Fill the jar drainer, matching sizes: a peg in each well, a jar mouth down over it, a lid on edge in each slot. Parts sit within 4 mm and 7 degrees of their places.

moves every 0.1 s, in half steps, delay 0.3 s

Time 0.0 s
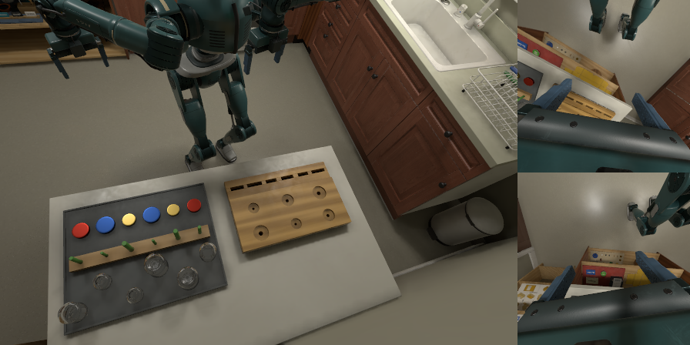C562 R395674421499600500581500558110e464620394 L531653428500600500582500557110e583611480

hold
B502498503
B508492512
B516484524
B523478535
B528474543
B530471547
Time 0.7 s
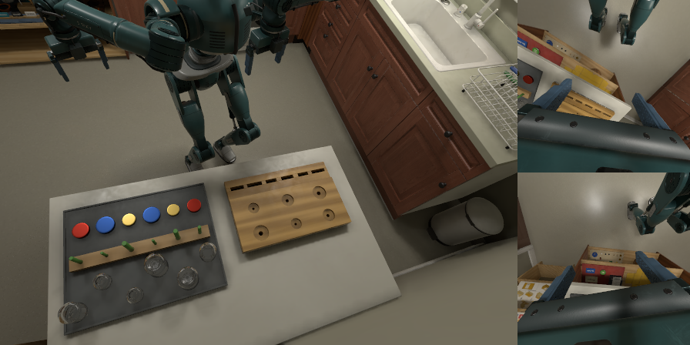C562 R396674416499600500580500560110e466620391 L532653426500600499580500559110e583611480

B531470548
B530472545
B526475539
B520480531
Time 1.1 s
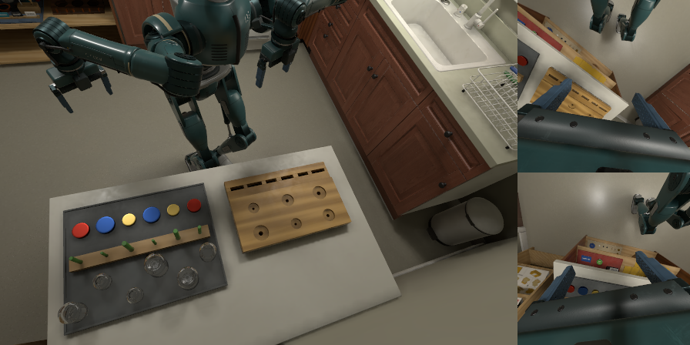C562 R407674387499600500571500570110e478620374 L540653415500600500572500570110e583611476

B513487521
hold
hold
hold
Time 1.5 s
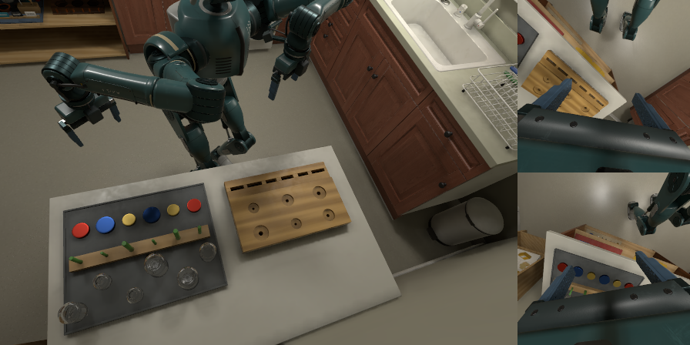C562 R419675363499600501563500578110e492620357 L548654406500600500563500577110e584611472

hold
hold
hold
hold
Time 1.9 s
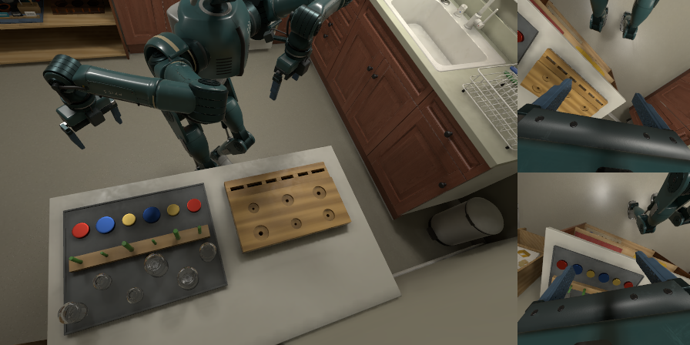C562 R419674363499600500562500578110e494620356 L548653407500600500563500578110e584611472

R499492509508502502460 L518502520
R499482521519506507460 L538502542
R503470530526508511460 L557504565
R504462535531512514460 L567504578e544516585
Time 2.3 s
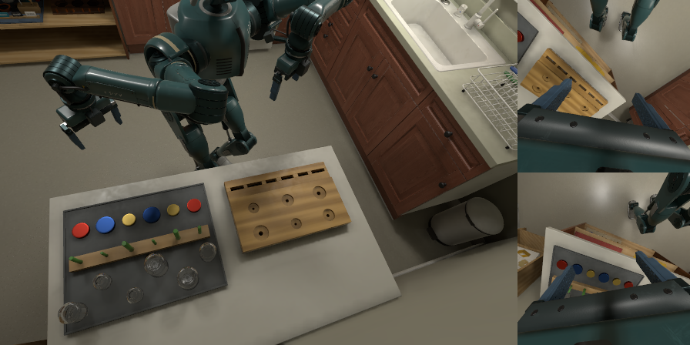C562 R419674363499600501563500578110e494620356 L548653407500600500563500578110e584611472

R505456538536516517460 L573504581e540518592
R507452539540516519460 L573504581e535524593
R510448538541518520461 L572504583e529528592
R511448537540520519500 L572504583e522532591
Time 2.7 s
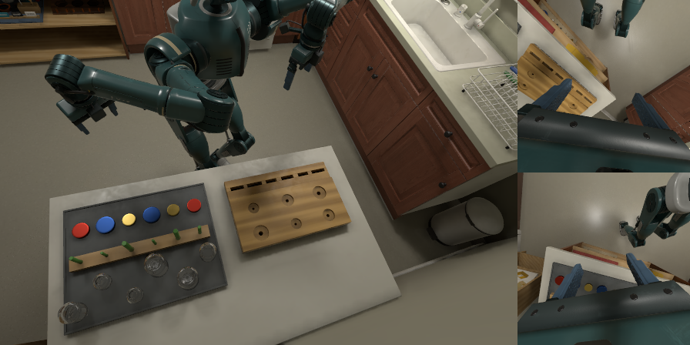C562 R420667370491597523569490572074e497626354 L562654422500600499563500578110e593614486

R511448537540520519500 L572504583e515534588
R511446537541518520500 L571504580e508536587
R513446533540520519500 L568504576e502534578
R515446533540522519500 L561504569e496530568
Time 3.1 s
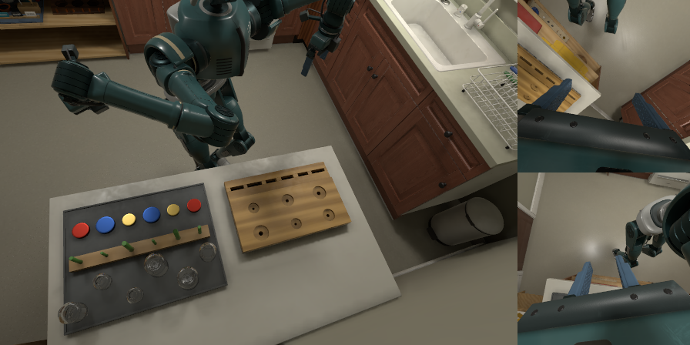C562 R422656378482583553581482556038e500637352 L578655440500600499563501578110e599620507

R520446533541522518500 L545504553e492518551
R526448530539524517500 L530502535e490504536
R535452528536528517500 L516500516e492496516
R543456526534530518500
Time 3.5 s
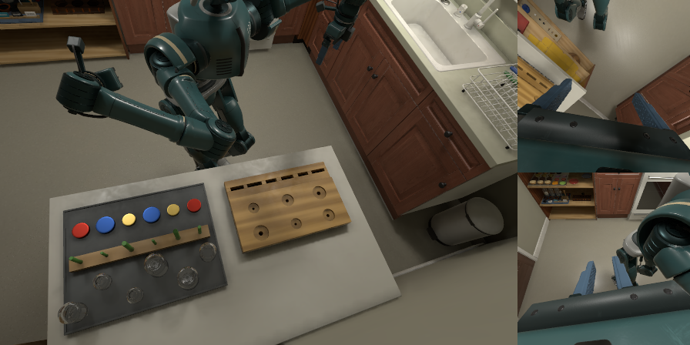C562 R425643386481560578591481537031e500647349 L592656457500600499563501578110e600628525

R551460524531534519500
R556464520527536517500 L500500500
R560470513523538516500
R563474508519540519500
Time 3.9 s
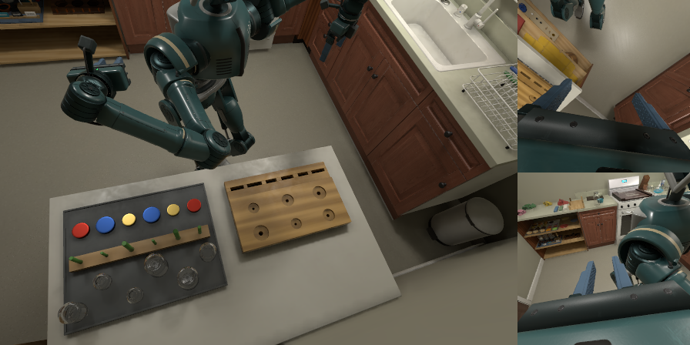C562 R433633392493534594599488512031e497657347 L594656460500600500563500578110e598628530

R567480501515542521500e475528492
R567484494514544520500e475520492
R567490486509544520500
R566496479506544520500e455530489
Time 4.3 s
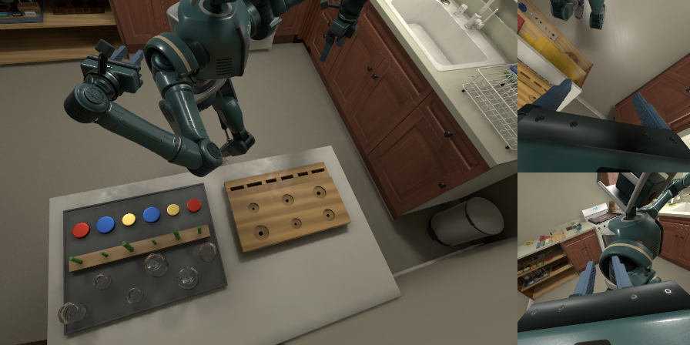C562 R447626395518519596598503481031e492666345 L594656460500600500563500578110e598628530

R566504472504544521500e435546489
R566514465503544523500e424552491
R564522459503544523500e422554497
R563528454502544520500e411556505
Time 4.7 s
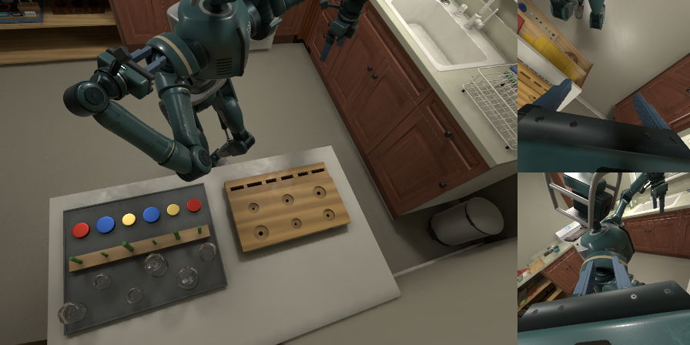C562 R462624391546519587585520451031e485671343 L594656460500600500563500578110e598628530

R560534447501544522500e399554512
R556540442501544522500e406546516
R551546442501544522500e420536520
R546550439501544522500e428530522
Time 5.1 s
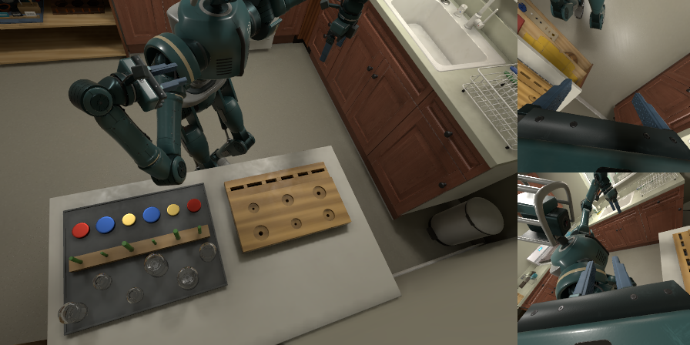C562 R477630382568528568559534427031e467683342 L594656460500600500563500578110e598628530

R541554436498544522500e423524526
R536556436498544522500e416516531
R530558434498542522500e415506533
R527560432497542524500e418498532
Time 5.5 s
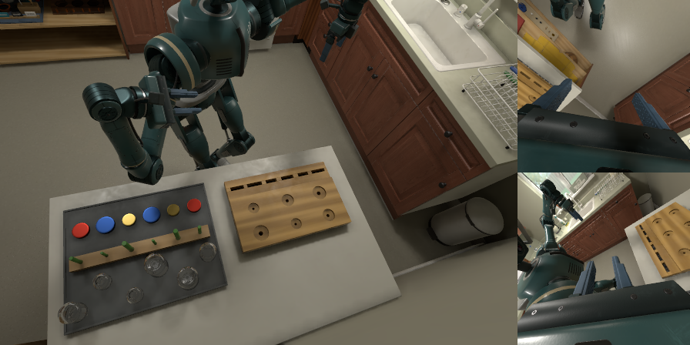C562 R488641369581541543525542413031e449692347 L594656460500600500563500578110e598628530

R521562433497544524500e426488530
R517562433497544524500e434484528
R512562433496542523500e447480522
R509562435494542525500
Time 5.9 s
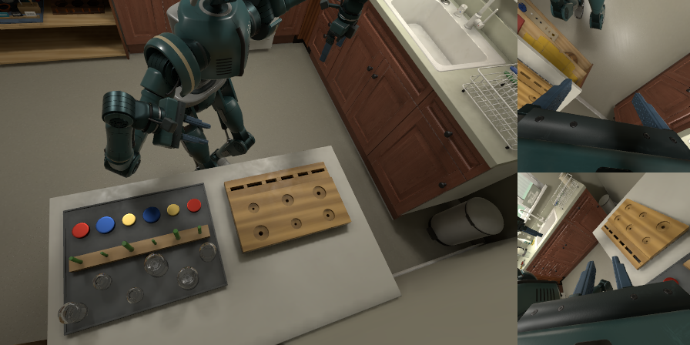C562 R495654354581557516488542410031e430694353 L594656460500600500563500578110e598628530

R506564436494544525500
R504564435496544523500
R499566436496542523500
R496568437494542522500
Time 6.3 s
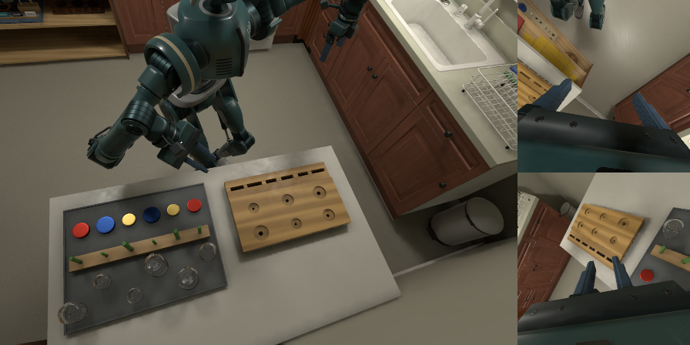C562 R497668339569572489452533419031e419690358 L594656460500600500563500578110e598628530

R492566439493542519500
R492560444494540517500
R490556450493536515500
R489552456492532514500
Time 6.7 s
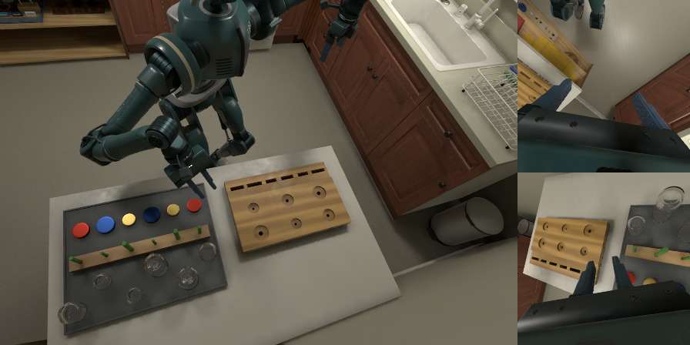C562 R497684325548581467424519438031e415687358 L594656460500600500563500578110e598628530

R488546462493526512500
R487540467492522509500
R491530476493516508500
R493520484494512506500
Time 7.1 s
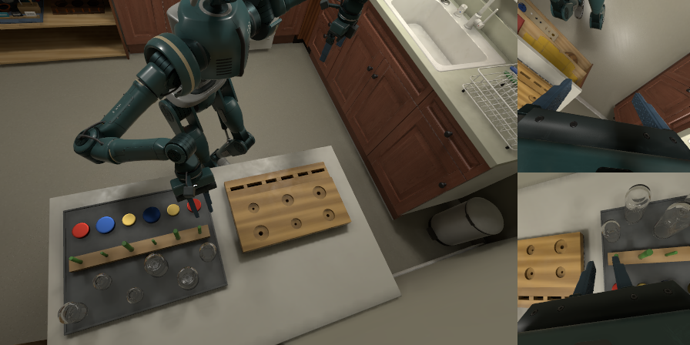C562 R494696315527584453409506459031e414682357 L594656460500600500563500578110e598628530

R495510492
hold
R500500500
hold
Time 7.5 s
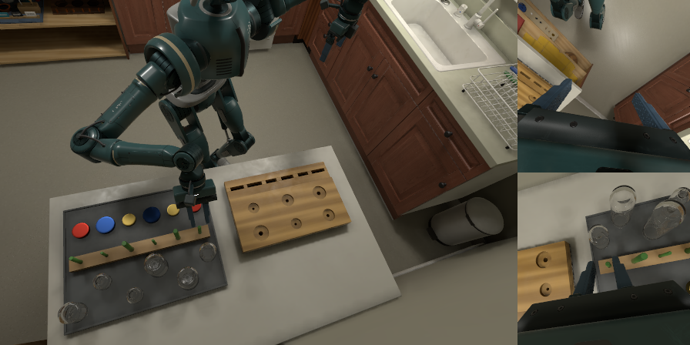C562 R493702310517583446405500470031e414678356 L594656460500600500563500578110e598628530

hold
R500518493
R498538487502500501500
R499552490
R500554496
R500548500
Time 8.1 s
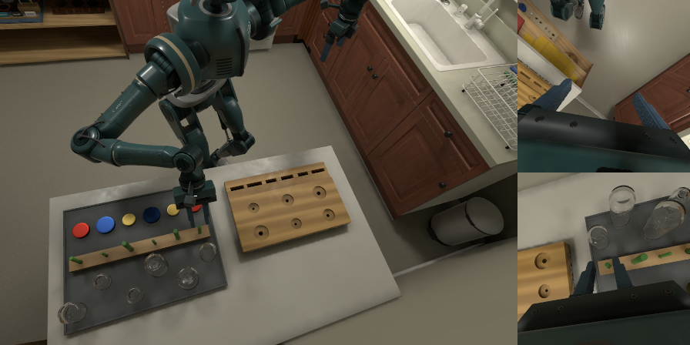C562 R492704309517583446405500470031e414679356 L594656460500600500563500578110e598628530

R499536502
R499520502
hold
hold
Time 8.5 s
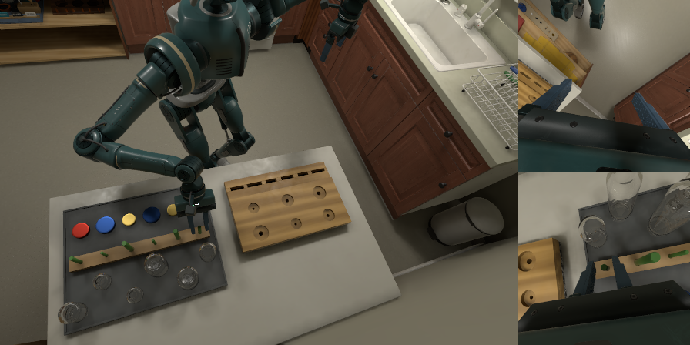C562 R492715308517583447405500470031e413683359 L594656460500600500563500578110e598628530

R500498500500500500469
hold
hold
hold
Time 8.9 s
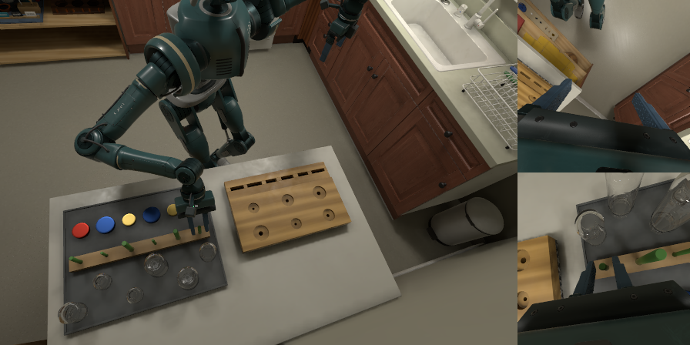C562 R492717308516583447405500470031e413685359 L594656460500600500563500578110e598628530

hold
hold
hold
hold
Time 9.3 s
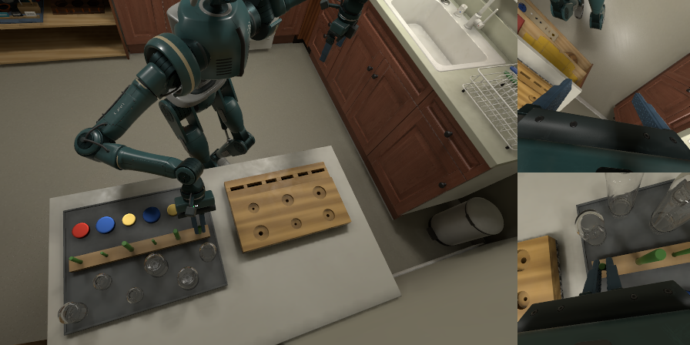C562 R492717308516583447405500470010e413684359 L594656460500600500563500578110e598628530

R500478500
R504456500e504474486
R526448504500494500500e512456472
R545452506500488500500
R551468508500488500500e531472467
R555486510501490498500
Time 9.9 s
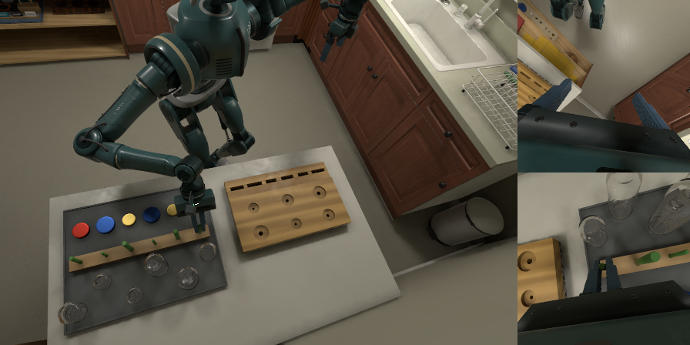C562 R492712308517583447405500470010e413682358 L594656460500600500563500578110e598628530

R558494509501490498500
R567494510500488500500
R587496515500484500500
R604496518498482499500
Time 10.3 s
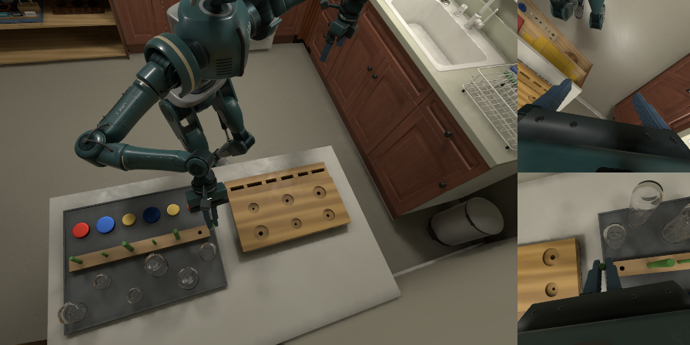C562 R504705310521583449407500462010e420677351 L594656460500600500563500578110e598628530

R610494519498480499500
R610494519500480500500
R608496518500480500500
R607498520499480497500
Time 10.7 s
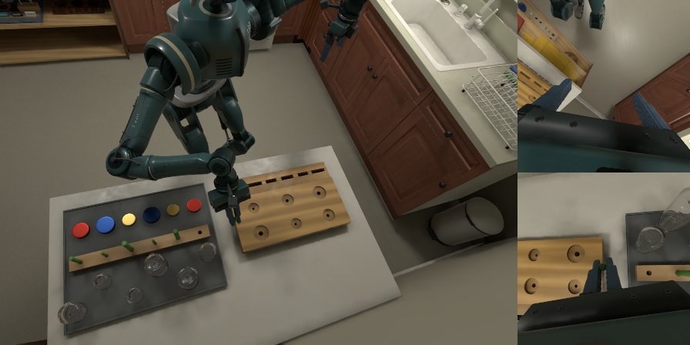C562 R522704313527583452413500452010e439688347 L594656460500600500563500578110e598628530

R607496520499480497500
R608496518500480500500
R608496518500482500500
R605496519501482498500
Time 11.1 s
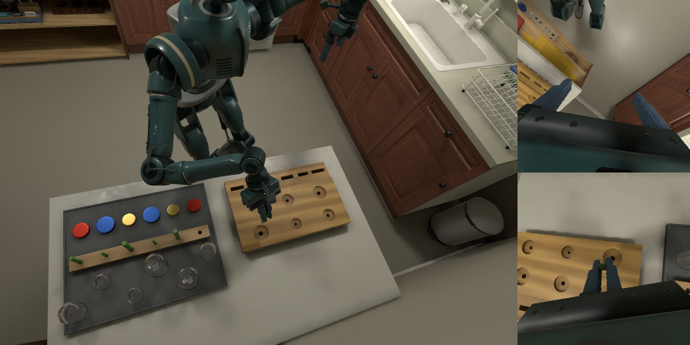C562 R547703318534583456421500438010e461692346 L594656460500600500563500578110e598628530

R605496519499480497500
R606498517499480497500
R606498517501480498500
R604502518501482498500
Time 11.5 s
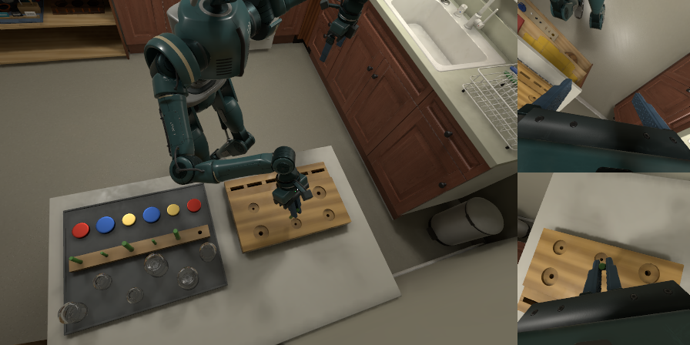C562 R571702323540584462431500427010e482689348 L594656460500600500563500578110e598628530

R595512517499484497500
R576524513498486499500
R545532506500490500500
R518530501501494498500
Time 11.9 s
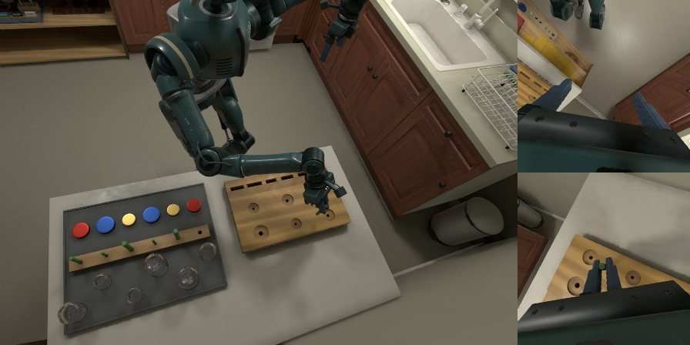C562 R595702327545584469443500418010e500683354 L594656460500600500563500578110e598628530

R504518498
R499506497
hold
hold
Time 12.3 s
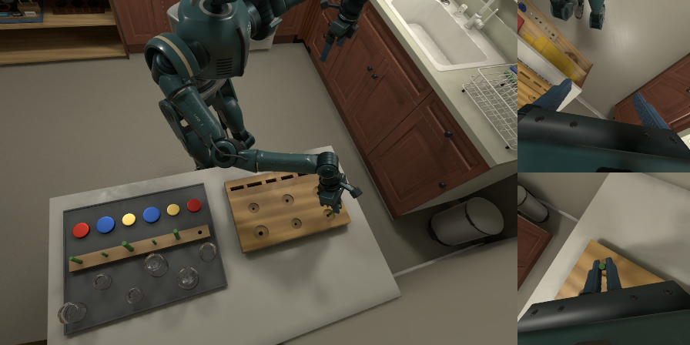C562 R606707330548583472450500413010e508680360 L594656460500600500563500578110e598628530

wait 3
R500502500
R502506501
R502510501
R501512503
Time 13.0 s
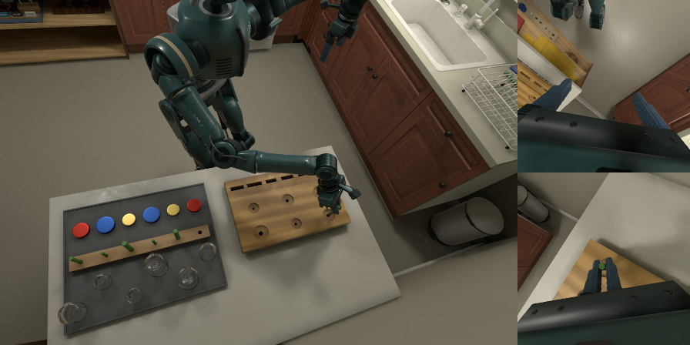C562 R606708330548583472450500413010e508681359 L594656460500600500563500578110e598628530

R501512503500498500500
R502512501
R502512501
R502510501
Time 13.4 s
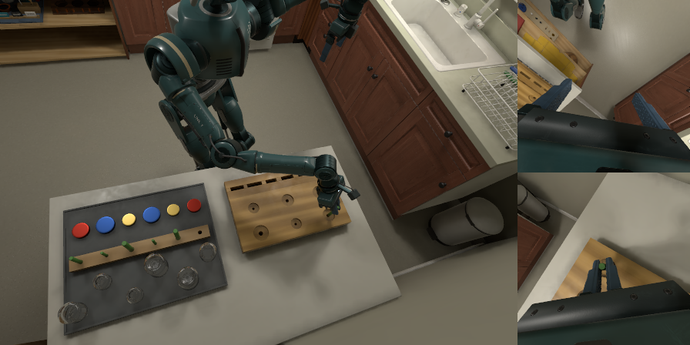C562 R606710330548583472450500413010e508681360 L594656460500600500563500578110e598628530

R500508500
R500508500
R500510500
R500510500
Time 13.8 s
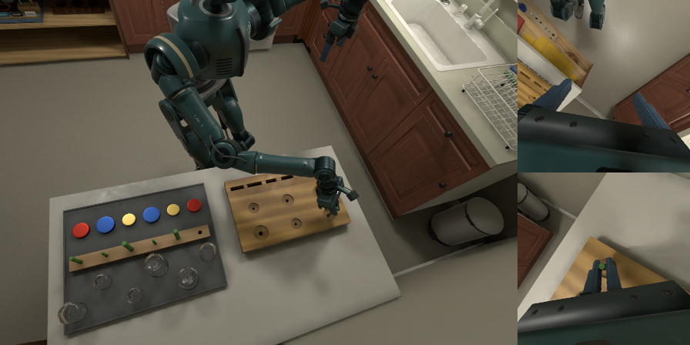C562 R606713330548583473451500413010e508682360 L594656460500600500563500578110e598628530

R500508500
R500508500
R500510500
R500510500
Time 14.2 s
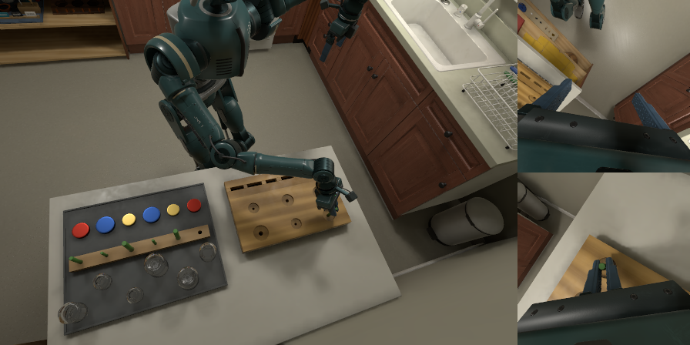C562 R606715330548583473451500413010e508683360 L594656460500600500563500578110e598628530

R500508500
hold
hold
hold
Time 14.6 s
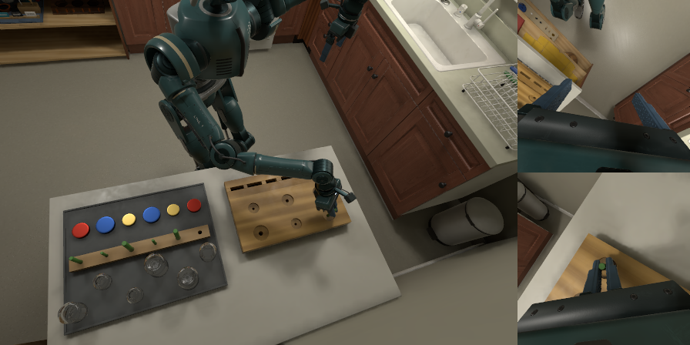C562 R606717330548583473451500413010e508684361 L594656460500600500563500578110e598628530

R500502500502500501518
hold
hold
hold
hold
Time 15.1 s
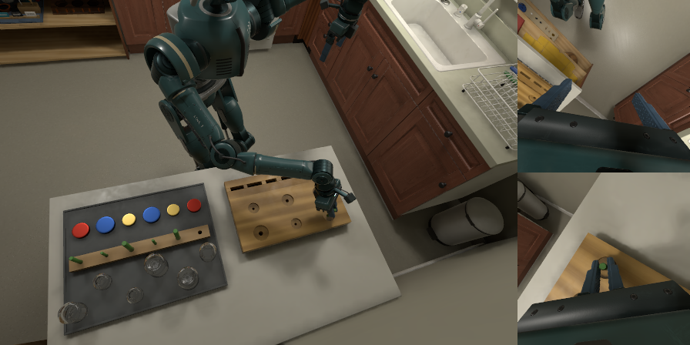C562 R606717330548584473451500413018e508684361 L594656460500600500563500578110e598628530

hold
hold
R500474500
R498446499
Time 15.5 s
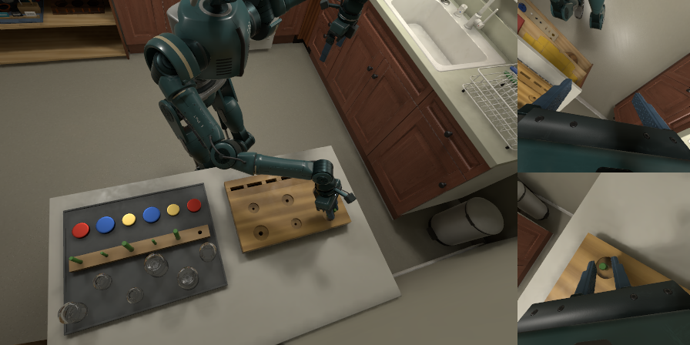C562 R606717330548583473451500413028e508684361 L594656460500600500563500578110e598628530

R489430498498504499500e501480491
R476428497500510500506
R446440489500516500500
R417456483500518500500
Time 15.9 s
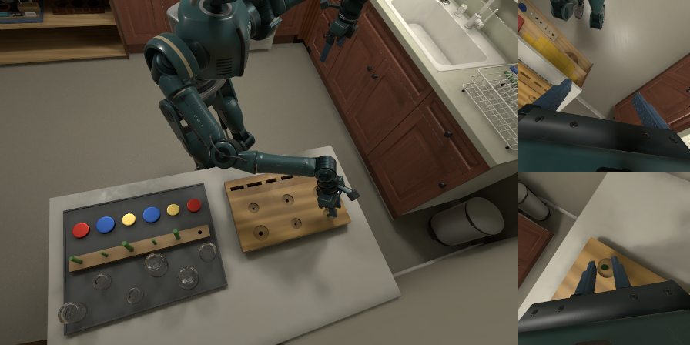C562 R606709330548583473450500413028e508681360 L594656460500600500563500578110e598628530

R400478480500520500500
R396490479502520501500
R394496478502520501500
R394498478500520500500
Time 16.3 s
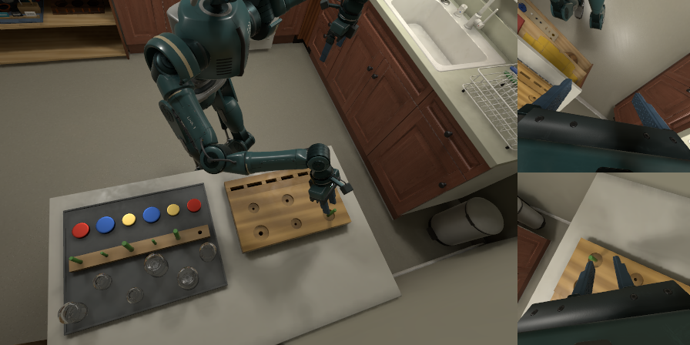C562 R592697327545583467440500420034e501681354 L594656460500600500563500578110e598628530

R394502478500520500500e412504472
R394502478502520501500
R391500479502520501500
R393500480502520501500
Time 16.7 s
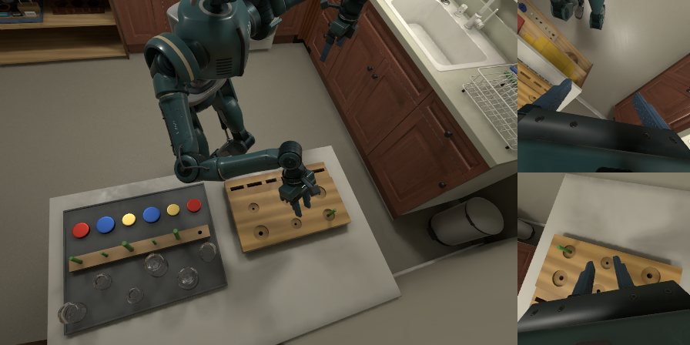C562 R569696322540583460429500430034e483686347 L594656460500600500563500578110e598628530

R393500480502522501500
R391502479502522501500
R392500477502520501500
R394500478502520501500
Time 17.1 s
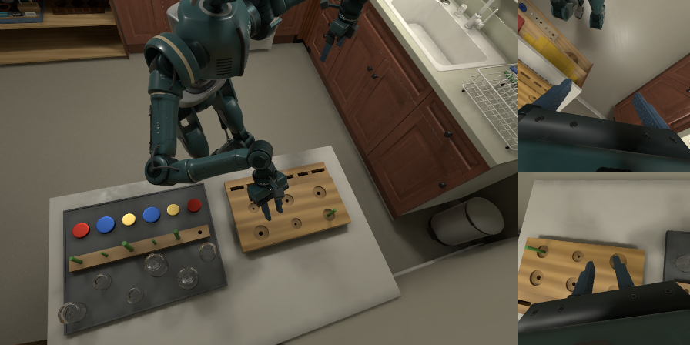C562 R545695317533583455419501442034e463686343 L594656460500600500563500578110e598628530

R393500480500520500500
R393500480499520502500
R402498481501518503500
R413498482502516501500
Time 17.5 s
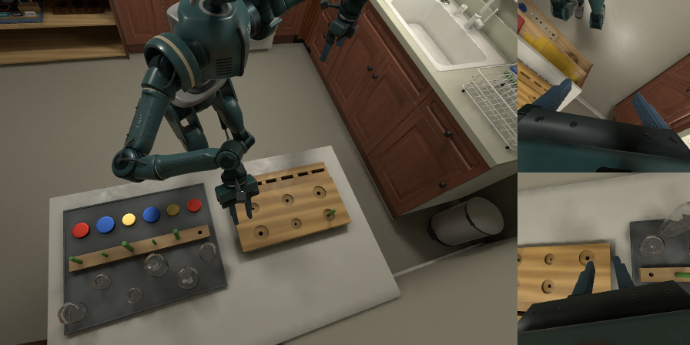C562 R521695312525583451411501455034e442682344 L594656460500600500563500578110e598628530

R423498484500514500500
R435498489500512500500e441350539
R441498490500512500500
R437498488500512500500
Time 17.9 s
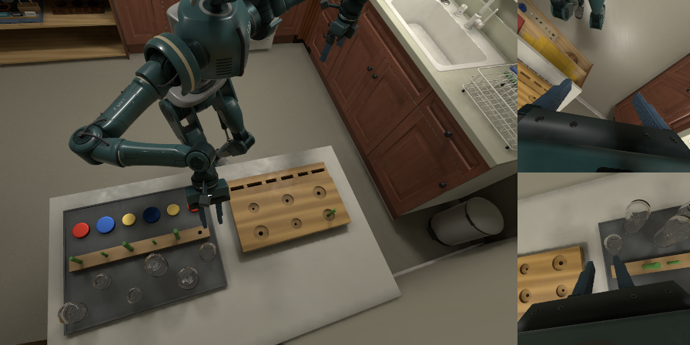C562 R500695308518583448405500468034e420667349 L594656460500600500563500578110e598628530

R428510487500514500500
R422520486500516500500
R439528489500514500500
R467530492500510500500
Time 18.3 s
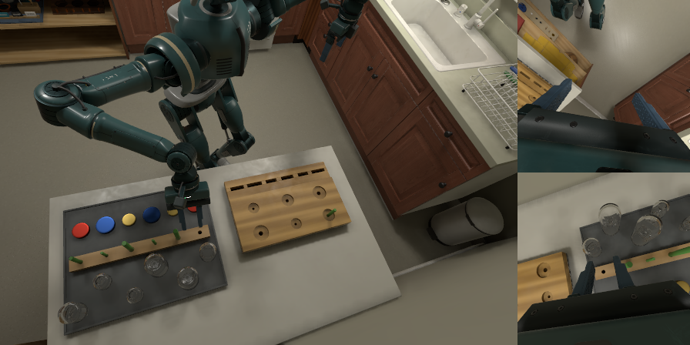C562 R486695305513583446403500477034e410638358 L594656460500600500563500578110e598628530

R488522497
hold
hold
R500500500
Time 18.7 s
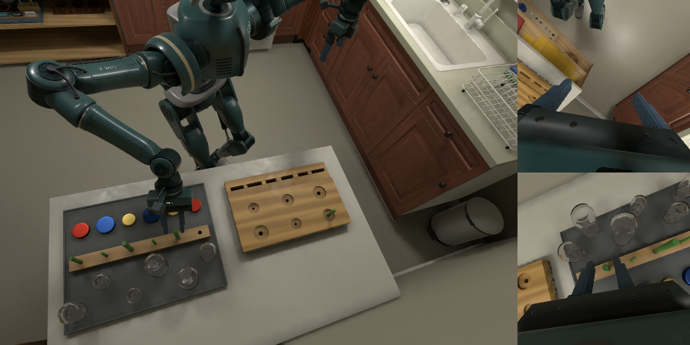C562 R476701303508583445401500486034e407630364 L594656460500600500563500578110e598628530

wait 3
R504514500
R506532501
R503540499
R500542500
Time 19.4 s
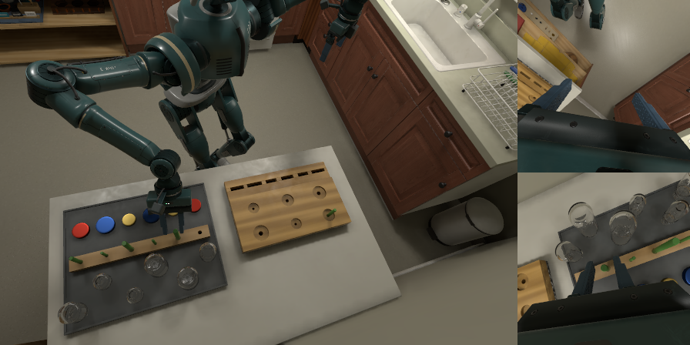C562 R475702303508583445401500486034e407630364 L594656460500600500563500578110e598628530

R500536500
R500526500
R500512500
hold
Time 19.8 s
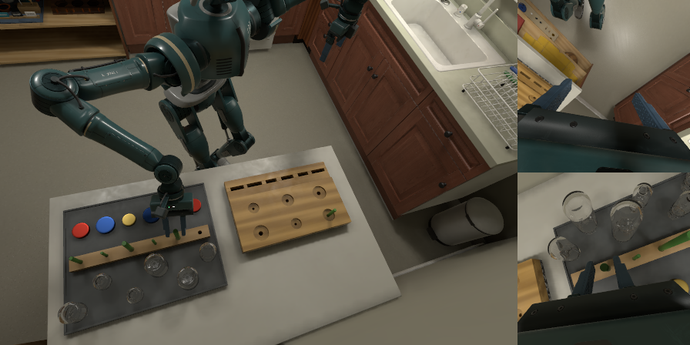C562 R476710303508583445401500486034e408634361 L594656460500600500563500578110e598628530

hold
R502500501500500500466
hold
R500500500
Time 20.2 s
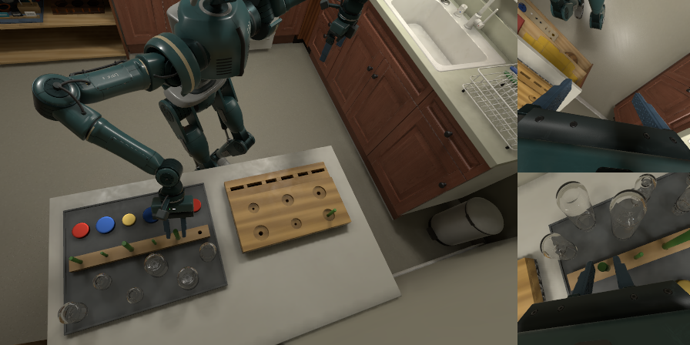C562 R476713303508583445401500486034e408636360 L594656460500600500563500578110e598628530

hold
hold
hold
hold
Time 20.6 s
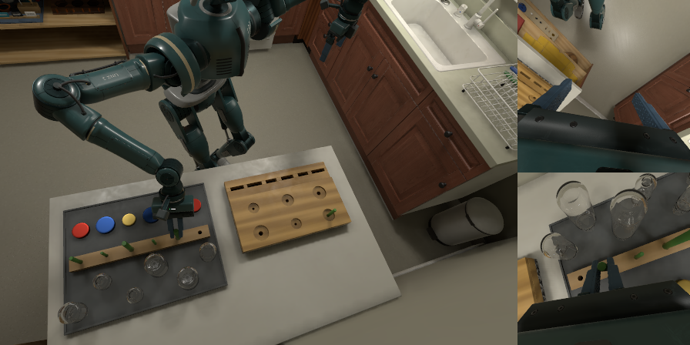C562 R476713303508583445401500486014e408636360 L594656460500600500563500578110e598628530

hold
R500478500
R503456502500498500500
R519448507500492500500
R542454516500488500500
R569468525502482501500
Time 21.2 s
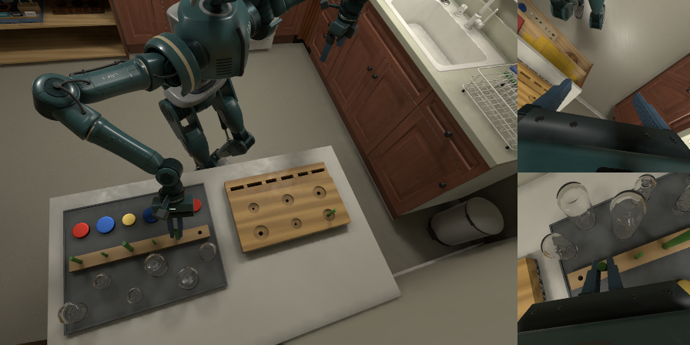C562 R476711303508583445401500486013e408635361 L594656460500600500563500578110e598628530

R593484532502478501500
R599494534500478500500
R596498534498480499500
R596498534500480500500e575656457
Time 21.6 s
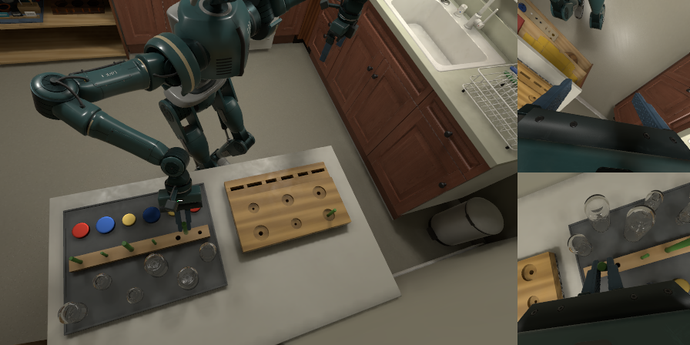C562 R485701307513583446403500476013e409637359 L594656460500600500563500578110e598628530

R599498537500478500500e593620465
R605496540500478500500
R603498539500478500500
R601498538498476499500
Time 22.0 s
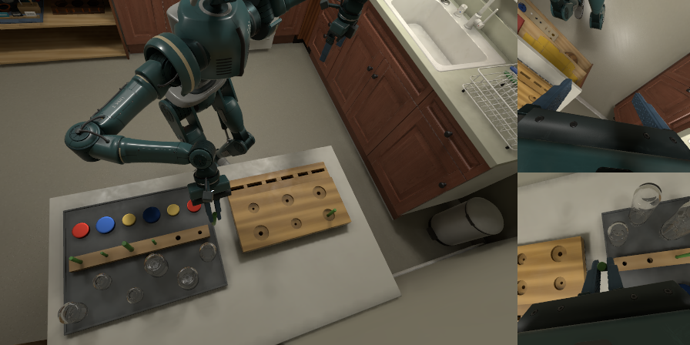C562 R506700315521584449408500461013e421668348 L594656460500600500563500578110e598628530

R601498538498478499500
R601498538501478498500
R600498539501478498500
R598498538500478500500
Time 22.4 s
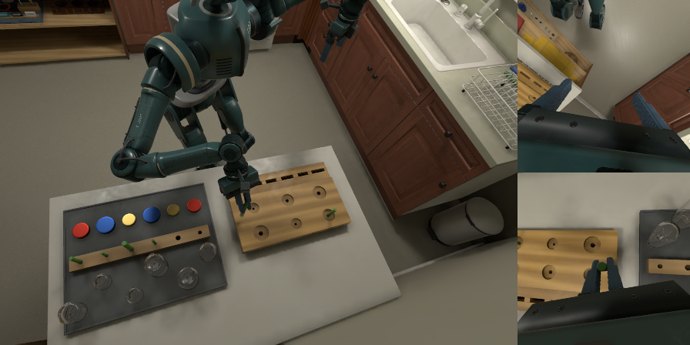C562 R529700323530583454416500445013e444683344 L594656460500600500563500578110e598628530

R598496538498478499500
R598496538499476497500
R598498538501478498500
R598498538500478500500
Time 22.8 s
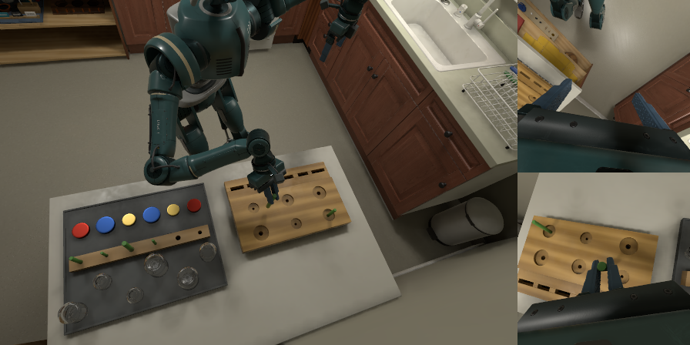C562 R551699332537584460426500432013e465687344 L594656460500600500563500578110e598628530

R598496538500478500500
R599498537501478498500
R597504537499478497500
R585516533498480499500
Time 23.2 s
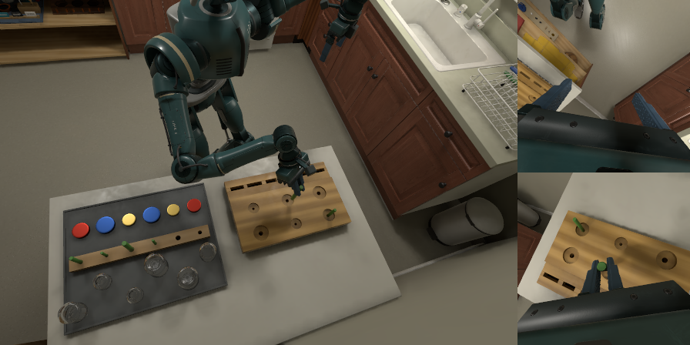C562 R573699341544583467439500421013e483686347 L594656460500600500563500578110e598628530

R568528527500482500500
R540534515501488498500
R516536505501494498500
R503524499
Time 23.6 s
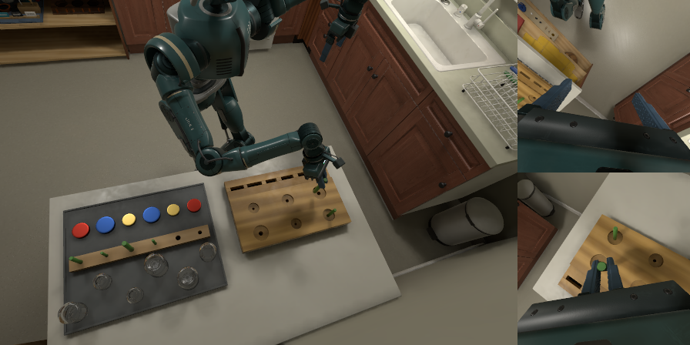C562 R594700350549583474453500412013e499683354 L594656460500600500563500578110e598628530

R498508499
hold
hold
hold
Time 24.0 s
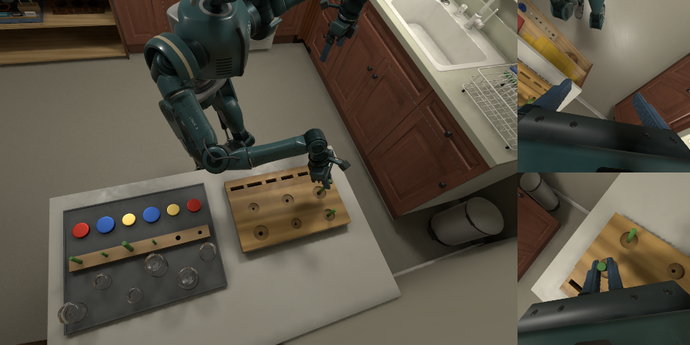C562 R600706352551583477459500409013e502685356 L594656460500600500563500578110e598628530

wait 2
R500502500
R498504499
R498508499
R500510500501498498500
R500510500
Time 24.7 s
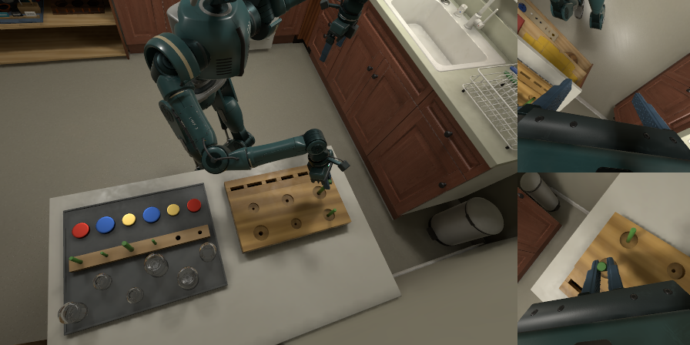C562 R600707352551583477459500409013e501685356 L594656460500600500563500578110e598628530

R500508500500500500500
R500508500
R500510500
R500510500
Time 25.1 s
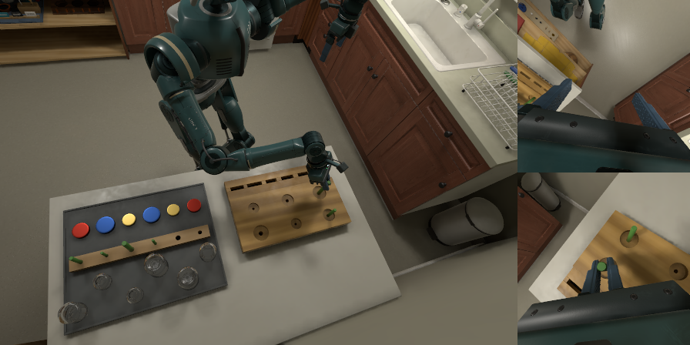C562 R600709352551583478459501409013e500686356 L594656460500600500563500578110e598628530

R500508500
R500508500
R500510500
R500508500
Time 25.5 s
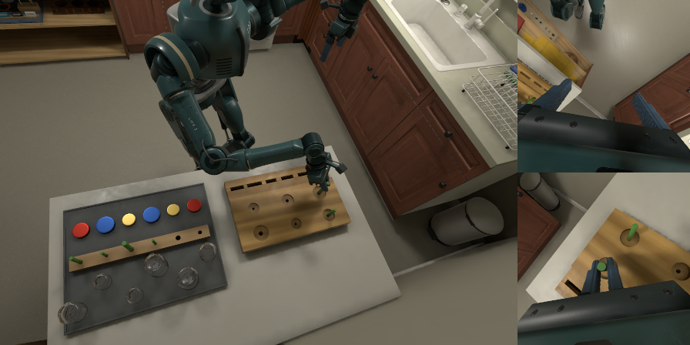C562 R600711352551583478459501409013e500687356 L594656460500600500563500578110e598628530

hold
hold
R499500502500500500518
hold
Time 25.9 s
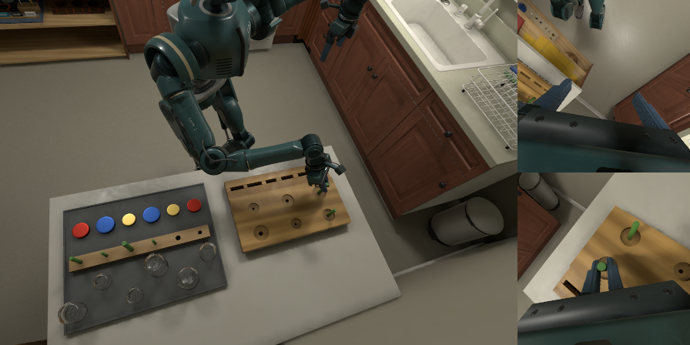C562 R600712352551583478459501409013e500688357 L594656460500600500563500578110e598628530

hold
hold
hold
hold
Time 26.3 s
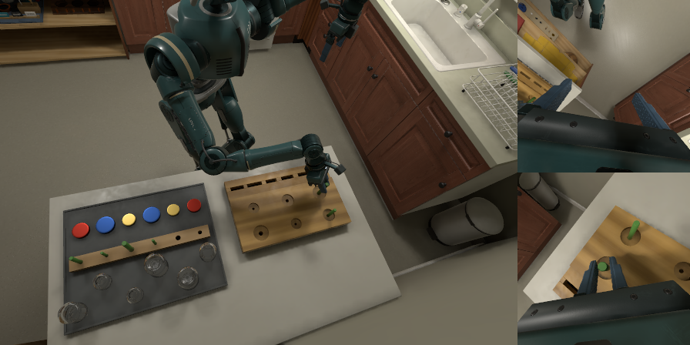C562 R599712352551583478459501409026e500688357 L594656460500600500563500578110e598628530

R500476500
R500450500
R497438498500502500500
R487442494500506500497
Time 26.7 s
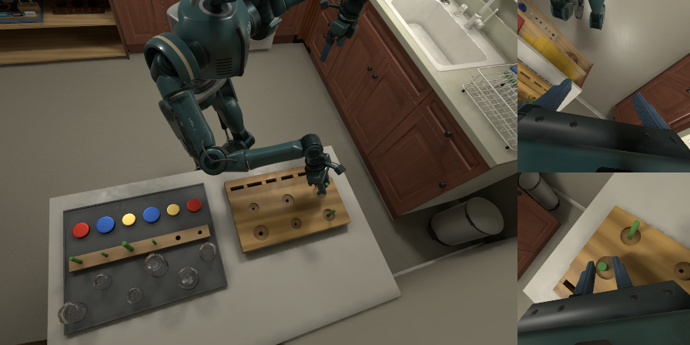C562 R599712352551583478459501409031e500688357 L594656460500600500563500578110e598628530

R458458484500512500500
R430474472500516500500e456508476
R411488465500520500500
R403500463502522501500
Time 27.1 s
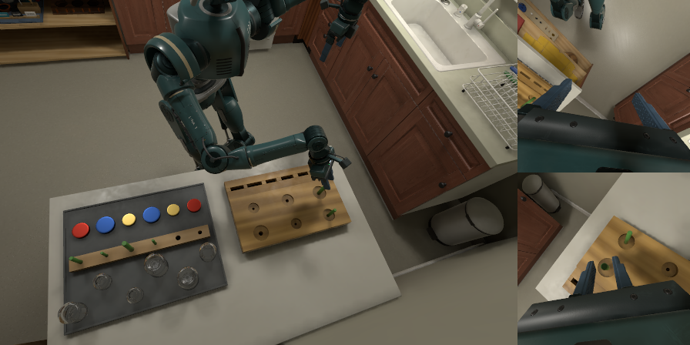C562 R598700351551583477457501410031e501683355 L594656460500600500563500578110e598628530

R402504462502522501500
R400504461500522500500
R399504462499524502500
R399504462501524503500
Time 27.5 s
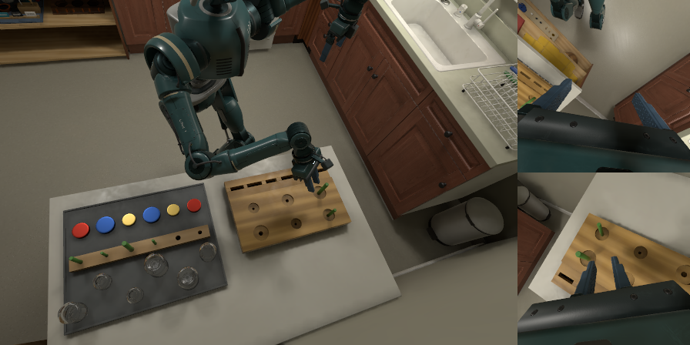C562 R580697344547583470445501417028e488685349 L594656460500600500563500578110e598628530

R400504461502522501500
R398504460500522500500
R397504461499524502500
R399502462501524503500
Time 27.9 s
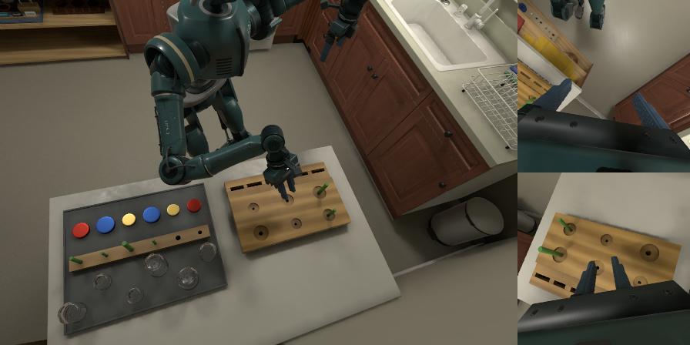C562 R558697335541583462431501428028e470687344 L594656460500600500563500578110e598628530

R401502463502522501500
R401502463500522500500
R399502462500522500500e401462517
R399502462500522500500
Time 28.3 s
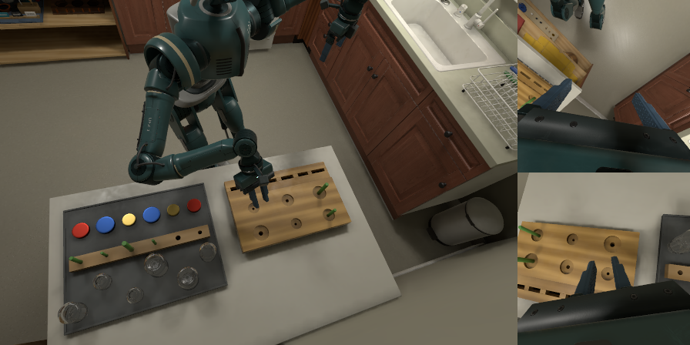C562 R536698327533583455419500441028e450684343 L594656460500600500563500578110e598628530

R401502463499522502500
R405502464499522502500
R407500465500522500500e424340545
R404500466500520500500e445340556
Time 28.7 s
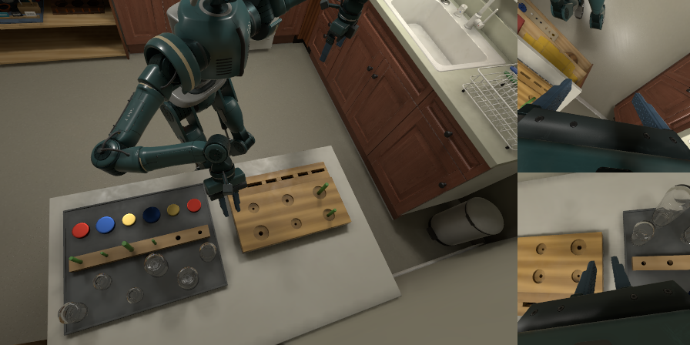C562 R513698318526583451411501455028e427674347 L594656460500600500563500578110e598628530

R400500465500522500500e461372561
R398502464500524500500
R398510464502522501500
R400520465500522500500
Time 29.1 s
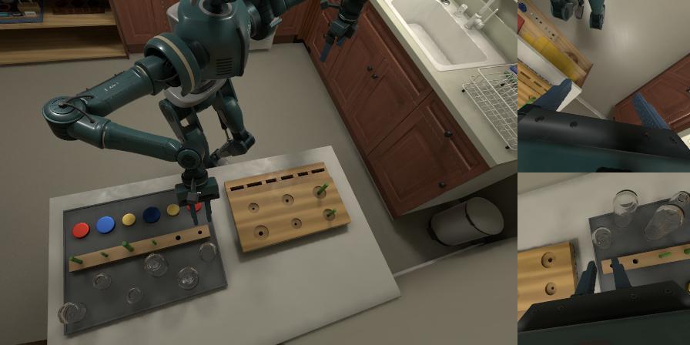C562 R492699310517583447404500470028e410643356 L594656460500600500563500578110e598628530

R413532471500520500500
R428544476499518502500
R456546483499516502500
R481540493500510500500
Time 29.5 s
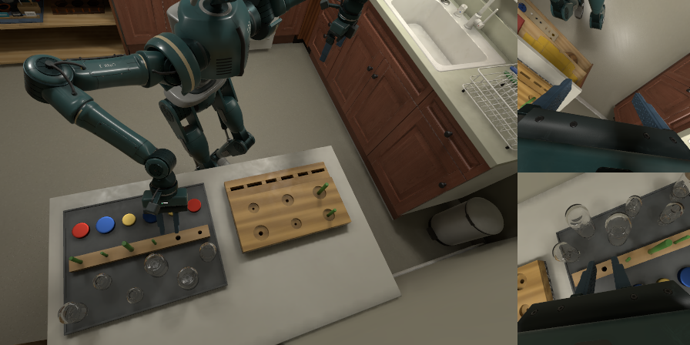C562 R470702302507583445401501488028e405628367 L594656460500600500563500578110e598628530

R492524498500506500500
hold
hold
hold
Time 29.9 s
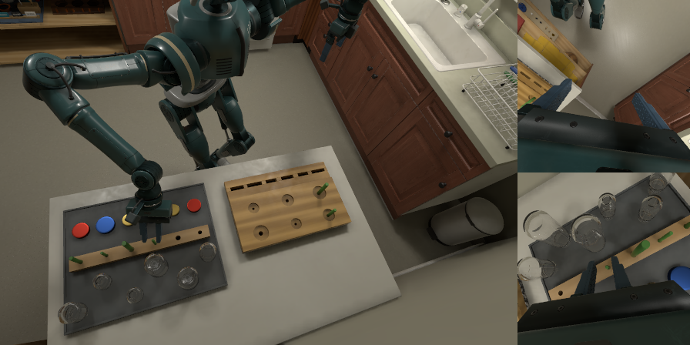C562 R460711298501583445400500499028e405629367 L594656460500600500563500578110e598628530

hold
R500522500
R500542500
R500546500502500501500
R500536500
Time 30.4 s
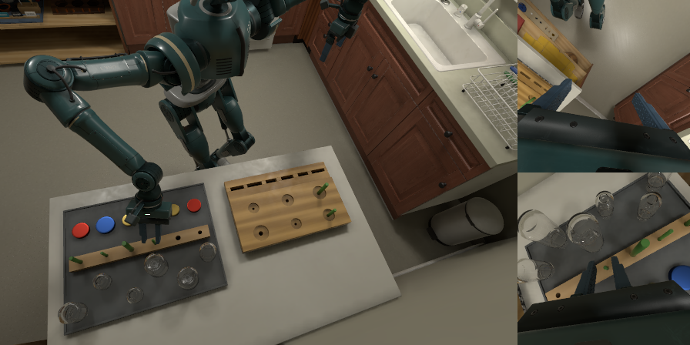C562 R459712298500583444400500500028e405629367 L594656460500600500563500578110e598628530

R500520500
hold
hold
R500498500500500500472
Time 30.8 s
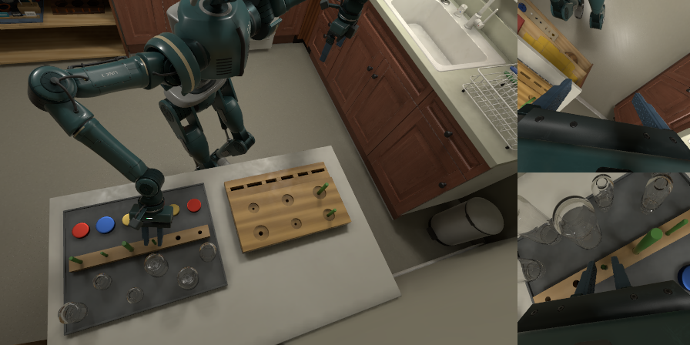C562 R459721298500584445400500500028e406634363 L594656460500600500563500578110e598628530

hold
hold
hold
hold
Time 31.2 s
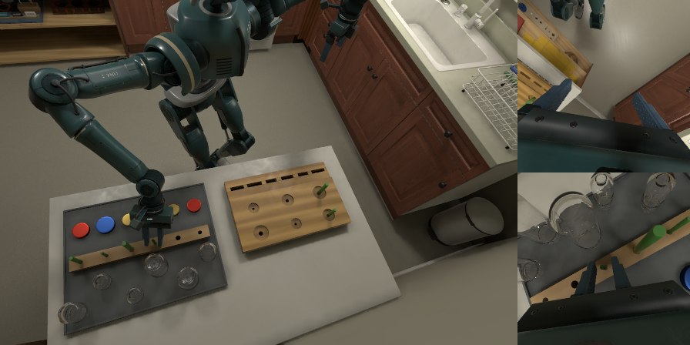C562 R459722298500584445400500500024e406634363 L594656460500600500563500578110e598628530

hold
hold
hold
R500480500
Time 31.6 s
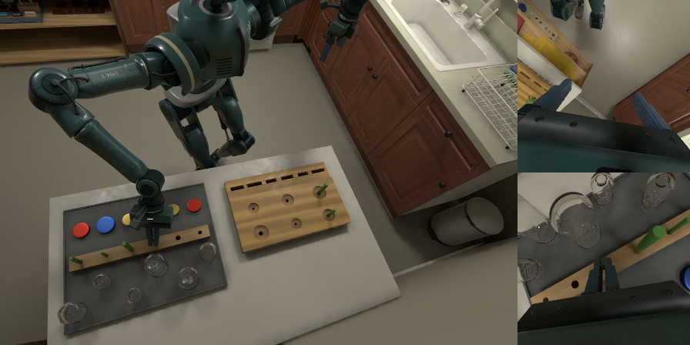C562 R459721298500584445400500500006e406634363 L594656460500600500563500578110e598628530

R504458500
R521450503500494500500
R540452508500488500500
R568466511500484500500
R592480514500480500500
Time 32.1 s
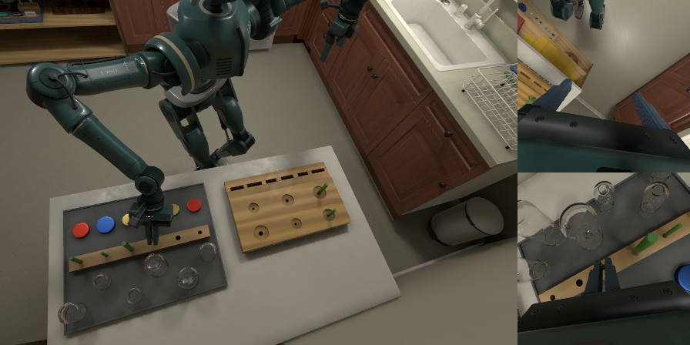C562 R460715298500583445400500500006e406632364 L594656460500600500563500578110e598628530

R604492518500478500500
R605498519500478500500
R605498516500478500500
R605498516500478500500
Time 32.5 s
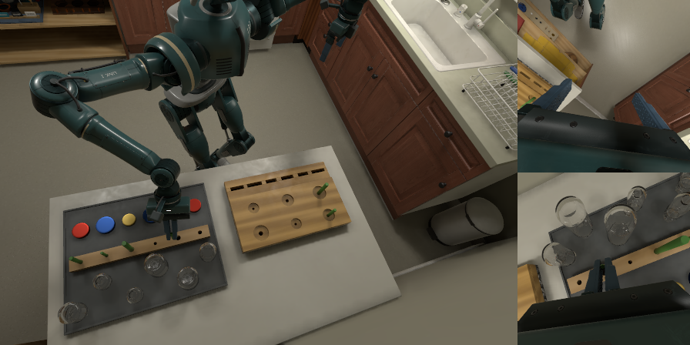C562 R477709301507583445401500486006e407636362 L594656460500600500563500578110e598628530

R604498518500478500500
R604498518498478499500
R605498519498478499500
R605498519500478500500
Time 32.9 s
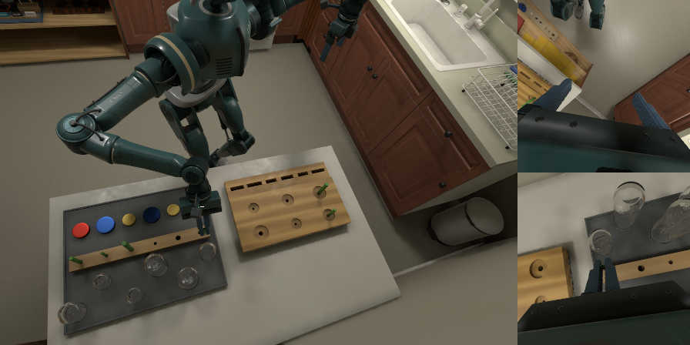C562 R500708305516584448405500469006e415658351 L594656460500600500563500578110e598628530

R604498518500478500500
R604498518501478498500
R604496521501478498500
R603496520498478499500
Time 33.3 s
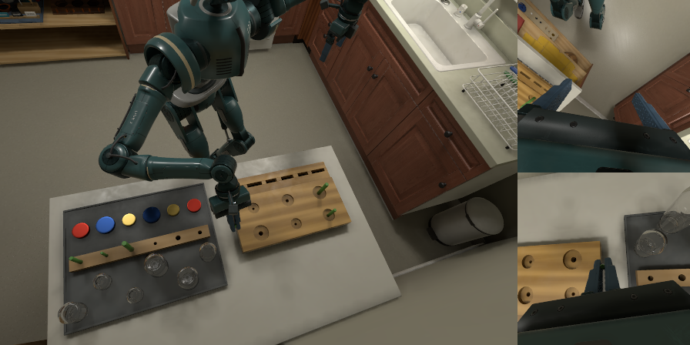C562 R523707310525584451411500454006e434679345 L594656460500600500563500578110e598628530

R603498520498478499500
R603498520500478500500
R601500519500480500500
R599504518499480497500
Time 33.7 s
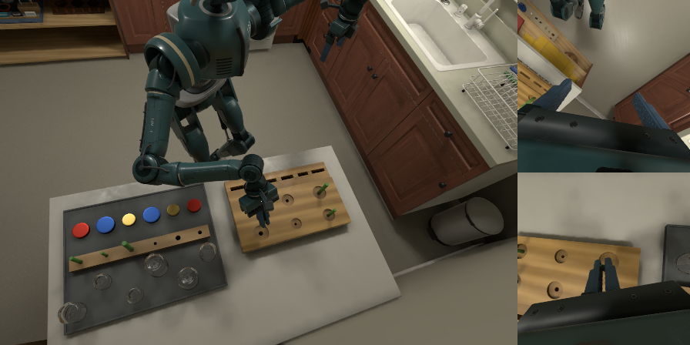C562 R546707314533584456421500439006e455686343 L594656460500600500563500578110e598628530

R587516518499480497500
R569528513500482500500
R538534507500490500500
R511534502499496497500
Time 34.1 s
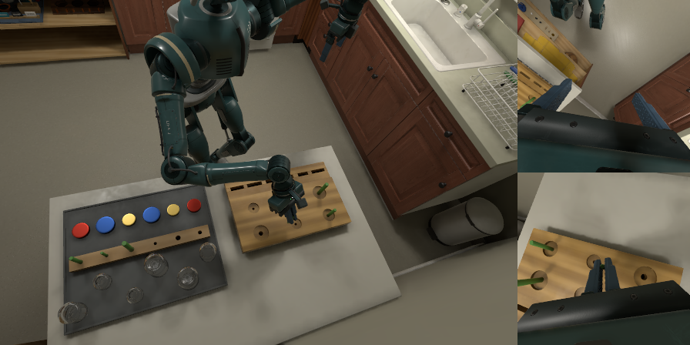C562 R568708319540584462431500427006e474687345 L594656460500600500563500578110e598628530

R498524499
hold
hold
hold
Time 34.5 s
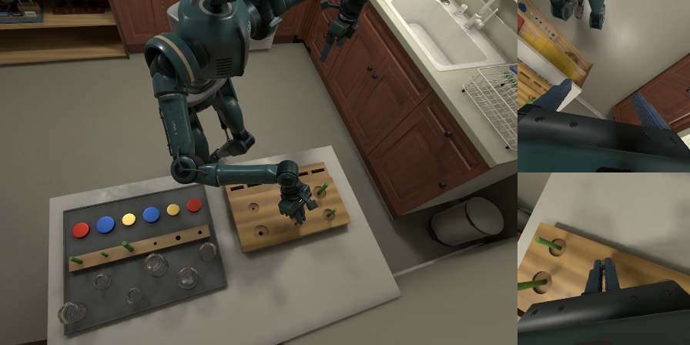C562 R575715320543583465437500423006e480689348 L594656460500600500563500578110e598628530

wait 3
R500502500
R498504499502500501500
R498508499
R500508500
R500508500
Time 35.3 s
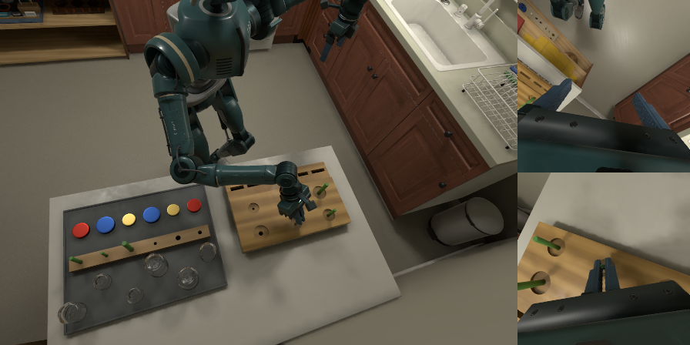C562 R575715320543583465437500423006e479689348 L594656460500600500563500578110e598628530

R500508500
R500510500
R500510500
R500510500
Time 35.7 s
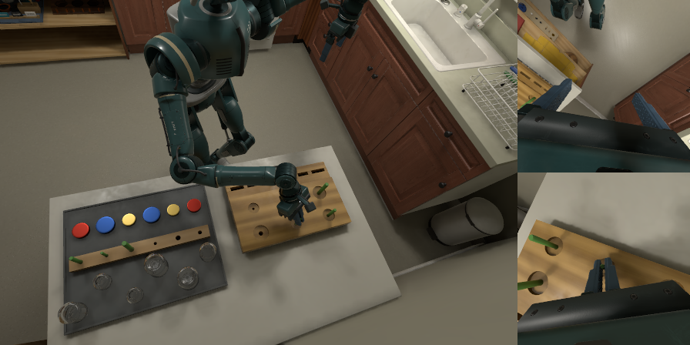C562 R575717320543584466437501423006e479690348 L594656460500600500563500578110e598628530

R500510500
R500510500
R500508500
R500506500
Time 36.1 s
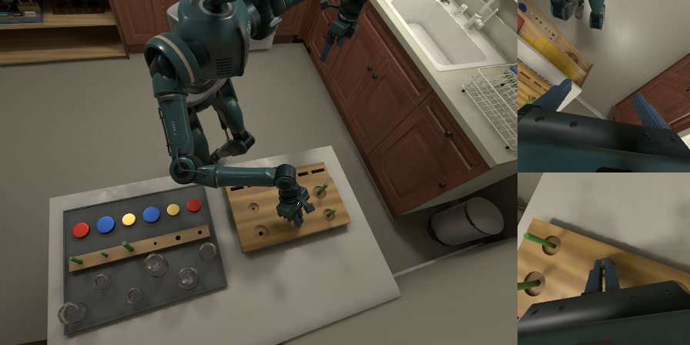C562 R575719320543584466436501423006e479691348 L594656460500600500563500578110e598628530

hold
hold
R500500500500500500518
hold
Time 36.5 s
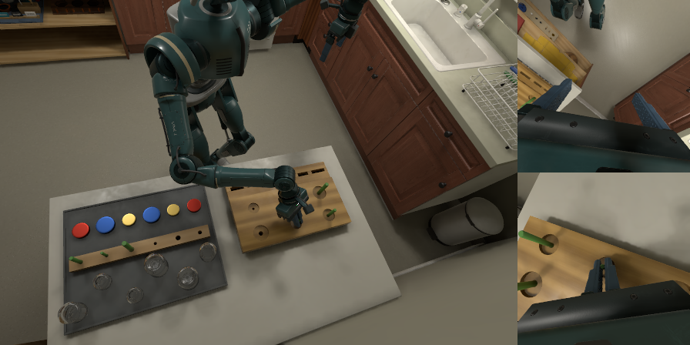C562 R575721320543584466436501423006e479691348 L594656460500600500563500578110e598628530

hold
hold
hold
hold
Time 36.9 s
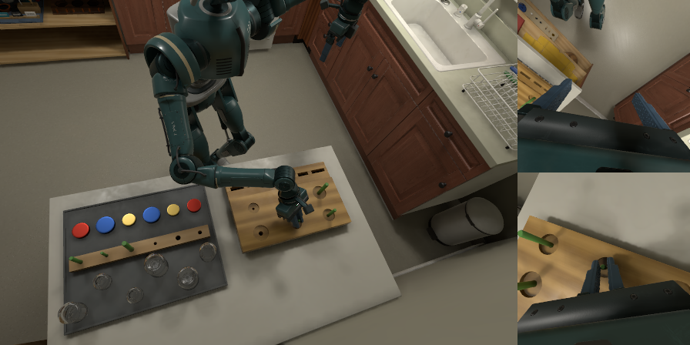C562 R575721320543584466436501423019e479691348 L594656460500600500563500578110e598628530

hold
Re491480488
Re488460477
Re488454477
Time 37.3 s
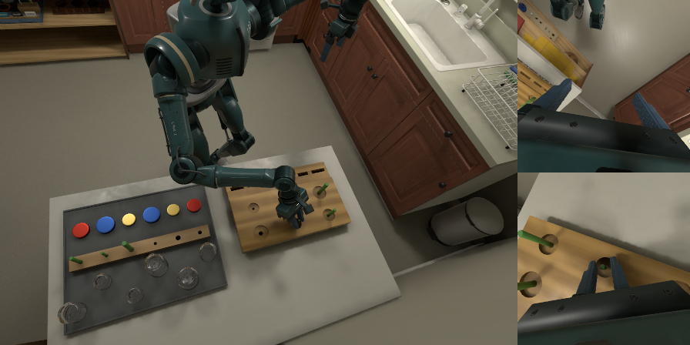C562 R575721320543584466436501423024e479691348 L594656460500600500563500578110e598628530

R498500499e491454480
Re491454483
Re493452484
Re497452486
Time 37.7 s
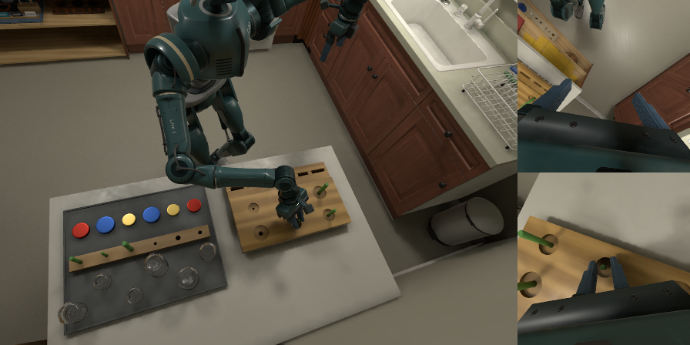C562 R575721320543584465437500423024e477684345 L594656460500600500563500578110e598628530

R501498498e497454489
Re501452491
Re501454494
Re505454496
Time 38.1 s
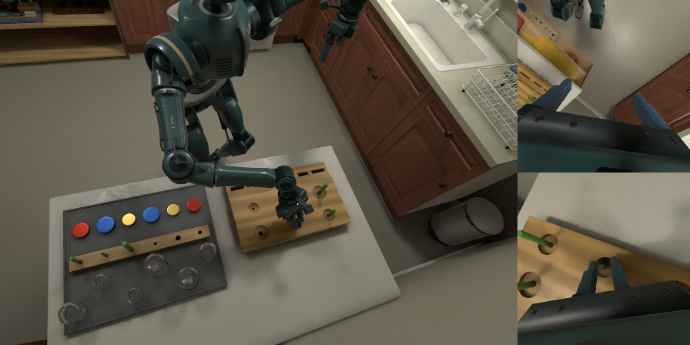C562 R575721320543584466437500423024e476674341 L594656460500600500563500578110e598628530

Re504456498
R500500500501500498500e505456499
Re503470499
R500498500500500500500
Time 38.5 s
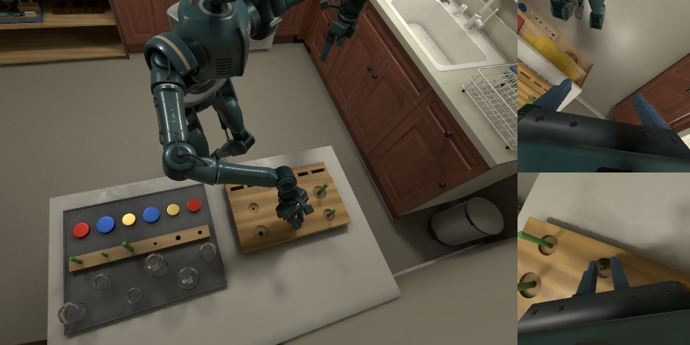C562 R575721320543584466437500423024e477664340 L594656460500600500563500578110e598628530

hold
hold
hold
R499476502
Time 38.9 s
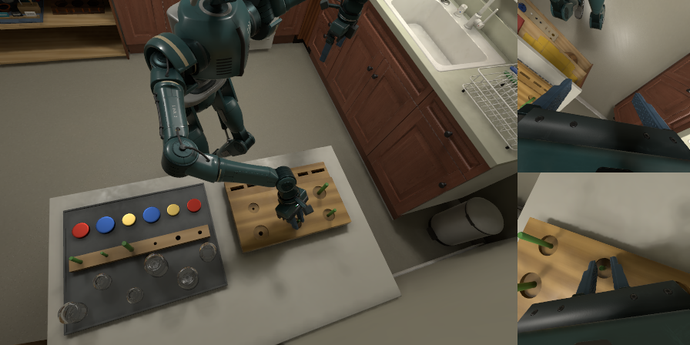C562 R575721320543584466437501423024e478657340 L594656460500600500563500578110e598628530

R497448501
R486432496500506500500
R469428493500512500510
R440440487500518500500
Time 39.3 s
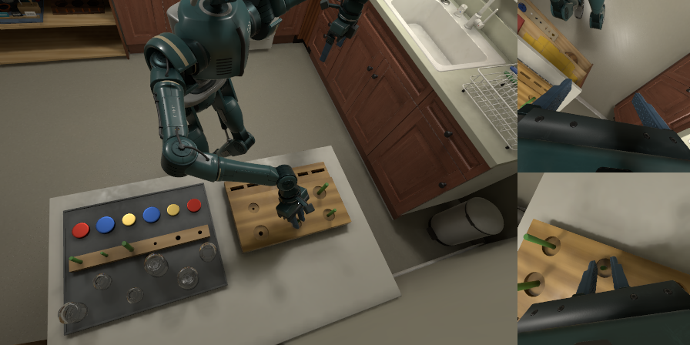C562 R575717320543584466437501423024e477657339 L594656460500600500563500578110e598628530

R413460482500522500500
R400476480500522500500e416484496
R396486479500522500500
R393494480502522501500
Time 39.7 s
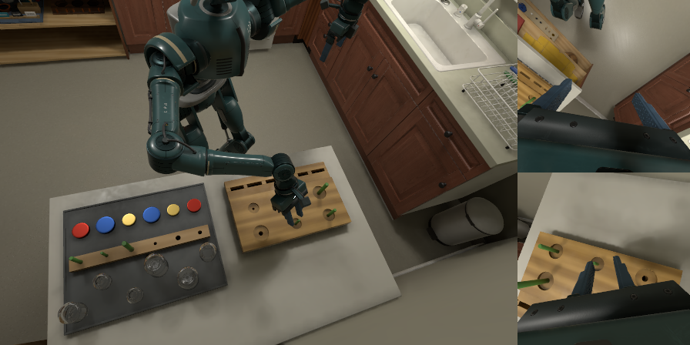C562 R565703318539583461429500430034e470651338 L595656460500600500563500578110e598628530

R393496480502522501500
R394496478500522500500
R394496478500524500500
R391496479501524503500
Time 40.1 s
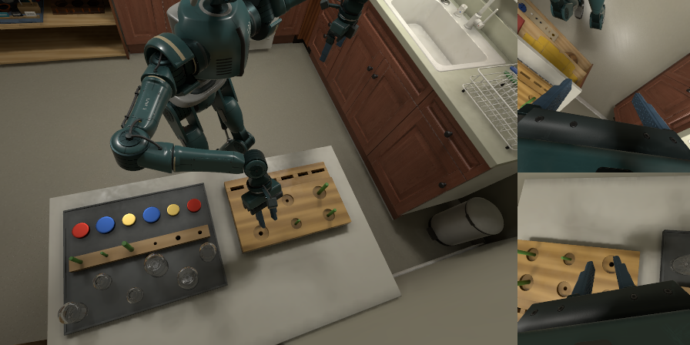C562 R542700313532583455418501443034e451649338 L594656460500600500563500578110e598628530

R393496480501522503500
R393496480500522500500
R393496480500522500500
R393496480502522501500
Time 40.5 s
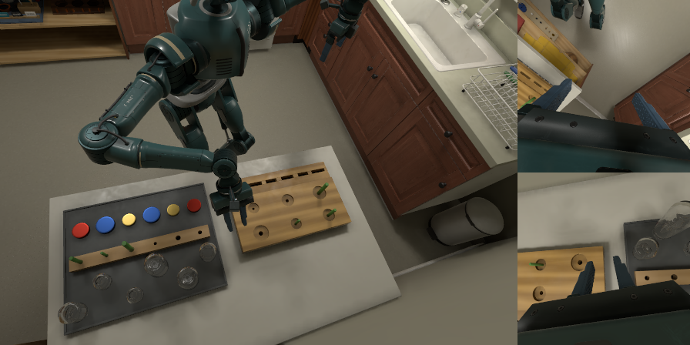C562 R518698308523583450409500458034e432652342 L594656460500600500563500578110e598628530

R393498480502522501500
R395496481499522502500
R395496481499524502500e447522550
R393496480500524500500e451528550
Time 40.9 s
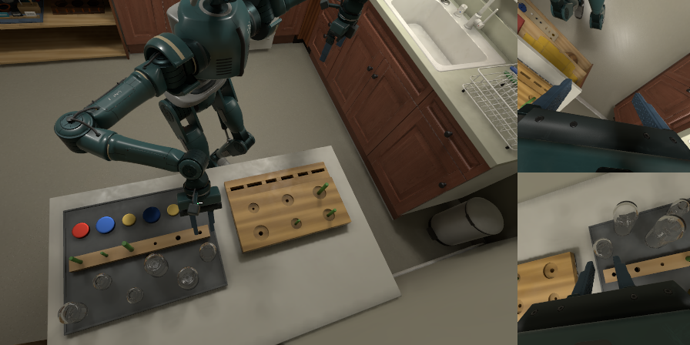C562 R494697303515584447403501474034e415656351 L594656460500600500563500578110e598628530

R393496480502522501500
R392498482502522501500
R395502481499522502500
R403510483499522502500
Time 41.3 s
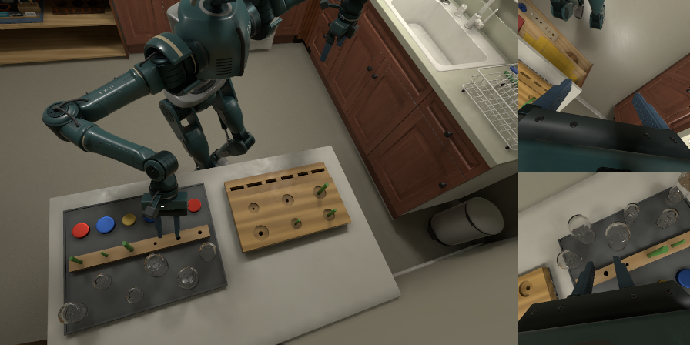C562 R470696298505583445400500491034e403661362 L594656460500600500563500578110e598628530

R418520485500518500500
R445528490500514500500
R473530495499510502500e493506512
R491518499e497506505
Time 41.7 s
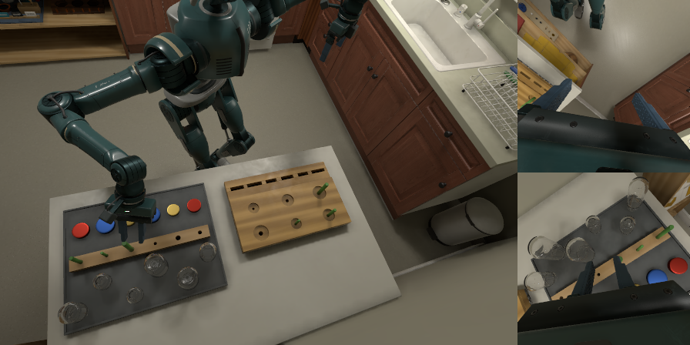C562 R448697294496583445400500508034e395664372 L594656460500600500563500578110e598628530

R500506500e499504502
R500500500
hold
hold
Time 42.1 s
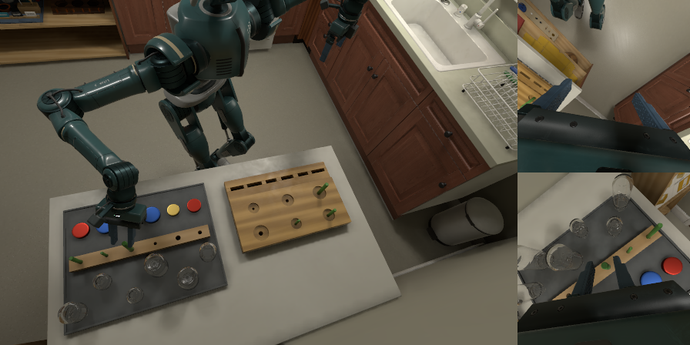C562 R442702293492583445401500513034e393666376 L594656460500600500563500578110e598628530

hold
R499522497
R499544495
R498548496
R500540500
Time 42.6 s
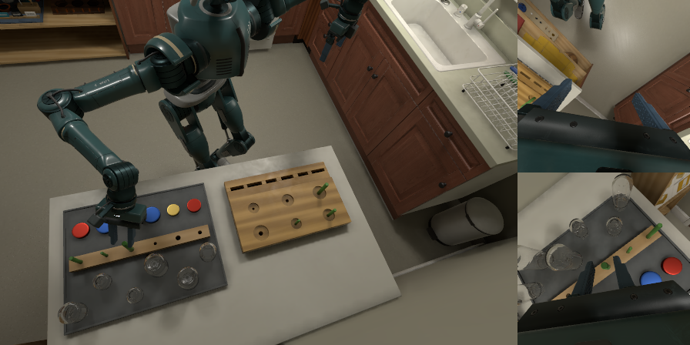C562 R442702293492583445401499513034e393666376 L594656460500600500563500578110e598628530

R500522500
hold
hold
R500500500500500500466
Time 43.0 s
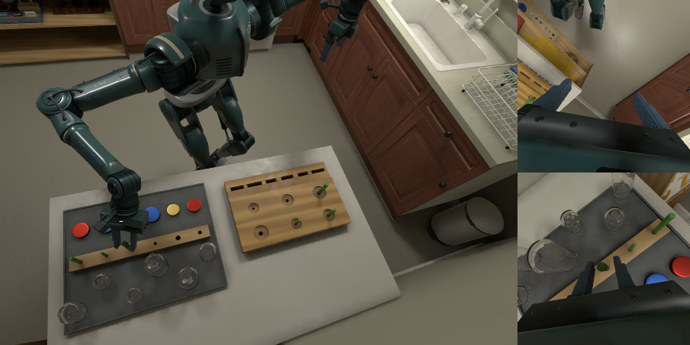C562 R442712292492583445401499513034e393665376 L594656460500600500563500578110e598628530

hold
hold
hold
hold
hold
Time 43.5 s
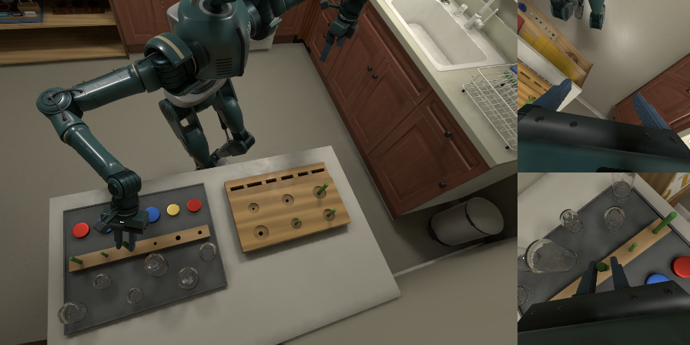C562 R442712292492583445401499513020e393665376 L594656460500600500563500578110e598628530

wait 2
R500478500
R502456501500498500500e504506498
R517440503500492500500e503502495
R539434505501486498500e511498481
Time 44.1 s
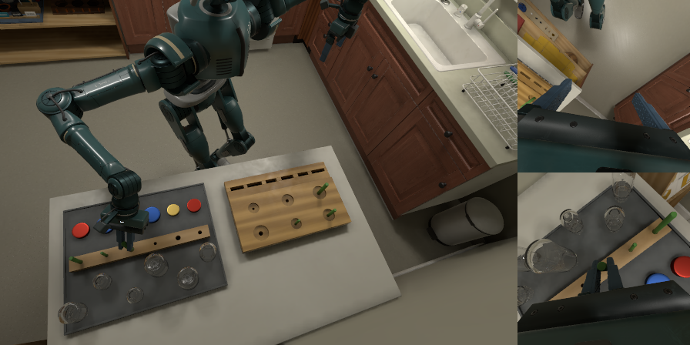C562 R442712292492583445401499513013e393665376 L594656460500600500563500578110e598628530

R567444510500482500500
R589458511500480500500
R601472514500480500500
R603482515500478500500
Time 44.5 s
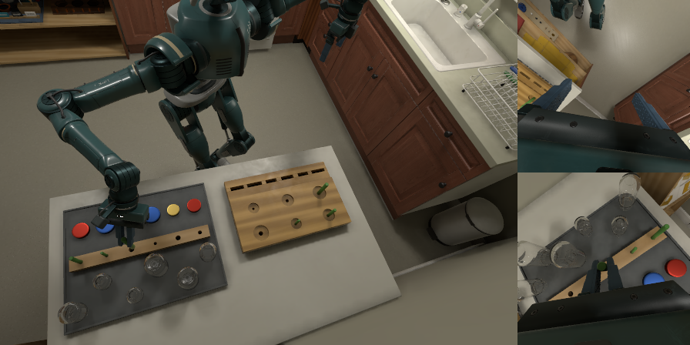C562 R446700293496583445400500508013e394665374 L594656460500600500563500578110e598628530

R605488516500478500500
R605490516500478500500
R605492516501478498500
R605492516501478498500
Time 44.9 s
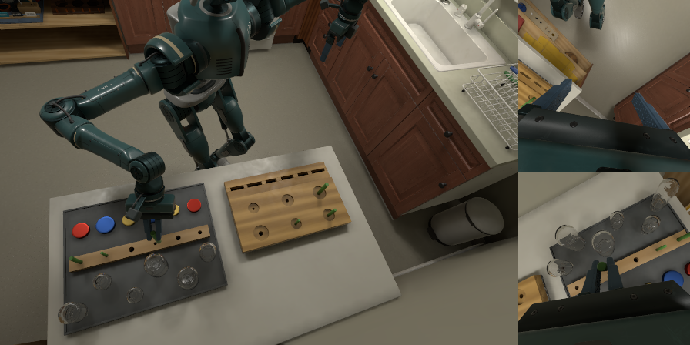C562 R467693296504583445400499492013e401661364 L594656460500600500563500578110e598628530

R605492516498480499500
R605492516498480499500
R605492516500478500500
R605494516501478498500e569472467
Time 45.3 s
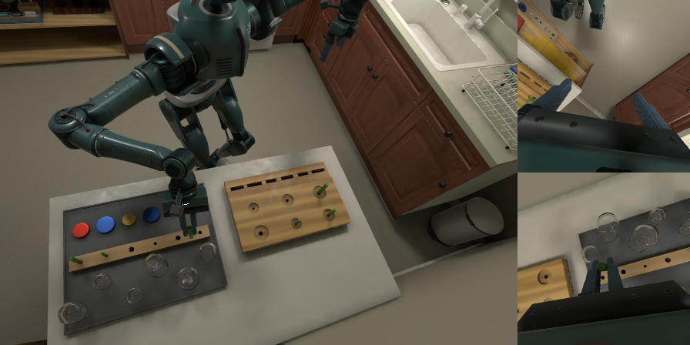C562 R491692300514584447403500475013e412657353 L594656460500600500563500578110e598628530

R605500516499478497500e570476470
R605504516498478499500e572482473
R602520517500478500500
R596528516500480500500
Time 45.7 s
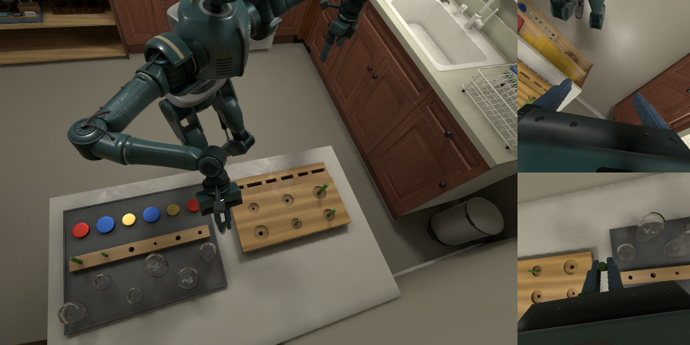C562 R514691305522584450409500460013e428652344 L594656460500600500563500578110e598628530

R573546514500480500500
R550560509498482499500
R526556504499488497500
R507540500
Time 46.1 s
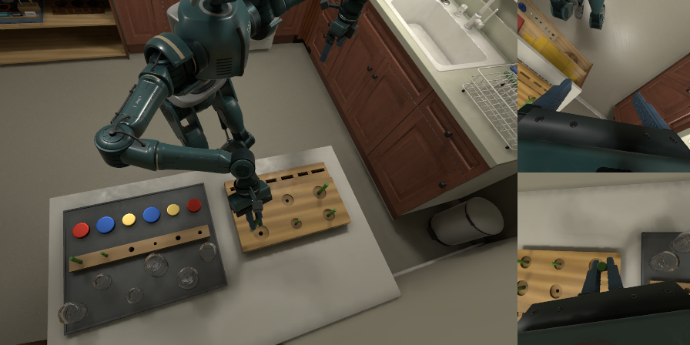C562 R537694309530584454416500445013e445649339 L594656460500600500563500578110e598628530

R498520499500498500500
hold
hold
R499500502
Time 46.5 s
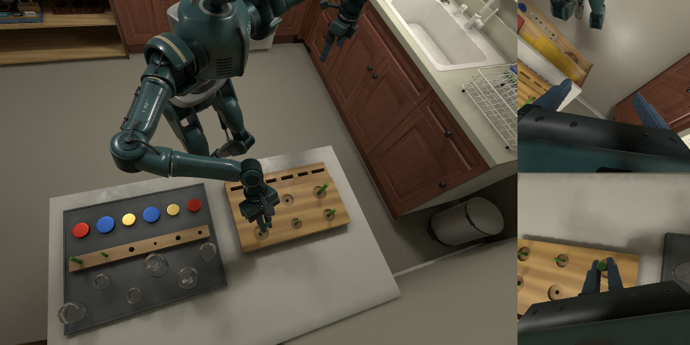C562 R544706310535583457422501438013e449652338 L594656460500600500563500578110e598628530

hold
R500500500
hold
hold
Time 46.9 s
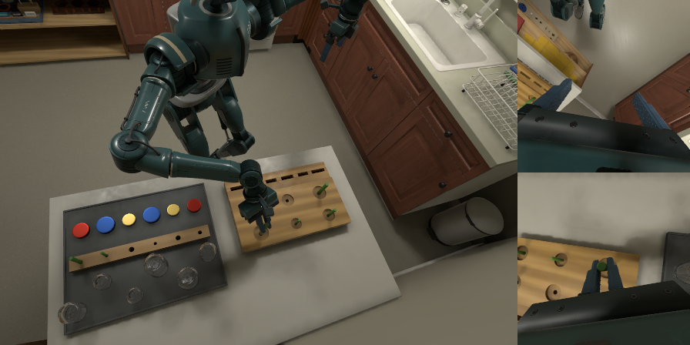C562 R544707310535583457422501437013e449653338 L594656460500600500563500578110e598628530

hold
R502504501
R502508501
R502510501
R500510500
R500510500
R500510500
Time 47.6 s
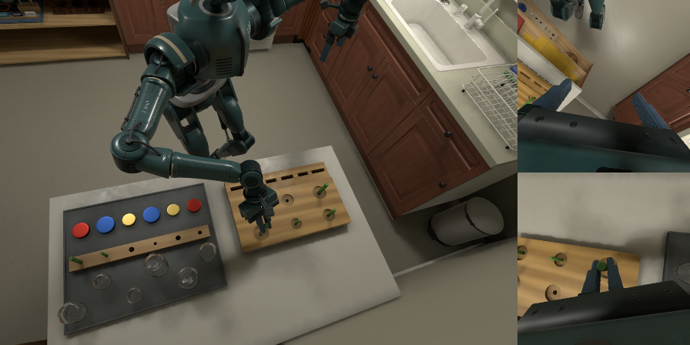C562 R544707310535583457422501438013e450653338 L594656460500600500563500578110e598628530

R500508500
R500508500
R500508500
R500510500
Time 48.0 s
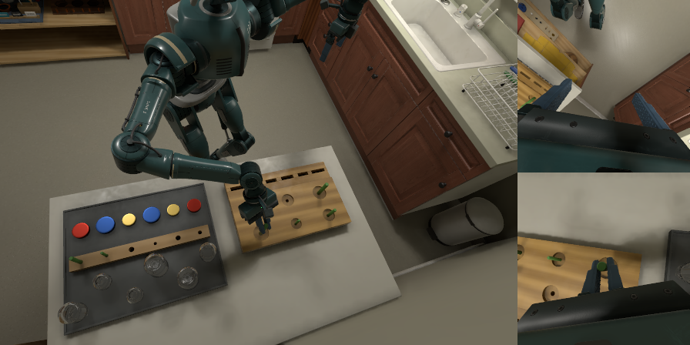C562 R544710310535583457422501438013e450654338 L594656460500600500563500578110e598628530

R500510500
R500508500
hold
hold
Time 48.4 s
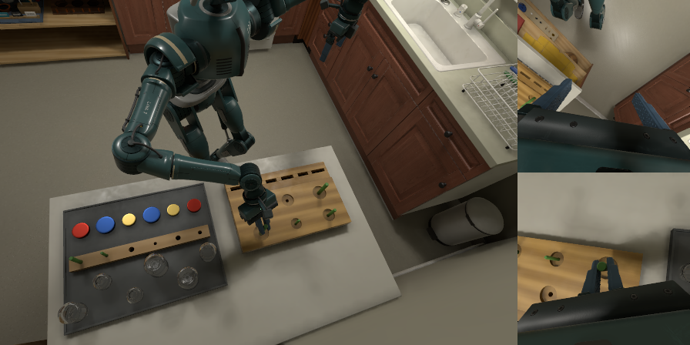C562 R544712310535583457422501438013e450655338 L594656460500600500563500578110e598628530

hold
R500500500500500500518
hold
hold
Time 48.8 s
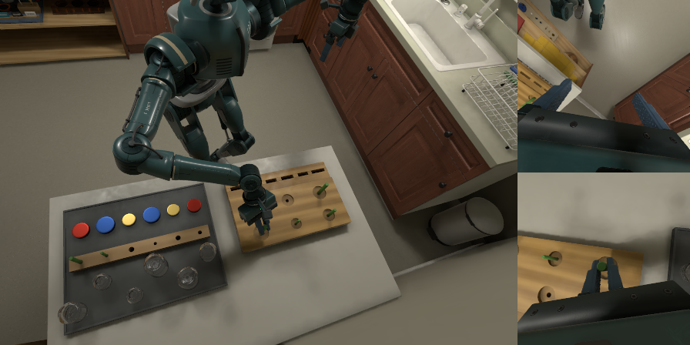C562 R544713310535583457422501438013e450655338 L594656460500600500563500578110e598628530

hold
hold
hold
hold
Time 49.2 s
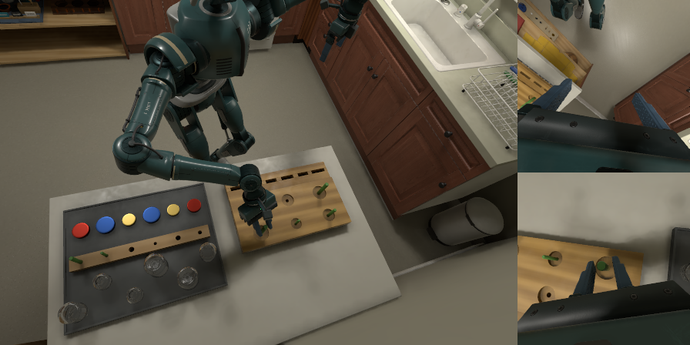C562 R544713310535583457422501438031e450655338 L594656460500600500563500578110e598628530

hold
R500474500
R500448500e495480501
R496440500500502500500e492476502
R483444497500506500497e486480503
R452460490500512500500
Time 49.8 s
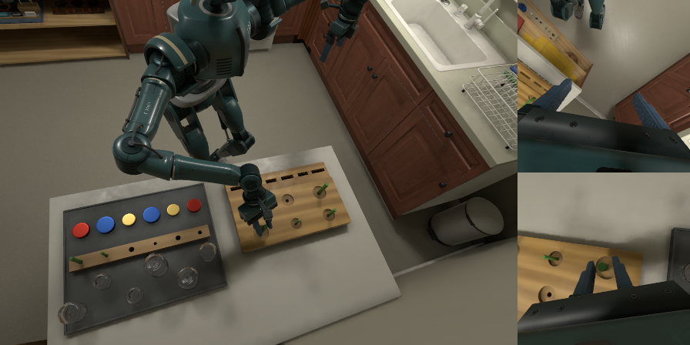C562 R544711310535583457422501438031e450654338 L594656460500600500563500578110e598628530

R420478485500518500500
R402494481500522500500
R396504479500522500500
R393506480502522501500
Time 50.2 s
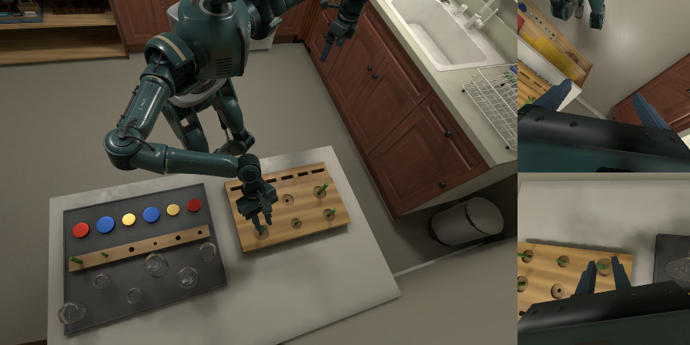C562 R539699309533583455419501441028e445650339 L595657460500600500563500578110e598628530

R393506480502524501500
R393508480499524502500
R392508482499524502500
R392508482502524501500
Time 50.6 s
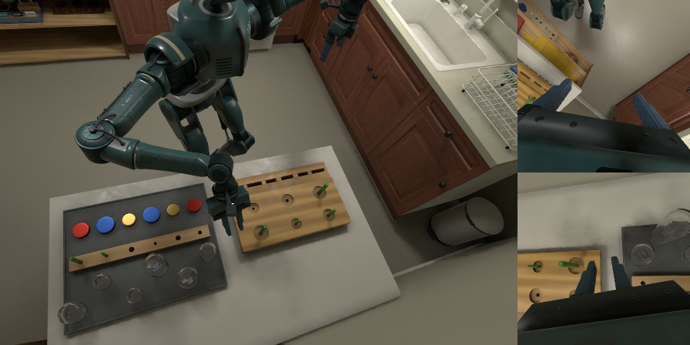C562 R516698304525583451410501456028e428653344 L594656460500600500563500578110e598628530

R391508479502524501500
R393508480500524500500e446522551
R392506482500524500500
R393506480500522500500
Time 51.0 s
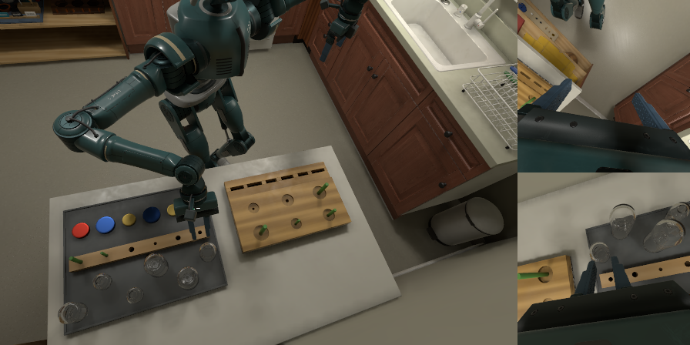C562 R492700300515583447404500473028e412657353 L594656460500600500563500578110e598628530

R392508482499522502500
R392506482499524502500
R392506482502524501500e474518540
R393510480502524501500
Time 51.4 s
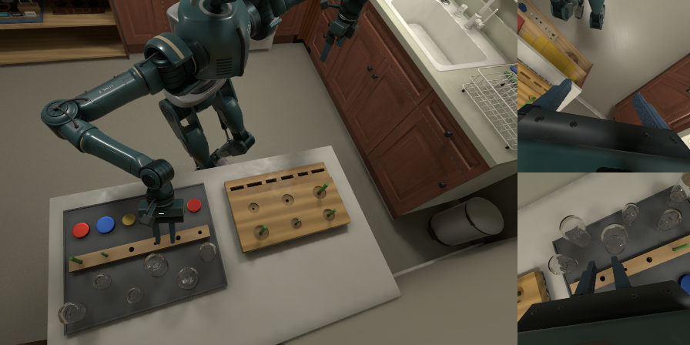C562 R468701295505583445400500491028e401661364 L594656460500600500563500578110e598628530

R395514481500524500500
R404520484499522502500
R418528488499520502500
R447534491500514500500
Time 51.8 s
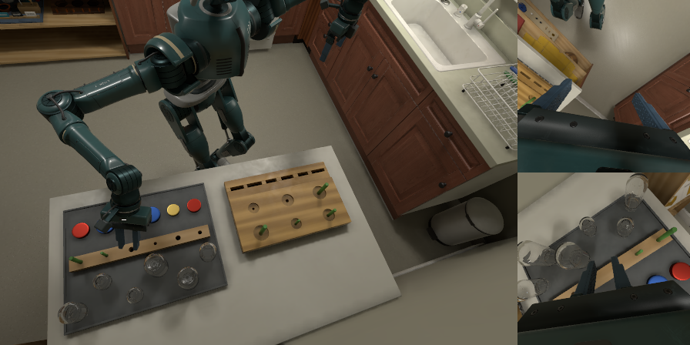C562 R444703290495584445400500509028e394664374 L594656460500600500563500578110e598628530

R473532495500510500500e499510506
R489520498e500506500
hold
hold
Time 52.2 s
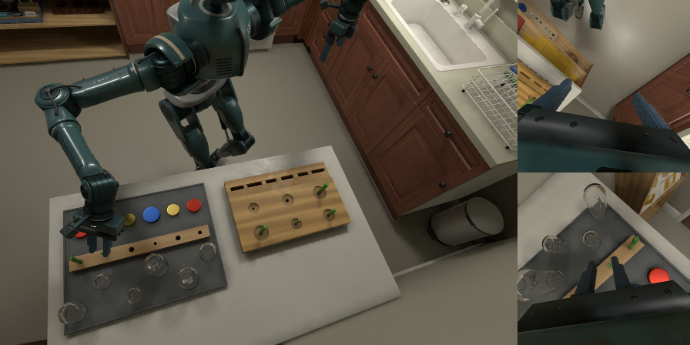C562 R426708287487583446403500523028e391664379 L594656460500600500563500578110e598628530

hold
hold
R502520501
R502540501
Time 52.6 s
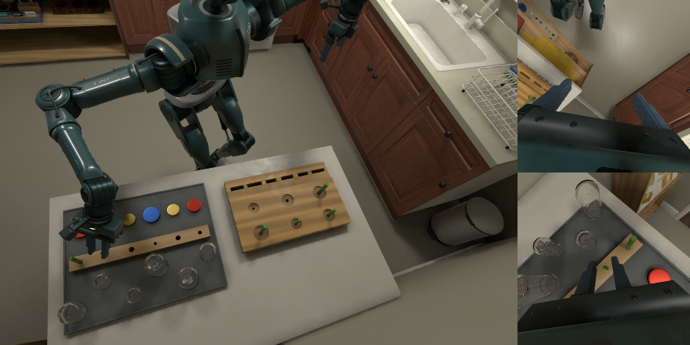C562 R425711287485583447403499526028e391665379 L594656460500600500563500578110e598629530

R500542500
R500534500
R500520500
hold
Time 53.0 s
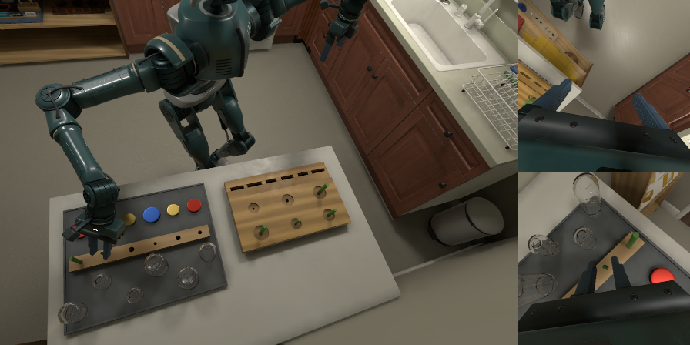C562 R425715287485583447403499525028e391665379 L594656460500600500563500578110e598629530

hold
R500500500500500500472
hold
hold
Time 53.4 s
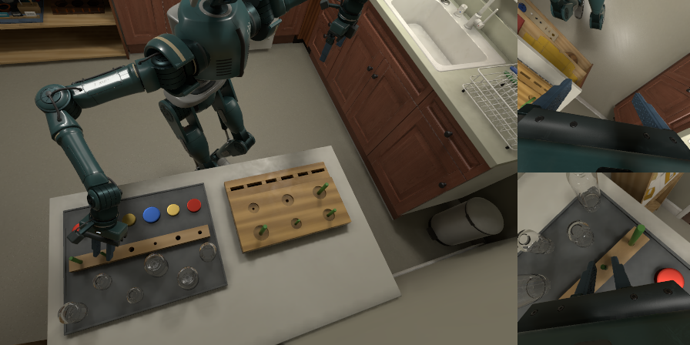C562 R425720287485583446403500526028e391665378 L594656460500600500563500578110e598629530

hold
hold
hold
hold
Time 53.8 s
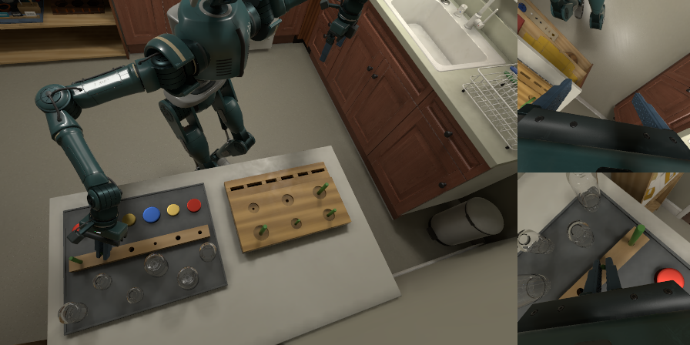C562 R425720287485583446403500526008e391665378 L594656460500600500563500578110e598629530

hold
R500478500e500508504
R503456502500498500500
R519450507500492500500
R540454515500486500500
R567466524500482500500
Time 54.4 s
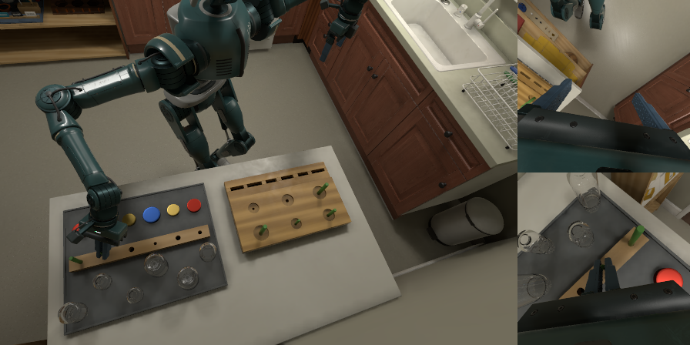C562 R425718287485583446403499525006e391666379 L594656460500600500563500578110e598628530

R591480531500478500500e506496487
R599490534500476500500e509498482
R600496535501474498500e515498474
R599498537501476498500e518496471
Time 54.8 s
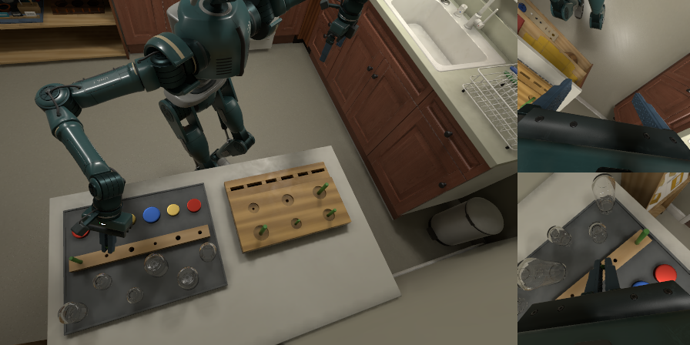C562 R434708290491583445401500516007e391665379 L594656460500600500563500578110e598628530

R601498538500476500500e522490464
R601498538500474500500e525492462
R599498537500474500500
R599498537501476498500
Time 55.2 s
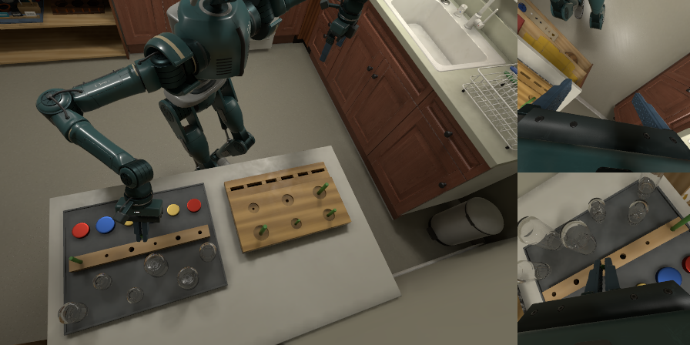C562 R456707299501583445400500497007e394664373 L594656460500600500563500578110e598628530

R598498538501476498500
R600496539500476500500
R600498539500476500500
R598498538500474500500
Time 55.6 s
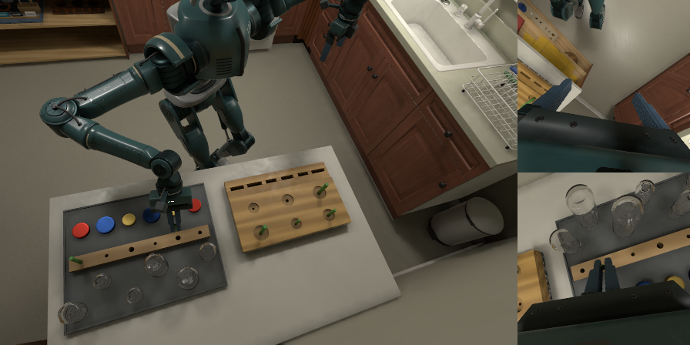C562 R478707307512583446402500478007e401661364 L594656460500600500563500578110e598628530

R599498537501474498500
R599498537501476498500
R598498538500476500500
R600498539500474500500e583480463
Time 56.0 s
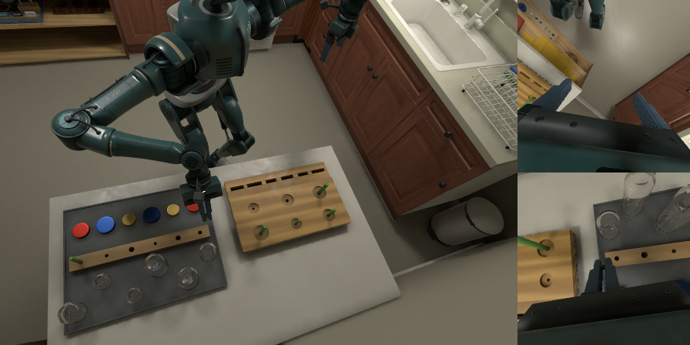C562 R500706317522583449408499460007e413657352 L594656460500600500563500578110e598628530

R597504537500476500500
R584516534500478500500
R567530529501480498500
R537534515499486497500
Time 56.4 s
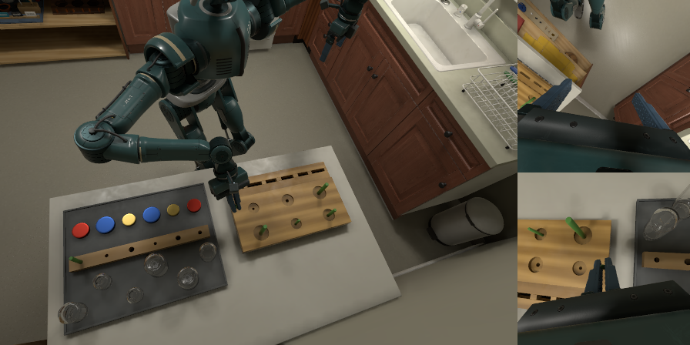C562 R523706326531584455418500443007e431653343 L594656460500600500563500578110e598628530

R511532504
R502520501500498500500
hold
hold
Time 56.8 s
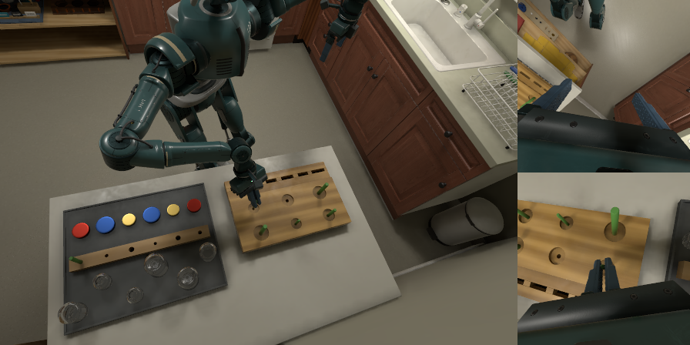C562 R537712332537584460426500432006e443653339 L595656460500600500563500578110e598628530

hold
hold
hold
hold
R498502499
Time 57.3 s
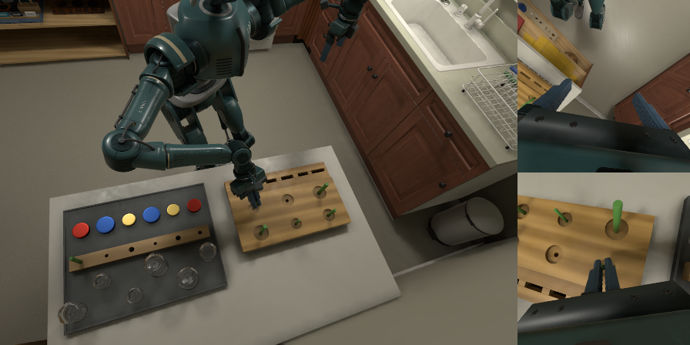C562 R537714332538584460427500432007e444654339 L594656460500600500563500578110e598628530

R498508499
R500510500
R500510500
R500510500
R500510500
R500508500
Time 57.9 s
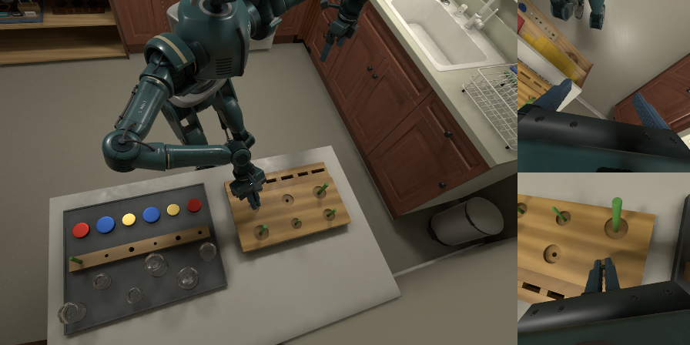C562 R537716332538584460427500432006e444654339 L594656460500600500563500578110e598628530

R500508500
R500510500
R500510500
R500508500
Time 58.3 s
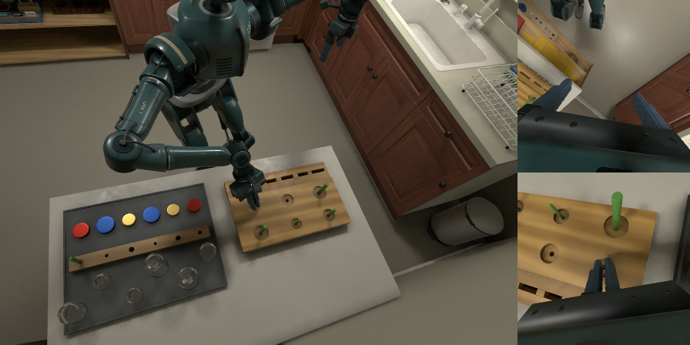C562 R537718332538584460427500432006e444655339 L594656460500600500563500578110e598628530

R500508500
R500508500
hold
hold
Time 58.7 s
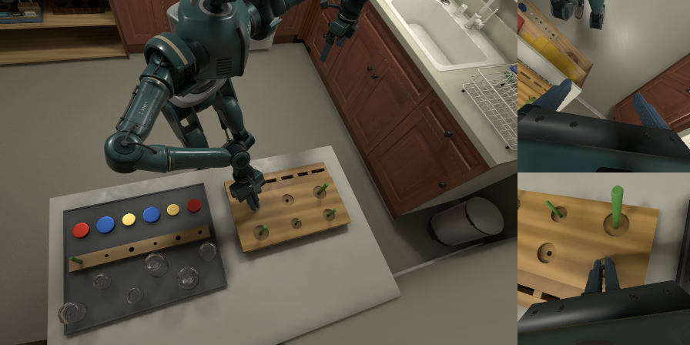C562 R537720332538584460427500432006e445656339 L594656460500600500563500578110e598628530

R500504500500500500518
hold
hold
hold
hold
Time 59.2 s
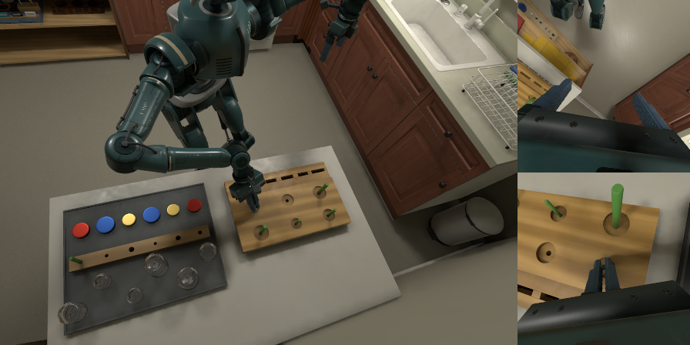C562 R537720332538583460427500432008e445656339 L594656460500600500563500578110e598628530

hold
hold
R500472500e495486501
R497446501500502500500e493476503
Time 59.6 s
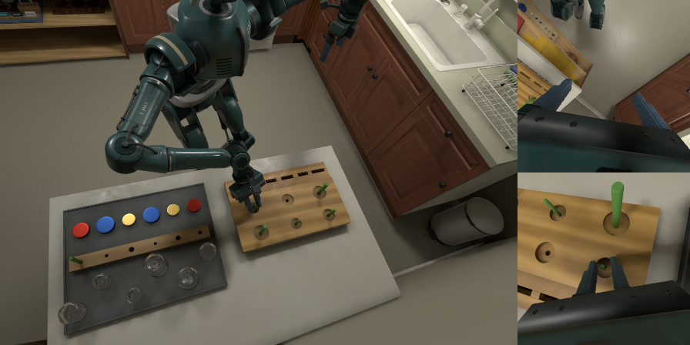C562 R537721332538583460427500432024e445656339 L594656460500600500563500578110e598628530

R486432496500506500500
R469430489502512501506
R442442477502520501500
R415462467500524500500
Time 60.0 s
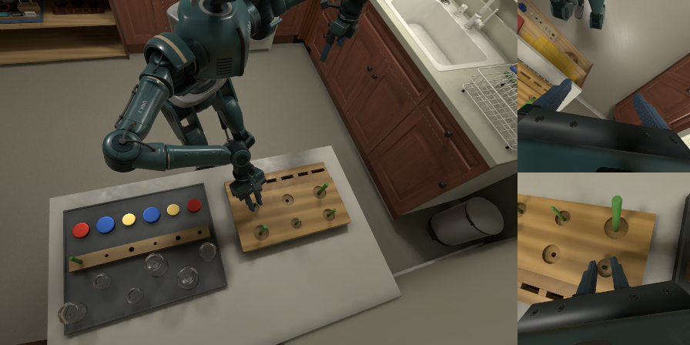C562 R537715332538583459427500432024e444653339 L594656460500600500563500578110e598628530

R402478462500524500500
R398490460500524500500
R395496460500524500500
R397498461500524500500
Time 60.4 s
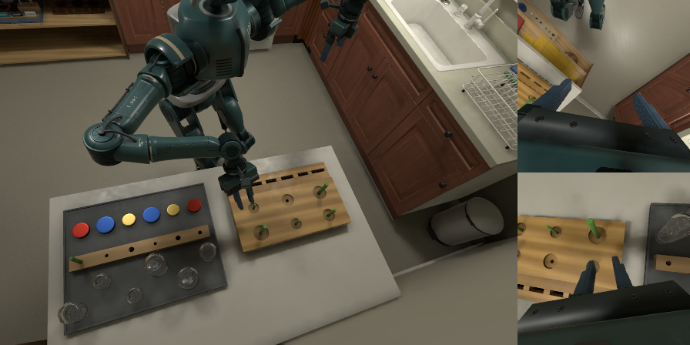C562 R525702327532584455418500443031e432652342 L594656460500600500563500578110e598629530

R395500460499524502500
R397498461499524502500
R397498461500526500500
R398498460500526500500e453520551
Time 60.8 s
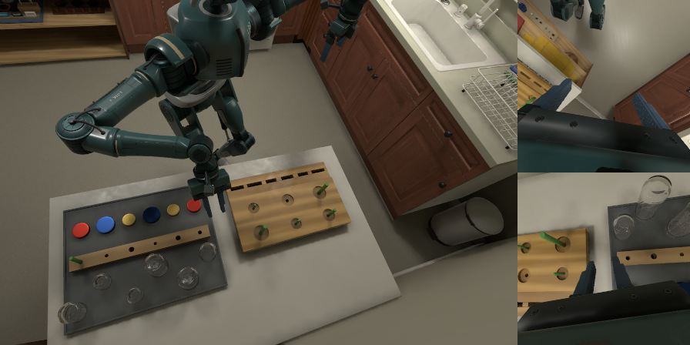C562 R502700318523583450409501459031e414657352 L594656460500600500563500578110e598629530

R397498461501524503500e462526547
R397498461501524503500e466518545
R397498461500524500500e468516546
R396498463500524500500e476516539
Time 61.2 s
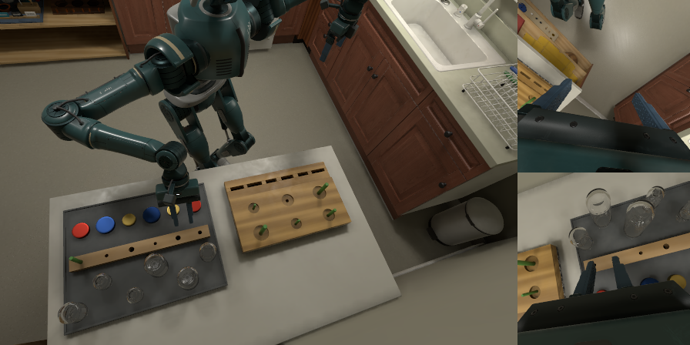C562 R479700308513583446403500477031e401662364 L594656460500600500563500578110e598629530

R397498461500524500500
R397498461499524502500
R396498463499526502500
R396496463500526500500e492510516
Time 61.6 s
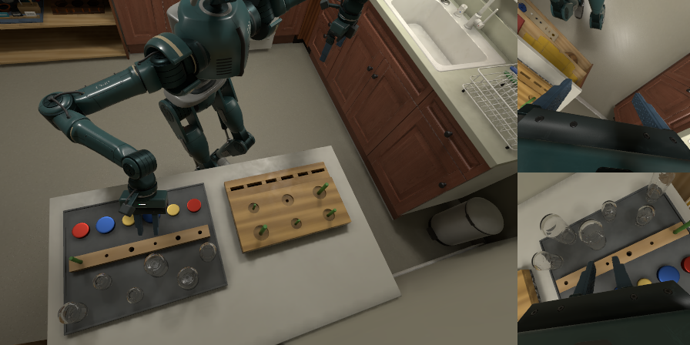C562 R456699299503584445400500495031e394666374 L594656460500600500563500578110e598628530

R398498464500524500500
R398504464499524502500
R406512467499522502500
R420522470499520502500e502504497
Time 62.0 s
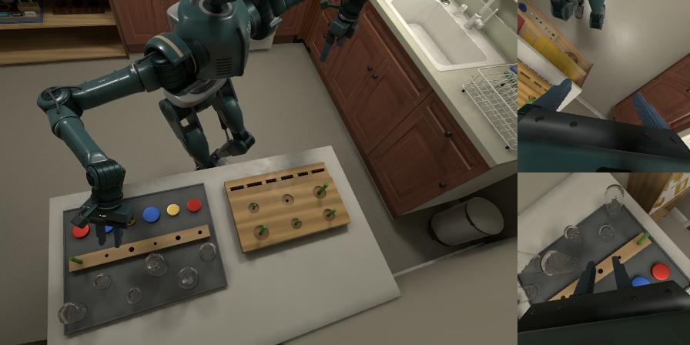C562 R433698290492583446401500514031e391667379 L594656460500600500563500578110e598628530

R449530481499516502500
R476530490498510499500
R492518498500506500500
R497506501
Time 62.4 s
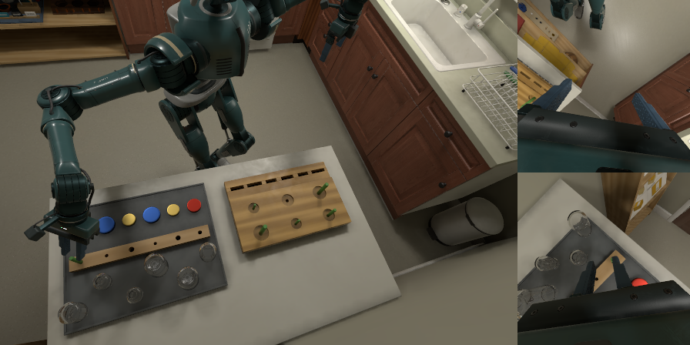C562 R412701283482583448405499531031e391667380 L594656460500600500563500578110e598628530

hold
hold
hold
R500514500
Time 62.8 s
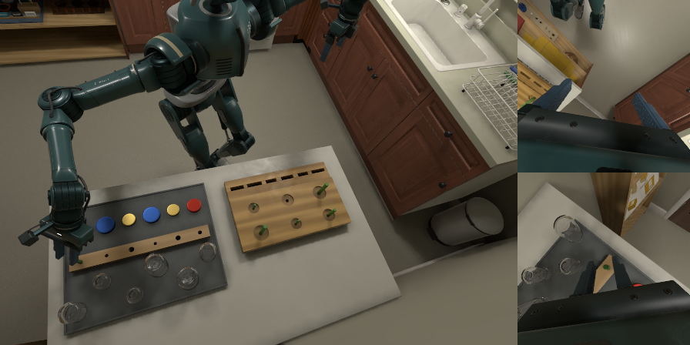C562 R408705281480583449407499536030e391668379 L594656460500600500563500578110e598628530

R500530500
R498536499
R498538499
R500532500
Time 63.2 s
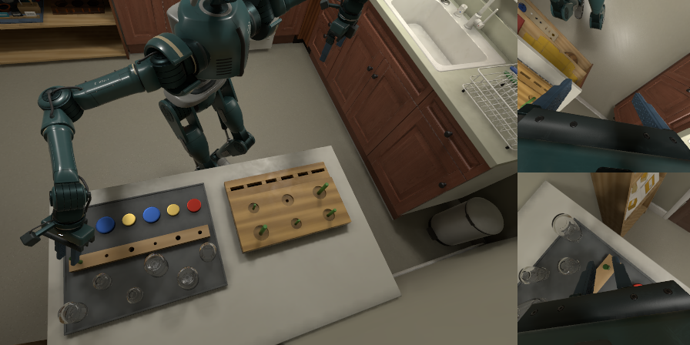C562 R409708281480583449407499536030e391668379 L594656460500600500563500578110e598628530

R500524500e500510504
R500512500
R500504500
hold
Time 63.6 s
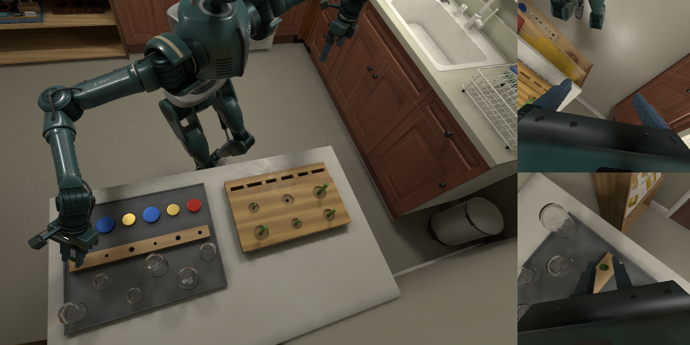C562 R408715281480583449407499536030e391668380 L594656460500600500563500578110e598628530

R500500500500498500469
hold
hold
hold
hold
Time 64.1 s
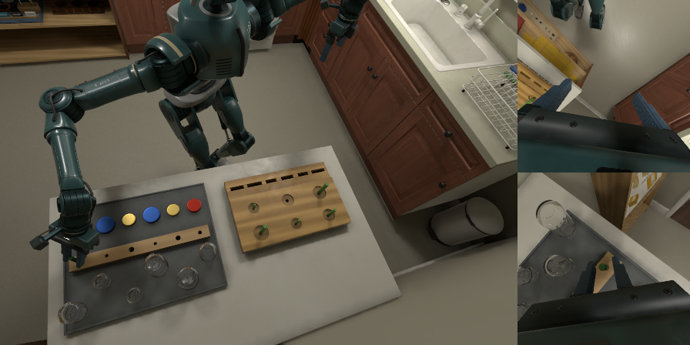C562 R408716281480583448406499535027e391669380 L594656460500600500563500578110e598628530

hold
hold
hold
R500476500
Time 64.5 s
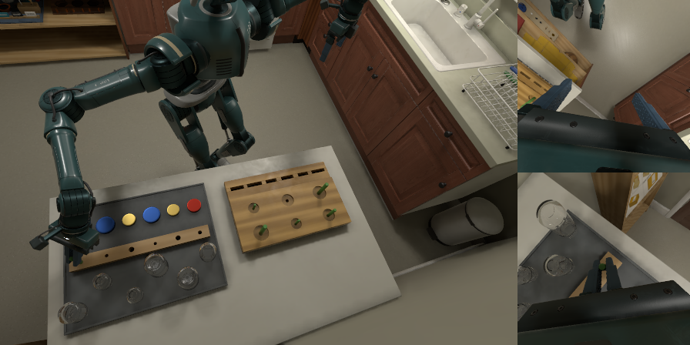C562 R408716281480583448406499535010e391669380 L594656460500600500563500578110e598628530

R503454502
R519440507500492500500
R541436513500484500500
R567448521500480500500e501500498
R587466529500478500500e502502497
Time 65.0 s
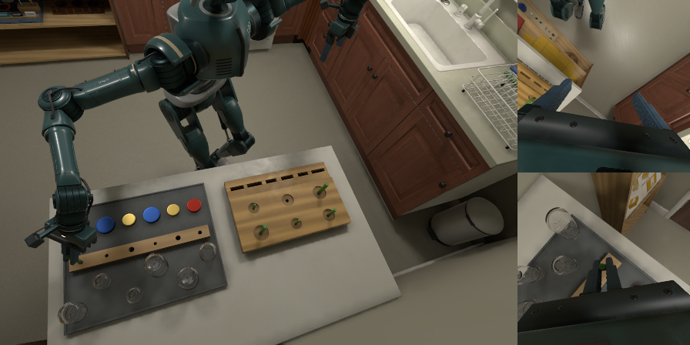C562 R409709282481583448406500534010e391668380 L594656460500600500563500578110e598628530

R600480532500478500500e505502491
R603488534500476500500
R605494535500476500500
R604500537501476498500
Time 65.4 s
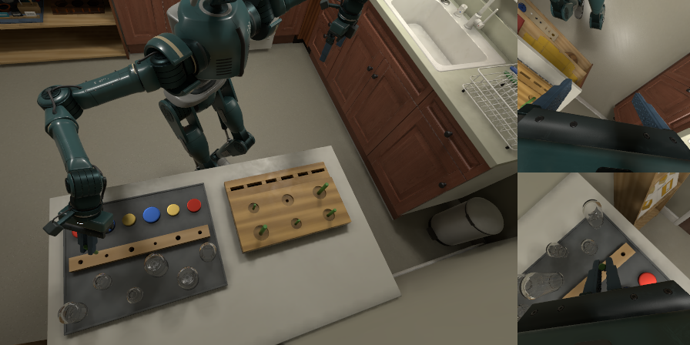C562 R425699287489583445402499519010e391667380 L594656460500600500563500578110e598628530

R603500534501476498500e514494473
R603498534501478498500e522496464
R605496535501478498500
R605498535500476500500
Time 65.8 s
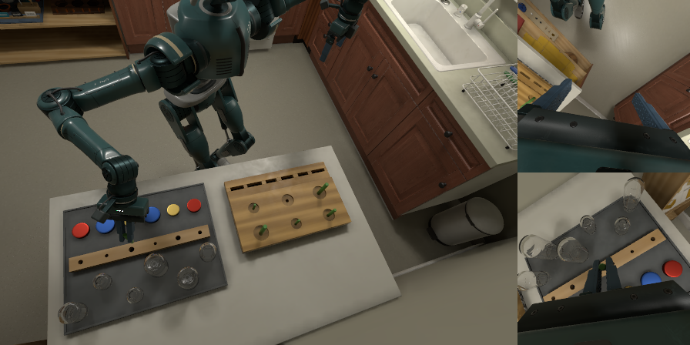C562 R448698296499583444400500501010e392666377 L594656460500600500563500578110e598628530

R602500536500476500500
R602498536500476500500
R604496537500476500500
R604496537501476498500
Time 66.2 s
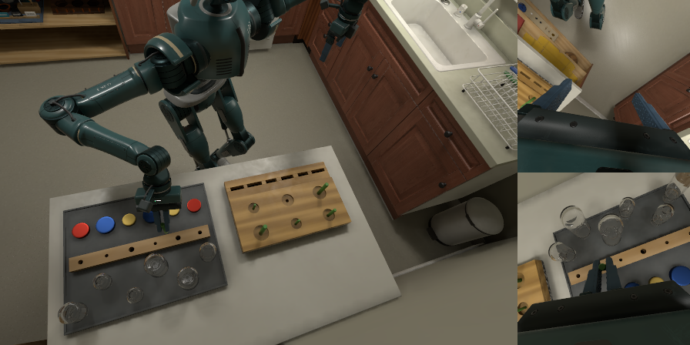C562 R471698304509583445401499483010e398663368 L594656460500600500563500578110e598628530

R602498536501476498500
R604498537500476500500
R604498537500478500500
R602498536501478498500e576474459
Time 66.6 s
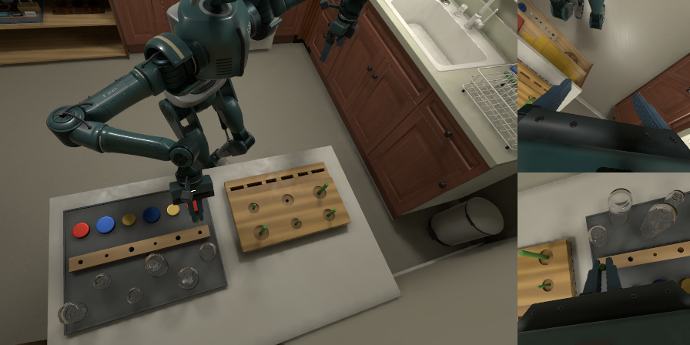C562 R494698313519583448406500465010e408658357 L594656460500600500563500578110e598628530

R602496536501476498500
R604494537498476499500
R603498539500476500500
R603498539500476500500
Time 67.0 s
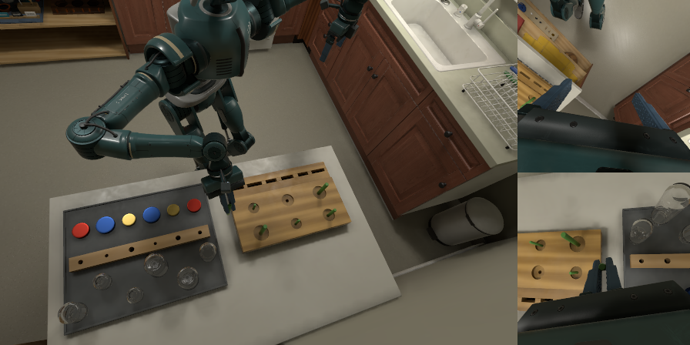C562 R517697321528584453414500449010e424653346 L594656460500600500563500578110e598628530

R601498538498476499500
R601502538501476498500e588484490
R601508538501476498500e589488495
R598518535498478499500e589498500
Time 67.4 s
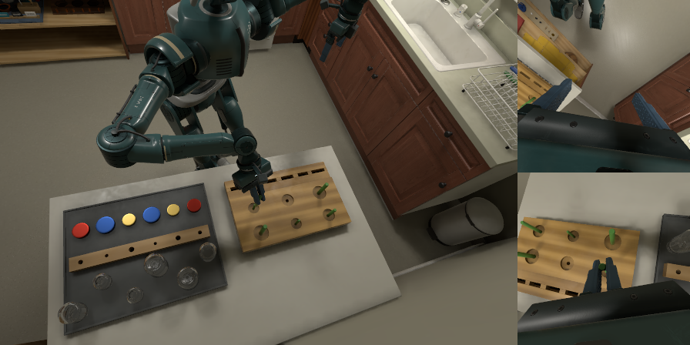C562 R540697331536584459424500434010e444649339 L594656460500600500563500578110e598628530

R583536529498478499500e573512502
R564550522501480498500e552516503
R534550513501488498500e525518501
R510540503500494500500
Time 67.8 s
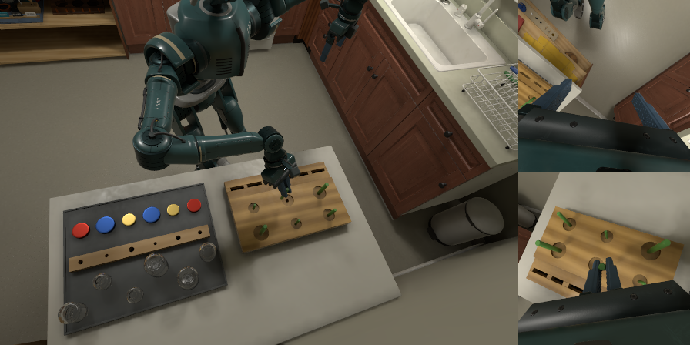C562 R562700339543584466437500422010e464647338 L594656460500600500563500578110e598628530

R498522499
hold
hold
hold
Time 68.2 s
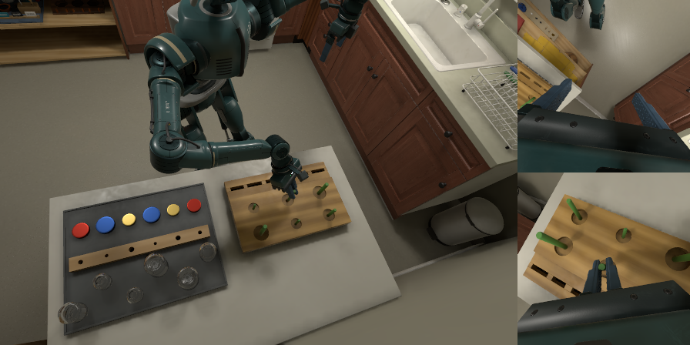C562 R569710342546584470444501417010e472650339 L594656460500600500563500578110e598628530

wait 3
R500502500
R500504500
R502508501
R501508503
R501506503
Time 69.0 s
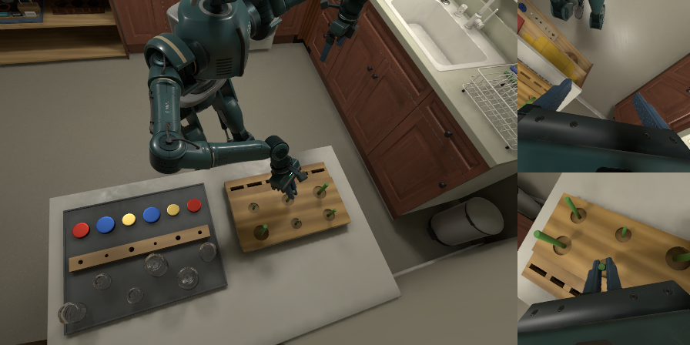C562 R568711342546584470444501417010e471651339 L594656460500600500563500578110e598628530

R500508500500498500500
R500510500
R500510500
R500510500
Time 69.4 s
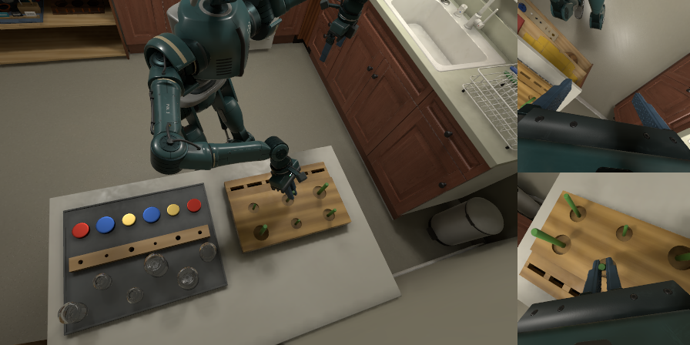C562 R569712342546584470444501417010e472652339 L594656460500600500563500578110e598628530

R500510500
R500508500
R500508500
R500508500
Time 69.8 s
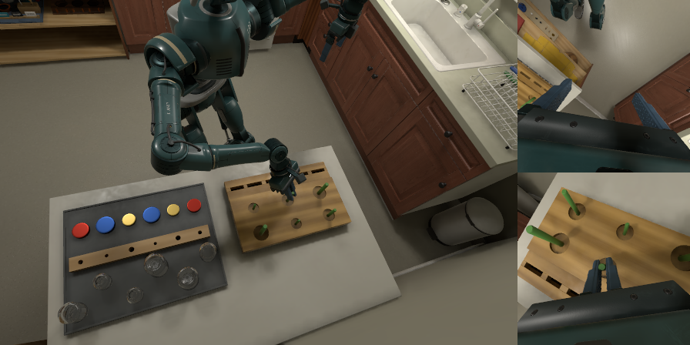C562 R569714342546584470445501417010e472653338 L594656460500600500563500578110e598628530

R500510500
hold
hold
R500500500
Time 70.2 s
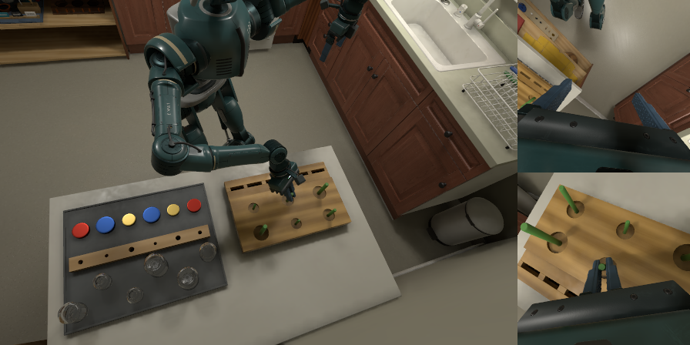C562 R568716342546584470444501417010e472654338 L594656460500600500563500578110e598628530

hold
hold
R500500500500500500518
hold
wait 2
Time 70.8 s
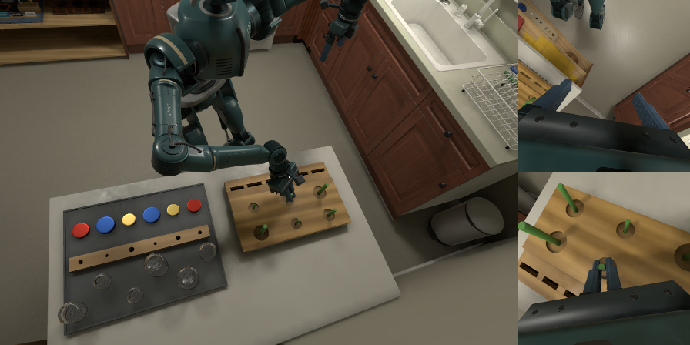C562 R568717342546584470445501417010e472654338 L594656460500600500563500578110e598628530

hold
hold
hold
hold
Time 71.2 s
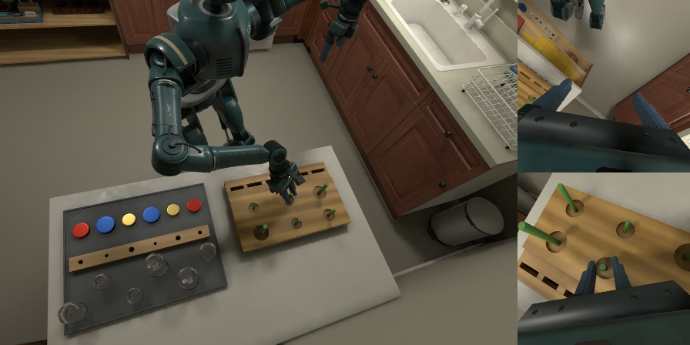C562 R568717342546584470444501417028e472654338 L594656460500600500563500578110e598628530

hold
R500496500
R500476500
R498450499500502500500
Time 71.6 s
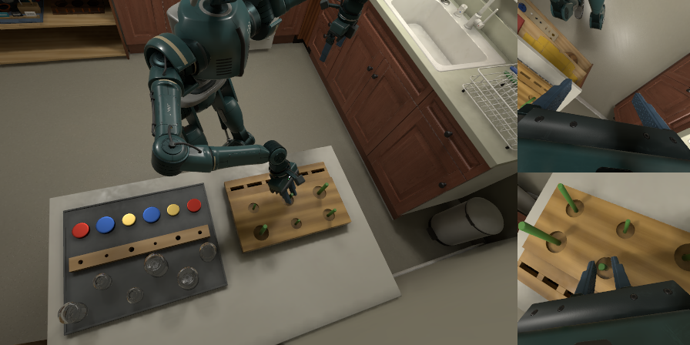C562 R568717342546584470445501417028e472654338 L594656460500600500563500578110e598628530

R491428495500506500500
R482418487500512500540e483462501
R458430470500516500540e461466500
R433450453500520500540
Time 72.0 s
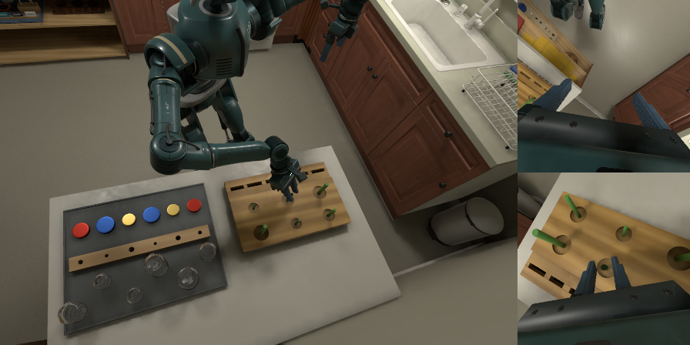C562 R568709342546584470444501417028e471652338 L594656460500600500563500578110e598628530

R418472439500522500532
R414488434500522500500
R413500436500522500500
R413506436500522500500
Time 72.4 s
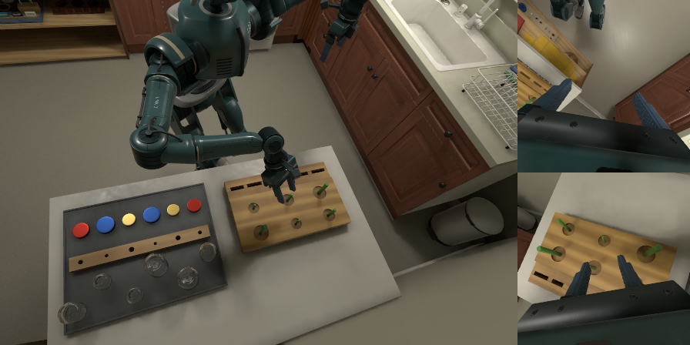C562 R557695333541583464433501426053e462646338 L594656460500600500563500578110e598628530

R413510436499522502500
R413510436499522502500e432512515
R412510437500522500500e435510519
R412510437500522500500e438512521
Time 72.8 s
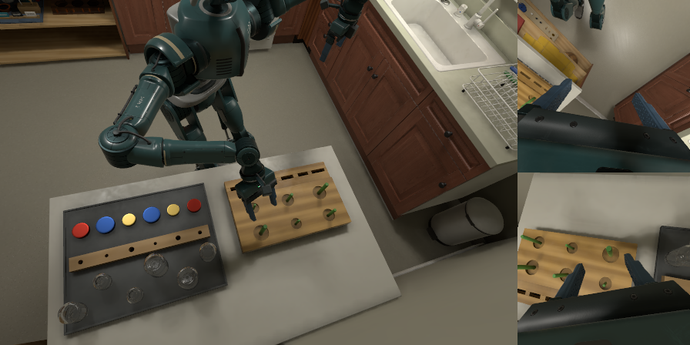C562 R538695319535583457422501438072e445649339 L594656460500600500563500578110e598628530

R413514436500522500500
R414516437500522500500
R422524444499520502500
R433534453499518502500
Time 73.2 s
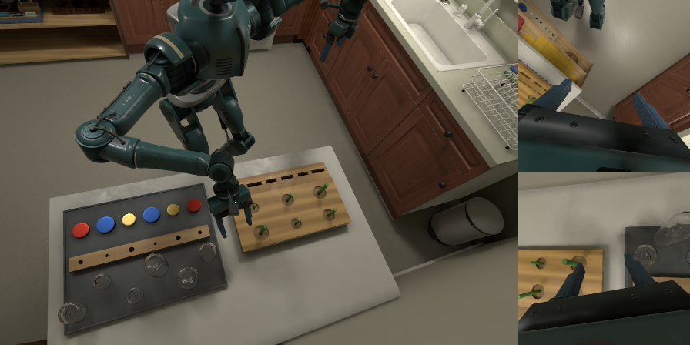C562 R518698304527583452412500452072e430652343 L594656460500600500563500578110e598628530

R456536469500514500500
R479532485498510499500
R491518495
hold
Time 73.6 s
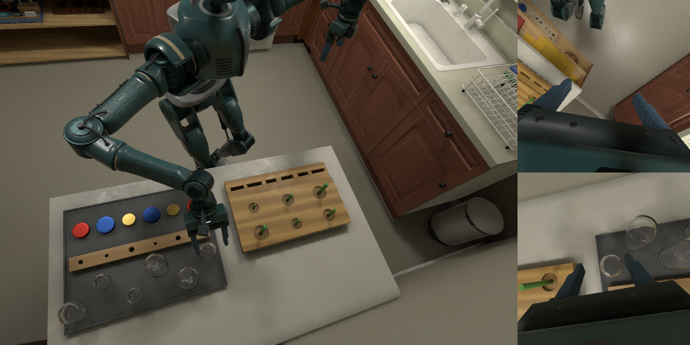C562 R502704292519583448406500465072e422655347 L594656460500600500563500578110e598628530

hold
hold
R503502499
R503506499
R500510500
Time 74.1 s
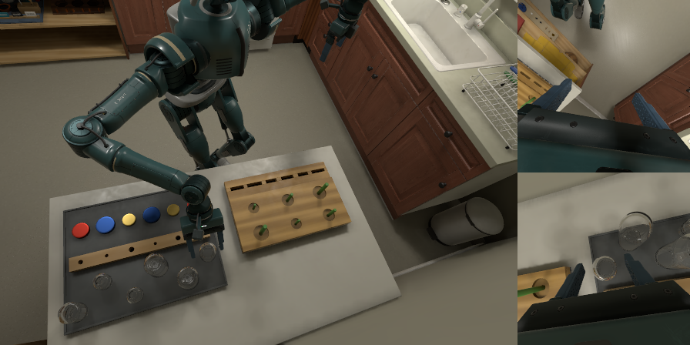C562 R500707291518583447405500468072e420656348 L594656460500600500563500578110e598628530

R499510502
R500510500
R500510500
R500512500
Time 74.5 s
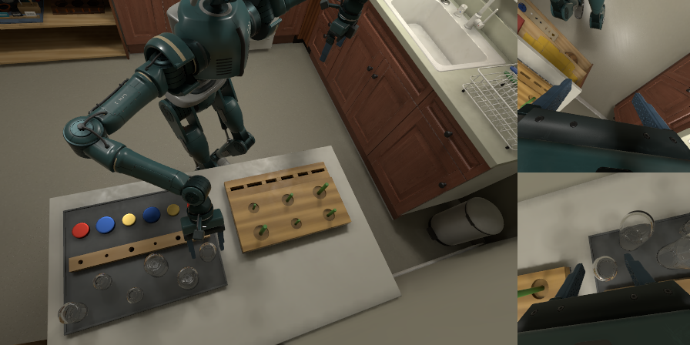C562 R501708291518583447405500468072e421656348 L594656460500600500563500578110e598628530

R500512500
R500510500
R500510500
R500510500
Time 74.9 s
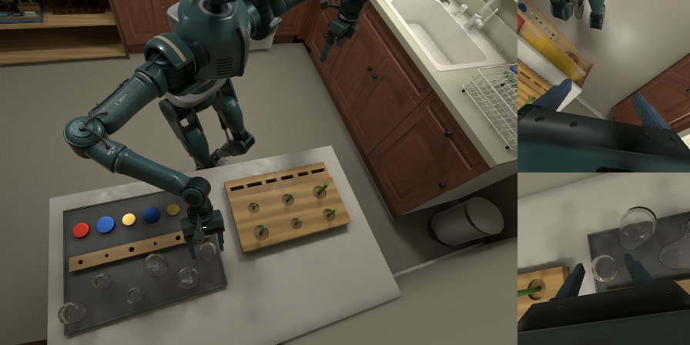C562 R501711291518583447405500468072e421656347 L594656460500600500563500578110e598628530

R500510500
R502512501
R500512500
R500510500
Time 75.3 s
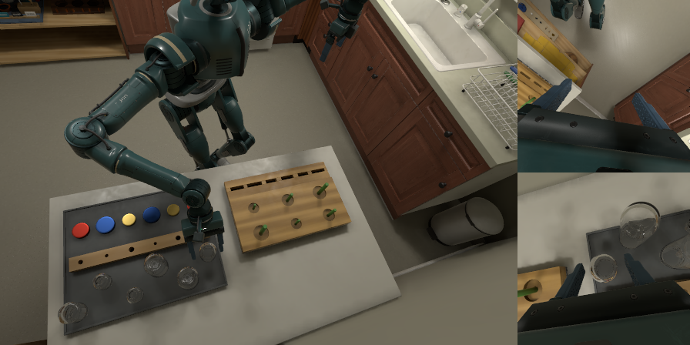C562 R501713291518583447405500468072e421656347 L594656460500600500563500578110e598628530

R499510502
R499510502
R500506500
hold
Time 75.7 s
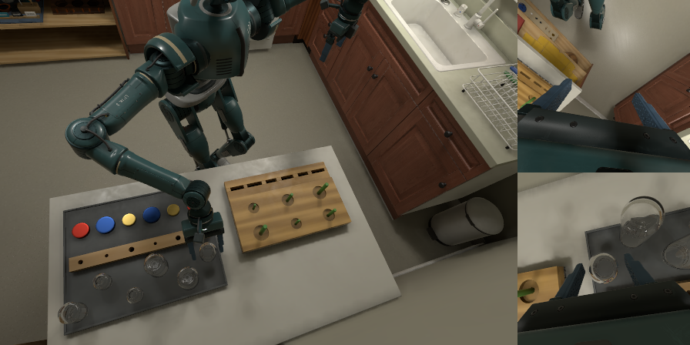C562 R501716291518583447405500468072e421657347 L594656460500600500563500578110e598628530

hold
hold
R500500500502500501465
hold
hold
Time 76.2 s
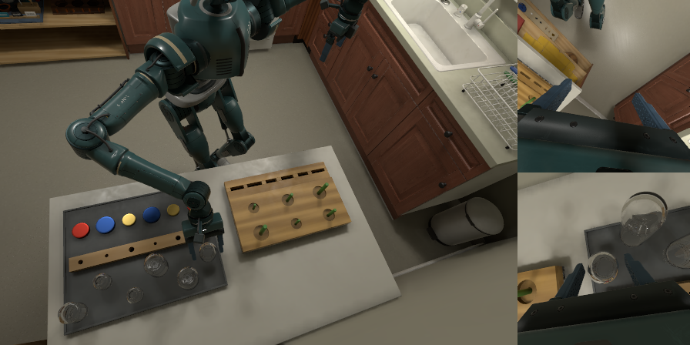C562 R501717291518583447405500468072e422657347 L594656460500600500563500578110e598628530

hold
hold
hold
hold
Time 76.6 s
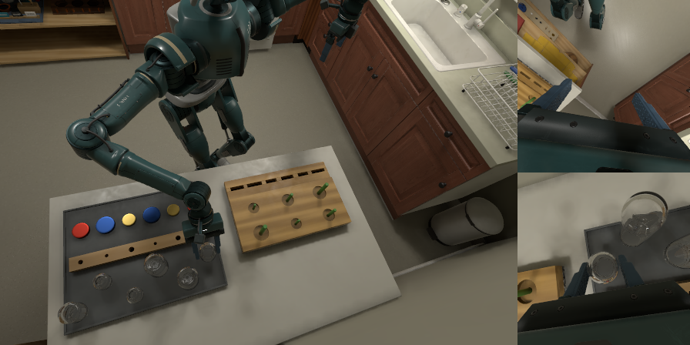C562 R501717291518583448405500468049e422657347 L594656460500600500563500578110e598628530

hold
R500474500500496500500
R505446503500494500500
R523422509500490500500
R543410514500484500500
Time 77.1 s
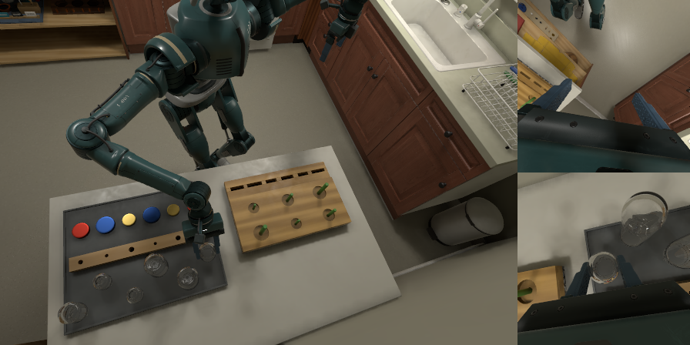C562 R501716291518583448405500468048e422657347 L594656460500600500563500578110e598628530

R564416522500482500500e532476486
R580430527500482500500
R592444530498482499500
R597460533500482500500
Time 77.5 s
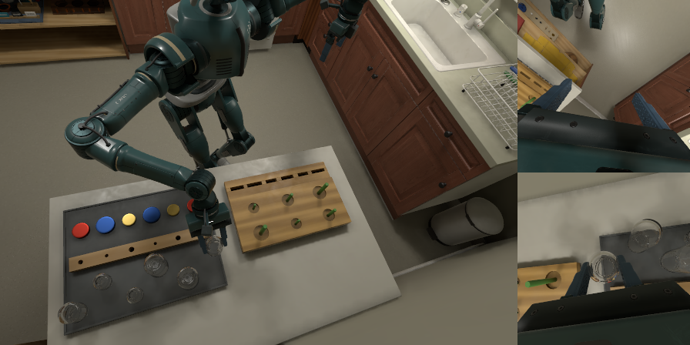C562 R507699294523583450409500459048e422655347 L594656460500600500563500578110e598628530

R600470535500484500500
R602476536500484500500
R604482537498482499500e580476487
R602488536498482499500e581474493
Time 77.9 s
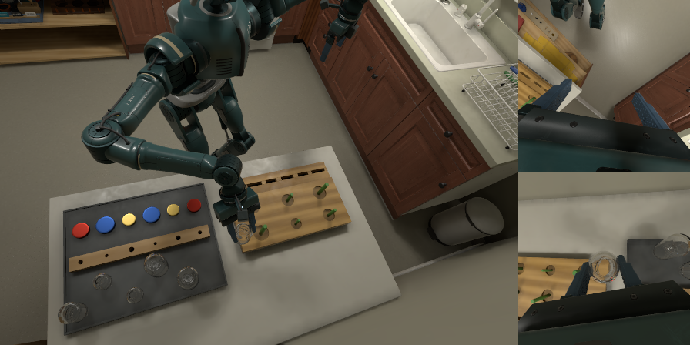C562 R528688301529583453415500447048e435649341 L594656460500600500563500578110e598628530

R602492536500482500500
R604494537501482498500
R604498537501482498500
R604498537498482499500
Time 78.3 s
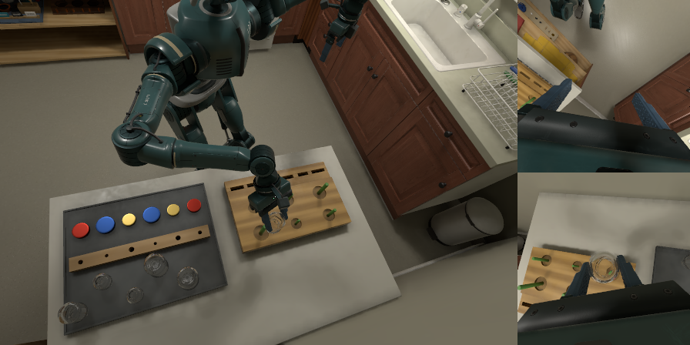C562 R551685309535583457423500436048e454644339 L594656460500600500563500578110e598628530

R604500537498482499500
R604500537498482499500
R604502537498482499500
R602508536500484500500
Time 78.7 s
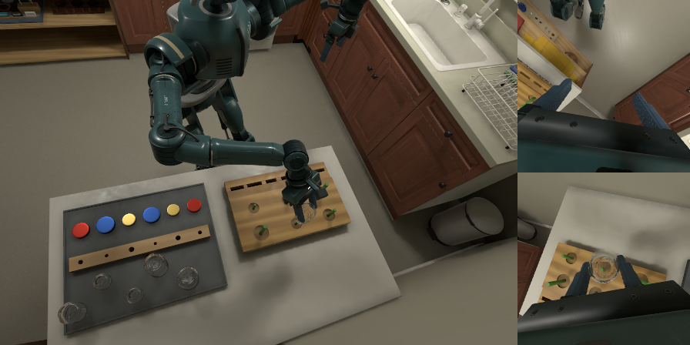C562 R574685318541583463433500426048e473642340 L594656460500600500563500578110e598628530

R593520532500484500500
R580530527498484499500
R551534517499488497500
R524532507498494499500
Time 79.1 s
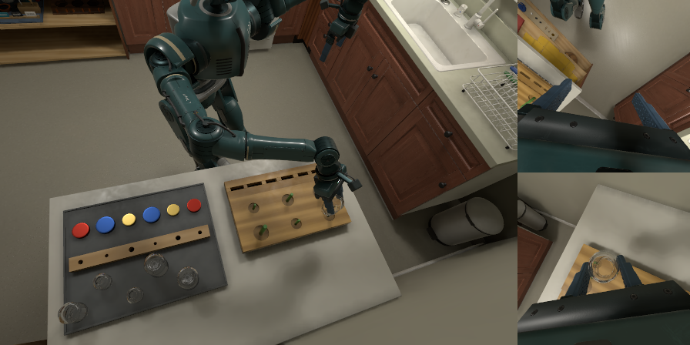C562 R597686327545584469443500418048e494644347 L594656460500600500563500578110e598628530

R506520501498496499500
hold
hold
hold
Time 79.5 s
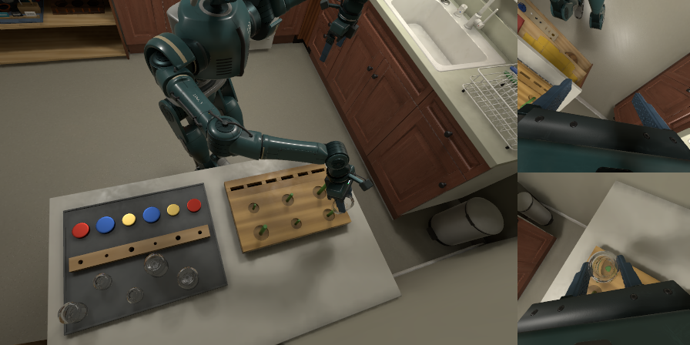C562 R607694330548583472450500414048e505648353 L594656460500600500563500578110e598628530

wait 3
R498522499
R500548500
R500564500
R500562500
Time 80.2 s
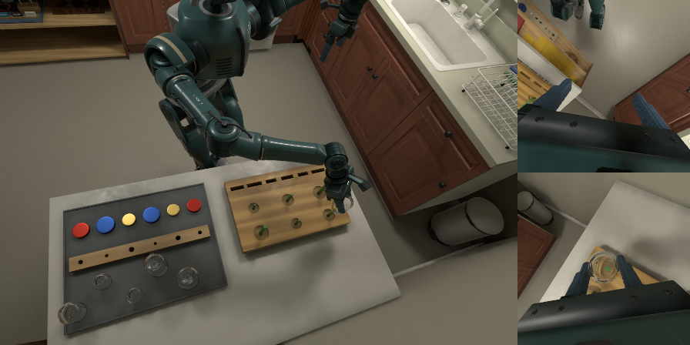C562 R606694330548583472450500413048e505649353 L594656460500600500563500578110e598628530

R500550500
R500534500
R500522500
R500516500e502502501
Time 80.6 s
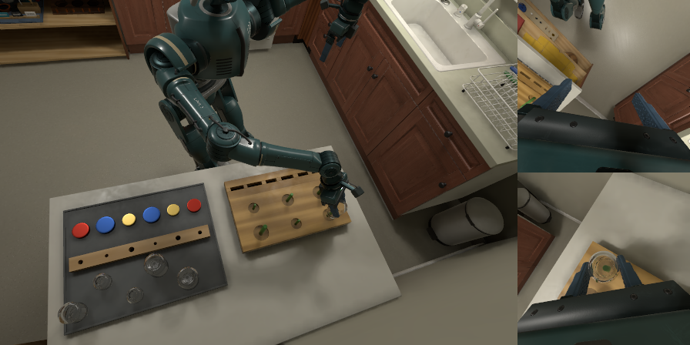C562 R606706330548583472450500413048e505655352 L594656460500600500563500578110e598628530

R500510500e502500501
Re500498500
hold
hold
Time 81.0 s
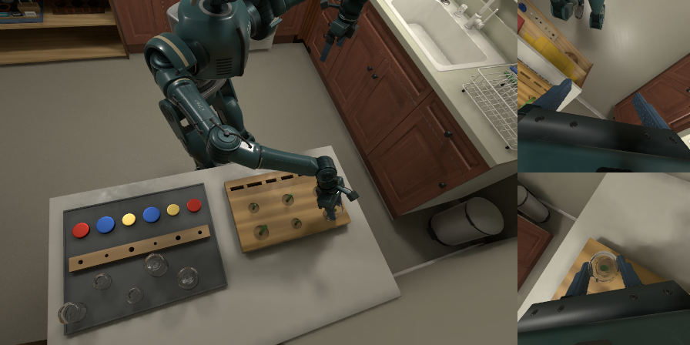C562 R606713330548583472450500413048e505657352 L594656460500600500563500578110e598628530

R500502500502500501520
hold
hold
hold
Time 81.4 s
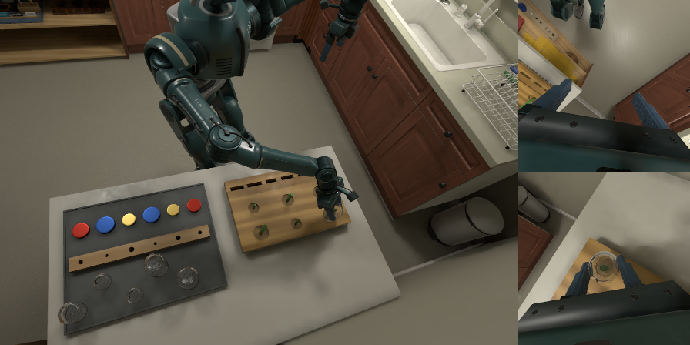C562 R606713330549583472450500413048e505657352 L594656460500600500563500578110e598628530

hold
hold
hold
hold
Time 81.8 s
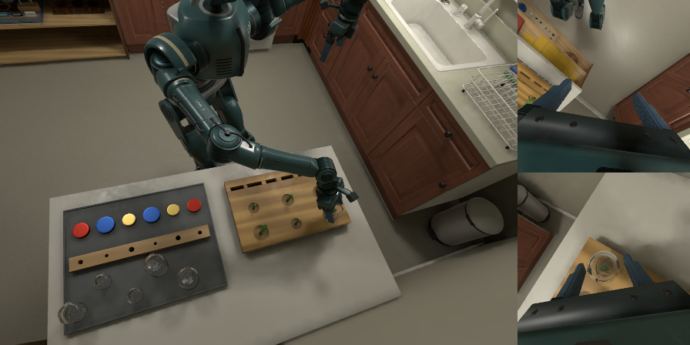C562 R606713330548583473450501413068e505657353 L594656460500600500563500578110e598628530

R499474502
R497446501
R487430494500506500500
R469430489500510500511
R440444480500516500500
R414464469500520500500
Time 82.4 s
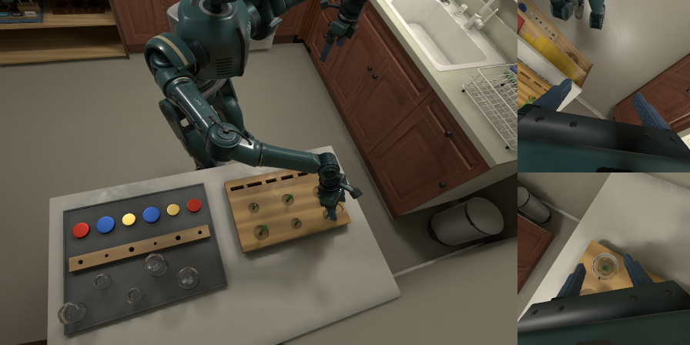C562 R606705330548583473450501414068e505654352 L594656460500600500563500578110e598628530

R401482463500520500500
R396494463502520501500
R395502465502520501500
R395504465500520500500e412492480
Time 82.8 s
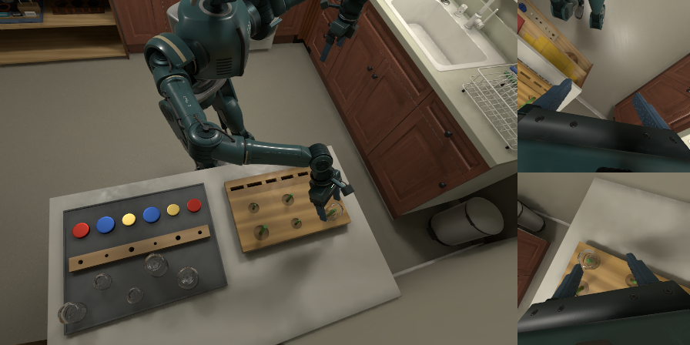C562 R591694325544583466439500421079e493647346 L594656460500600500563500578110e598628530

R395504465500520500500
R393502464502522501500
R393504464502522501500
R396504463501520503500
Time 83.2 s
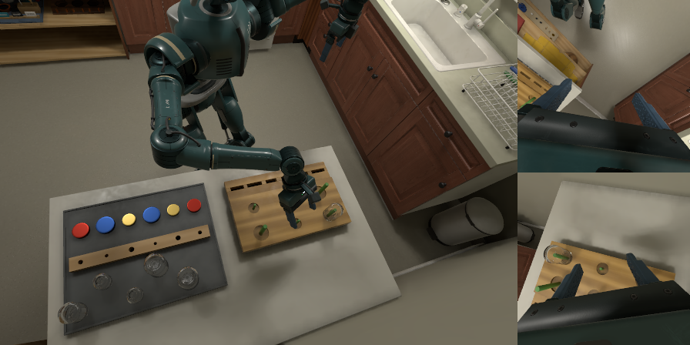C562 R568694316539583460428501431079e473645340 L594656460500600500563500578110e598628530

R396502463501520503500
R395502465500520500500
R395504465500520500500
R395504465502520501500
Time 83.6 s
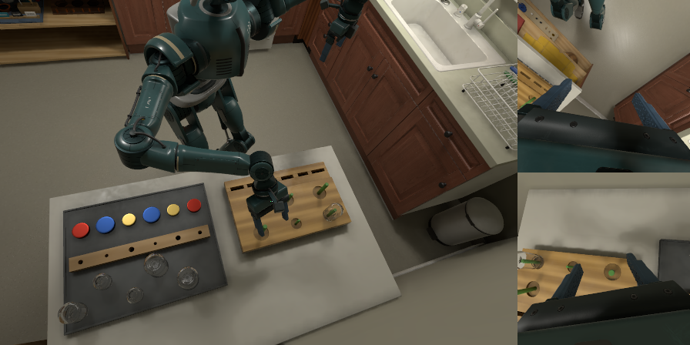C562 R545694308531583455418500443079e454647338 L594656460500600500563500578110e598628530

R397502466502520501500
R395502465500522500500
R394502467499522502500
R394504467499520502500
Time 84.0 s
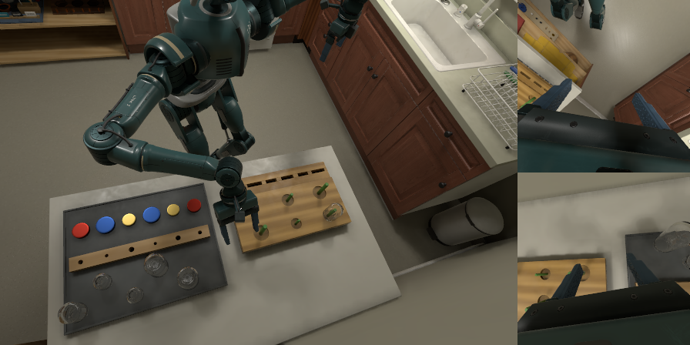C562 R521694300524583451410501457079e436650341 L594656460500600500563500578110e598628530

R397504466500520500500
R397502466502520501500
R394504467502520501500
R397508466500520500500
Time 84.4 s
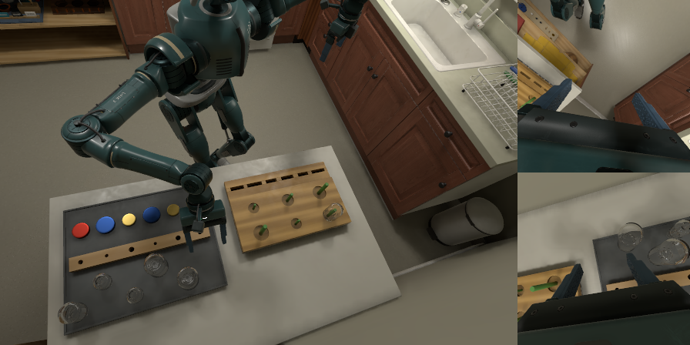C562 R498695292516583447404500472079e421654348 L594656460500600500563500578110e598628530

R405516468500520500500e465518530
R418526474499518502500e473516526
R447532484499514502500e485508517
R475530492500508500500e493504508
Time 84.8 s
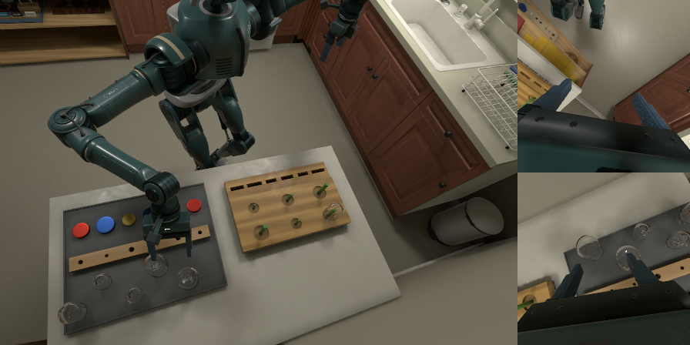C562 R475696284508583445401500487079e410658355 L594656460500600500563500578110e598628530

R490518497500504500500
hold
hold
hold
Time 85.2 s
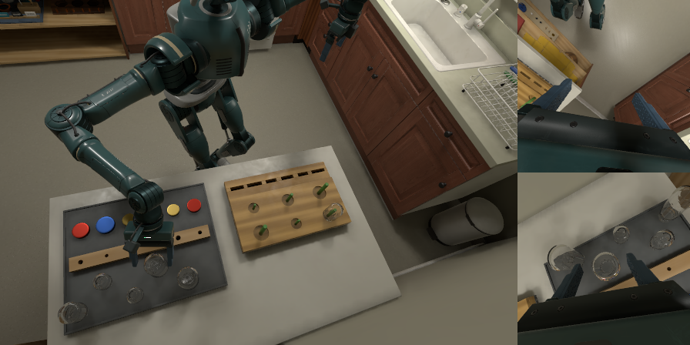C562 R465702280502583445400500496079e406660359 L594656460500600500563500578110e598628530

hold
R501502498
R499506497
R499508497
R499506497
R499508497
R498510499
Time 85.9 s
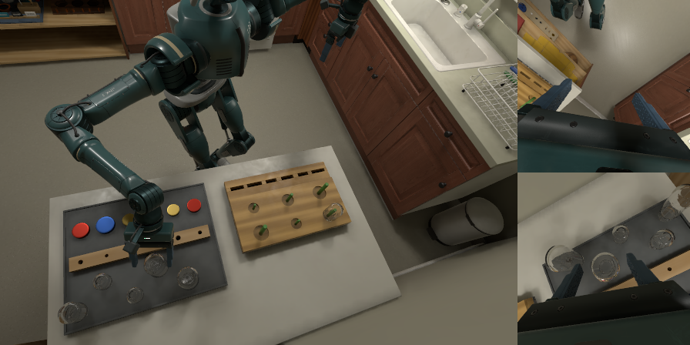C562 R465703280502583445400500496079e406660359 L594656460500600500563500578110e598628530

R500510500
R500510500
R500510500
R500510500
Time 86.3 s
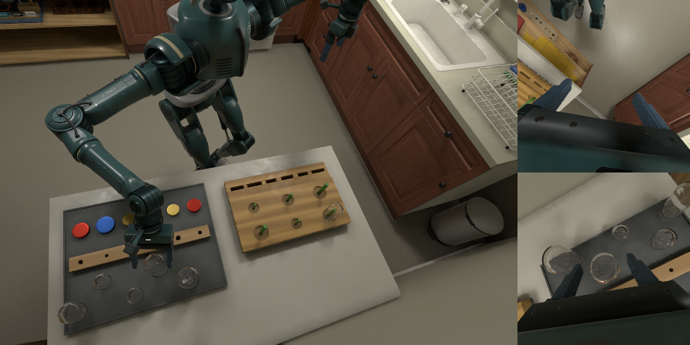C562 R464705279502583445400500496079e406660359 L594656460500600500563500578110e598628530

R500510500
R500510500
R500510500
R500510500
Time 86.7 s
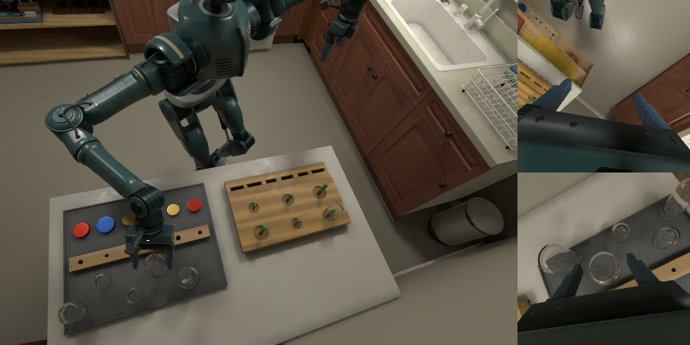C562 R464707279502583445400500496079e406660359 L594656460500600500563500578110e598628530

R500510500
R500510500
R500510500
R500510500
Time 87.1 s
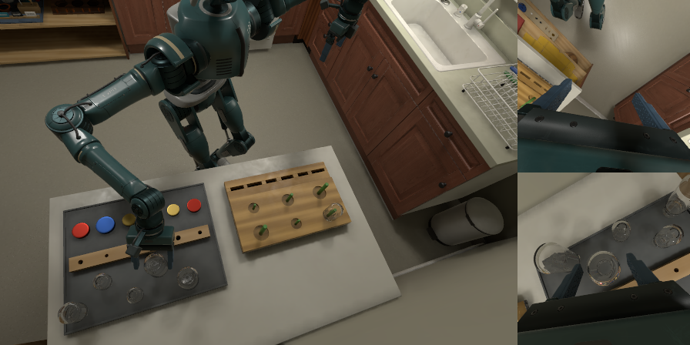C562 R464709279502583445400500496079e406660359 L594656460500600500563500578110e598628530

R500508500
hold
hold
hold
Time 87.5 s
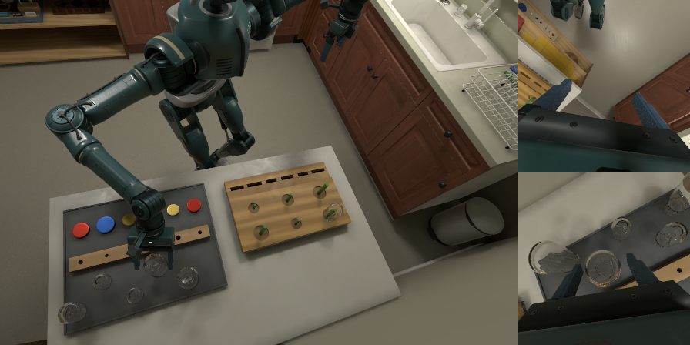C562 R464712279502583445400500496079e406660359 L594656460500600500563500578110e598628530

R500500500500500500466
hold
hold
hold
hold
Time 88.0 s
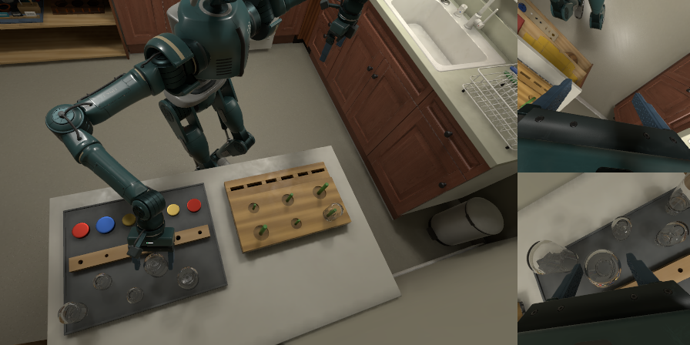C562 R464712279502583445400500496076e406660359 L594656460500600500563500578110e598628530

hold
hold
hold
R503474502500496500500
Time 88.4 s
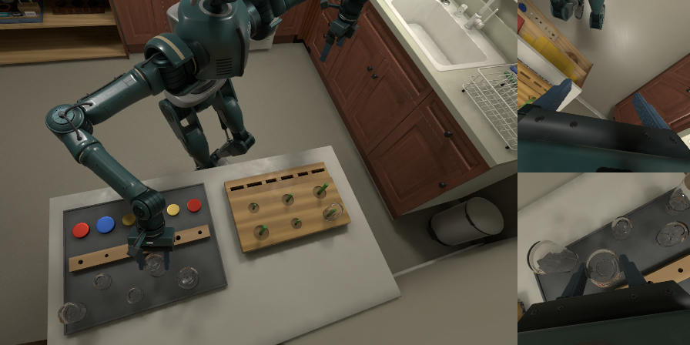C562 R464712279502583445400500496057e406660359 L594656460500600500563500578110e598628530

R510448506500492500500
R533430515500486500500
R556424527500482500500
R576436536500480500500
R586452543500480500500
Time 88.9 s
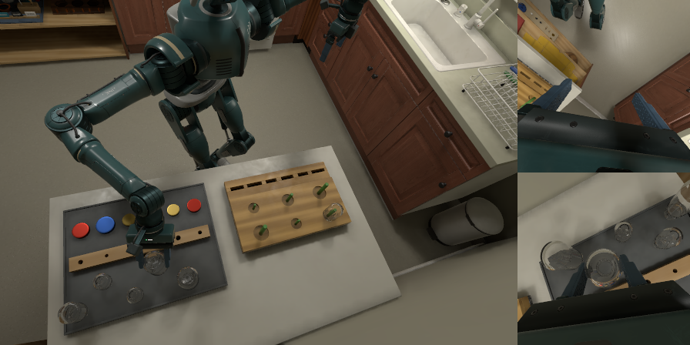C562 R466705280504583445400500492057e405660359 L594656460500600500563500578110e598628530

R594466545500480500500
R598474547500478500500
R597480549498478499500
R597484549499480497500
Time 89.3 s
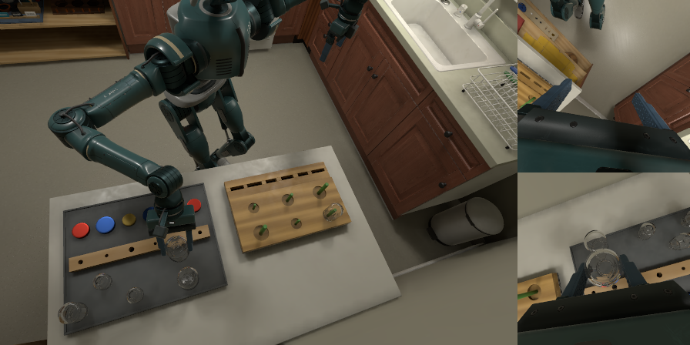C562 R483692289513583446403500476057e410658355 L594656460500600500563500578110e598628530

R597484549501480498500e553476471
R597484549500478500500e557472471
R597484549500478500500e560470473
R598486550500480500500
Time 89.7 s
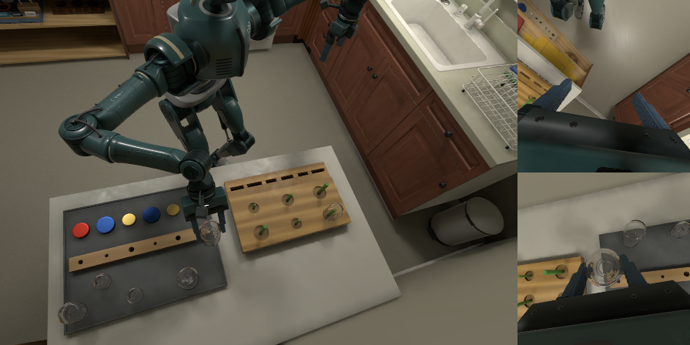C562 R505688300522583449408500461057e419655349 L594656460500600500563500578110e598628530

R597486549500480500500
R597486549500478500500
R597484549499478497500
R597486549499480497500
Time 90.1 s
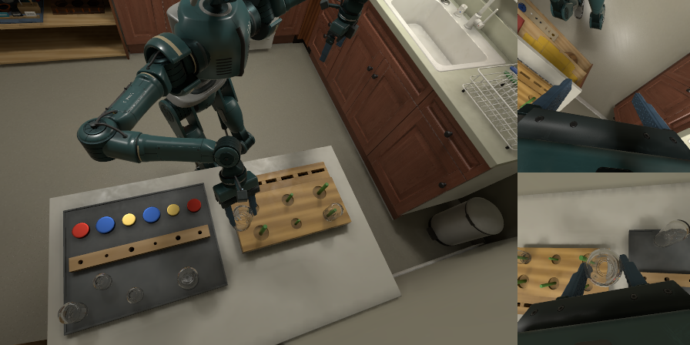C562 R527685312529584453415500447057e433648342 L594656460500600500563500578110e598628530

R598486550500480500500e580476495
R597486552500478500500e582474500
R596484551498478499500e577480504
R594484550498480499500
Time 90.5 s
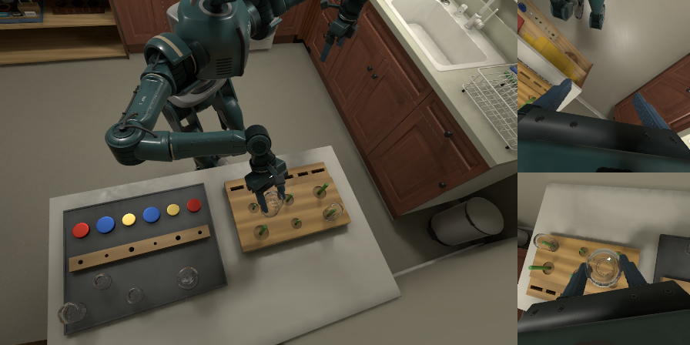C562 R548682323537583459425501434057e450644339 L594656460500600500563500578110e598628530

R596484551500480500500
R597486552501478498500
R596488551501478498500
R594492550498480499500
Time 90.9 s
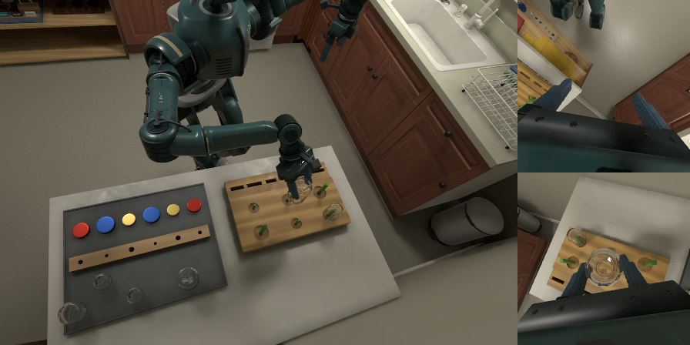C562 R569679335543583465437500423057e469639340 L594656460500600500563500578110e598628530

R587506545498480499500
R575518538499482497500e561504527
R548526524501486498500e541510518
R523528512500492500500
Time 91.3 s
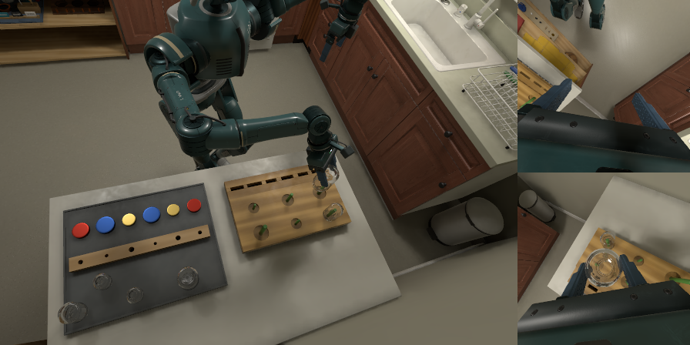C562 R591678347548584473450500413057e488638345 L594656460500600500563500578110e598628530

R506520501498496499500
hold
R498500499500500500500
hold
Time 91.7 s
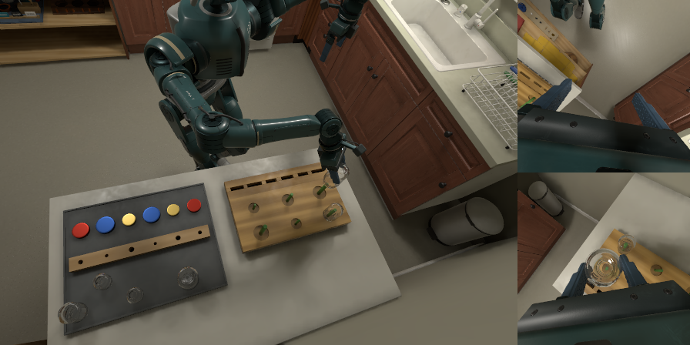C562 R600684352550583478458501409057e498641350 L594656460500600500563500578110e598628530

hold
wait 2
R499520502
R500542500
R498558499
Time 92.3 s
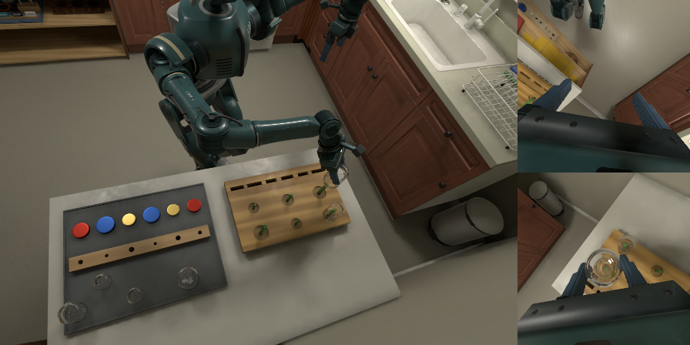C562 R600684352551583478459501409057e498641349 L594656460500600500563500578110e598628530

R500564500
R500562500
R500556500
R500542500
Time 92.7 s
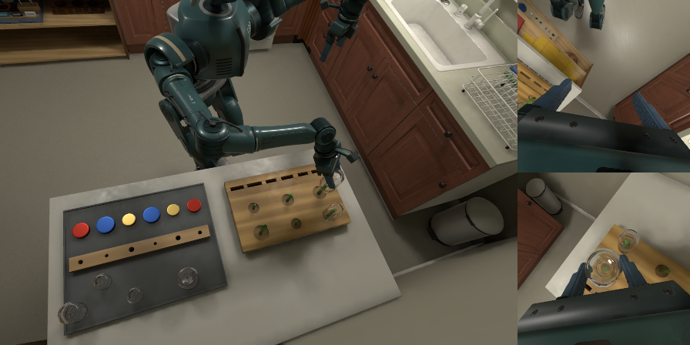C562 R600694352551583478459501409057e498645349 L594656460500600500563500578110e598628530

R499526502
R499518502
R500514500
R500508500
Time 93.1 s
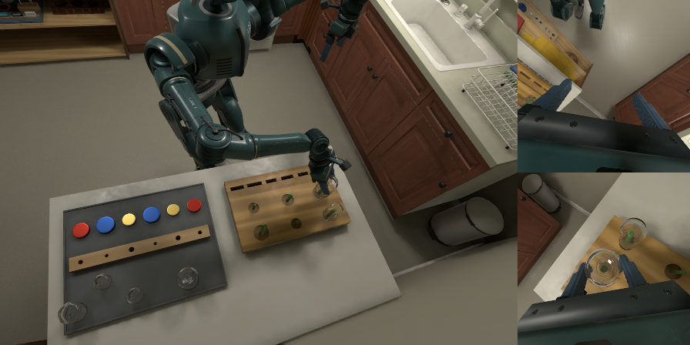C562 R600705352551583478458501409057e498651348 L594656460500600500563500578110e598628530

hold
hold
R500500500500500500520
hold
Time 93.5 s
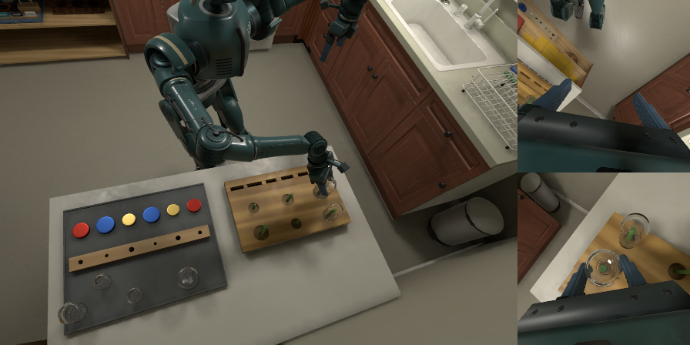C562 R600708352551583478458501409057e499653348 L594656460500600500563500578110e598628530

hold
hold
hold
hold
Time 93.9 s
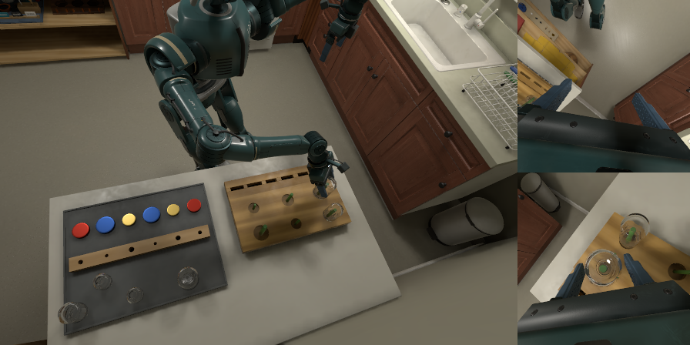C562 R600708352551583478458501409075e499653348 L594656460500600500563500578110e598628530

R500474500
R498446499
R488424493500506500500e489458498
R475418483500512500500e481454496
R451432466500516500500e460464485
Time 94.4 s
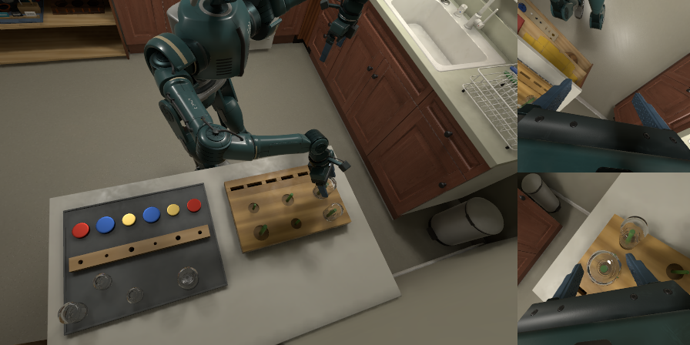C562 R600704352551583478459501409077e498652348 L594656460500600500563500578110e598628530

R428456449500520500503e436476475
R415476439500520500500
R411490435502520501500
R411500435502520501500
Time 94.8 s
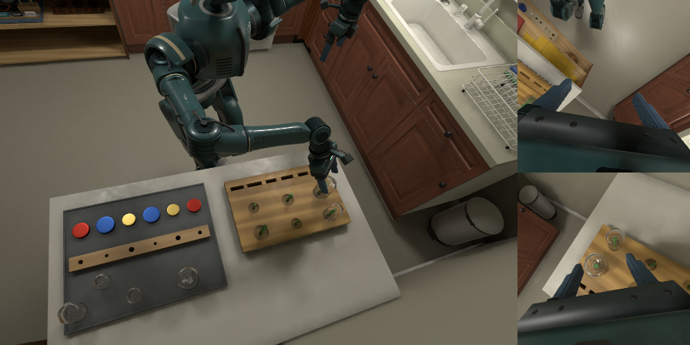C562 R592688346548583473450501414077e493643346 L595657460500600500563500578110e598628530

R410506436500520500500
R407510437499520502500
R410510436499522502500e425508492
R410510436502522501500e429506497
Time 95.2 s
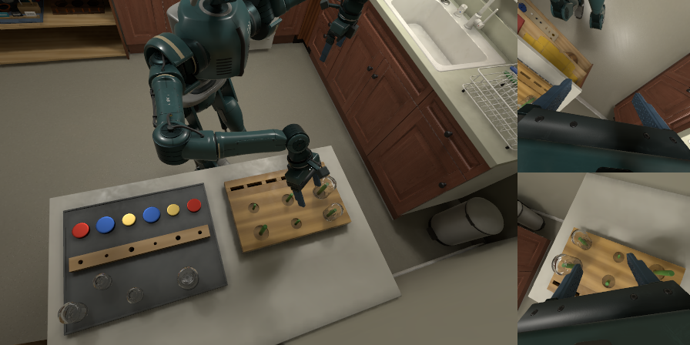C562 R572686331544583466437501422080e475642340 L594656460500600500563500578110e598628530

R410510436502520501500e427510501
R410508436500520500500e430510504
R409510438499520502500
R409510438499520502500
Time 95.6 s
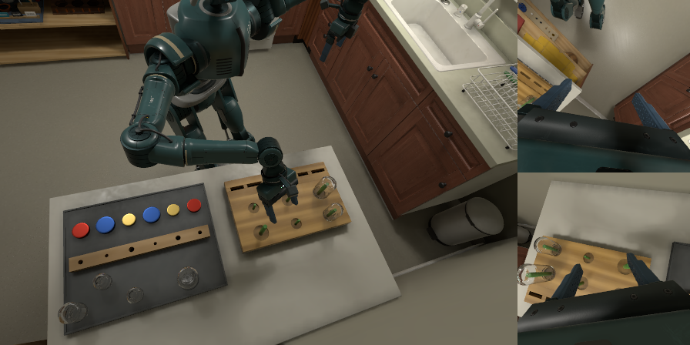C562 R552688317537583459425501434080e458644338 L594656460500600500563500578110e598628530

R409510438500522500500
R410510436500522500500
R410510436500520500500
R409510438500520500500
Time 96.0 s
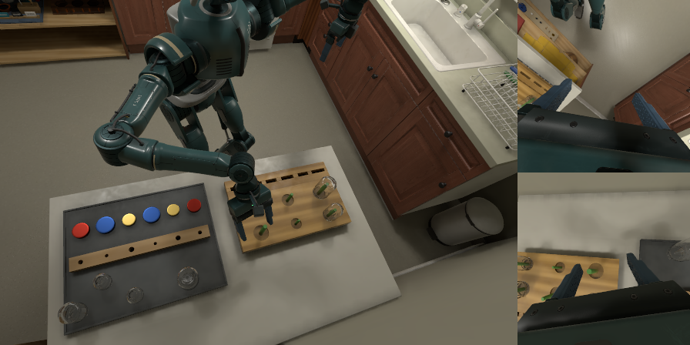C562 R532690302530583453416500446080e443647340 L594656460500600500563500578110e598628530

R409510438500520500500
R409512438499520502500
R411514439499522502500
R417522443500520500500
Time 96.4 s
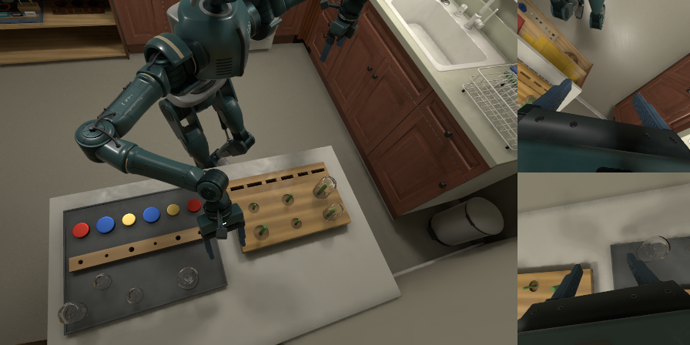C562 R512693288523583449408501460080e430651343 L594656460500600500563500578110e598628530

R430532453500516500500
R453536469499514502500
R477532484500510500500
R491520495500504500500
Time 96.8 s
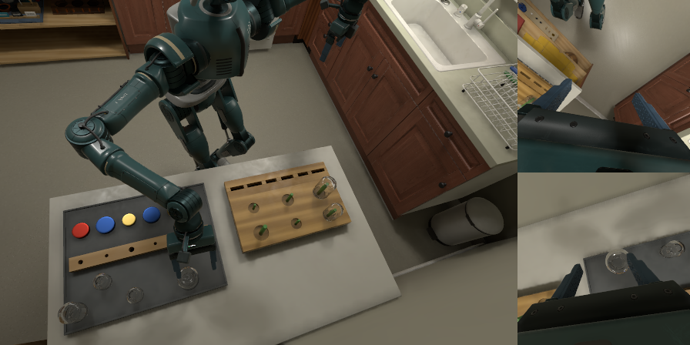C562 R493697274514583447403500475080e423654346 L594656460500600500563500578110e598628530

hold
hold
hold
R500502500
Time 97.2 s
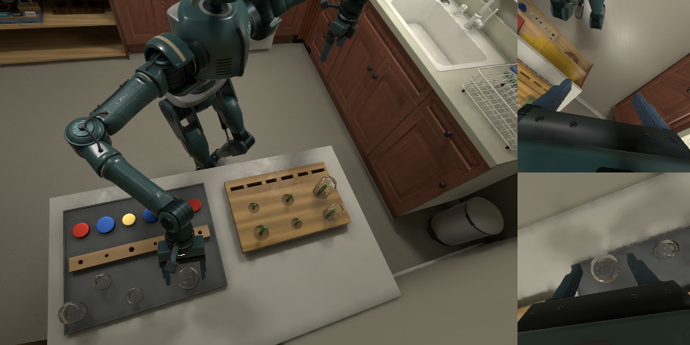C562 R488702271511583446402500480080e422655347 L594656460500600500563500578110e598628530

R500506500
R500510500
R500512500
R502512501
R502512501
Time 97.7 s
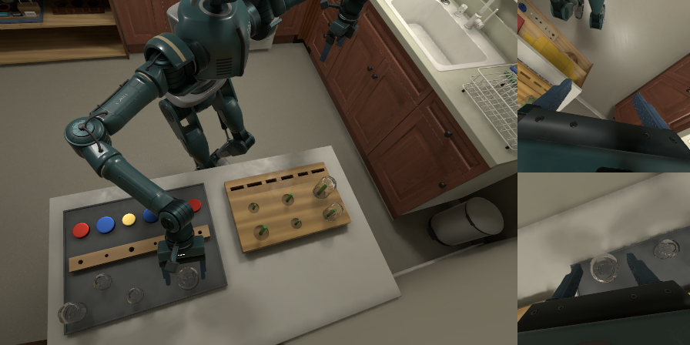C562 R488703271511583446402500480080e422655347 L594656460500600500563500578110e598628530

R500512500
R500510500
R500510500
R500512500
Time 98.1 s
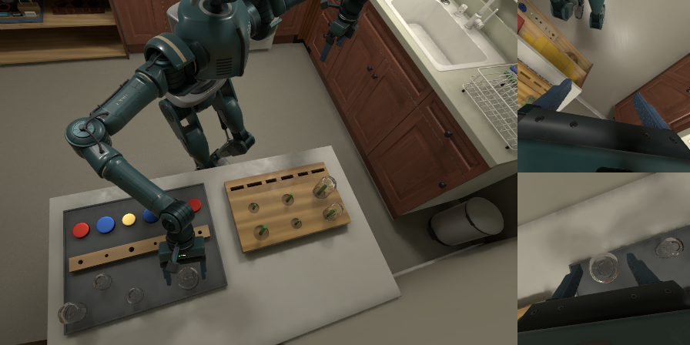C562 R488706271511583446402500480080e422656347 L594656460500600500563500578110e598628530

R500512500
R500510500
R500510500
R500512500
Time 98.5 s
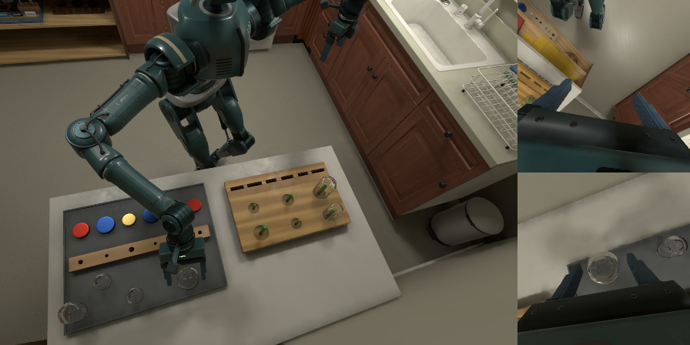C562 R488709271511583446402500480080e422656347 L594656460500600500563500578110e598628530

R501512498
R501510498
R500508500
hold
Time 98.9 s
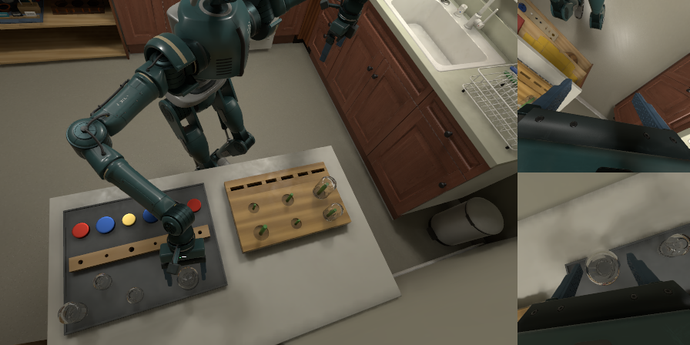C562 R488711271511583446402500480080e422656347 L594656460500600500563500578110e598628530

hold
hold
R500500500500500500465
hold
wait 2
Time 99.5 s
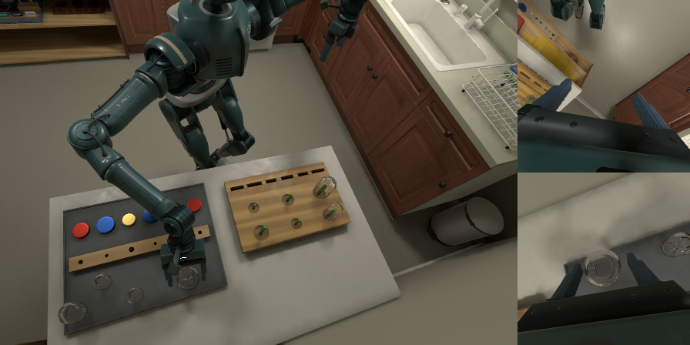C562 R488712271511583446402500480080e423657346 L594656460500600500563500578110e598628530

hold
hold
hold
hold
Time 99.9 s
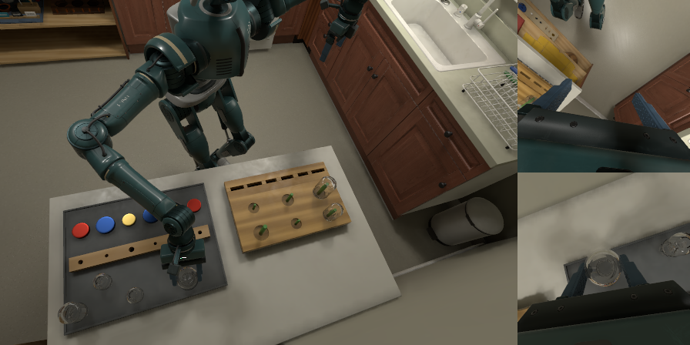C562 R488712271511583446402500480057e423657346 L594656460500600500563500578110e598628530

R505476503500498500500
R513454510500494500500
R537442524500488500500e503486499
R561444542500484500500e512484496
R577450551500482500500e521484492
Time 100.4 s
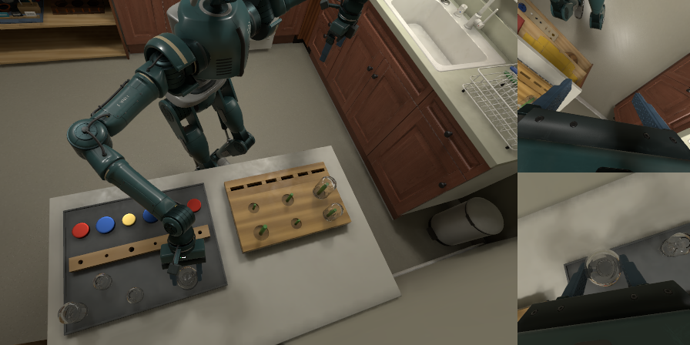C562 R489711271511583446402500480057e423656347 L594656460500600500563500578110e598628530

R582460554500480500500
R584462555500480500500
R584464555500482500500
R584464555500482500500
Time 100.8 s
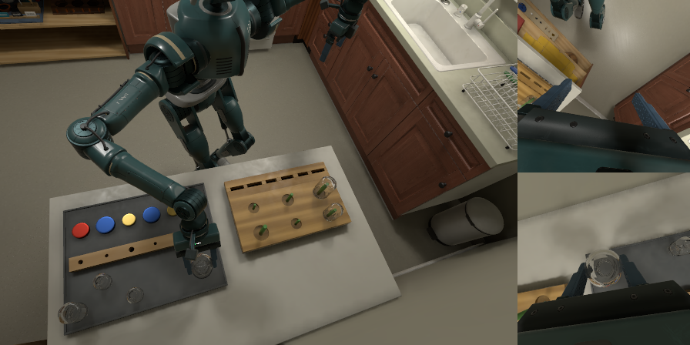C562 R501699280517583447405500469057e425653345 L594657460500600500563500578110e598628530

R584466555501480498500
R582464554501480498500e547474488
R581464556500482500500
R577468554500482500500
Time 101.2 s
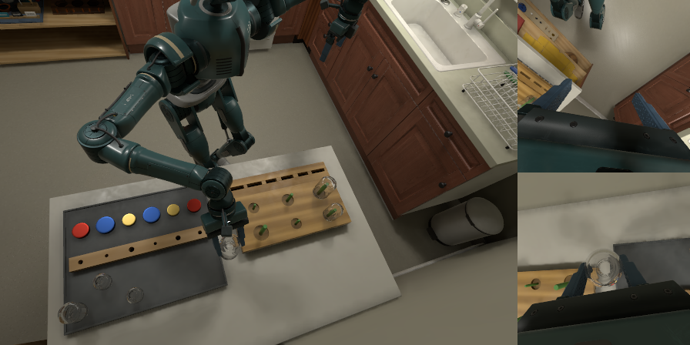C562 R519691292524583450411499455057e433650342 L594656460500600500563500578110e598628530

R568480546500484500500
R549496532500488500500
R530506520499492497500
R514506508
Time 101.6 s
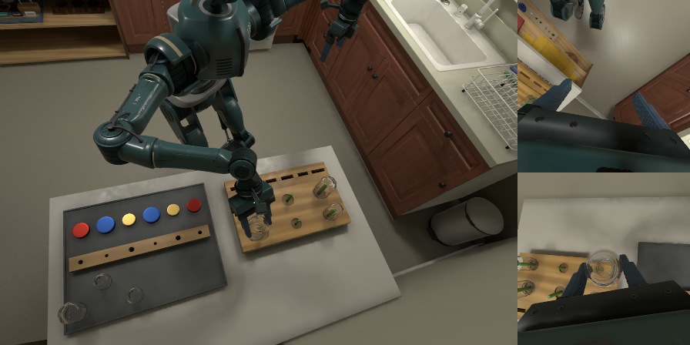C562 R537683305532584455418500442057e445645340 L594656460500600500563500578110e598628530

R503502502500498500500
hold
hold
hold
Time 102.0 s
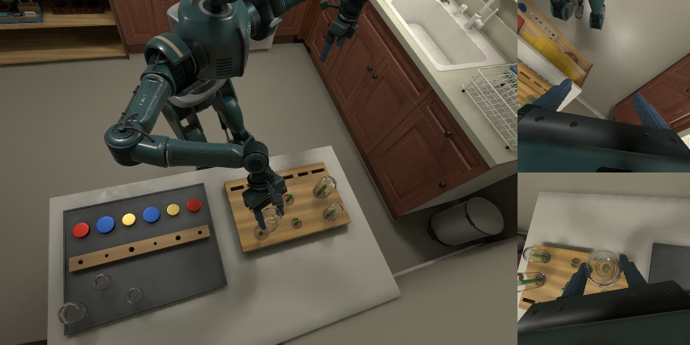C562 R544684310535583457422501437057e450645339 L594656460500600500563500578110e598628530

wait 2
R500520500
R500544500
R500560500
R500564500
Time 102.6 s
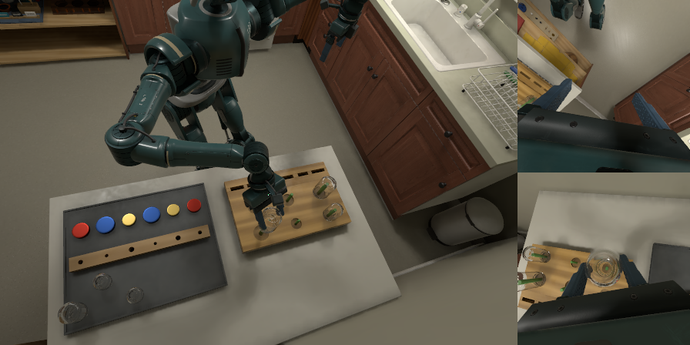C562 R544684310535583457422500437057e450645339 L594656460500600500563500578110e598628530

R500562500e501512498
R499554502
R499538502
R500528500
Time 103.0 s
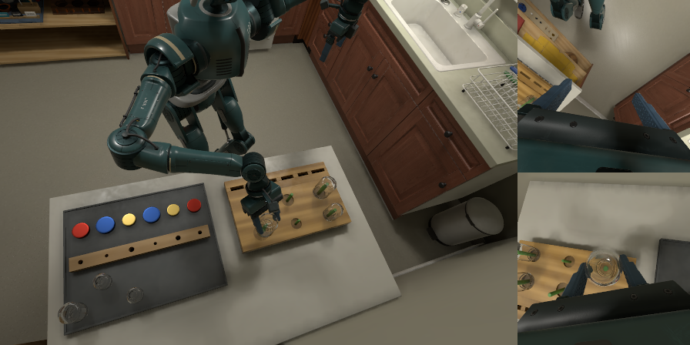C562 R544698310535583457422500437057e450649338 L594656460500600500563500578110e598628530

R500520500
R500514500
R500508500
hold
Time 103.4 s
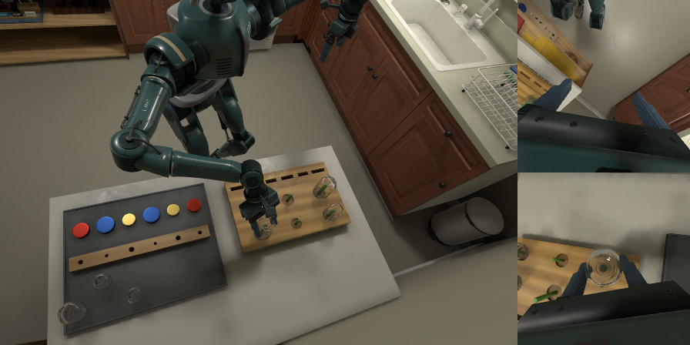C562 R544706310535583457422501437057e450651338 L594656460500600500563500578110e598628530

hold
R500502500500500500520
hold
hold
hold
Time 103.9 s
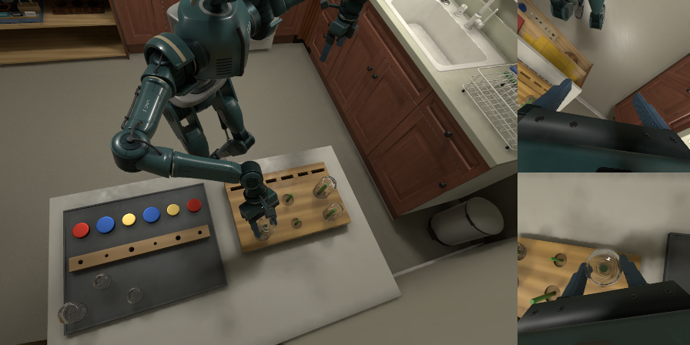C562 R544708310535583457422500437057e450652338 L594656460500600500563500578110e598628530

hold
hold
R500474500
R498448499500502500500
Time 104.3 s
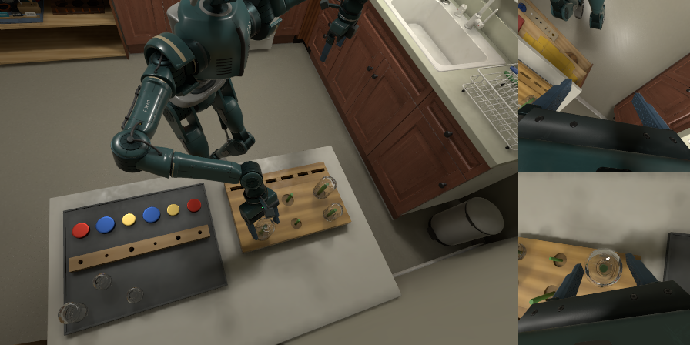C562 R544708310535583457422500437077e450652338 L594656460500600500563500578110e598628530

R490428497500506500500
R478422489500510500500
R450438475500514500500
R424460459500518500487
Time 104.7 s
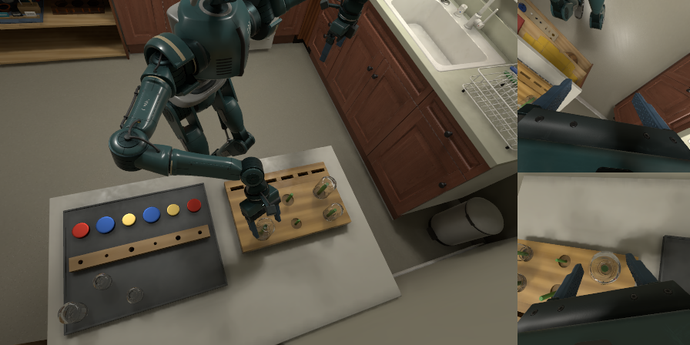C562 R544700310535583457422500438077e450650338 L594656460500600500563500578110e598628530

R411480451502520501500e440498515
R406496450502518501500
R406506450500518500500
R406512450499520502500
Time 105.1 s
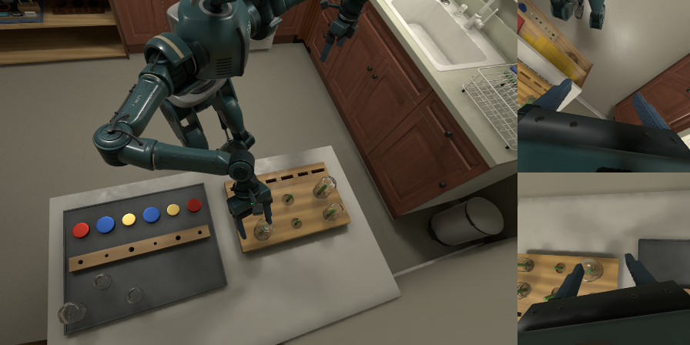C562 R531688303529583453415500448070e442648340 L594656460500600500563500578110e598628530

R407516449499520502500
R406518450500520500500
R404518449500518500500
R404516449500518500500
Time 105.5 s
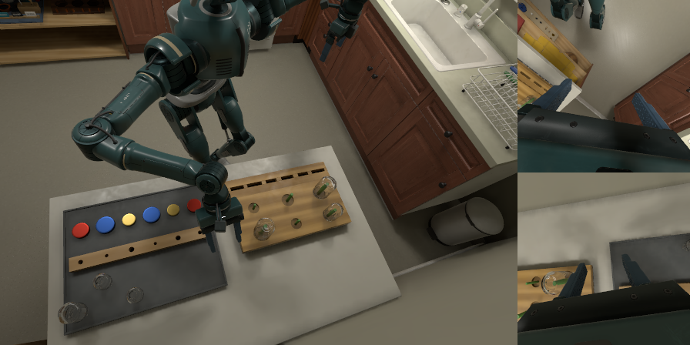C562 R510689291522583449408500460064e429651344 L594656460500600500563500578110e598628530

R406516450500520500500
R408518451499520502500
R408520451499518502500
R408522451500518500500
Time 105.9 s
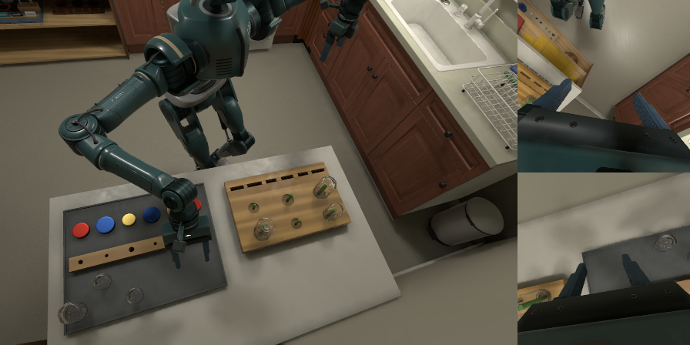C562 R489693279514583447403500474064e419655349 L594656460500600500563500578110e598628530

R407528453500520500500
R412536456500520500500
R427546463500518500500
R441554469499516502500
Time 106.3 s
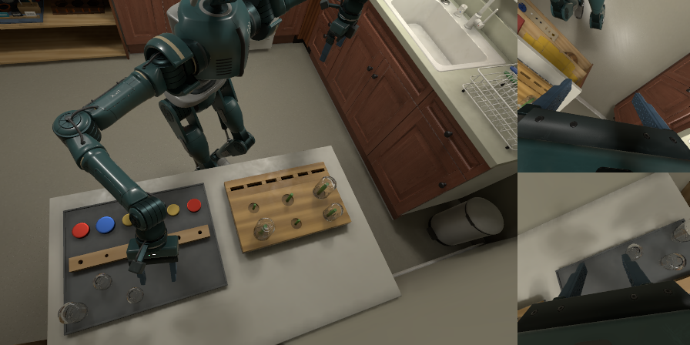C562 R469698268506583445401500489064e414657352 L594656460500600500563500578110e598628530

R465548481499512502500
R484538492500508500500
R497520498
R500506500
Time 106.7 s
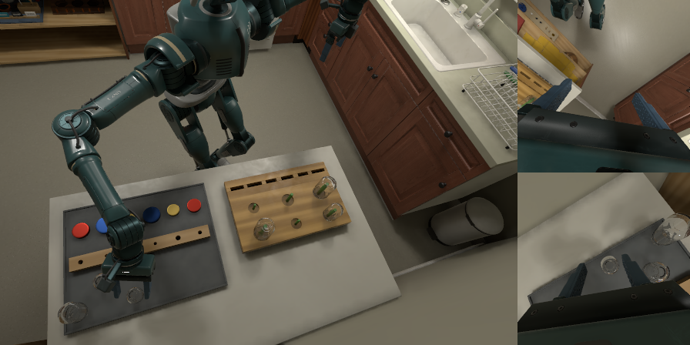C562 R454709260498584445400499502064e412658353 L594656460500600500563500578110e598628530

hold
hold
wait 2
R500502500
R500506500
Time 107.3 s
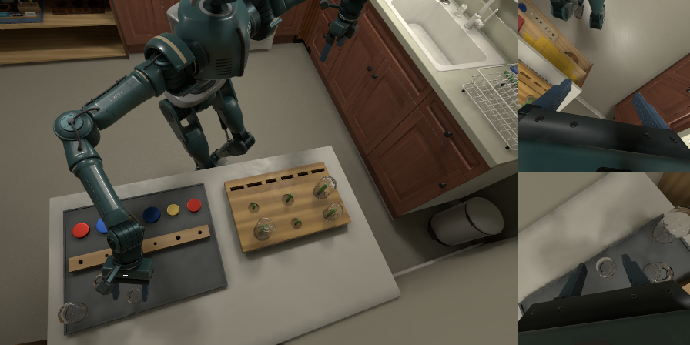C562 R453712260497584445400500504064e413658353 L594656460500600500563500578110e598628530

R500510500
R500510500
R500510500
R500510500
R500510500
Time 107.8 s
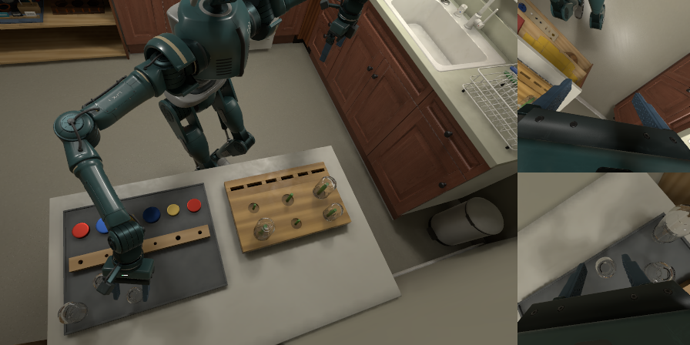C562 R453714260497584445400500504064e413658353 L594656460500600500563500578110e598628530

R500510500
R502510501
R501510503
R499510502
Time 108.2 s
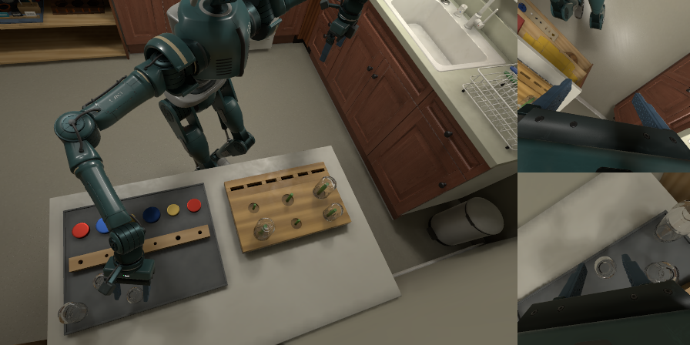C562 R453716260497584445400500504064e413658352 L594656460500600500563500578110e598628530

R497510501499500502500
R500510500
R502510501
R500510500
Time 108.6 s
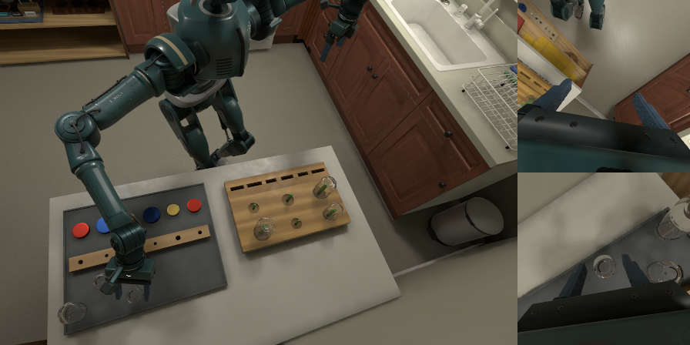C562 R453718260497584445400500504064e414658352 L594656460500600500563500578110e598628530

R500510500
R500508500
hold
hold
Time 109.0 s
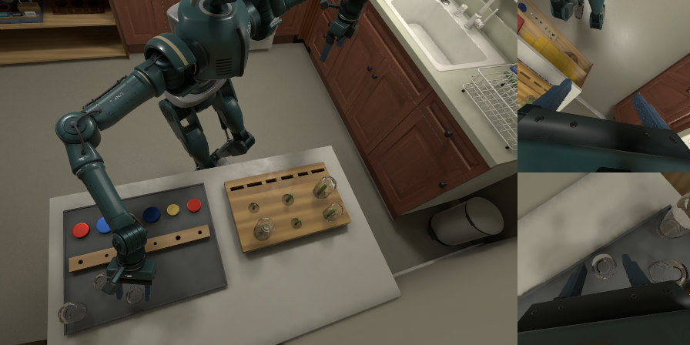C562 R453721260497583445400499504064e414658352 L594656460500600500563500578110e598628530

hold
R500500500500500500465
hold
hold
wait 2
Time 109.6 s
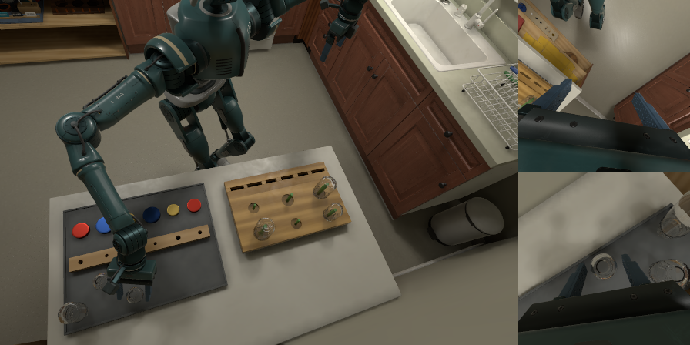C562 R453721260497583445400499504063e414658352 L594656460500600500563500578110e598628530

hold
hold
hold
R505476503500496500500
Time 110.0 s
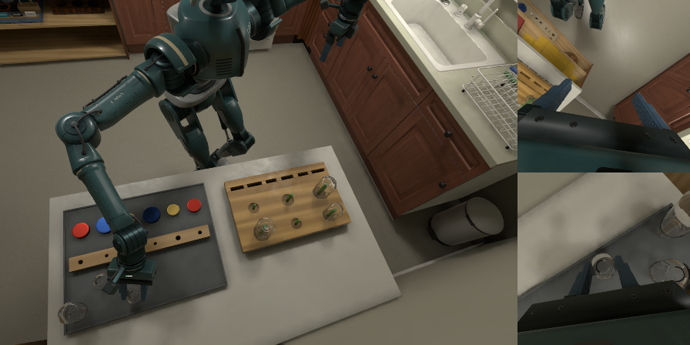C562 R453721260497583445400499504041e414658352 L594656460500600500563500578110e598628530

R516452508500494500500
R544444520501490498500
R574448533501484498500
R590458540500480500500
R595466543500480500500
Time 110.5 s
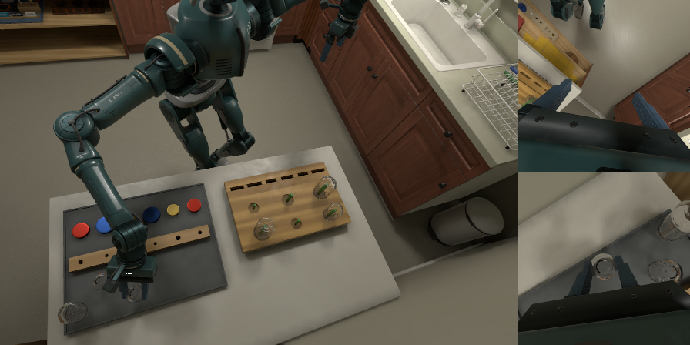C562 R455715261499583445400499501041e413658353 L594656460500600500563500578110e598628530

R595470543500482500500
R595470543500482500500
R597470544500480500500
R597470544501480498500
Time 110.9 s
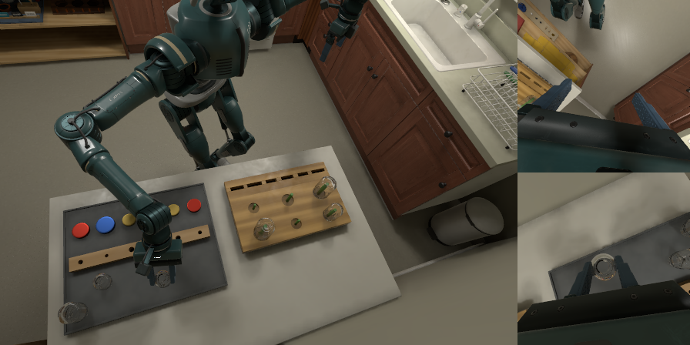C562 R475706271507583445401500486041e414657352 L594656460500600500563500578110e598628530

R595470543501482498500
R595470543500482500500e544484477 Le500500500
R597470544500480500500
R597468544500480500500
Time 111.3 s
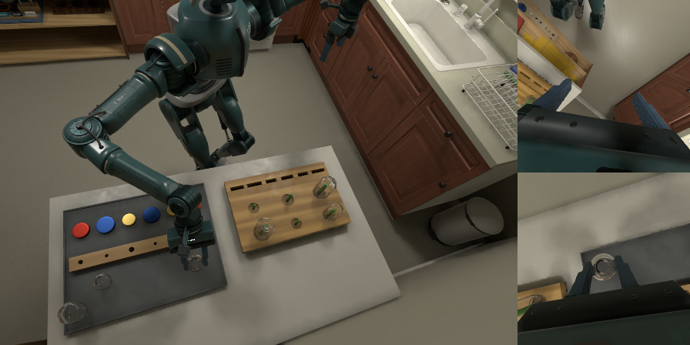C562 R496699281515583447404500472041e421656348 L594656460500600500563500578110e598628530

R596470546500482500500
R596472546501482498500
R597474544499480497500
R595476543498480499500e567482486
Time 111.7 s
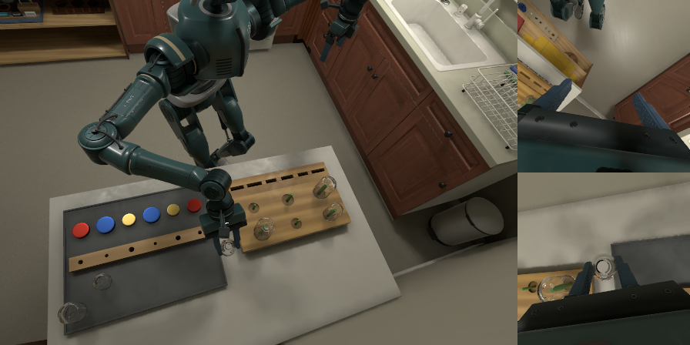C562 R518692292523584450409500458041e432653342 L594656460500600500563500578110e598628530

R596480546500482500500e569478490
R598484547500482500500
R599492548500480500500
R598502547501480498500
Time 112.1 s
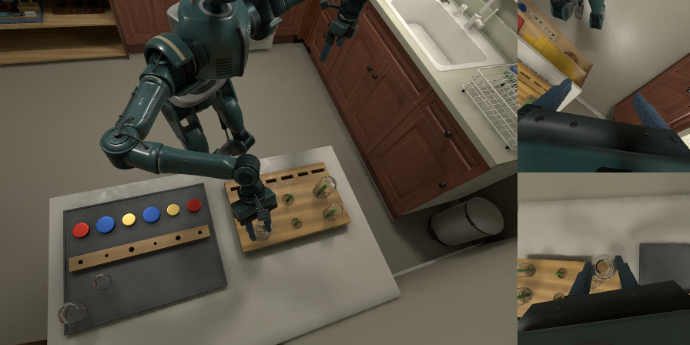C562 R539687302530583454416500445041e446649339 L594656460500600500563500578110e598628530

R595518543499482497500
R589534542498482499500
R569556532500482500500
R545568522500484500500e533522503
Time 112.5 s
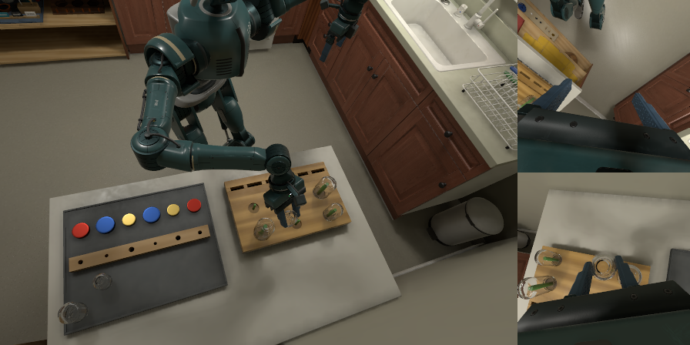C562 R561687313537584459425501434041e463647338 L594656460500600500563500578110e598628530

R523560512498488499500
R509542505498490499500
R500522500
R498506499
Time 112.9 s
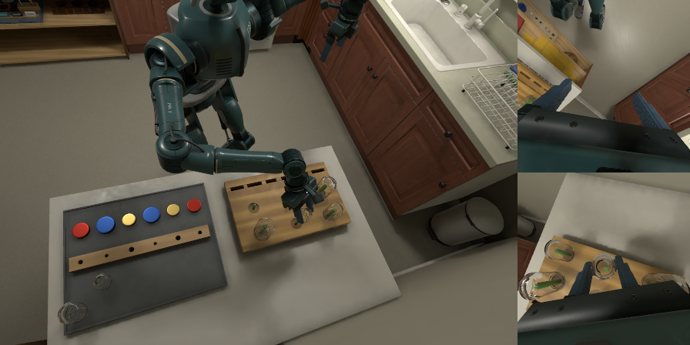C562 R575699320542584464434501425041e476651339 L594656460500600500563500578110e598628530

hold
hold
hold
hold
hold
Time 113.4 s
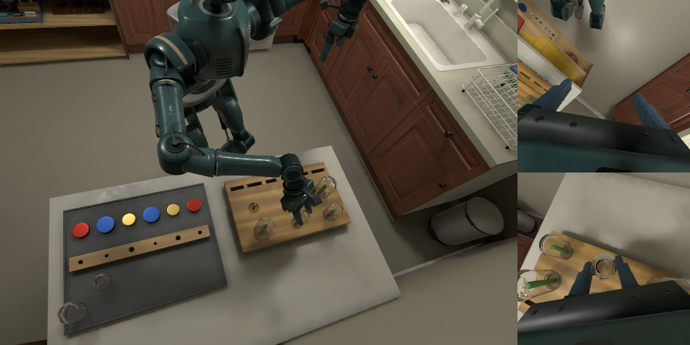C562 R575703320543583465436500423041e476653339 L594656460500600500563500578110e598628530

R500518500
R500538500
R500546500
R500542500
R500534500
R500524500
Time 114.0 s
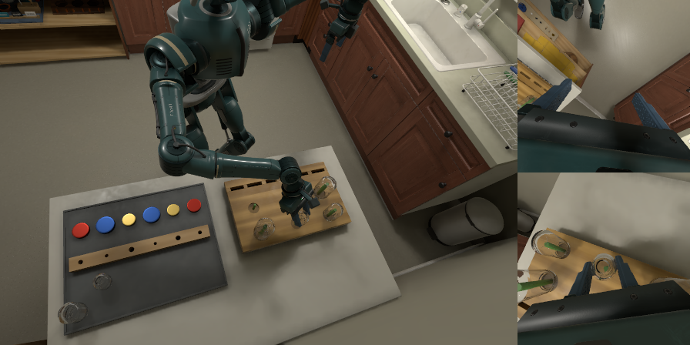C562 R575709320543583465436500423041e476655339 L594656460500600500563500578110e598628530

R500516500
R500514500
hold
hold
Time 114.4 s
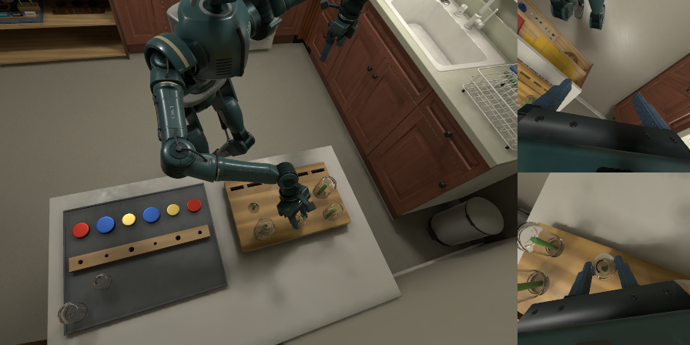C562 R575716320543583465436501423041e476659339 L594656460500600500563500578110e598628530

hold
hold
R500504500502500501520
hold
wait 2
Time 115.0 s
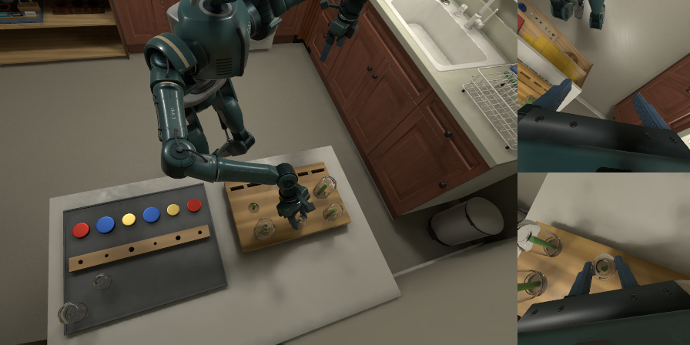C562 R575717320543583465436500423041e477659339 L594656460500600500563500578110e598628530

hold
R500498500
hold
hold
hold
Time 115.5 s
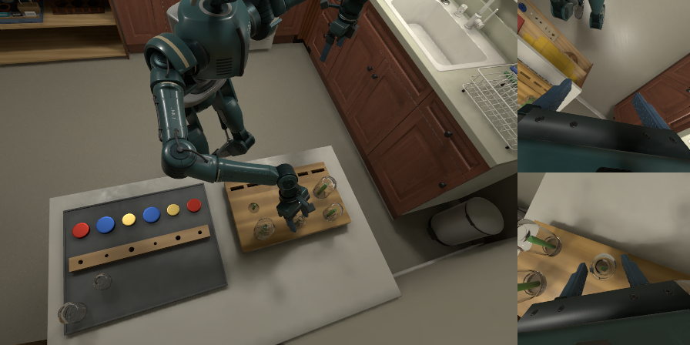C562 R575717320543584466436501423061e477659339 L594656460500600500563500578110e598628530

R500474500
R498446499
R489428496500506500500e489464498
R475420492500512500500
R448430482500516500500
R420450473500518500503
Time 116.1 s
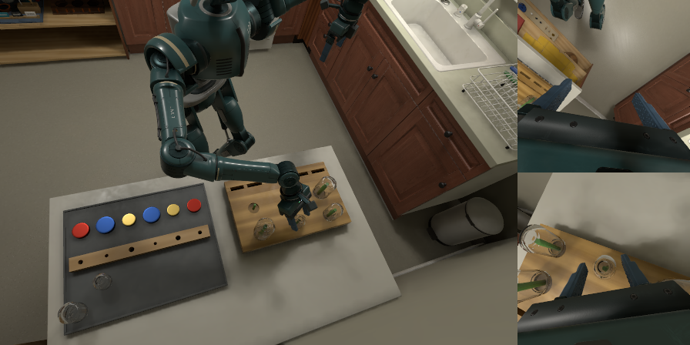C562 R575712320543583465436501423061e476657339 L594656460500600500563500578110e598628530

R406470467500520500500
R402482465500520500500
R400494465500520500500
R398500464500520500500
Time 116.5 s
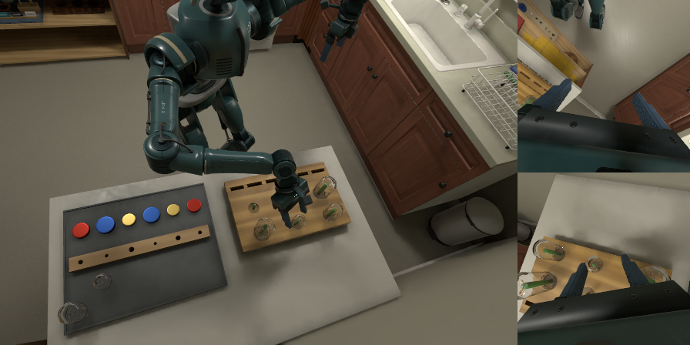C562 R564697316539583461428501430063e467651338 L594656460500600500563500578110e598628530

R396504463502522501500
R398506464502522501500
R399506467499520502500
R399504467499520502500
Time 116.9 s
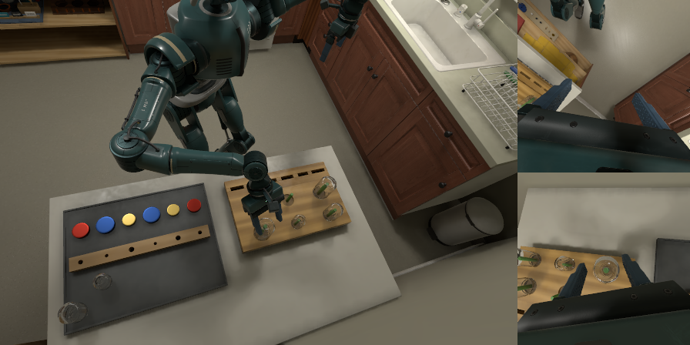C562 R541694308533583455418501442064e448651338 L594656460500600500563500578110e598628530

R397504466502520501500
R398506464502520501500
R397506466500520500500
R397504466500520500500
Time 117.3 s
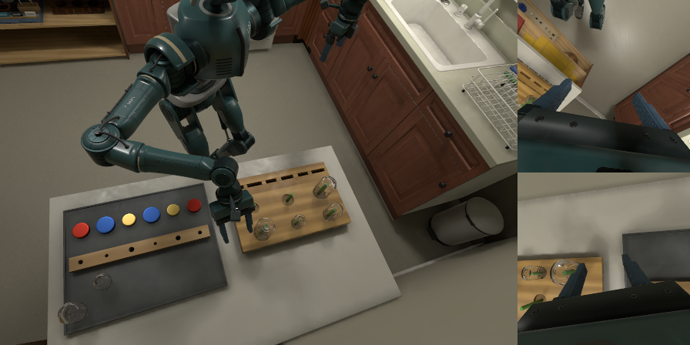C562 R519695300524583450410500456064e431654343 L594656460500600500563500578110e598628530

R399504467500520500500
R400504465500520500500
R398504464499520502500e459510534
R397506466499522502500e463516531 Le500502500
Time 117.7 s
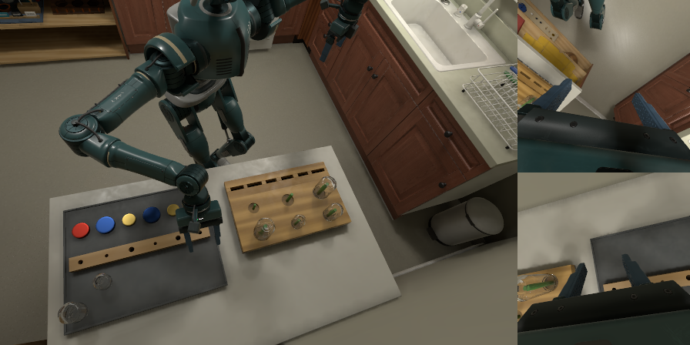C562 R496696291517583447404500471064e417656350 L594656460500600500563500578110e598628530

R397504469500522500500
R399504467500520500500
R397508466502520501500
R397510466500520500500
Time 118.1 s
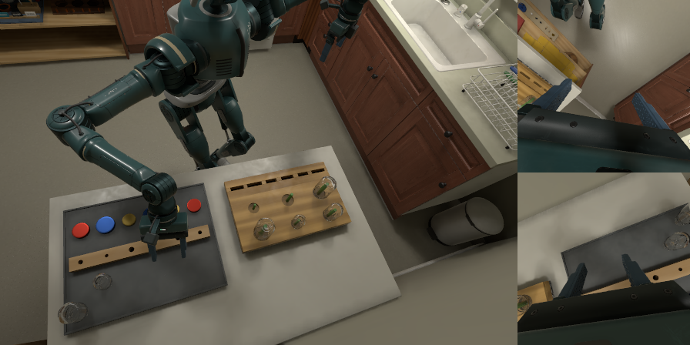C562 R473697283507583445401500486064e407658357 L594656460500600500563500578110e598629530

R399516467499520502500
R404522470499520502500
R415536474500520500500e494510510
R431546479500518500500
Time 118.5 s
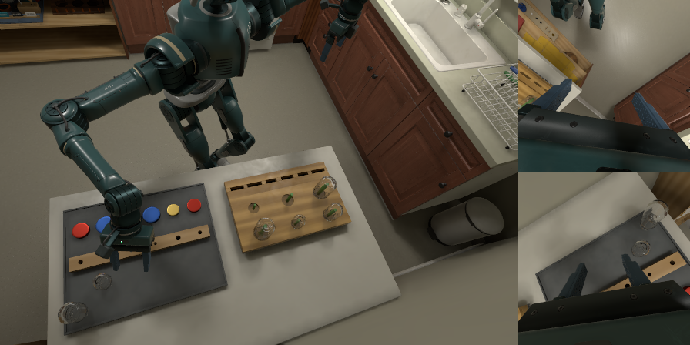C562 R450698275499583445400500502064e402660363 L594656460500600500563500578110e598629530

R459546487499512502500
R481538496499508502500
R497520498
hold
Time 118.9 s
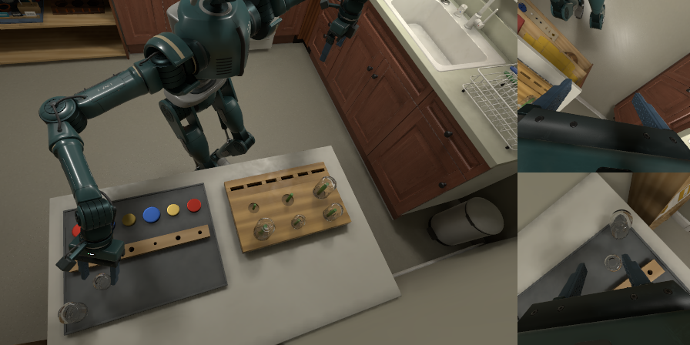C562 R431706269491583446401500517064e400661365 L594656460500600500563500578110e598628530

hold
hold
R500502500
R500506500
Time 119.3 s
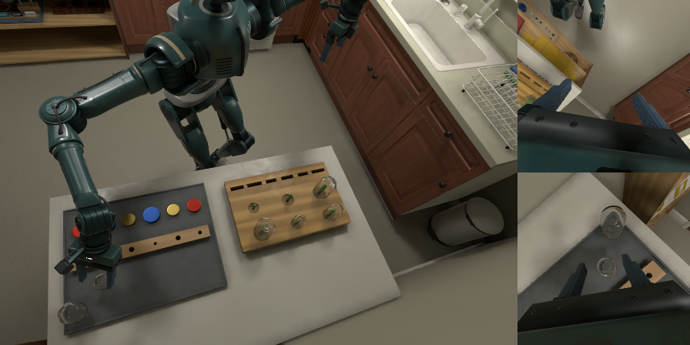C562 R429711268488583446402500520064e400661365 L594656460500600500563500578110e598628530

R500510500
R500512500
R498512499
R498510499
R500510500
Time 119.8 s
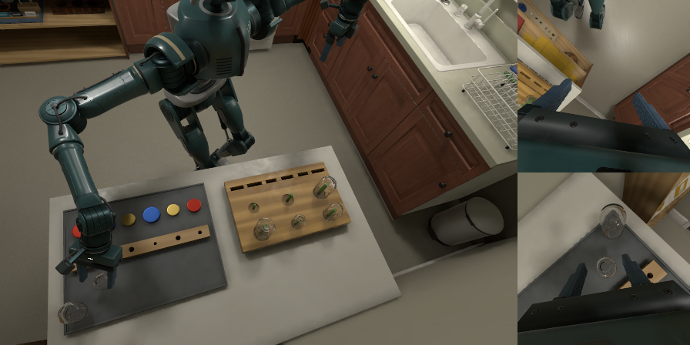C562 R429713268488583446402500520064e400660365 L594656460500600500563500578110e598628530

R500510500
R501510498
R501512498
R500512500
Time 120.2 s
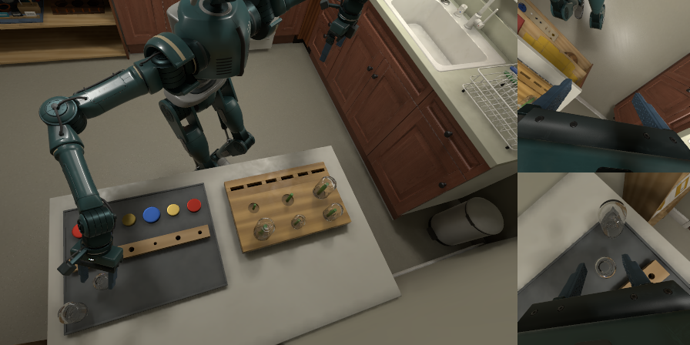C562 R429715268488583446402499520064e400660365 L594656460500600500563500578110e598628530

R500510500
R500510500
R500512500
R498512499
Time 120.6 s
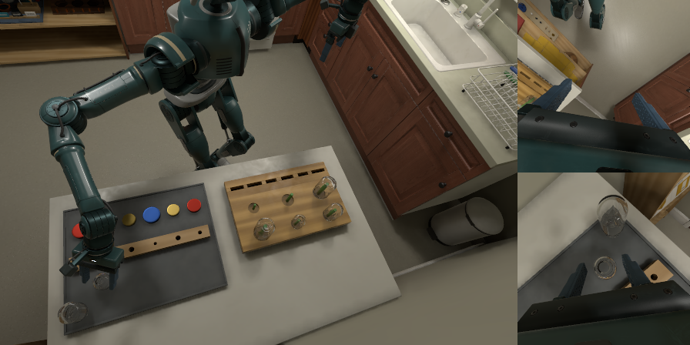C562 R429718268488583446402500520064e401660364 L594656460500600500563500578110e598628530

R498510499500502500500
R500508500
hold
hold
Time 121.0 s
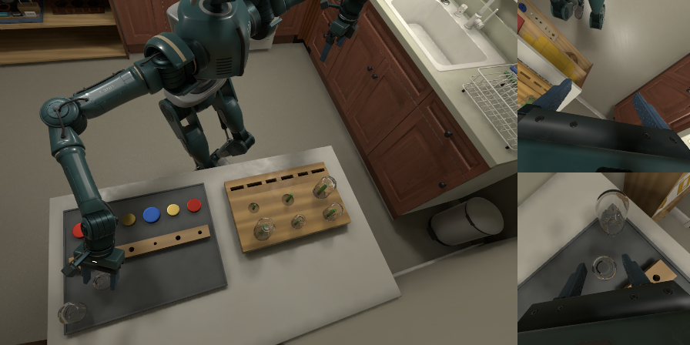C562 R429720268488583446402500520064e401660364 L594656460500600500563500578110e598628530

hold
R500500500500500500465
hold
hold
hold
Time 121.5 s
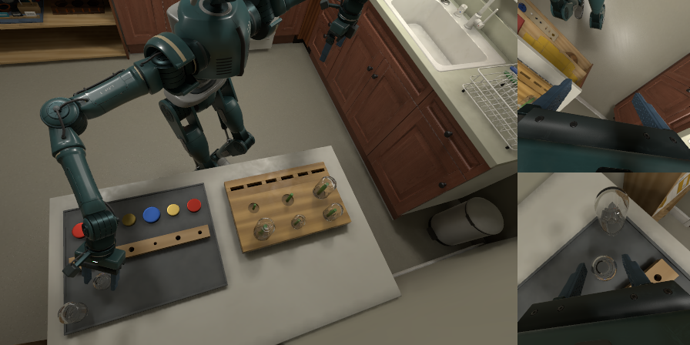C562 R429721268488583446402500521064e401660363 L594656460500600500563500578110e598628530

hold
hold
hold
hold
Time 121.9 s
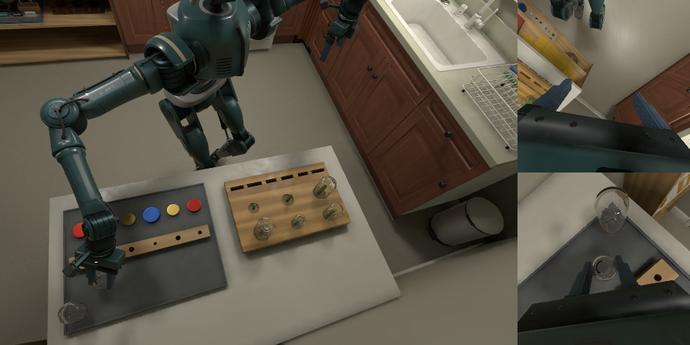C562 R429721268488583446402500521041e401660363 L594656460500600500563500578110e598628530

R505476503500496500500
R515456509500492500500
R546454525500486500500
R574462540500480500500e491506511
R589472549500478500500e493506508
R597482552501476498500e499502502
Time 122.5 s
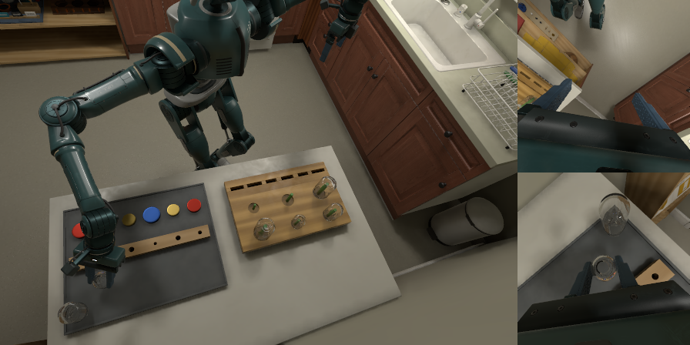C562 R430716269490583445402500518041e400660365 L594656460500600500563500578110e598628530

R599488553501476498500e507502492
R599488553500476500500
R598490554500476500500
R598490554501476498500
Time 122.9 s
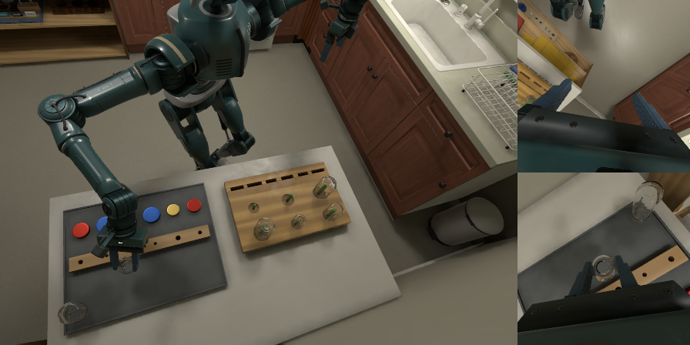C562 R448710279499583444400499501041e399661366 L594656460500600500563500578110e598629530

R598490554503476499500
R598488554500478500500
R598488554500476500500
R596488553500476500500
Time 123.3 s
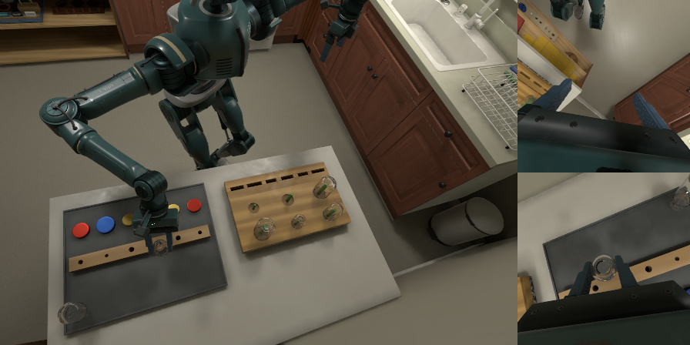C562 R470707292509583445401500483041e402660363 L594656460500600500563500578110e598629530

R596488553501476498500
R596488553500476500500
R597488556500476500500
R597488556500476500500
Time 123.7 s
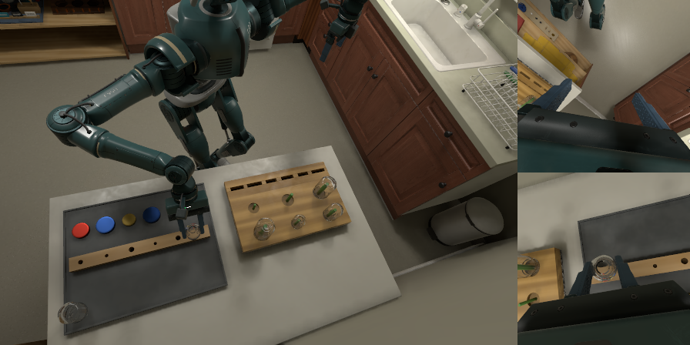C562 R492705304519583448406500466041e409658356 L594656460500600500563500578110e598629530

R597488556500478500500e571482463
R596488553501478498500e576480467
R591492550501478498500e573484472
R580498546500480500500e567490477
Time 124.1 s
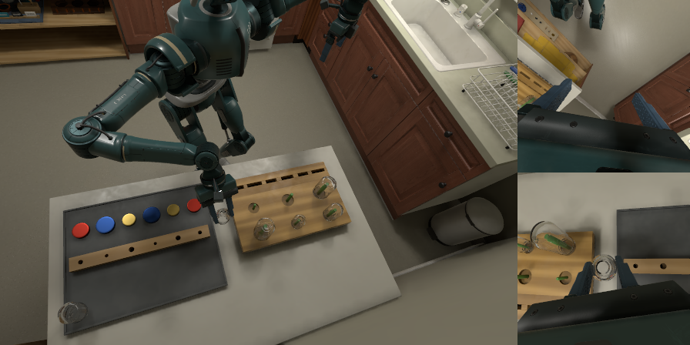C562 R513702317528583452414500449041e422656347 L594656460500600500563500578110e598629530

R557508534500484500500e550494486
R533516520500490500500e526502492
R514512508500494500500e511502497
hold
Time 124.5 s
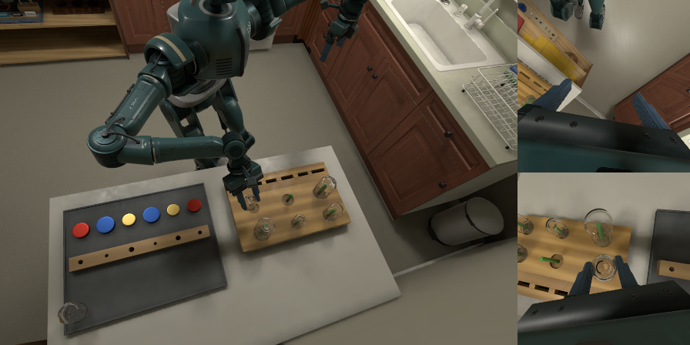C562 R533701329535583458423500436041e439652340 L594656460500600500563500578110e598628530

hold
R500498500
hold
hold
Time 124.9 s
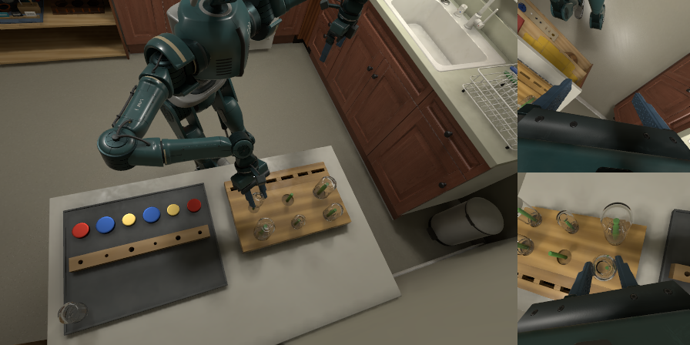C562 R537703332537584460427500432041e443653339 L594657460500600500563500578110e598629530

hold
R500518500
R500538500
R500546500
R500544500
R500534500
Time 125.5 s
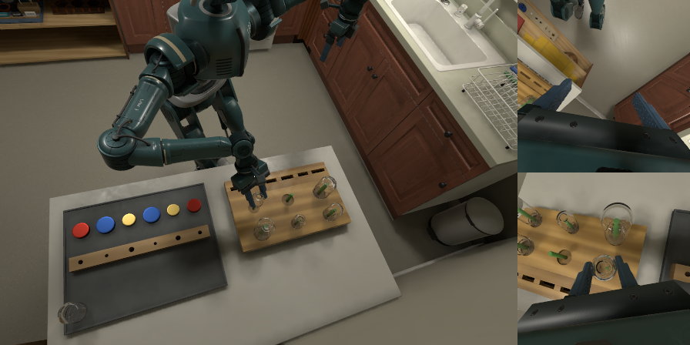C562 R537705332537584460427500432041e443653339 L594656460500600500563500578110e598628530

R500522500
R500518500
R500514500
R500508500
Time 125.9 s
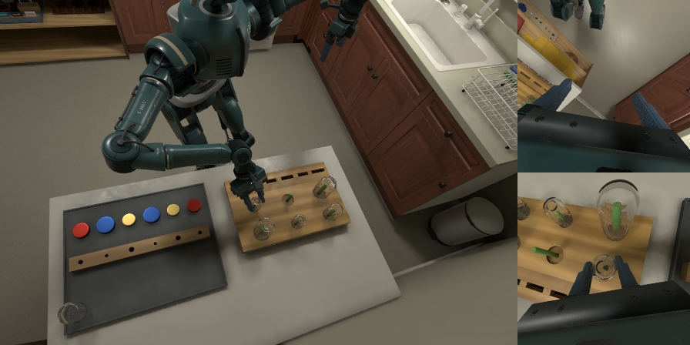C562 R537714332537584460427500432041e444656339 L594656460500600500563500578110e598629530

R499504502500500500500
hold
hold
hold
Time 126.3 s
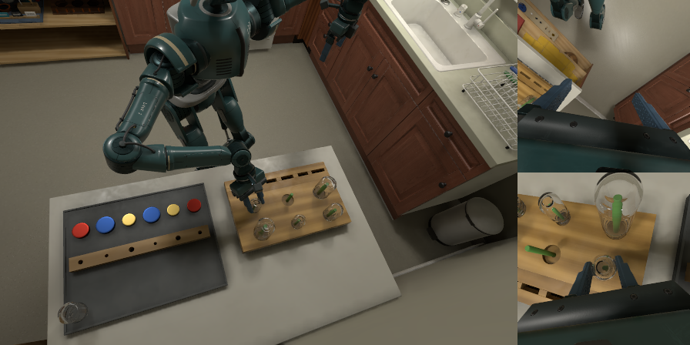C562 R538716332538583459427500432041e444657339 L594656460500600500563500578110e598628530

R500502500500500500520
hold
hold
hold
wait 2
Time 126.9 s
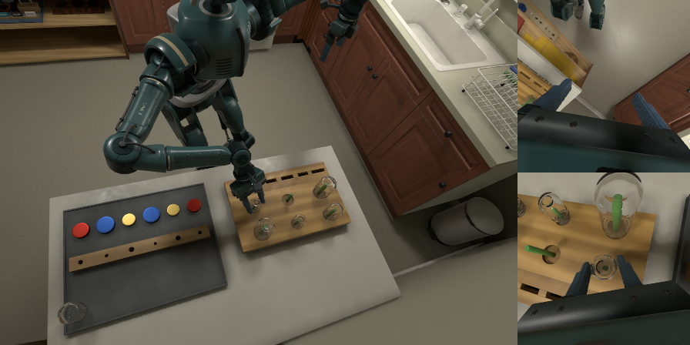C562 R538717332538583459427500432052e444657339 L594656460500600500563500578110e598629530

R500474500
R497446501
R490432494502506501500e486472503
R475430483502510501511
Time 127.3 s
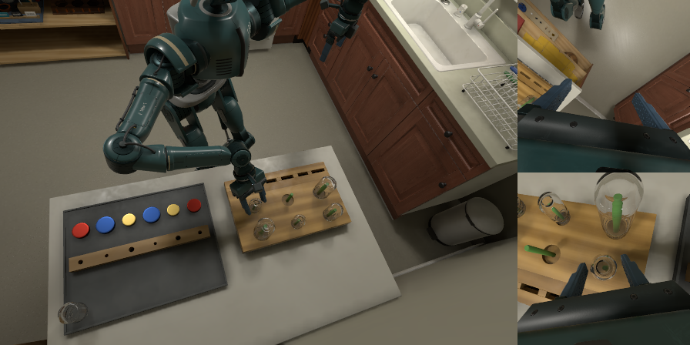C562 R537716332538583459427500432061e444657339 L594656460500600500563500578110e598629530

R451444466500516500500
R427464451500518500500
R414480441500520500500
R411492439500520500500
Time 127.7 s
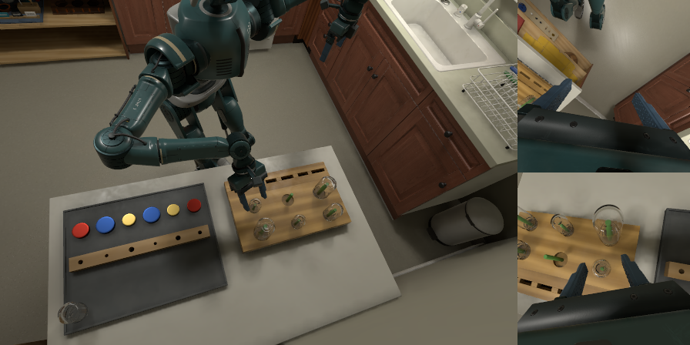C562 R534701329535583458423500436066e441652340 L595656460500600500563500578110e598629530

R411498439500520500500
R410502441500520500500
R408502440500520500500
R409502438500522500500
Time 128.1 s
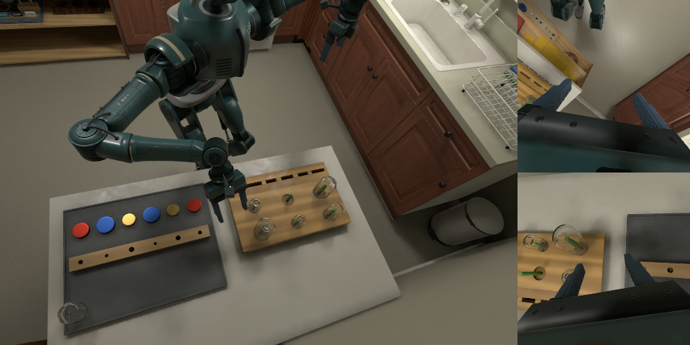C562 R515697316529583453415500448072e425654345 L594656460500600500563500578110e598629530

R411502439499522502500
R411502439499520502500
R411502439500520500500
R410502441500520500500
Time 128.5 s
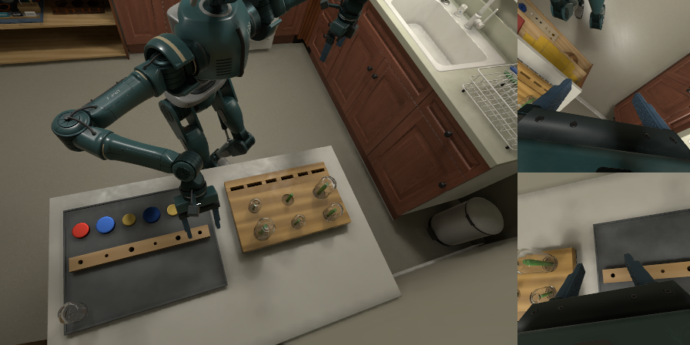C562 R495698302521583449407500463072e413657353 L594656460500600500563500578110e598629530

R411500442500520500500e480510521
R410500441500520500500e488512516
R410502441499520502500e492510509
R410502441499522502500
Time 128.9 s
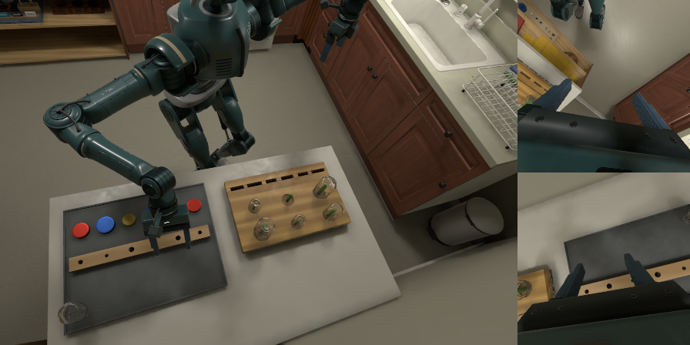C562 R475698288513583446403500477072e406658359 L594656460500600500563500578110e598629530

R411502442500522500500
R411500442500520500500
R410500441499520502500
R410502441497520501500
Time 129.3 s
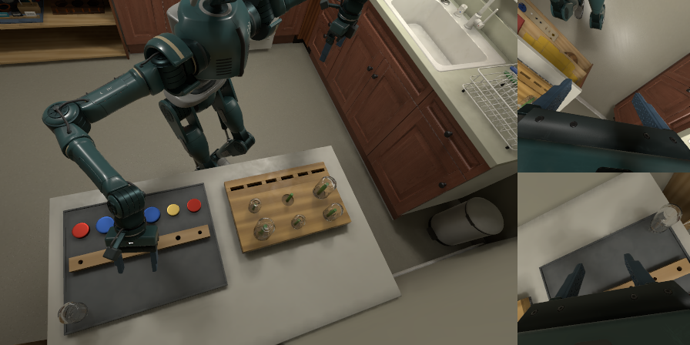C562 R455698274504584445400500493072e403660361 L594656460500600500563500578110e598628530

R411502442497520501500
R413506443499520502500
R421514445500518500500
R432524454500518500500
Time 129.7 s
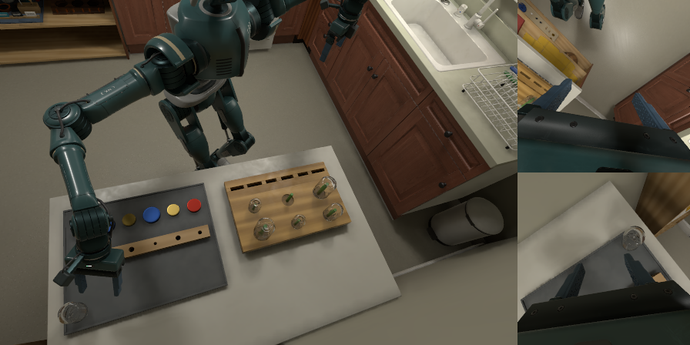C562 R435699261495583445400500509072e405659360 L594656460500600500563500578110e598629530

R456530471499514502500
R480530486497508501500
R492518493497504501500
hold
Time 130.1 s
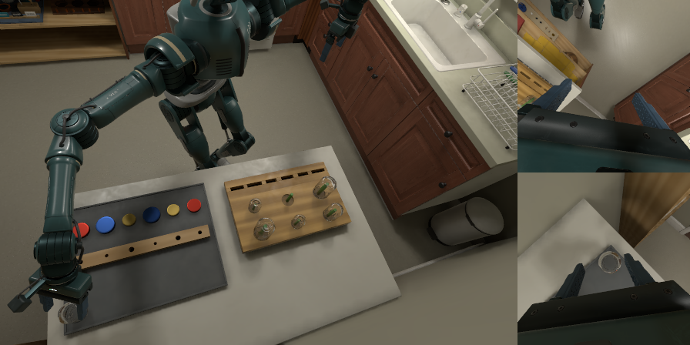C562 R418703249488584447403500522072e411657354 L594656460500600500563500578110e598629530

hold
hold
R500502500
R500508500
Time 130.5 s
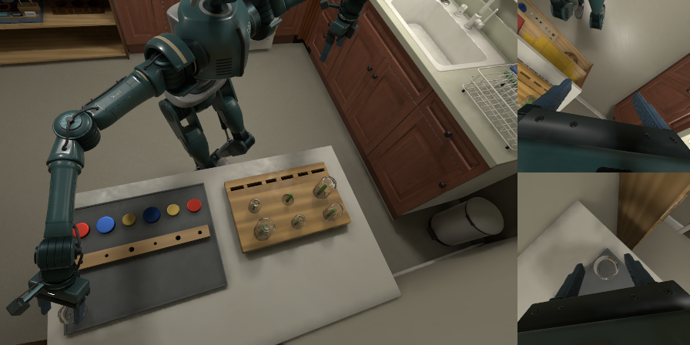C562 R417706248486583446403500525072e413657353 L594656460500600500563500578110e598628530

R500512500
R500512500
R500510500
R500510500
R500510500
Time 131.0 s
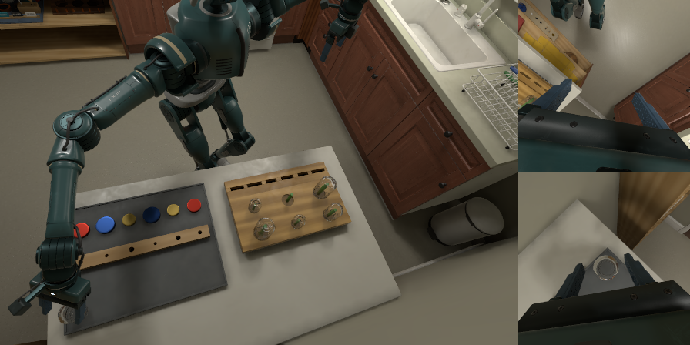C562 R417707248486583446403500525072e413657352 L594656460500600500563500578110e598628530

R500510500
R500512500
R500512500
R500510500
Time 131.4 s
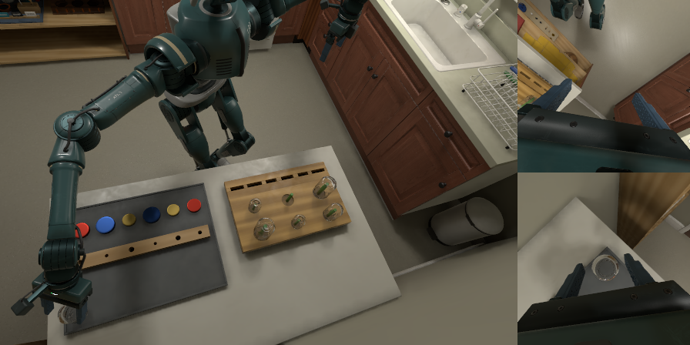C562 R416710248486583446403500525072e413658352 L594656460500600500563500578110e598628530

R500510500
R498510499
R498510499
R500512500
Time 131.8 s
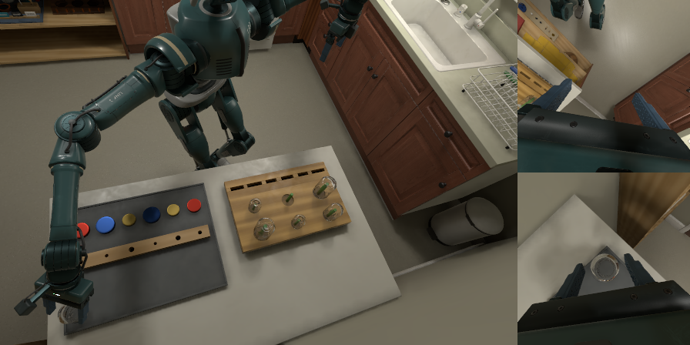C562 R416712248486583446403500525072e414658352 L594656460500600500563500578110e598628530

R500512500
R500508500
hold
hold
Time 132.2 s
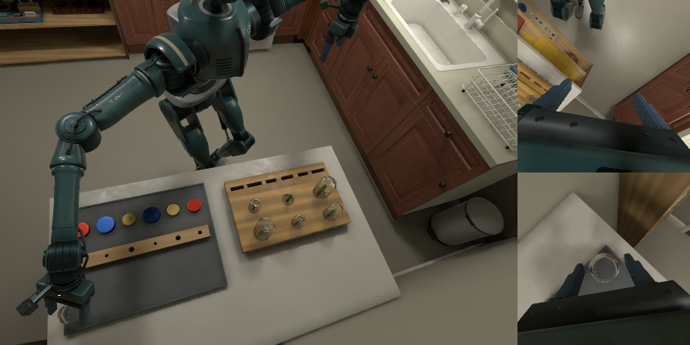C562 R416715248486583446403500525072e414658352 L594656460500600500563500578110e598628530

hold
R500500500500500500465
hold
hold
hold
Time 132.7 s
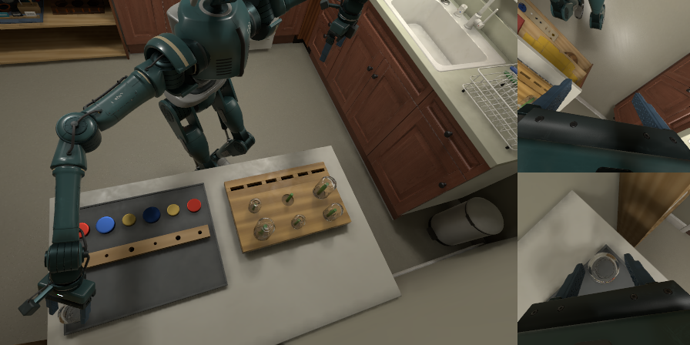C562 R416716248486583446403500525072e414658352 L594656460500600500563500578110e598628530

hold
hold
hold
hold
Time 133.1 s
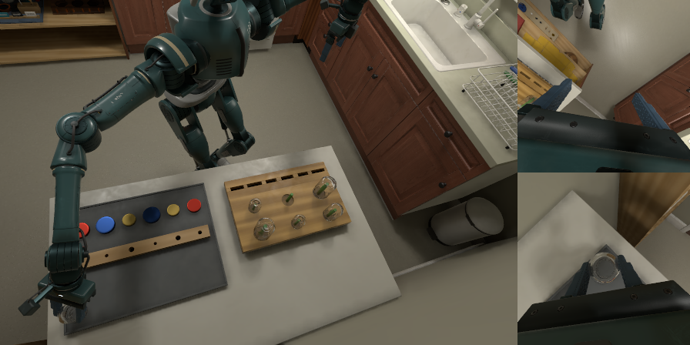C562 R416716248486583446403500525049e414658352 L594656460500600500563500578110e598628530

R505476503500498500500
R515454509502494501500
R545450527500488500500
R573456542500482500500
R588464548500480500500e471510525 Le500500500
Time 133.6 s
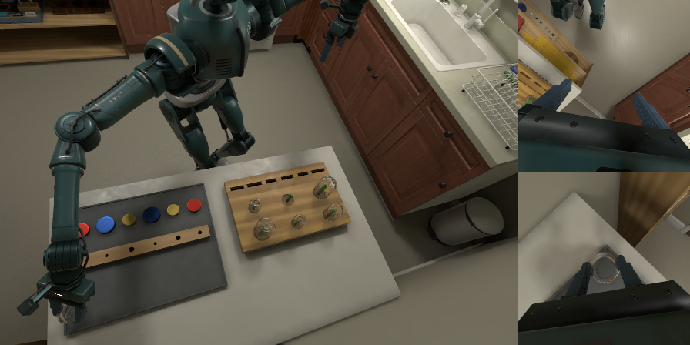C562 R417712249487583446403500524049e414658352 L594656460500600500563500578110e598629530

R595472552501480498500
R596478553501480498500
R595480555500478500500
R597478556501478498500
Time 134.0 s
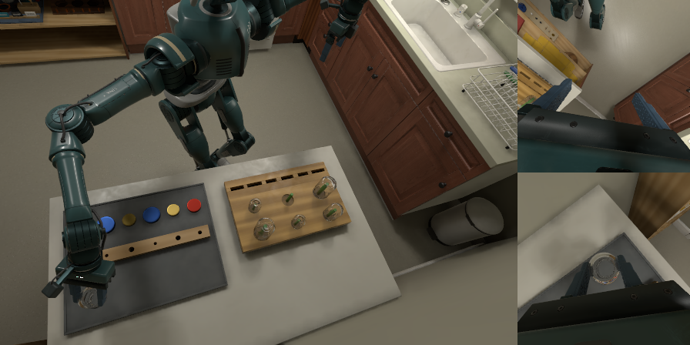C562 R433703258494583444401499510049e407658357 L594656460500600500563500578110e598628530

R595480555503480499500
R595480555503480499500
R598478554500478500500
R598478554500478500500
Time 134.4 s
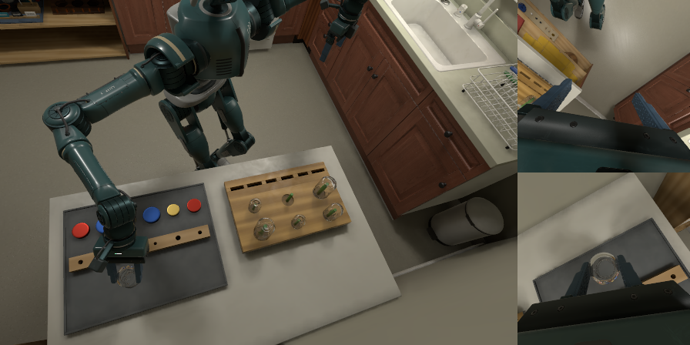C562 R454698271503583444400500495049e405659360 L594656460500600500563500578110e598628530

R595478555501480498500
R594480557501480498500
R595478555500480500500
R595478555500478500500
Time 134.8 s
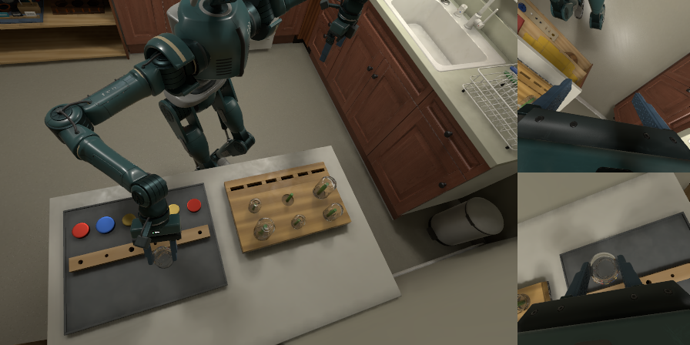C562 R475693283511583446402500479049e407658357 L594656460500600500563500578110e598628530

R595478555500478500500
R595478555501480498500
R594476557501480498500e552480468 Le500500500
R594476557500480500500e557472471
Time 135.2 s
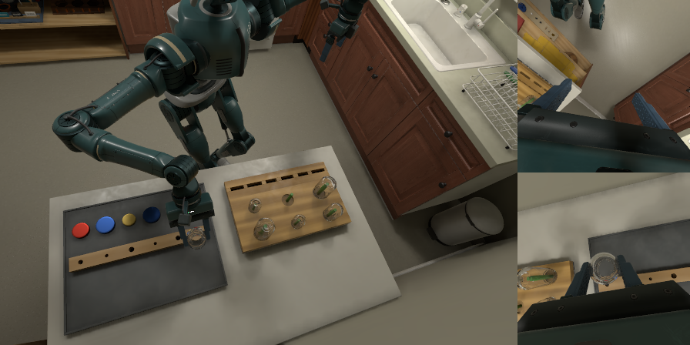C562 R496689296520583448407500463049e414656352 L594656460500600500563500578110e598628530

R593476556500480500500e561476472
R593480556500480500500e565482474
R595480555500478500500e570478477
R595478555500478500500e572476481
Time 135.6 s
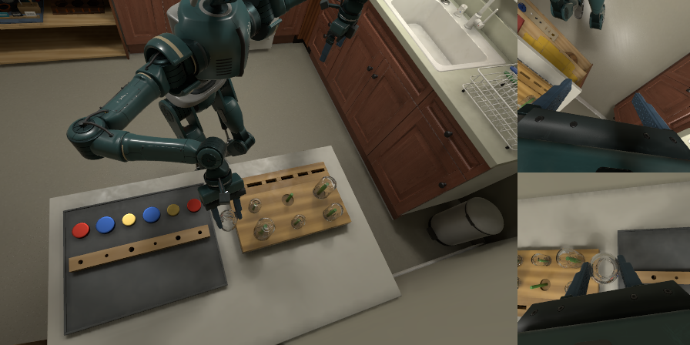C562 R517684309528583452414500449049e426652345 L594656460500600500563500578110e598629530

R594480557500480500500e575478484
R593488558501480498500e579480489
R594496557501480498500e579484494
R594508557498480499500e581490497
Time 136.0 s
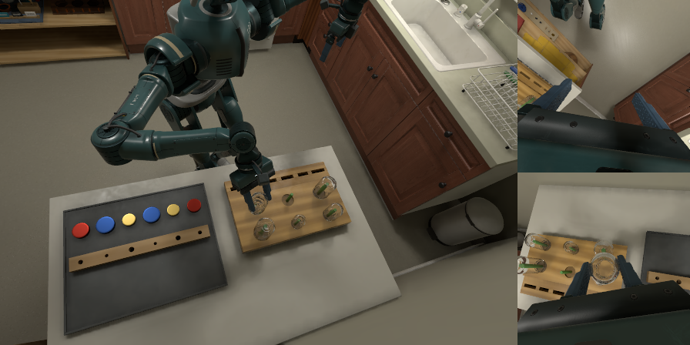C562 R538679322535583457423500436049e442647340 L594656460500600500563500578110e598629530

R591522555498480499500e579498501
R575540545500480500500
R555556533500482500500
R531554519501486498500
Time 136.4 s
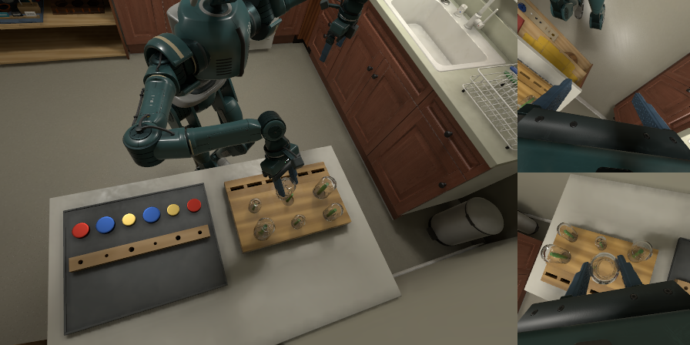C562 R558680335541583463434500425049e460643339 L594656460500600500563500578110e598629530

R510542506501492498500
R500522500500496500500
hold
R500500500
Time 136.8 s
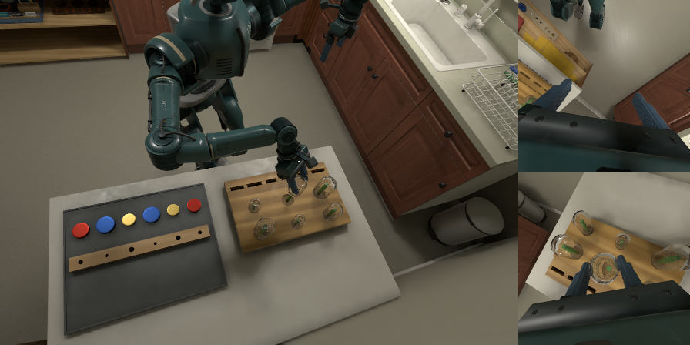C562 R569691342546584469443501418049e471647339 L595656460500600500563500578110e598628530

hold
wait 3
R500524500
R500548500
R500562500
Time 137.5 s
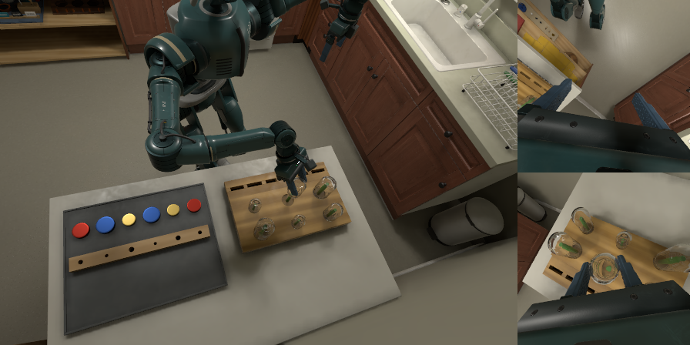C562 R569693342546584470444501417049e471648339 L594656460500600500563500578110e598628530

R500562500498500499500
R500550500e504514500
R500534500
R498520499
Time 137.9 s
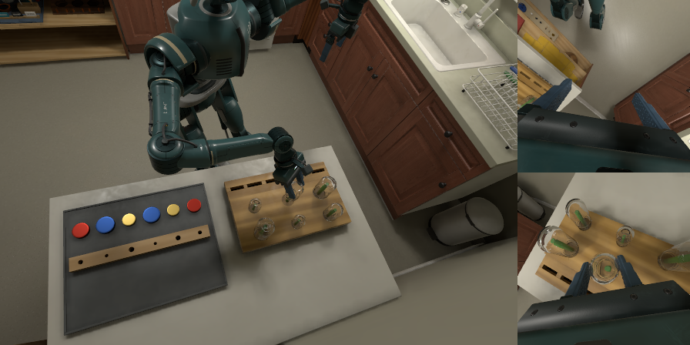C562 R569702342546584470444501417049e471652338 L594656460500600500563500578110e598628530

R498516499
R500510500
hold
hold
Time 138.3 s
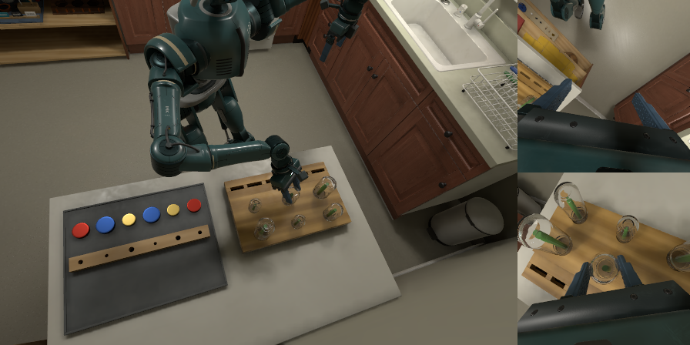C562 R569711342546583469444500417049e471655338 L594656460500600500563500578110e598629530

R499502502
R499502502502500501520
hold
hold
R501498498
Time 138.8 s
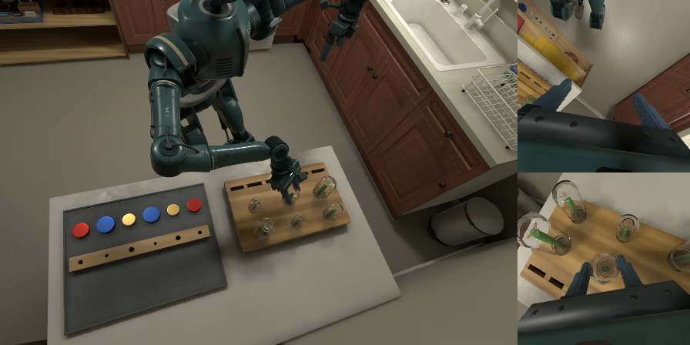C562 R569711342546583469444500417049e471656338 L594656460500600500563500578110e598629530

hold
hold
hold
R499476502
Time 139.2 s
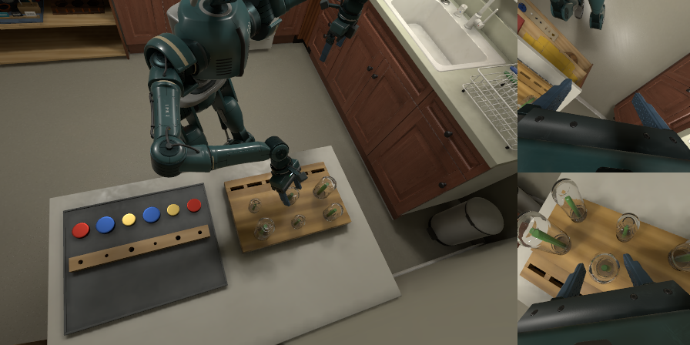C562 R569712342546583470444501417069e471656338 L594656460500600500563500578110e598629530

R499448502
R499426502
R499416506
R497414517
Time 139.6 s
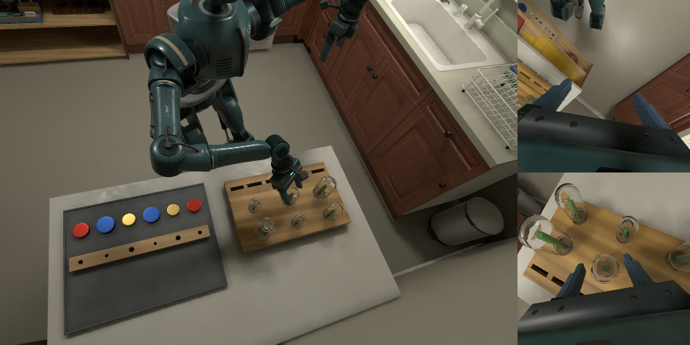C562 R569708342546583470444501417069e471655338 L594656460500600500563500578110e598629530

R493424526e500462504
R491448530
R492472525
R496490514
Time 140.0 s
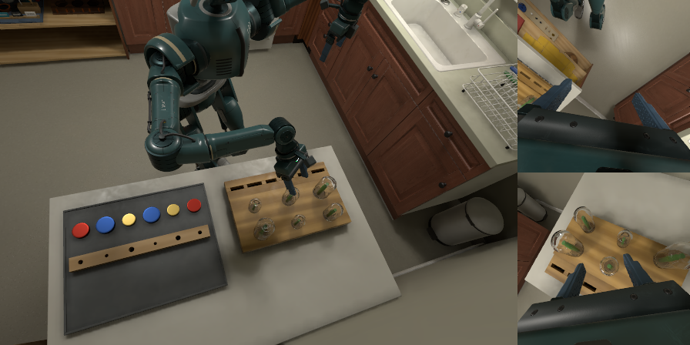C562 R568690344546583470444501417069e471648339 L594656460500600500563500578110e598629530

R500498504
hold
hold
B500500496
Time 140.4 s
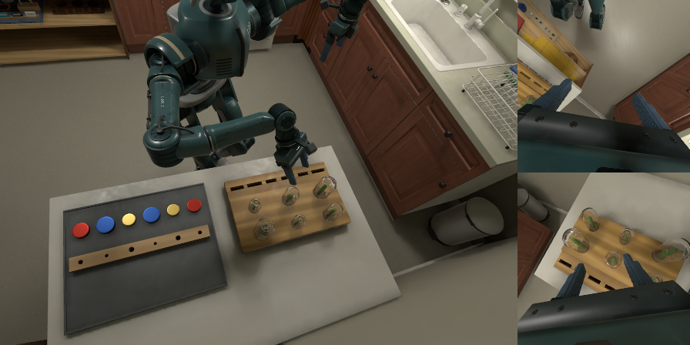C562 R567684349546583469444500417069e471644339 L594656460500600500563500578110e598629530

B499498487
B498495473
B497492459
B497490447
B496488438
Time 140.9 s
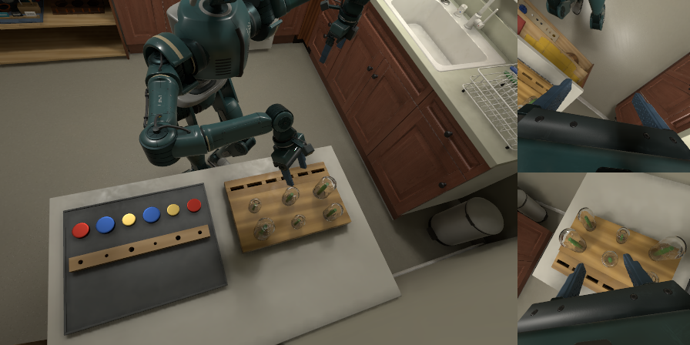C562 R563684347545583468442500419069e468644339 L594657457500600500565500576110e599629528

B496487432
B496487429
B495487430
B495487433
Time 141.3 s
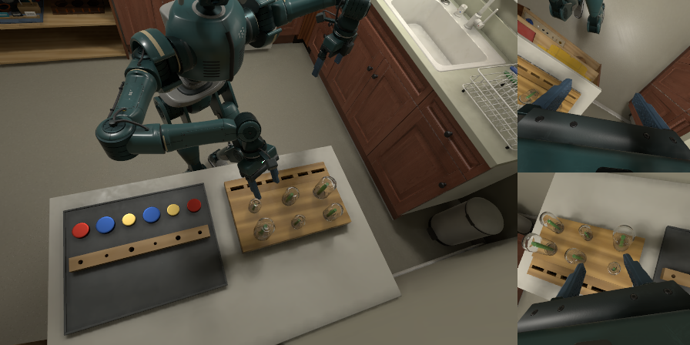C562 R537684332539583461429500430069e445644341 L586657436500600500577500564110e603629507

B496488439
B497490447
B498493458
B498495471
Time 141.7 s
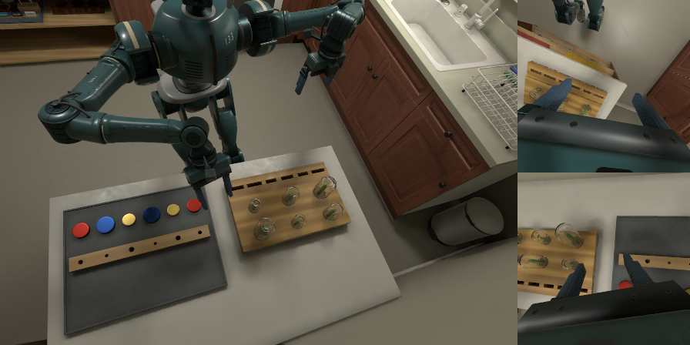C562 R501684321530583454415500447069e413644350 L571656412500600500589500546110e603629478

B499497486
hold
hold
hold
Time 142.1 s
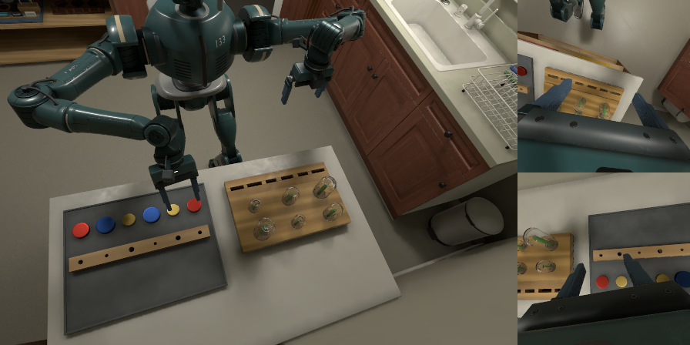C562 R481684319524583450410501457069e394644359 L561656401500600500594500535110e601628460

hold
R500500500499498502504 L500500500500496500460
R500500500497484510500 L500500500500478500460
R500500500491468518500 L500500500500456500460
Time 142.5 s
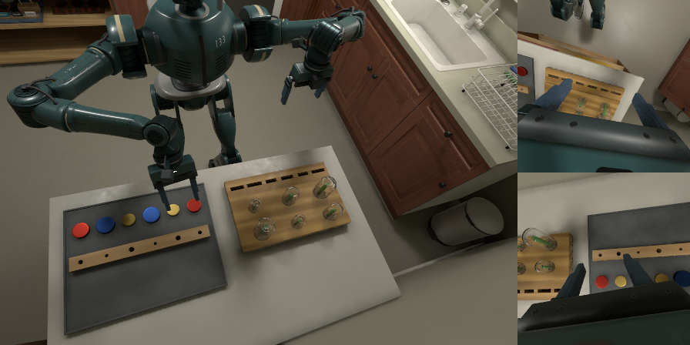C562 R482684319524583450410500457069e394644359 L562656401500600500594500535110e600629459

R500500500487452529500 L500500500500434500460
R497502501486444536500 L500500500500418500460e496488507
R490512501494458525500 L500500500500410500460
R479524504503476514500 L500500500500408500463
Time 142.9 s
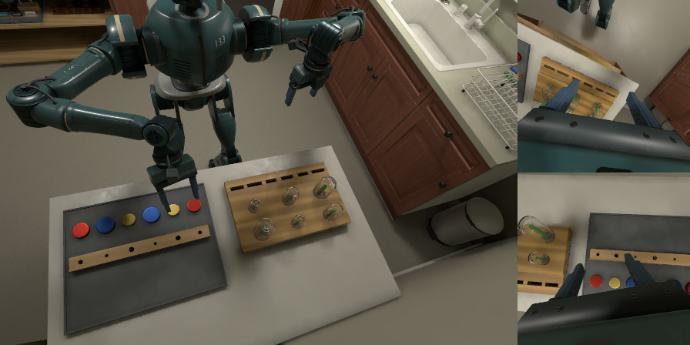C562 R481684319524583451419489442073e394643359 L562656401500600500582500557083e600628459

R466536505512480512500 L498500499500408500500e495486509
R461544507517476515500 L500500500500410500500
R458548507516474516500 L500498500500410500500
R457550509516474516500 L500500500500408500500
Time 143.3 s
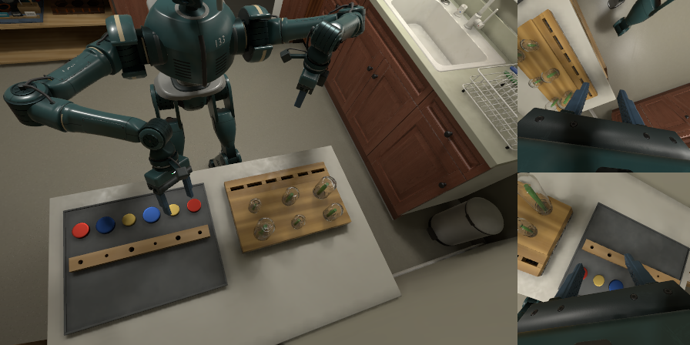C562 R478688319524586455442476422073e392644360 L562657400500600500527500596047e600626461

R455550508517474518500 L500500500500408500500e494484510
R454548507517474518500 L497500498500414500500
R455548508516474516500 L489504484502440504500
R458550507516474516500 L477510468504468509500
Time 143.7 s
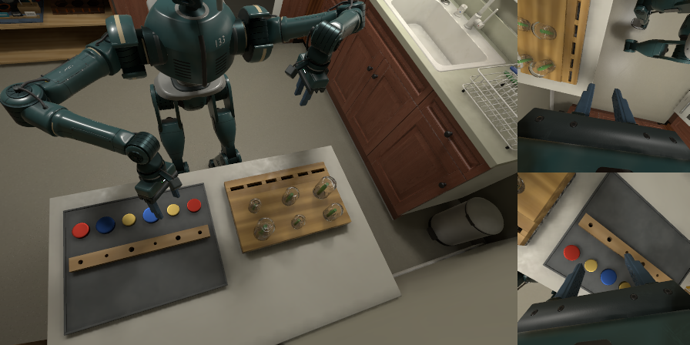C562 R469698321520594471462480410073e387647362 L562657400500600500459500591033e599624462

R459554506517474518500 L465514453505476515500
R462552505517476518500e508508495 L456516441506472518500
R471550506517476515500e508506495 L452518436506470520500
R476544504513478513500 L452518436506470520500
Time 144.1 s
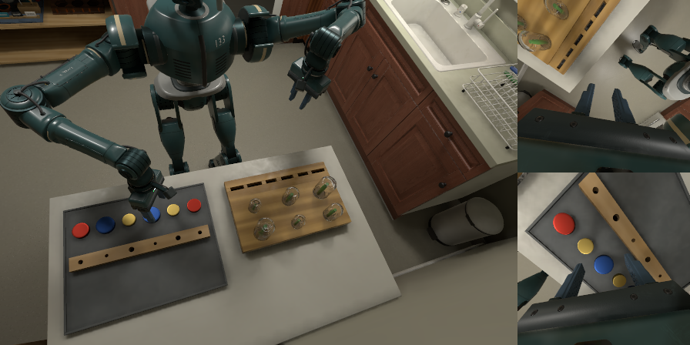C562 R459710322511598486484488402073e384651363 L558658396495600502426495567033e597621460

R485536502510484511500 L452518436506470520500
R493526503505490508500 L450518435506468520500e475500448
R499512502502496504500 L450516435506468520500
L452516436506470520500
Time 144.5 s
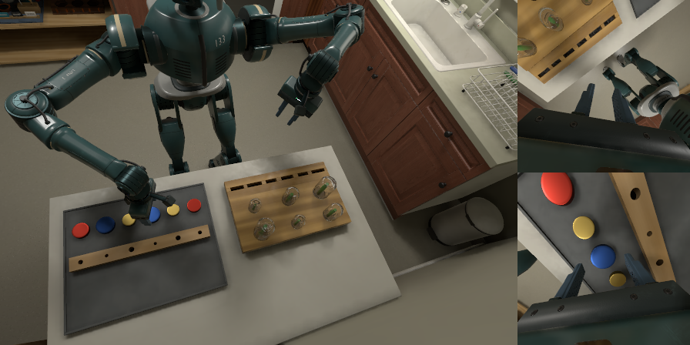C562 R452720323502600499502499400073e386653362 L547662382479598504415480548033e593619447

R500500500 L452518436506470520500
L452518436506470520500
L452520436505470519500
L451524438505468519500
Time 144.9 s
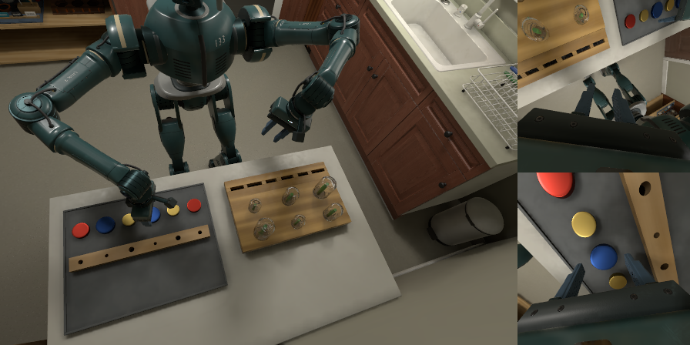C562 R452723324499600501505501400073e388654361 L537665367463593503410464525033e587620435

L452528448506470520500e480516467
L458530458506474518500e485516475
L467526473503480511500
L478520487502488508500
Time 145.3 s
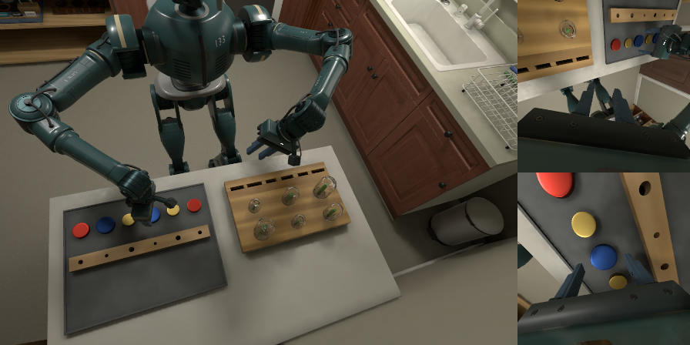C562 R452723324499600501505501400073e388654361 L526670353450586498414450501033e582624425

L489510496500494504500
hold
L502500501500500500500
hold
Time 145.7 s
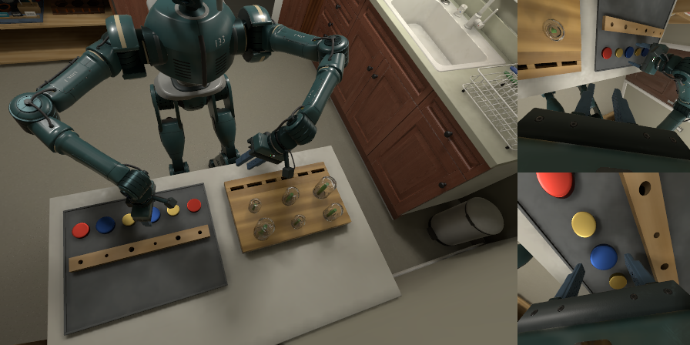C562 R452723324499600501505501400073e388655361 L519675348443582493419443489033e580628420

hold
R500504500
R500510500
R500512500
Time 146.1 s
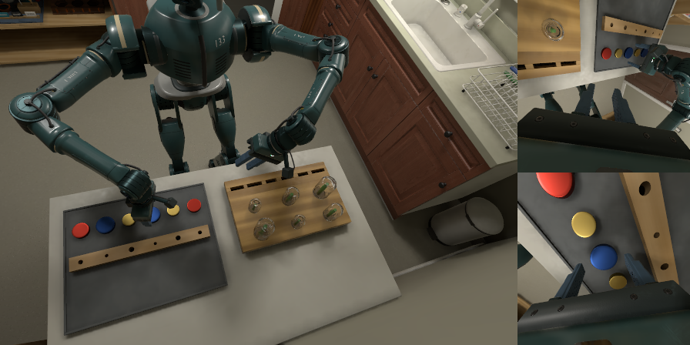C562 R452723324499600501505501400073e388655361 L519676348443582493419442488033e580628420

R500510500
R498510499
R498510499
R500510500
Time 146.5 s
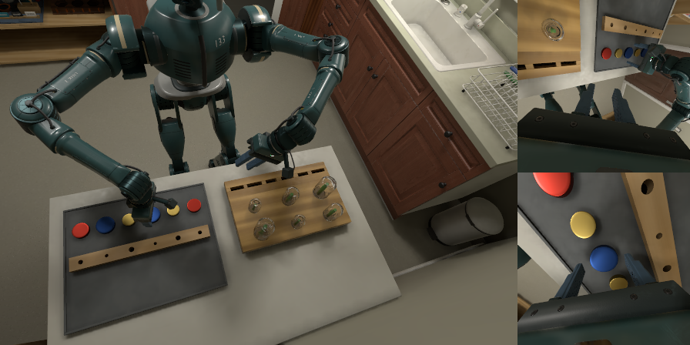C562 R452725324499600501505501400073e388655361 L519676348443582493419442488033e580628421

R500512500
R500512500
R499510502
R499510502
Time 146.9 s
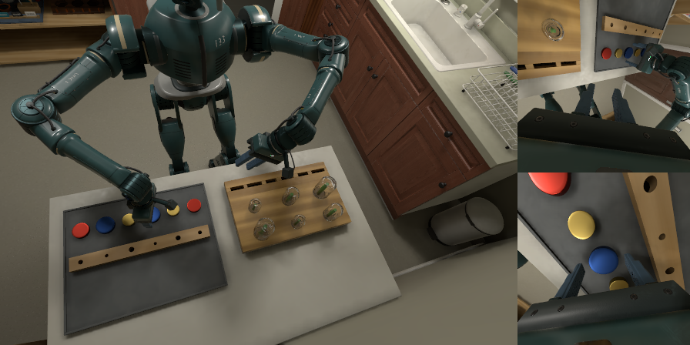C562 R452727324500600501505501400073e388656361 L519676348443582493419442488033e580628421

R500510500
hold
R500502500
hold
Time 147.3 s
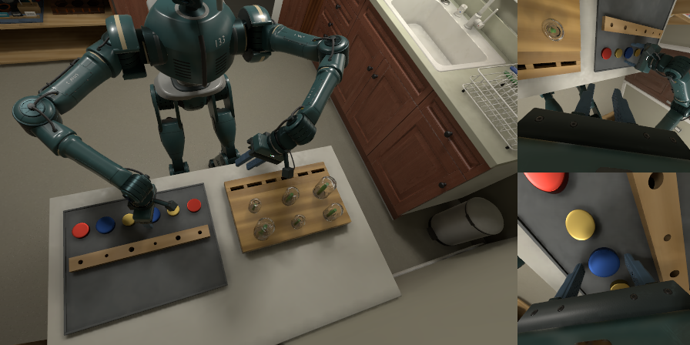C562 R452729324499600501505501400073e388657360 L519676348443582493419442488033e580628421

R500500500
R500500500500500500469
hold
hold
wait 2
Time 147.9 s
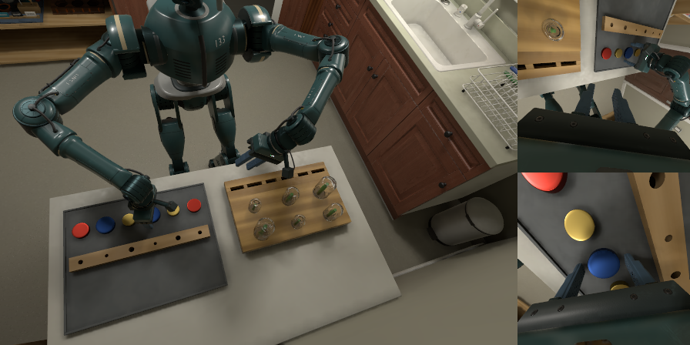C562 R452730324500600501505501400072e388658360 L519676348443582493419442488033e580628421

hold
hold
hold
R506476501500500493500 L489518498
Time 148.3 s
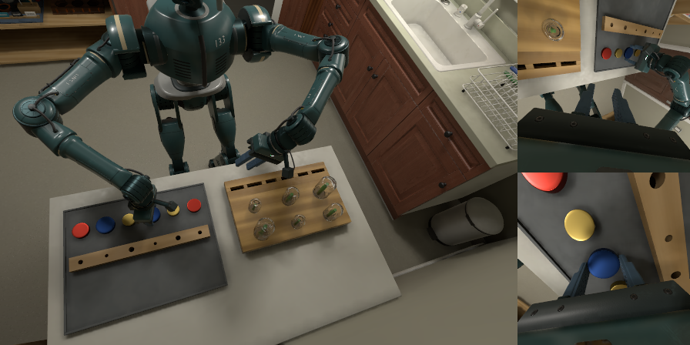C562 R452730324500600501505501400054e388658360 L519676348443582493419442488033e580628421

R514454504502498485500 L479534497
R534444513503498476500 L476534497
R558444523503498467500 L482526499
R571448529503496464500 L491516499
R576454532502496462500e492498505
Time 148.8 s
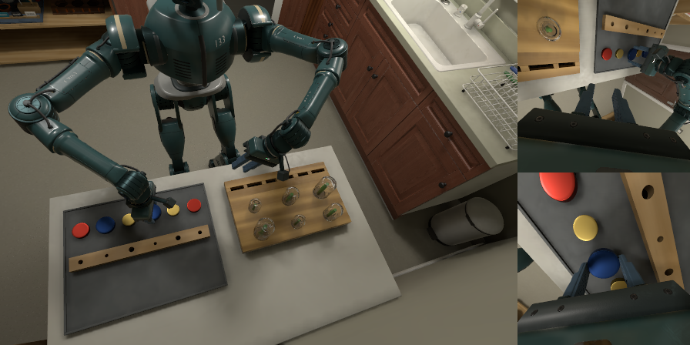C562 R454723325507600502505501400054e386656361 L516680347443582493419442488033e580629419

R581460532502498462500e496498502 L500500500
R583462533504498463500
R583462533504496463500
R583462533502496462500
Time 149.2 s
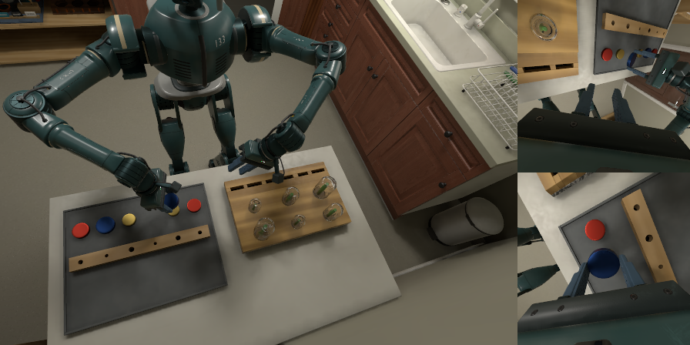C562 R470712331534594504508501400054e384655363 L514683347443582493419442488033e579631418

R582460535502496462500
R580462534504496463500
R576464529503496464500
R570470523502498466500
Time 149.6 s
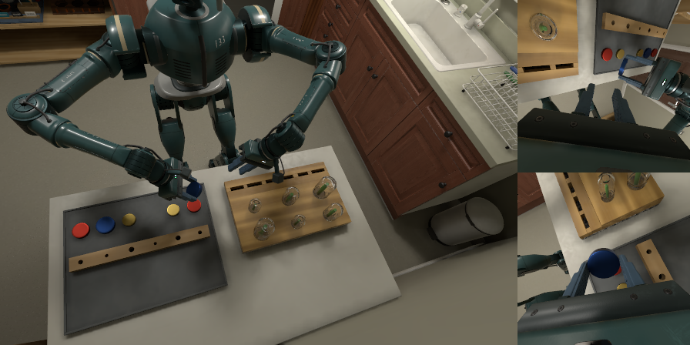C562 R488703339559580507511501401054e385658362 L514683347443582493419442488033e579631418

R553478516501498475500
R536486510500498484500
R519494504501500491500
hold
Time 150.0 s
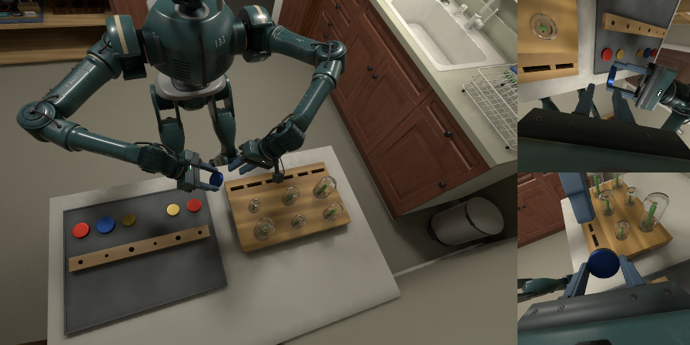C562 R504696345578562511513501401054e388662361 L514683347443582493419442488033e579631418

hold
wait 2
L486510496
L475520492499502502500
L472528492
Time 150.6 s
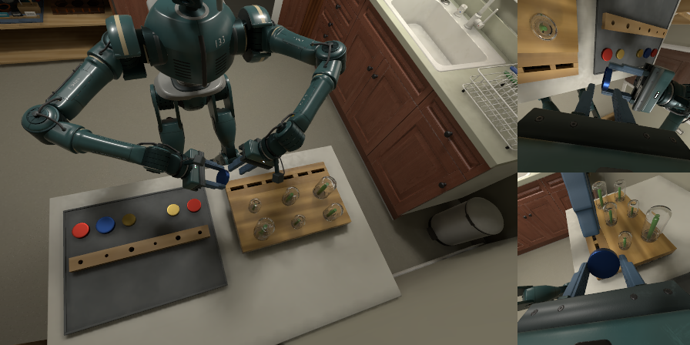C562 R508694346581558511513500401054e390664360 L514683347443582493419442488033e579631418

L474530496
L479528499
L484524500
L491514499
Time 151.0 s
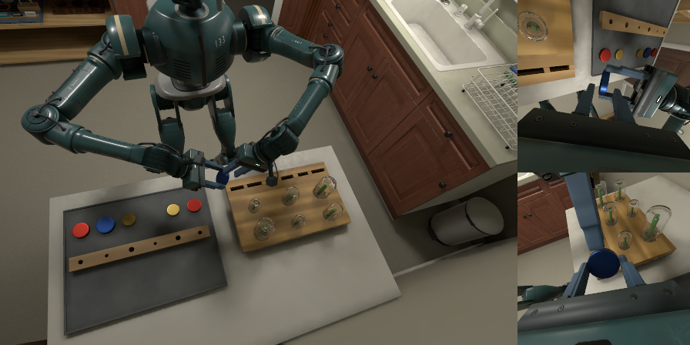C562 R508695346581558511513500401054e390664360 L510687346442581493419442489033e577633415

hold
hold
L500500500498500499467
hold
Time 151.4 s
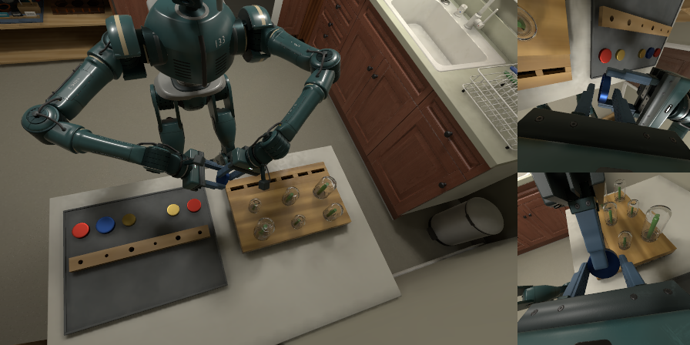C562 R508695346581558511513500401054e390664360 L507692346442581493419442489033e576634413

L500500500500500500500
hold
hold
L500498500
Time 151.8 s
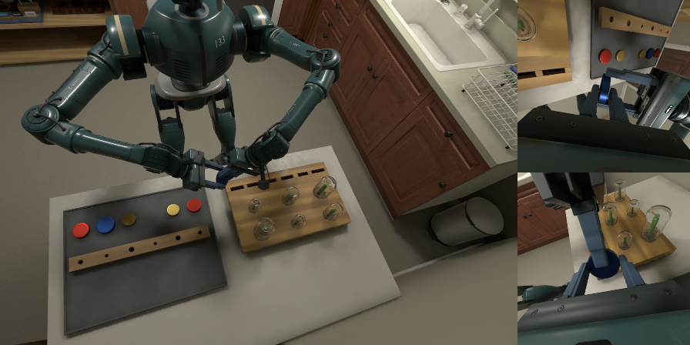C562 R508695346581558511513500401054e390664360 L507692346442581493419442490014e576634413

hold
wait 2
R500500500500500500517
hold
hold
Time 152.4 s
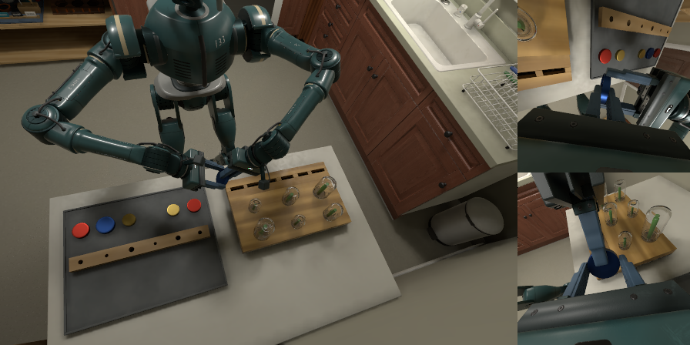C562 R508694346581557511513501401054e390664360 L507692346442581493419442490011e576634413

hold
hold
hold
R482488499e484486507 L517486503498506499500
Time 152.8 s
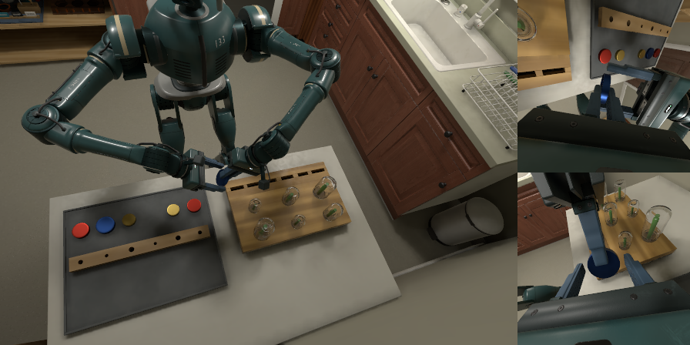C562 R508694346581557511513501401071e390664360 L507692345442581493419442490011e576634413

R464478494500500504500e475478511 L535472507496512495500
R452486490500502516500 L558476516493520491500
R449506483499502525488 L574492524494530487500
R450522479498502531500 L582502526492534486500e524496522
R449536476498504534500 L581512528492534486500e525498524
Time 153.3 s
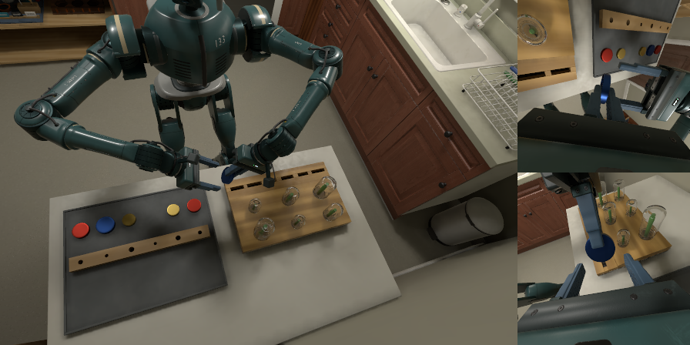C562 R502692345579560511513500401071e387661361 L512688347444583494417444496011e577633415

R451542477497504536500 L581516528492534486500e525504524
R452544476497502536500 L581518528492534486500e524504526
R454544475497502536500 L581520528490534485500
R456546476497504536500 L580518527490534485500
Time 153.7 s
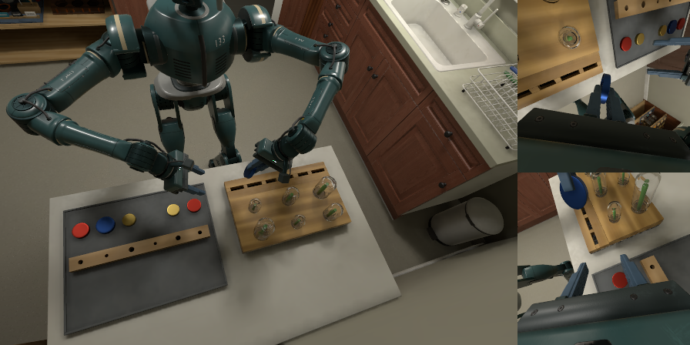C562 R491697341563577508511502401059e385657362 L530689353453588502414453521011e583633420

R455546478497504536500 L581518528492532486500
R455546478498502534500 L582520526492532486500
R459548480498502534500 L582520526490534485500
R460550481497504536500 L581518525490534485500
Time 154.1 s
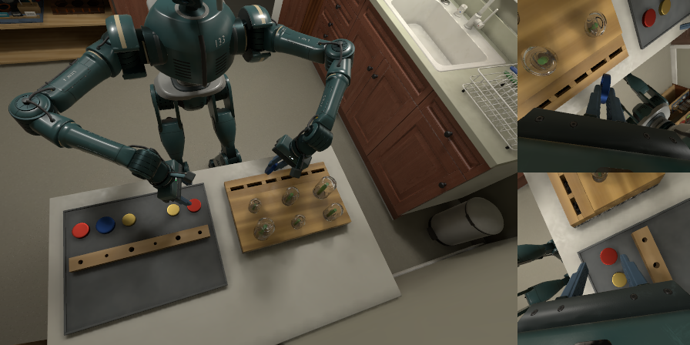C562 R481708335540592505508502400059e388654360 L548693359464593506419465547011e588634426

R468546483497504533500 L581516525492534486500e519504530
R475542487497502528500 L581518525492534486500e518502532
R483534494498500522500 L582518526490532485500e520506533
R490524497498500515500 L582518526490532485500e521510538
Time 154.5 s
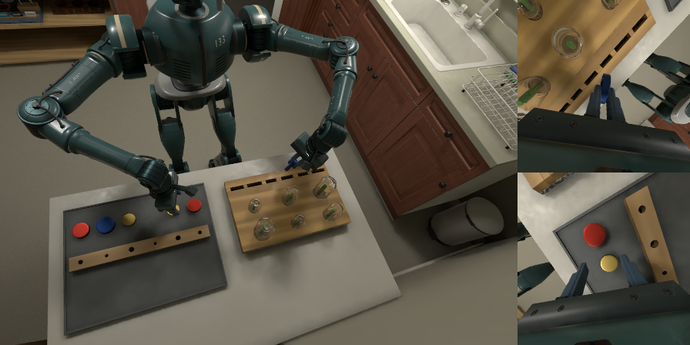C562 R472719330515599502506502400059e393654358 L566697365476597507430478568011e594636433

R497512498 L581520525492534486500e518508536
L577526523492534486500
L568534520492532486500
L553540516491528488500
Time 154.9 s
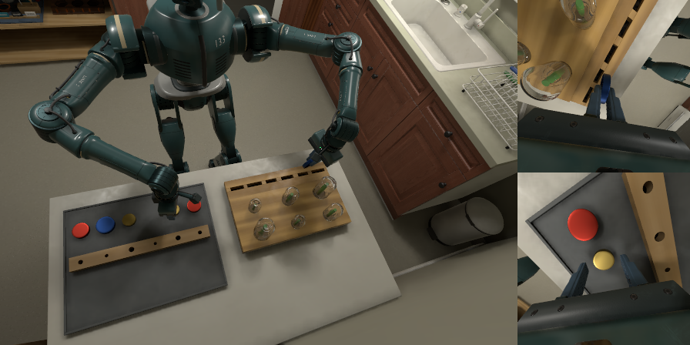C562 R469725329500600501505501400059e399655356 L585701371489599505449490585011e598638441

L531540507493518491500
L511534502498508496500
L502520501
hold
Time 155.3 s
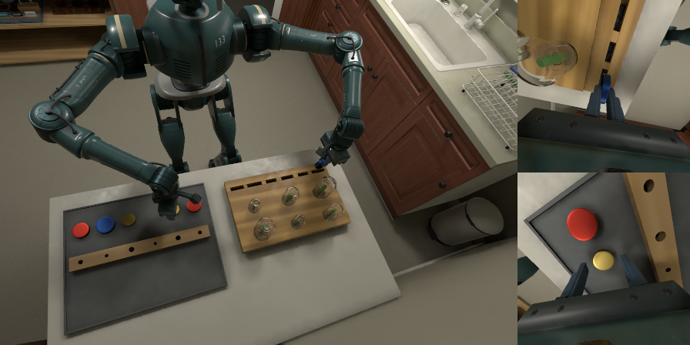C562 R469725329500600501505500400059e400655356 L598709375499600500469500595011e602641448

L500500500500500500500
hold
hold
hold
hold
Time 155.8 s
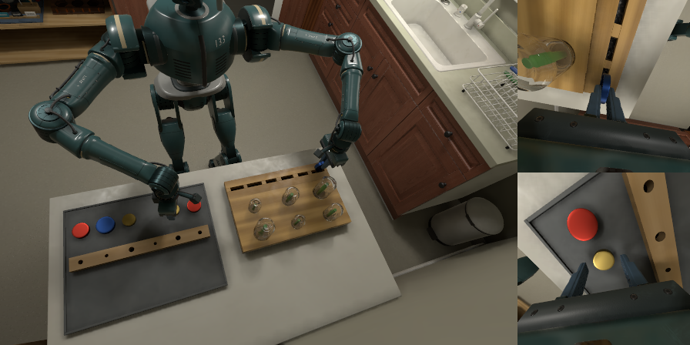C562 R469725329500600500505500400059e400655356 L599713375500600500471500596011e602643449

R500502500 L500502500
R500506500 L500506500
R500510500 L500510500
R500512500 L500512500
R500510500 L500512500
R500510500500502500500 L500510500498500499500
R499510502 L500510500
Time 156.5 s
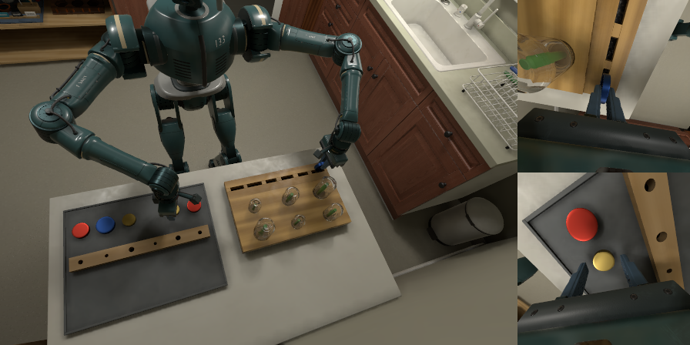C562 R469727329500600501505501400059e400655356 L599714375500600500471500596011e602644448

R499510502 L502510501
R500508500 L500510500
L500508500
L500508500
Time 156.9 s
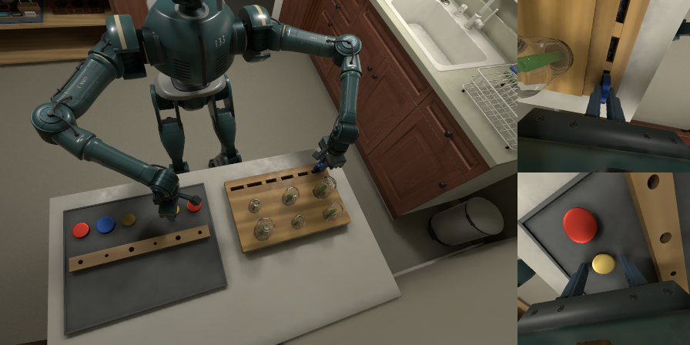C562 R469729329500600501504501400059e400656356 L599716375500600499471501596011e602644448

L500510500
L500510500
L500510500
L500508500
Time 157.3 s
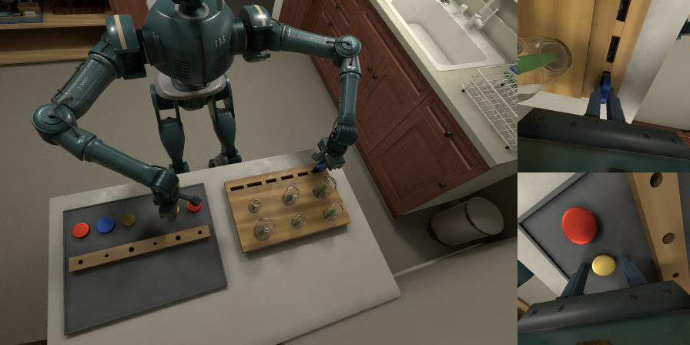C562 R469730329500600501504501400059e400657356 L599718375500600499471501596011e602645448

hold
hold
R500500500500500500469 L500502500500500500515
hold
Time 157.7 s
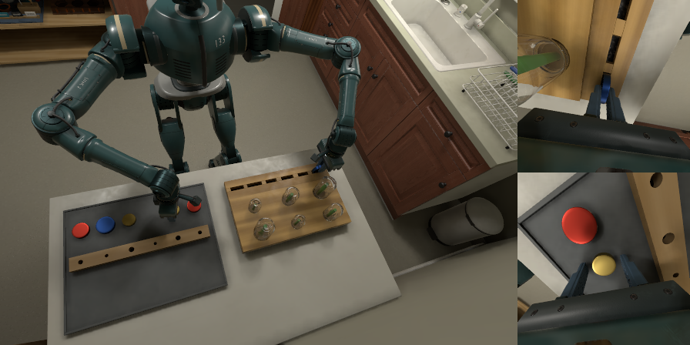C562 R469730329500600501504501400059e400657356 L599720375500600499471501596011e602646448

hold
hold
hold
hold
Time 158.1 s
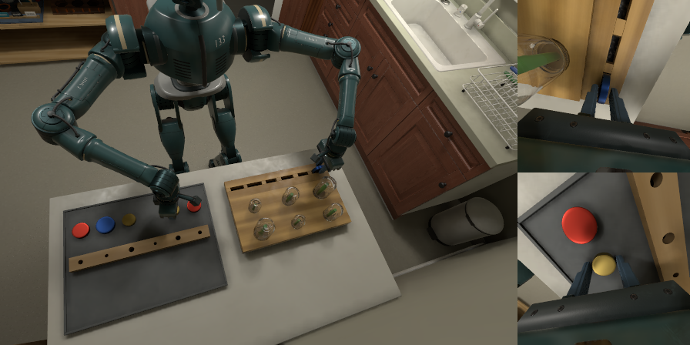C562 R469730329500600501504501400041e400657356 L599721375500600499471501596026e602646448

hold
hold
R502480501501498494500 L500474500
R508460502501498487500 L498450499502498501500
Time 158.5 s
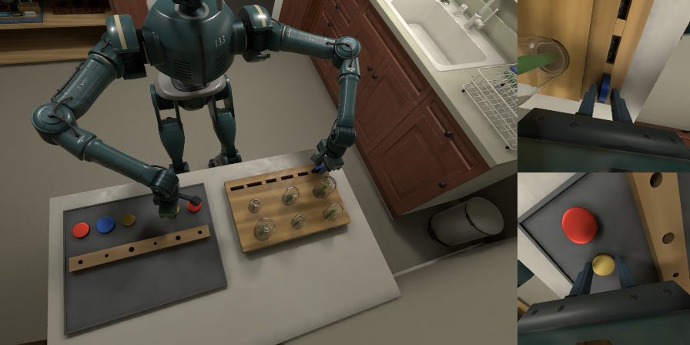C562 R469730329500600501504501400040e400657356 L599721375500600499471501596026e602646448

R523448509502498478500 L486442496502490504500e495476497
R536448517503498467500 L470448491505482508507e491474488
R546450521504498463500 L453456486507474511500e487478476
R551452524504496463500 L435464480509470512500
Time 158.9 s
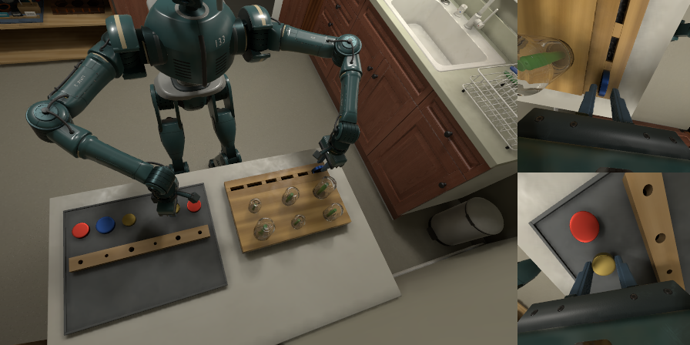C562 R470724330507600501505501400040e398656357 L598714375499600500469500595026e602644448

R556456524504496463500 L427470477511468513500
R557458525502496462500 L426474476510468515500
R558460528502496462500e488508504 L425476478508468514500
R558458528504498463500e491504504 L426478476508468514500
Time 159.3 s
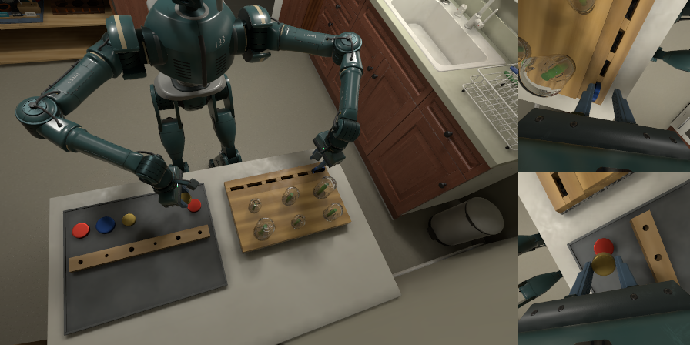C562 R480712335534594504508502400040e391656359 L587704371491599504451492587033e600639444

R557460525504498463500e496514502 L424476475508468514500
R557460525502496462500 L424476475508468514500
R557464522503496464500 L424474475508468514500
R553470520502498469500 L426476476510468515500e478486470
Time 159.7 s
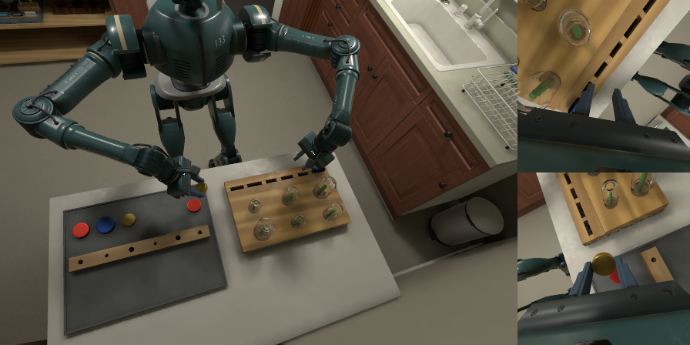C562 R493703341559580508510502401040e389657360 L570699366478597507432480571033e596637436

R541480513501498475500 L427476475510470515500
R528488508500498484500 L425476473508468514500
R514494504 L424476475509468512500
R504498500501500498500 L425476473509468512500
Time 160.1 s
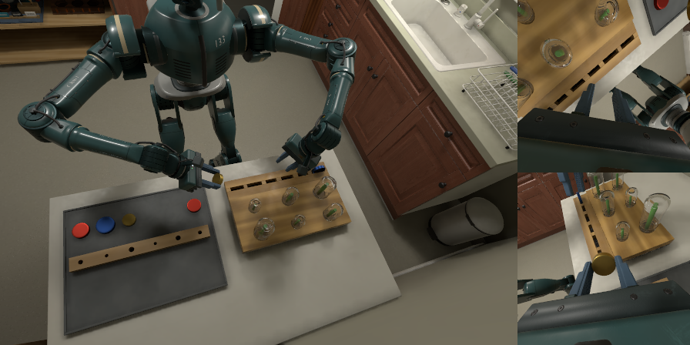C562 R505696346577562511513501401040e389662360 L553693360466594507420467550033e591635430

L425474473508468514500
L425476473508468514500
L425480473508468514500e476490481
L425486473508468514500e475490480
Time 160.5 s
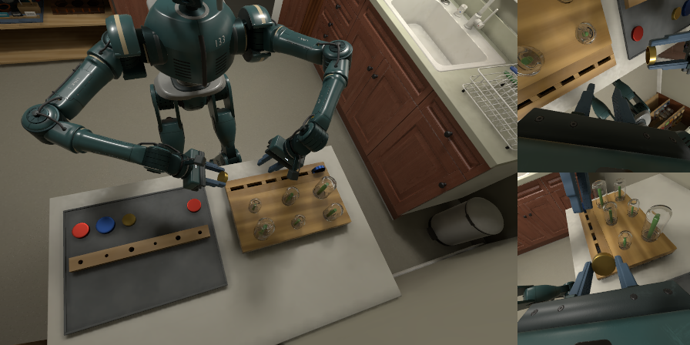C562 R508694346581558512513501401040e391663360 L536688354456589504414456527033e586633424

L430496477508472514500e478496482
L439504482507474511500
L456512488505480508500
L472514492503486507500
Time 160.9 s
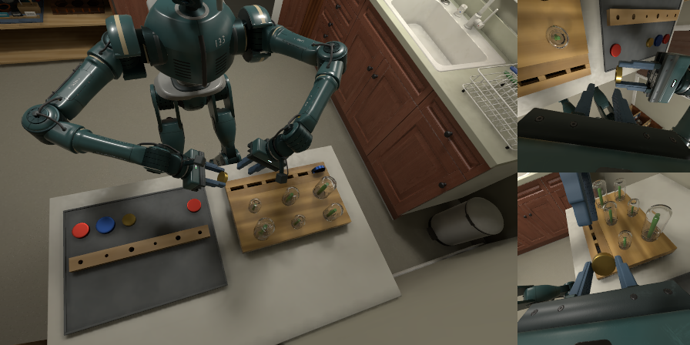C562 R508695346581558512513501401040e391664360 L519684348446584498416446503033e580632419

L488510497
hold
hold
hold
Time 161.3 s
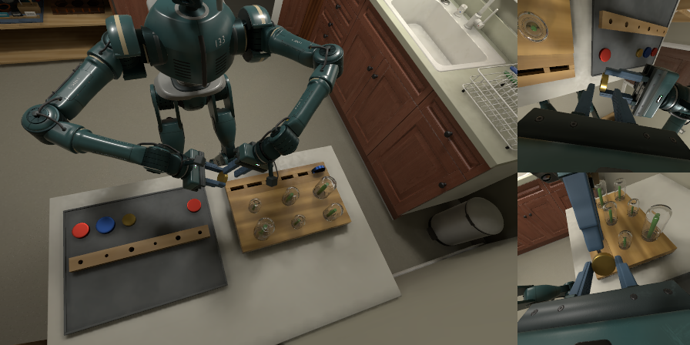C562 R508694346580558512514501401040e391664360 L511686346442581493420441489033e577632416

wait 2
L489514498
L480528498
L478532498
L480526498
L489514498
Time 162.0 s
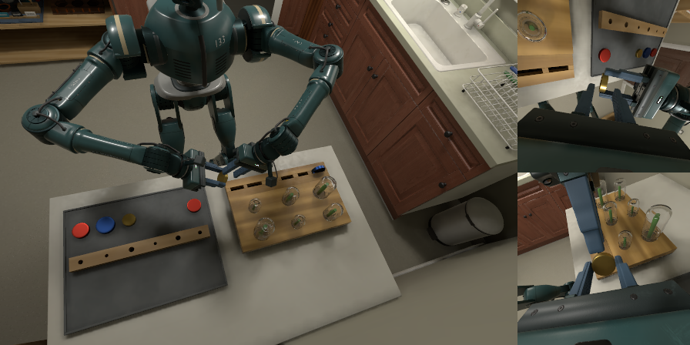C562 R508694346580558512513501401040e391664360 L510687346442581493420441490033e577633415

hold
hold
L500500500500500500467
hold
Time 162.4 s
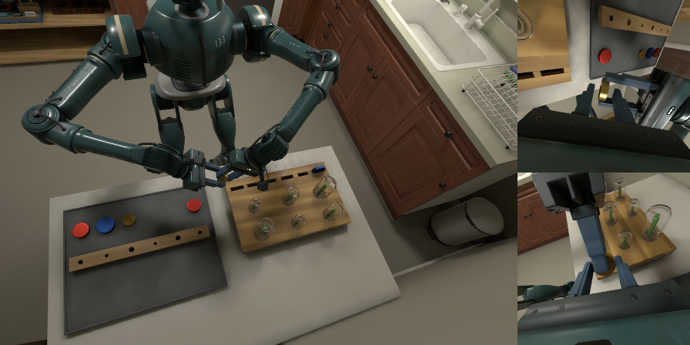C562 R508695346580558512513501401040e391664360 L506693345442581493420441490033e575635413

hold
hold
hold
hold
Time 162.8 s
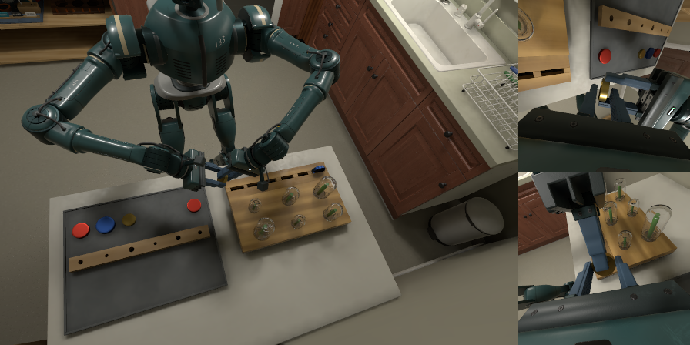C562 R508695346580558512513501401040e391664360 L506693345442581493420441490019e575635413

hold
hold
R500500500500500500517
hold
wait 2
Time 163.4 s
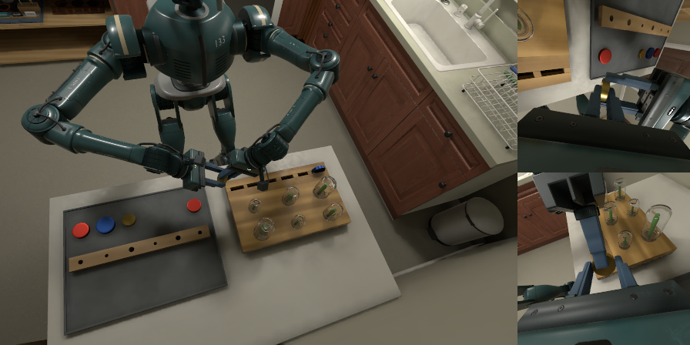C562 R508694346581558512514501401040e390664360 L506693345442581493420441490011e575635413

hold
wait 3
R482488499 L514486504499506497500
R465478495499500502500 L531474507496512495500
R459486491497502512500 L550478514493522491500
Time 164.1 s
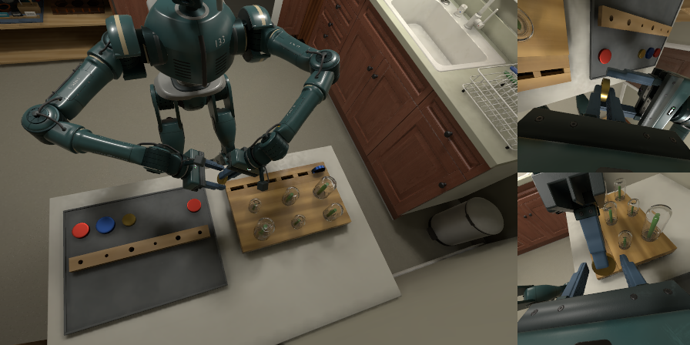C562 R508694346580558512514501401057e390664360 L506693345442581493420441490011e575635413

R462506489498502522509 L565492520491530488500
R469526486499502529500 L571506522492532486500
R471538482498502534500 L570514523492534486500
R474546482499502537500 L570520523490534485500
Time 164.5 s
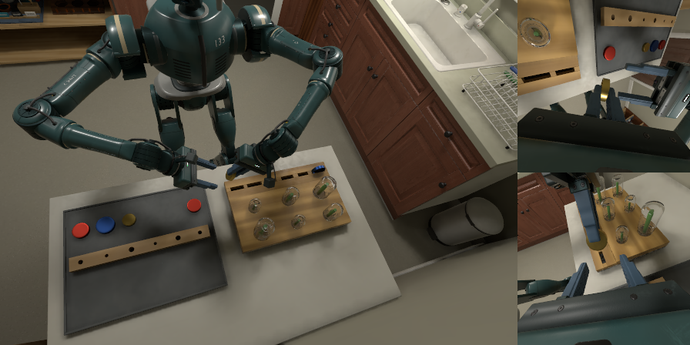C562 R500692345577563510513500401057e386661361 L514689348445584497416445502011e578634415

R476548481497504536500 L568522522490534485500
R478548482497504536500 L567522524490534485500e517498518
R478548482497504536500 L567522524490532485500e518496520
R479548485497504536500 L568520522492532486500
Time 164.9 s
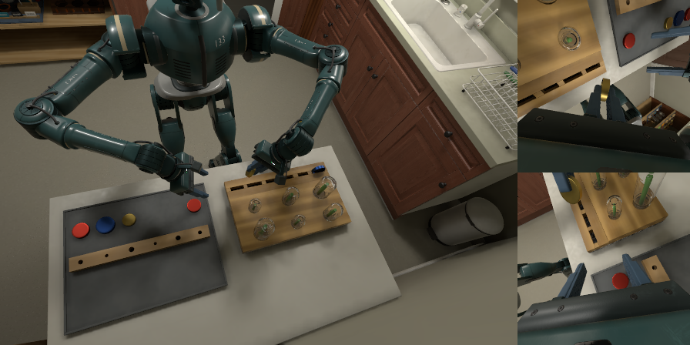C562 R494701341558581508511502401066e389658360 L530692353455589503415456528011e583635419

R480546486497502536500 L570522523492534486500
R480546486497502536500 L570522523490534485500
R482546487495504535500 L568522522490532485500
R485544491495502532500e546490490 L567520521492532486500
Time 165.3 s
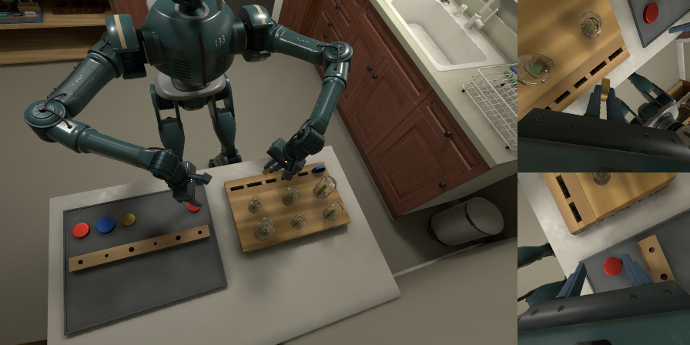C562 R490712337534594505508502400066e397655357 L545697358467594507421468552011e587635424

R488538493497502528500 L569522521492534486500e517500526
R491528495498502522500 L569522521490534485500
R494520499499502513500 L568522520490534485500
R497510501499500506500 L565526520490534485500
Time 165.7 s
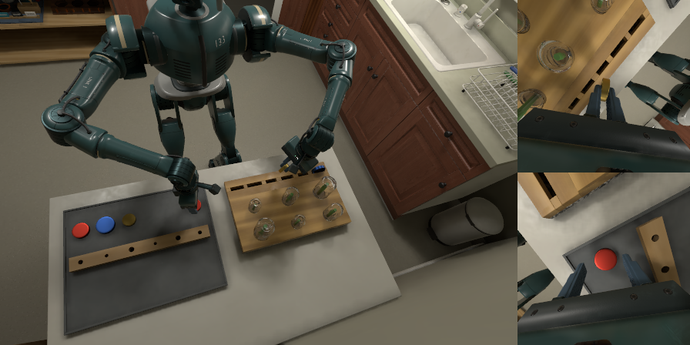C562 R486722335509600502506501400066e408654354 L560702363479598507434481573011e592637430

L563530519492532486500
L555536514492530486500
L542540511491528488500
L524540507495518492500
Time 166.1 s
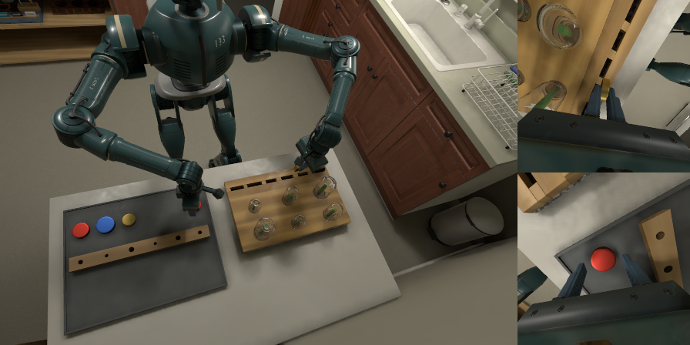C562 R485726334500600500505500400066e413654353 L575707368492600504455493589011e596638437

L508532502498508496500
L503518499
L500506500
hold
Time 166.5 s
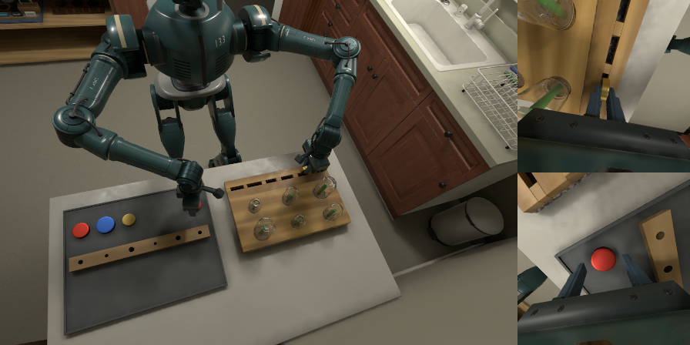C562 R485725334500600500505500400066e413654353 L583716370500600500470500595011e599642441

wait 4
R500502500 L500502500
R500506500 L500504500
R500510500 L501506503
R500512500 L502508501
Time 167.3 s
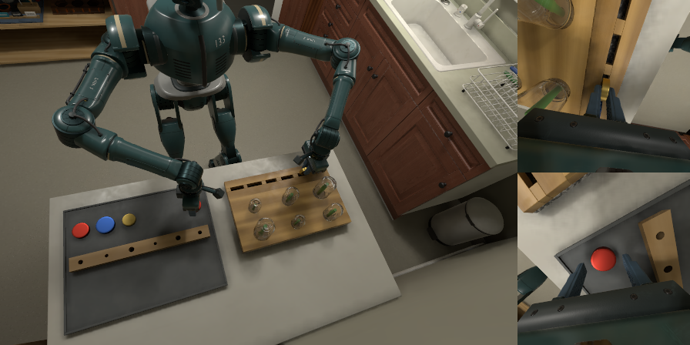C562 R485725334500600500505500400066e413654353 L583717370500600499471501596011e599642441

R502510501 L500510500
R502510501 L500510500
R500510500 L500510500
R500510500 L500510500
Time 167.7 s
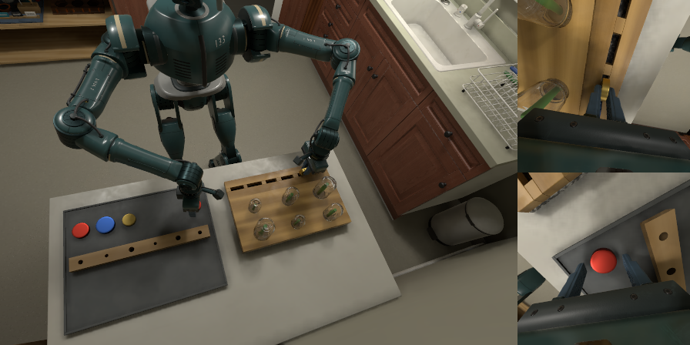C562 R485728334500600501505501400066e413655353 L583719370500600499471501596011e599643441

L500508500
R502502501502500501500 L500508500
L500510500
L500510500
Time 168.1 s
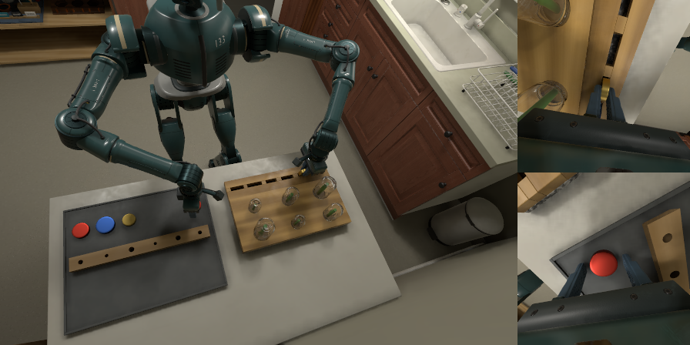C562 R485730335500600500505500400066e414656353 L583721370500600499471501596011e599644440

L500506500
hold
hold
R498500499500500500469 L500500500500502500515
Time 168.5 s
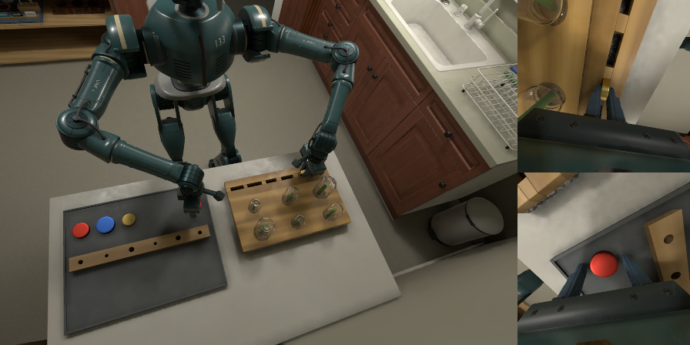C562 R485730335500600501505501400066e414656353 L583723370500600499471501596011e599645440

hold
R500500500 L500500500500500500500
hold
hold
hold
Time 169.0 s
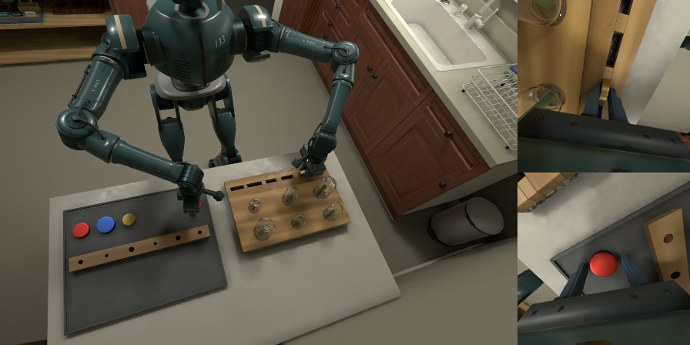C562 R485730335500600501505501400057e414656353 L583723370500600499471501596021e599645440

hold
hold
R502484501500500493500 L500478500
R505466503501500487500 L497454501502498501500e499478506
R513456506503498476500 L483446497503486507500e494474499
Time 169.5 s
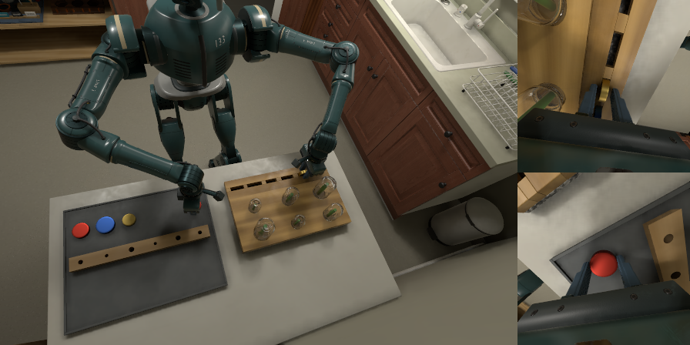C562 R485730335500600501505501400047e414656353 L583723370500600499471501596026e599645440

R521454508503496467500 L470452491505476510507
R526454511503498464500 L457458486509472512500
R531456514504498463500 L447462484509470512500
R532458517504496463500 L443466482509468512500
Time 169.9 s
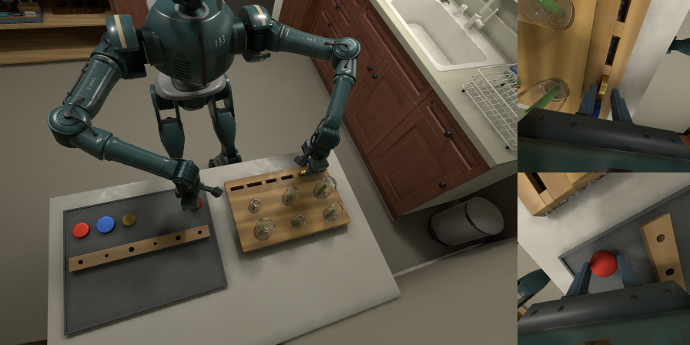C562 R487724335511599502506501400047e409655354 L582715370498600500467499594026e599641440

R532458517502496462500 L441470481509468512500
R534458518502498462500 L440472480508468514500
R535456519504496463500 L440472480508468514500
R536458517504496463500 L440472480508470514500e479486473
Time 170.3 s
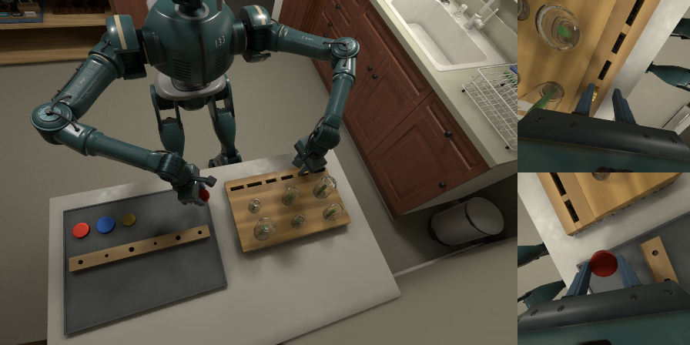C562 R493713338538592505508502400047e400656356 L571707366488599505446489584033e595638435

R536458517504496463500 L440472480511470513500
R531460519503498464500 L440470480509468512500
R529464518502498469500 L440470480508468514500
R522474513502498478500 L441470478508470514500
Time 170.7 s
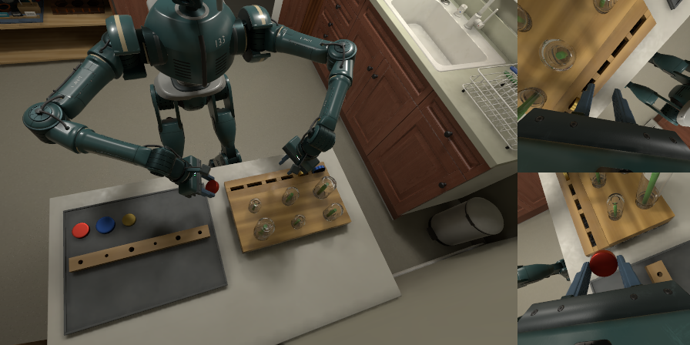C562 R501704342563578509511502401047e394660358 L557700362476597507430477567033e591636429

R515482507500498484500 L441472478508470514500
R506490501 L440472480508470514500
L441470478508468514500
R502500501501500498500 L441472478509468512500
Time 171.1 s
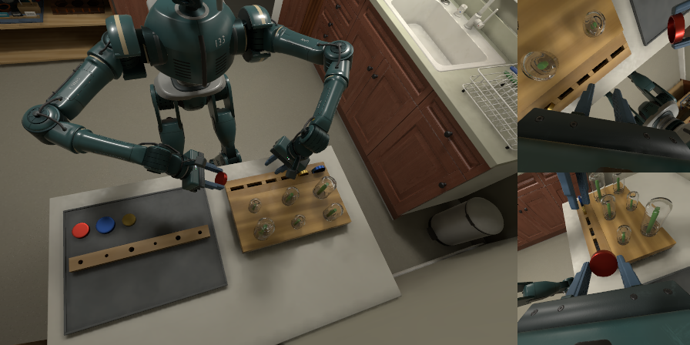C562 R507696346578561511513501401047e391664359 L544694357464593507419465547033e587635424

L439474477509470512500e479486485
L436476478508470514500
L438482479508468514500
L443494482507472511500
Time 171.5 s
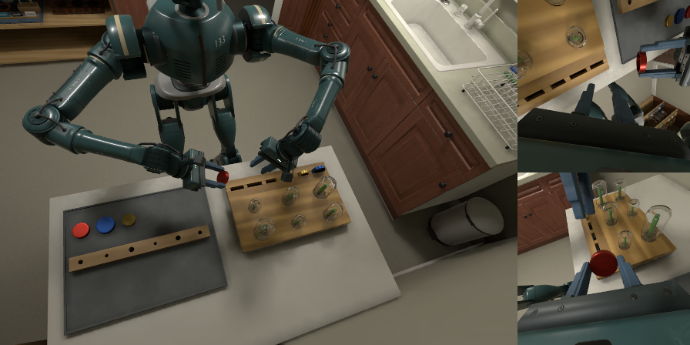C562 R508694346581558512514501401047e390665360 L531687353454589503414454523033e583633421

L449502483505476510500
L462508489505480510500
L477512496503486507500
L490508497
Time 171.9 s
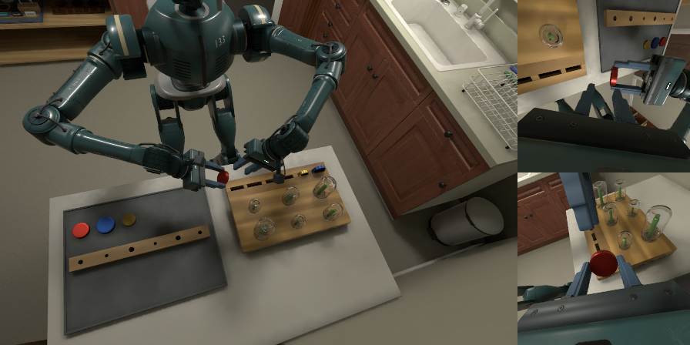C562 R508694346581558512514501401047e390665360 L517684348446584497416445500033e579631417

L498502499
hold
hold
hold
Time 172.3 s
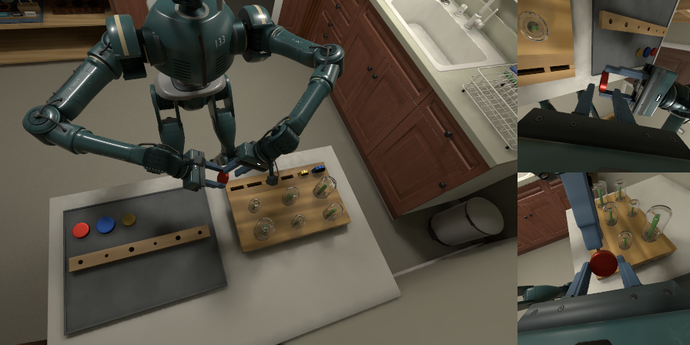C562 R508694346581558512514501401047e390665360 L511685346442581493419442490033e578632416

L500500500
hold
hold
R501500503
hold
R500500500
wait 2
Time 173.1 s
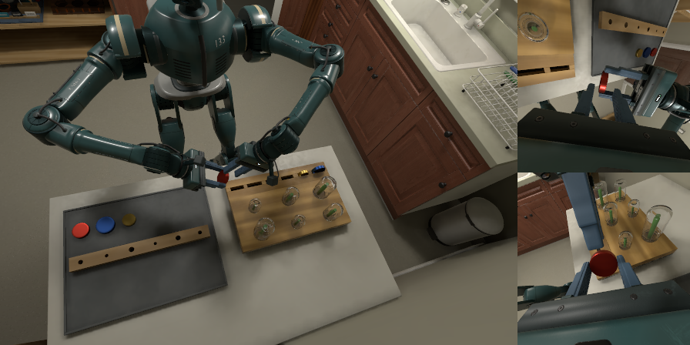C562 R508695347581558512514501401047e390665360 L511685346442581493419442490033e578632416

L489516498
L479530497
L478534498
L482528499
L489516498
hold
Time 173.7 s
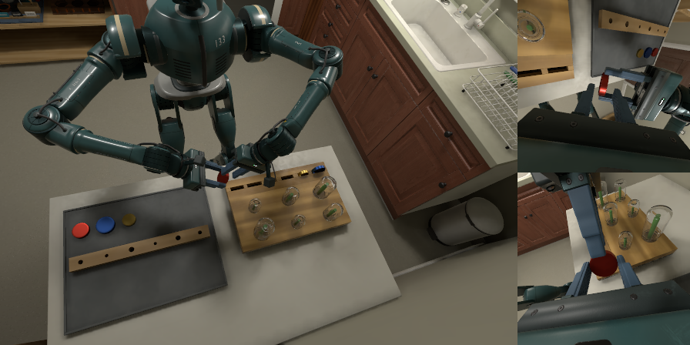C562 R508695346581558512514501401047e390665360 L509689346442581493419442490033e577634415

hold
L500500500500500500467
hold
hold
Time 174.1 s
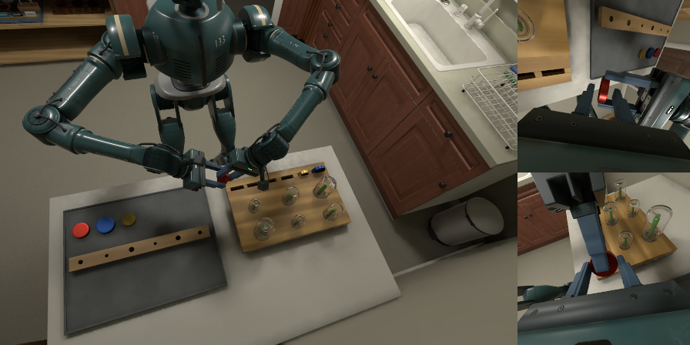C562 R508695346581558512514501401047e390665360 L506693345442581493419442490033e576635413

hold
hold
hold
hold
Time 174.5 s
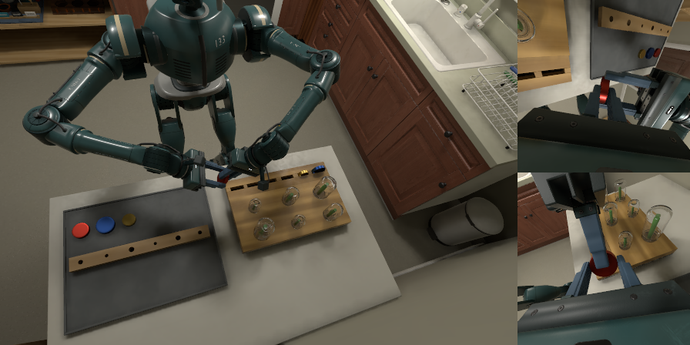C562 R508694346581558512514501401047e390665360 L506693345442581493419442490012e576635413

hold
R502502501499500502517
hold
R500500500
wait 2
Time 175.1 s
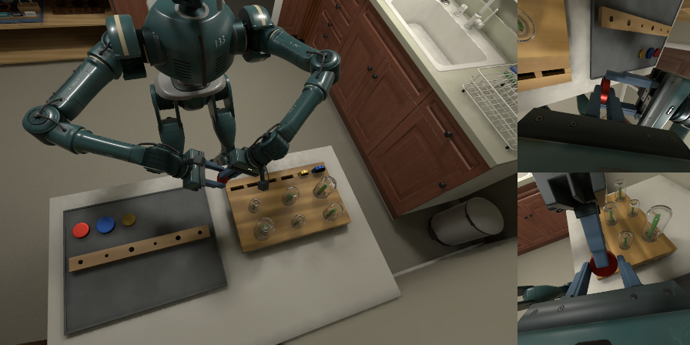C562 R508695346581558512514501401052e390665360 L506693345442581493419442490011e576635413

hold
R482486499 L514486504499506497500
R459476494501500503500 L529474506499512495500
R438486486499502513500 L540478510493520491500
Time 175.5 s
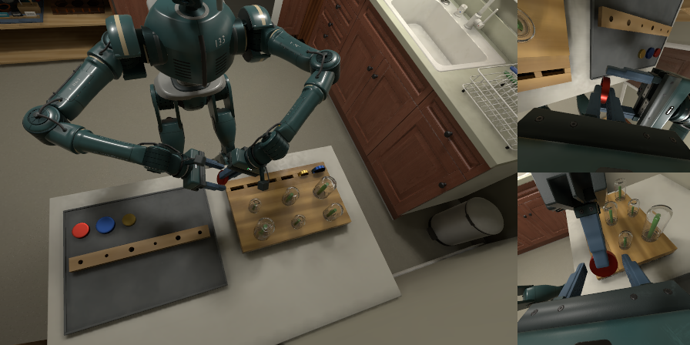C562 R508695346581558511514501401064e391665360 L506693345442581493419442490011e576635413

R423502477499502525495 L551492517491530488500
R414520469498502531500e469474516 L556504520492534486500e511492513
R410534464498502534500e475480515 L556512520492532486500
R407542465497502536500e481486512 L554516519492534486500
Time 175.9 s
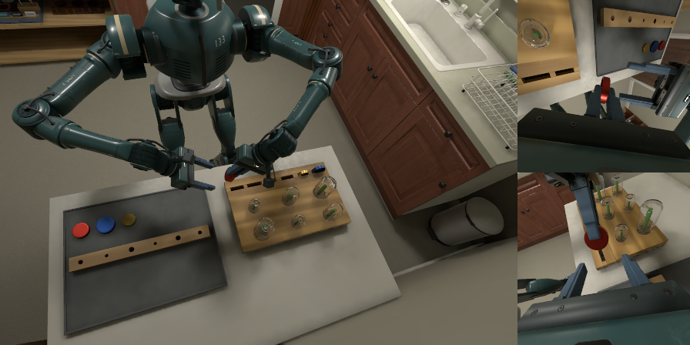C562 R497692344576564510513501401064e385662362 L513689347446584497416446502011e577634415

R407544465497502536500e481488512 L554520519490534485500
R408542463497504536500 L554522519490534485500
R410542464497504536500 L553520520492534486500
R410542464497504536500 L554522519492532486500
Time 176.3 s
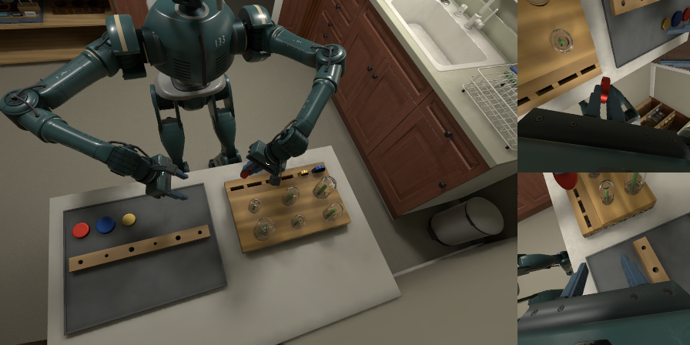C562 R477699336558581508511502401059e379658366 L526691352455589504415456528011e580633417

R408542463497502536500 L554522519490532485500
R410542464497502536500 L554522519490534485500
R413546466497504536500 L554520519492534486500
R424550471497504533500 L554522519492532486500
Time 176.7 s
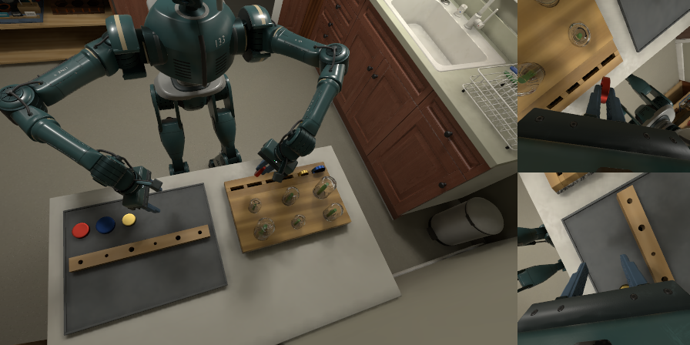C562 R457709328534594504508502400059e376657368 L538696356467594507421468552011e583634420

R437552476499502529500 L555522517489532487500
R460544485498502522500e510498492 L553522516489534487500
R481534493498502515500e512496491 L552524515492534486500
R495516497e508502495 L551528517492534486500
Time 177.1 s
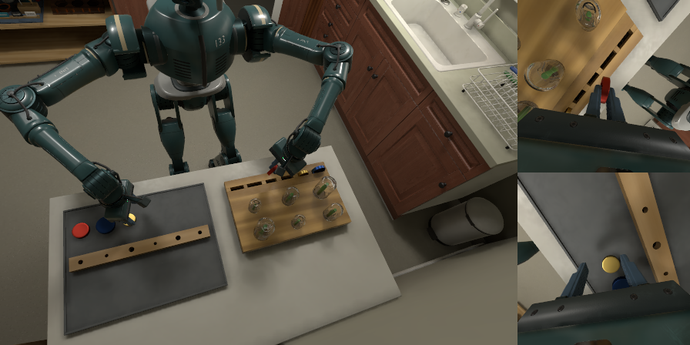C562 R439720320509600502505501400059e376658368 L550701360480598507434481573011e587635425

R499506502 L547530514490532485500
L539534512492530486500
L530536509493528489500
R501500498 L517536503495518492500e504506505
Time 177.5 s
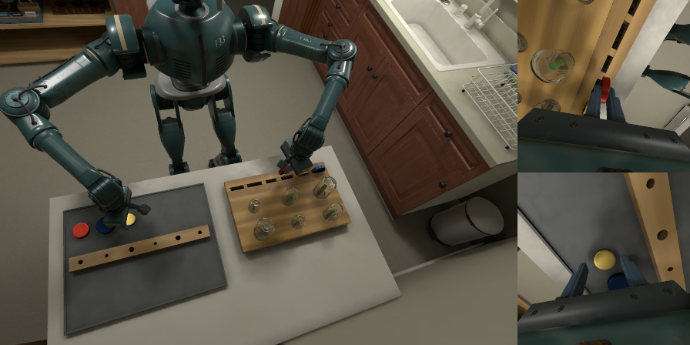C562 R435726319500600501504501400059e378658367 L562707364492600504454493589011e592637430

L506530501498508496500
L500516500
hold
L500500500498500499500
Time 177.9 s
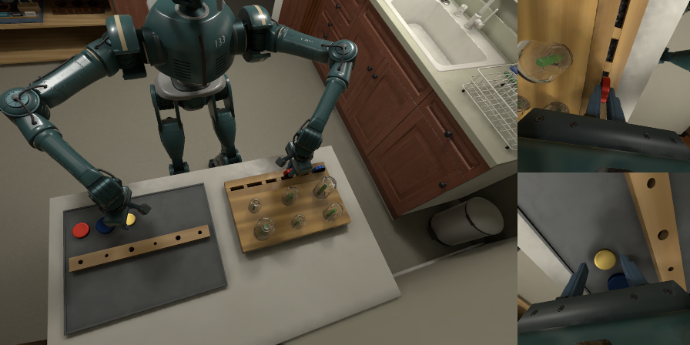C562 R435726319500600501504501400059e378658367 L567715365500600500470500595011e594639432

hold
L500500500500500500500
hold
hold
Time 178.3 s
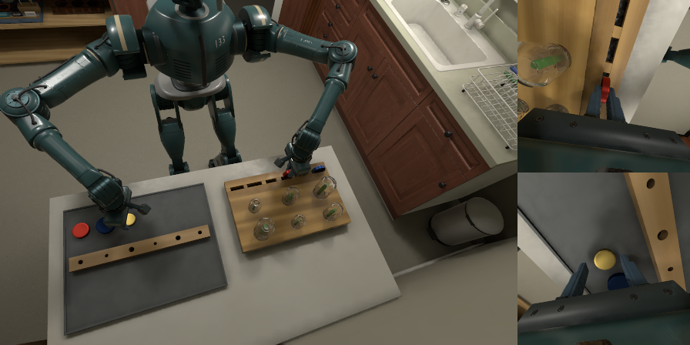C562 R435726319500600501504501400059e378658367 L567716365500600499471501596011e594639432

R500502500 L500502500
R500506500 L502504501
R501510498 L502506501
R501510498 L502508501
R500508500 L502510501
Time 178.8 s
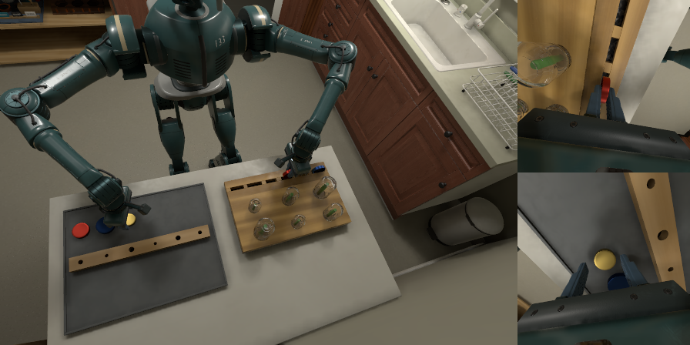C562 R435726319500600501504501400059e378658367 L567716365500600499471501596011e594639432

R500510500 L500510500
R501510498 L500510500
R501510498 L500510500
R501508498 L500510500
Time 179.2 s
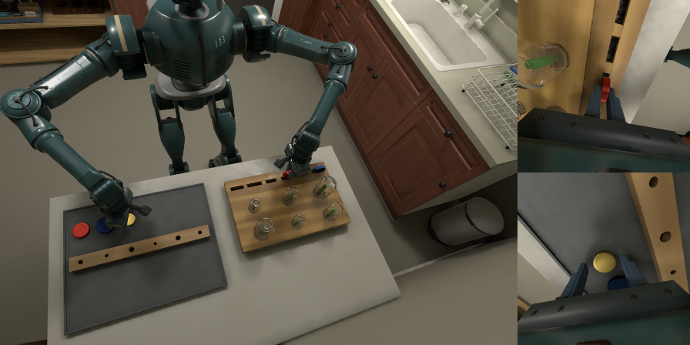C562 R435728319500600501504501400059e378659366 L567718365500600499471501596011e594640432

L500508500
L500508500
L500510500
L500508500
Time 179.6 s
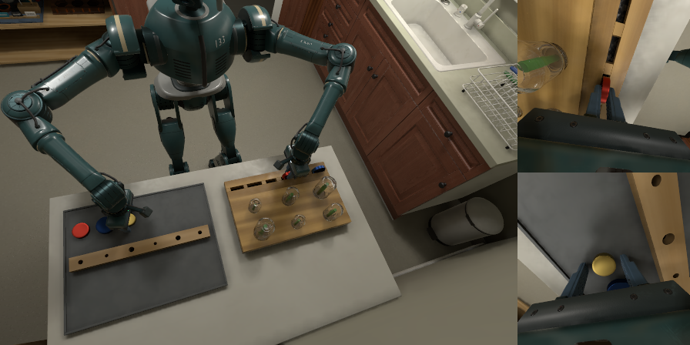C562 R435730318500600501504501400059e379660366 L567720365500600499471501596011e594641432

hold
hold
R499500502500500500469 L498500499500500500515
hold
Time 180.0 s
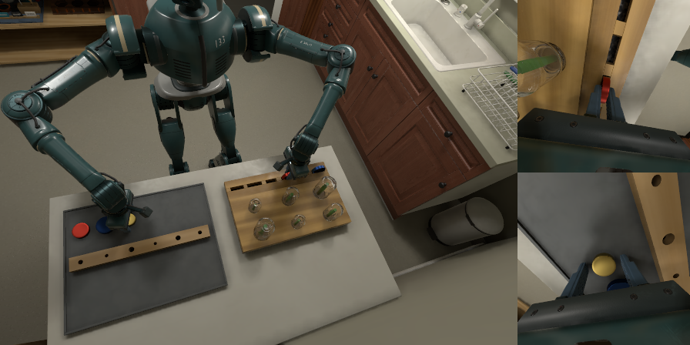C562 R435730318500600501504501400059e379660366 L567722365500600499471501596011e594642431

R500500500 L500500500
hold
hold
hold
hold
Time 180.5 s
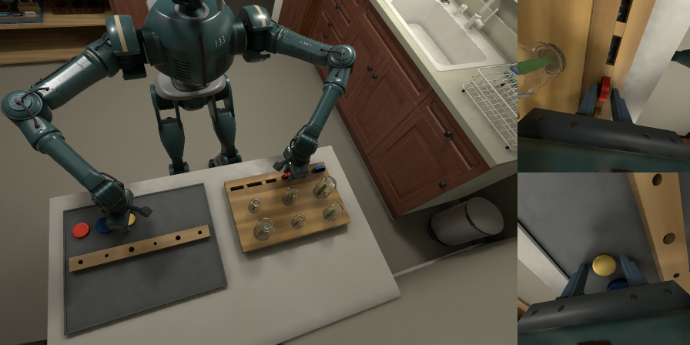C562 R435730319500600501504501400059e378660366 L567722365500600499471501596026e594642431

hold
hold
hold
R506474501500498496500 L500476500
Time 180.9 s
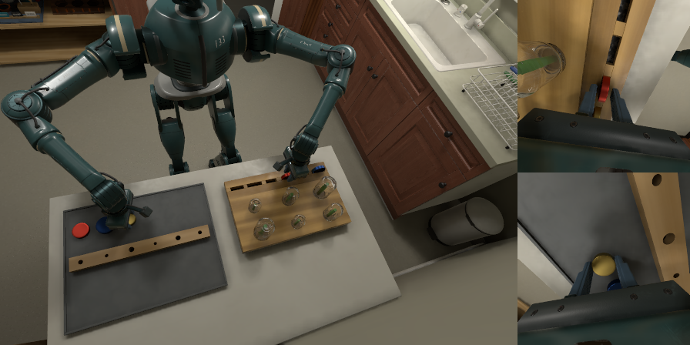C562 R435730319500600501504501400040e379660366 L567722365500600499471501596026e594642431

R519448507501498487500 L498452499500498500500
R550438518501498475500 L489446498503488507500
R579442531503498467500 L480452495507478511507
R596450534503496464500 L468460490509472512500
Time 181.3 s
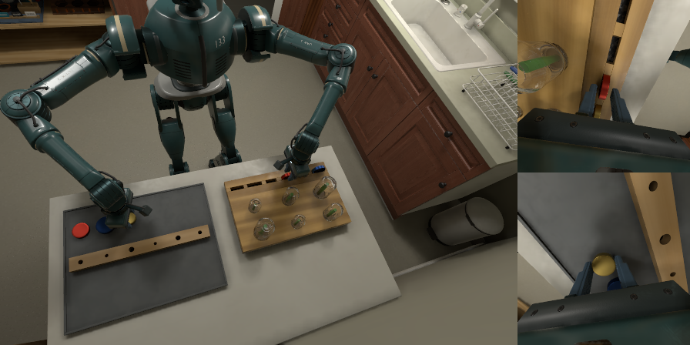C562 R437726319503600501505501400040e378659366 L567718365500600499471501596026e594641432

R603460539504496463500 L461464488509468512500e484484481
R605464540504498463500 L456468488509468512500e482484480
R605464540502498462500 L455470485509468512500
R606464541502496462500 L454472484508468514500
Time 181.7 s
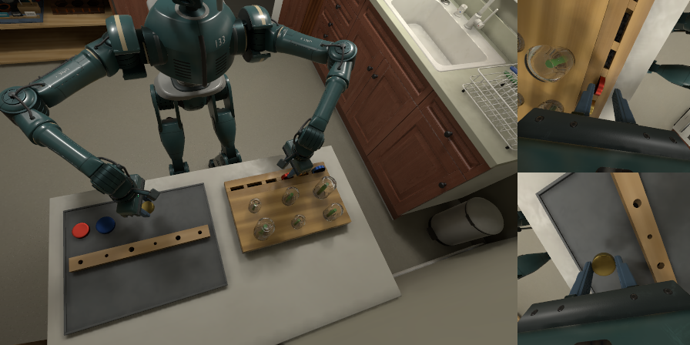C562 R454714326527596503508501400040e377658367 L562708364492600504455493589033e593638431

R606462541505496461500e516506489 L451474484508470514500
R604464541505496461500 L451474484510470515500
R603464539502496462500 L452474483511468513500
R598466535503498464500 L454474484509468512500
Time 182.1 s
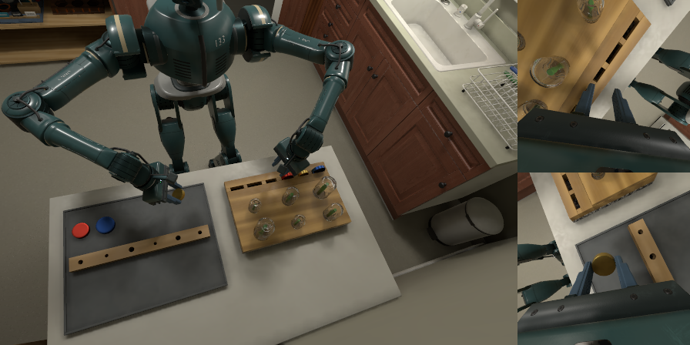C562 R478705335553584507510502401040e380660365 L552702360480598507435482574033e589635427

R587468529502498469500 L454474484508470514500
R569476521501498475500 L452472483508470514500
R547488512500498484500 L453472481509468512500
R523494504501500491500 L453474481509468512500e484488488
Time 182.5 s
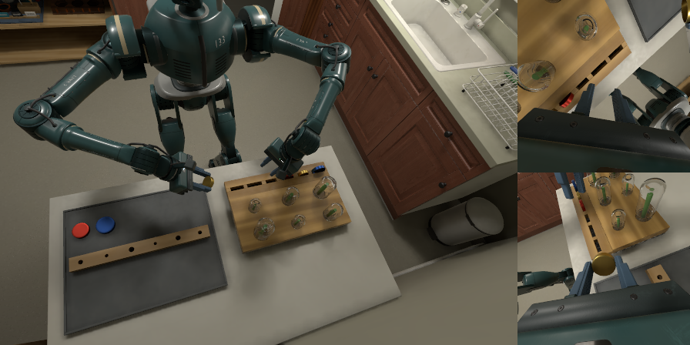C562 R499697344574566511513502401040e386662362 L541696357469595508422470555033e585635422

L452474483508468514500
L452476483508470514500
L450478482508470514500
L449480481508468514500
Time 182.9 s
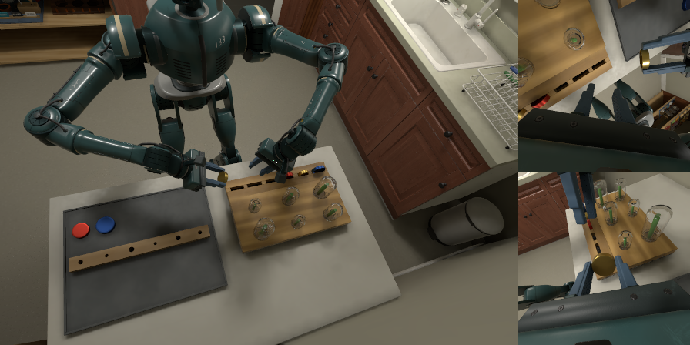C562 R508695346581558512514501401040e391665360 L530690353458590505415458532033e582633420

L449484481509468512500
L454494484507472511500
L459504487505476510500
L470510491505480508500
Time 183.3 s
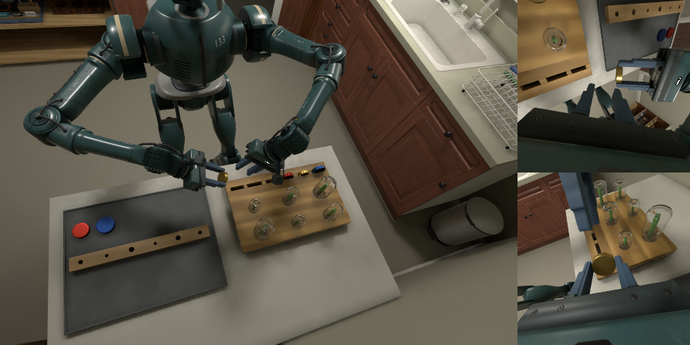C562 R508695346581558512513501401040e391665360 L519685349448585499415448508033e579632417

L481510496503486507500
L491506499
hold
hold
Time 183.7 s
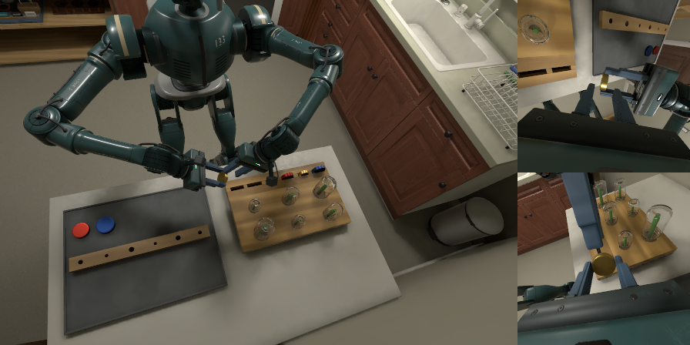C562 R508695346581558512513501401040e391665360 L511686346443582494419442491033e578632416

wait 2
L492516498
L481530496
L479532497
L480524498
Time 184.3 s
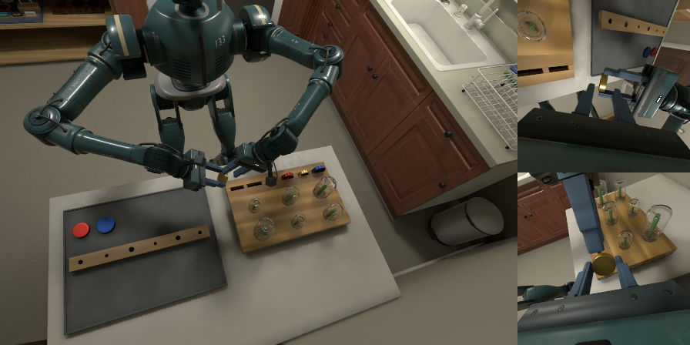C562 R508695346581558512513501401040e391665360 L510687346442581493420441490033e578633416

L489514498e492500493
Le497496498
hold
L502500501500500500467
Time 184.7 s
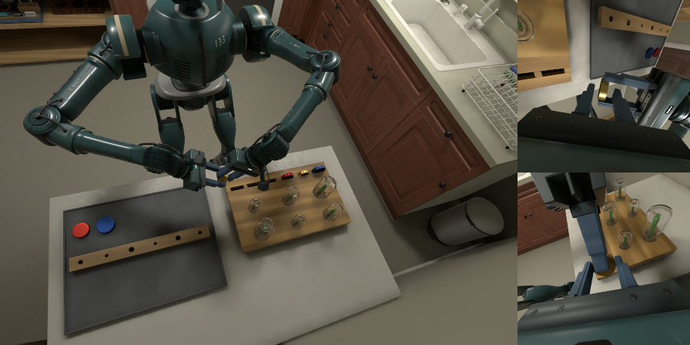C562 R508695346581558512513501401040e391665360 L506693345442581493420441490033e576636413

hold
hold
hold
hold
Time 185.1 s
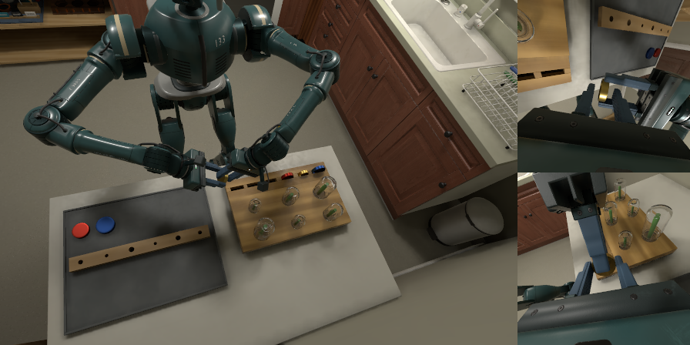C562 R508695346581558512513501401040e391665360 L506693345442581493420441490028e576635413

hold
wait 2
R500500500500500500517
hold
hold
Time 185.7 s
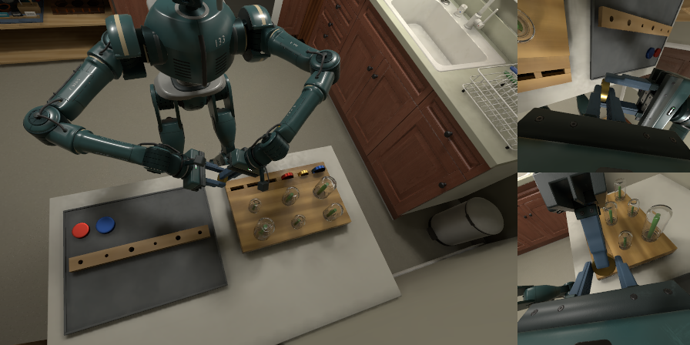C562 R508695346581558512514501401040e391665360 L506693345442581493420441490011e576635413

hold
hold
hold
hold
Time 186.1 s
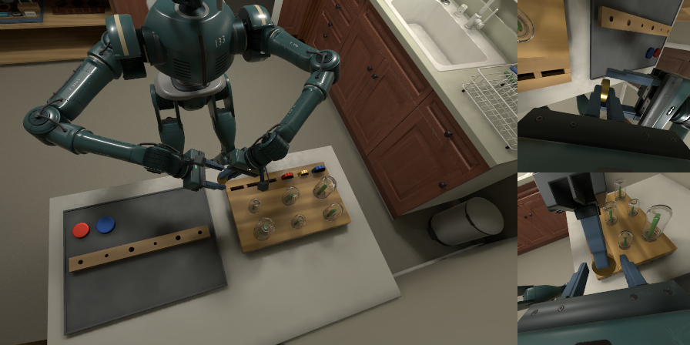C562 R508695346581558512513501401057e391665360 L506693345442581493420441490011e576635413

hold
R480486498 L511488502499506497500
R459476494499500502516 L523478504498512496500
R434484486499500513500 L534480509493522491500
R417500476498502522500 L541492513491530488500
R407516468498502527500 L543504514492532486500
R402530465498502531500 L542512516492534486500
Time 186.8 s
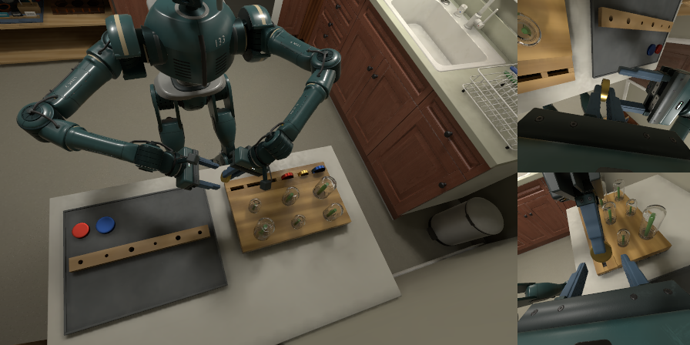C562 R502692345579560511513501401065e387664361 L509690346443582496418443497011e576634413

R401536463498502531500e470480519 L544516517490534485500
R402536462498502531500 L544520517490532485500e508500507
R402536462498504531500 L542520516490532485500e506496506
R403536463498504531500 L540522515490534485500e506498506
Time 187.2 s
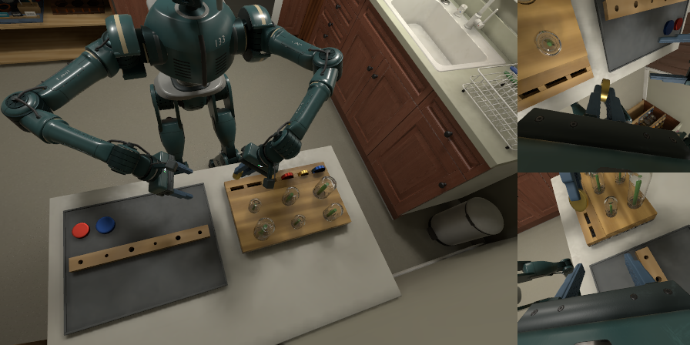C562 R481696338565575509512501401073e378661366 L519691349452588503415453522011e578634415

R402536465499502532500 L540524515492534486500e508502507
R401536463498502531500 L540522515491534488500
R402534462498502531500 L540524515489532487500
R402536462498504531500 L540524515490532485500
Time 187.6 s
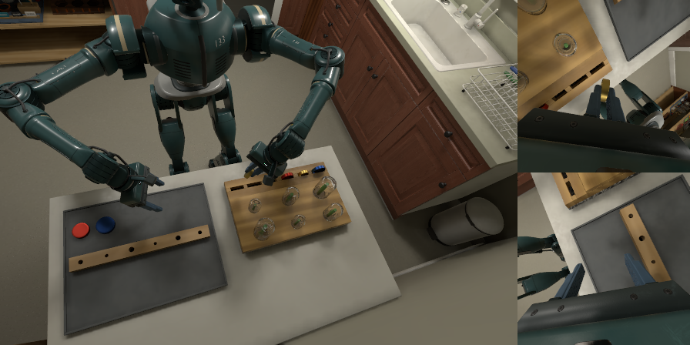C562 R459704329546589506509501400073e373657370 L528696353464593507419465547011e579634416

R402536462498504531500 L541522513490534485500
R404540466499502529500 L541524513492534486500
R415544470497502528500 L539526512492532486500
R431548475498502527500 L537528513490532485500
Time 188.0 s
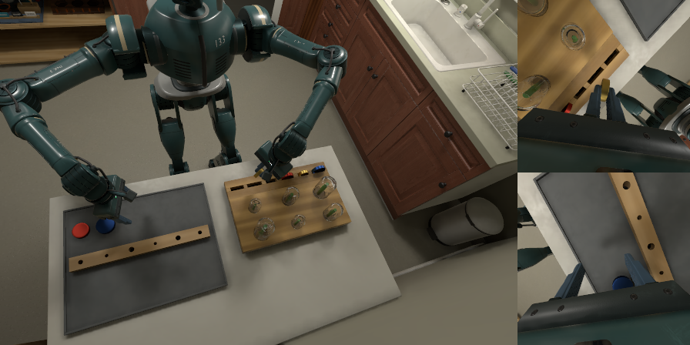C562 R437712320524597503507501400073e371657372 L537701356476597507431478569011e582635419

R456544483498502520500 L535528512490534485500
R479534492497502512500 L534530509490534485500
R492518498499500506500 L526532507491530488500
R498506499 L517532506493526489500e504500505
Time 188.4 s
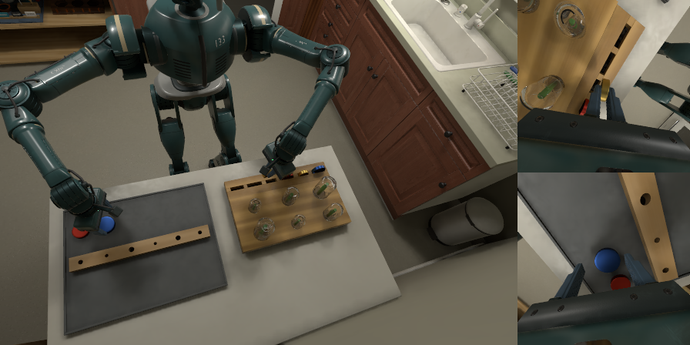C562 R420722314504600501505501400073e371659372 L546707359489599505449490585011e585636421

L511532502495518492500
L504528500498510496500
L500518500
hold
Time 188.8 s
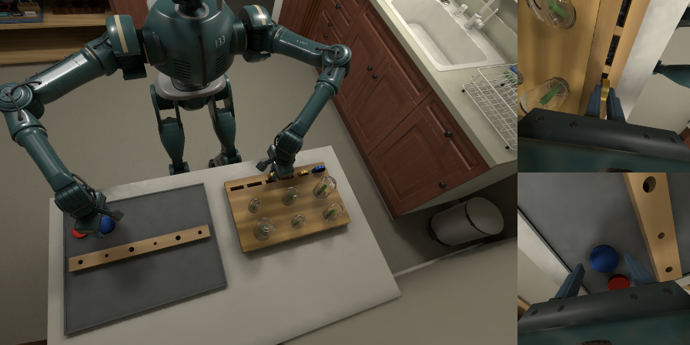C562 R418725313500600500505500400073e371660371 L551714361499600500468500595011e587637423

hold
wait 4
R500502500 L502502501
R500508500 L502506501
R500510500 L502508501
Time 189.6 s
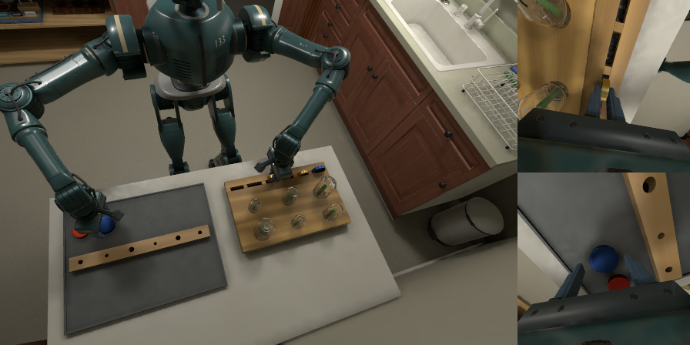C562 R418725313500600500505500400073e371660371 L551717360500600499471500596011e587638422

R501510498 L500508500
R503510499 L500510500
R502510501 L500510500
R502510501 L500510500
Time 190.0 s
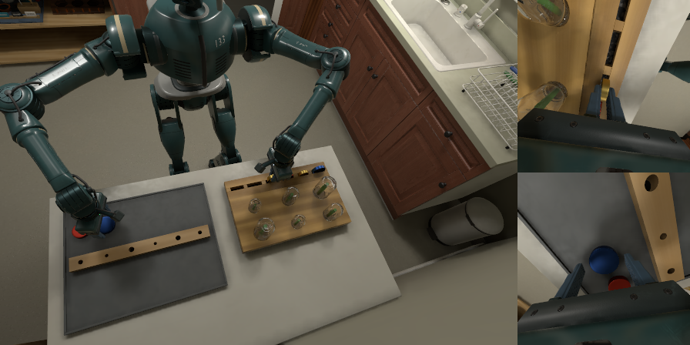C562 R418727313500600500505500400073e372660371 L552719361500600500471500596011e587639422

R500510500 L500510500
R500506500 L500510500
R500502500 L500510500
L500508500
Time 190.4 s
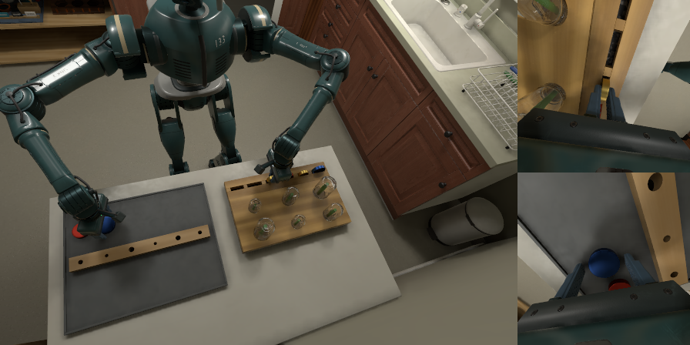C562 R419729313500600500505500400073e372661371 L552721361500600499471500596011e587640422

L500508500
L500508500
hold
hold
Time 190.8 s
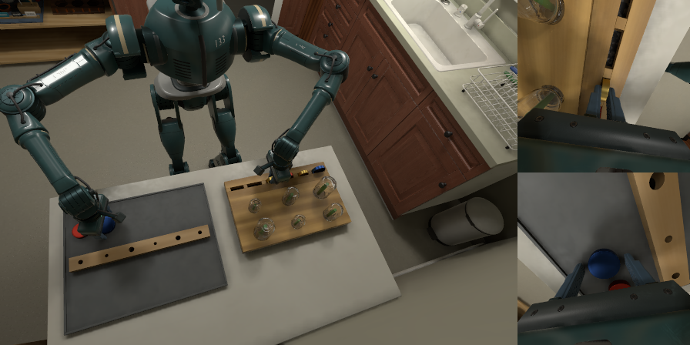C562 R419730313500600500505500400073e372661371 L552723361500600500471500596011e587641422

L500502500
R500500500500500500469 L500502500500500500515
hold
hold
hold
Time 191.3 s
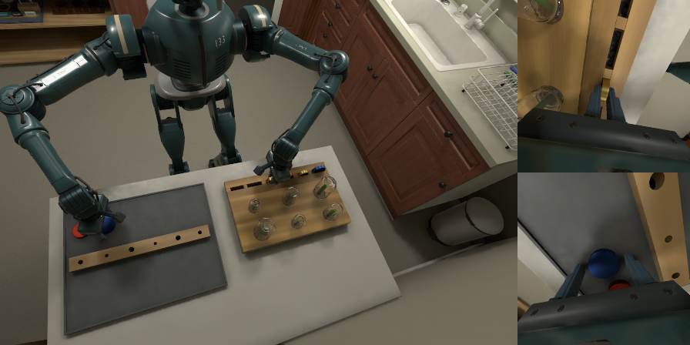C562 R419730313500600500505500400071e372661371 L552723361500600500471500596011e587641421

L500498500
hold
hold
hold
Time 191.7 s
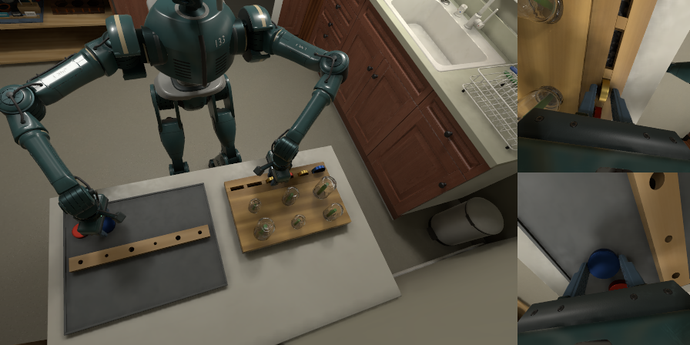C562 R419730313500600500505500400054e372661371 L552723361500600500471500596026e587641421

R506478501499500497500 L500476500
R516454505501500491500 L498452499501496503500
R544444517503498483500 L491448499505484508500
R572448527503498476500 L483456497507472511507
R588458532503498472500e498488499 L477460491509466512500
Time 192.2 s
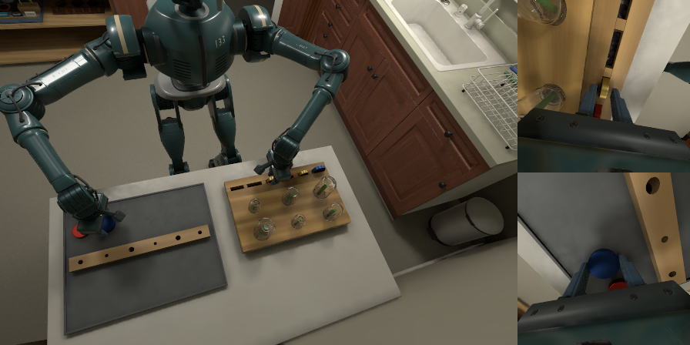C562 R420726313502600500505500400054e372661371 L552720360500600499471500596026e587640422

R594466533502498469500 L471462490511466513500e487488490
R599470534501498471500 L468464490510466515500e487488490
R599474537503498472500 L467466489510466515500
R601474538504496470500 L468466488510466515500
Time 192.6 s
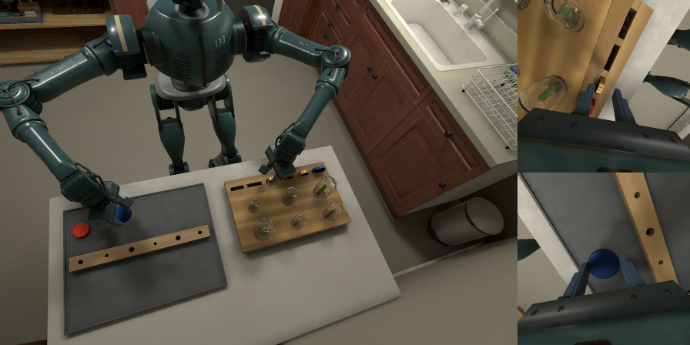C562 R436716320521598502506501400054e371658372 L548710359491599504451492587033e586637422

R599472537502496469500 L466466487510466515500
R598472535501498471500 L463468487511466513500
R599472537501498471500 L463468487511468513500
R599472537501498471500 L466468487508468514500
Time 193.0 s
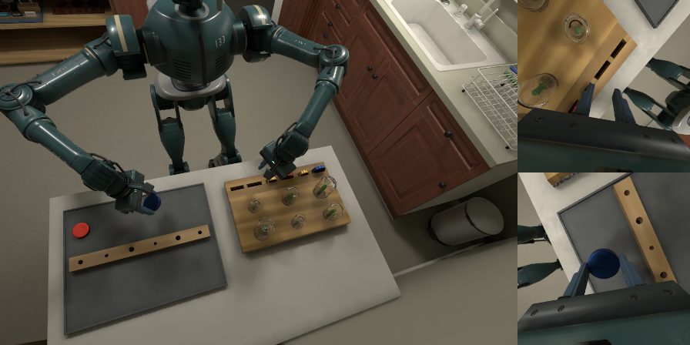C562 R458709328542591506509502400054e373658370 L540702357478597507432479570033e584635420

R598470535501498471500 L467468485508466514500
R598472535503496472500 L464466486510466515500
R596472534503496472500e533512480 L464468486510466515500
R589474530503498472500e535512481 L463470485508466514500
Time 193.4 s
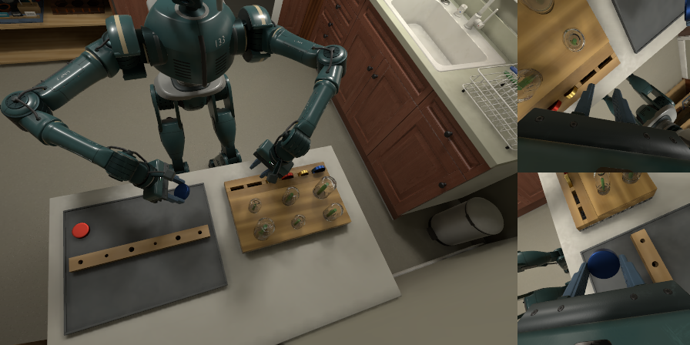C562 R480703337561579508511501401054e378661367 L532694354465594507419467549033e581634418

R580476527501498475500e534512483 L463470485508468514500
R561482518500500481500e530508485 L461474483510468515500
R540488510500500488500 L459478482510466515500e490490497
R519494504501500494500 L458488484509468512500
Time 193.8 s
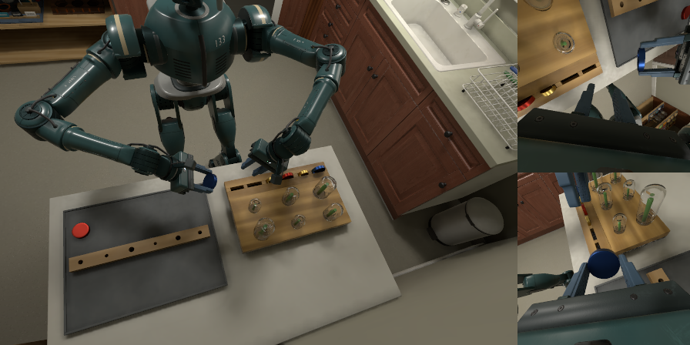C562 R500697344576564511513502401054e386664362 L524687350454589503414455524033e580633417

R504498500 L461496488507472511500
L472506492505478510500
L486510496503486507500
L494506499502494504500
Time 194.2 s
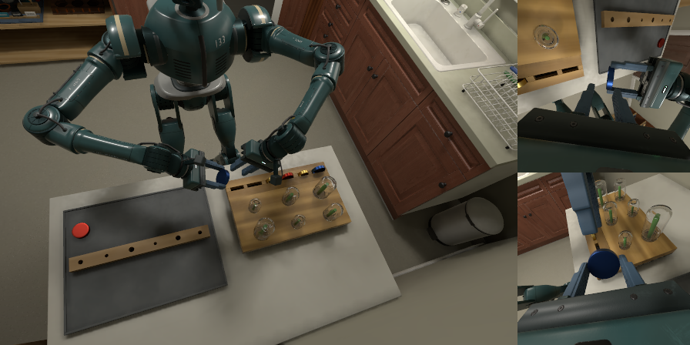C562 R508694346581558511513501401054e391665360 L515683347445583497417445499033e578631416

L498502499
L500500500500500500500
hold
hold
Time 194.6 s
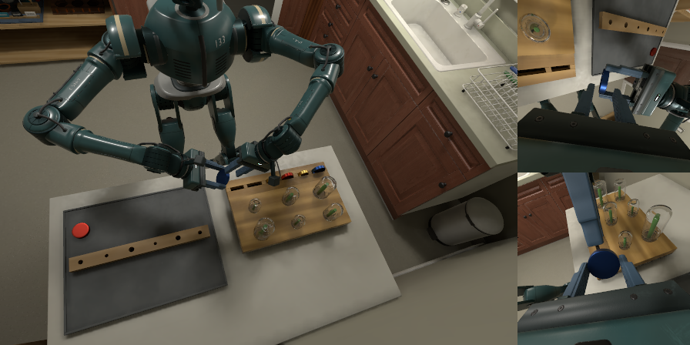C562 R508694346581558511513501401054e391665360 L512685346442581493420441490033e578632416

hold
L488516500
L478530498
L475534499
L479528499
L488516500
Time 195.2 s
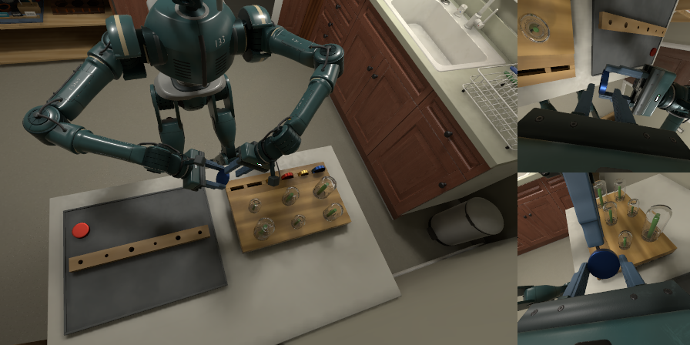C562 R508694346581558511513501401054e391665360 L511686346442581493420441490033e578632416

L497504498
hold
L500500500500500500467
hold
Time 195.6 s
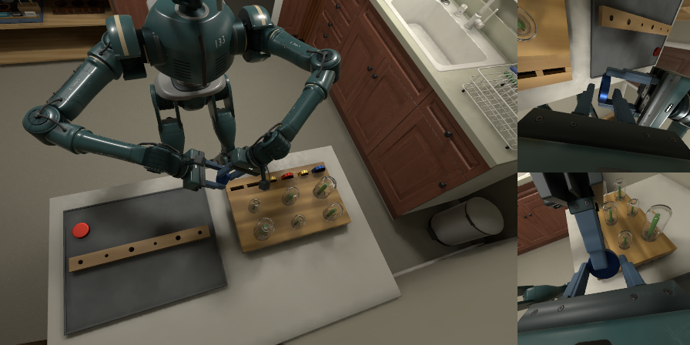C562 R508695346581558511513501401054e391665360 L507692346442581494420441490033e576635413

hold
hold
hold
hold
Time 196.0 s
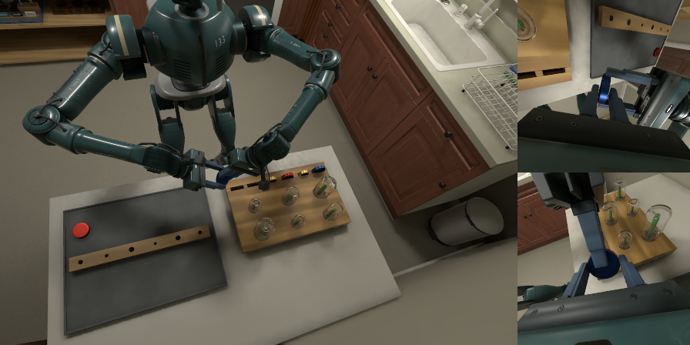C562 R508695346581558511513501401054e391665360 L507692346442581494420441490015e576635413

hold
hold
R500500500500500500517
hold
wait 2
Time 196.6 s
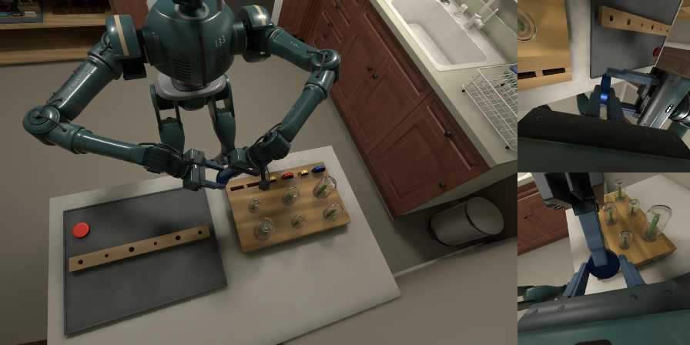C562 R508694346581558511513501401054e390665360 L507692346442581493420441490011e576635413

hold
hold
R480486498 L509488501498506499500
R456476495500500504495 L520478502496512495500
R430484484497500512500 L525482508493520491500
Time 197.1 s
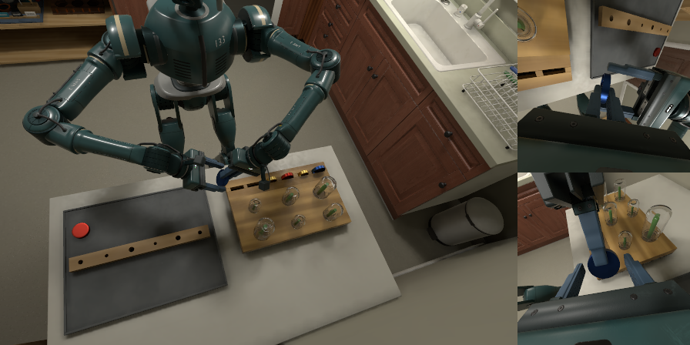C562 R508694346581558511513501401071e390665360 L507692346442581493420441490011e576635413

R411498474498500520500 L531494511491530488500
R401514466499502525500 L533504511492534486500
R399526462500502528500 L531510511492534486500
R399532462498502527500 L528516512490534485500
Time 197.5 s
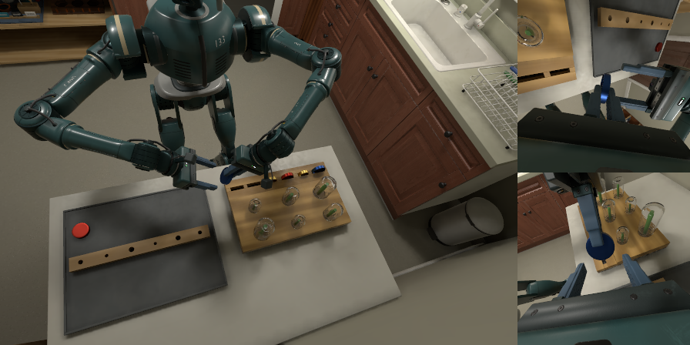C562 R499691344578561511513501401066e384663363 L510689347444583496417444499011e576634414

R398532464498502527500 L528518512490532485500
R396532463498502527500 L528520512490532485500
R397532461498502527500 L528522512490534485500
R397532461500502528500e482488515 L526522511492534486500e497496498
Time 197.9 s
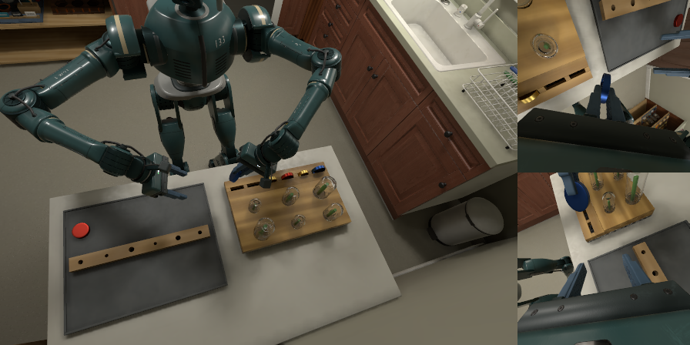C562 R477696336565575509512501401066e375660368 L517691349454589503415454525011e576634414

R397532461499504529500 L524522510492532486500
R399530462497502528500 L524522510490532485500
R398530464498502527500 L526524511490534485500
R398530464498502527500 L525524508489534487500
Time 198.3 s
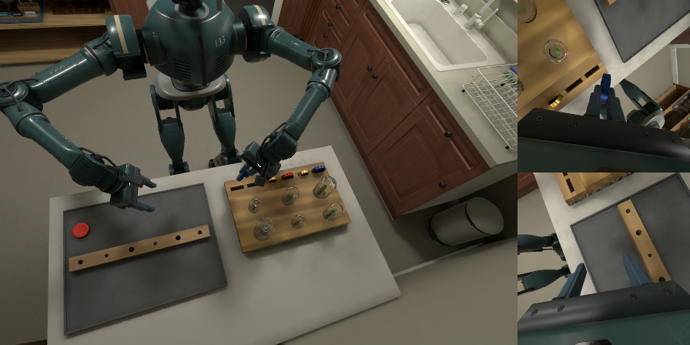C562 R454703327549587507510502400066e370659373 L523695352465593507420466550011e576634414

R396532463498502527500 L523526509489534487500
R397532461497502528500 L521526508490532485500
R401534463497504528500 L522526506492532486500
R412540468499502525500 L520526505492534486500
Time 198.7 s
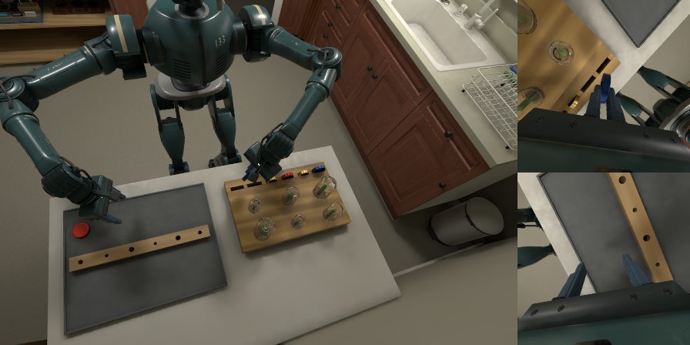C562 R431710319530595504508501400066e367659375 L529701354478597507433479571011e577634414

R426546472498502522500 L517528503490532485500
R452542483499502518500e506500494 L512526503491530488500
R477534491497500512500 L511526502493528489500
R491518495498500508500 L506526501493518491500
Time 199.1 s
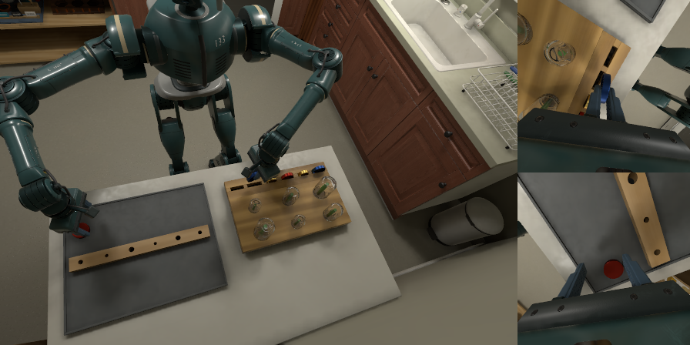C562 R409718310510599502506501400066e367660376 L534707355490599505452491587011e578635415

R498508499 L502524501498508496500
L500516500498504499500
hold
hold
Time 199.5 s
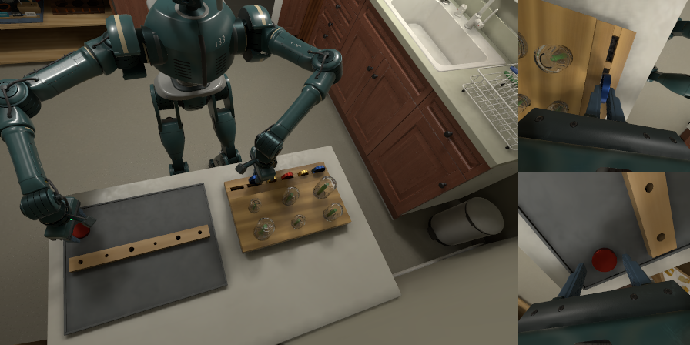C562 R402725308500600501505501400066e368660374 L536713356500600500469500595011e578635414

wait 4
R500502500 L500502500
R500506500 L502504501
R500508500 L502508501
R500510500 L500508500
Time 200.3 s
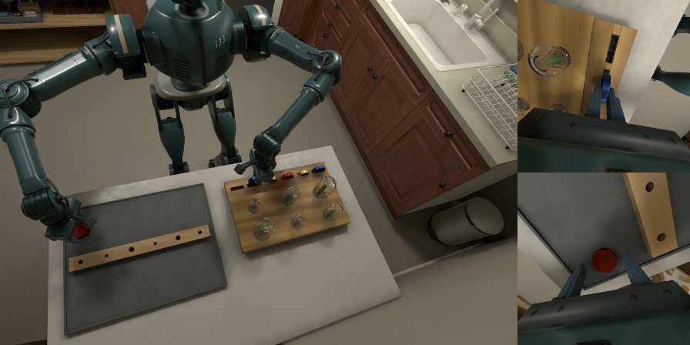C562 R402726308500600500505500400066e368660374 L536715356500600499471501596011e578636414

R498510499 L500508500
R498510499 L500510500e497498498
R500508500 L500510500
R500508500 L500508500
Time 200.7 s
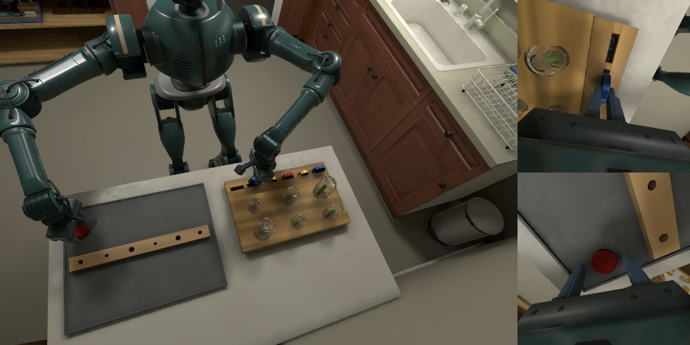C562 R402727308500600501505501400066e369661374 L536716356500600499471501596011e578637414

R500508500 L500510500
L500510500
L500510500
L500510500
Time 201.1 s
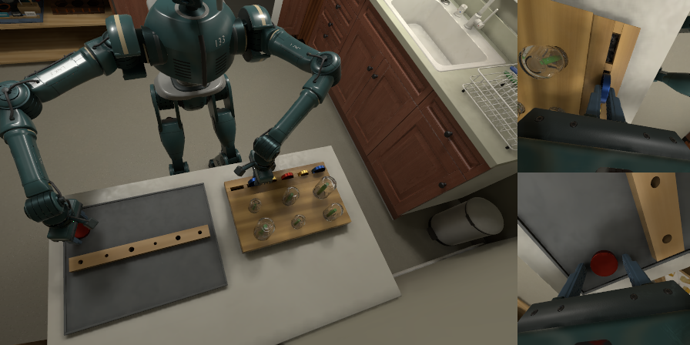C562 R402729308500600500505500400066e369661374 L536718356500600499471501596011e577637414

hold
L500502500
L500502500
hold
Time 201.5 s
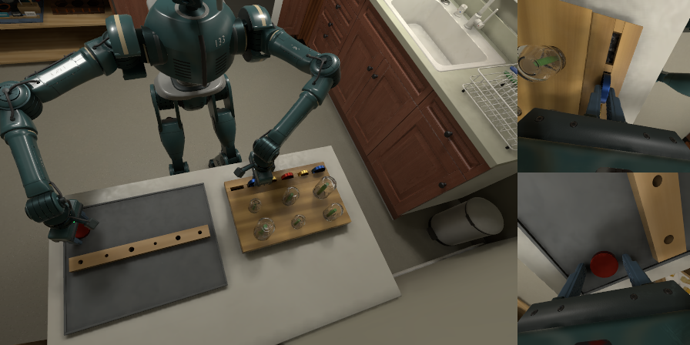C562 R402730308500600501505501400066e369661374 L536720356500600499471501596011e577638413

hold
R498500499500500500469 L500502500502500501515
hold
R500500500 L500500500500500500500
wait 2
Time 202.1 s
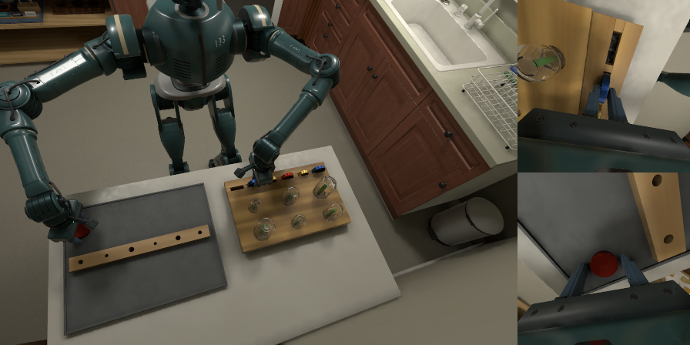C562 R402730308500600500505500400056e369661374 L536721356500600500471500596020e577639413

hold
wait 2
R506476501500500496500 L498476499
R517452506501500491500 L498454499500498500500
R547444519500498484500 L497450501502488504500
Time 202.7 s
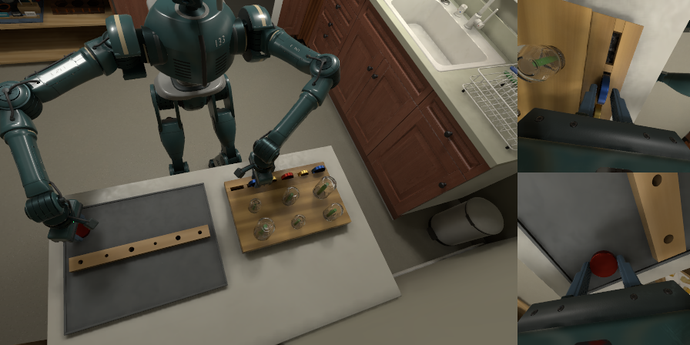C562 R402730308500600500505500400047e369661374 L536721356500600499471501596026e577639413

R579450529502498478500 L496458500505478510500
R595462532504498474500 L492466498509472512500
R603470534502498473500 L488470497511470513507
R604474537502498473500 L484472495509470512500
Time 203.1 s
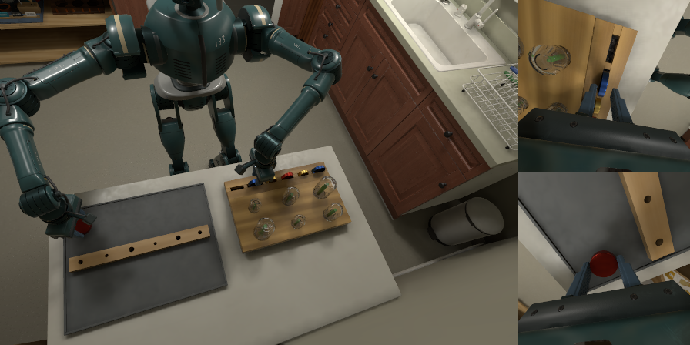C562 R407721310507600500505500400047e367660375 L536713356499600500467500594026e578635414

R603476539502498473500 L484472495509468512500
R604478537502498473500e507498492 L483472494508468514500
R605478535502498473500e512498488 L482472491508468514500
R605476535502496473500e516500484 L482472491511468513500
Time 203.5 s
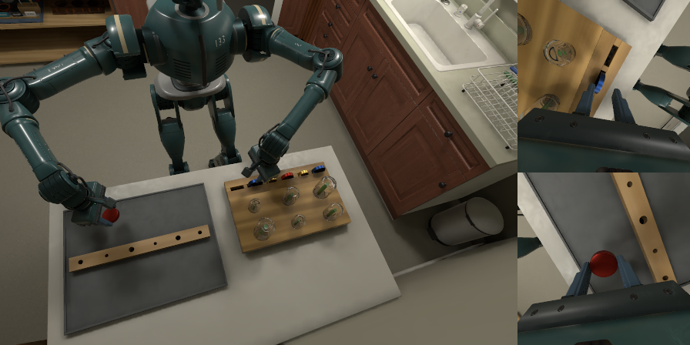C562 R429714318526597503507501400047e367659375 L533706355488599505448489585033e578635415

R604474537502496473500 L481472493511470513500
R604474537502498473500 L481474493508470514500
R603476539502498473500 L482474491508468514500e498488503
R603476539502498473500 L480474490509468512500e496488502
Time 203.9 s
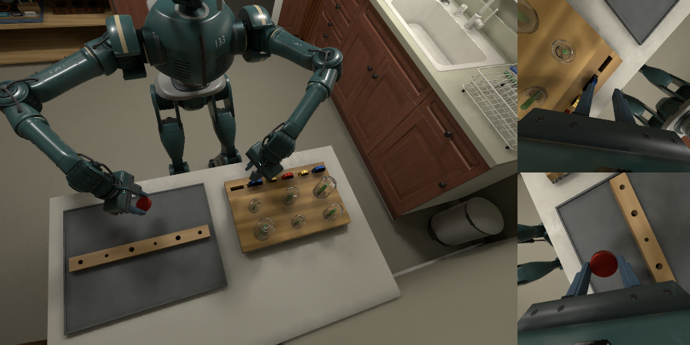C562 R452709326545589505509501400047e370659373 L529699354476597508430477568033e577634415

R602474536502498473500 L477474491509468512500
R602474536502498473500 L478474489508470514500
R600474535501498475500 L479474488508470514500
R595476532501498475500 L477476488509468512500
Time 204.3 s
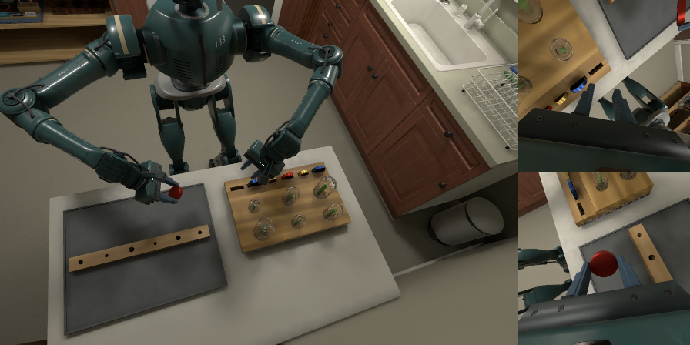C562 R475703335561579508511501401047e376661368 L525693352465593507419466547033e577633415

R586480528502498478500 L476478490509468512500
R566484519500498484500 L474480489508468514500
R543488510500498488500e523500488 L472484488508470514500
R521494503e510498495 L471494490509472512500
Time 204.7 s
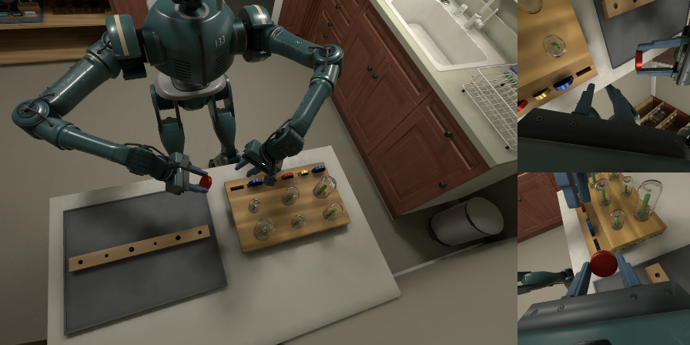C562 R497697343575565510513501401047e385665363 L520688349454589503414455524033e577632415

L475502492507474511500
L483508494505480508500
L489508498503488507500
L496504500502494504500
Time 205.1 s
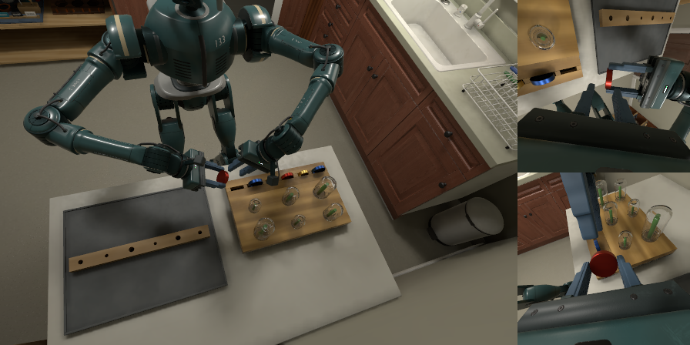C562 R508694346581558512514501401047e391666360 L514684347445584497416445501033e577632416

hold
hold
hold
hold
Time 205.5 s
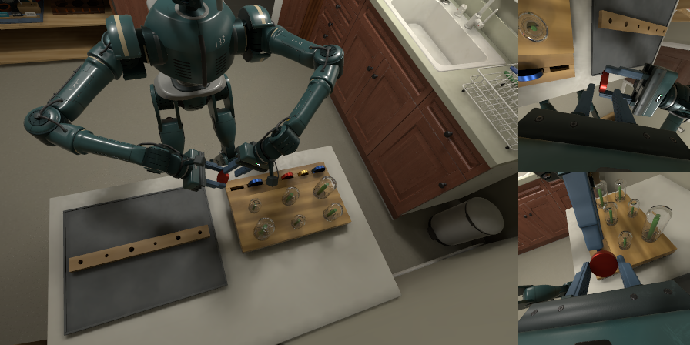C562 R508694346581558512514501401047e391666360 L511686346442581493420441490033e578633416

L489516498
L479530497
R500500500 L476534497
L480526498
L489514498
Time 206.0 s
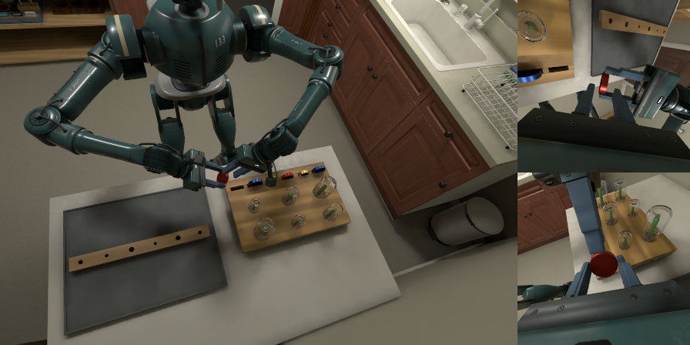C562 R508695346581558512514501401047e391666360 L510688346442581493420441490033e578633415

L497506501
hold
L502500501500500500467
hold
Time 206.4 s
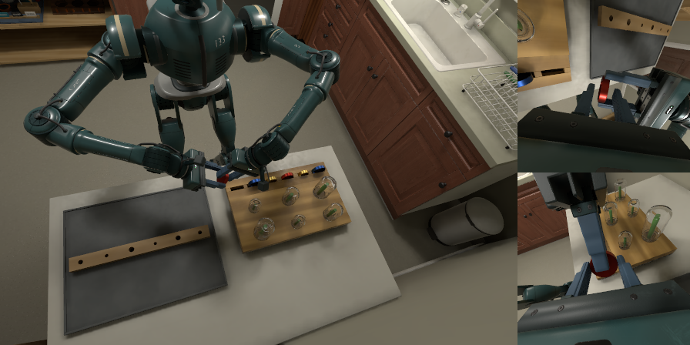C562 R508694346581558512514501401047e391666360 L506692345442581493420441490033e576635413

hold
hold
hold
hold
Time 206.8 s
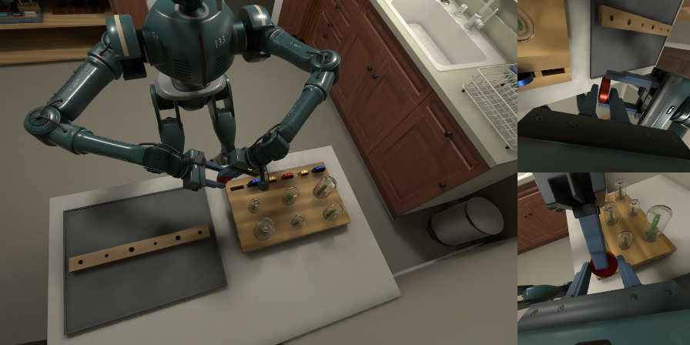C562 R508694346581558512514501401047e391666360 L506693346442581494420441490016e576635413

hold
hold
R500500500500500500517
hold
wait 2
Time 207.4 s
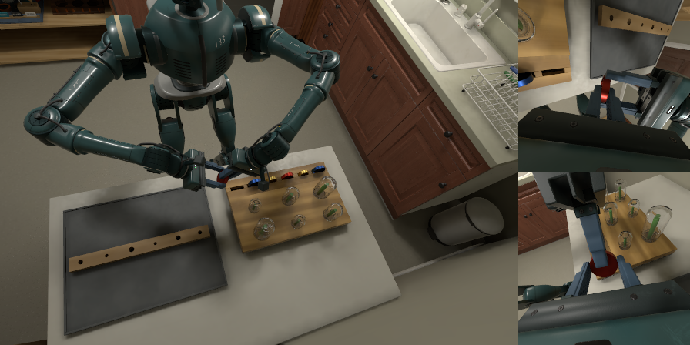C562 R508694346581558512514501401047e391666360 L506693346442581493420441490011e576635413

hold
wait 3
R482488499 L507490500499504497500
R462476498 L515480502496510495500
R440470506 L519482504493518491500
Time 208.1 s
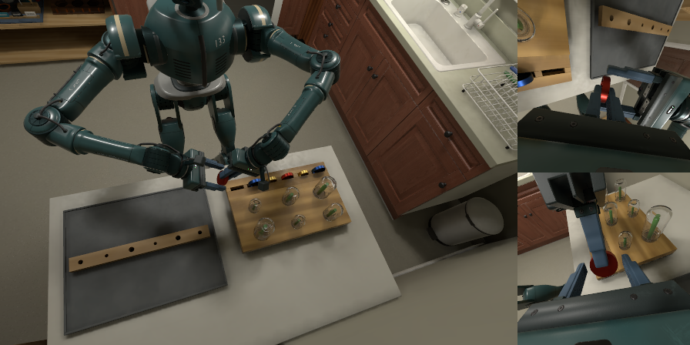C562 R508694346581558512514501401064e391666360 L506693346442581493420441490011e576635413

R427470517500500500540 L519490507493524489500
R420478529500500500540 L516500508493528489500
R418488539500500500540 L516510508493530489500
R420494548503500499533 L515518509493530489500e491500492
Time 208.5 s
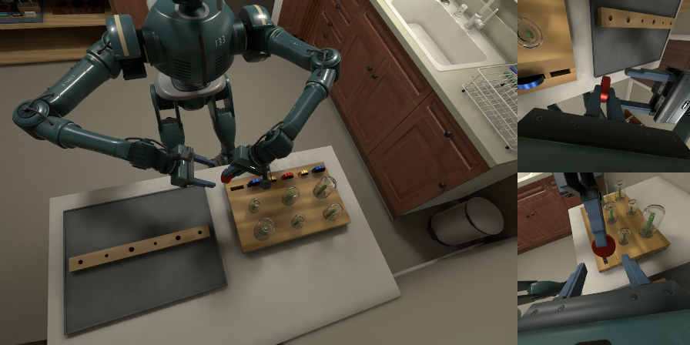C562 R498689347581558511514500401064e384664363 L510690346445584496416445500011e576634413

R422498549 L512520507491530488500e488496493
R429498544 L510522506490532485500
R440500538 L510524506490532485500
R455502529 L509524508492530486500
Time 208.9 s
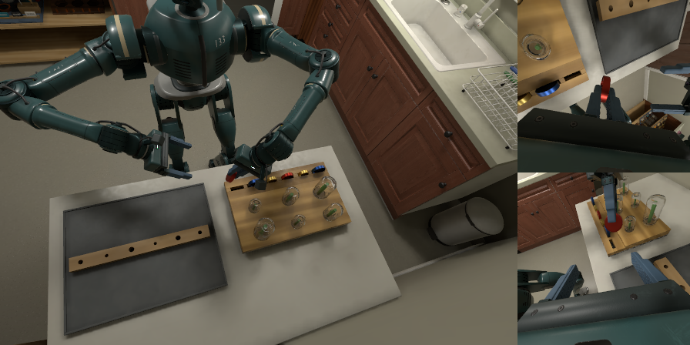C562 R480687356581558511513501401099e367662376 L513692348453588503415453523011e574634412

R470500519 L509524508491530488500
R485500510 L509524505491532488500
R495500504 L509524505492532486500
L508522502492530486500
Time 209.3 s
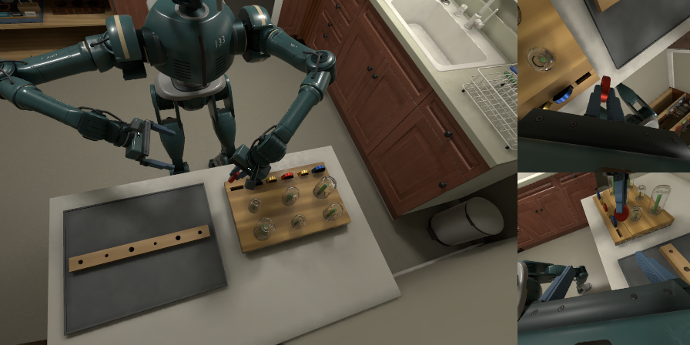C562 R467686363581558511513501401110e356659390 L515697349464593507418465546011e572634410

L508522502491530488500
L508522502491530488500
L507524504491532488500
L507524504491532488500
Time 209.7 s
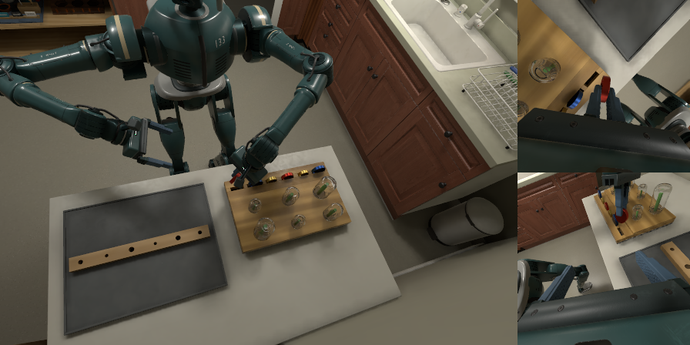C562 R466686364581558512514501401110e355659392 L517702350476597508429477567011e570635409

L506522501491530488500
L506522501492530486500
L504522500492530486500
L505520499491528488500
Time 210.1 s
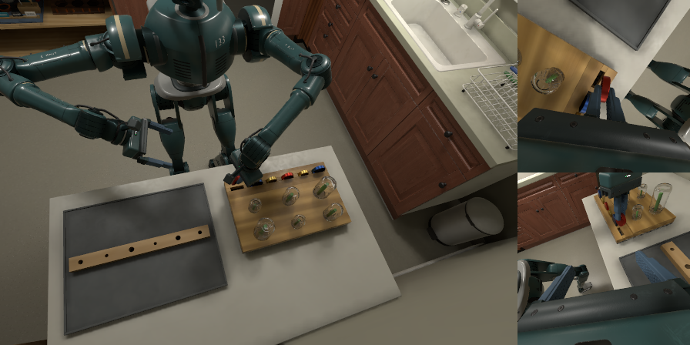C562 R466686364581558512514501401110e355659392 L519708351487599506446488583011e569635408

L504520500492526490500e492492498
L503520499494516494500e493498496
L500520500498508496500
L500516500
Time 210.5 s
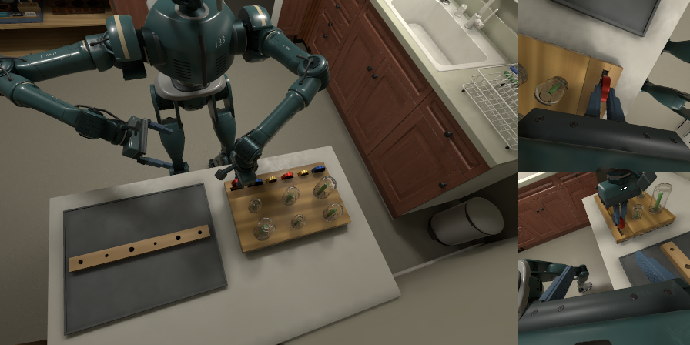C562 R466686364581558512514501401110e355659392 L520713351498600501466498594011e567636407

hold
hold
hold
hold
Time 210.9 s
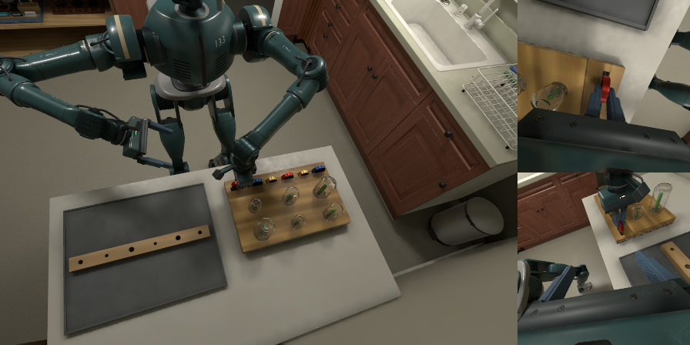C562 R466686364581558512514501401110e355658392 L520716351500600499471501596011e566636406

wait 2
L500502500
L502504501
L502506501
L500508500
L500510500
L500510500
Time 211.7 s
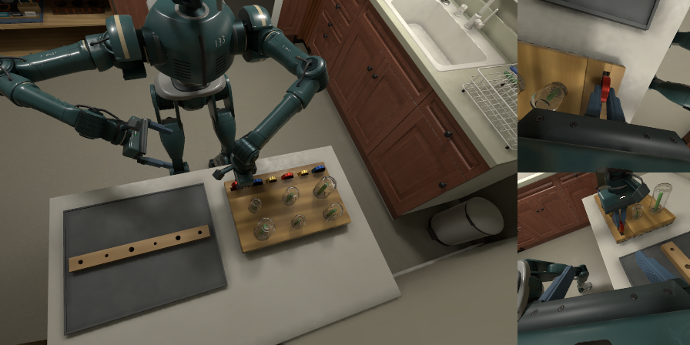C562 R466686364581558512514501401110e355658392 L521717351500600499471501596011e566636406

L500510500
L500510500
L499510502
L500510500
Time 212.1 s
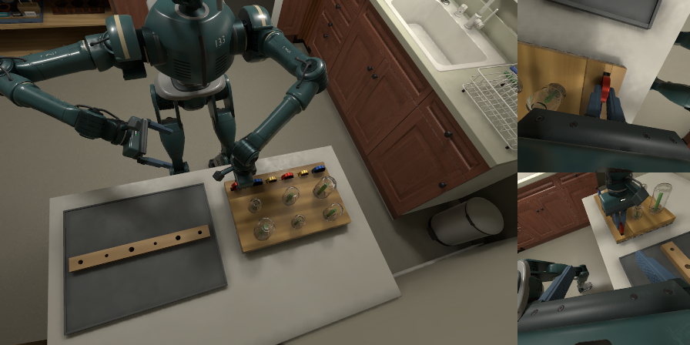C562 R466686364581558512514501401110e355658392 L521719351500600499471501596011e566637405

L500510500
L500510500
hold
L500502500
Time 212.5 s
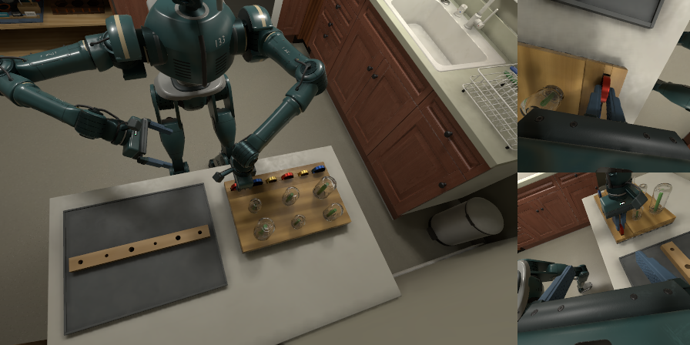C562 R466686364581558512514501401110e355658392 L521721351500600499471501596011e566639405

hold
hold
L500502500500500500515
hold
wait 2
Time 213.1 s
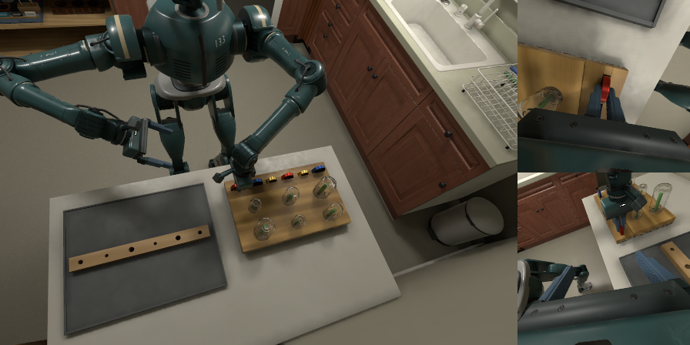C562 R466686364581558512514501401110e355658392 L521722351500600499471501596011e566639405

hold
hold
L500474500
L498448503500500500540
L495432520500500500540
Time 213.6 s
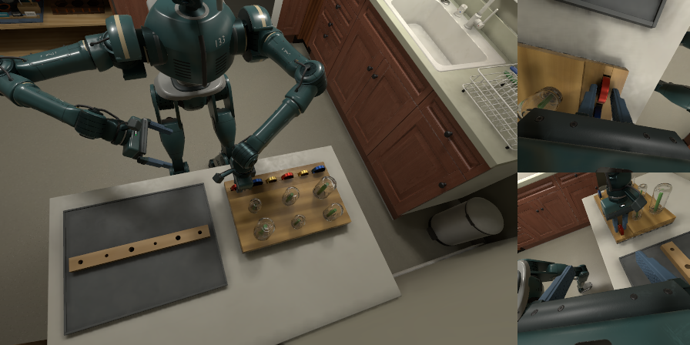C562 R466686364581558512514501401110e355658392 L521722351500600499471501596026e566639405

L489430542500500500540
L481438563500500500540
L475448581502500501540e516448535
L476458583502500501540
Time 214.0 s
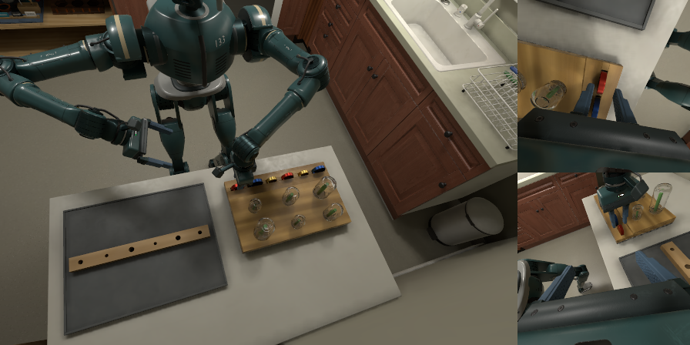C562 R466686364581558512514501401110e355658392 L520713353500600499471501596040e567634407

L478468575500500500540
L483478560500500500534
L488486539
L493494519
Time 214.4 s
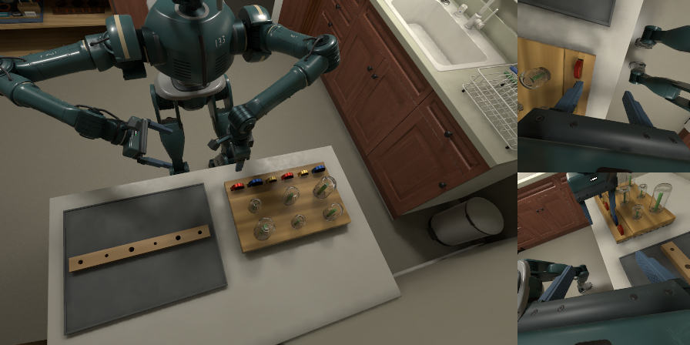C562 R466686364581558512514501401110e355658392 L515701369500600499471501596076e571623415

L499498506
hold
hold
hold
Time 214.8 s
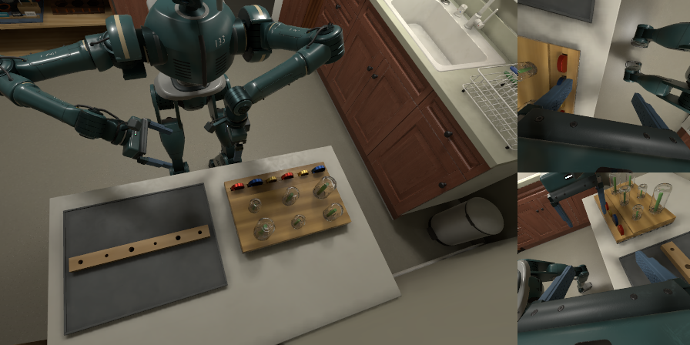C562 R466686364581558512514501401110e355658392 L512697379500600498471502596110e572619419

hold
hold
hold
hold
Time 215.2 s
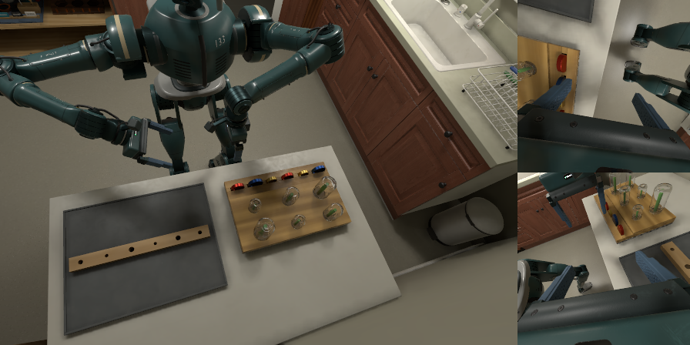C562 R466686364581558512514501401110e355658392 L512697379500600499471501596110e572619419

hold
hold
hold
hold
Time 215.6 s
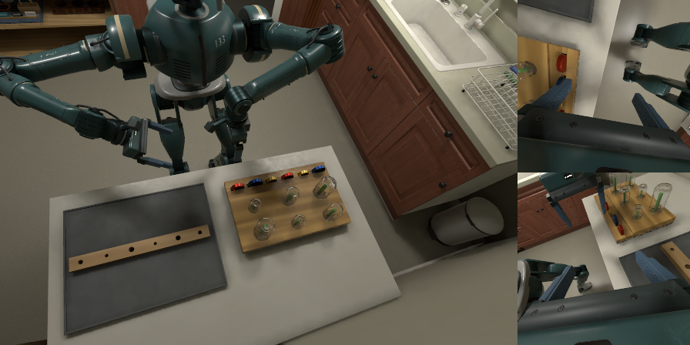C562 R466686364581558512514501401110e355658392 L512697379500600499471501596110e572619419

done
